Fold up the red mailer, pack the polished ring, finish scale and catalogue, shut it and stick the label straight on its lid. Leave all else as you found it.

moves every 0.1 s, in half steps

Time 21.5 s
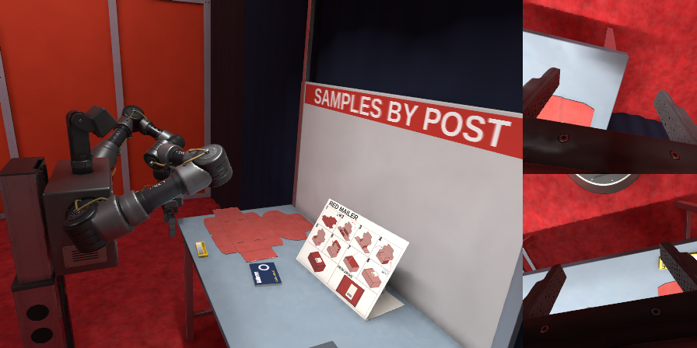C518 R424652542500600500461500592110e469577502 L403676668500600500461500592110e349575672

hold
R500498500 L500498500
R500492500e500492500 L500490500e500492500
R500482500e500482500 L500482500e500482500
R499472498e500472500 L499472498e500472500
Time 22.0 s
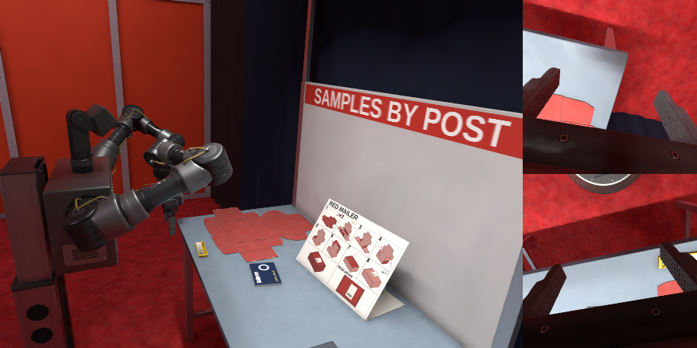C518 R424650542500600500461500592110e468575502 L403674668500600500461500592110e349573672

R499464498e500464500 L499464498e500464500
R500456500e500458500 L500456500e500458500
R500448500e499450498 L500448500e498452499
R500446500e499448496 L500446500e497450497
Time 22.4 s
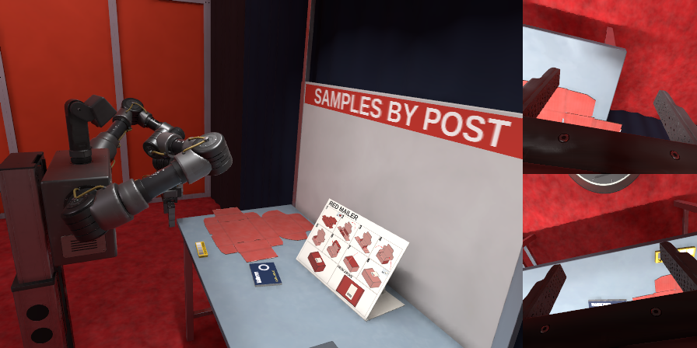C518 R424641542500600500461500592110e468566501 L403665668500600500461500592110e349564671

R499452498e499452498 L499450498e498454499
R499456498e500456500 L500456500e500456500
R500458500e501458502 L500458500e500458500
R500456500e500458500 L500458500e500456500
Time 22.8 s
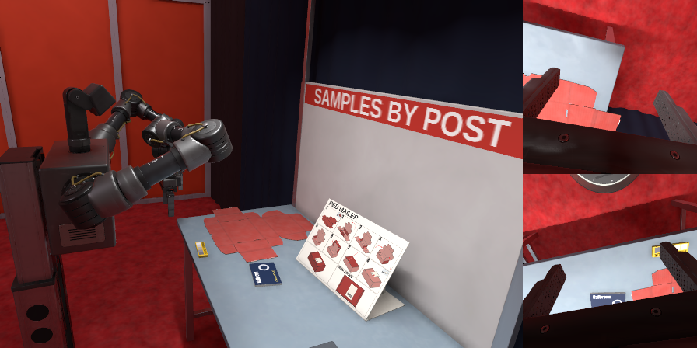C518 R424631542500600500461500592110e468557501 L403655668500600500461500592110e349555671

R500454500e500456500 L500454500e500456500
R500458500e500458500 L499458498e500456500
R500460500e500460500 L499460498e500458500
R500462500e500460500 L500460500e500460500
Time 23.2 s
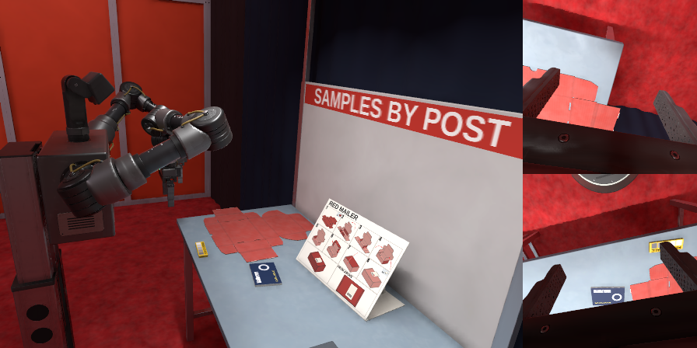C518 R424622542500600500461500592110e468548501 L403646668500600500461500592110e349546671

R500460500e500460500 L500460500e500460500
R500460500e500460500 L500460500e500460500
R499460498e500460500 L500460500e500460500
R499460498e500460500 L500458500e500460500
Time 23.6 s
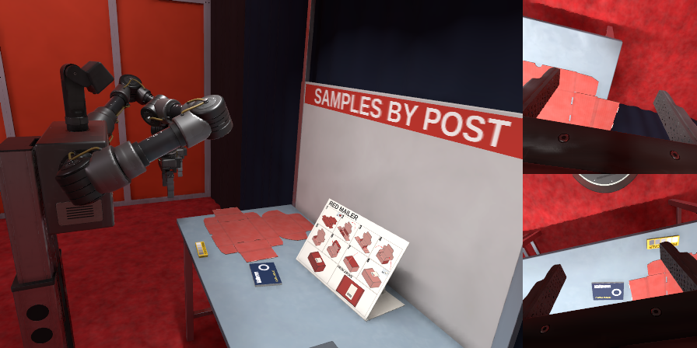C518 R424614542500600500461500592110e468539501 L403638668500600500461500592110e349538671

R499460498e500460500 L500460500e500460500
R500460500e501462502 L500460500e500460500
R500458500e500458500 L500458500e500458500
R500460500e500458500 L499460498e501460502
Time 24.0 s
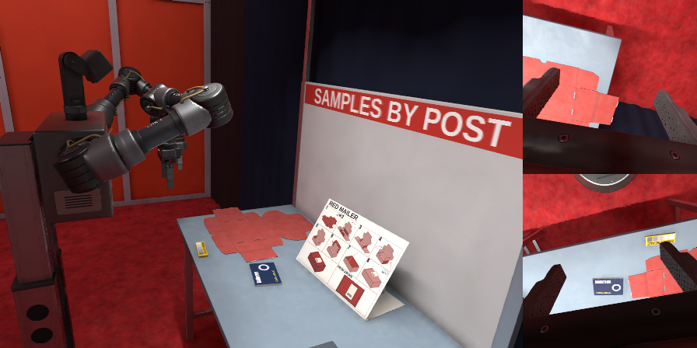C518 R424605542500600500461500592110e468531501 L403629668500600500461500592110e349529671

R500460500e500458500 L499460498e501458502
R500454500e500456500 L500454500e500456500
R500456500e500456500 L500454500e500456500
R499458498e500458500 L500456500e500458500
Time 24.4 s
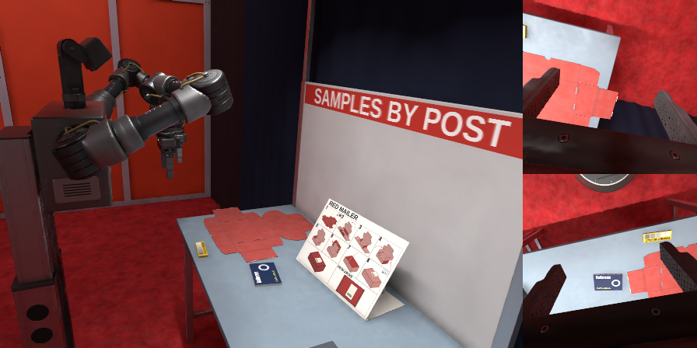C518 R424597542500600500461500592110e468522501 L403621668500600500461500592110e349521671

R499458498e500458500 L499458498e500458500
R500458500e500458500 L500458500e500458500
R500458500e500458500 L500458500e502458499
R500458500e501460502 L500460500e502458499
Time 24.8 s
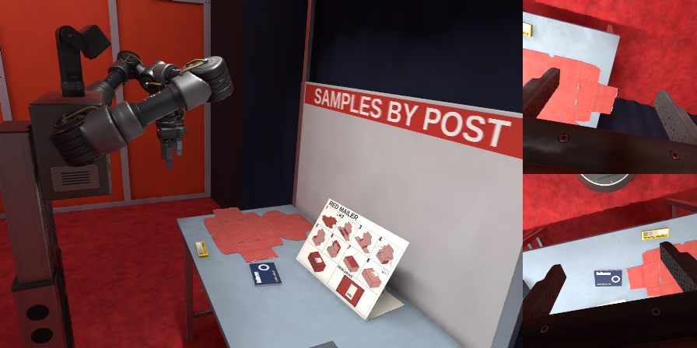C518 R424588542500600500461500592110e468513501 L403612668500600500461500592110e349512671

R499464498e502464501 L499464498e502462501
R500472500e503470503 L499472498e503468503
R500482500e503480503 L500482500e502478501
Re501490502 L500492500
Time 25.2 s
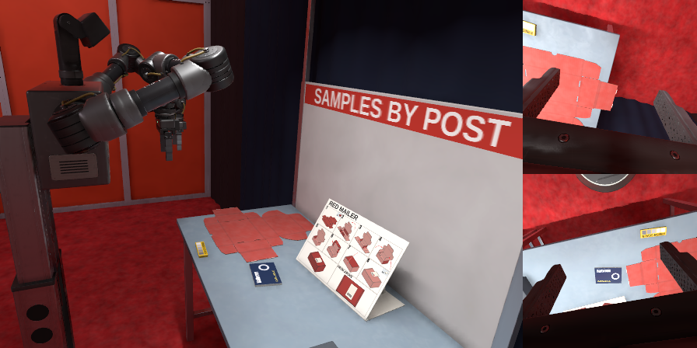C518 R423582542500600500461500592110e469507502 L403606668500600500461500592110e349505672

hold
hold
hold
hold
B500500504
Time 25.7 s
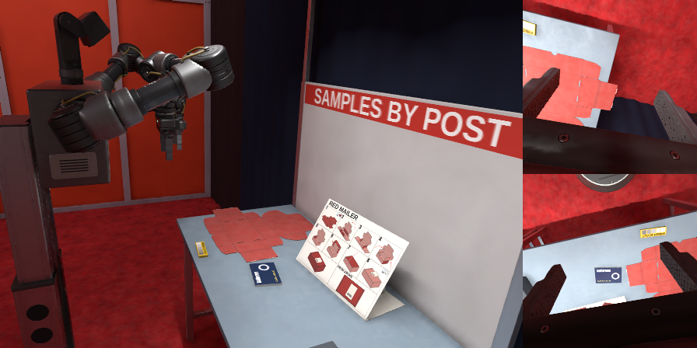C518 R424582542500600500461500592110e469507502 L403606668500600500461500592110e349505672

B499500514
B497500527
L497500503 B496500539
L492500502 B495500550
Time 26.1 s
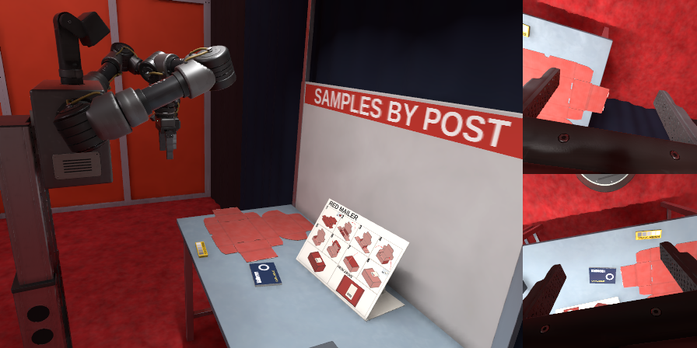C518 R422582547500600500455500589110e469507509 L392606671500600500455500589110e338505671

L492500502 B494500559
R496498501 B493500567
L498498499 B492500574
B492499580
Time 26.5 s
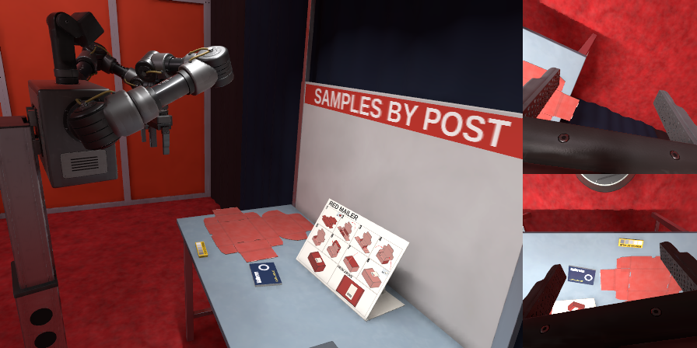C518 R412582559500600500439500579110e466507531 L360606676500600500439500579110e308505665

L498498499 B492499583
B492499583
R498500501 B492499580
B492499578
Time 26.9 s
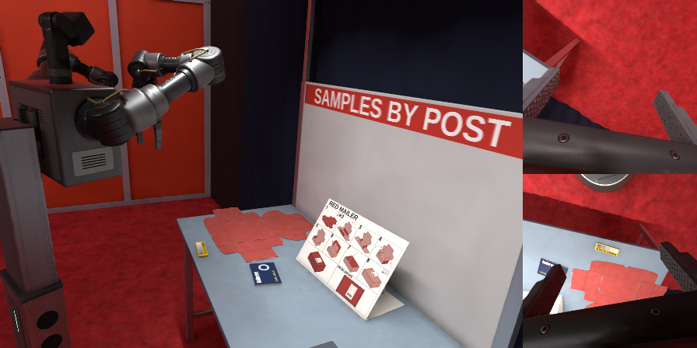C518 R398582572500600500422500563110e457507557 L320606673500600500422500563110e271505650

B492499573
B493500566
B494500558
L504498499 B495500549
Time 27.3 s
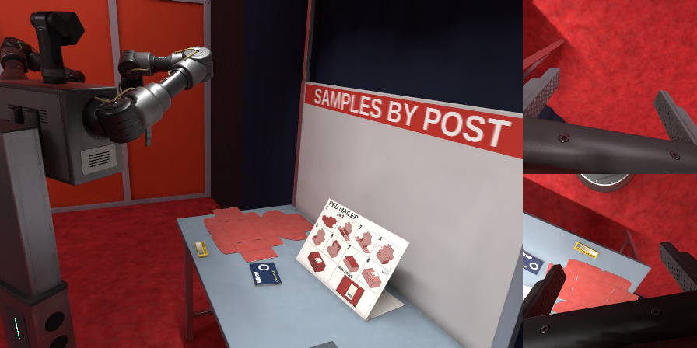C518 R384582579500600500411500547110e445507576 L288606663500600500412500547110e245505631

B496500538
R504500499 L504500501 B498500525
B499500514
L507500502 B503500504
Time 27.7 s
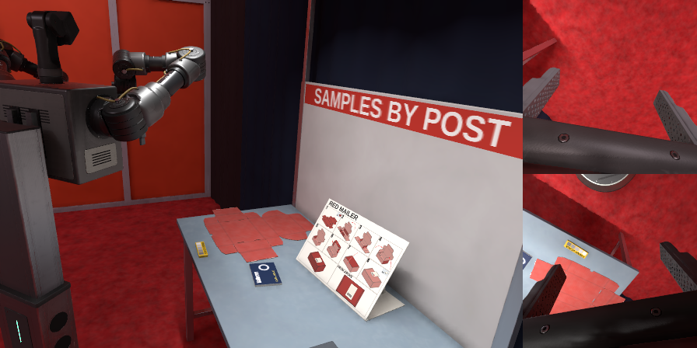C518 R378582581500600500408500539110e439507583 L276606657500600500408500539110e235505622

B513500500
B527500499
B539500499
B550500499
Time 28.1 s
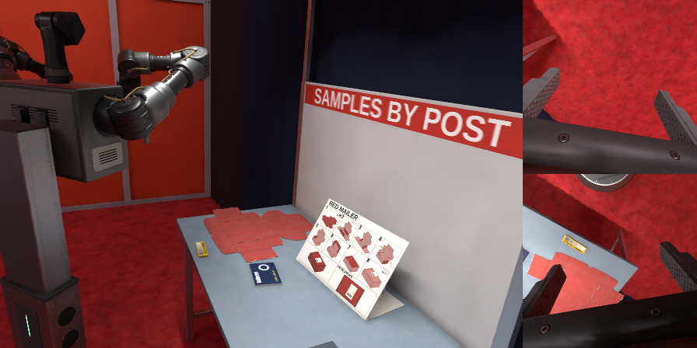C518 R382581588500600501408500539110e443507592 L280605664500600501408500539110e239505631

B559500499
R504502507 B564500499
B566500499
B566500499
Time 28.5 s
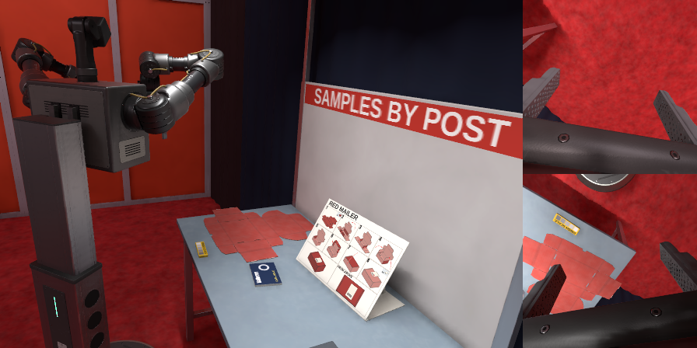C518 R393582614500600500408500539110e453507615 L290606690500600500408500539110e250505655

B562500499
B556500499
B546500499
B534500499
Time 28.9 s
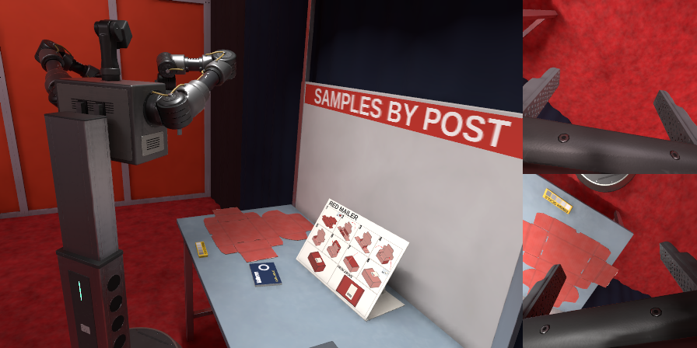C518 R403582636500600500408500539110e463507636 L300606712500600500408500539110e259505677

B521500500
B509500499
B501500492
B498500481
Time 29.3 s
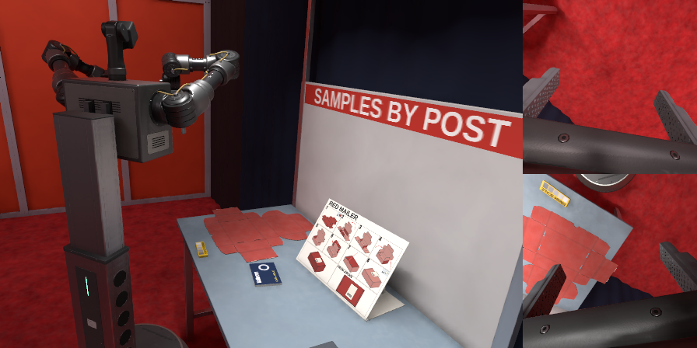C518 R405582640500600500408500540110e465507641 L303606717500600500408500540110e262505682

L501496498 B498500467
B499500455
R509502503 L510500505 B499500445
B498500437
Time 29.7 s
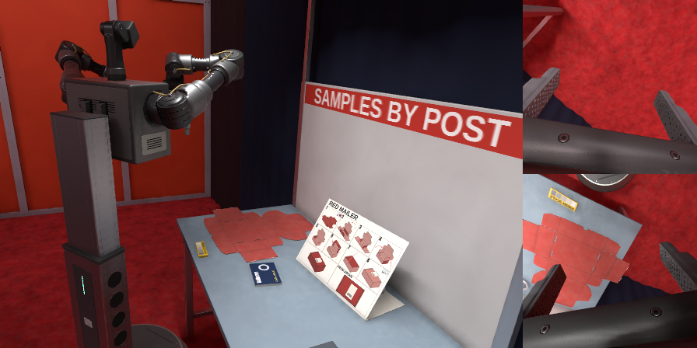C518 R412582634500600500414500551110e473507628 L321606723500600500414500551110e276505693

B497500429
B497500423
L499498496 B497500419
B498500418
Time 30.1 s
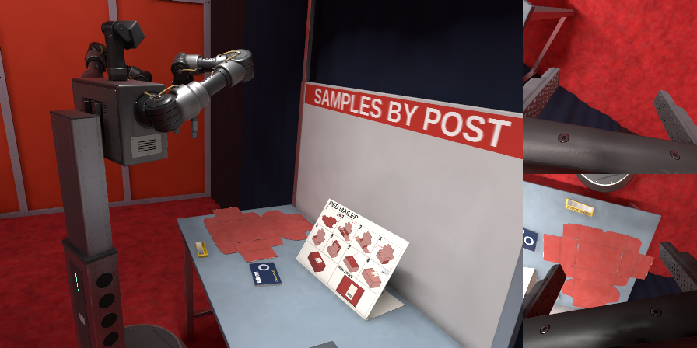C518 R424582621500600500427500568110e482507602 L354606727500600500427500568110e304505709

B498500419
L502500501 B498500422
B498500428
B498500434
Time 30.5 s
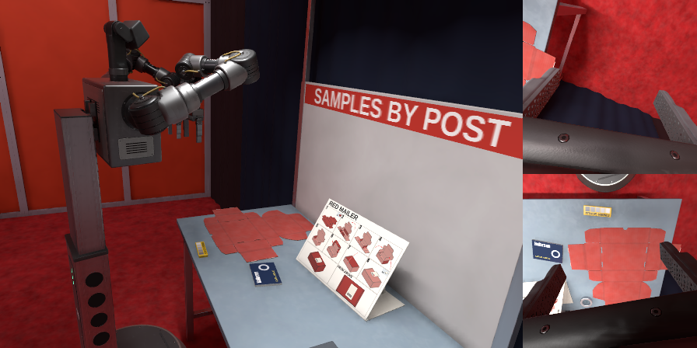C518 R434582606500600500444500583110e486507575 L389606726500600500444500583110e336505718

L495498497 B498500442
B498500453
B499500465
R499500504 L497502503 B499500477
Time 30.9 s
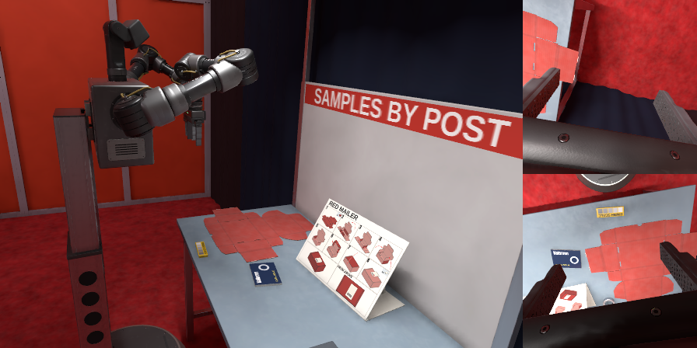C518 R438582594500600500456500590110e485507557 L410605719500600500456500590110e357505720

B500500489
L494500502
hold
L498500501
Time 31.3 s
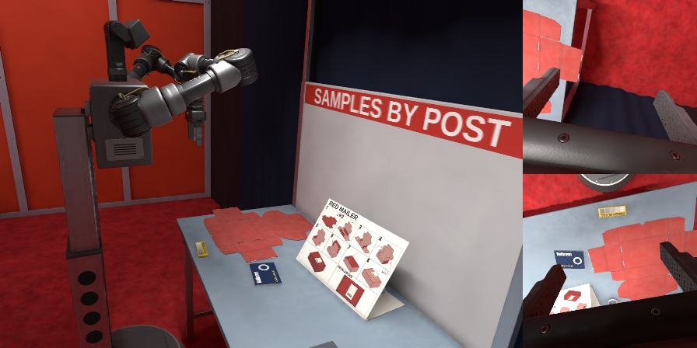C518 R438582594500600500458500591110e484507555 L413606719500600500458500591110e359505720

hold
hold
R502512514502526506485e500490492 L475506535501496496460
R502524529505550511470e495480485 L446512572502492491460
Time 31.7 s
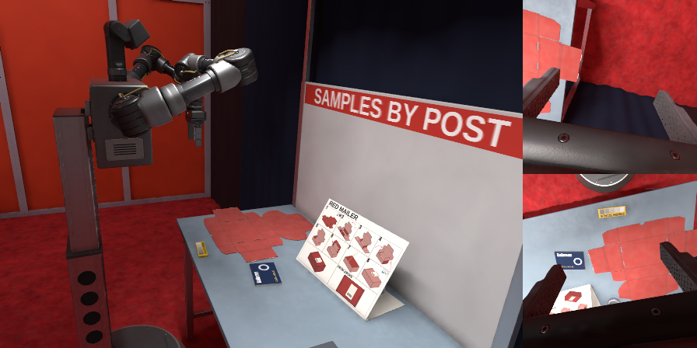C518 R438583594499600500463499593110e484506554 L411606721501600500457500590110e356506721

R501530539506562513500e495478485 L429518592503490489460
R500528542508564512464e503500491 L425522591503490489500
R503528539506564513500 L425534578502492491500
R508532533506562513500 L430550560500496492500
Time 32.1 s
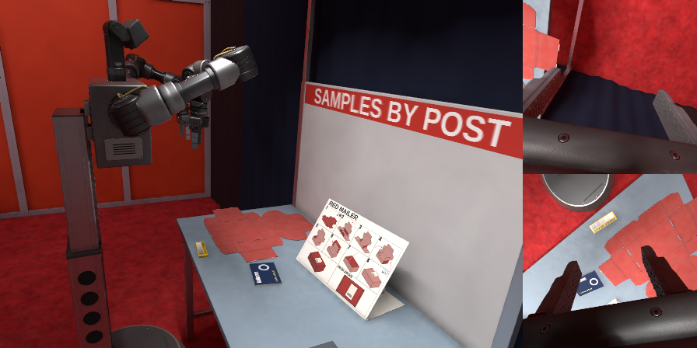C518 R438589603492599507508494600070e485506553 L396611739509600501451503587102e336517724

R511534530504564513500 L433564547498498492460
R511536530502564514500 L435574536496500493460
R507536531500564515500 L442588521494506493460e447588497
R506536534500562513500 L454602505494510493460
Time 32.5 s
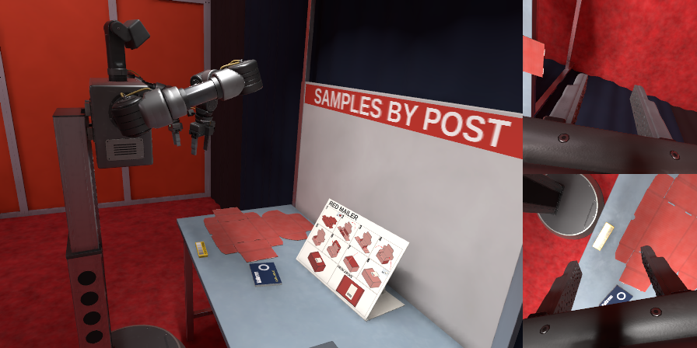C518 R441596609486598513552496586070e489516554 L383626747515599497452509587044e321536724

R507536529500562513500 L468606491493512496462
R509540524498562513500 L484604480493516496500
R513542521496562514500 L499604467493520496500e493622490
R511542522496562514500 L513602459492522494500e506624486
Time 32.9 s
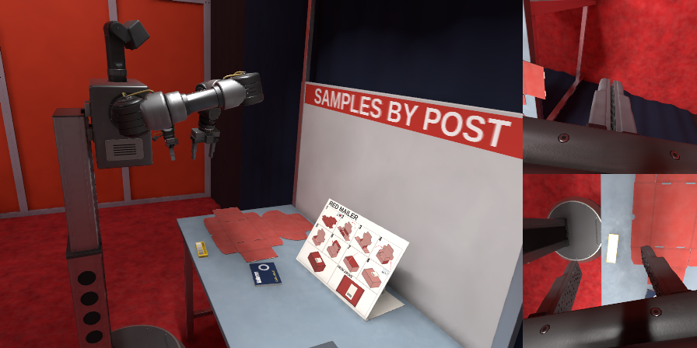C518 R442604615484597517584504555070e491526556 L379648743517598490463516592002e317556723

R511542522496562514500 L526598453493526496500e522618483
R510544520496562514500 L534596446493530496500e535606484
R511546517494562514500 L548588442494534495500
R512548513494562514500 L555580440495536497500
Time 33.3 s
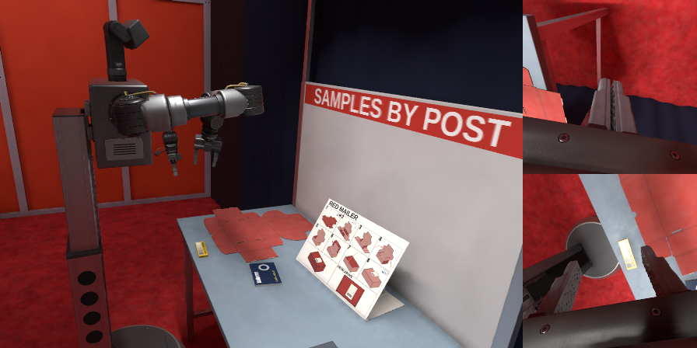C518 R444613619483596521598515512070e492536556 L385668732518596480484523596002e324579720

R512550511493562512500 L564568440497540497500
R511552509493564512500 L569558438499544496500
R509552508491562513500e501544502 L578546438503550495500e583546490
R509552508491562513500e498544501 L584534440505554494500e592532494
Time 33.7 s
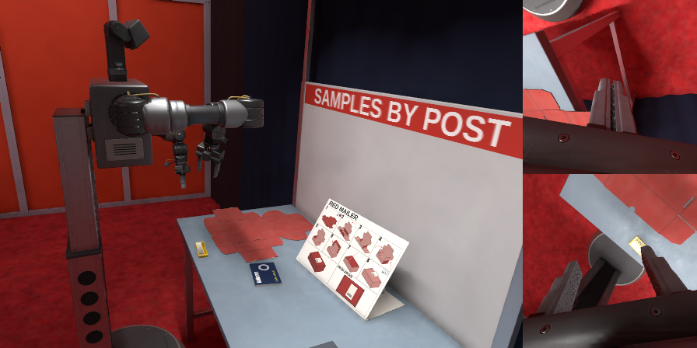C518 R446624622483596523592524468070e492546557 L400681720513596474515524596002e339592717

R507554504491562513500e498546501 L593522448507556496500e601516497
R508558500491564513500 L597514455512558497500e610504499
R508558498491562511500 L600506464515560495500e613498494
R507558496489562512500 L600502471518562497500e616492489
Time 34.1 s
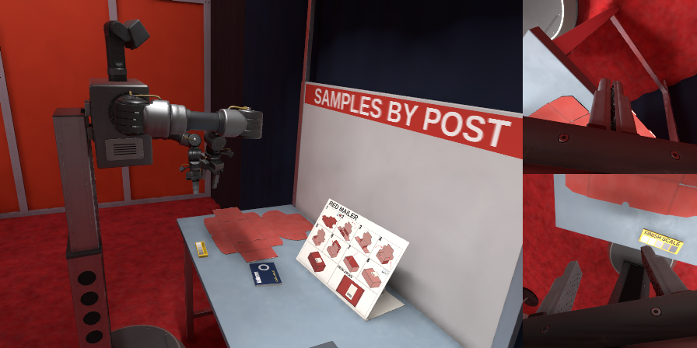C518 R448636622485596524566528430070e492556557 L420684710506597478554516583002e361594716

R503558495489562512500 L598500486520562498500e617490480
R502560491489562512500 L600498500524562497500e615490472
R500562487490562509500 L600498508527560498500e606488464
R502564485488562508500 L595500510527556498500e599486462
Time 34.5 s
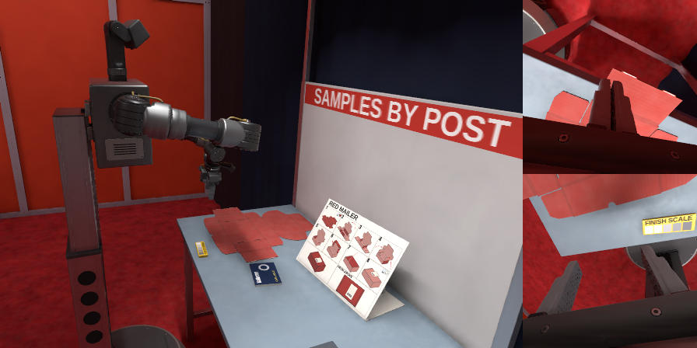C518 R448648621488597522527525407070e490567556 L440684709500600492585504553002e385592711

R501564483488564508500 L561498509518536499500
R499564482488564508500 L524500503
R493564477487564506500
R490562474487562506500
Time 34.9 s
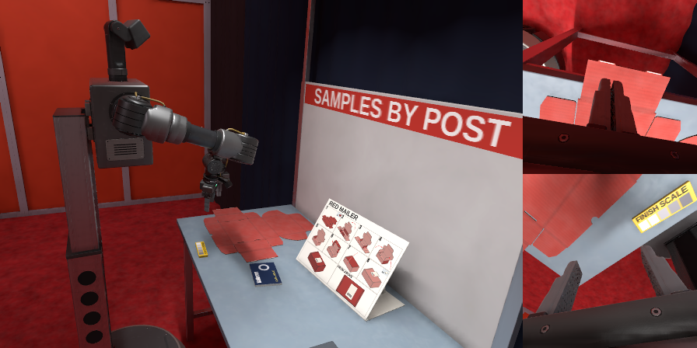C518 R449662617491598518481516403070e487578556 L448684710500600500592500539002e393591707

R490564472488562503500
R493566469488562503500
R490568465487564504500
R486566460486564502500
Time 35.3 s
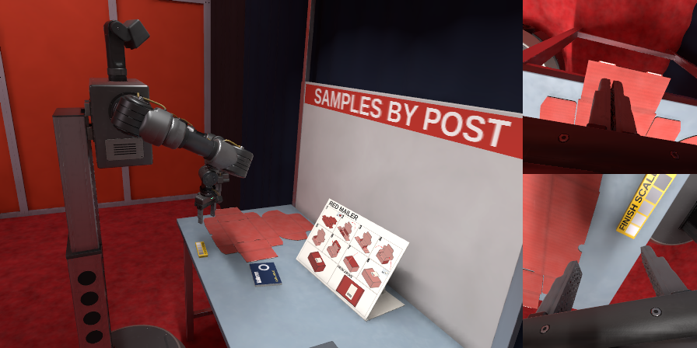C518 R447675610495599512440506420070e482590553 L448684710500600500592500539002e393591707

R481564458487562500500
R479562456487562498500
R480564454487562498500
R481560456487558498500e471544492
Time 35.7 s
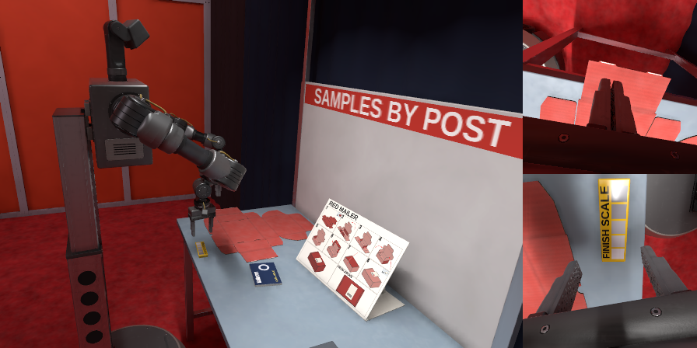C518 R443689601499600503411501454070e476601551 L448684711500600500592500539002e393591707

R487538470491538498500
R495514489
hold
hold
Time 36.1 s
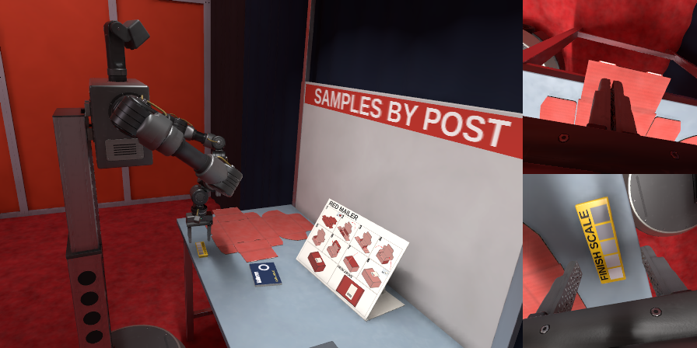C518 R441694598500600500405500470070e473604550 L448684710500600500592500539002e393591707

R504518501
R510536497
R510542497
R506536498502498499500
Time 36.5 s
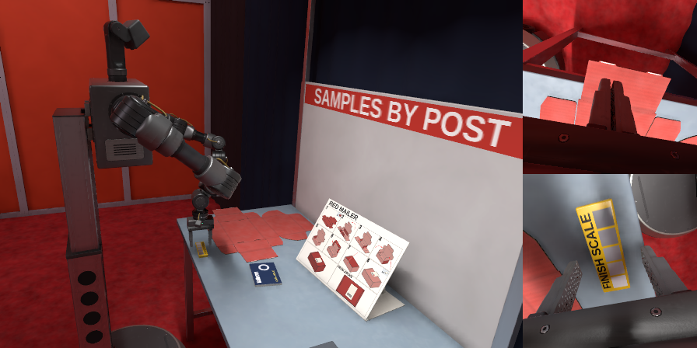C518 R443699597500600499405500470070e472606549 L448684710500600500592500539002e393591707

R502532499
R501526498
R500514500
hold
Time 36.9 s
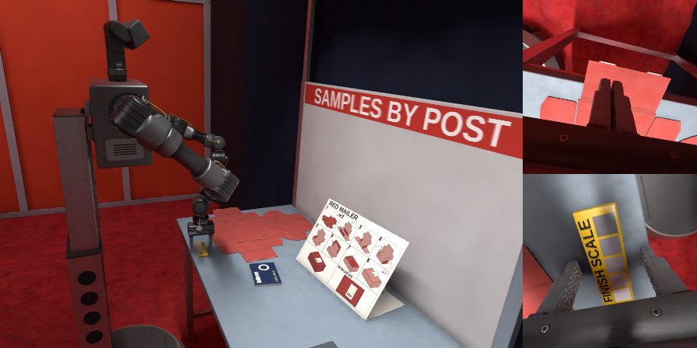C518 R443705597500600500405500469070e470609548 L448684710500600500592500539002e393591707

R500500500
R500500500500500500460
R500500500500500500460
R500500500500500500460
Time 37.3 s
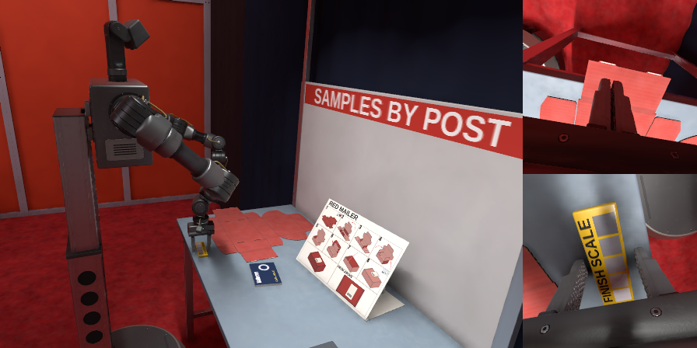C518 R443705597500600500405500469049e470609549 L448684710500600500592500539002e393591707

R500500500500500500460
R500500500500500500460
hold
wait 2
R503480491
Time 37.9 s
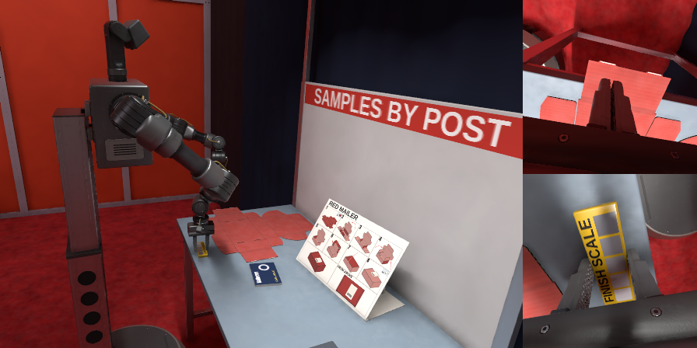C518 R443705597500600500405500469039e470609549 L448684710500600500592500539002e393591707

R512462478
R526462448500502500500
R539474420e544478424
R549486404e546476407
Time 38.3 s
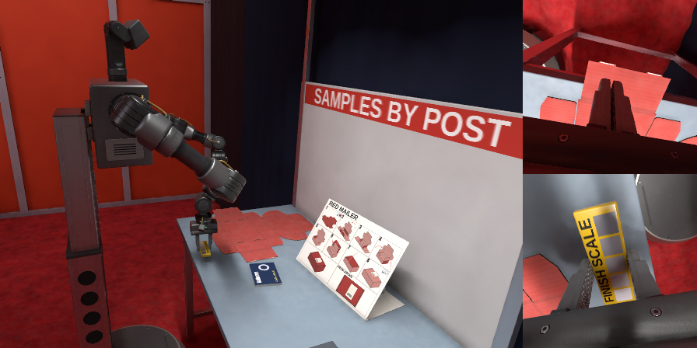C518 R449698586501600500405501470039e477605539 L448684711500600500592500539002e393591707

R552492399501502502500e539476399
R550498400e530478395
R552498401500502500500e523476395
R552500399500502500500e517474395
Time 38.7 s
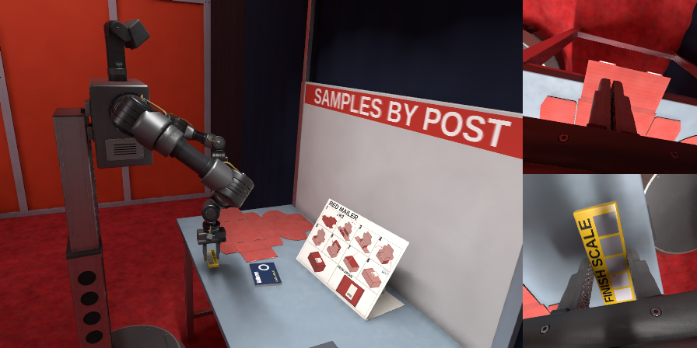C518 R460697565500600500404500471039e484600518 L448684710500600500592500539002e393591707

R549500398500502500500e511472395
R550500400500502500500e505468398 L500498500
R550500400500502500500e501466404
R552500399500502500500
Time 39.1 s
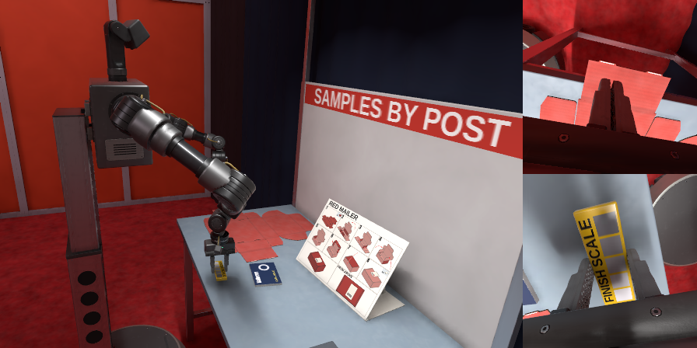C518 R470697544500600500404500472039e485594497 L448684710500600500592500539002e393591707

R549502404500502500500
R545508412500502500500
R541516419500502500500
R535522429500502500500
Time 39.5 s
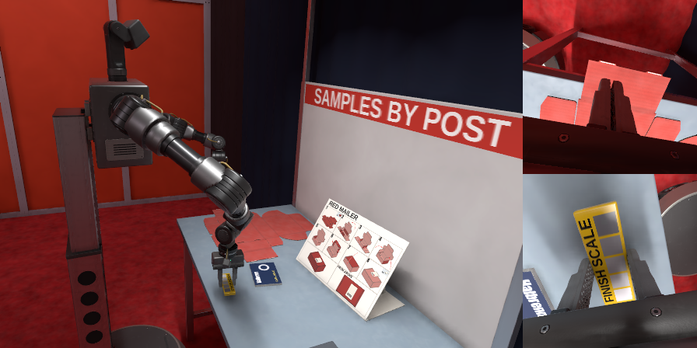C518 R479700526499600500404500474039e483588481 L448684710500600500592500539002e393591707

R529524443
R518524468
R507522488499500498513
R500514500
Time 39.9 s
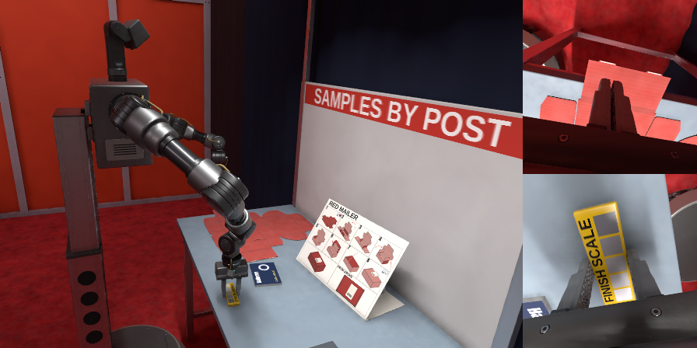C518 R483705520500600500404500474039e480589477 L448684710500600500592500539002e393591707

hold
hold
hold
hold
R504476505e510482499 L500502500
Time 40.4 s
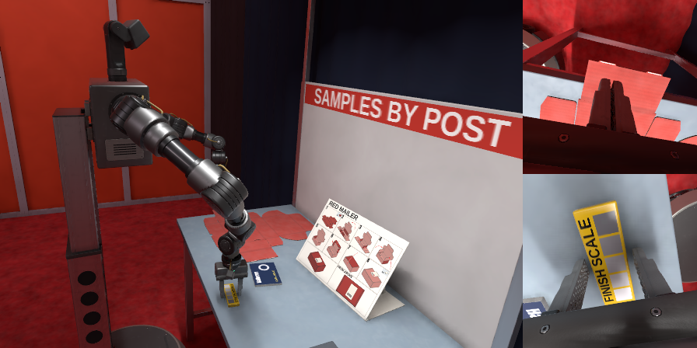C518 R483705520500600500404500474052e480590477 L448684710500600500592500539002e393591707

R509458516500500500491 L502504501501500498500
R524462545500498500500 L504510505503500495500
R534480573500494500489 L507514510505502494500
R544492591498492499500 L510518512504502493500
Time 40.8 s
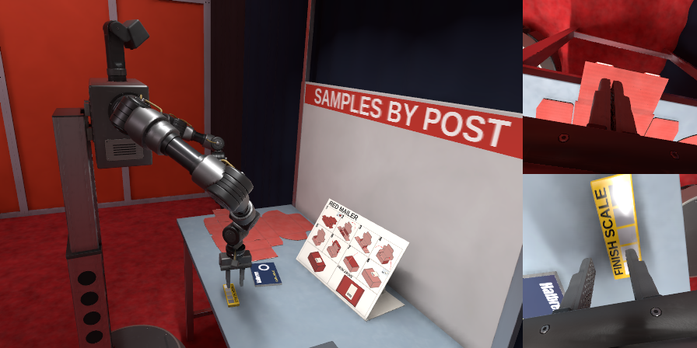C518 R487698529500600500404500472036e484587483 L449686711503600502592497539002e392592707

R547496597498492499492 L514520513506502492500
R548496599499492498500 L510520514506500492500
R547496597499492498492e521502598 L512518511506500492500
R547496597499492496500 L509518510506500492500
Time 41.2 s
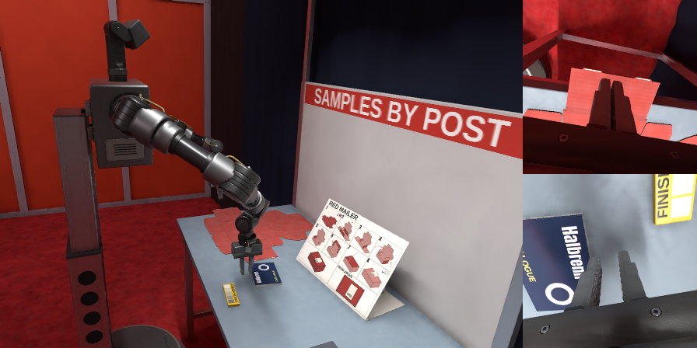C518 R496698549501600500406501467020e489589502 L451690714508600506592491538002e391594707

R549494596499492496492 L511518509505502490500
R547496595499494496500 L512520511505502490500
R550494598499494498495 L512518511506502492500
R547496597498492499500 L510518512506502492500
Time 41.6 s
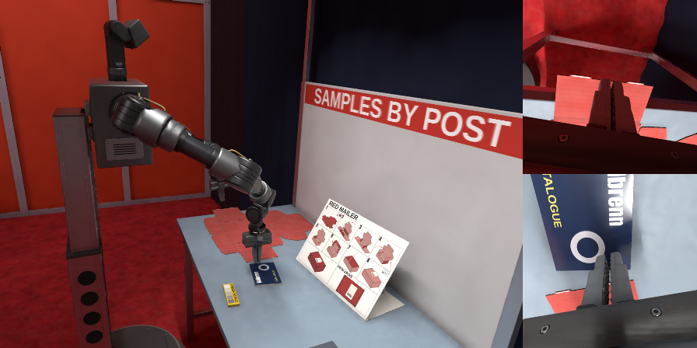C518 R506697569503600499408502462003e490589523 L454694716514599509592483536002e390596706

R545496589499492496500 L509518510504502493500
R527496557 L506512507503500495500
R511496522
hold
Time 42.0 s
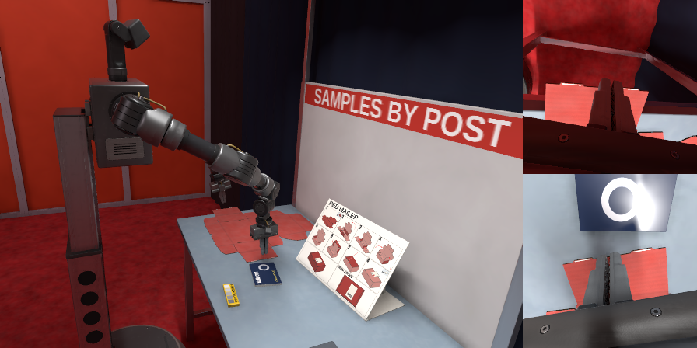C518 R512696581505600498409503459003e487589539 L455697718518598511591480535002e389597705

R501500496500500500500
hold
hold
hold
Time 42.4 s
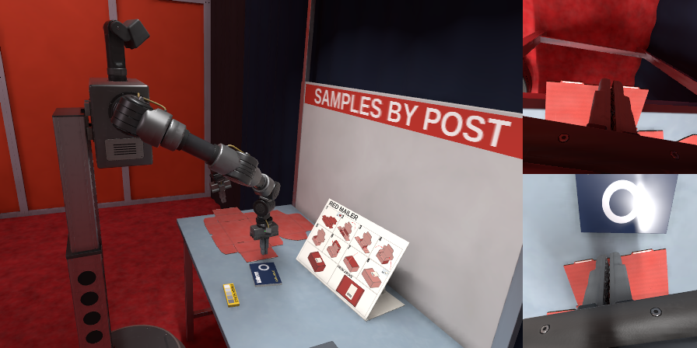C518 R513696581504600498409503459003e487589539 L455696717518598512591479535002e389597705

hold
R501520496 L500516500
R502538491 L500534500
R502540493 L498538499
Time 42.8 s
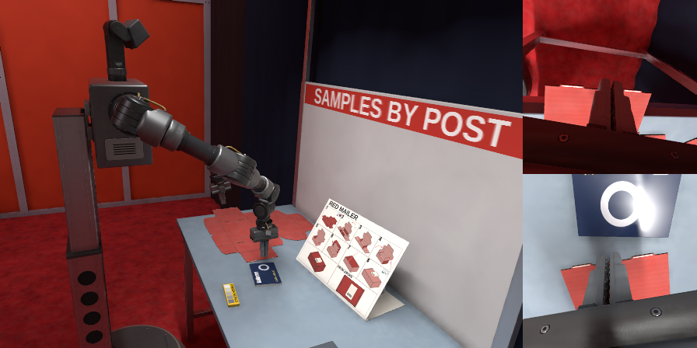C518 R513700580504600498409503459003e486592540 L455700718518598511591480535002e391599703

R502528499 L500530500
R501520502 L500522500
R499516502 L500516500
R500514500 L499512498
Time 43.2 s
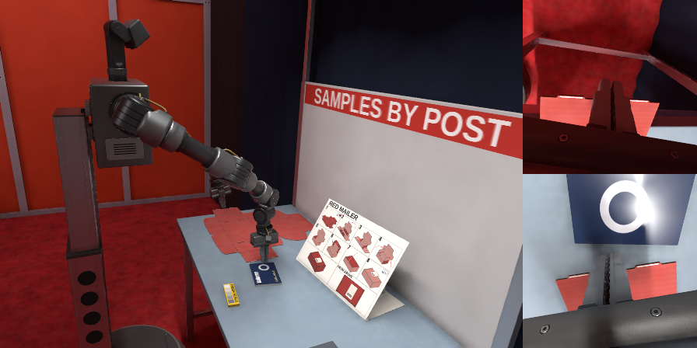C518 R513705580504600498409503459003e482595544 L455705718518598511591480535002e393601700

R498514501 L499512498
hold
hold
R500512500
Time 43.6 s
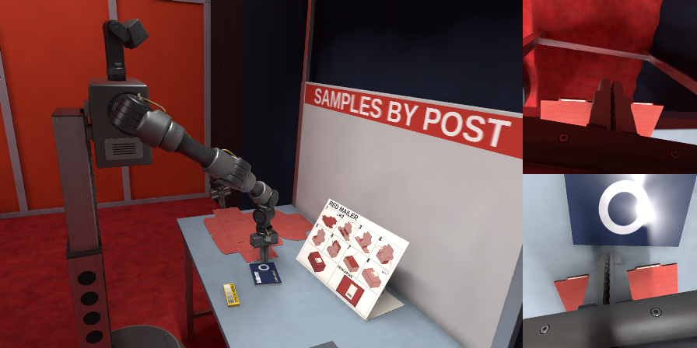C518 R513705580504600498409503459003e482596545 L455706717518598511591479535002e394602698

hold
L502502499
hold
R500510500
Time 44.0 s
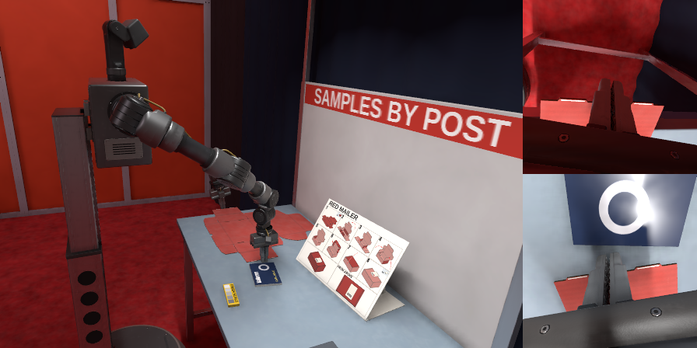C518 R513705580504600498409503459003e482596545 L455707717518598511591479535002e394602698

R497508505 L505498496
R496504507 L506496492
R493504512 L505496490
R492504517 L503498491
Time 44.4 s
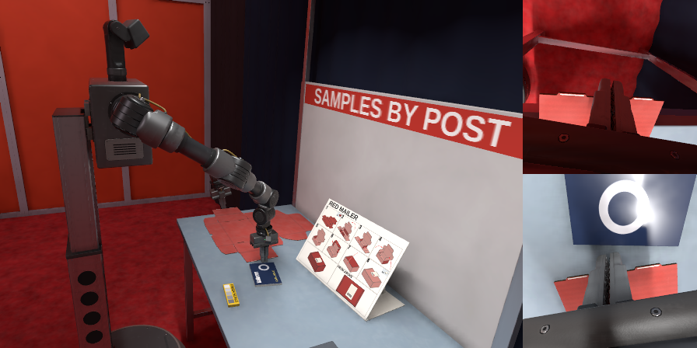C518 R513705580505600497409503459003e482596545 L456706716518598512591479535002e394602698

R491504519 L503500491
R491502519501500498500 L506500492
R491498519506500486500 L505496490500498500500
R492492517512502471500e527494436 L507490488501498498500
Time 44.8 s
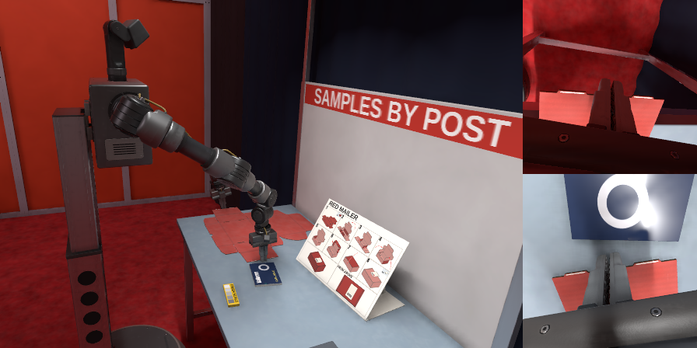C518 R512705581509600497409507459003e482596544 L456706716517598513591480536002e393602699

R492488517518508468500 L508486485503494489500
R487486514521510471500 L505486482503492480500
R471486507518506482500 L490490474497494482500
R455488497515502494500 L477492465493500490500
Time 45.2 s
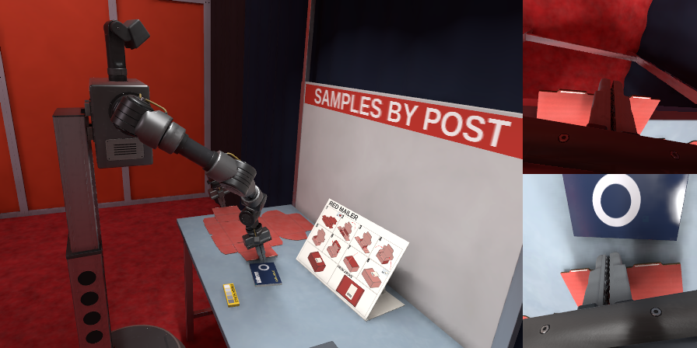C518 R511703581529596504411529465003e486595530 L454703715524595518587471540002e384602703

R449492490 L470496461492504494500
R449496488509500503500 L469496457492506494500
R450496486509498503500 L471496457
R451494483509498503500 L472498454493504496500
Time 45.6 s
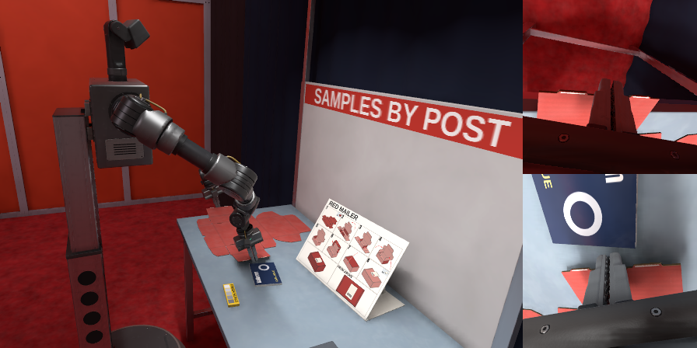C518 R502702576530595508411531467003e487596520 L447702710527595515587469540002e375602707

R451494481e501498462 L471498452493504496500
R455494480507500502500e501498466 L473498450
R458494477e500500465 L476498447495504497500
R457496475e498502465 L477500444
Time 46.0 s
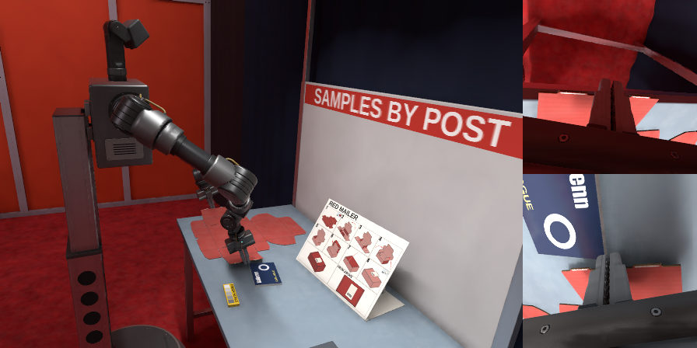C518 R494701569530595510411532468003e487595512 L441701703528595514587468539002e368603709

R457496475505500503500 L477500444496504499500
R457496475 L477500444
R457496473505502503500 L477500442494504500500
R457496473 L477500444
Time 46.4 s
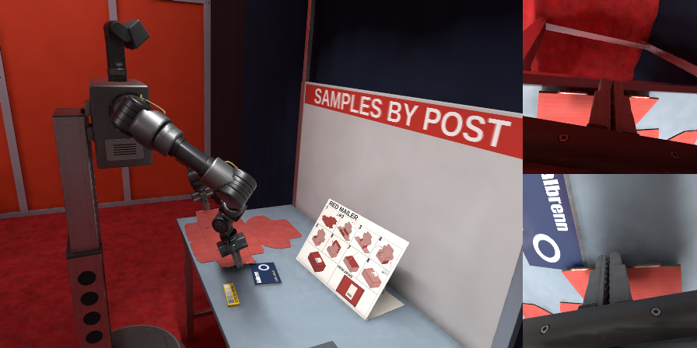C518 R487700561530595509410532469003e486595504 L435700695528595514587469538002e364603709

R457496475 L475500445
R460494478 L477498444495504497500e487502500
R468478499 L490482451
R477462521 L503466455
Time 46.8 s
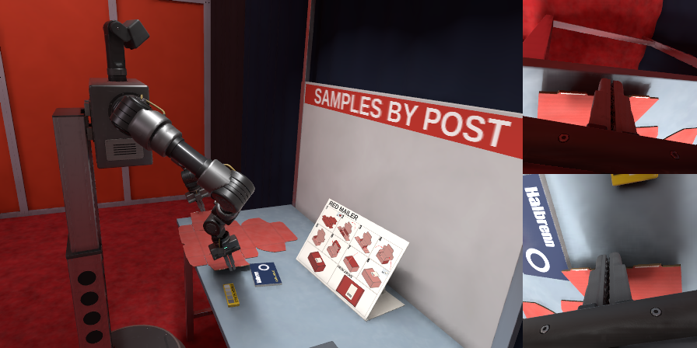C518 R481698554530595509410532469003e485595498 L430698688529595514587468537002e361603710

R483454541e512488526 L516458454
R485460540504498505500 L517464458492504502500
R501474504501496510500 L504478499492506509500
R527490463496494516500 L495492547492508515500
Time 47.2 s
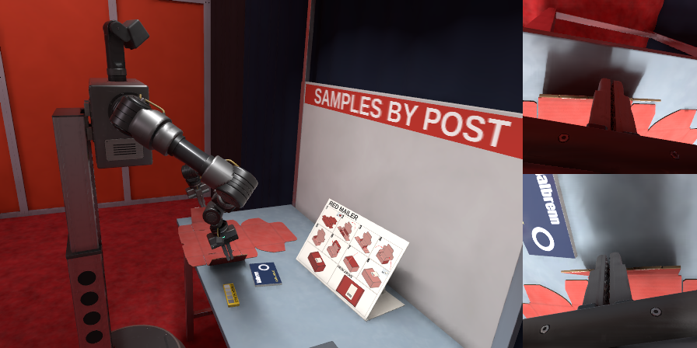C518 R479690558528596510410529468003e487592501 L432690683527596511589471536002e364602711

R558498477492494517500 L527498557492506517500
R577502521494498516500 L572502533492502517500
R584506552495500518500e522480568 L598508515494500516500
R580512558492500517500 L598514509495500518500
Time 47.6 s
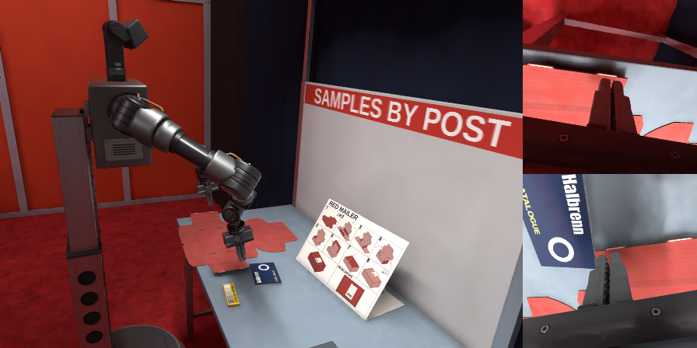C518 R493691559516599506408517465003e491587504 L443691691516599506592483535002e378600708

R557522567492498515500 L586524487496500516500
R530534573493498511500 L571534465498502513500
R505544580492498509500 L554544444501504512500
R494548577492496507500 L546546438503504512500
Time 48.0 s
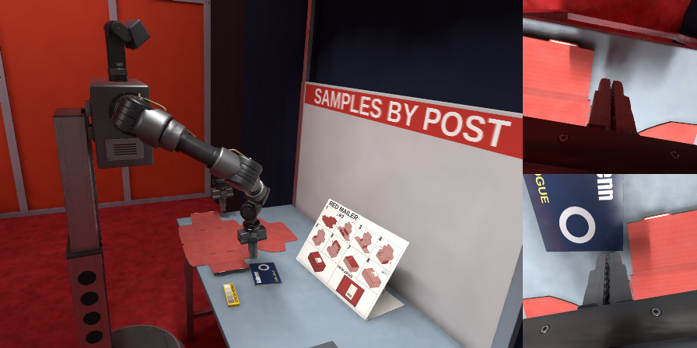C518 R501698574507600500407506463003e490590526 L459698686506600503594494534002e400602694

R492532552 L529532456
R497514520498500501500 L512512484
hold
hold
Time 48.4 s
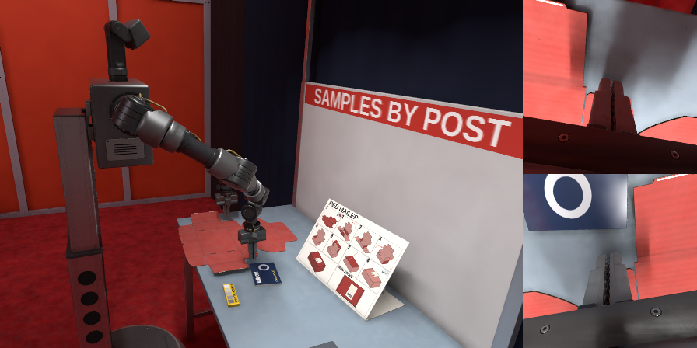C518 R500702581504600498407503462003e486594536 L463702680502600504594496533002e408603686

hold
hold
R502500499
R502500499
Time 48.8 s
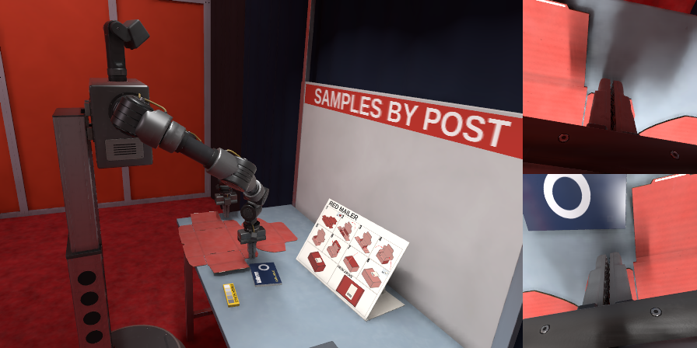C518 R500702581505600498407504462003e486594536 L463702680503600505594496533002e407603686

hold
hold
R502504499 L501504504
R502510501 L504510505
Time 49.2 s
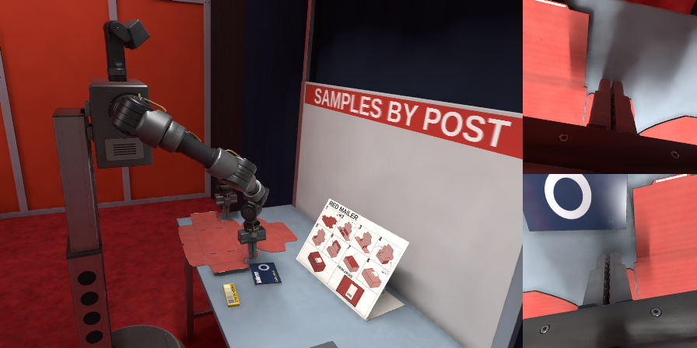C518 R500702581505600498407504462003e486594536 L462702680503600505594496533002e407603685

R501514502 L505514503
R499516502 L502516499
R497514503 L501514496
R497510505 L500510494
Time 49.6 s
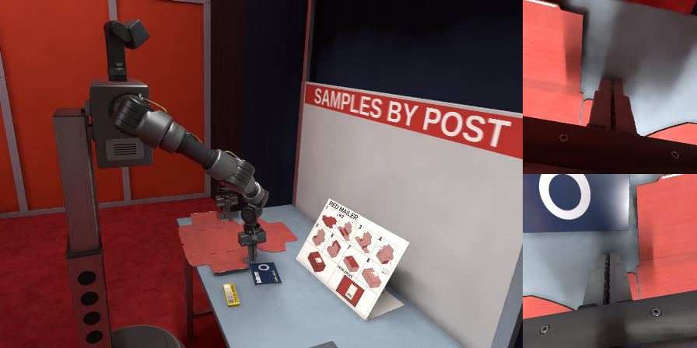C518 R500705581505600498407504462003e484596538 L463705680503600505594496533002e409604683

R496504507 L503504491
R495504510 L503504489
R495504512 L504504486
R496504516 L504504486
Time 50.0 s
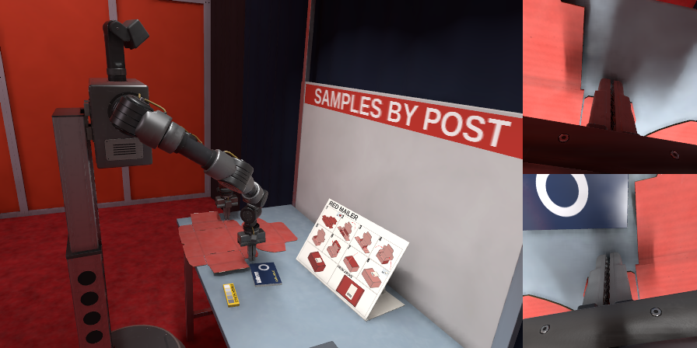C518 R500705582505600498407504462003e484596539 L463705679503600505594496533002e410604682

R495504518 L506504484
R493504519501500498500 L506504486499500498500
R496500514504502486500 L507500488506500486500
R494494514510502472500 L507494488511498474500
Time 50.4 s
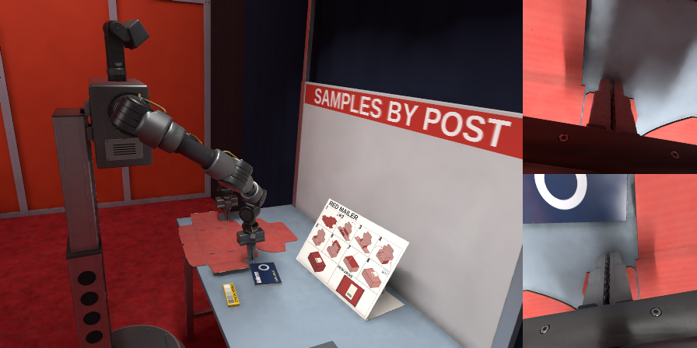C518 R499705583509600497408507463003e483596540 L464705678505600508594492533002e408605683

R494490514515508466500 L505490488511494466500
R492486515518510470500e508498458 L504484486504490465500
R492478517525504486500 L503478482490496472500
R492472521532496503500 L508472477473504481500
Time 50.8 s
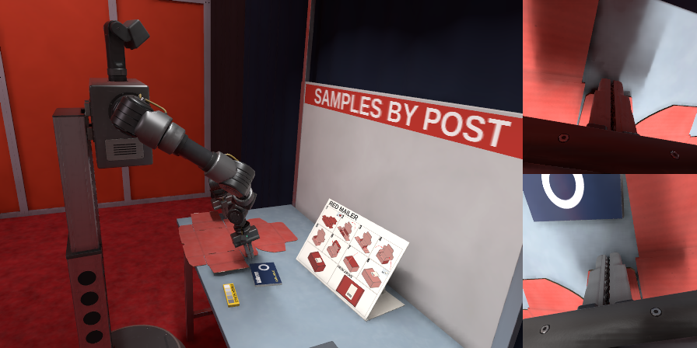C518 R499703584528596506409529469003e485596531 L464702678525596514589472537002e394608693

R491468528537488518500 L512470471461512489500
R487470535539484526500 L516470464455516495500
R483474549538484530500 L521478450451518498500
R482484553534486530500 L522484448456514500500
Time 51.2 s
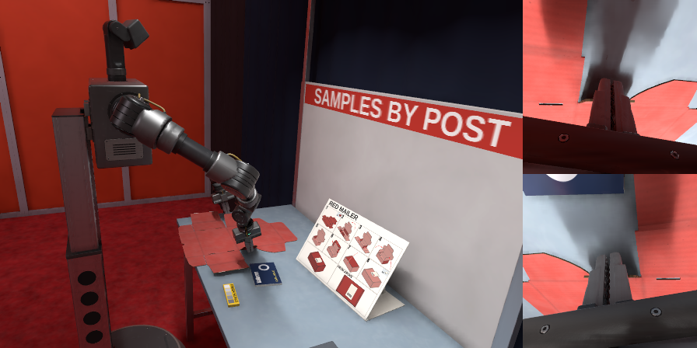C518 R497697589512594531408522467003e489592518 L466696673529594485591478536002e391605697

R480484560522492518500 L522486441471508500500e528494488
R475484564511496509500 L524482434485504500500e527498484
R473490571 L523492431e527508471
R475506570 L525506430e530514460
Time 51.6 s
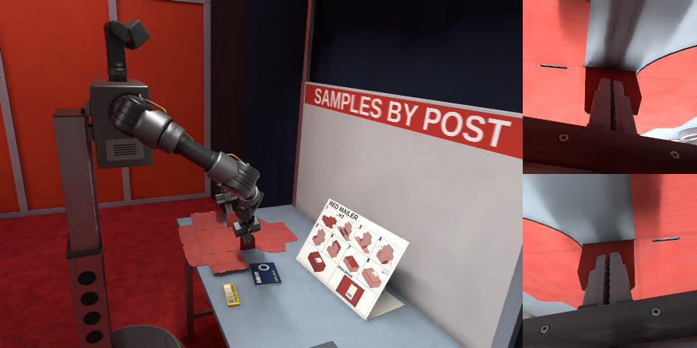C518 R493694602502591541408517465003e488594523 L471694660528591471592483535002e397605693

R474522568 L524522432
R477534557 L520534442
R481534543 L516536456
R488530529 L508530471
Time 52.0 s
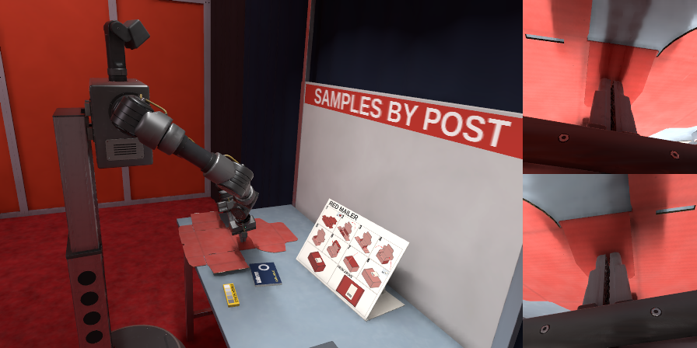C518 R488700614502591541408517465003e483599535 L475700648528591471592483535002e403609684

R494518514 L504518484
hold
R498502501 L500502500
hold
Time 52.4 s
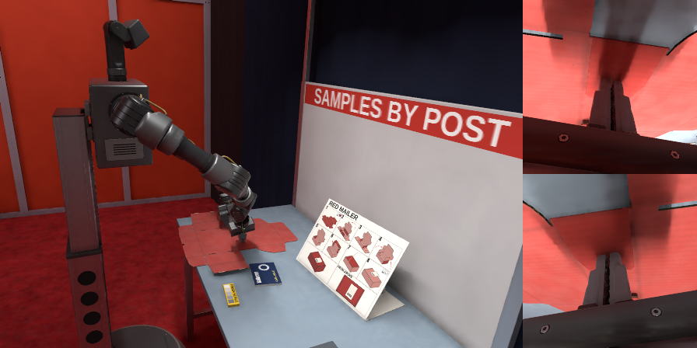C518 R487702616502591541408518466003e481600538 L476702646528591471592483535002e404610681

R498496501 L500494500
R499458502494500502500e521468502 L501458498503500503500
R498420501490502501500e538442501 L499420498506500507500
R491414490485502500500 L486416502511498509500
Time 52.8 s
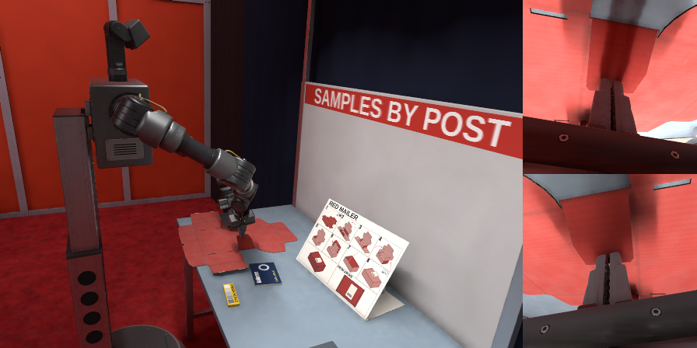C518 R487692616502593537407516465003e485594538 L476692646526593474593484535002e404607685

R476440469485502500500 L464438506512498511500
R460476443484502501500 L434476515512500511500
R446506422483500499500 L409506523514500511500
R439526412481500499500 L393526527514500511500
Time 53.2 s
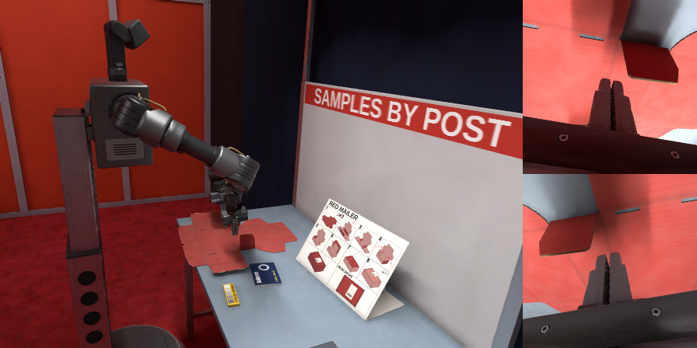C518 R478688603503597526407512464003e488590533 L461688649519597483593488534002e399605692

R436528410481500499500 L391530528514500511500
R436528410483500499500e494516473 L392528530514500511500
R435528409483500499500e493516475 L391528528514500513500
R437528408481500499500e491520478 L393528527514500513500
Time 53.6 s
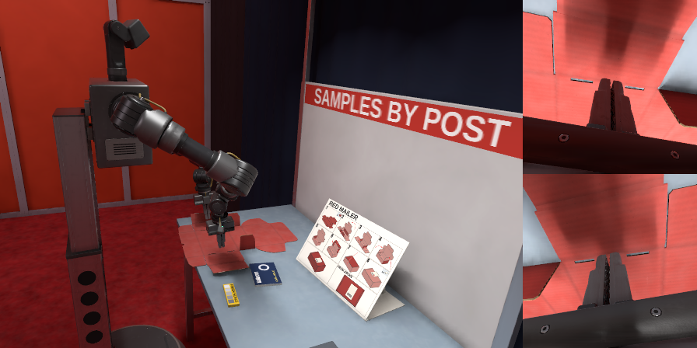C518 R465694585504599513407508463003e487594527 L439694655511599492594492533002e386608697

R435528409481500499500e486528479 L391528528514500511500
R436526410483500499500e484528480 L393528527514500511500
R437526414483500499500e482528482 L397528526514500511500
R450530429485500500500e481528487 L417530522511500509500
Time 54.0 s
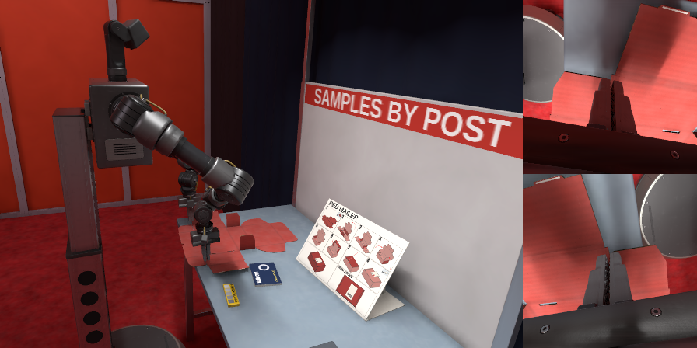C518 R452700566505600501407505463003e484600522 L417700660504600502594495533002e375609701

R466534449490500501500e483526491 L441532518508500506500
R484528475 L471528508
R496520493498500499500 L492520500
R499514502 L503514495
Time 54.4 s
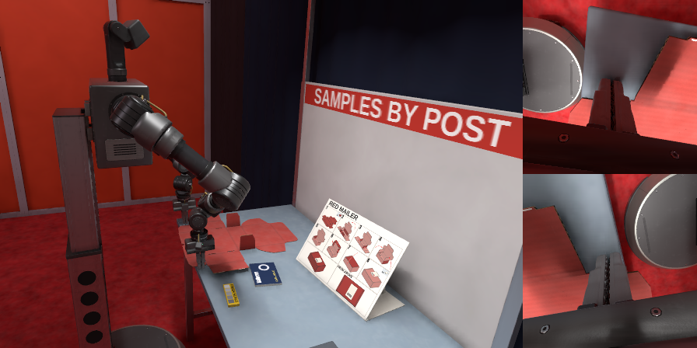C518 R449705562505600498407504463003e481604521 L412705661502600504594496533002e370611701

R496510507 L502510493
R497506509 L502506491
R495504512 L503504489
R494504516 L506504484
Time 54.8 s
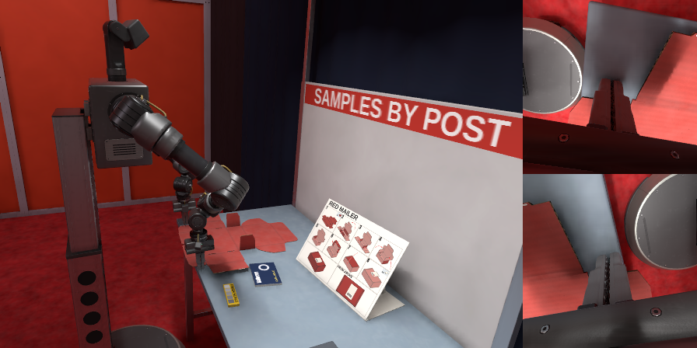C518 R448705563505600497407504462003e480605522 L412705660502600505595496532002e371612700

R494506516 L506504484
R495504518 L508504483
R494504521504502499500 L506504486501500498500
R496500516506502486500 L507500488506498486500
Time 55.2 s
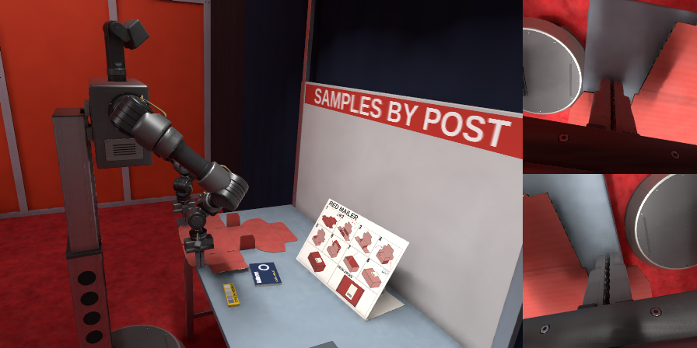C518 R448705564507600497407505462003e480605525 L413705659503600507595495532002e372613699

R496494514510504472500 L506494486510496472500
R496490514515508466500 L506490486510492464500e449494517
R492486515519510472500 L506486484504490465500
R493478519525504486500e510490485 L505478482488496474500
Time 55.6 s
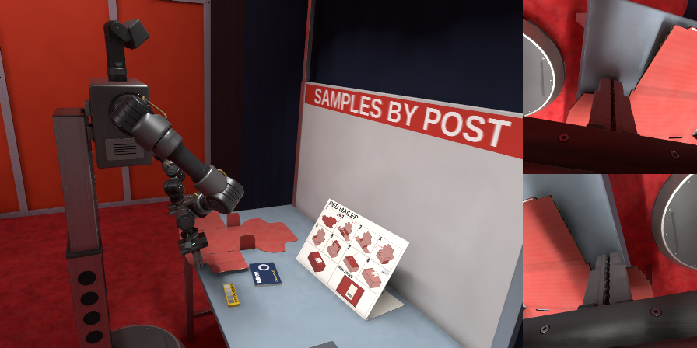C518 R448704564528596504409527468003e476609525 L413704659523596516589472536002e364612702

R491472519532496503500 L506470477472506481500
R491466526536490516500e553438445 L512466471461512489500
R489468533536486525500e538450424 L516468464457516494500
R484472546536486531500e515474416 L521474450451516498500
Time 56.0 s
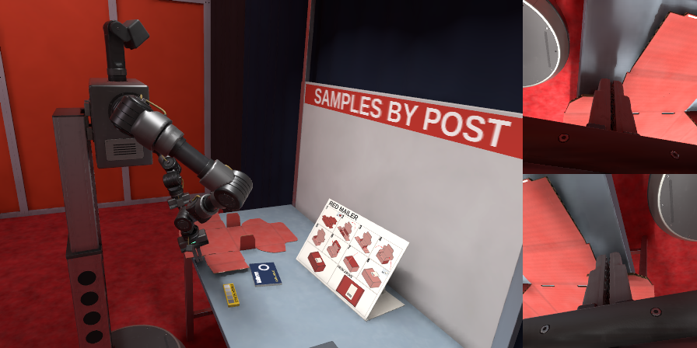C518 R446698568516595527408524468003e484600514 L414697655529595490590476535002e358604710

R483480557536486529500e494496424 L523482443454514499500
R483482563525490520500e491506469 L524484439469510501500
R480482566514496511500e495510520 L526484434484504501500
R475490572e496514557 L527492429
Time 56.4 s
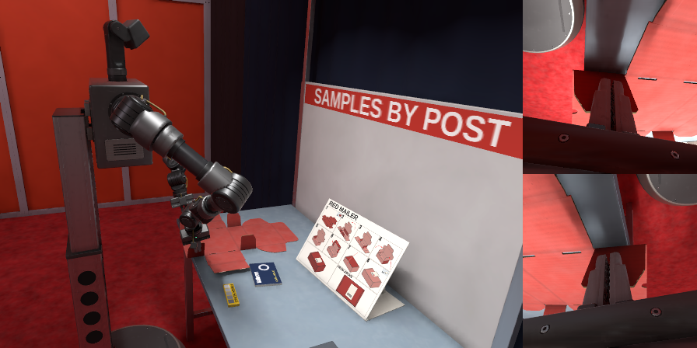C518 R442694580502591540408517466003e483601508 L419694642528591471592483535002e361604709

R475506570 L524506432
R476520568 L523520435
R476532559 L520532440
R481534543 L515536452
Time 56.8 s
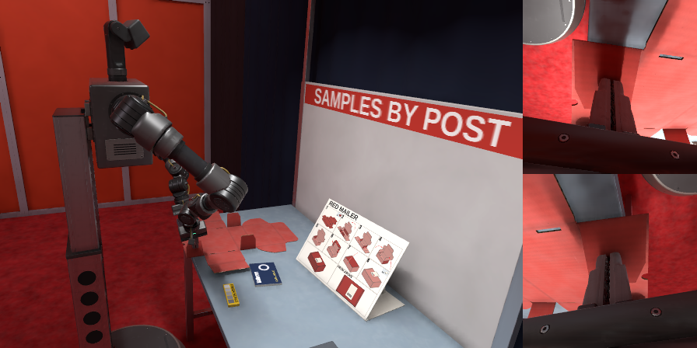C518 R437699594502591541408517466003e479606521 L424699630528591471592483535002e369611701

R486532529 L511532467
R492520515 L504520484
hold
R499502502 L499502498
hold
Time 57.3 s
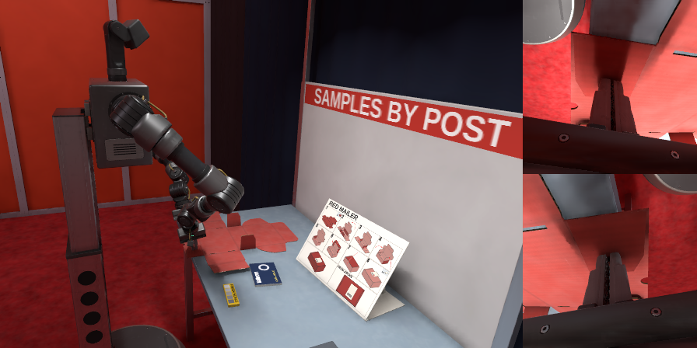C518 R436702596502591540408517466003e476609525 L425702627528591471592483535002e370615697

R499496502 L499498498
R497464505496500501500e515482514 L501464498503500503500e518484511
R498426507492502500507e527464529 L503424497506500507512e541470517
R496416507491502497500 L518414503505500509500
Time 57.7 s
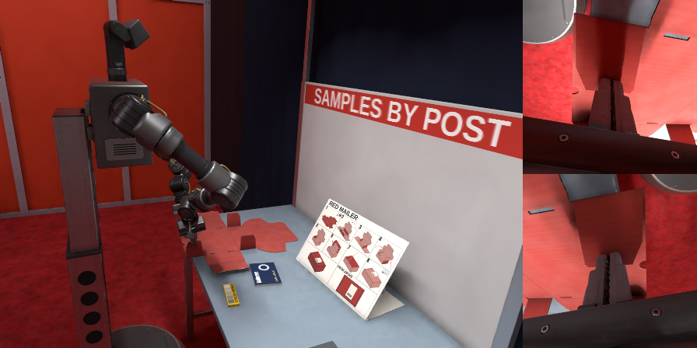C518 R435693597502593537407516466007e479606528 L425692626526593473593484534002e374612699

R490436507491502492526 L533434507501500510540
R480478510495502485500 L560472514495500510500
R471514515501502477524 L583506519490500509540
R464534513505502474500 L597524526486500508534
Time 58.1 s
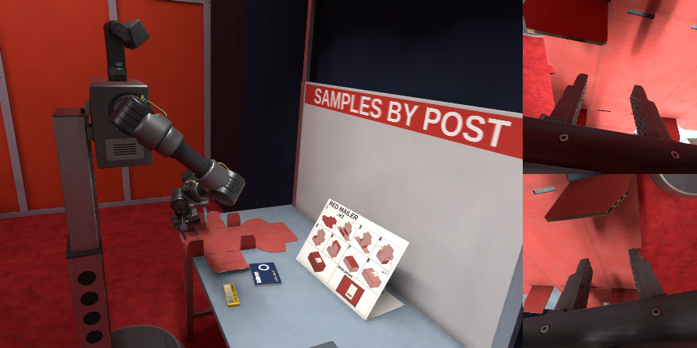C518 R430690600514592536409527467048e476606536 L439689629520593469593492535058e385607698

R462538513504502472517e453534551 L597526524486502508537
R468542512505502474500 L585528521488502508500
R477544513505500476500 L570532517489500505500
R493552512506500477500 L541542511
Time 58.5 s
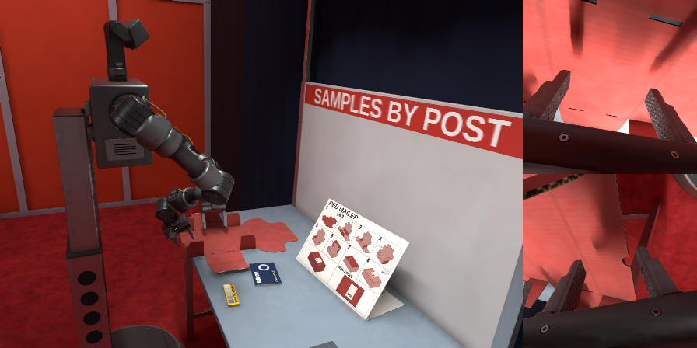C518 R425699602531587539416544469060e467611548 L455695633515591460594500535088e396606692

R506554515505500482500 L516544506
R512540511503500489500 L500540500
R507522504 L498530501
R507508502 L499522498
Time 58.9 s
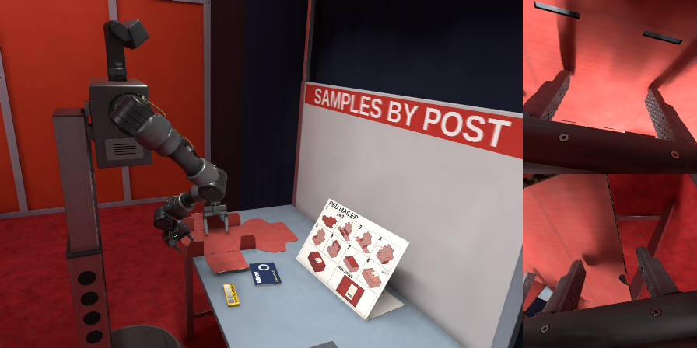C518 R427706604537584541419550470060e461612557 L456703634515591460594500535088e398609687

R511502503 L500516500
R514500504 L500516500500500500500
R514498504 L501520502
R514484504
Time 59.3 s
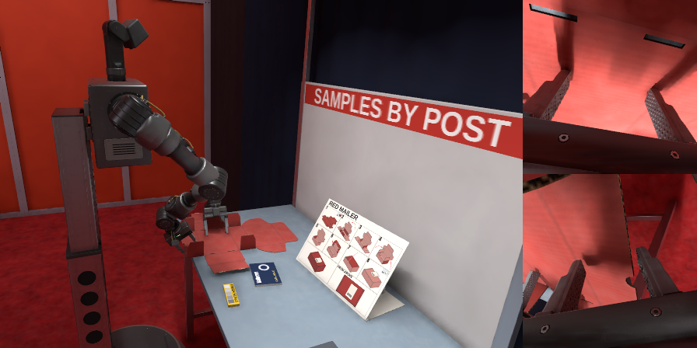C518 R429706605537584541419550470060e462611557 L456704633515590460594500535088e398610686

R514466504501500502500
R516458504498500507500e532488474
R519460507496500514500
R527466513494500521500 L498520501
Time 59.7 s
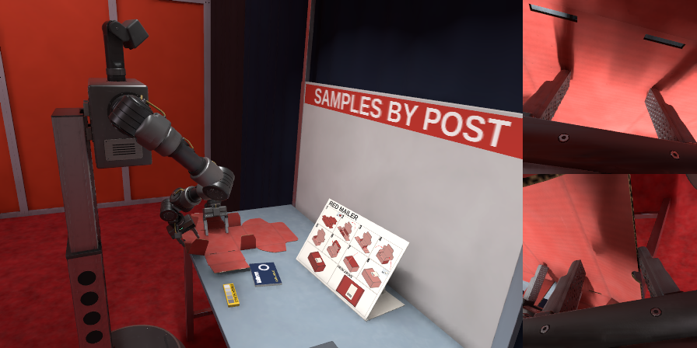C518 R431698605530587539416544468061e468609552 L456704634515590460594500535088e398610686

R534472517491500526497
R542482521490502528500 L498522501
R544492522490502530500
R537502518490502530480
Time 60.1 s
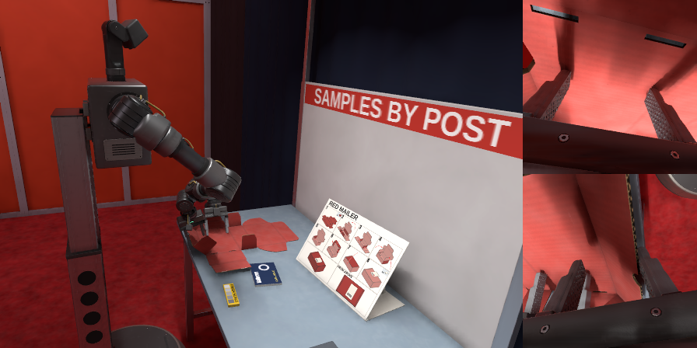C518 R436694608510594532409522466052e474607544 L456704634515590460594500535087e399610686

R527508513490502530461
R517510508490502528500
R516512504491502526500
R511508503492500517500
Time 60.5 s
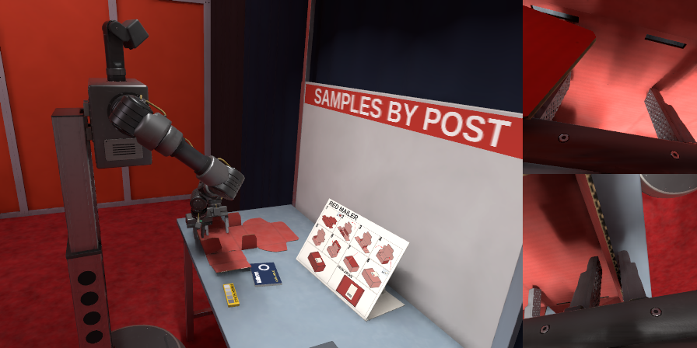C518 R439696609492596525406502465021e476604543 L456704634515590460594500535087e399610686

hold
hold
R505502503500502500479
hold
hold
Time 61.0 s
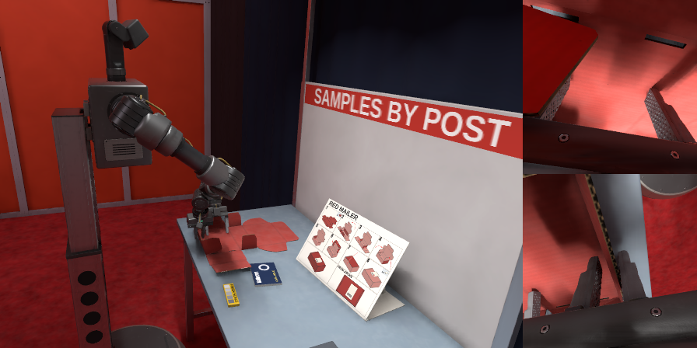C518 R439696609491597525406500465015e476604543 L456704634515590460594500535087e399610686

hold
hold
hold
R493504496
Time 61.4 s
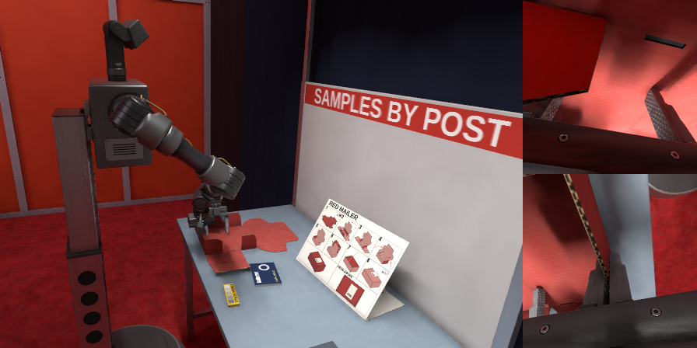C518 R440696610494597525406503466003e476604544 L456704634515590460594500535087e399610686

R493510498
R493516498
hold
hold
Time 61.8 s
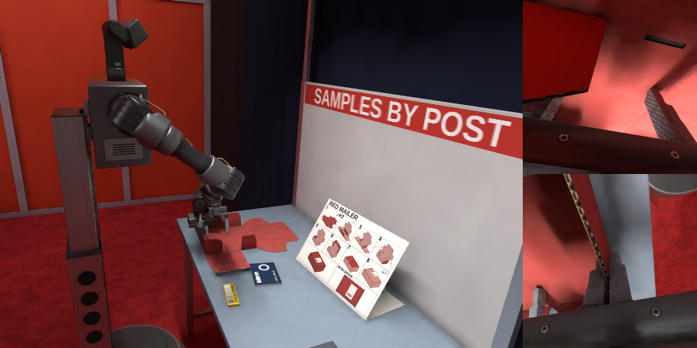C518 R440696610494597525406503466003e476604544 L456704634515590460594500535087e399610686

L501496502
L506476505504500501500
L528466517514498498500
R493516496497500505500 L544472531524498497500e539468499
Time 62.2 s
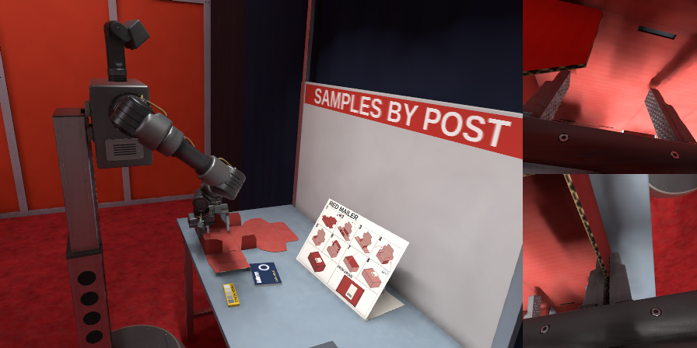C518 R440696610493597525406502466003e476604543 L458700635515592464594498535088e400608688

L557484539530498497500
L566492547535496498500
L567498549537496497500
L560498549534498496500
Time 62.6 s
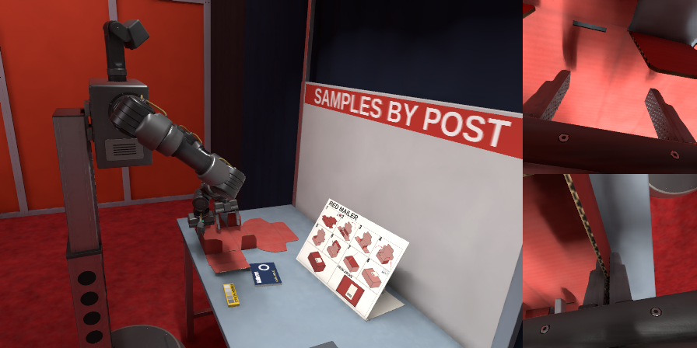C518 R440696610493597525406502465003e476604543 L471698644517597486593488536088e411602682

L539496553526498496500
L515498558516498499500
L493500562508500500500
L483500555
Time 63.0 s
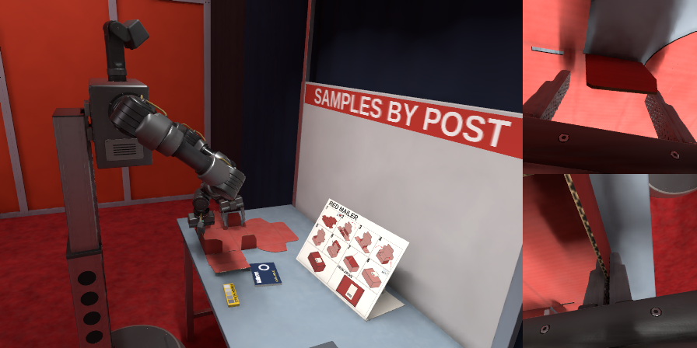C518 R440696610493597525406502465003e476604544 L475697655519598499592483534088e414600682

L477498534500500500500
L477492507499500502496
L475478493499500504500
L471466488498500507495
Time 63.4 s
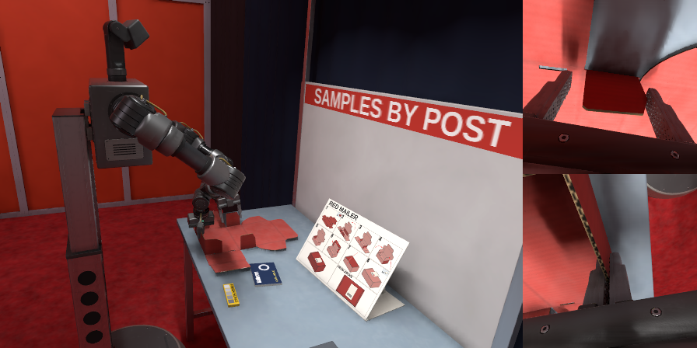C518 R440696610492596525407502464003e476604544 L470695659518598499592484534084e410599687

L467464487496500507500
L460468485497500509496
L453474483497500511500
L451478481497500511496
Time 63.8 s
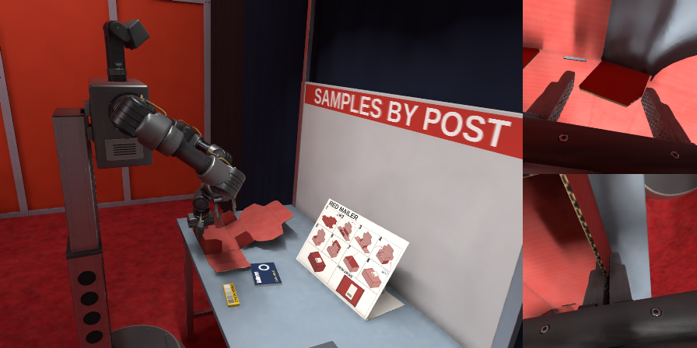C518 R439696610491596525407501463003e476604544 L464687656513599498593488535079e408596691

L446486480495502512500e490494515
L444496479495502512496
L444506481495500512500
L445514483495498512497
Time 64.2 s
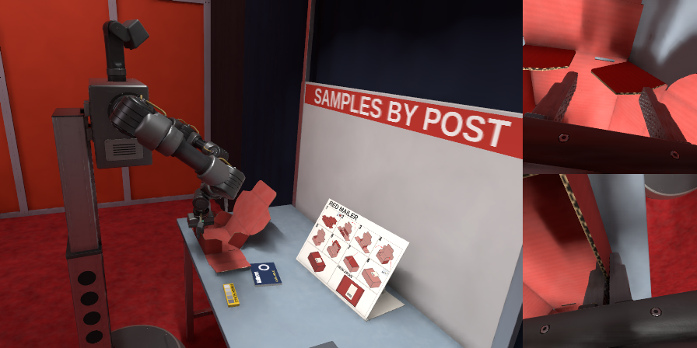C518 R439696610491596525407501463003e476604544 L454684652509600496593493535072e405596695

L449520484495494512500
L457524488497494511500
L474526491
L490526495497498505500
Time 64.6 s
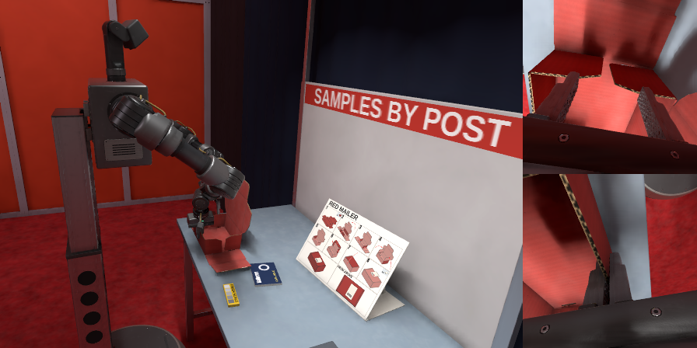C518 R439696610491596525407501464003e476604544 L445686649505600494592498538069e402599695

L501522498
hold
hold
L502520501
R504516499499504502512
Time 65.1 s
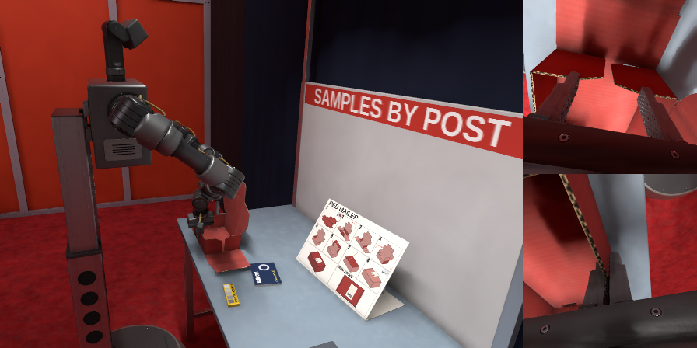C518 R439696610492596525407501464003e476604544 L445686649505600494592498539068e402599695

R506510498499500502500
R508506500499496502522e504492505 L502520501
R506494505499496502500
R505482503500500500500
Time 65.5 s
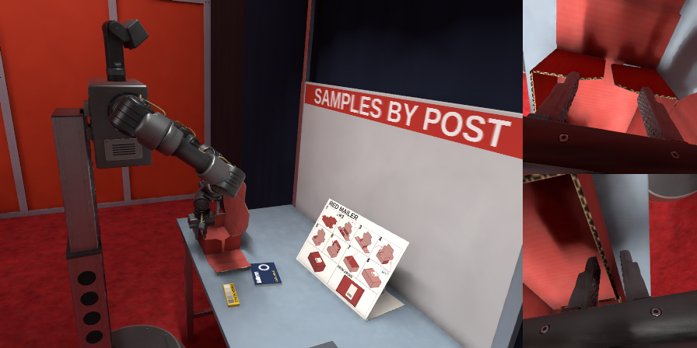C518 R440696610490597524408501461025e477603544 L445686649505600494592498538069e402599695

R507456494510512497500
R516432483517526495500
R531434464516536497500
R543450448511542501493e528484419
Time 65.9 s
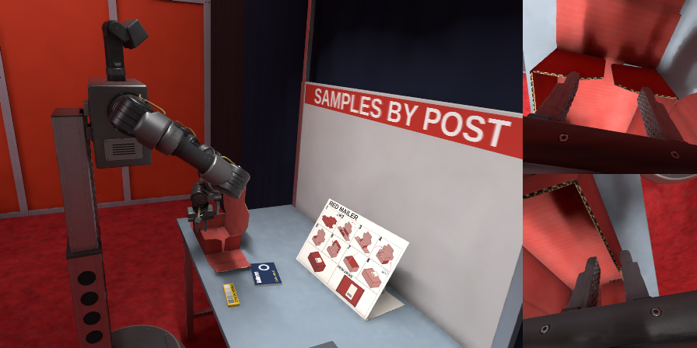C518 R442684606497594533403506476025e482600534 L445686649505600494592498538069e402599695

R557472431502548508500
R566488420497554511489
R570498413495556512500
R569502415495556512496e508482408
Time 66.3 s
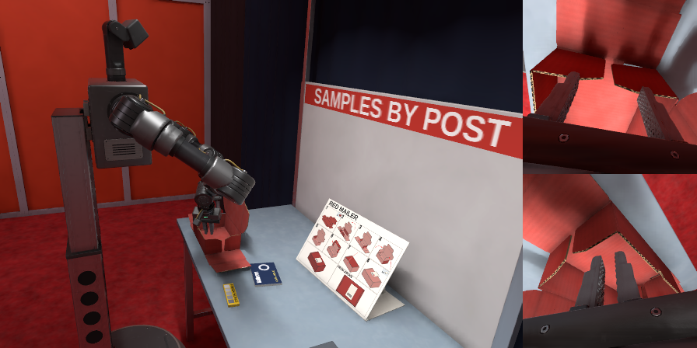C518 R454680590504594533401500513014e486597515 L445686648505600494592498538069e402599695

R568508419497556511500e504482413
R567512424497558511500
R564520427499558511500
R563524431500560508497
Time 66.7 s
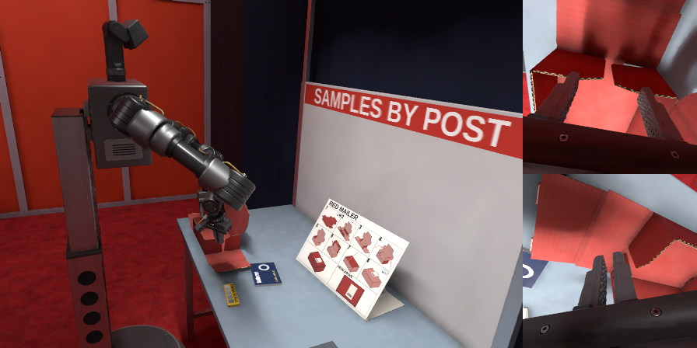C518 R468682573509595529415493552009e485594497 L445686648505600494592498538069e402599695

R562530436502558508500
R561534438502560508495e481498443
R559538439502558506500e480500452
R553542445504552505500e480504460
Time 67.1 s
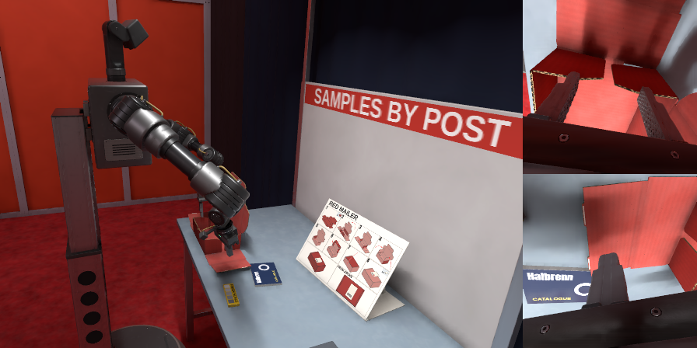C518 R480688560516596525444488582000e481594486 L445686648504600494592498538069e402599695

R540558459506534505500
R526566474506516505500
R511546488
hold
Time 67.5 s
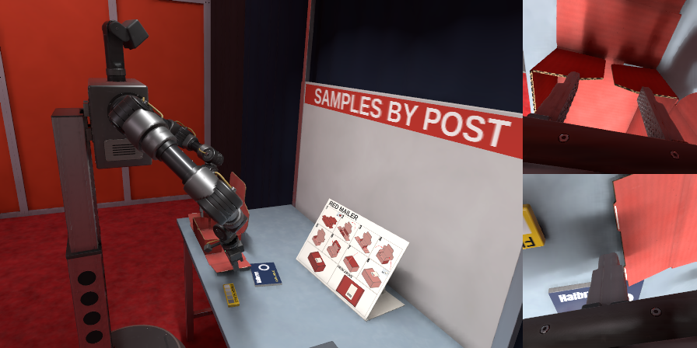C518 R485699553517595525458484589000e477598482 L445686648504600494592498538069e402599695

R503502503
R502502501
R502504501
R501510504
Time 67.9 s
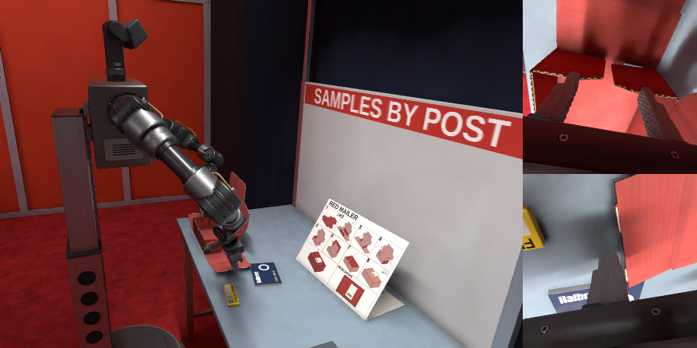C518 R485700553517595525458484589000e477598482 L445686648505600494592498538069e402599695

R502518506
R500522506
R498522507502500501500
R500514515509498502500
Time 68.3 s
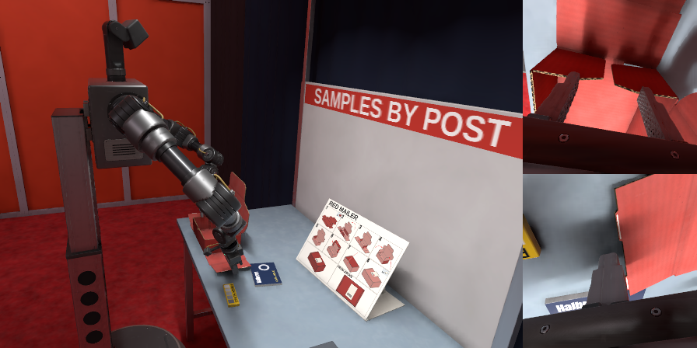C518 R484703554517595526458483589000e476600483 L445686648505600494592498538069e402599695

R499500525515496502500
R498474530521494502500
R494452531525492501500
R490440538525492501500e502476470
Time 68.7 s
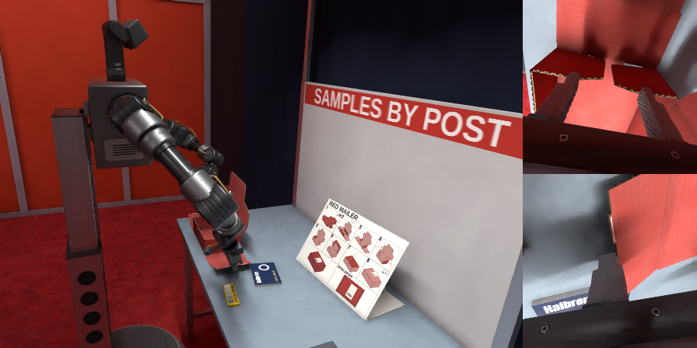C518 R484699557515591539455471585000e474599478 L445686648504600494592498538069e402599695

R488440543522492498515
R483446549518494497500
R478452554517494493540
R478466561515494495540
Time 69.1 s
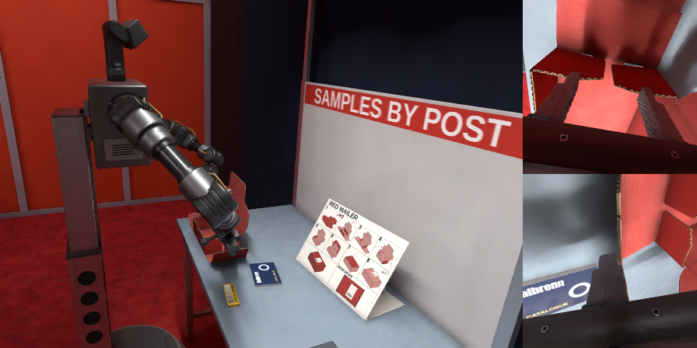C518 R480687566516584551450462578000e474597475 L445686648504600494592498538069e402599695

R478480567514494498540
R478490575511496501540
R475494578507496502540e508524550
R473498577505498503534e508524554
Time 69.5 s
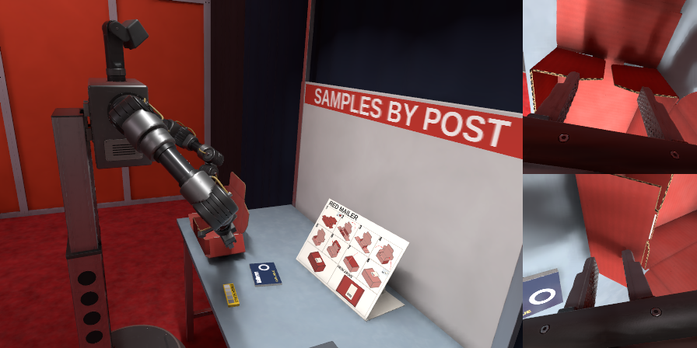C518 R475684580514580558448456573036e475601482 L445686648504600494592498538069e402599695

R472502575e504526557
R475506570
R480508566498500499500
R484514565495500497500
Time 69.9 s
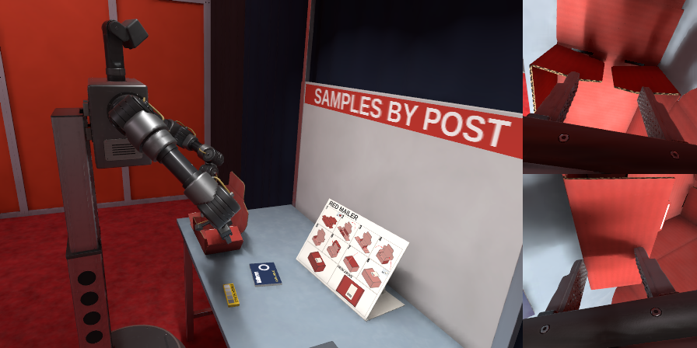C518 R470683593515580559448456573056e475606493 L446686649504600494592498538069e403599695

R491522561493504496500
R501520537483510492500
R505522515474514489500
R506526507467516487500e495516574
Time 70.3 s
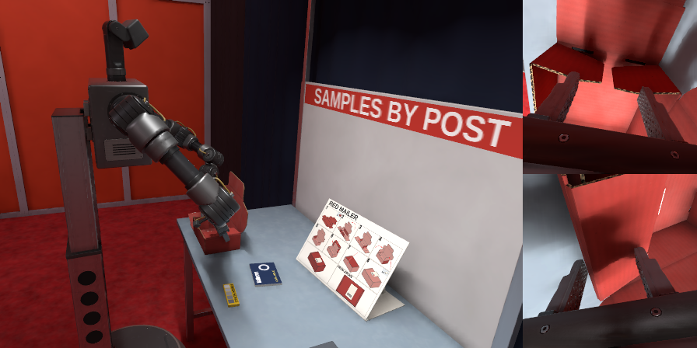C518 R468687601522585549450467580056e474611506 L446687648504600493592498538069e402599694

R507528504466516485494
R507530504469516486500
R508534498469516488483
R508534493474512491500
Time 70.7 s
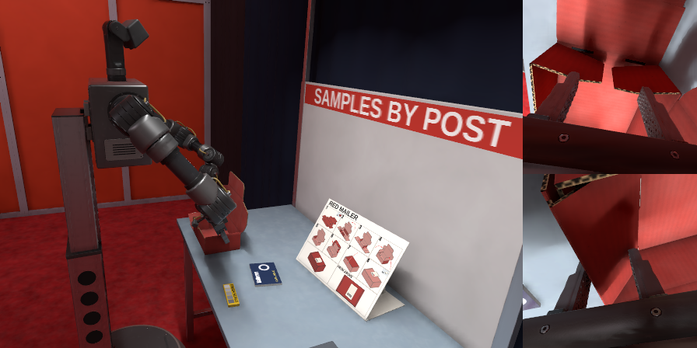C518 R469693602535590526457490590039e469616520 L446687648504600493592499538069e402599694

R509534489479510492486
R511530482484508494500
R511526480489506497490
R514524475491502498489e502498501
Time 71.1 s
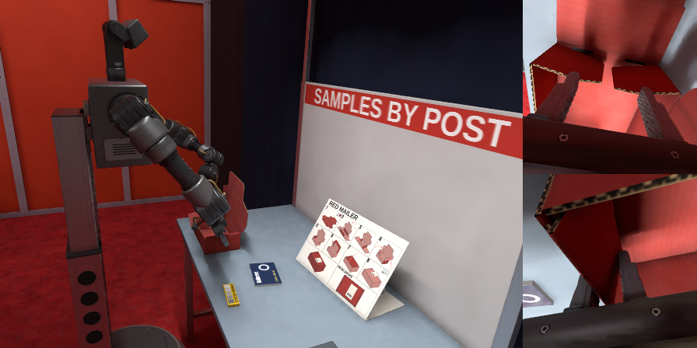C518 R470698599540591515462502593019e465619525 L446687649504600493592499538069e402599694

R514522477493502498500
R511516482495502497493
R511510486
R509508487496502499497
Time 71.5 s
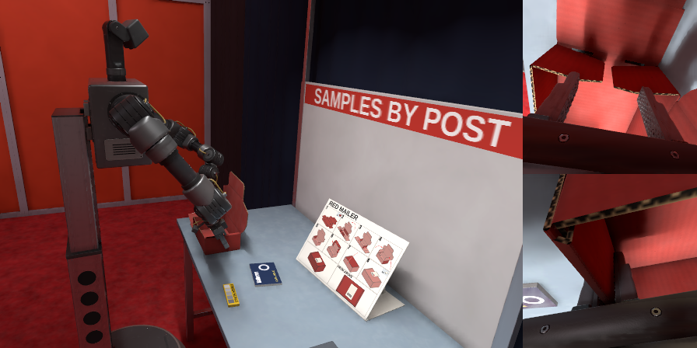C518 R471699598541590513463503593011e466619525 L446687649504600493592498538069e402599694

hold
hold
R509510489
R509514489
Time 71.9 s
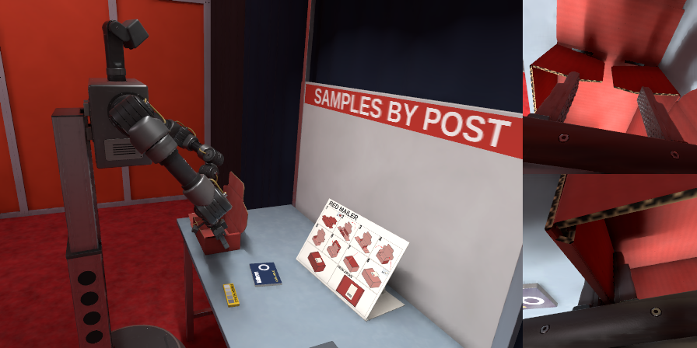C518 R471699598541590514463502593010e466619525 L446687649504600493592498538068e402599694

R511522488
R511530488
R511534488
R509536489494502500503
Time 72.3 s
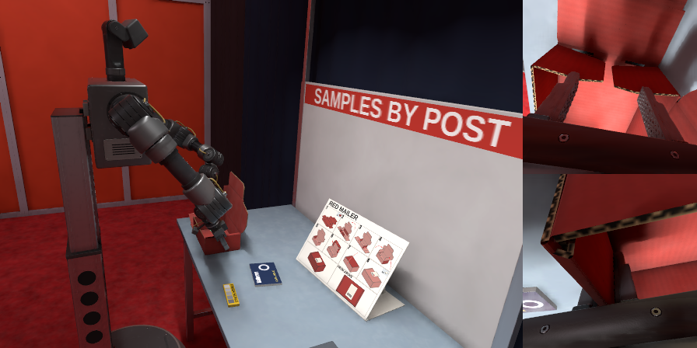C518 R471701598540590515462502593010e467618525 L446687649504600493592499538069e403599694

R509538489493502498497
R509538489
R510530491495502497496
hold
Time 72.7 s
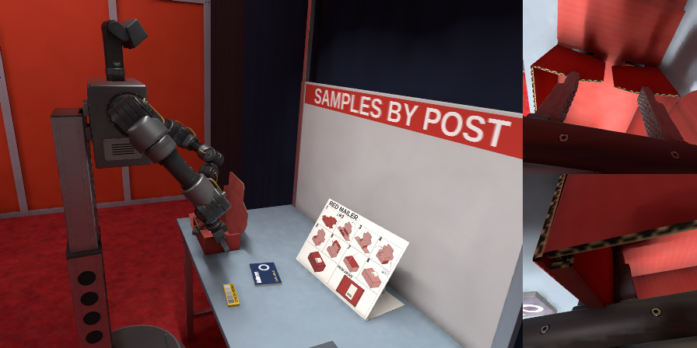C518 R471703597539591513463502593010e466619526 L446687649504600493592499539069e403599694

hold
R511530488494500495497
R512530490496500495506
hold
hold
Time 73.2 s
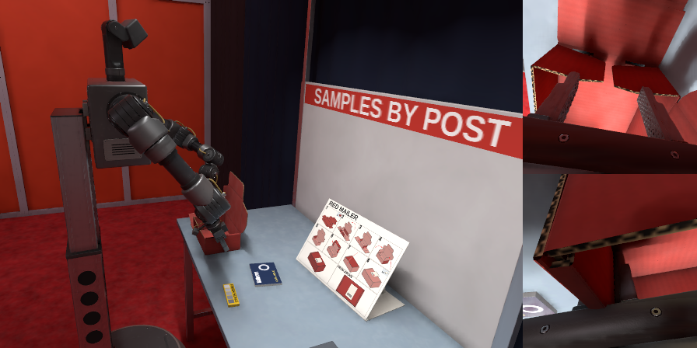C518 R471703597539591513463502593010e466619526 L446687649504600493592499539069e403599694

R510530493499500496510 L497508503
R507530496501498496505 L496496507501498502489
L492486517496492501500
L488478529493482498475
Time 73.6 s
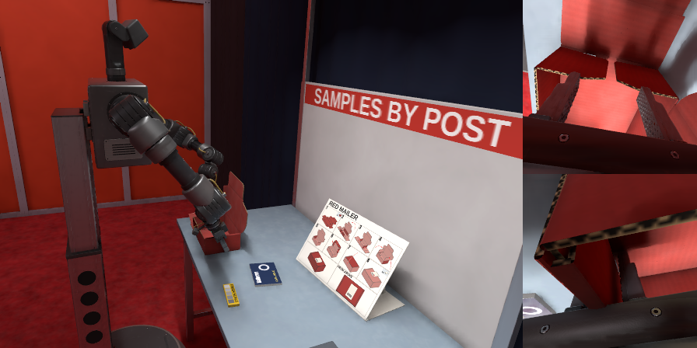C518 R471703598538592514462502593015e466619525 L444685650504600493591499541060e401598696

R509528495500500494500 L481484543493464496500
R510528497500500494497 L477494550493450496485
R510526497 L475502555493444496500
R510522497503500495497 L475504557494442495488
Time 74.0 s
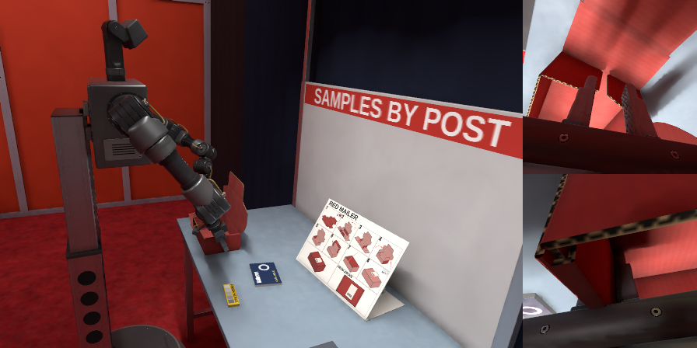C518 R471703598537592513462502592012e466619526 L439682659510599490574499567031e388597705

R510520497505500494500 L477506557494440495500
R510516499505498494497 L478508554494440495492
R510512499 L478510552493442496500e437494527
R508510500502496493497 L480512554493442496497
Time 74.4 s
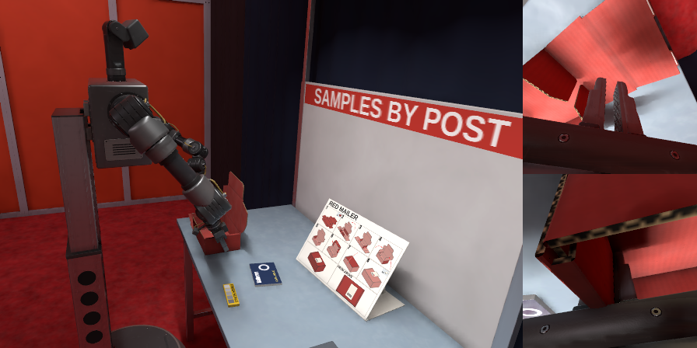C518 R471703598537592515462500593009e466619525 L433684671517598492540501592011e374597711

Re514486504 L485516555490440495500
R508510498502498493500 L486520552490440495500
L486522552490440495500
L488524550490442495494
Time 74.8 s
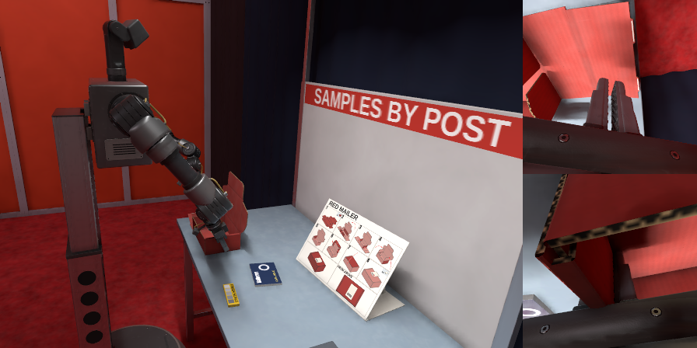C518 R471703598536592515462500592009e467618525 L430687682524597494498507600006e362597714

L489528547490446495500
L490534545490454495500
L493550533492470494500
L496562522493486496500
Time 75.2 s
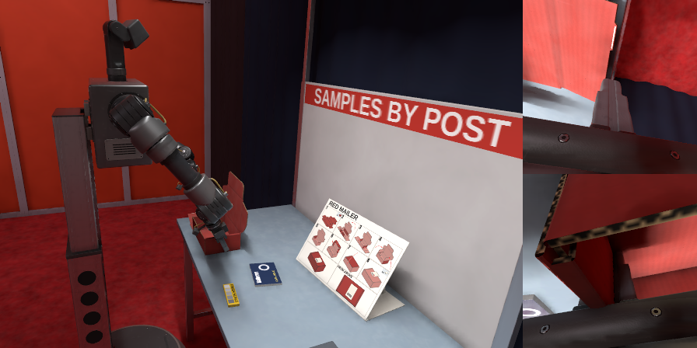C518 R471703598536592515462500592009e467618525 L427694691529596496467514593000e355599713

L497560505
L503544497498502499500
L511522486494504493500
L517504478489504491500
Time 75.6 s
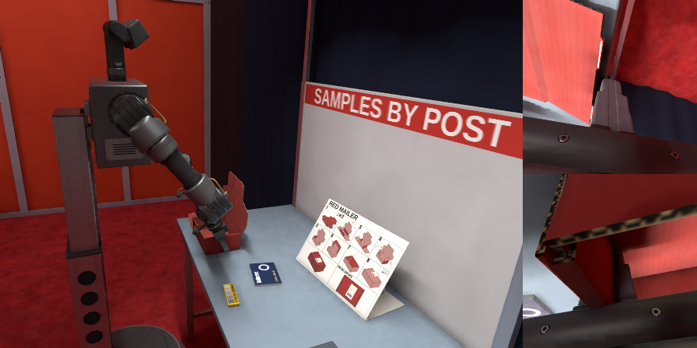C518 R471703598536592515462500592009e467618525 L428704691531595492467519592000e355603710

L518476476483506486500
L517450474482508482500e478476519
L516440468482508482500
L516440464487506483515
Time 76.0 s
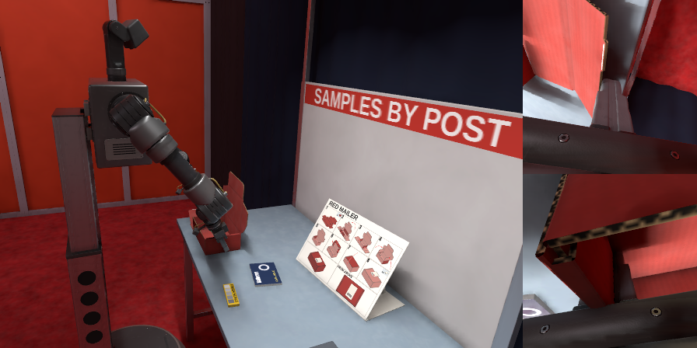C518 R471703597536592515462500592009e467618525 L431695686541589480474532591000e351600713

L519446457491506484500
L521452450493506483540
L525466443492506486540
L528482438493504490540
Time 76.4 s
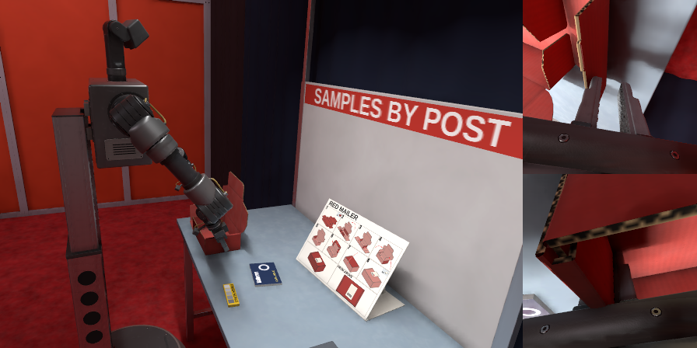C518 R471703598536592515461500592009e467618525 L434685676550583474481540590027e348599713

L534492432492504494528
L533496428493504498500
L533498428495504497500
L533500428498502499500e535528477
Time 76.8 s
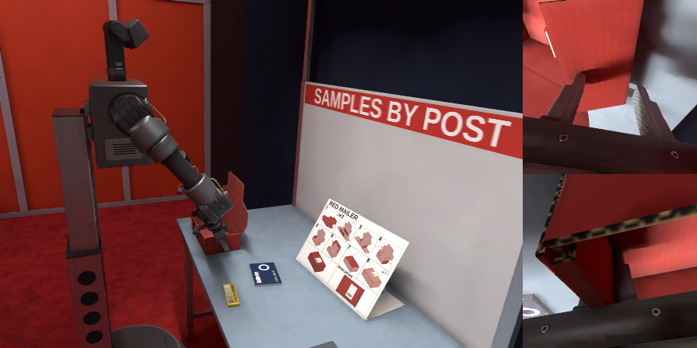C518 R471703598536592515461500592009e467618525 L441684662552580469484545588055e352605709

L532504432e539528476
L532506438502500501500
L532512445506498500500
L531514457511496501500
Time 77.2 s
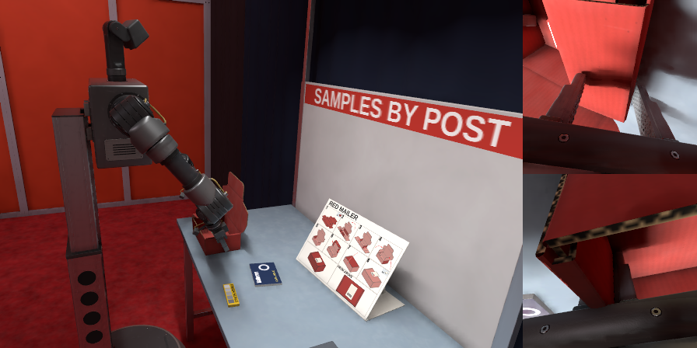C518 R471703597536592515461500592009e467618525 L447685649552580470484544589056e360611704

L524518476519490507500
L514520492528486510500
L510526497533484513500
L508530500533484513494
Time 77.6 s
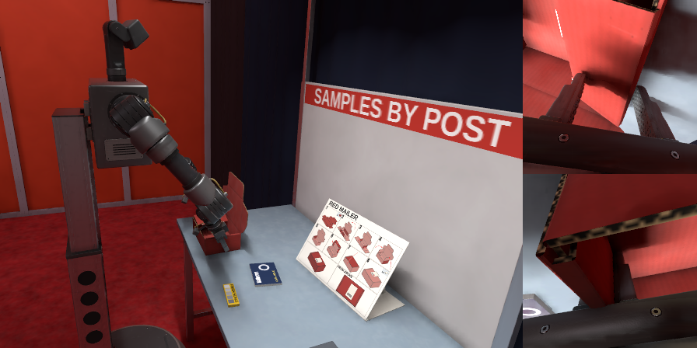C518 R471703597536592515461500592009e467618525 L450688646549587489474526593056e367616697

L507532502531484514500
L504536505529484512483e542520458
L501534510524488512500
L500536506517492509484
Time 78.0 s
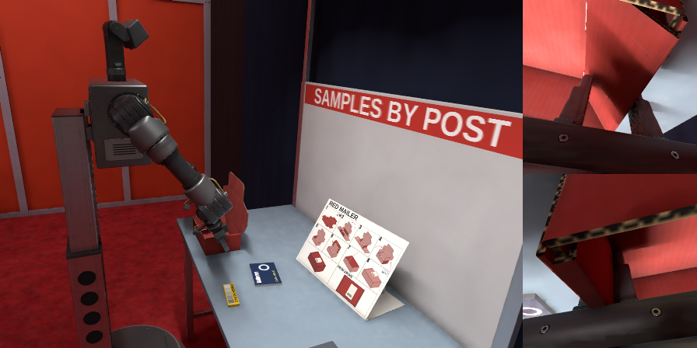C518 R471703597537592515462501592009e467618525 L450694648541590513463504593039e375620689

L498532513511494507500
L496530514506496505490
L493528519506496505490
L494526516505496503490
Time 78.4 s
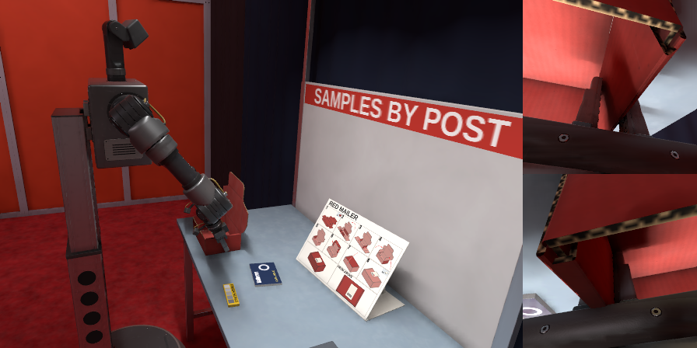C518 R471703597537592515462501592009e467618525 L449698651538590519460497592019e376621687

L496518514505498503490
hold
hold
hold
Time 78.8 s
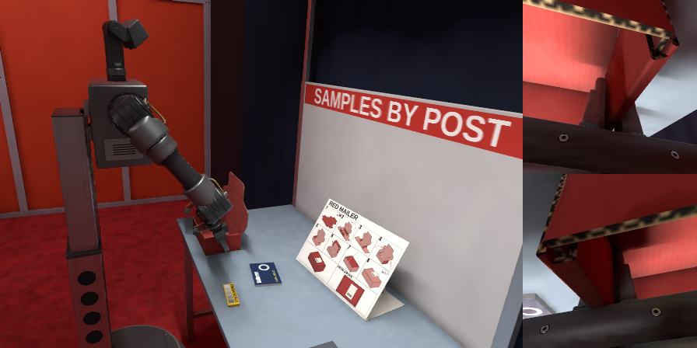C518 R471703597537592515462501592009e467618525 L449699652538590520460497592011e376621688

L498514507502498501497
L498516507
L498522507
L498528507
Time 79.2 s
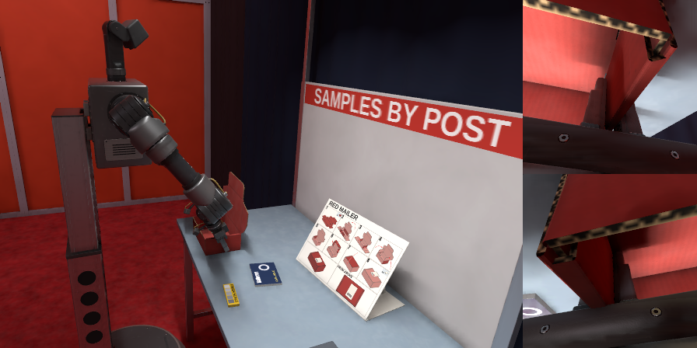C518 R471703597537592515462501592009e467618525 L449699652539590519460498592010e376620688

L498534507
L498536507
L498538509
L498538509
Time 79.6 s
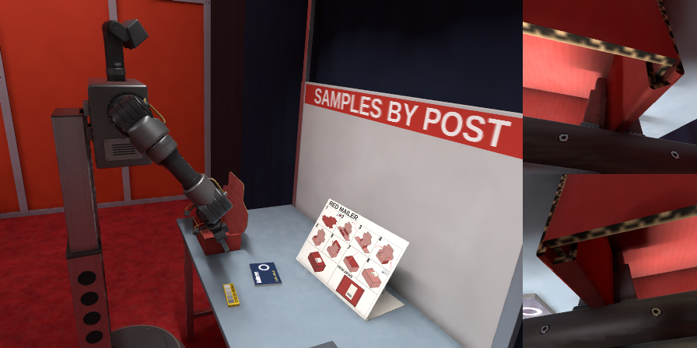C518 R471703597537592515462501592009e467618525 L449702652539590518460499592010e376620688

L498536509507496504500
hold
hold
L505504503500500500500
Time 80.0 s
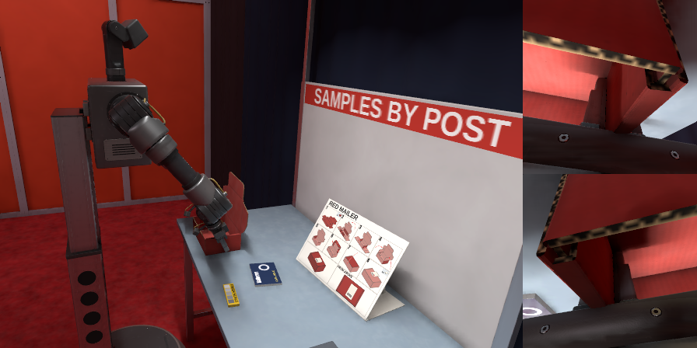C518 R471703597537592515462500592009e467618525 L449703652538591518460498592010e376621687

hold
hold
hold
R504510501 L502500499500500500500
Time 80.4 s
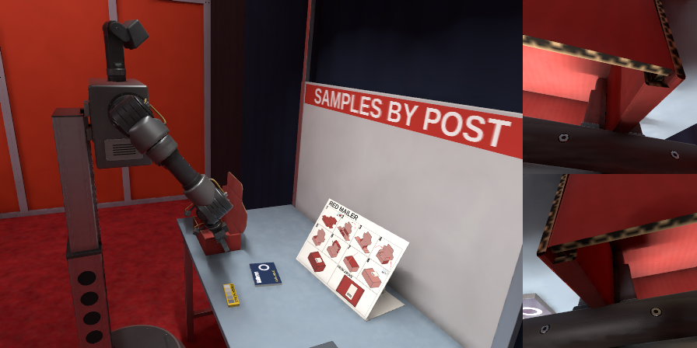C518 R471703597537592515462501592009e467618525 L449703651538591517461499592009e376621687

hold
hold
hold
L502504501502500499506
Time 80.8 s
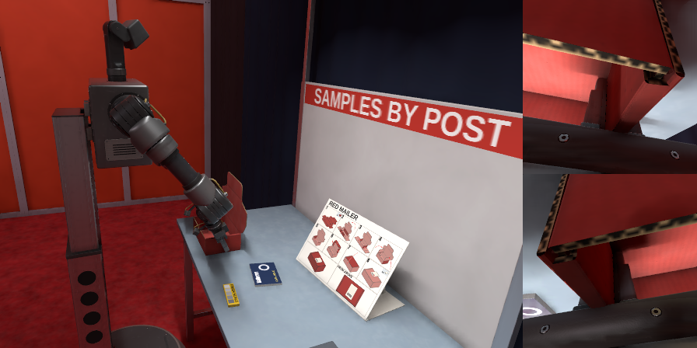C518 R471703597537592515461501592009e467618524 L449702651537591516461499592009e376621687

L501516504504498499500
L500528506506498498500
L500530506
L500528506504498499495
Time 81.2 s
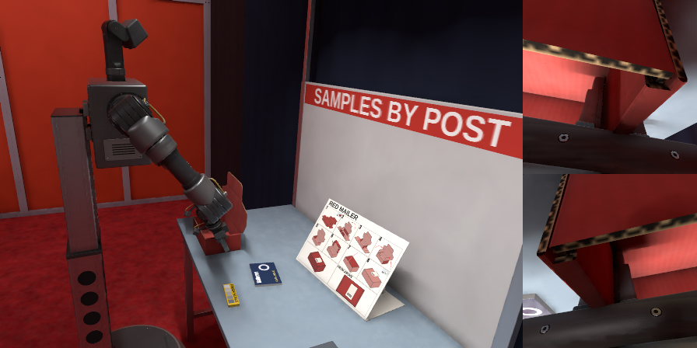C518 R471703597536592515461500592009e467618525 L449703652537591518461498592015e376621687

R505504503 L502518506501498498500
R505500503 L502508506501500496497
R505494503 L502498506502500493500
R506490498 L505490503502500493497
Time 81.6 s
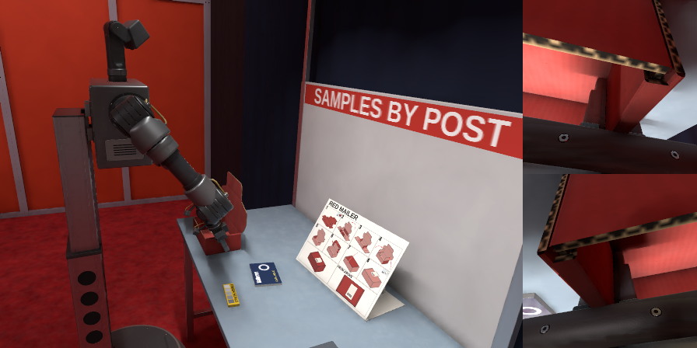C518 R472703597537592515461500592009e467618524 L449702651537591516461500592009e375621687

R515492481 L514490485
R525496459 L525494464
R532498445 L529498450
R533500442 L532498445e537510462
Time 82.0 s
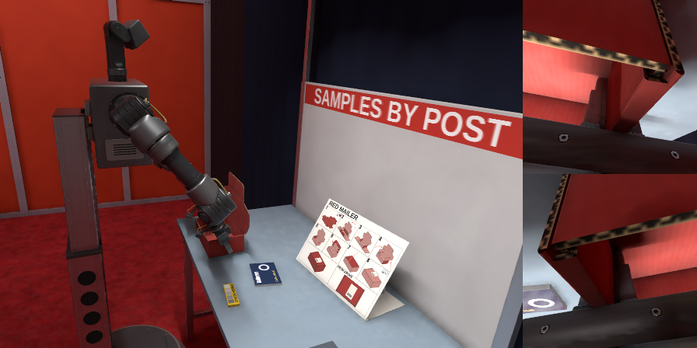C518 R477701589539591516461500592009e470616518 L454701644539591516461500592009e378623683

R534500444 L530498447e539508461
R529500450500500500500 L528498452e534508461
R520500467 L517500472
L505500490
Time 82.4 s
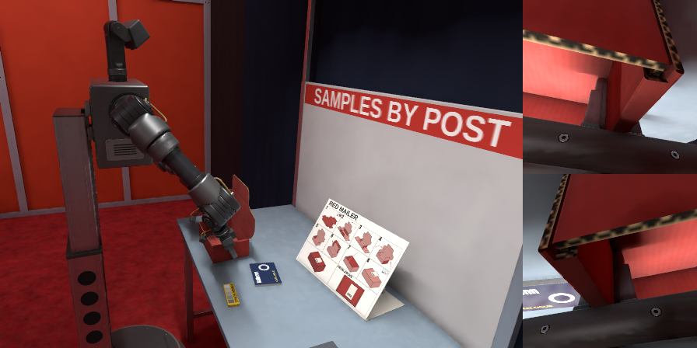C518 R482701581539591517461499592009e474612509 L459701635539591517461500592009e385624676

hold
hold
B501500501
B508500510
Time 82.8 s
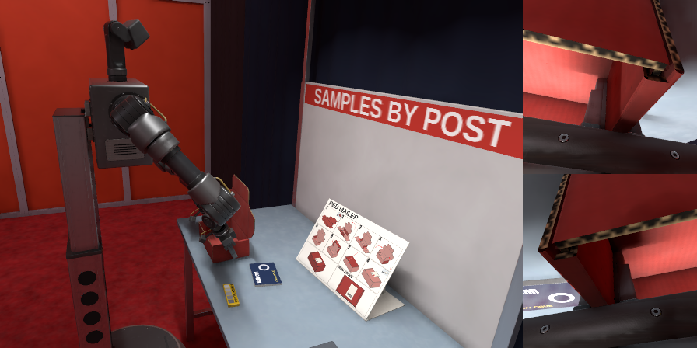C518 R482701582539591517461500592009e474612509 L459701636539590517461500592009e385624676

B521500526
R503502503 L500502506 B536501544
B547502558
B553503566
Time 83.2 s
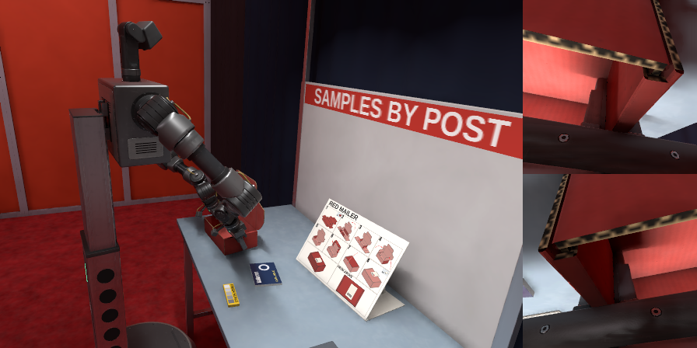C518 R493701604536591522449499586009e491612527 L463701655537590522449500586009e384624684

B553503565
B547503558
B535502543
B522501526
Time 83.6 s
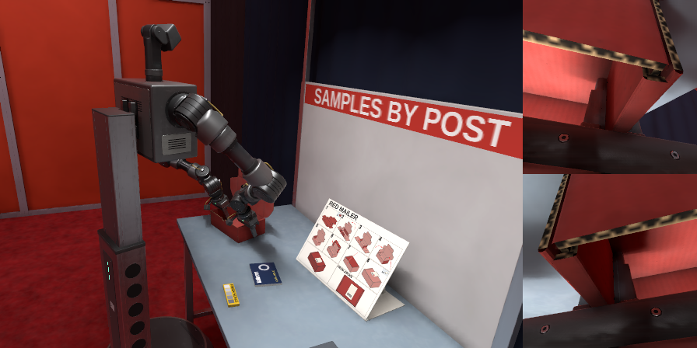C518 R501702633532591527436500577009e513612559 L464702679533591527436500577009e381624695

hold
R499498490 L496498495
hold
L498498501
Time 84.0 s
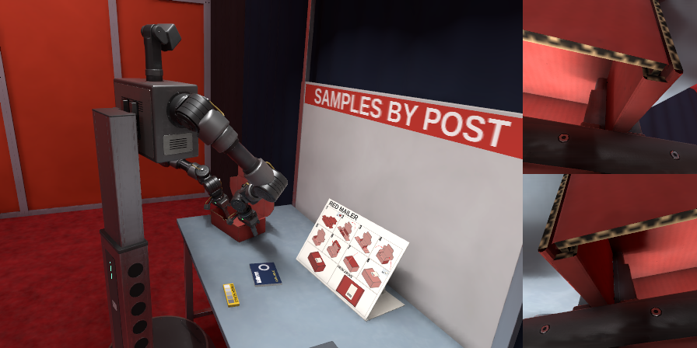C518 R501701633532591527436500577009e515612562 L464701678533590527436500577009e382624696

R501502502
L500502506
hold
hold
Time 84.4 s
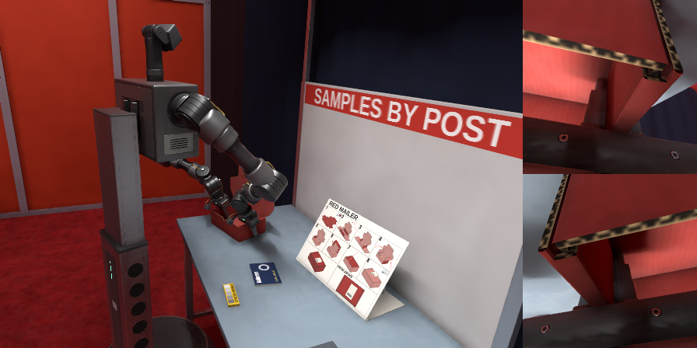C518 R501701634532591527436500577009e515612562 L464701679533591527436500577009e382624696

R499502498500502500495 L502502499500500500495
R502506499500502500521 L503508503500502500521
L503506503
R500496500500498500525 L499498502500502500525
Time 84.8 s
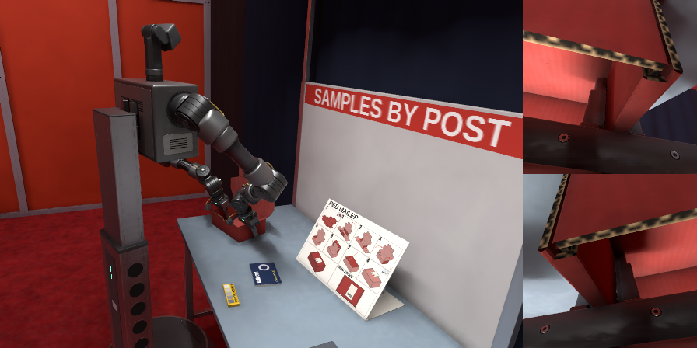C518 R502702634532591527437500577020e514612562 L464702679533591527437500577017e382624696

R497478497504486501500 L496478499497514497500
R494456495509472503511 L495454497493530492514
R494444493511464507500 L493442496491538490500
R494442493511462507504 L492442494491538490504e467470549
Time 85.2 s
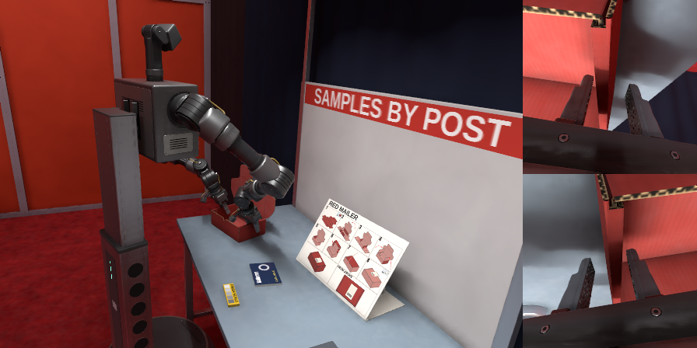C518 R501693633523590537423494563042e521606557 L463693679541590515454507588043e377622702

R492446494511462507500 L492444494491538490500
R493446492511464507540e536450460 L491444497491538492492
R499450488509470508540e530454462 L490448501491538492500
R511456480508480506540e525458457 L490448507495538489500
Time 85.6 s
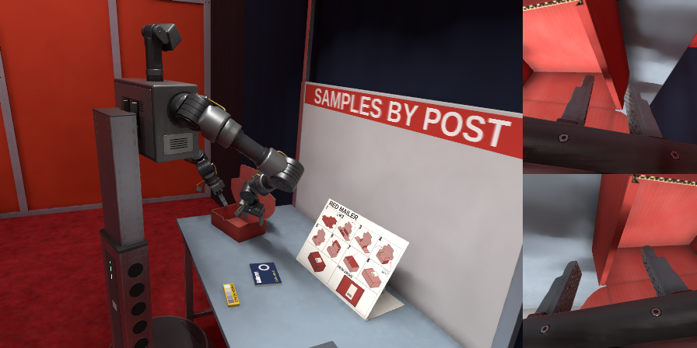C518 R500682631509588547411486543078e528596549 L461682678549587498480514597035e371615712

R538476460503498503529e518464447 L488444522498544486500
R567494438497516503500 L487442535501550483500
R591506435494528502500 L486440546503552480500
R600512443492536500500 L486440546502550479500
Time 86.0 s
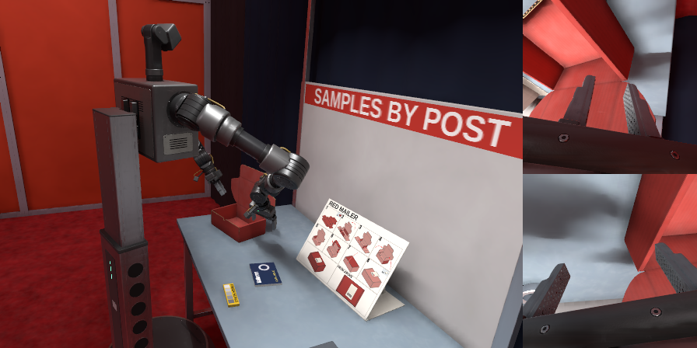C518 R515681619513589544417486554100e531590537 L458670686556581481515513598035e363605722

R609516460491540498500e507482488 L489438547503550476500
R614516477491544498500 L489438549503550474500
R616516497491546497500 L490438551505550474500
R614516510490548495500 L489438549504548472500
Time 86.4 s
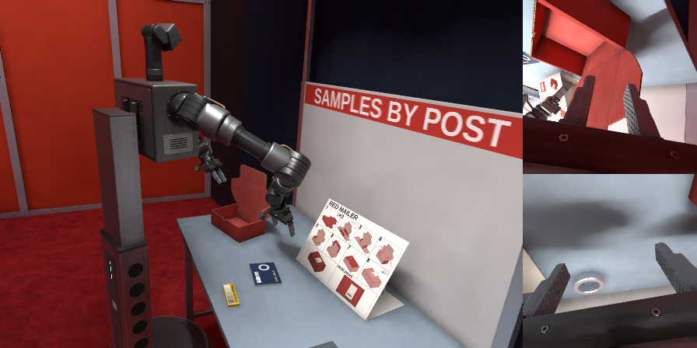C518 R538685616526591532438491578100e532587538 L456657696559571462550503586035e355594729

R611512524491548492500 L491434548504546470500
R612510532493546490500e501512581 L492432550505544467500
R609510539495544489500e496512591 L495436547505540467500
R606510542497540488500e488516593 L497444540502534472500
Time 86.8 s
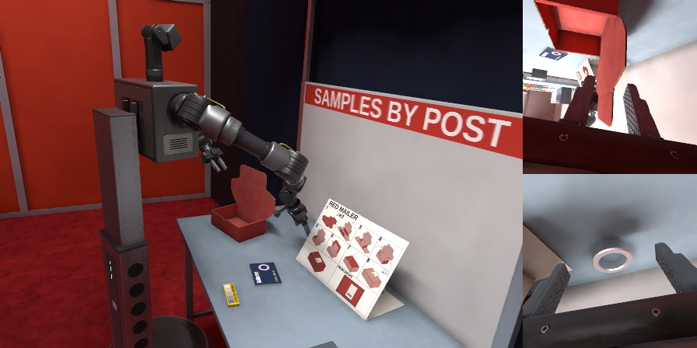C518 R561687622540590518465497594100e532590553 L455643705560559447573487567035e352585733

R599512538497536488500e481518591 L499464525501522483500
R584518530499530488500e477520586
R551530518500518492500
R519540507
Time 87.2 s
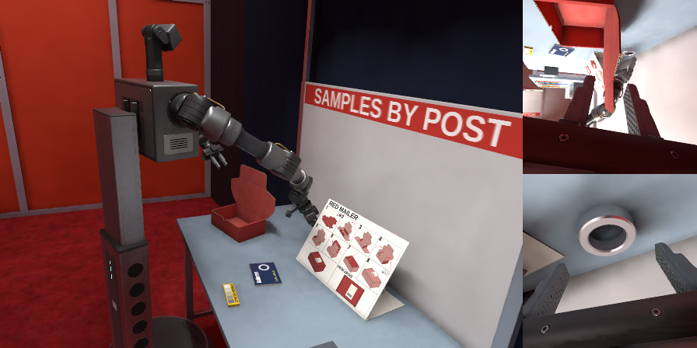C518 R575692627548588509482500598100e528594569 L455640708560556443576483562035e353582735

R502532501
R498514501499500498500
hold
L500500500
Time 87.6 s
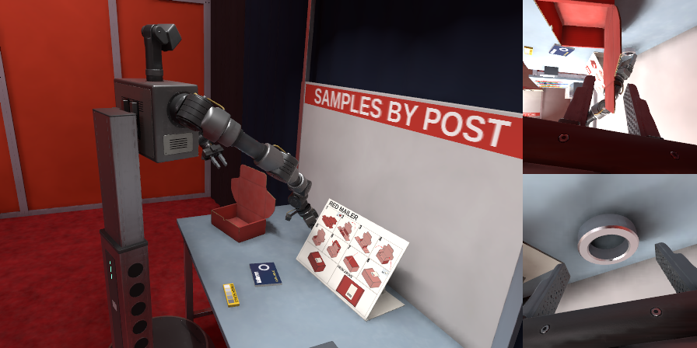C518 R575695627548587509483500598100e525596572 L454640707560556443576483562035e353583735

hold
hold
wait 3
R503512503
R506526505
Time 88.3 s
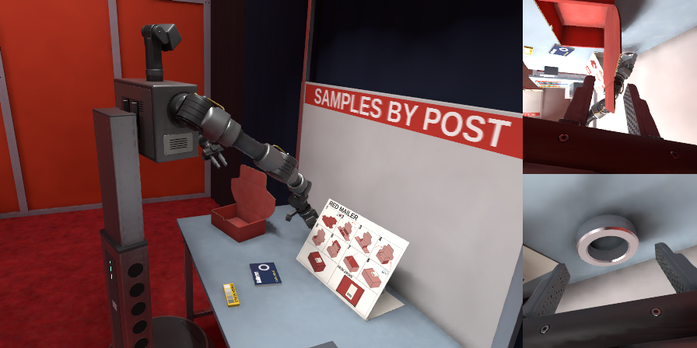C518 R576697628548587509483500598100e525597573 L454640707560556443576483562035e353583735

R503530503
R501528502
R500526500
R498524501
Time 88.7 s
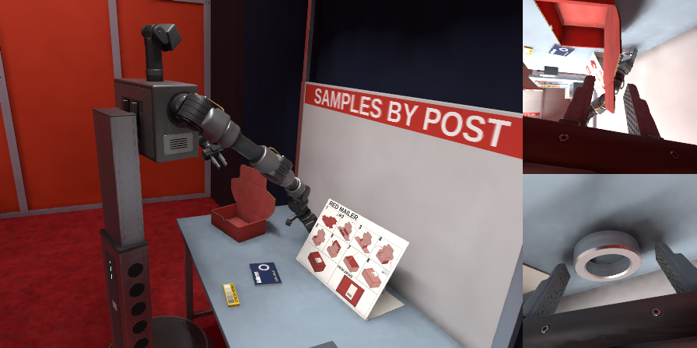C518 R576703628548587508483500598100e520601578 L454640707560556443576483562035e353583735

R499516498
hold
hold
R500498500500500500460
R500498500500500500460
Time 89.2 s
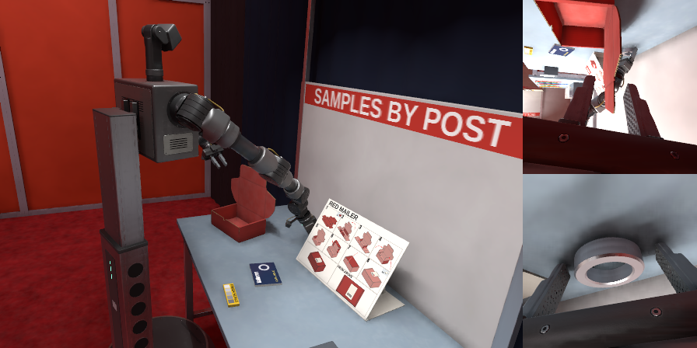C518 R576704628548587509482500598100e519602579 L454640707560556443576483562035e353583735

R500498500500500500460
R500500500500500500460
R501500502500500500460
R501500502500500500490
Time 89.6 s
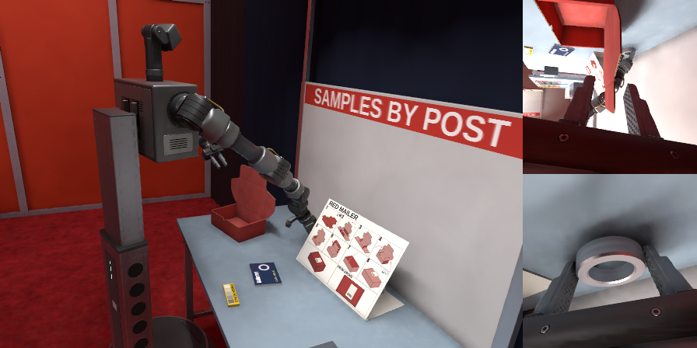C518 R576704628548587508482500598076e519602580 L454640707560556443576483562035e353583735

R501500502500500500490
R500500500500500500490
hold
hold
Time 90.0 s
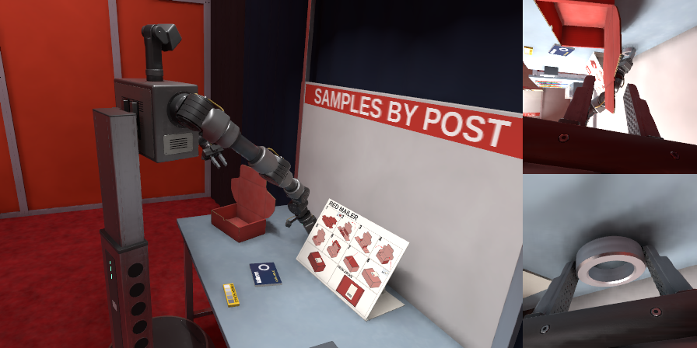C518 R576704628548587508482500598076e519602580 L454640707560556443576483562035e353583735

hold
hold
R500478500
R495456497
R474442491502498499500e547462432
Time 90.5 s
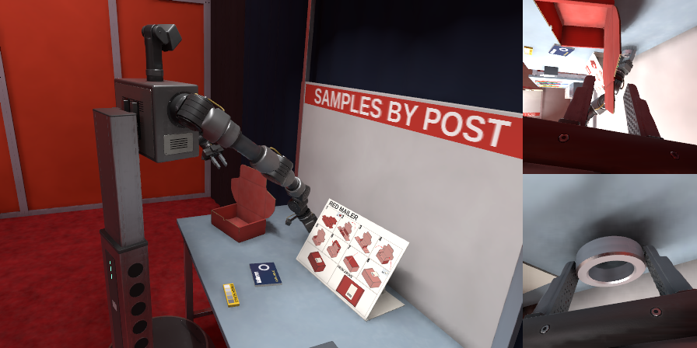C518 R576700628548587508483500598076e522600576 L455641708560556443576483562035e353583735

R441446478504492501500e545466414
R417454466504488501500e536474402 L498498499
R402462458507486502500e523482401
R394472458507482502500e515486410
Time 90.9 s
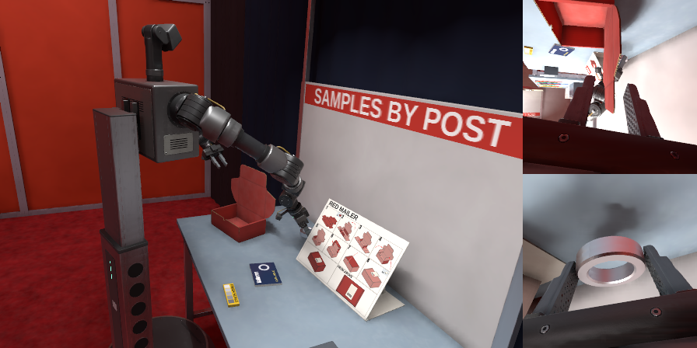C518 R561691622547587514476497597076e529594557 L455640707560556443576483562035e353582735

R393474461507480502500e508488421
R390476468505478503500e504492434
R388476475505476503500e499494446
R386476490505476503500e497500468
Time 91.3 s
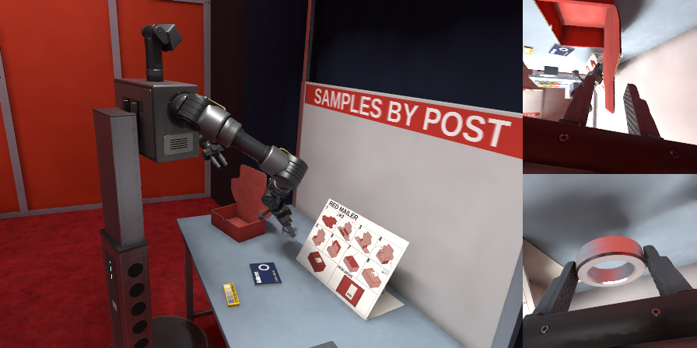C518 R539686615542587525461493592076e530592543 L455640707560556443576483562035e353583735

R385478505504476501500e494508487
R384480524502476501500e491518513
R389480539502478499500e487524535
R397482553499480498500e482534558
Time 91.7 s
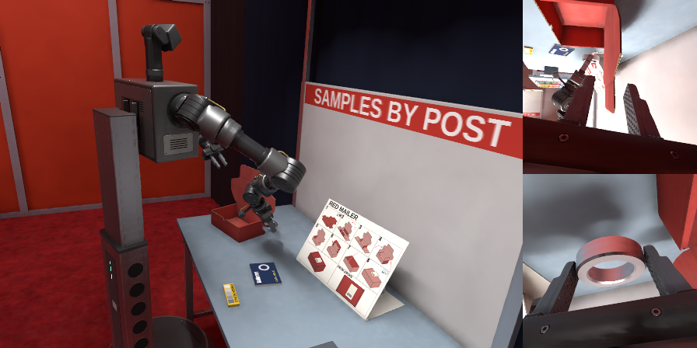C518 R515682618537587533447491584076e528595544 L455640707560556443576483562035e353582735

R404484564499482498500e473544571
R409486573497484497500e461558580
R414486577497486497500e442566588
R420488584497490497500e422574590
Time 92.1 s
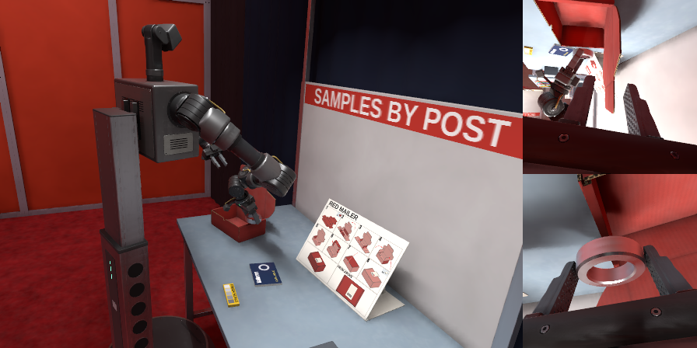C518 R497680632534587536437493577076e520606560 L455640708560556443576483562035e353582735

R424490589496492495500e402584579
R429496592494492495500e389580568
R432504589494494495500e406552571
R446520572494496495500e455508580
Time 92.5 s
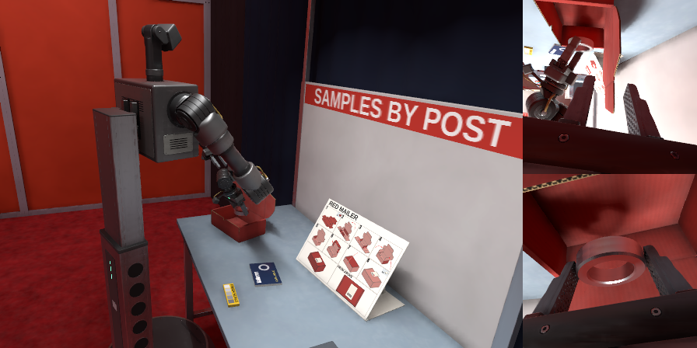C518 R482679651535587534432498574076e500621576 L454640708560556443576483562035e353582735

R462538555e493476575
R484562530
R497576509
R503578497
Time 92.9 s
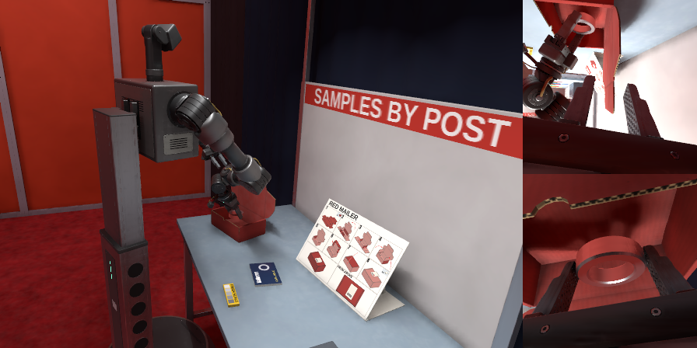C518 R477691659536587533432500573076e500615589 L454641708560556443576483562035e353582735

R501570496
R501550498
R502532499500500500510e494496514
R502516499
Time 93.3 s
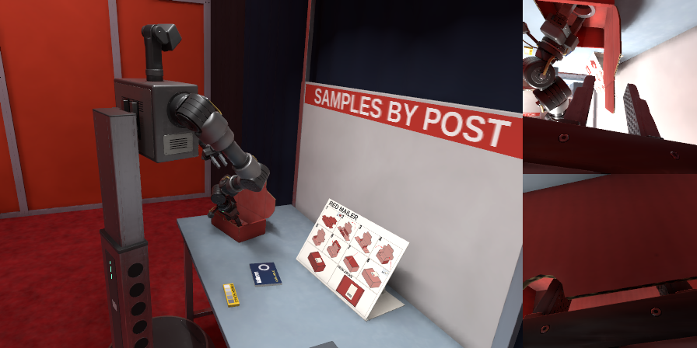C518 R477703659536587533432500573076e499614592 L454640708560556443576483562035e353582735

hold
hold
hold
hold
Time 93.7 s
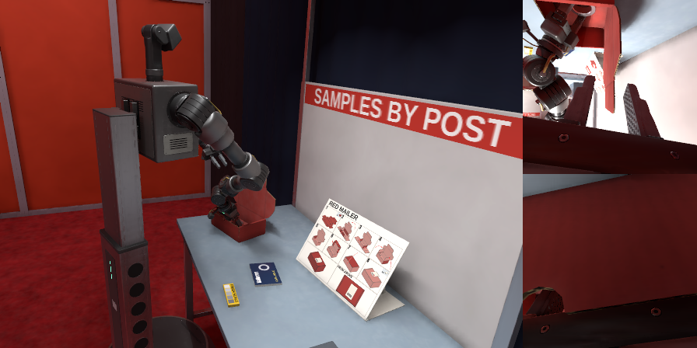C518 R477703658536587533432500573086e499614593 L454640707560556443576483562035e353582735

R502500499
hold
hold
R499458498
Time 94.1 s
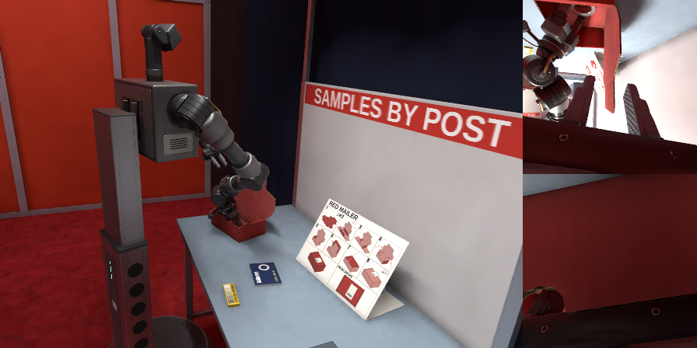C518 R477703658536587533432500573086e499614593 L454640708560556443576483562035e353582735

R499416498500498500500
R500394500e502518464
R501400496500498500484e479534463
R508430471499490502500e491530448
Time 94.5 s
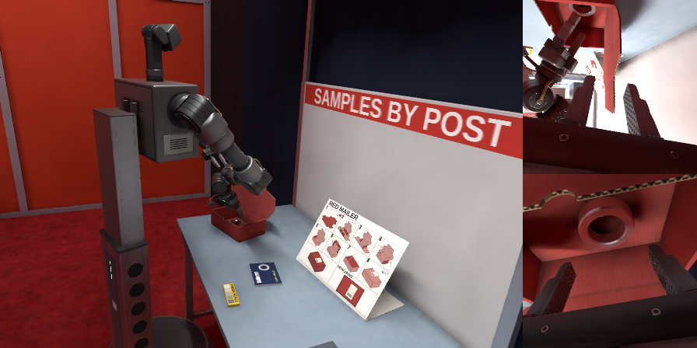C518 R477685658535587534431499572086e500617586 L455640707560556443576483562035e353583735

R514466440497482505500e524510432
R516490412495474506500e557488418
R513500396495470506500e569472409
R513502388493470506500e571462402
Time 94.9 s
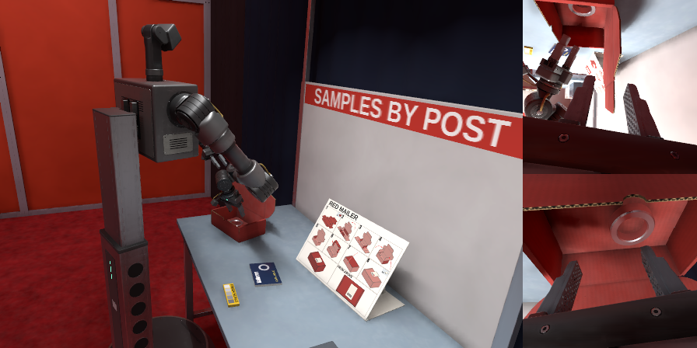C518 R479680642525589537420498560070e509616570 L454640708560556443576483562035e353582735

R508502387493472506500e564458398
R505502388493472504500
R503506389492472502500
R503506389492472502500
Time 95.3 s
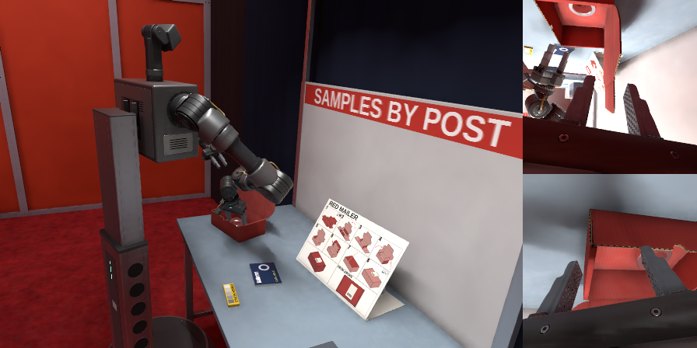C518 R481681619516592536410499543070e520608548 L454640708560556443576483562035e353583735

R502506387492474502500
R502506387492476500500
R500508387492476500500
R499508390491474498500
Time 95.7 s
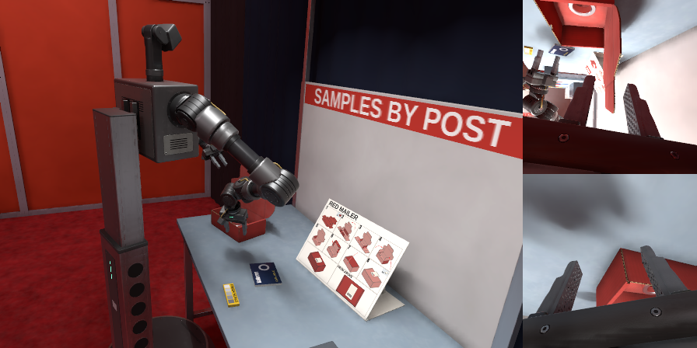C518 R481682596509594533403500526070e521600524 L455640707560556443576483562035e353583735

R498510388491474498500
R498510388491476498500
R498510388491476498500e485450421
R498512386489476499500
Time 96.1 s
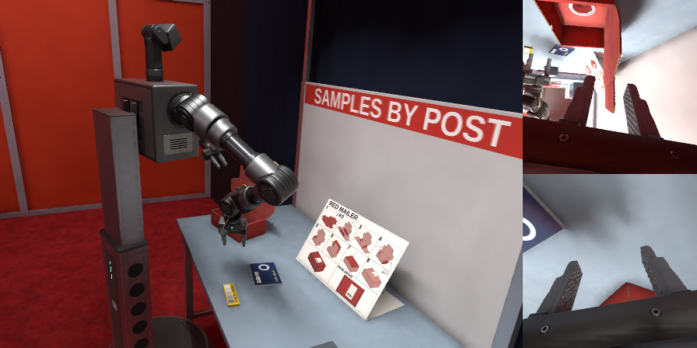C518 R481684573504596528400502508070e518591505 L454640707560556443576483562035e353583735

R498514388491478498500
R498514388491478498500
R496516388492476500500
R498516388490476501500
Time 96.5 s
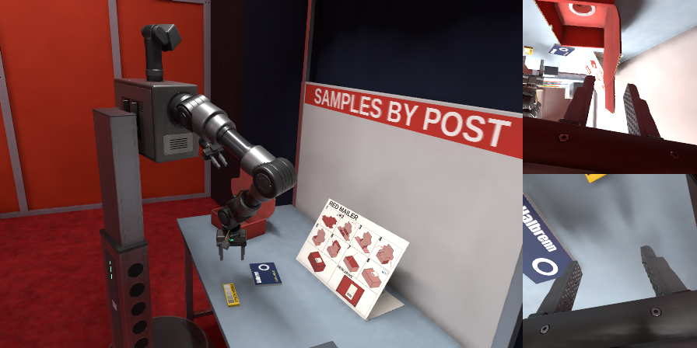C518 R481687550501598522400503492070e515580493 L454640707560556443576483562035e353583735

R499520390492478500500
R501522396492480502500
R500528408494482502500
R501538441496488501500
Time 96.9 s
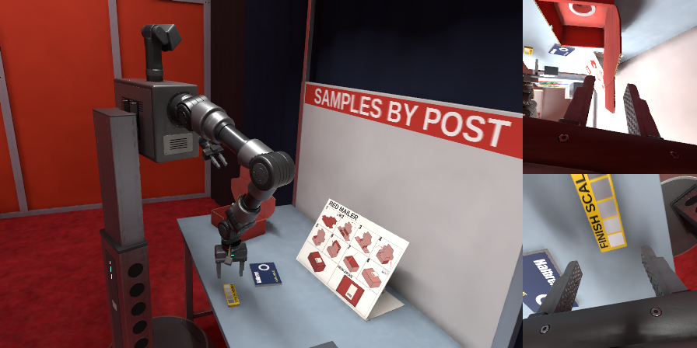C518 R481692529497599516403501477070e512574487 L454640707560556443576483562035e353583735

R499546475
R501534498
hold
R500500500
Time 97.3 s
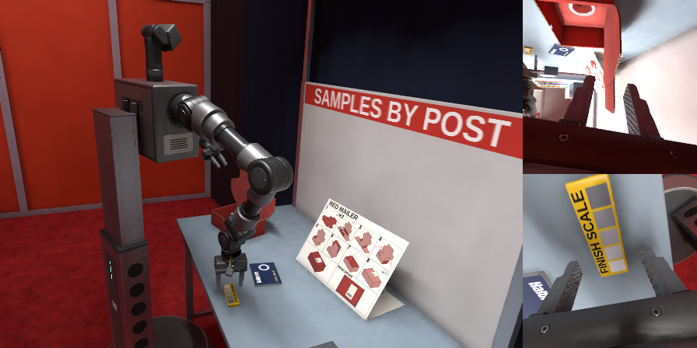C518 R481699525496599516403500475070e511578488 L455640708560556443576483562035e353583735

hold
hold
hold
R501514498498498501500
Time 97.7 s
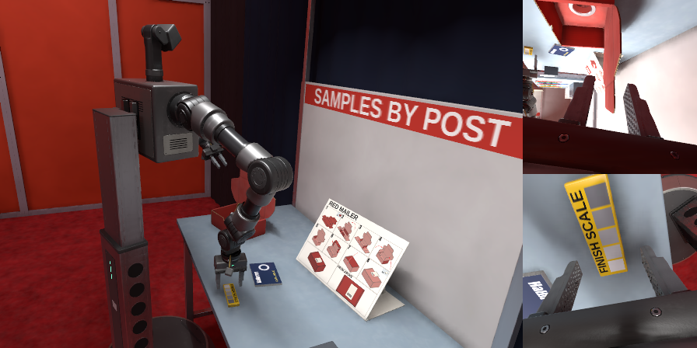C518 R481698525496599516403500475070e511578488 L454640707560556443576483562035e353583735

R503528495
R501532498501498502500
R499526498
R500516500e503512512
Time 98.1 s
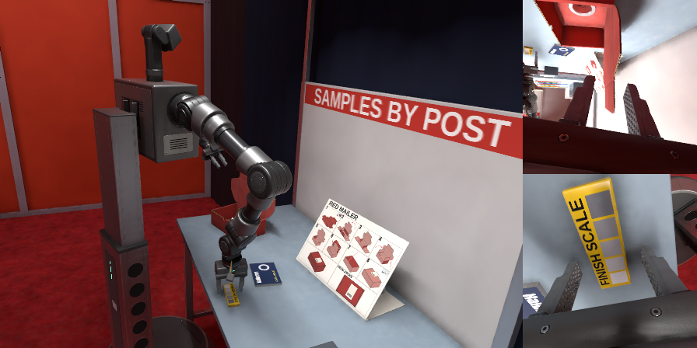C518 R481704525495599515404499474070e511582489 L454640707560556443576483562035e353583735

hold
hold
R500498500499500498460
R500498500499500498460
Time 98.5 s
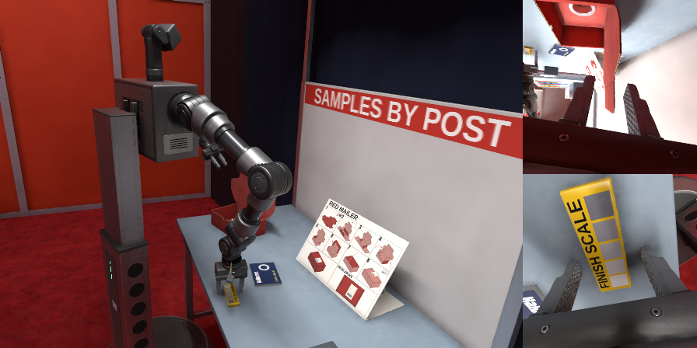C518 R481705525496599515404500474069e511583491 L454640708560556443576483562035e353582735

R499500498500500500460
R499500498500500500460
R500500500500500500460
hold
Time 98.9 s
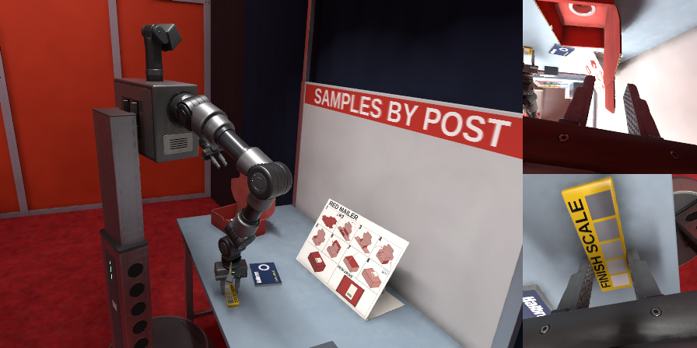C518 R481705525496599515404500474039e511583490 L454640707560556443576483562035e353582735

hold
hold
R500478500
R500456506500502500500
R504448534501510502500
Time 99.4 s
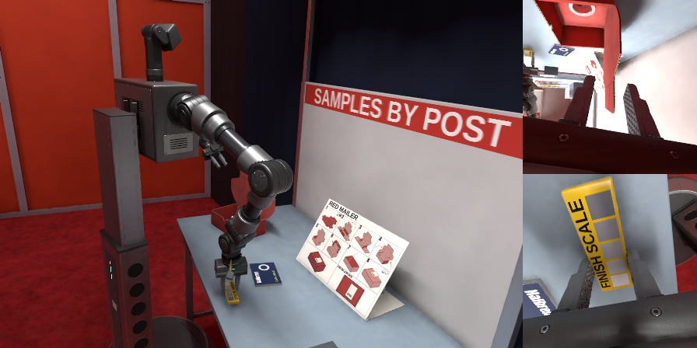C518 R481700525496599515403500474039e512579489 L455640707560556443576483562035e353582735

R507456567502518506500
R509464595502526508500
R511470607500530508500
R511474614500530506500
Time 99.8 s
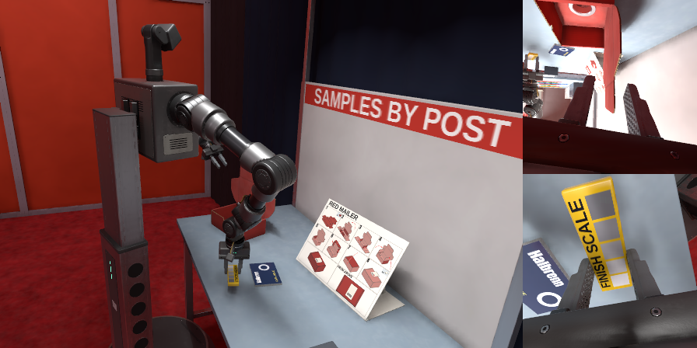C518 R483693542494598517401496491039e515579492 L454640707560556443576483562035e353582735

R511474614500532506500
R508476612502532506500
R507478615502532506500e534538580
R507480615500532506500
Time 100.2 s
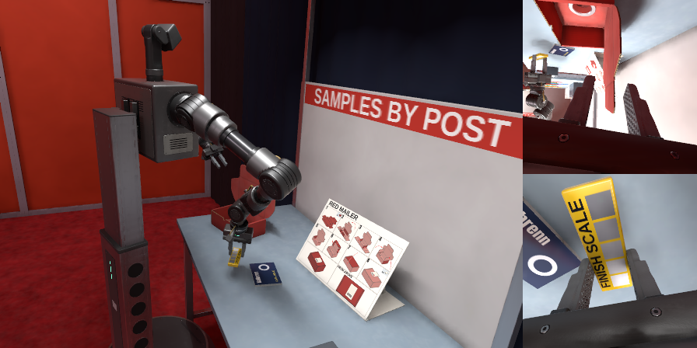C518 R484688566494598519401492513039e521586505 L454640707560556443576483562035e353582735

R509480616499534504500
R509480616499534504500
R509482616499532502500
R509482614497532503500
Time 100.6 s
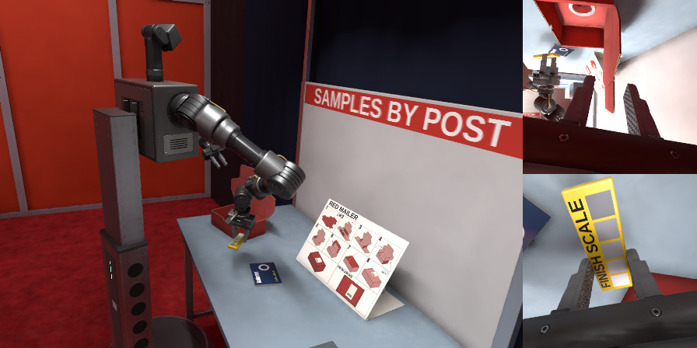C518 R486684590496598520407489536039e526594527 L455640708560556443576483562035e353583735

R509484614497532503500
R511486616498532501500
R511488614498532499500e499506625
R512488613498532499500e493500625
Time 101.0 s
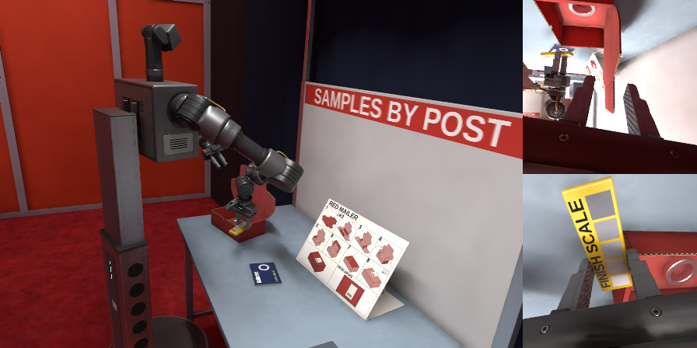C518 R488681613500598519418489556039e527597553 L454640708560556443576483562035e353582735

R513490615498532499500e486498621
R515494614497530497500e478500615
R516500610497528497500e472498608
R512518584496522495500
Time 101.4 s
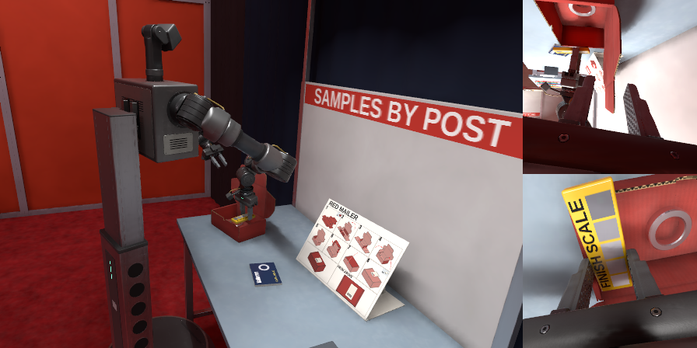C518 R491680637505599516431491572039e523597577 L454640708560556443576483562035e353583735

R510538553496514495500
R504564522496506495500
R502578506496502495500
R499582496496500493500
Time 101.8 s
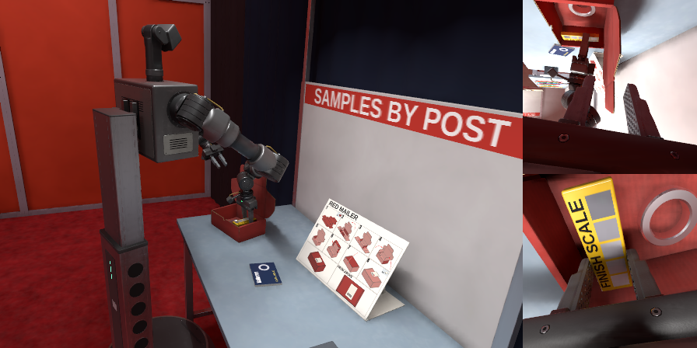C518 R492691644509599512436496577039e516602585 L454640708560556443576483562035e353583735

R501574496496500493500
R499556496497500497500e478518509
R499534498500500500511
R499516498500500500500
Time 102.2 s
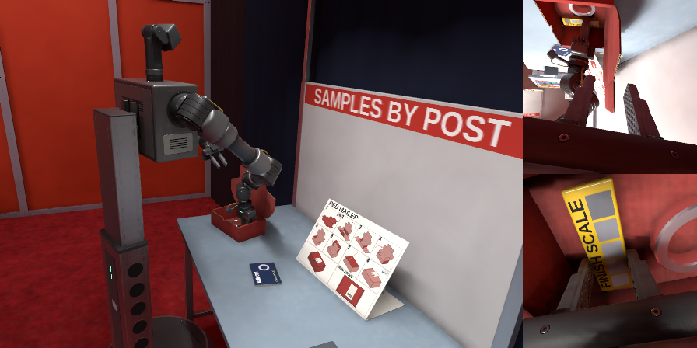C518 R492703644512599510437500577043e511606587 L454640708560556443576483562035e353582735

R501506496
hold
hold
hold
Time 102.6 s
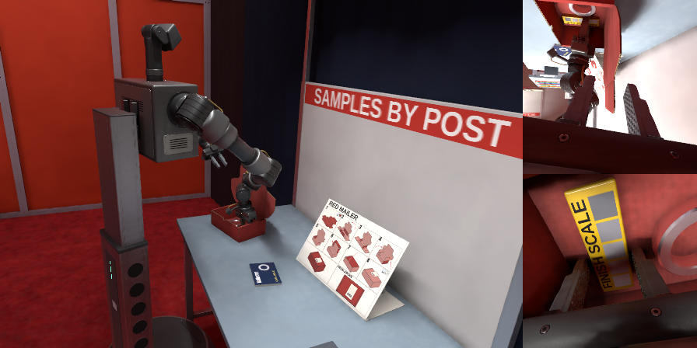C518 R493704644512599510437500577050e511607587 L454640707560556443576483562035e353582735

R500458500503500503500
R499414498506498505500
R502390499508498506500e547456482
R500398494508496506540e544456485
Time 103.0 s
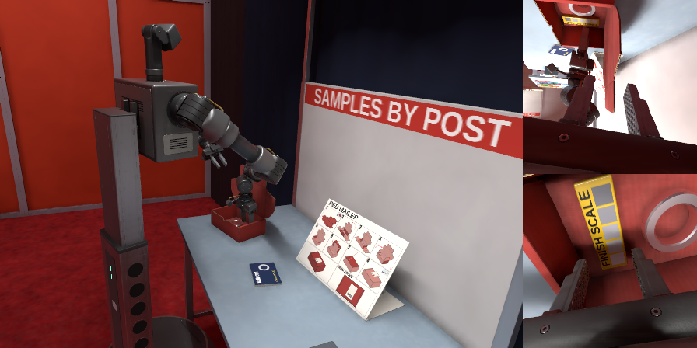C518 R492690644509599514436495577050e517602584 L454640708560556443576483562035e353582735

R507428475507490504540
R512464450507482502540
R521490423507474502540
R526504403507466502530
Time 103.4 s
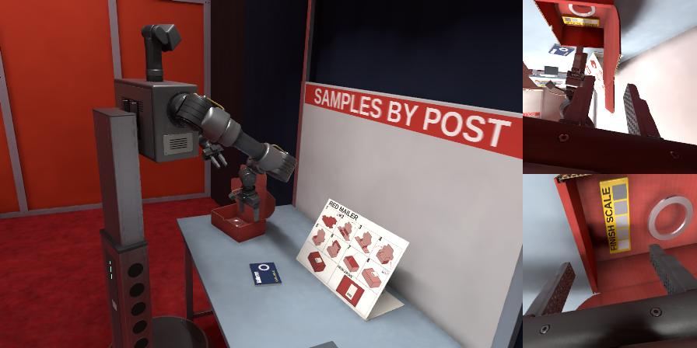C518 R495680635505598520428490568094e525597572 L454640708560556443576483562035e353583735

R527510392506462498500
R524514391505460496500
R523514393503458495500e513474381
R523516393498458494500e508470393
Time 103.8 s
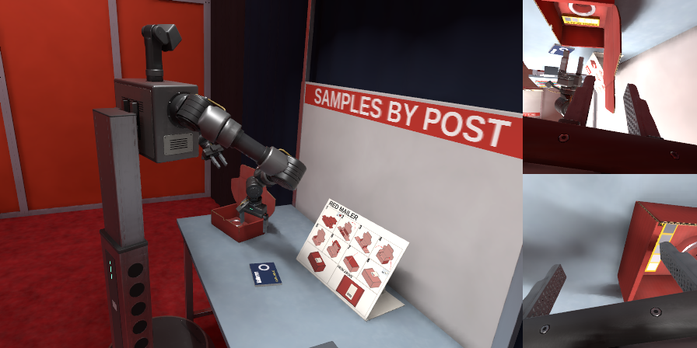C518 R500683613501597524411490545110e530593545 L455640707560556443576483562035e353583735

R523518393496458495500e502470399
R524520389496458495500e496470403
R526520390496458493500
R524520391496458493500
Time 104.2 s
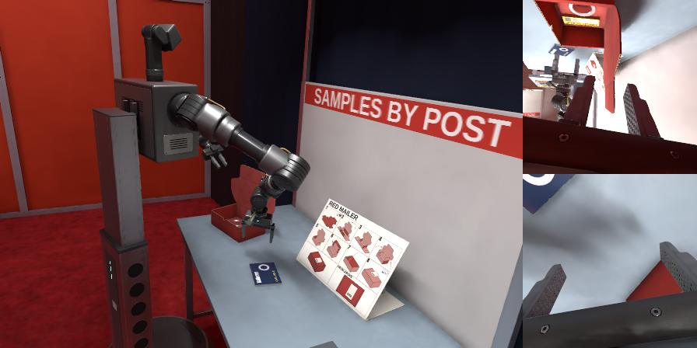C518 R505687590499598521402495517110e530587526 L454640707560556443576483562035e353583735

R525522393494460493500
R525522393494460493500
R524524403494464495500
R521530415495470497500
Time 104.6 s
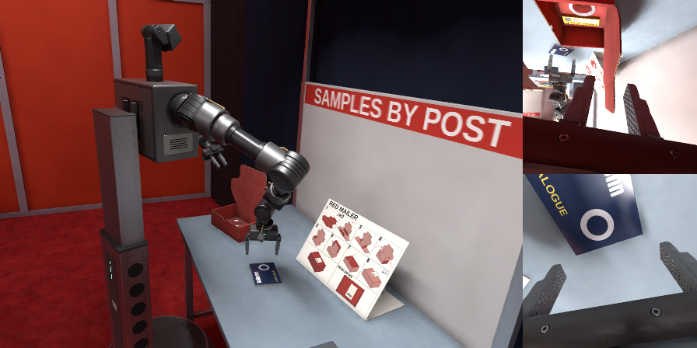C518 R510691569497599516401499489110e527581511 L454640708560556443576483562035e353583735

R514540450498482499500
R506548477
R501532498500498500500
hold
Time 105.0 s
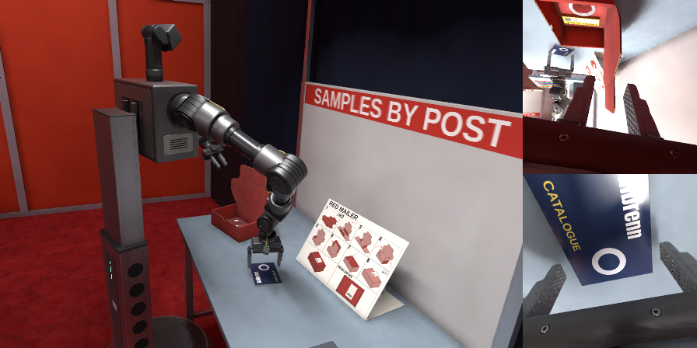C518 R512699562496599515402499481110e525584510 L454640707560556443576483562035e353583735

R501500502
hold
R499500498501500498500
R495504497503500489500e497502497
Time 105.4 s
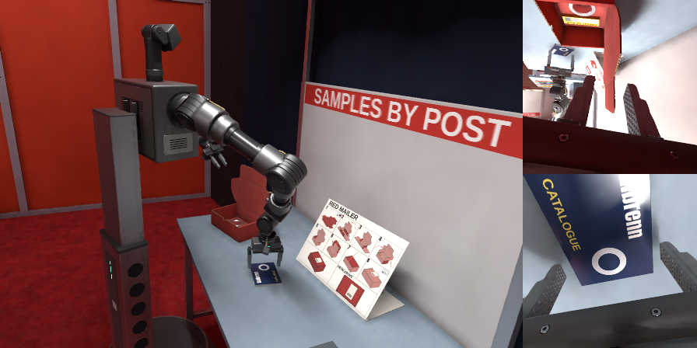C518 R512699562497599516402500480110e525584510 L454640707560556443576483562035e353583735

R491508497505500480500
R491514498503500482500
R498520499
R509516502
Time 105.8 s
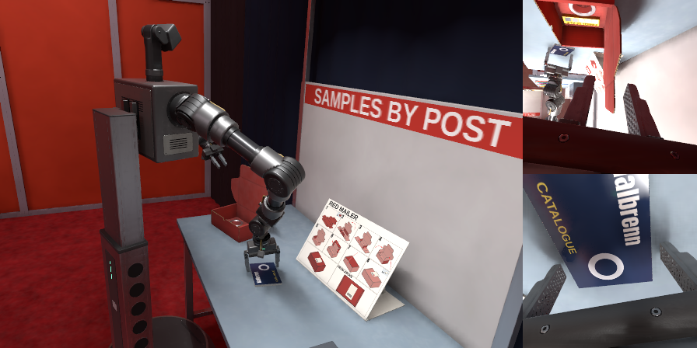C518 R511702562507598517403511480110e523586509 L454640707560556443576483562035e353583735

R516510504499500504500
R514510504497500511500
R505512503497500520500
R499508498498500515500
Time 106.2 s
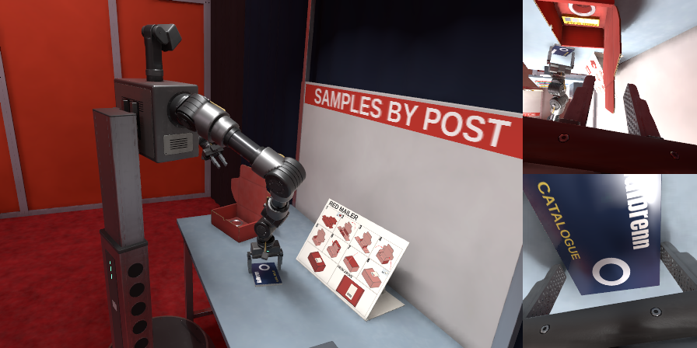C518 R513705562500599516402503480110e524587512 L454640708560556443576483562035e353583735

R498502499
hold
hold
hold
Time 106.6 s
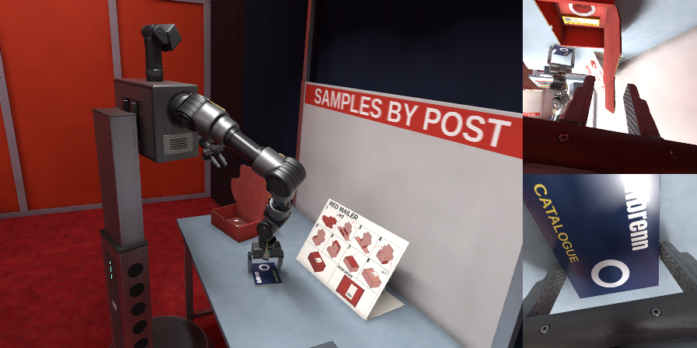C518 R513705562497599516402500480110e524587512 L454640707560556443576483562035e353583735

R500500500500500500460
R500500500500500500460
R500500500500500500460
R500500500500500500460
R500500500500500500490
R500500500500500500490
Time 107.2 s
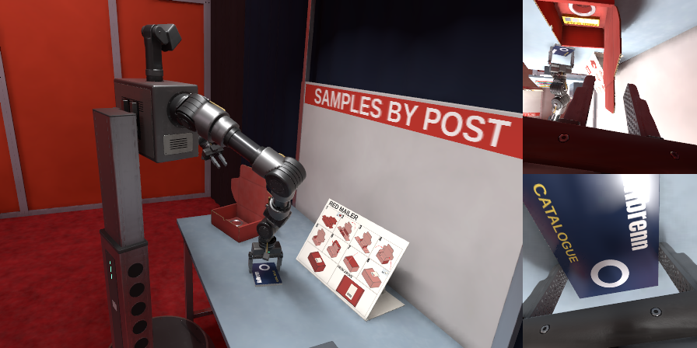C518 R513705562497599516402500480104e524587512 L454640707560556443576483562035e353583735

R500500500500500500490
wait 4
R498478499
R494456502
R487448520502496499500
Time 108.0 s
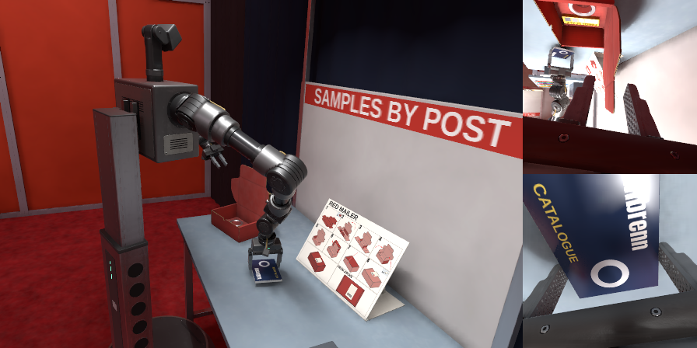C518 R512699562497599516402500480104e525584510 L455640707560556443576483562035e353583735

R478454544504492499500
R461460566503488497500
R444462577505484496500e512514542
R430464581505482496500e511522553
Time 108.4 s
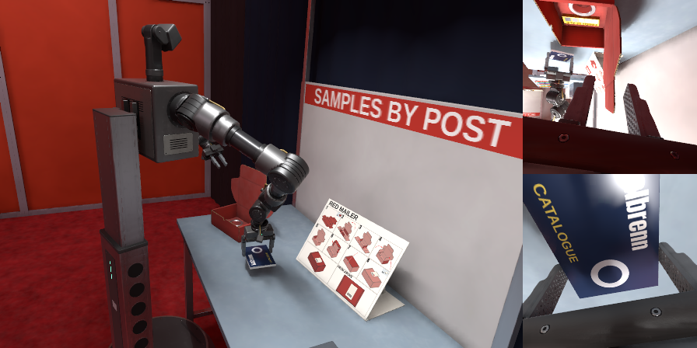C518 R503691576498598519404503471104e527584515 L455640708560556443576483562035e353582735

R425468578505484496500e510530562
R423472577503484495500e507538575
R423472579503482495500e506540592
R429474585501482496500e505538609
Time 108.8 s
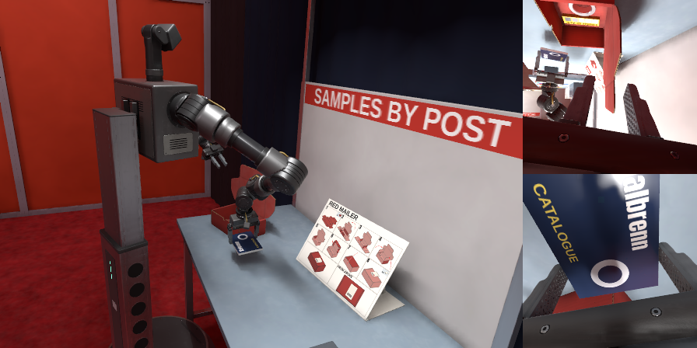C518 R488685592499598521409507460104e528591529 L454640707560556443576483562035e353582735

R435478590501484498500e502532627
R445480596499486498500
R454482599499486496500
R464482604497486497500
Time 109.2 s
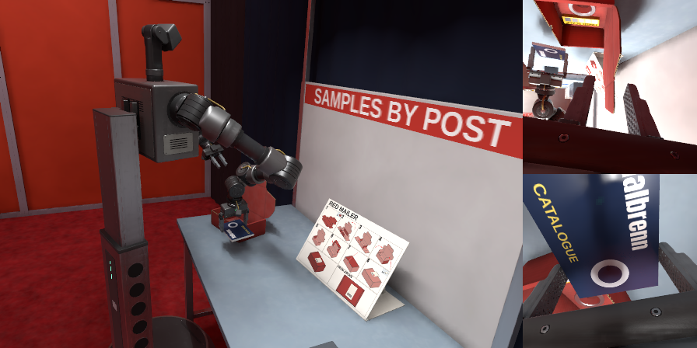C518 R477681612498598521414509450104e528597557 L454640708560556443576483562035e353582735

R473486606497486497500
R484488609498488499500
R492490609498488499500
R501492610498488499500e474480595
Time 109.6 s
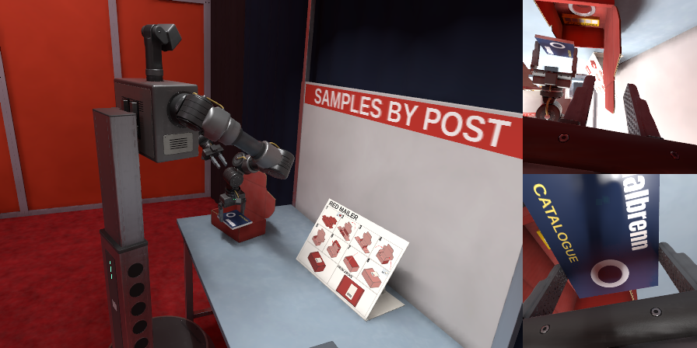C518 R473679634497598519419509442104e523596581 L454640708560556443576483562035e353582735

R508496610498490499500e472480588
R513502607498492501500e470482576
R516512595498492501500e469488563
R514538563499494502500e470506538
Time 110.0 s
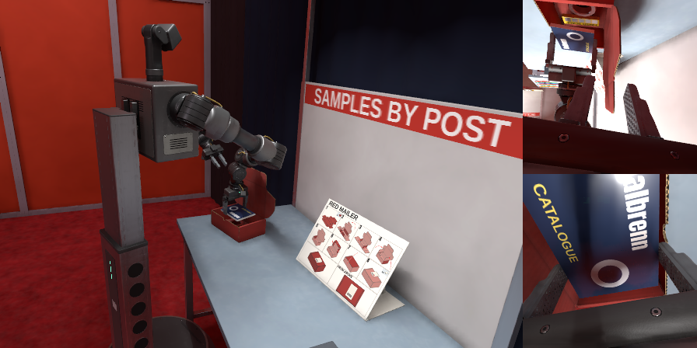C518 R476681656496599516423507437104e516592597 L454640708560556443576483562035e353582735

R508562527499498502500e473526514
R503572503499500502500e475536499
R501568498499500502500e475534499
R501552496e480524497
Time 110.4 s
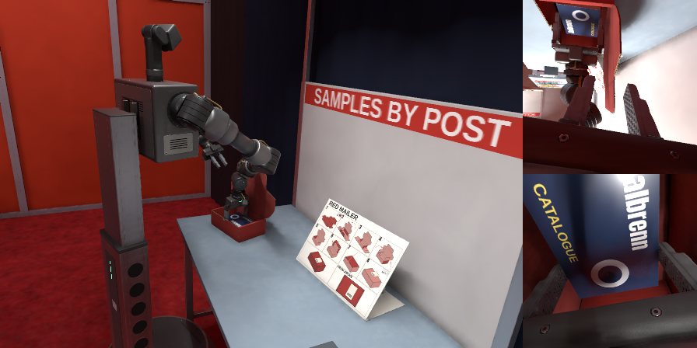C518 R477695657493599515423504437104e510598599 L455640707560556443576483562035e353583735

R499534496500502500510
hold
R499504498500500500500
hold
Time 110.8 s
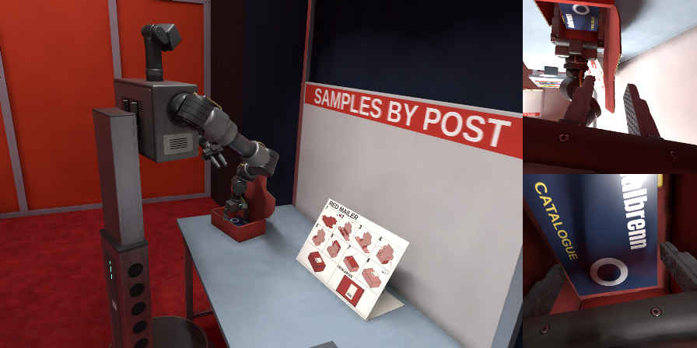C518 R477698657493599515422504437110e508600599 L454640708560556443576483562035e353582735

hold
hold
hold
R498458501501500498500 L506512498502500506500
R499418498503500497460 L513528496503498512500
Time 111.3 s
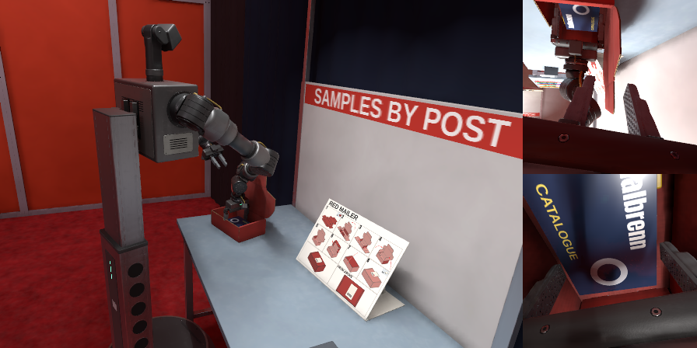C518 R476696657494599515423505437110e510599599 L455641708559557443576484562035e354583735

R501406489507500496460 L522544498506498521500
R504426470509500495460 L527556498508498527500
R510446443514500498460e554480436 L529562498508498529500
R521466417519500501460e561490395 L524564497508498529500
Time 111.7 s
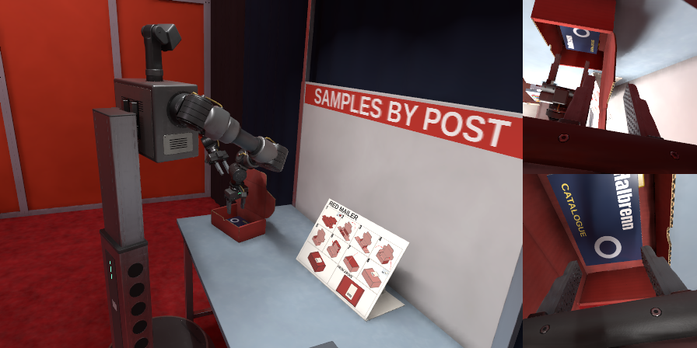C518 R477679651497597522423512437063e519593592 L460652707549569446578494563035e367585734

R535476406520500505472e564494362 L519552494507498525500
R548476407521500506500e556488344 L515538494507500517500
R561476417518500511500 L507522494505500509500
R572474427515498514500
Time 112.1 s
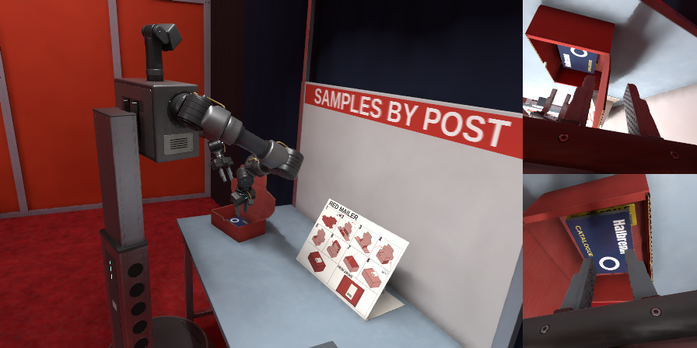C518 R487674633493593535422517439035e531590563 L463661706540577449578501563035e377586732

R582474438513498517500
R587472449512496519500
R595472462511496522500
R597470476509496522500
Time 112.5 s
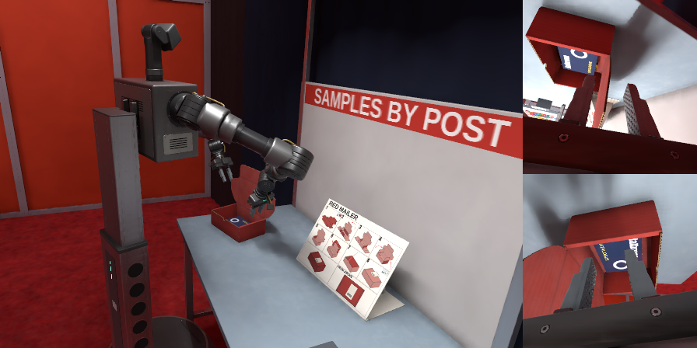C518 R504669622480588542422511439035e535582538 L463661706540577450577501563035e378586732

R598470492509498524500
R594468508510498526500e513468500 L501500502
R579472527510496526500
R560474541509496522500
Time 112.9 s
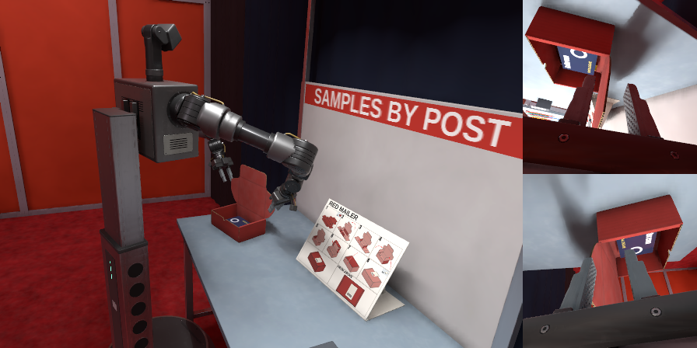C518 R524663623464580547422502437035e537575537 L463661706540577450577501563035e378586732

R530484531
R510492512502500506500
hold
hold
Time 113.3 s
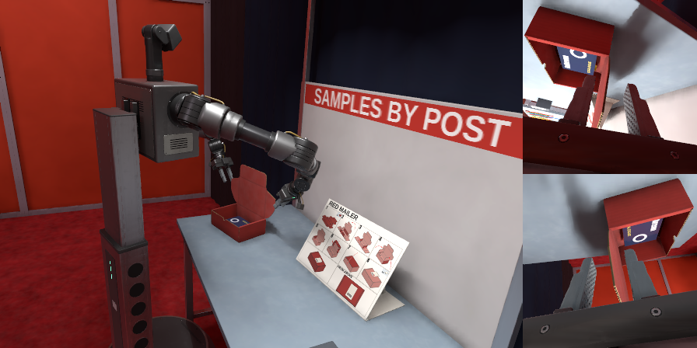C518 R528661627458576549423498437035e538575541 L463661706540577450577501563035e378586732

hold
hold
R483502522499500498495 L515500481498500501495
R469502543499498498490 L530500462498500501490
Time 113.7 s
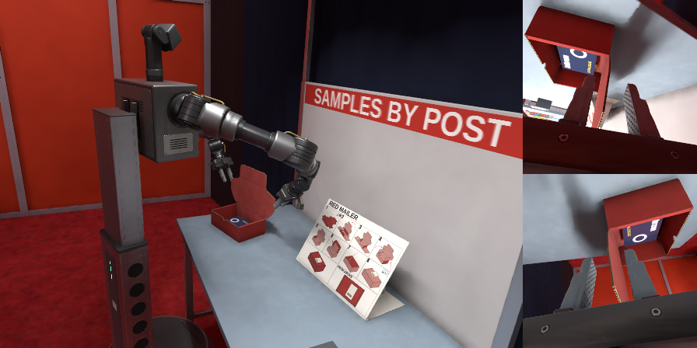C518 R526661628458577549422498437035e538576542 L464661705540577449577502563035e378586732

R460502554 L539500449
R464500548500500500466 L535500454500498500474
R476500530 L523500470
hold
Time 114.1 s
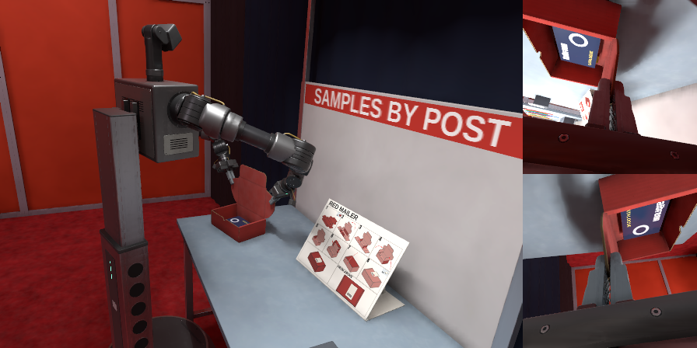C518 R520661637458577548423498436002e537578549 L470661697540576449577502564002e384589729

hold
R494500502500502500500 L501500496500498500500
R489500499500520500500 L497500490500480500500e470510503
R482500495500540500500 L491500484500458500500e442524500
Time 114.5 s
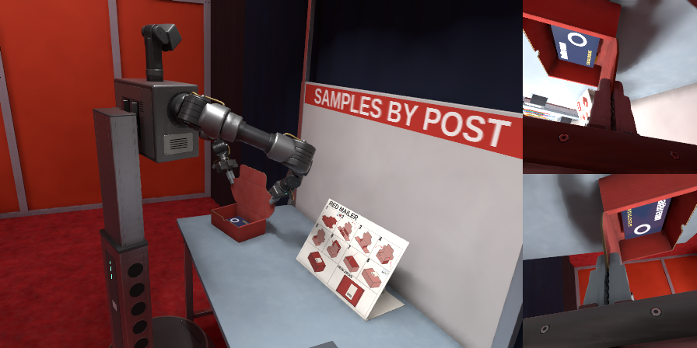C518 R519661637461577550419498441002e537579547 L470661696542577452573502568002e381589729

R477500492499552498500 L487500479500448500500
R475500493500554500500 L489500478500446500500
R476500497500554500500 L494500479500446500500
R477500500500554500500e486522473 L496500478500444500500
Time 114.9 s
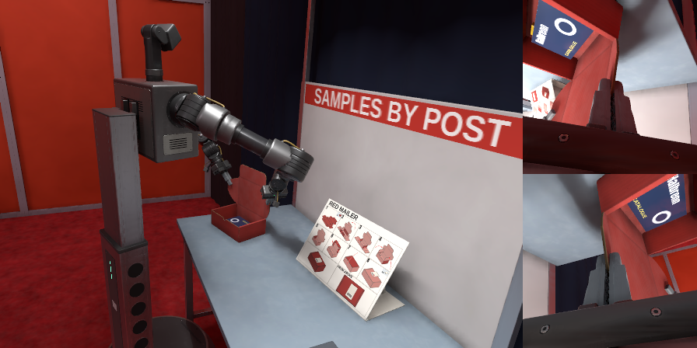C518 R515661635484578561403499475002e533584535 L468661693557577472543501590002e369596728

R476500503500554500500e486526487 L498500478498446501500
R476500503500554500500e485530498 L498500478498446501500
R476500503500552500500e484536509 L500500477500446500500
R478500504501548502500e484536517 L500500477500450500500
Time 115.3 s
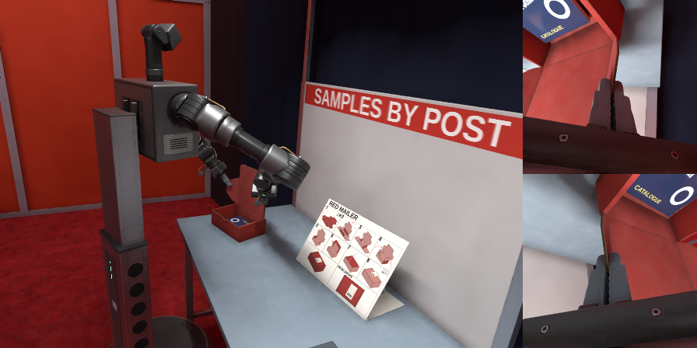C518 R511661635509578562401500514002e530590534 L467661689563578497504501600002e366604723

R485500505501532502500e490524515 L500500485499468498500
hold
hold
hold
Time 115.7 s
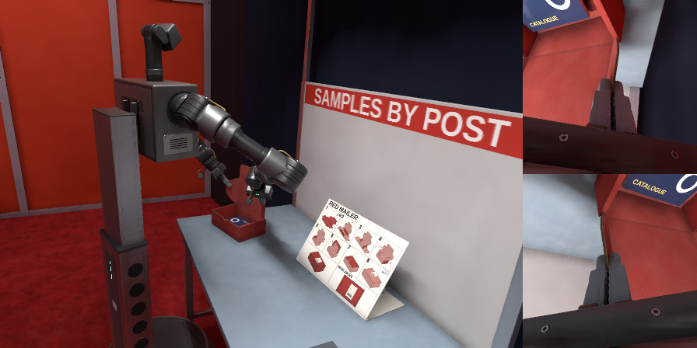C518 R510661635517578560404499528002e529593536 L467661687563577506490501600002e367607720

R500500500500492500523 L501500502498508501523
R503500497500482500540 L497500505498518501540
R509500489501466502540 L493500512498532499540
R518500478502454501530 L483500522499544498535
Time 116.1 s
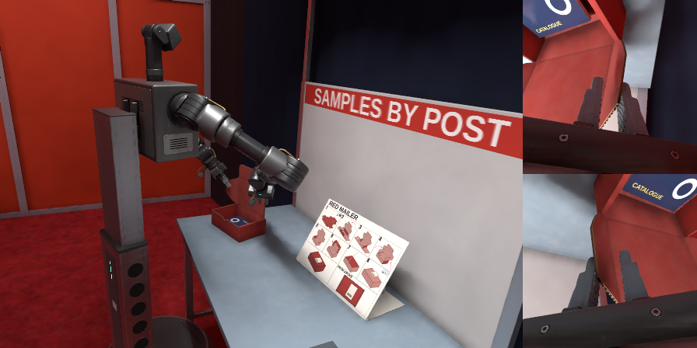C518 R510661635510578562401499516031e530590534 L466661688563577497502502600025e365604722

R526500455502448499500 L462498534500552500500
R531500437500448500500 L444500544500552500500
R541498434501450502500 L443500554498550501500
R554504451502454501500 L460504562498546499500
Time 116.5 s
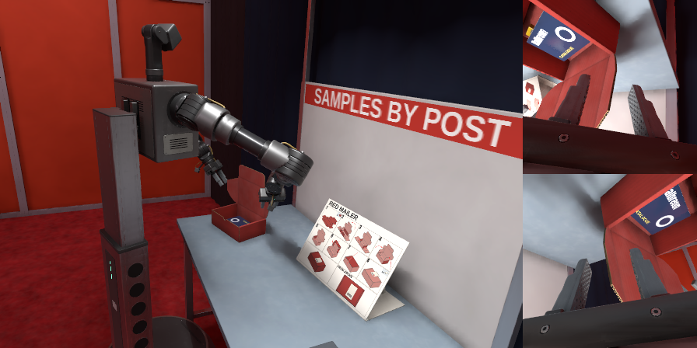C518 R517661624487577562402499480046e532581524 L457661696559577475538502593046e357595729

R581528499511466503500 L514526581495534489500e525480514
R599548546518478503500 L565548587492522481500
R564540569514484504500e508530583 L581540549494516487500
R511516566507486502509e509512572 L566516497498514494510
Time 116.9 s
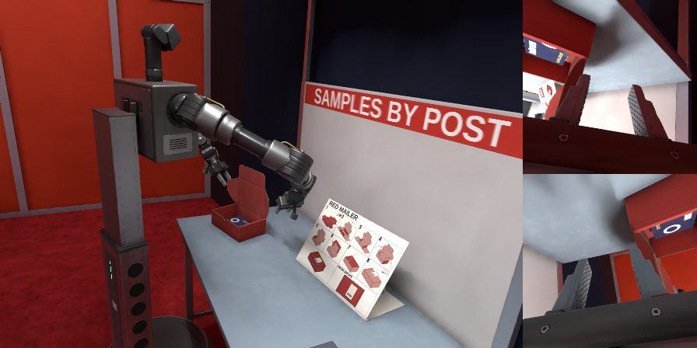C518 R533668629473571565408500461046e533584534 L465668711559571460555501583046e367594729

R461500539502484499500e506502542 L530500454502516499500
R434494511499480498520e502502520 L499496434502520499520
R426490503499478498500 L490490430500522500500
R431488514500476500500 L501486431500524500500
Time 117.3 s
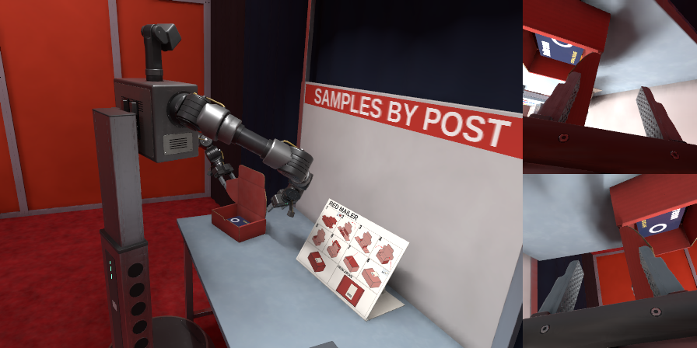C518 R522667634465571561414501449066e534584540 L468667700553570453566500575066e374594728

R441484526500480500500 L514484435500520500500
R448478534500484500500 L522478441500516500500
R446474537500486500500 L524476439498514501500
R446478535501488502500 L524478439500512500500
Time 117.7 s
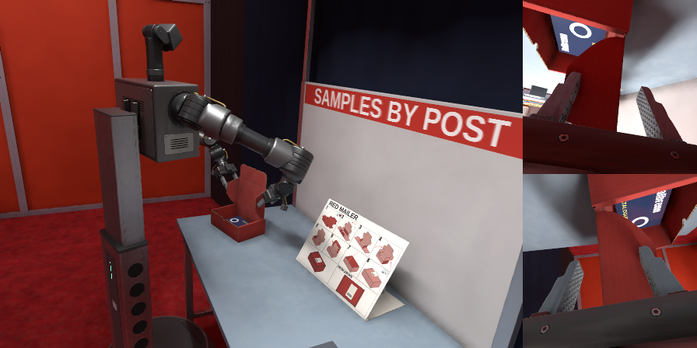C518 R511664641457571556421501438066e535584546 L472663688547571447575500566066e380594727

R448486530 L518486442
R455494524500498500500 L515492452
R470500511 L506500471498500501500
R484500501501500498497 L499502484499500498500
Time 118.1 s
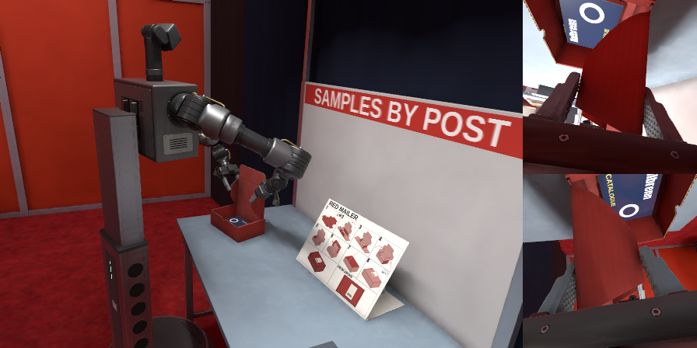C518 R502662645455571554423501436067e534585551 L475661678545571445577500564067e384596725

R490502495509500489500 L493504492511500486497
R489506491520500475500e495508462 L489504491520500475500
R481510485528500467500 L480510487526500467500
R475514480530500466500 L476514482529500464500
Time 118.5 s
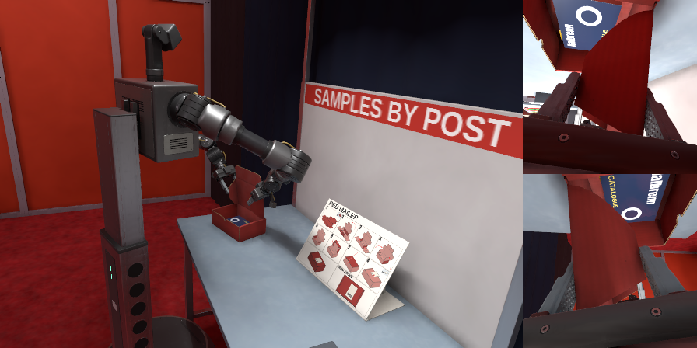C518 R499663644465570562425519437067e533587544 L473663676555569453576482562067e376599724

R472522477531500464500 L472520477531500464500e427536484
R472526477531500464500 L472524477529500462500e428540475
R474532476531500464500 L473530479529500462500e429546465
R475536478529500464500 L473534481529500464500e435550457
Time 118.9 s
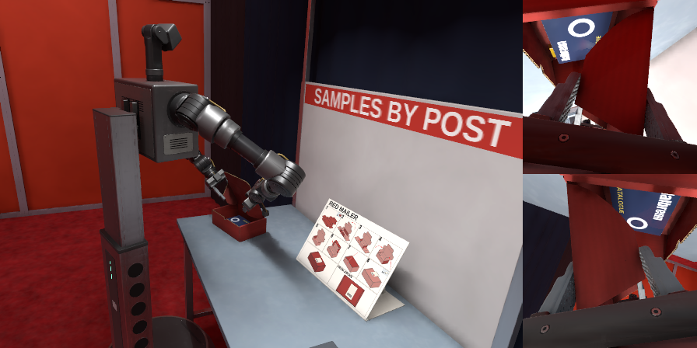C518 R494668639482561577433550445066e526597533 L468668671572561467567450555067e362608719

R477540480529500462500 L476540482529500464500e442552450
R480540481527500465500 L478540483527500465500e451548448
R490528486518500478500 L485528490518500478500e471530465
R496512493508500491500 L493512496508498491500e489512484
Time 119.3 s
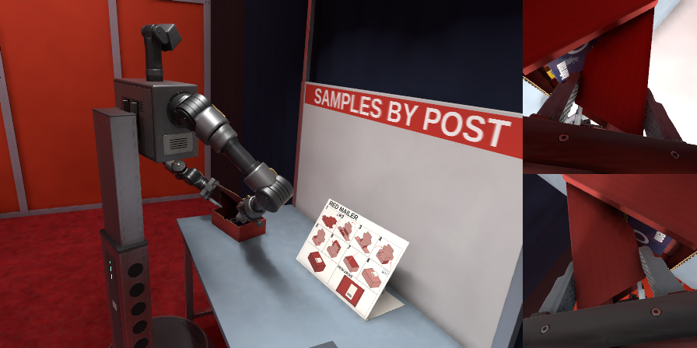C518 R490675636495548587447573456066e516607527 L463675668585549478553427544066e352617710

hold
hold
R504502499498500501511 L501502502500500500511
hold
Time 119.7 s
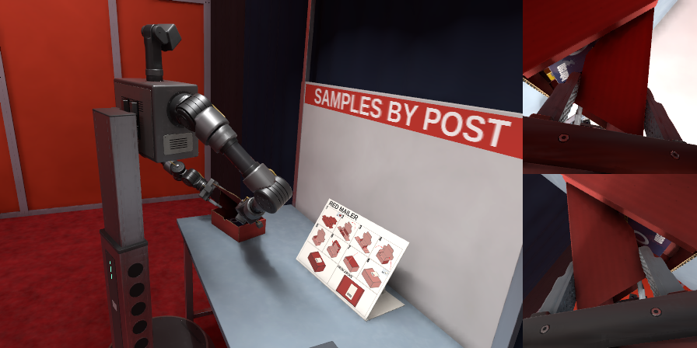C518 R490675636495548588448573457066e516607527 L463675668585548478552427543067e352617710

hold
hold
R499500498 L495500504
R502500493 L468492524
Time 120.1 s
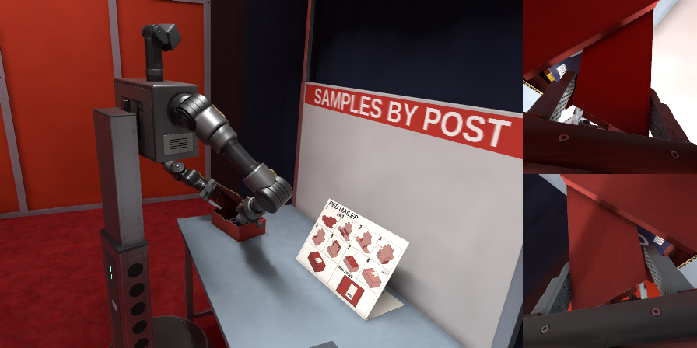C518 R490675636495549587448573456077e516607527 L463675668585548478552427543077e352617710

R506498486 L441480547497502503495
R507496481 L442456544489504505500
R505496482500500500460 L468432526479508508489
R505498488500500500460 L492412507469512513500
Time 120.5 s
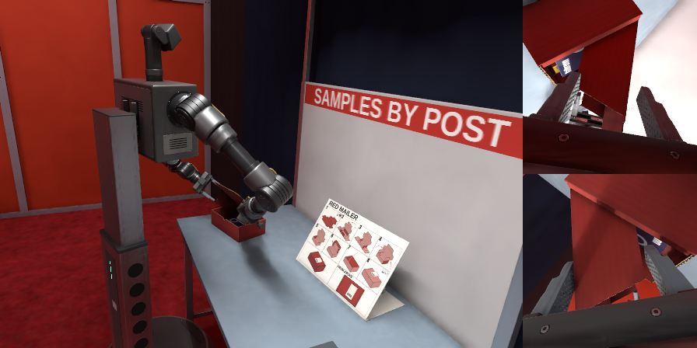C518 R491674633495549587448573456075e517605524 L453667676583549473556432547066e343607718

R505500494502500499460 L505400496463514517495
R503500497502500499490 L513398486461514518500
R502500499500500500490 L518408478465512516500e539450541
R502500499500500500490 L531434456470510517500
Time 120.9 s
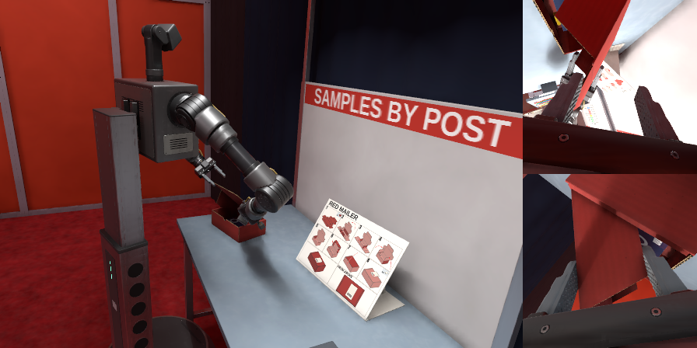C518 R492674632495548587448573456070e517605524 L455647674574549454567452557061e347595727

L542462438478506517500
L532498438485502513500
L514522450492500509500
L494546466495500506500
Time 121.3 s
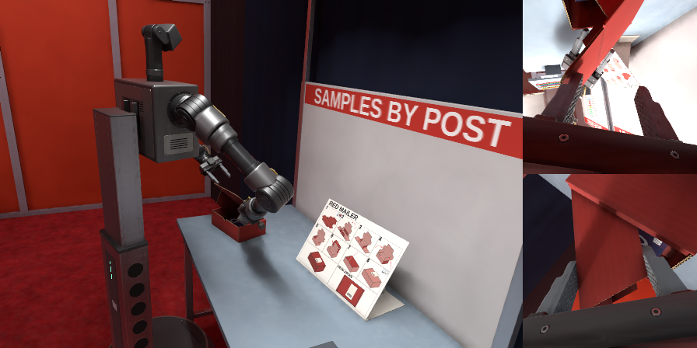C518 R492674632495548587448573456070e517605524 L461645662568550446572466560061e358598727

L486554479497502503500
L489564493497500505500
L501566502499500504500
L514562511499500504500
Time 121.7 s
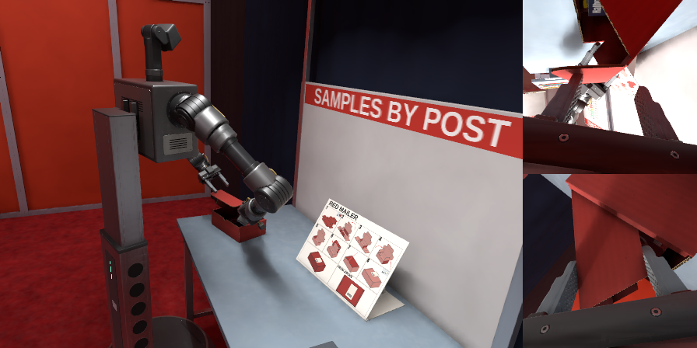C518 R492675632495548588448574457070e516606524 L459656660566550444574470561061e358603723

L523556520
L529544527501498502500
L529530529502498499488
L520518517502500499500
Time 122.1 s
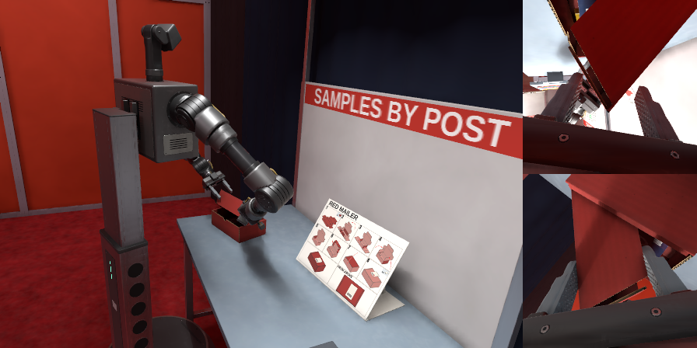C518 R492675632495548588448574457070e517605524 L464664663566550443574472561061e363606721

L509512508502500499478
L504506501502500499500
R496500499500498500510 L501504496502502499497
R496500499500498500508
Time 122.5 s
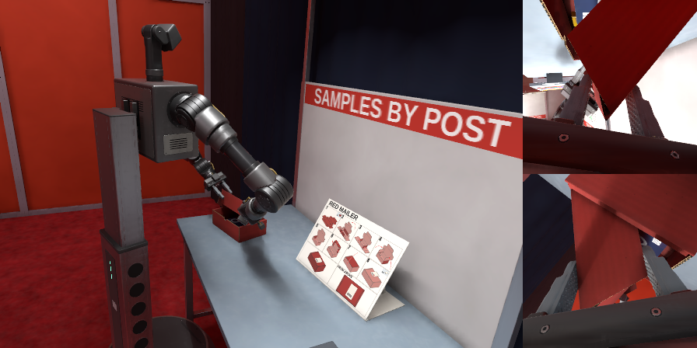C518 R492675632496548588447573457070e517605524 L465666664566550443574471560040e364606721

hold
L501504496
R506500492
R525494459
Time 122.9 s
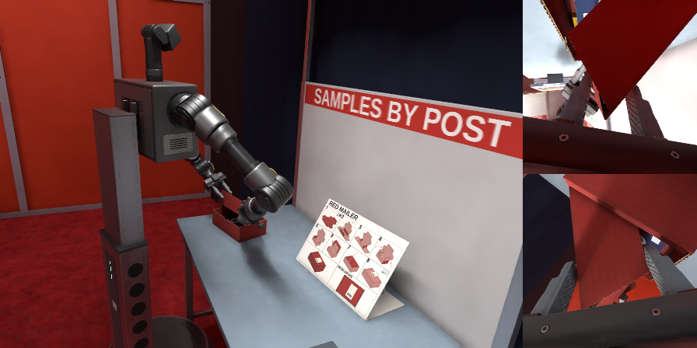C518 R492674632495548587448573457078e517605523 L465666664565550443574471560040e364606720

R545486426498500501495 L501504496502500499500
R557482425493502506500 L495518491511500488500
R554482444491502513497 L488532487518500478500
R548484465491502513500e523450481 L483542486523500472500
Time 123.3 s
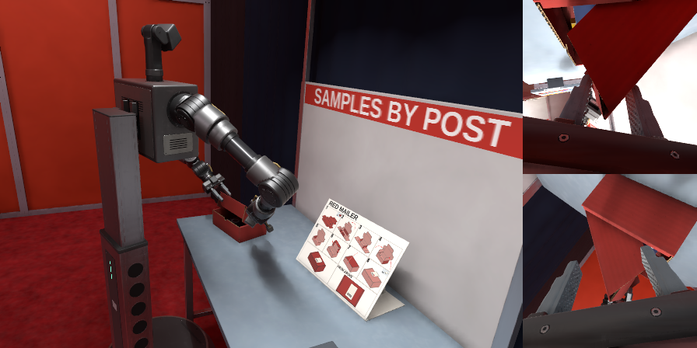C518 R502671618494551586444570455070e520595513 L464669662569549447572461558040e361609718

R537488477491500511500 L485544490524500470500
R521494487 L487546491526500469500e476530468
R509498495497500503500 L489542493523500472500
L494528495515500481500
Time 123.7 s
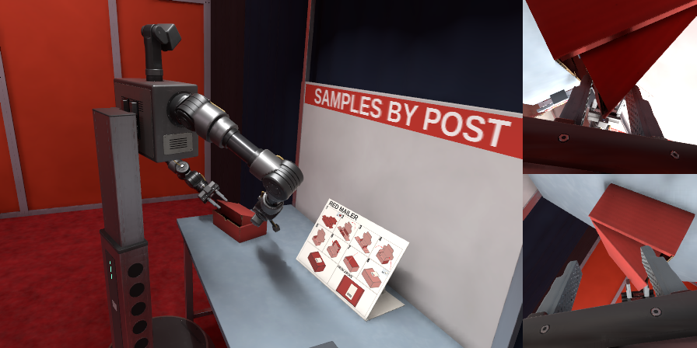C518 R507669615491554583441564452070e523589511 L461677660579541454561438549039e356615712

L498512499
hold
hold
R493506504498500507488 L496500499493498512510
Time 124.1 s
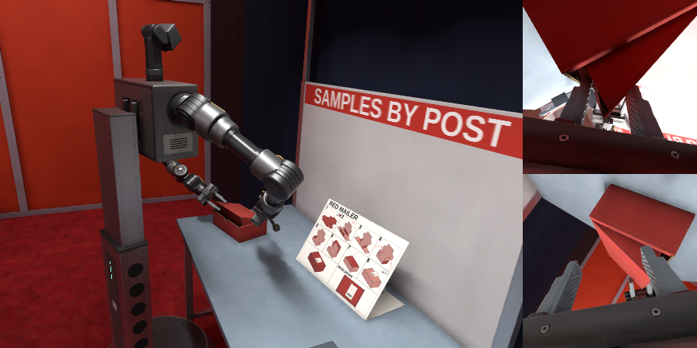C518 R507669615491555583441564452070e523589511 L461678660580540455559435547039e356616711

R488512510494498514477 L493498496484498523519
R485516513491498519500 L490496495479500527500
R485514513489498520469 L493498496480500525509
R483516511489496520500 L491502492485500519500
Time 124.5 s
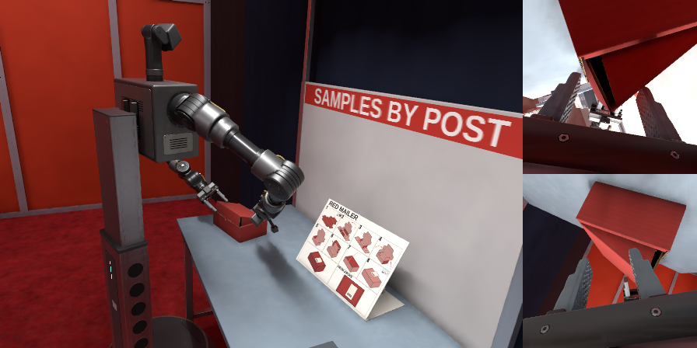C518 R504672617484558580434554448037e524590515 L459678659573547450568452555067e357614713

R484514511491496519486 L491506492489500512503
R484514511491498519500 L491518490494502508500
R484514511491498519489 L491530490
R483512511491496519500 L491538492
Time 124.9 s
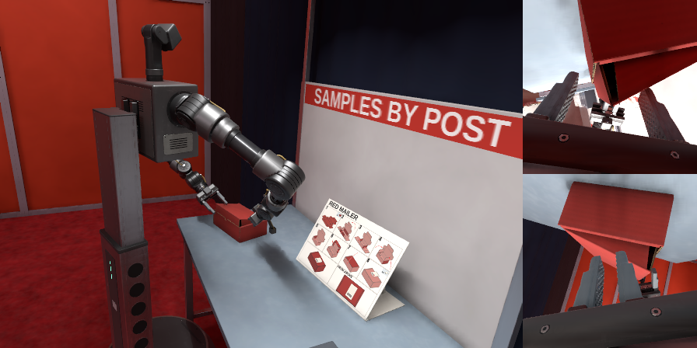C518 R501675620474560576428541443012e525592520 L457681657570548447571459557070e358615713

R484514511489496520488 L493540496
R483514513490498522500 L496532499
R487512512491498519500 L498524501
R490506507495498512500 L500514500
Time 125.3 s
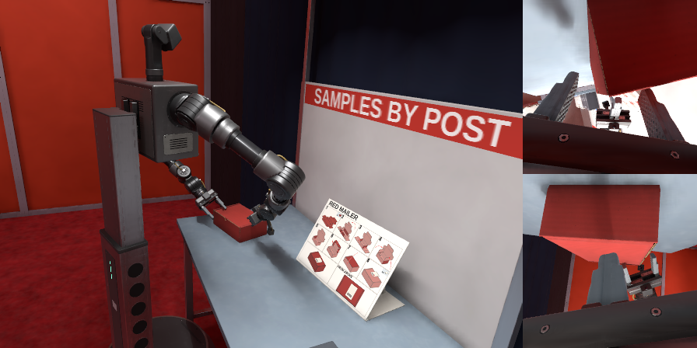C518 R498678622464560571425526440000e526594525 L456688657570548447571459557070e359617710

hold
hold
hold
R495504504496500501500 L493486506491500513500
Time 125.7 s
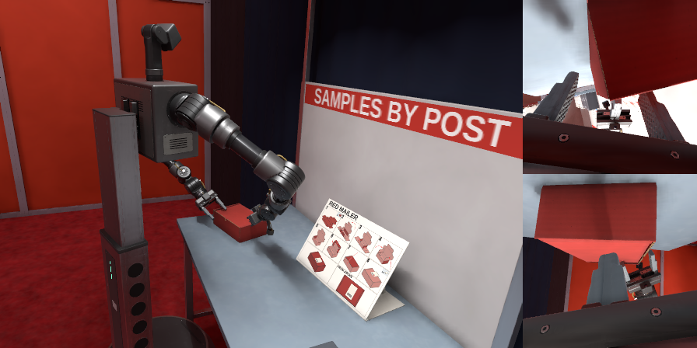C518 R497678622462560571425524439000e526594526 L457688657570548447571458557070e359617710

R487508506492502502500 L487470512482502524500
R482510509492502502500 L489456520479502527500
R482510509492502502500 L489458518481502527477
R481508508492502502500 L497474520490502522500
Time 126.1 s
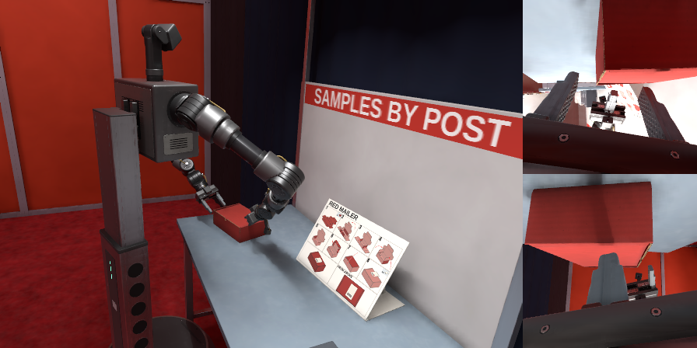C518 R494680624462563568423520439000e526595529 L454681660561552440577479560070e360611716

R483506507490502503500 L507494523503500516460
R483508507490502503500 L512506526510498514460e528482517
R486508508492502502500 L512508526510498514460
R489506505 L512506526510498512460
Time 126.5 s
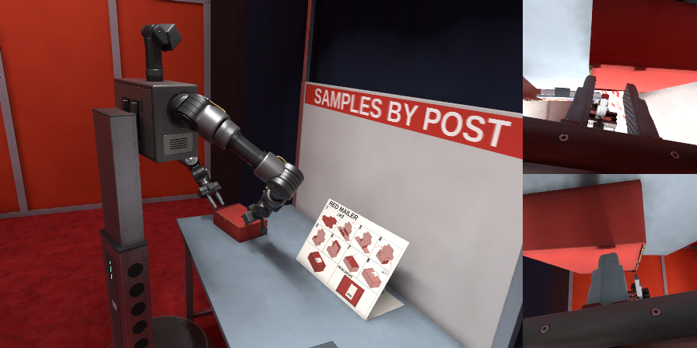C518 R491682625462566565422515439000e526597531 L456681665556560443578485560026e364608719

L509508524510498512500
R498510499 L507514517
R499520498 L502522506503500503500
R500528500 L500526500
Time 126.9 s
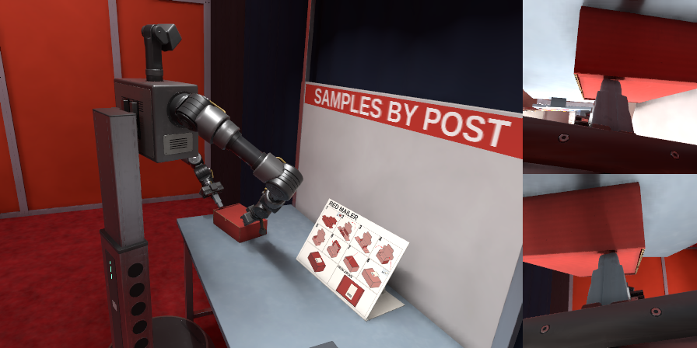C518 R490683626462566565422515439000e525598532 L457684668553566446579486560000e368607720

R502530499 L498528501
R502532499 L497526503
hold
hold
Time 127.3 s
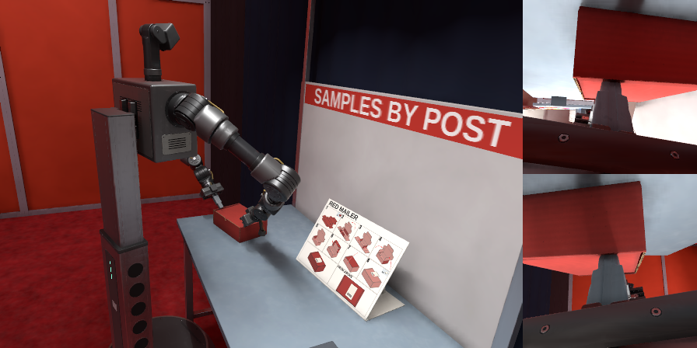C518 R489684627461564566422515439000e524599533 L458684667554564445578485560000e368608719

hold
R508506491493502498500e508490500 L495506506
R509488489493502496510 L496488507
R515472475495502491508 L495470512506498505500
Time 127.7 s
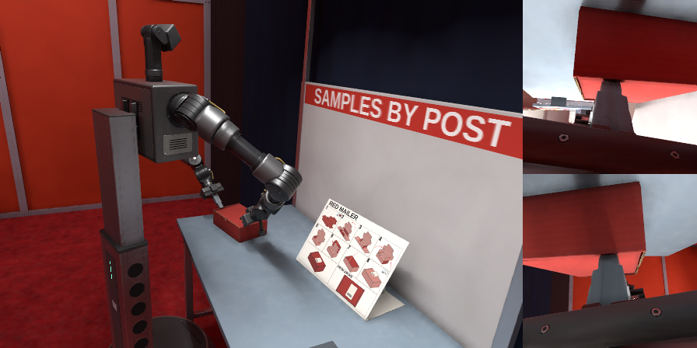C518 R490684626462566565422515439000e525598533 L458684668553565446579487560000e368608720

R521462458502502485516 L494454514507498504500
R522460441505502480500 L493448512509500503500
R528464431507502475518 L492448517511500503500
R533468430507502473500 L496452522511498503500
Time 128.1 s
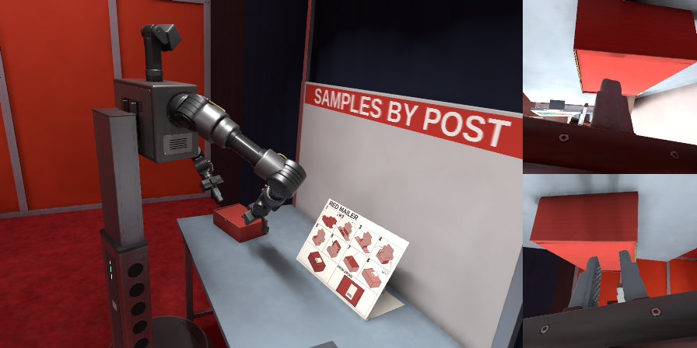C518 R495676615472568567424527441025e526590520 L456674671552570451578484560000e366602724

R531470437507502475500 L499458523509498503500
R519480459504502484500 L498474515507500502500
L498490507502500501500
R500500500
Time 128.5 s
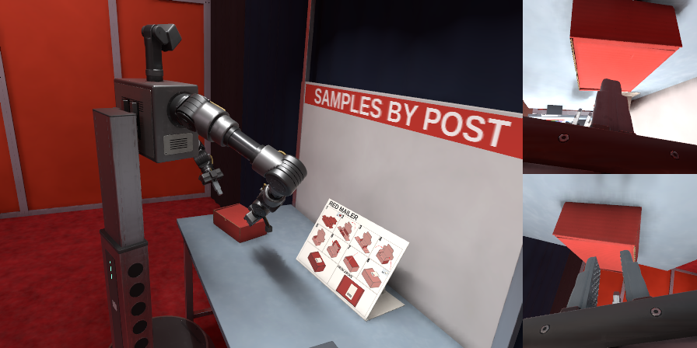C518 R499672606481569570427537443025e524584510 L456668674551573455578483560000e365598727

hold
L502500499
hold
hold
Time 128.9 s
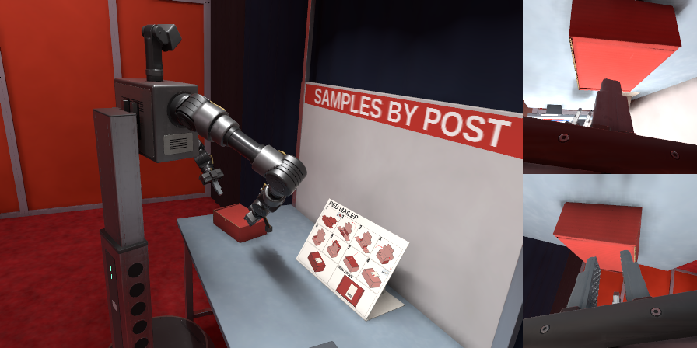C518 R499672606481569569427537443025e524584510 L456668674551573455578483560000e365598727

L501500498
hold
hold
hold
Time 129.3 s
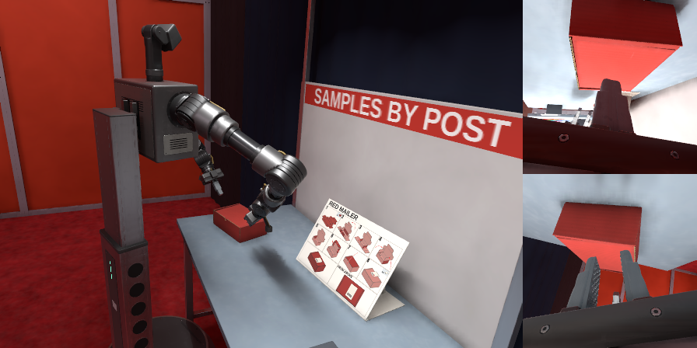C518 R499672606481569570427537443025e524584510 L456668674551573454578483560000e365598727

B499500496
B496500486
B491500471
R498500494 L501498496 B487500456
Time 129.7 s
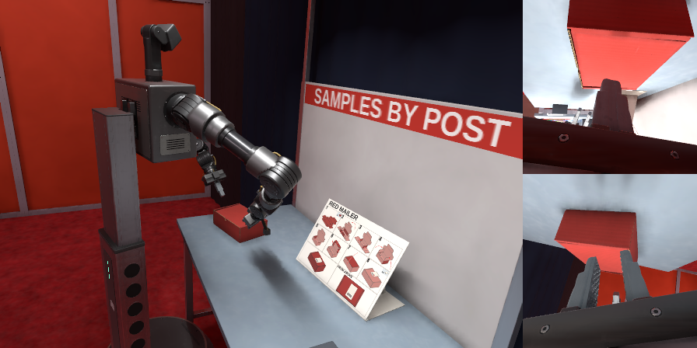C518 R498672599485570570423537448025e520584503 L460668669548573451582483555000e370598727

B483501445
R498498494 B480501436
B478501433
L498500501 B478501431
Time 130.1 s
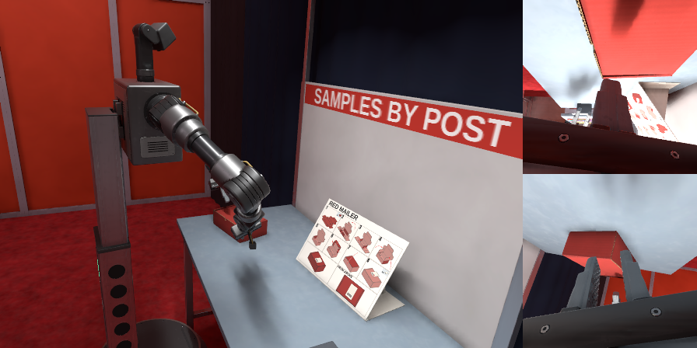C518 R491672572499569572414537464025e495584476 L467668648538573443591483538000e390598723

R498500501 B479501431
B481501436
B483501445
B487500456
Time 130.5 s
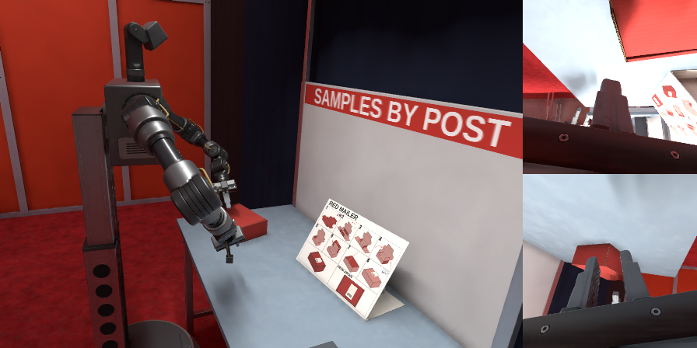C518 R480672549512569571409537479025e465584453 L470668629527573437596483522000e409598716

R501500504 B492500471
R502500506499500498500 B497500486
R504500507 L502502508
L502502506
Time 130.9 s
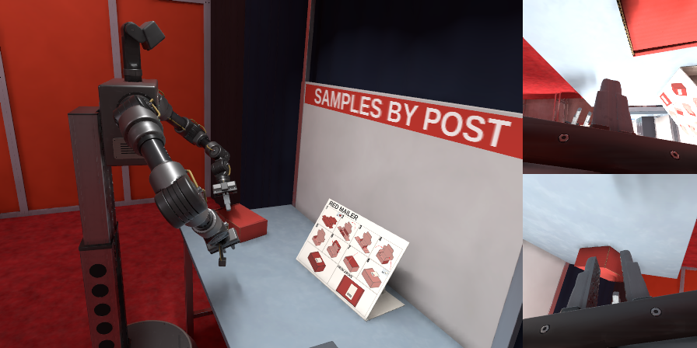C518 R478672546515569571409538482025e457585449 L471668626525573436597483519000e413598714

hold
hold
hold
hold
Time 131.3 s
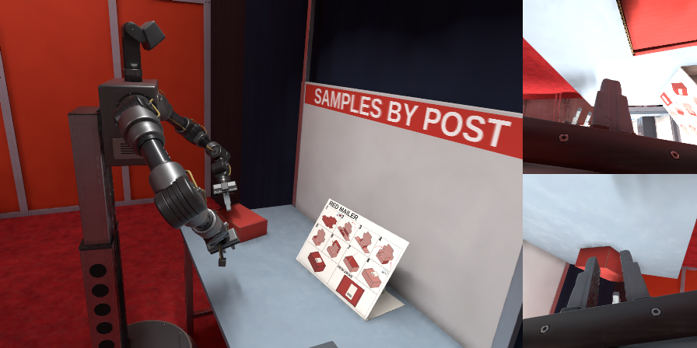C518 R478672546515569571409538483025e457585448 L471668625525573436597483518000e414598714

hold
hold
R517494459499502490500 L497486526504494501500
R532488418501502481500 L495470554509486503500
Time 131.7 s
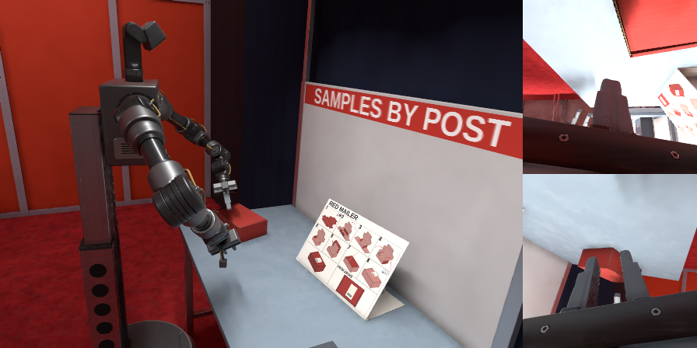C518 R481671541519569570411542483025e456583447 L471666629526574438596483521000e413597715

R541484392499502475500 L493456575513480502500
R541484392500502473500 L491452584513478502500
R543486391500504473500 L493452590513476502500
R544486393498506473500 L496452591513476502500
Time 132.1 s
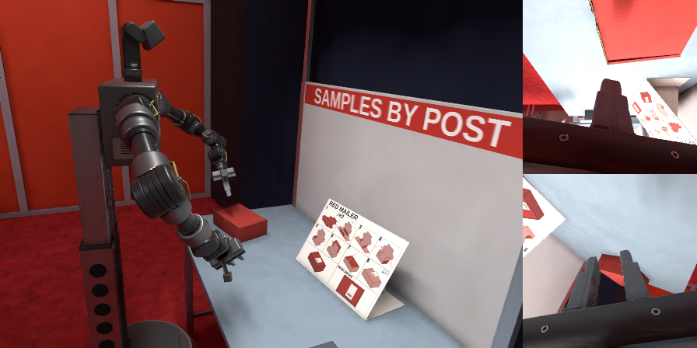C518 R489668518532564570419557485025e447574438 L469657646534580451592482534000e406587725

R544486393499506475500 L495452589513474500500
R543486391499506475500 L495452589512474499500
R542486389496506474500 L492452588510474499500
R541484390496508474500 L492452588510472497500e455444530
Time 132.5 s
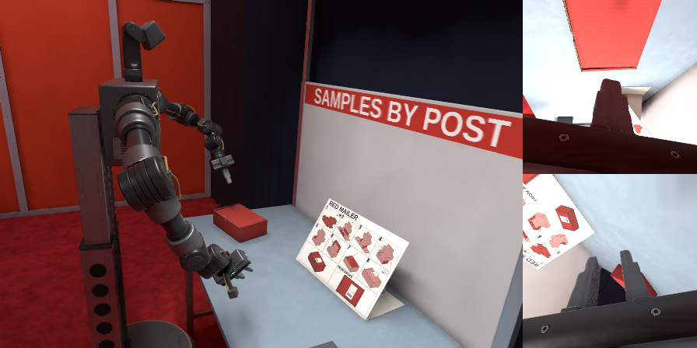C518 R498665496546558567430571487025e442568434 L468646665542583465584478550000e396577732

R542484389497508476500 L495456581509474495500
R541484392497508476500 L497464568507478496500
R542482389495510476500 L497478540
R543482391495512476500 L500492515502496499500
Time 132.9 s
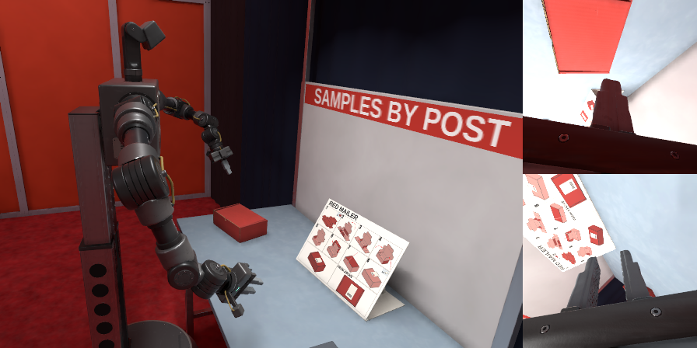C518 R507661473559551562443581488025e439567433 L467640677548584474577474559000e389569736

R544482389495512476500
R543482391493512477500e502530508
R542480389491514478500e503534512
R543478391491516478500
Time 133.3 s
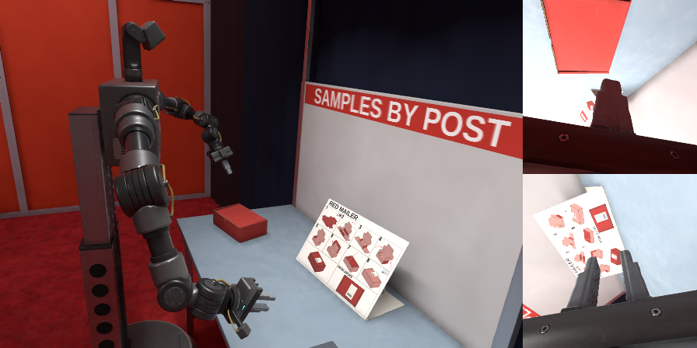C518 R516657450572543554455589488025e439572434 L467640676548584474576474559000e389569736

R542476389492518479500
R543476391492518479500
R544474393491520482500
R538476403489520484500
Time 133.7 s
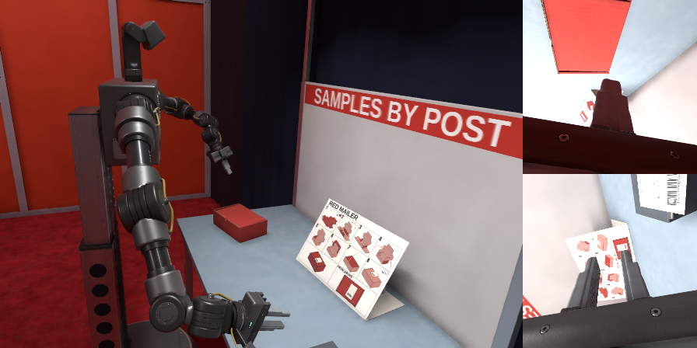C518 R524652428583536543466593487025e438585439 L467640676548584474576474559000e389569736

R524484439493516490500
R508496477
hold
hold
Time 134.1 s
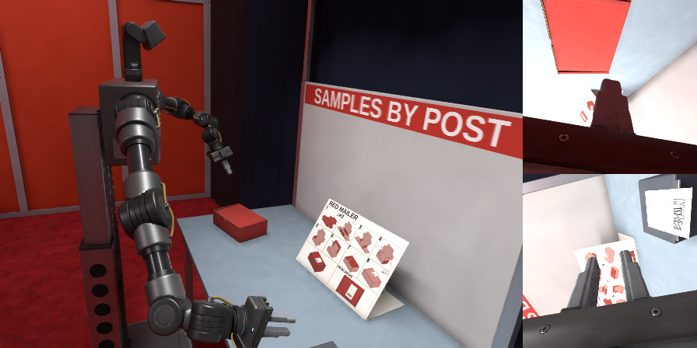C518 R526650423586534538468594486025e438591442 L467640677548584474576474559000e389569736

hold
hold
L498500501
L499500502
hold
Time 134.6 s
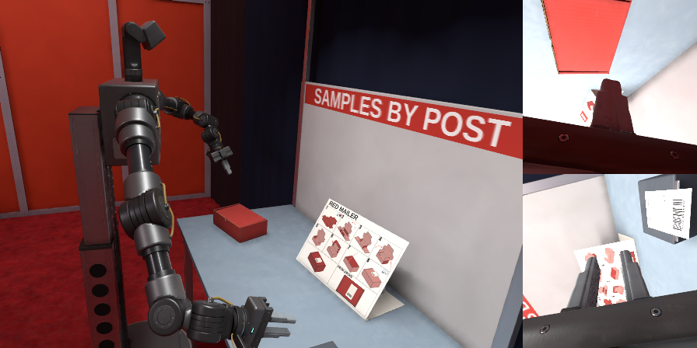C518 R526651423586534538468594487025e437591442 L467640677548584474577474559000e388569736

hold
hold
L500502500
R500508500e503514503 L500508500e500508500
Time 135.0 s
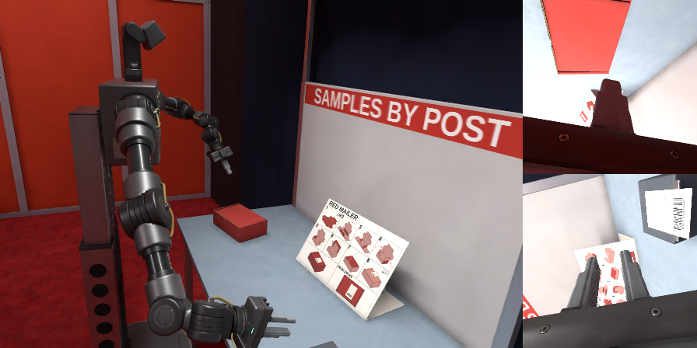C518 R526651423586534538468594487025e438591442 L467641677548584474576474559000e388569736

R500520500e503526503 L500520500e500520500
R500534500e501538502 L500534500e500534500
R502546499e500552506 L500546500e498544501
R500558500e501570516 L500556500e498552499
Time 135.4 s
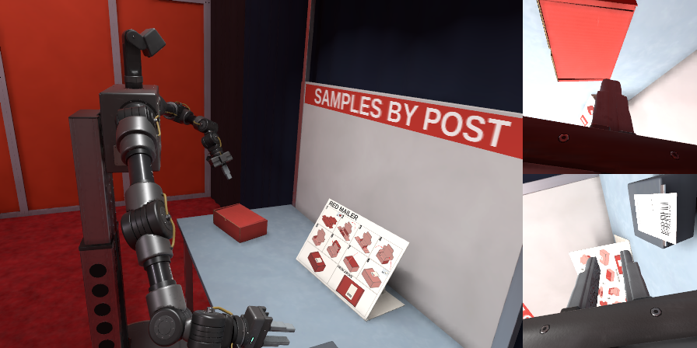C518 R526659423586534538468594487025e438598443 L467649677548584474577474559000e388575736

R500552500e501562512 L500552500e499548498
R500544500e501548504 L500544500e500542500
R502540499e499540498 L500540500e500540500
R500542500e500542500 L498542501e500542500
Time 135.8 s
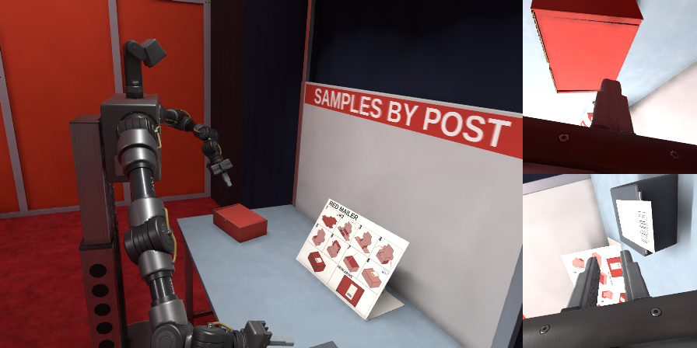C518 R527668423586534538468594487025e438610444 L467658677548584474576474559000e388584736

R500540500e499540498 L498542501e500542500
R500542500e500542500 L500542500e500542500
R500540500e499540498 L500540500e500542500
R498540501e499540498 L500540500e500542500
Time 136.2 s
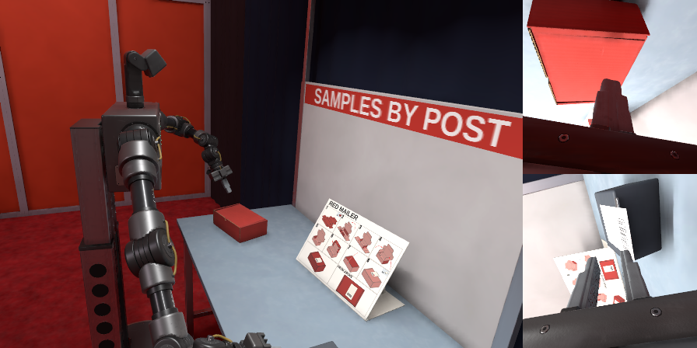C518 R527677423586534537468594487025e438618444 L467667677548584474577474559000e388593736

R499540498e499540498 L500542500e500542500
R500536500e498532494 L500536500e500538500
R500526500e497514484 L500524500e501532502
hold
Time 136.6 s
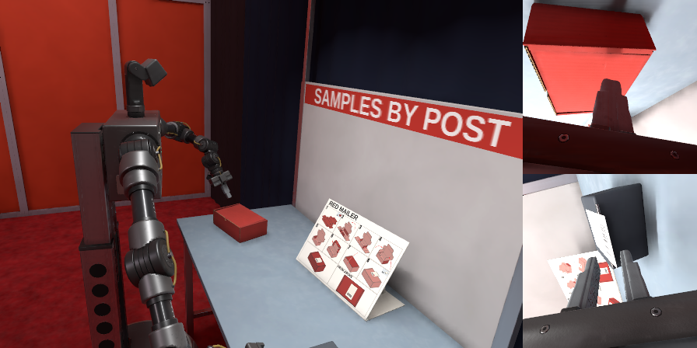C518 R527684423586534538468594487025e438625443 L467673677548584474577474559000e388601736

hold
hold
hold
hold
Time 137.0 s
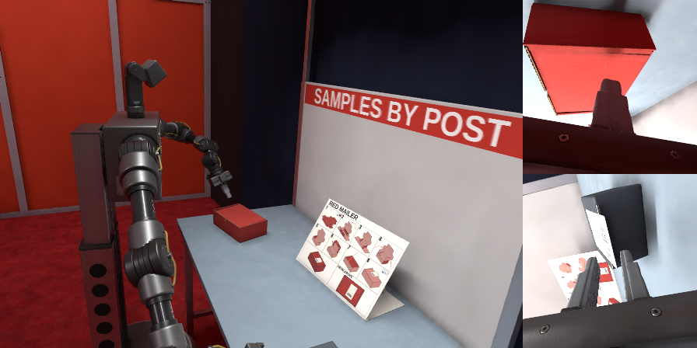C518 R526683423586534538468594487025e438624442 L467673677548584474576474559000e388602736

R518506505
R536510510500498500500
R546514514
R543514510
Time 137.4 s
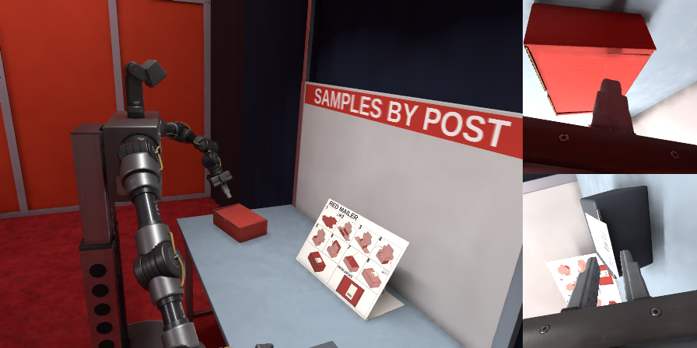C518 R533685425586534539469594486025e442629447 L467673677548584474576474559000e388602736

R527508507
R509502502500500500500
R499500498
R498502501500500500475
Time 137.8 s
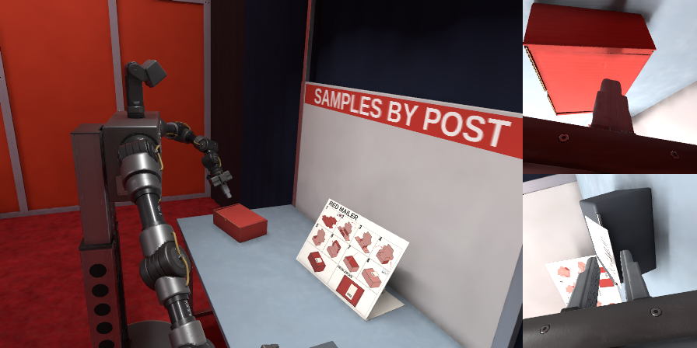C518 R536686425586534539469594487025e445631450 L467673677548584474576474559000e388602736

R500500500
hold
hold
hold
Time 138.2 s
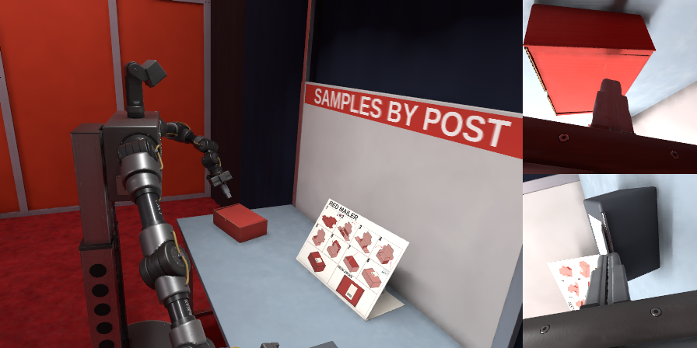C518 R536685425586533538470594487000e445631450 L467673677548584474576474559000e388602736

hold
hold
hold
R479502492
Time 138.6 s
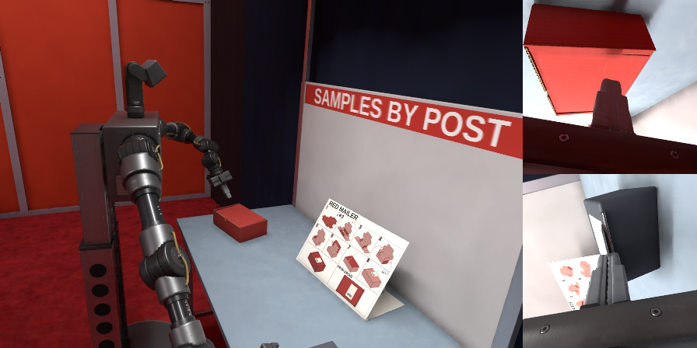C518 R536685425586532539470595487000e445631450 L467673677548584474576474559000e388602736

R459490483
R440464480e455428432
R436438490e460378414 L496498499
R440434509e472352421
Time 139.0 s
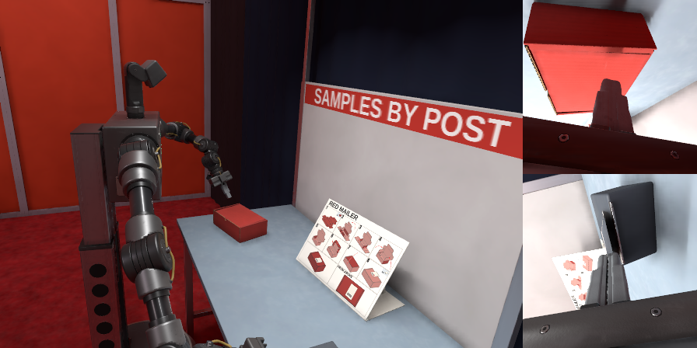C518 R525677422586534538469594487000e438618438 L467673676548584474577474559000e389602736

R452444535e479364444
R468464568
R482480595
R487492610
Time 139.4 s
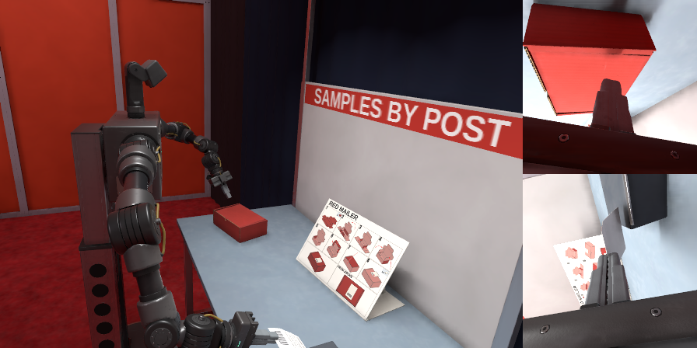C518 R519670437586534538469594487000e435594430 L467673677548584474577474559000e388602736

R488494614
R490496614
R492494613
R490496615
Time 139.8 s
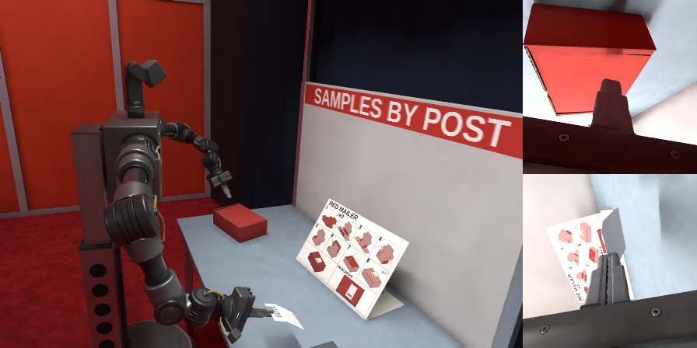C518 R516669460586534538469594486000e434588429 L467673677548584474577474559000e388602736

R490496614
R490496614
R490496614
R489496612
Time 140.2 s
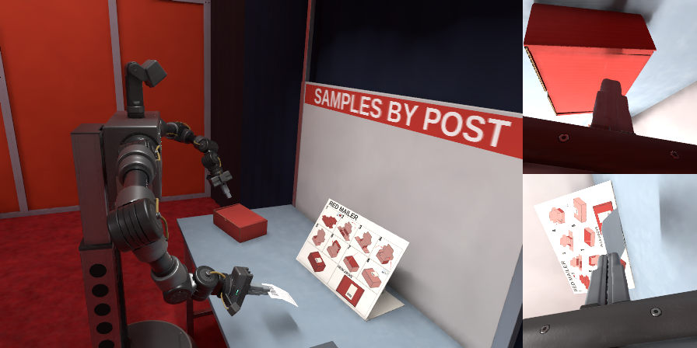C518 R514669484586534538469594486000e435592430 L467673677548584474576474559000e388602736

R490496614
R488496614
R487496612
R487496610500498500500e525566528
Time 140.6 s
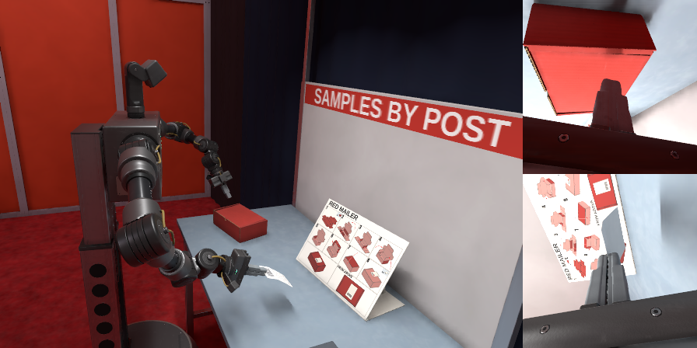C518 R512668507586534538469594486000e438603433 L467673677548584474576474559000e388602736

R485498611
R483496613502496499500
R481498614
R480498610500496500500
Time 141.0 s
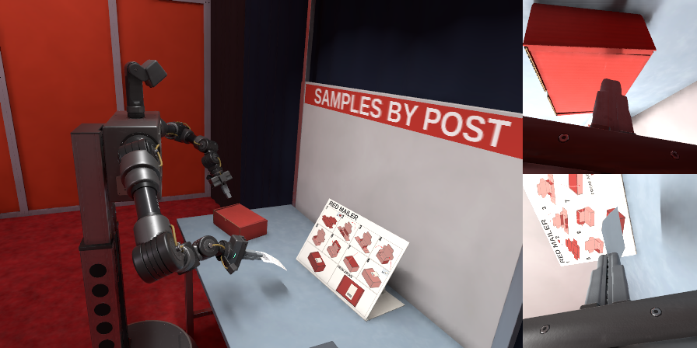C518 R508667530585534540469594486000e443620442 L467673677548584474576474559000e388602736

R476500611500496500500
R476500611500494500500e515596579
R475500614500494500500e511596588
R475500612500494500500e504592597
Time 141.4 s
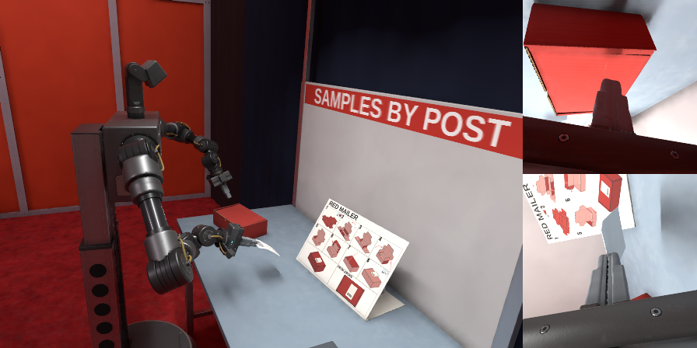C518 R503667553583534544469594485000e446640458 L467673677548584474576474559000e388602736

R472500610500494500500e493588602
R470502611500494500500e490580607
R470500611500494500500e487574610
R470500611500492500500e483564613
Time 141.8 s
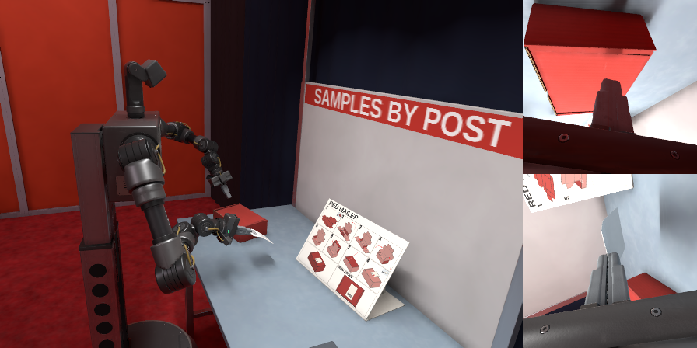C518 R497667576581534548470594483000e444657480 L467673677548584474576474559000e388602736

R472500610500492500500e482554609
R470502611500492500500e483544611
R470502609500494500500e482534609
R470500609500494500500e484524607
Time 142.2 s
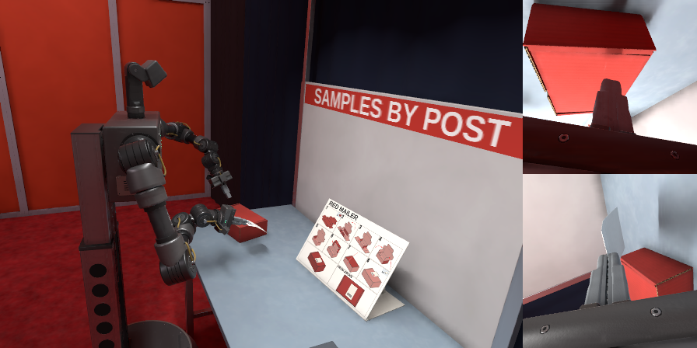C518 R491668599579534551471594482000e440666503 L467673677548584474576474559000e388602736

R470500611500492500500e485516605
R470500611500492500500e488510600
R472500608500492500500e487504596
R470500611502492499500e487498596
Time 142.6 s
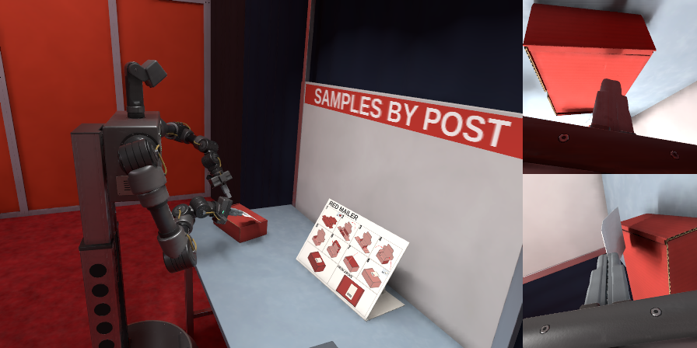C518 R485668622576534556472594480000e437669524 L467673677548584474576474559000e388602736

R470502611500492500500e487494591
R470502609500492500500e487490589
R472500602501494502500e487486583
R481500564501496502500
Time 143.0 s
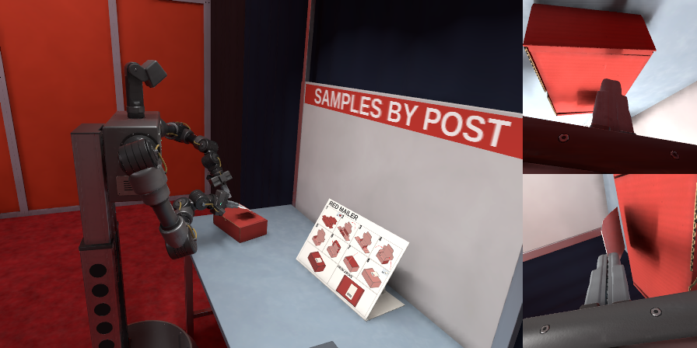C518 R479668644573534559473594479000e434667543 L467673677548584474576474559000e388602736

R492500523
R498502501500498500500
hold
R501498498
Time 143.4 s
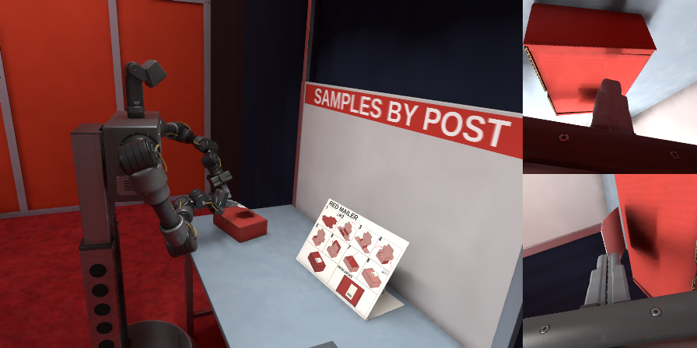C518 R478668645573534560473594479000e434666545 L467673677548584474577474559000e388602736

R499502498
R497516497 L505500496
R494530493500498500500 L513500488501498502500
R493534490 L532502474502498506500
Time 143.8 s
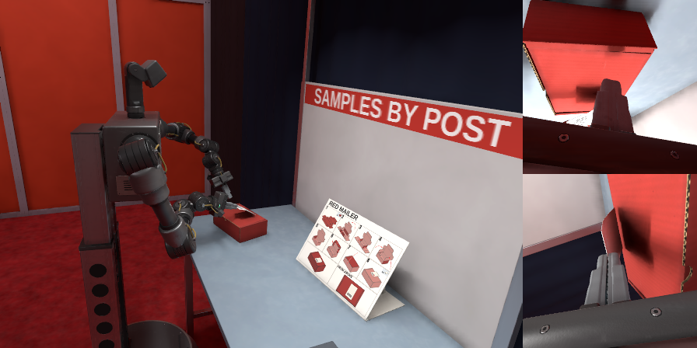C518 R478672644572534560473594479000e433667543 L468673675548584475576475560000e390602736

R491532490 L549502462503498510500
R491532492 L560504455503498512500
R492532494 L563506452503496512500
R494530495 L565508452505496511500
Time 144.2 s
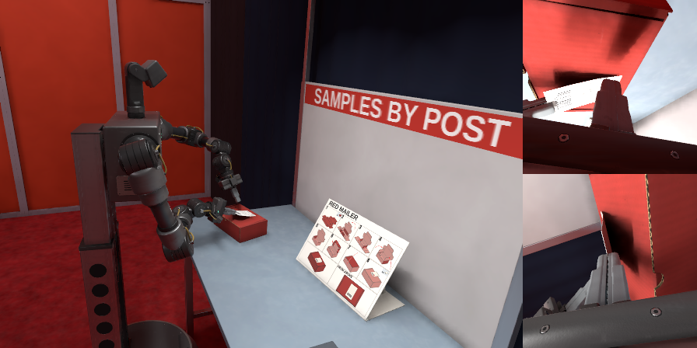C518 R476679643572534560473594479000e431668540 L481674666542588477577479561000e409606729

R494526495 L566508449505498511500
R497522497 L561516451505498511500
R497516497 L552526456
R498510499 L537536464501498504500e546516459
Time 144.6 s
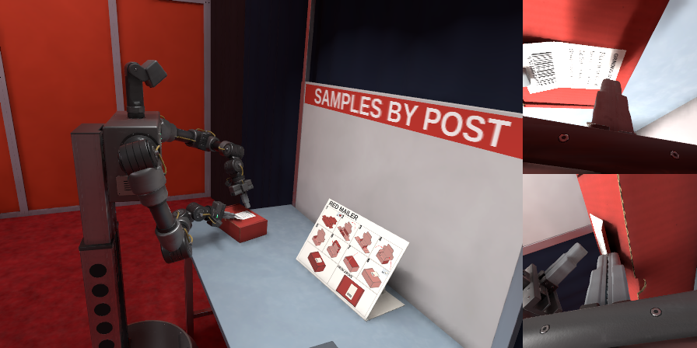C518 R475683642572534560473594479000e430669539 L493679657536591480577483561000e427609718

L522540477501500502500
L509534487
L501526496
L500514500
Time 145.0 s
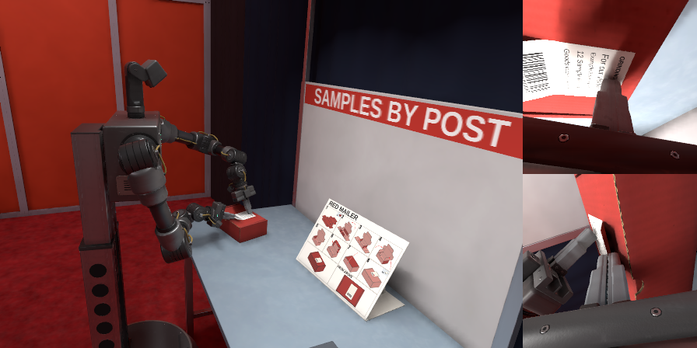C518 R475683642572534560473594479000e430668539 L495684654536591480578483561000e430612714

hold
hold
R500496500500500500510
R500492500500500500513
R500490500
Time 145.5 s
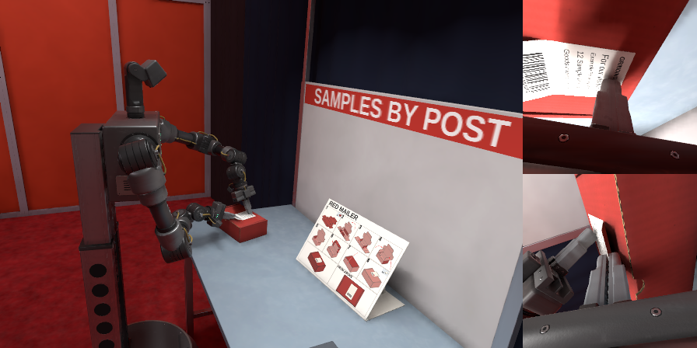C518 R476683642572534560473594479008e430668539 L495684654536591480578483561000e430612714

R500490500500500500508
hold
R497496497
R492498481
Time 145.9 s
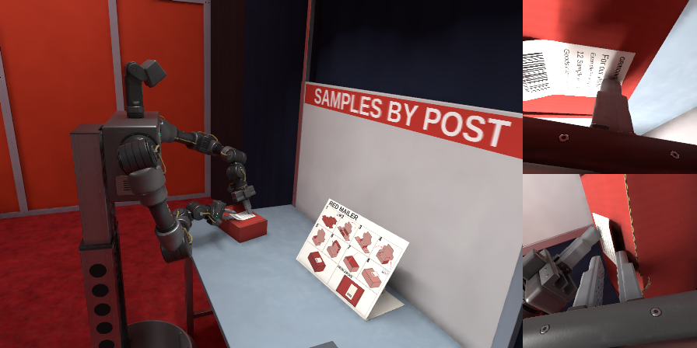C518 R475681642572534560473594479016e430668539 L495684654536591480578483561000e430612714

R487496464500502500500
R494490450e503508462 L498502501
R506482444 L497496497
R532478440495500506500 L487490491
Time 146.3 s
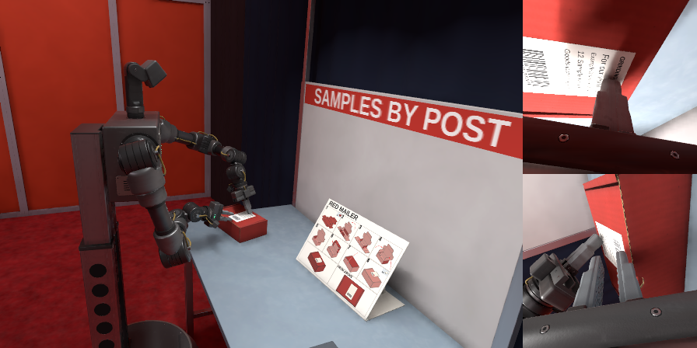C518 R474679633572534560473594479016e431670531 L495684654536591480577483561000e430612714

R553472439491500511500 L478484482
R563472444486500517500 L467490474
R561476453485502519500 L464500471
R540486472489500514500 L473516481
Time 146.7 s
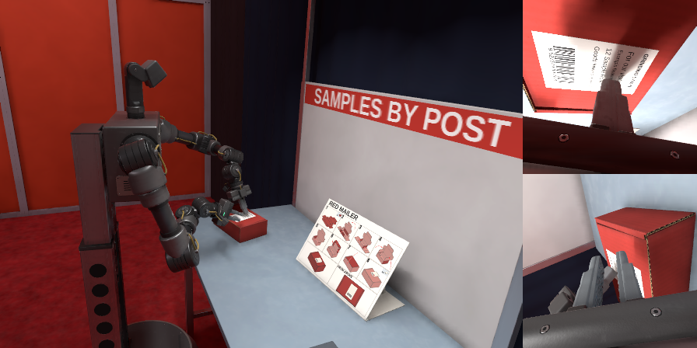C518 R485674622568547556463588471016e440668524 L489683650536591480578483561000e430613714

R516494489496500507500 L488524493
R502500499499500502500 L496518499
L498506499
L493496496
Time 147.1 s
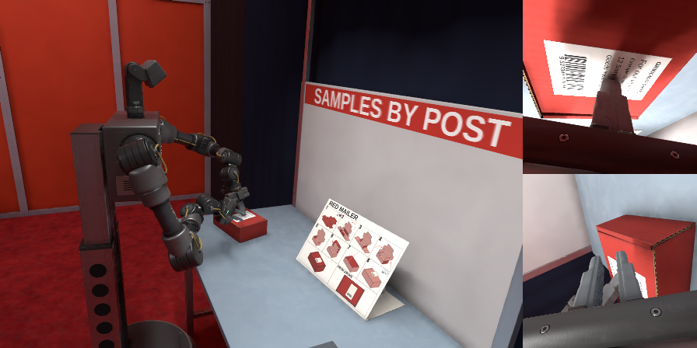C518 R487673620567550555461587469016e443667523 L488685649536591480577482561000e429614714

L484484488
L468484476
L459494466
L465514473
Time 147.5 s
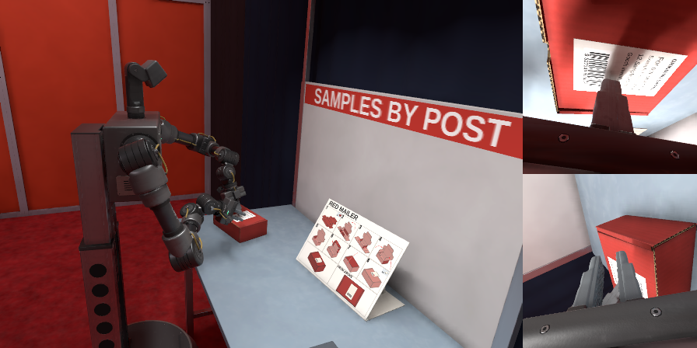C518 R488673620567550555461587469016e443667523 L482683644536591480578483561000e430614713

L486524487
L498520499
hold
hold
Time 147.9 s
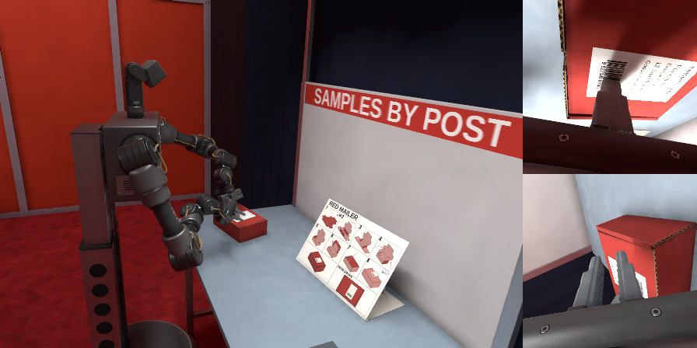C518 R487673620567550555461587469016e442667523 L480685643536591480577483561000e430616712

hold
hold
R501500498 L495488506
R505496494500500500504 L492466515498500499510
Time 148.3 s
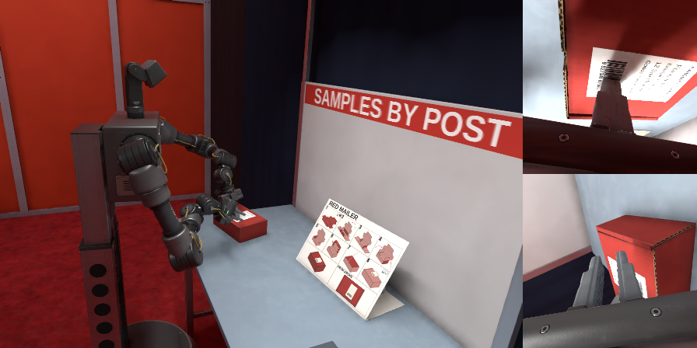C518 R487673620567550555461587469016e442667523 L480684643536591480578483561000e430616713

R508490485 L482454537494500495509e464464546
R508484479500500500503 L468456555492502494516
R510482476 L460460568489504493500
R512482476500500500504e519492480 L459462573489504491515
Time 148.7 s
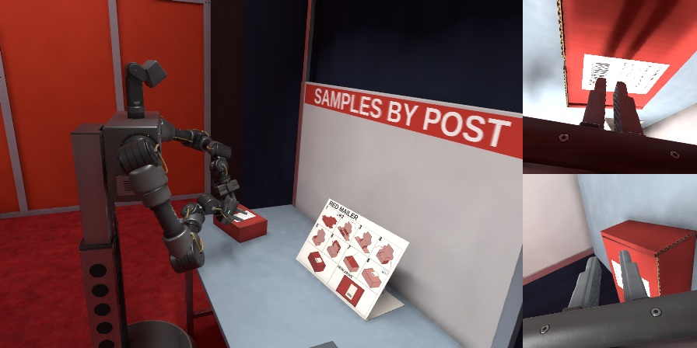C518 R489671616567550555460587469023e444666520 L474675653539589475578483561016e417609724

R513484473e520490477 L461462572489502491500
R515484473500500500503 L461462572487502491507
R514482471 L461460572487502491500
R512482476 L463464565489502493500
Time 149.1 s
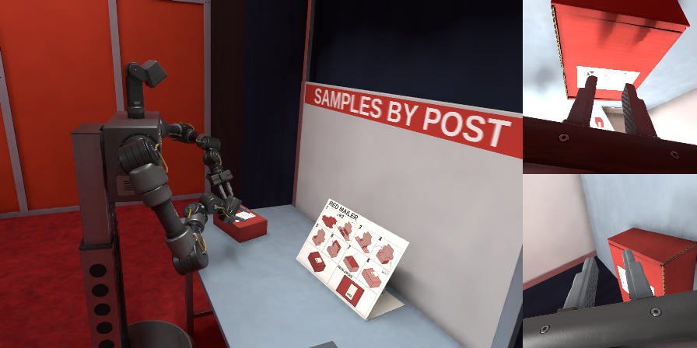C518 R492667611567550555460587469030e448664515 L466668668544584467577483561030e393601736

R508490485 L476476540494502495500
L491492517
L502500501
hold
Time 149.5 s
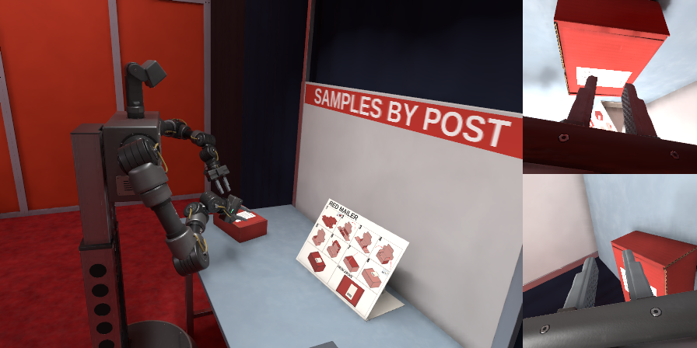C518 R493666609567550555460587469030e449664513 L463665674546582465578483561030e384598738

hold
hold
R498498499
L498500501
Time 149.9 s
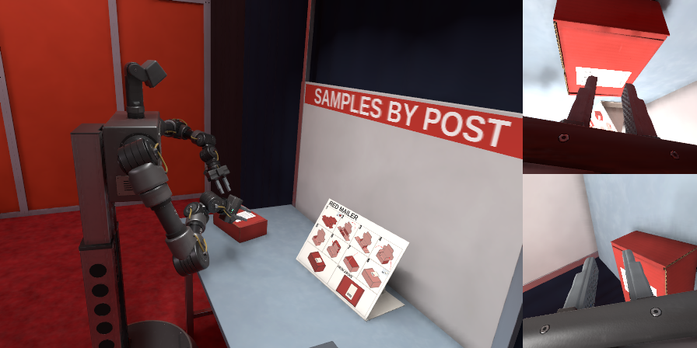C518 R493666609567550555461587469030e449664513 L463665674546582465577483561030e385598738

R498500501
hold
hold
hold
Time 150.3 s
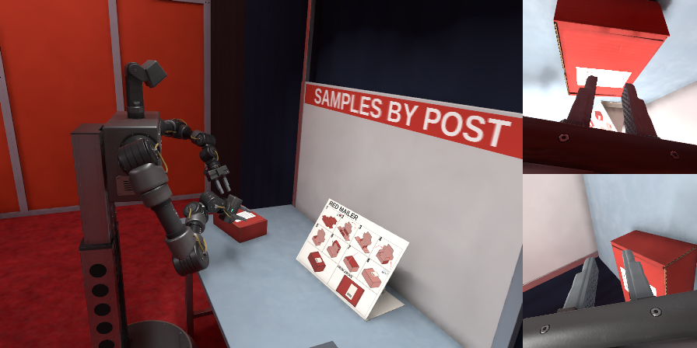C518 R493666609567550555460587469030e449664513 L462665674546582465577483561030e384598738

hold
hold
hold
hold
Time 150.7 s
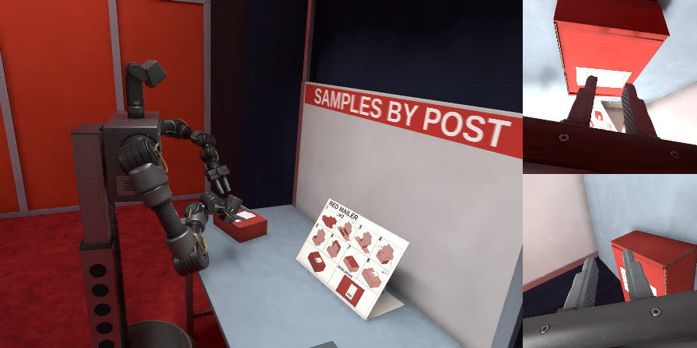C518 R493666609567550555460587469030e449664513 L462665674546582465577483561030e384598738

hold
hold
hold
hold
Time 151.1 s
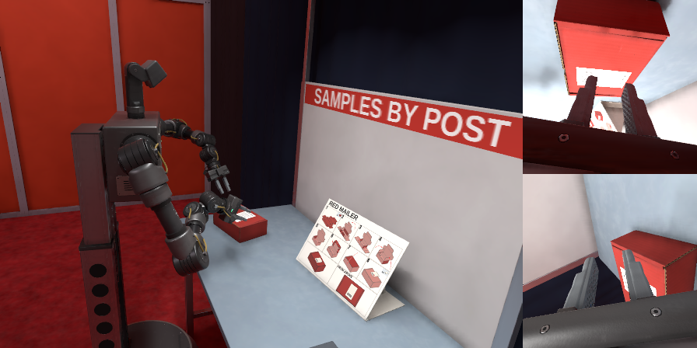C518 R493666609567550555460587469030e449664513 L462665674546582465577483561030e384598738

done
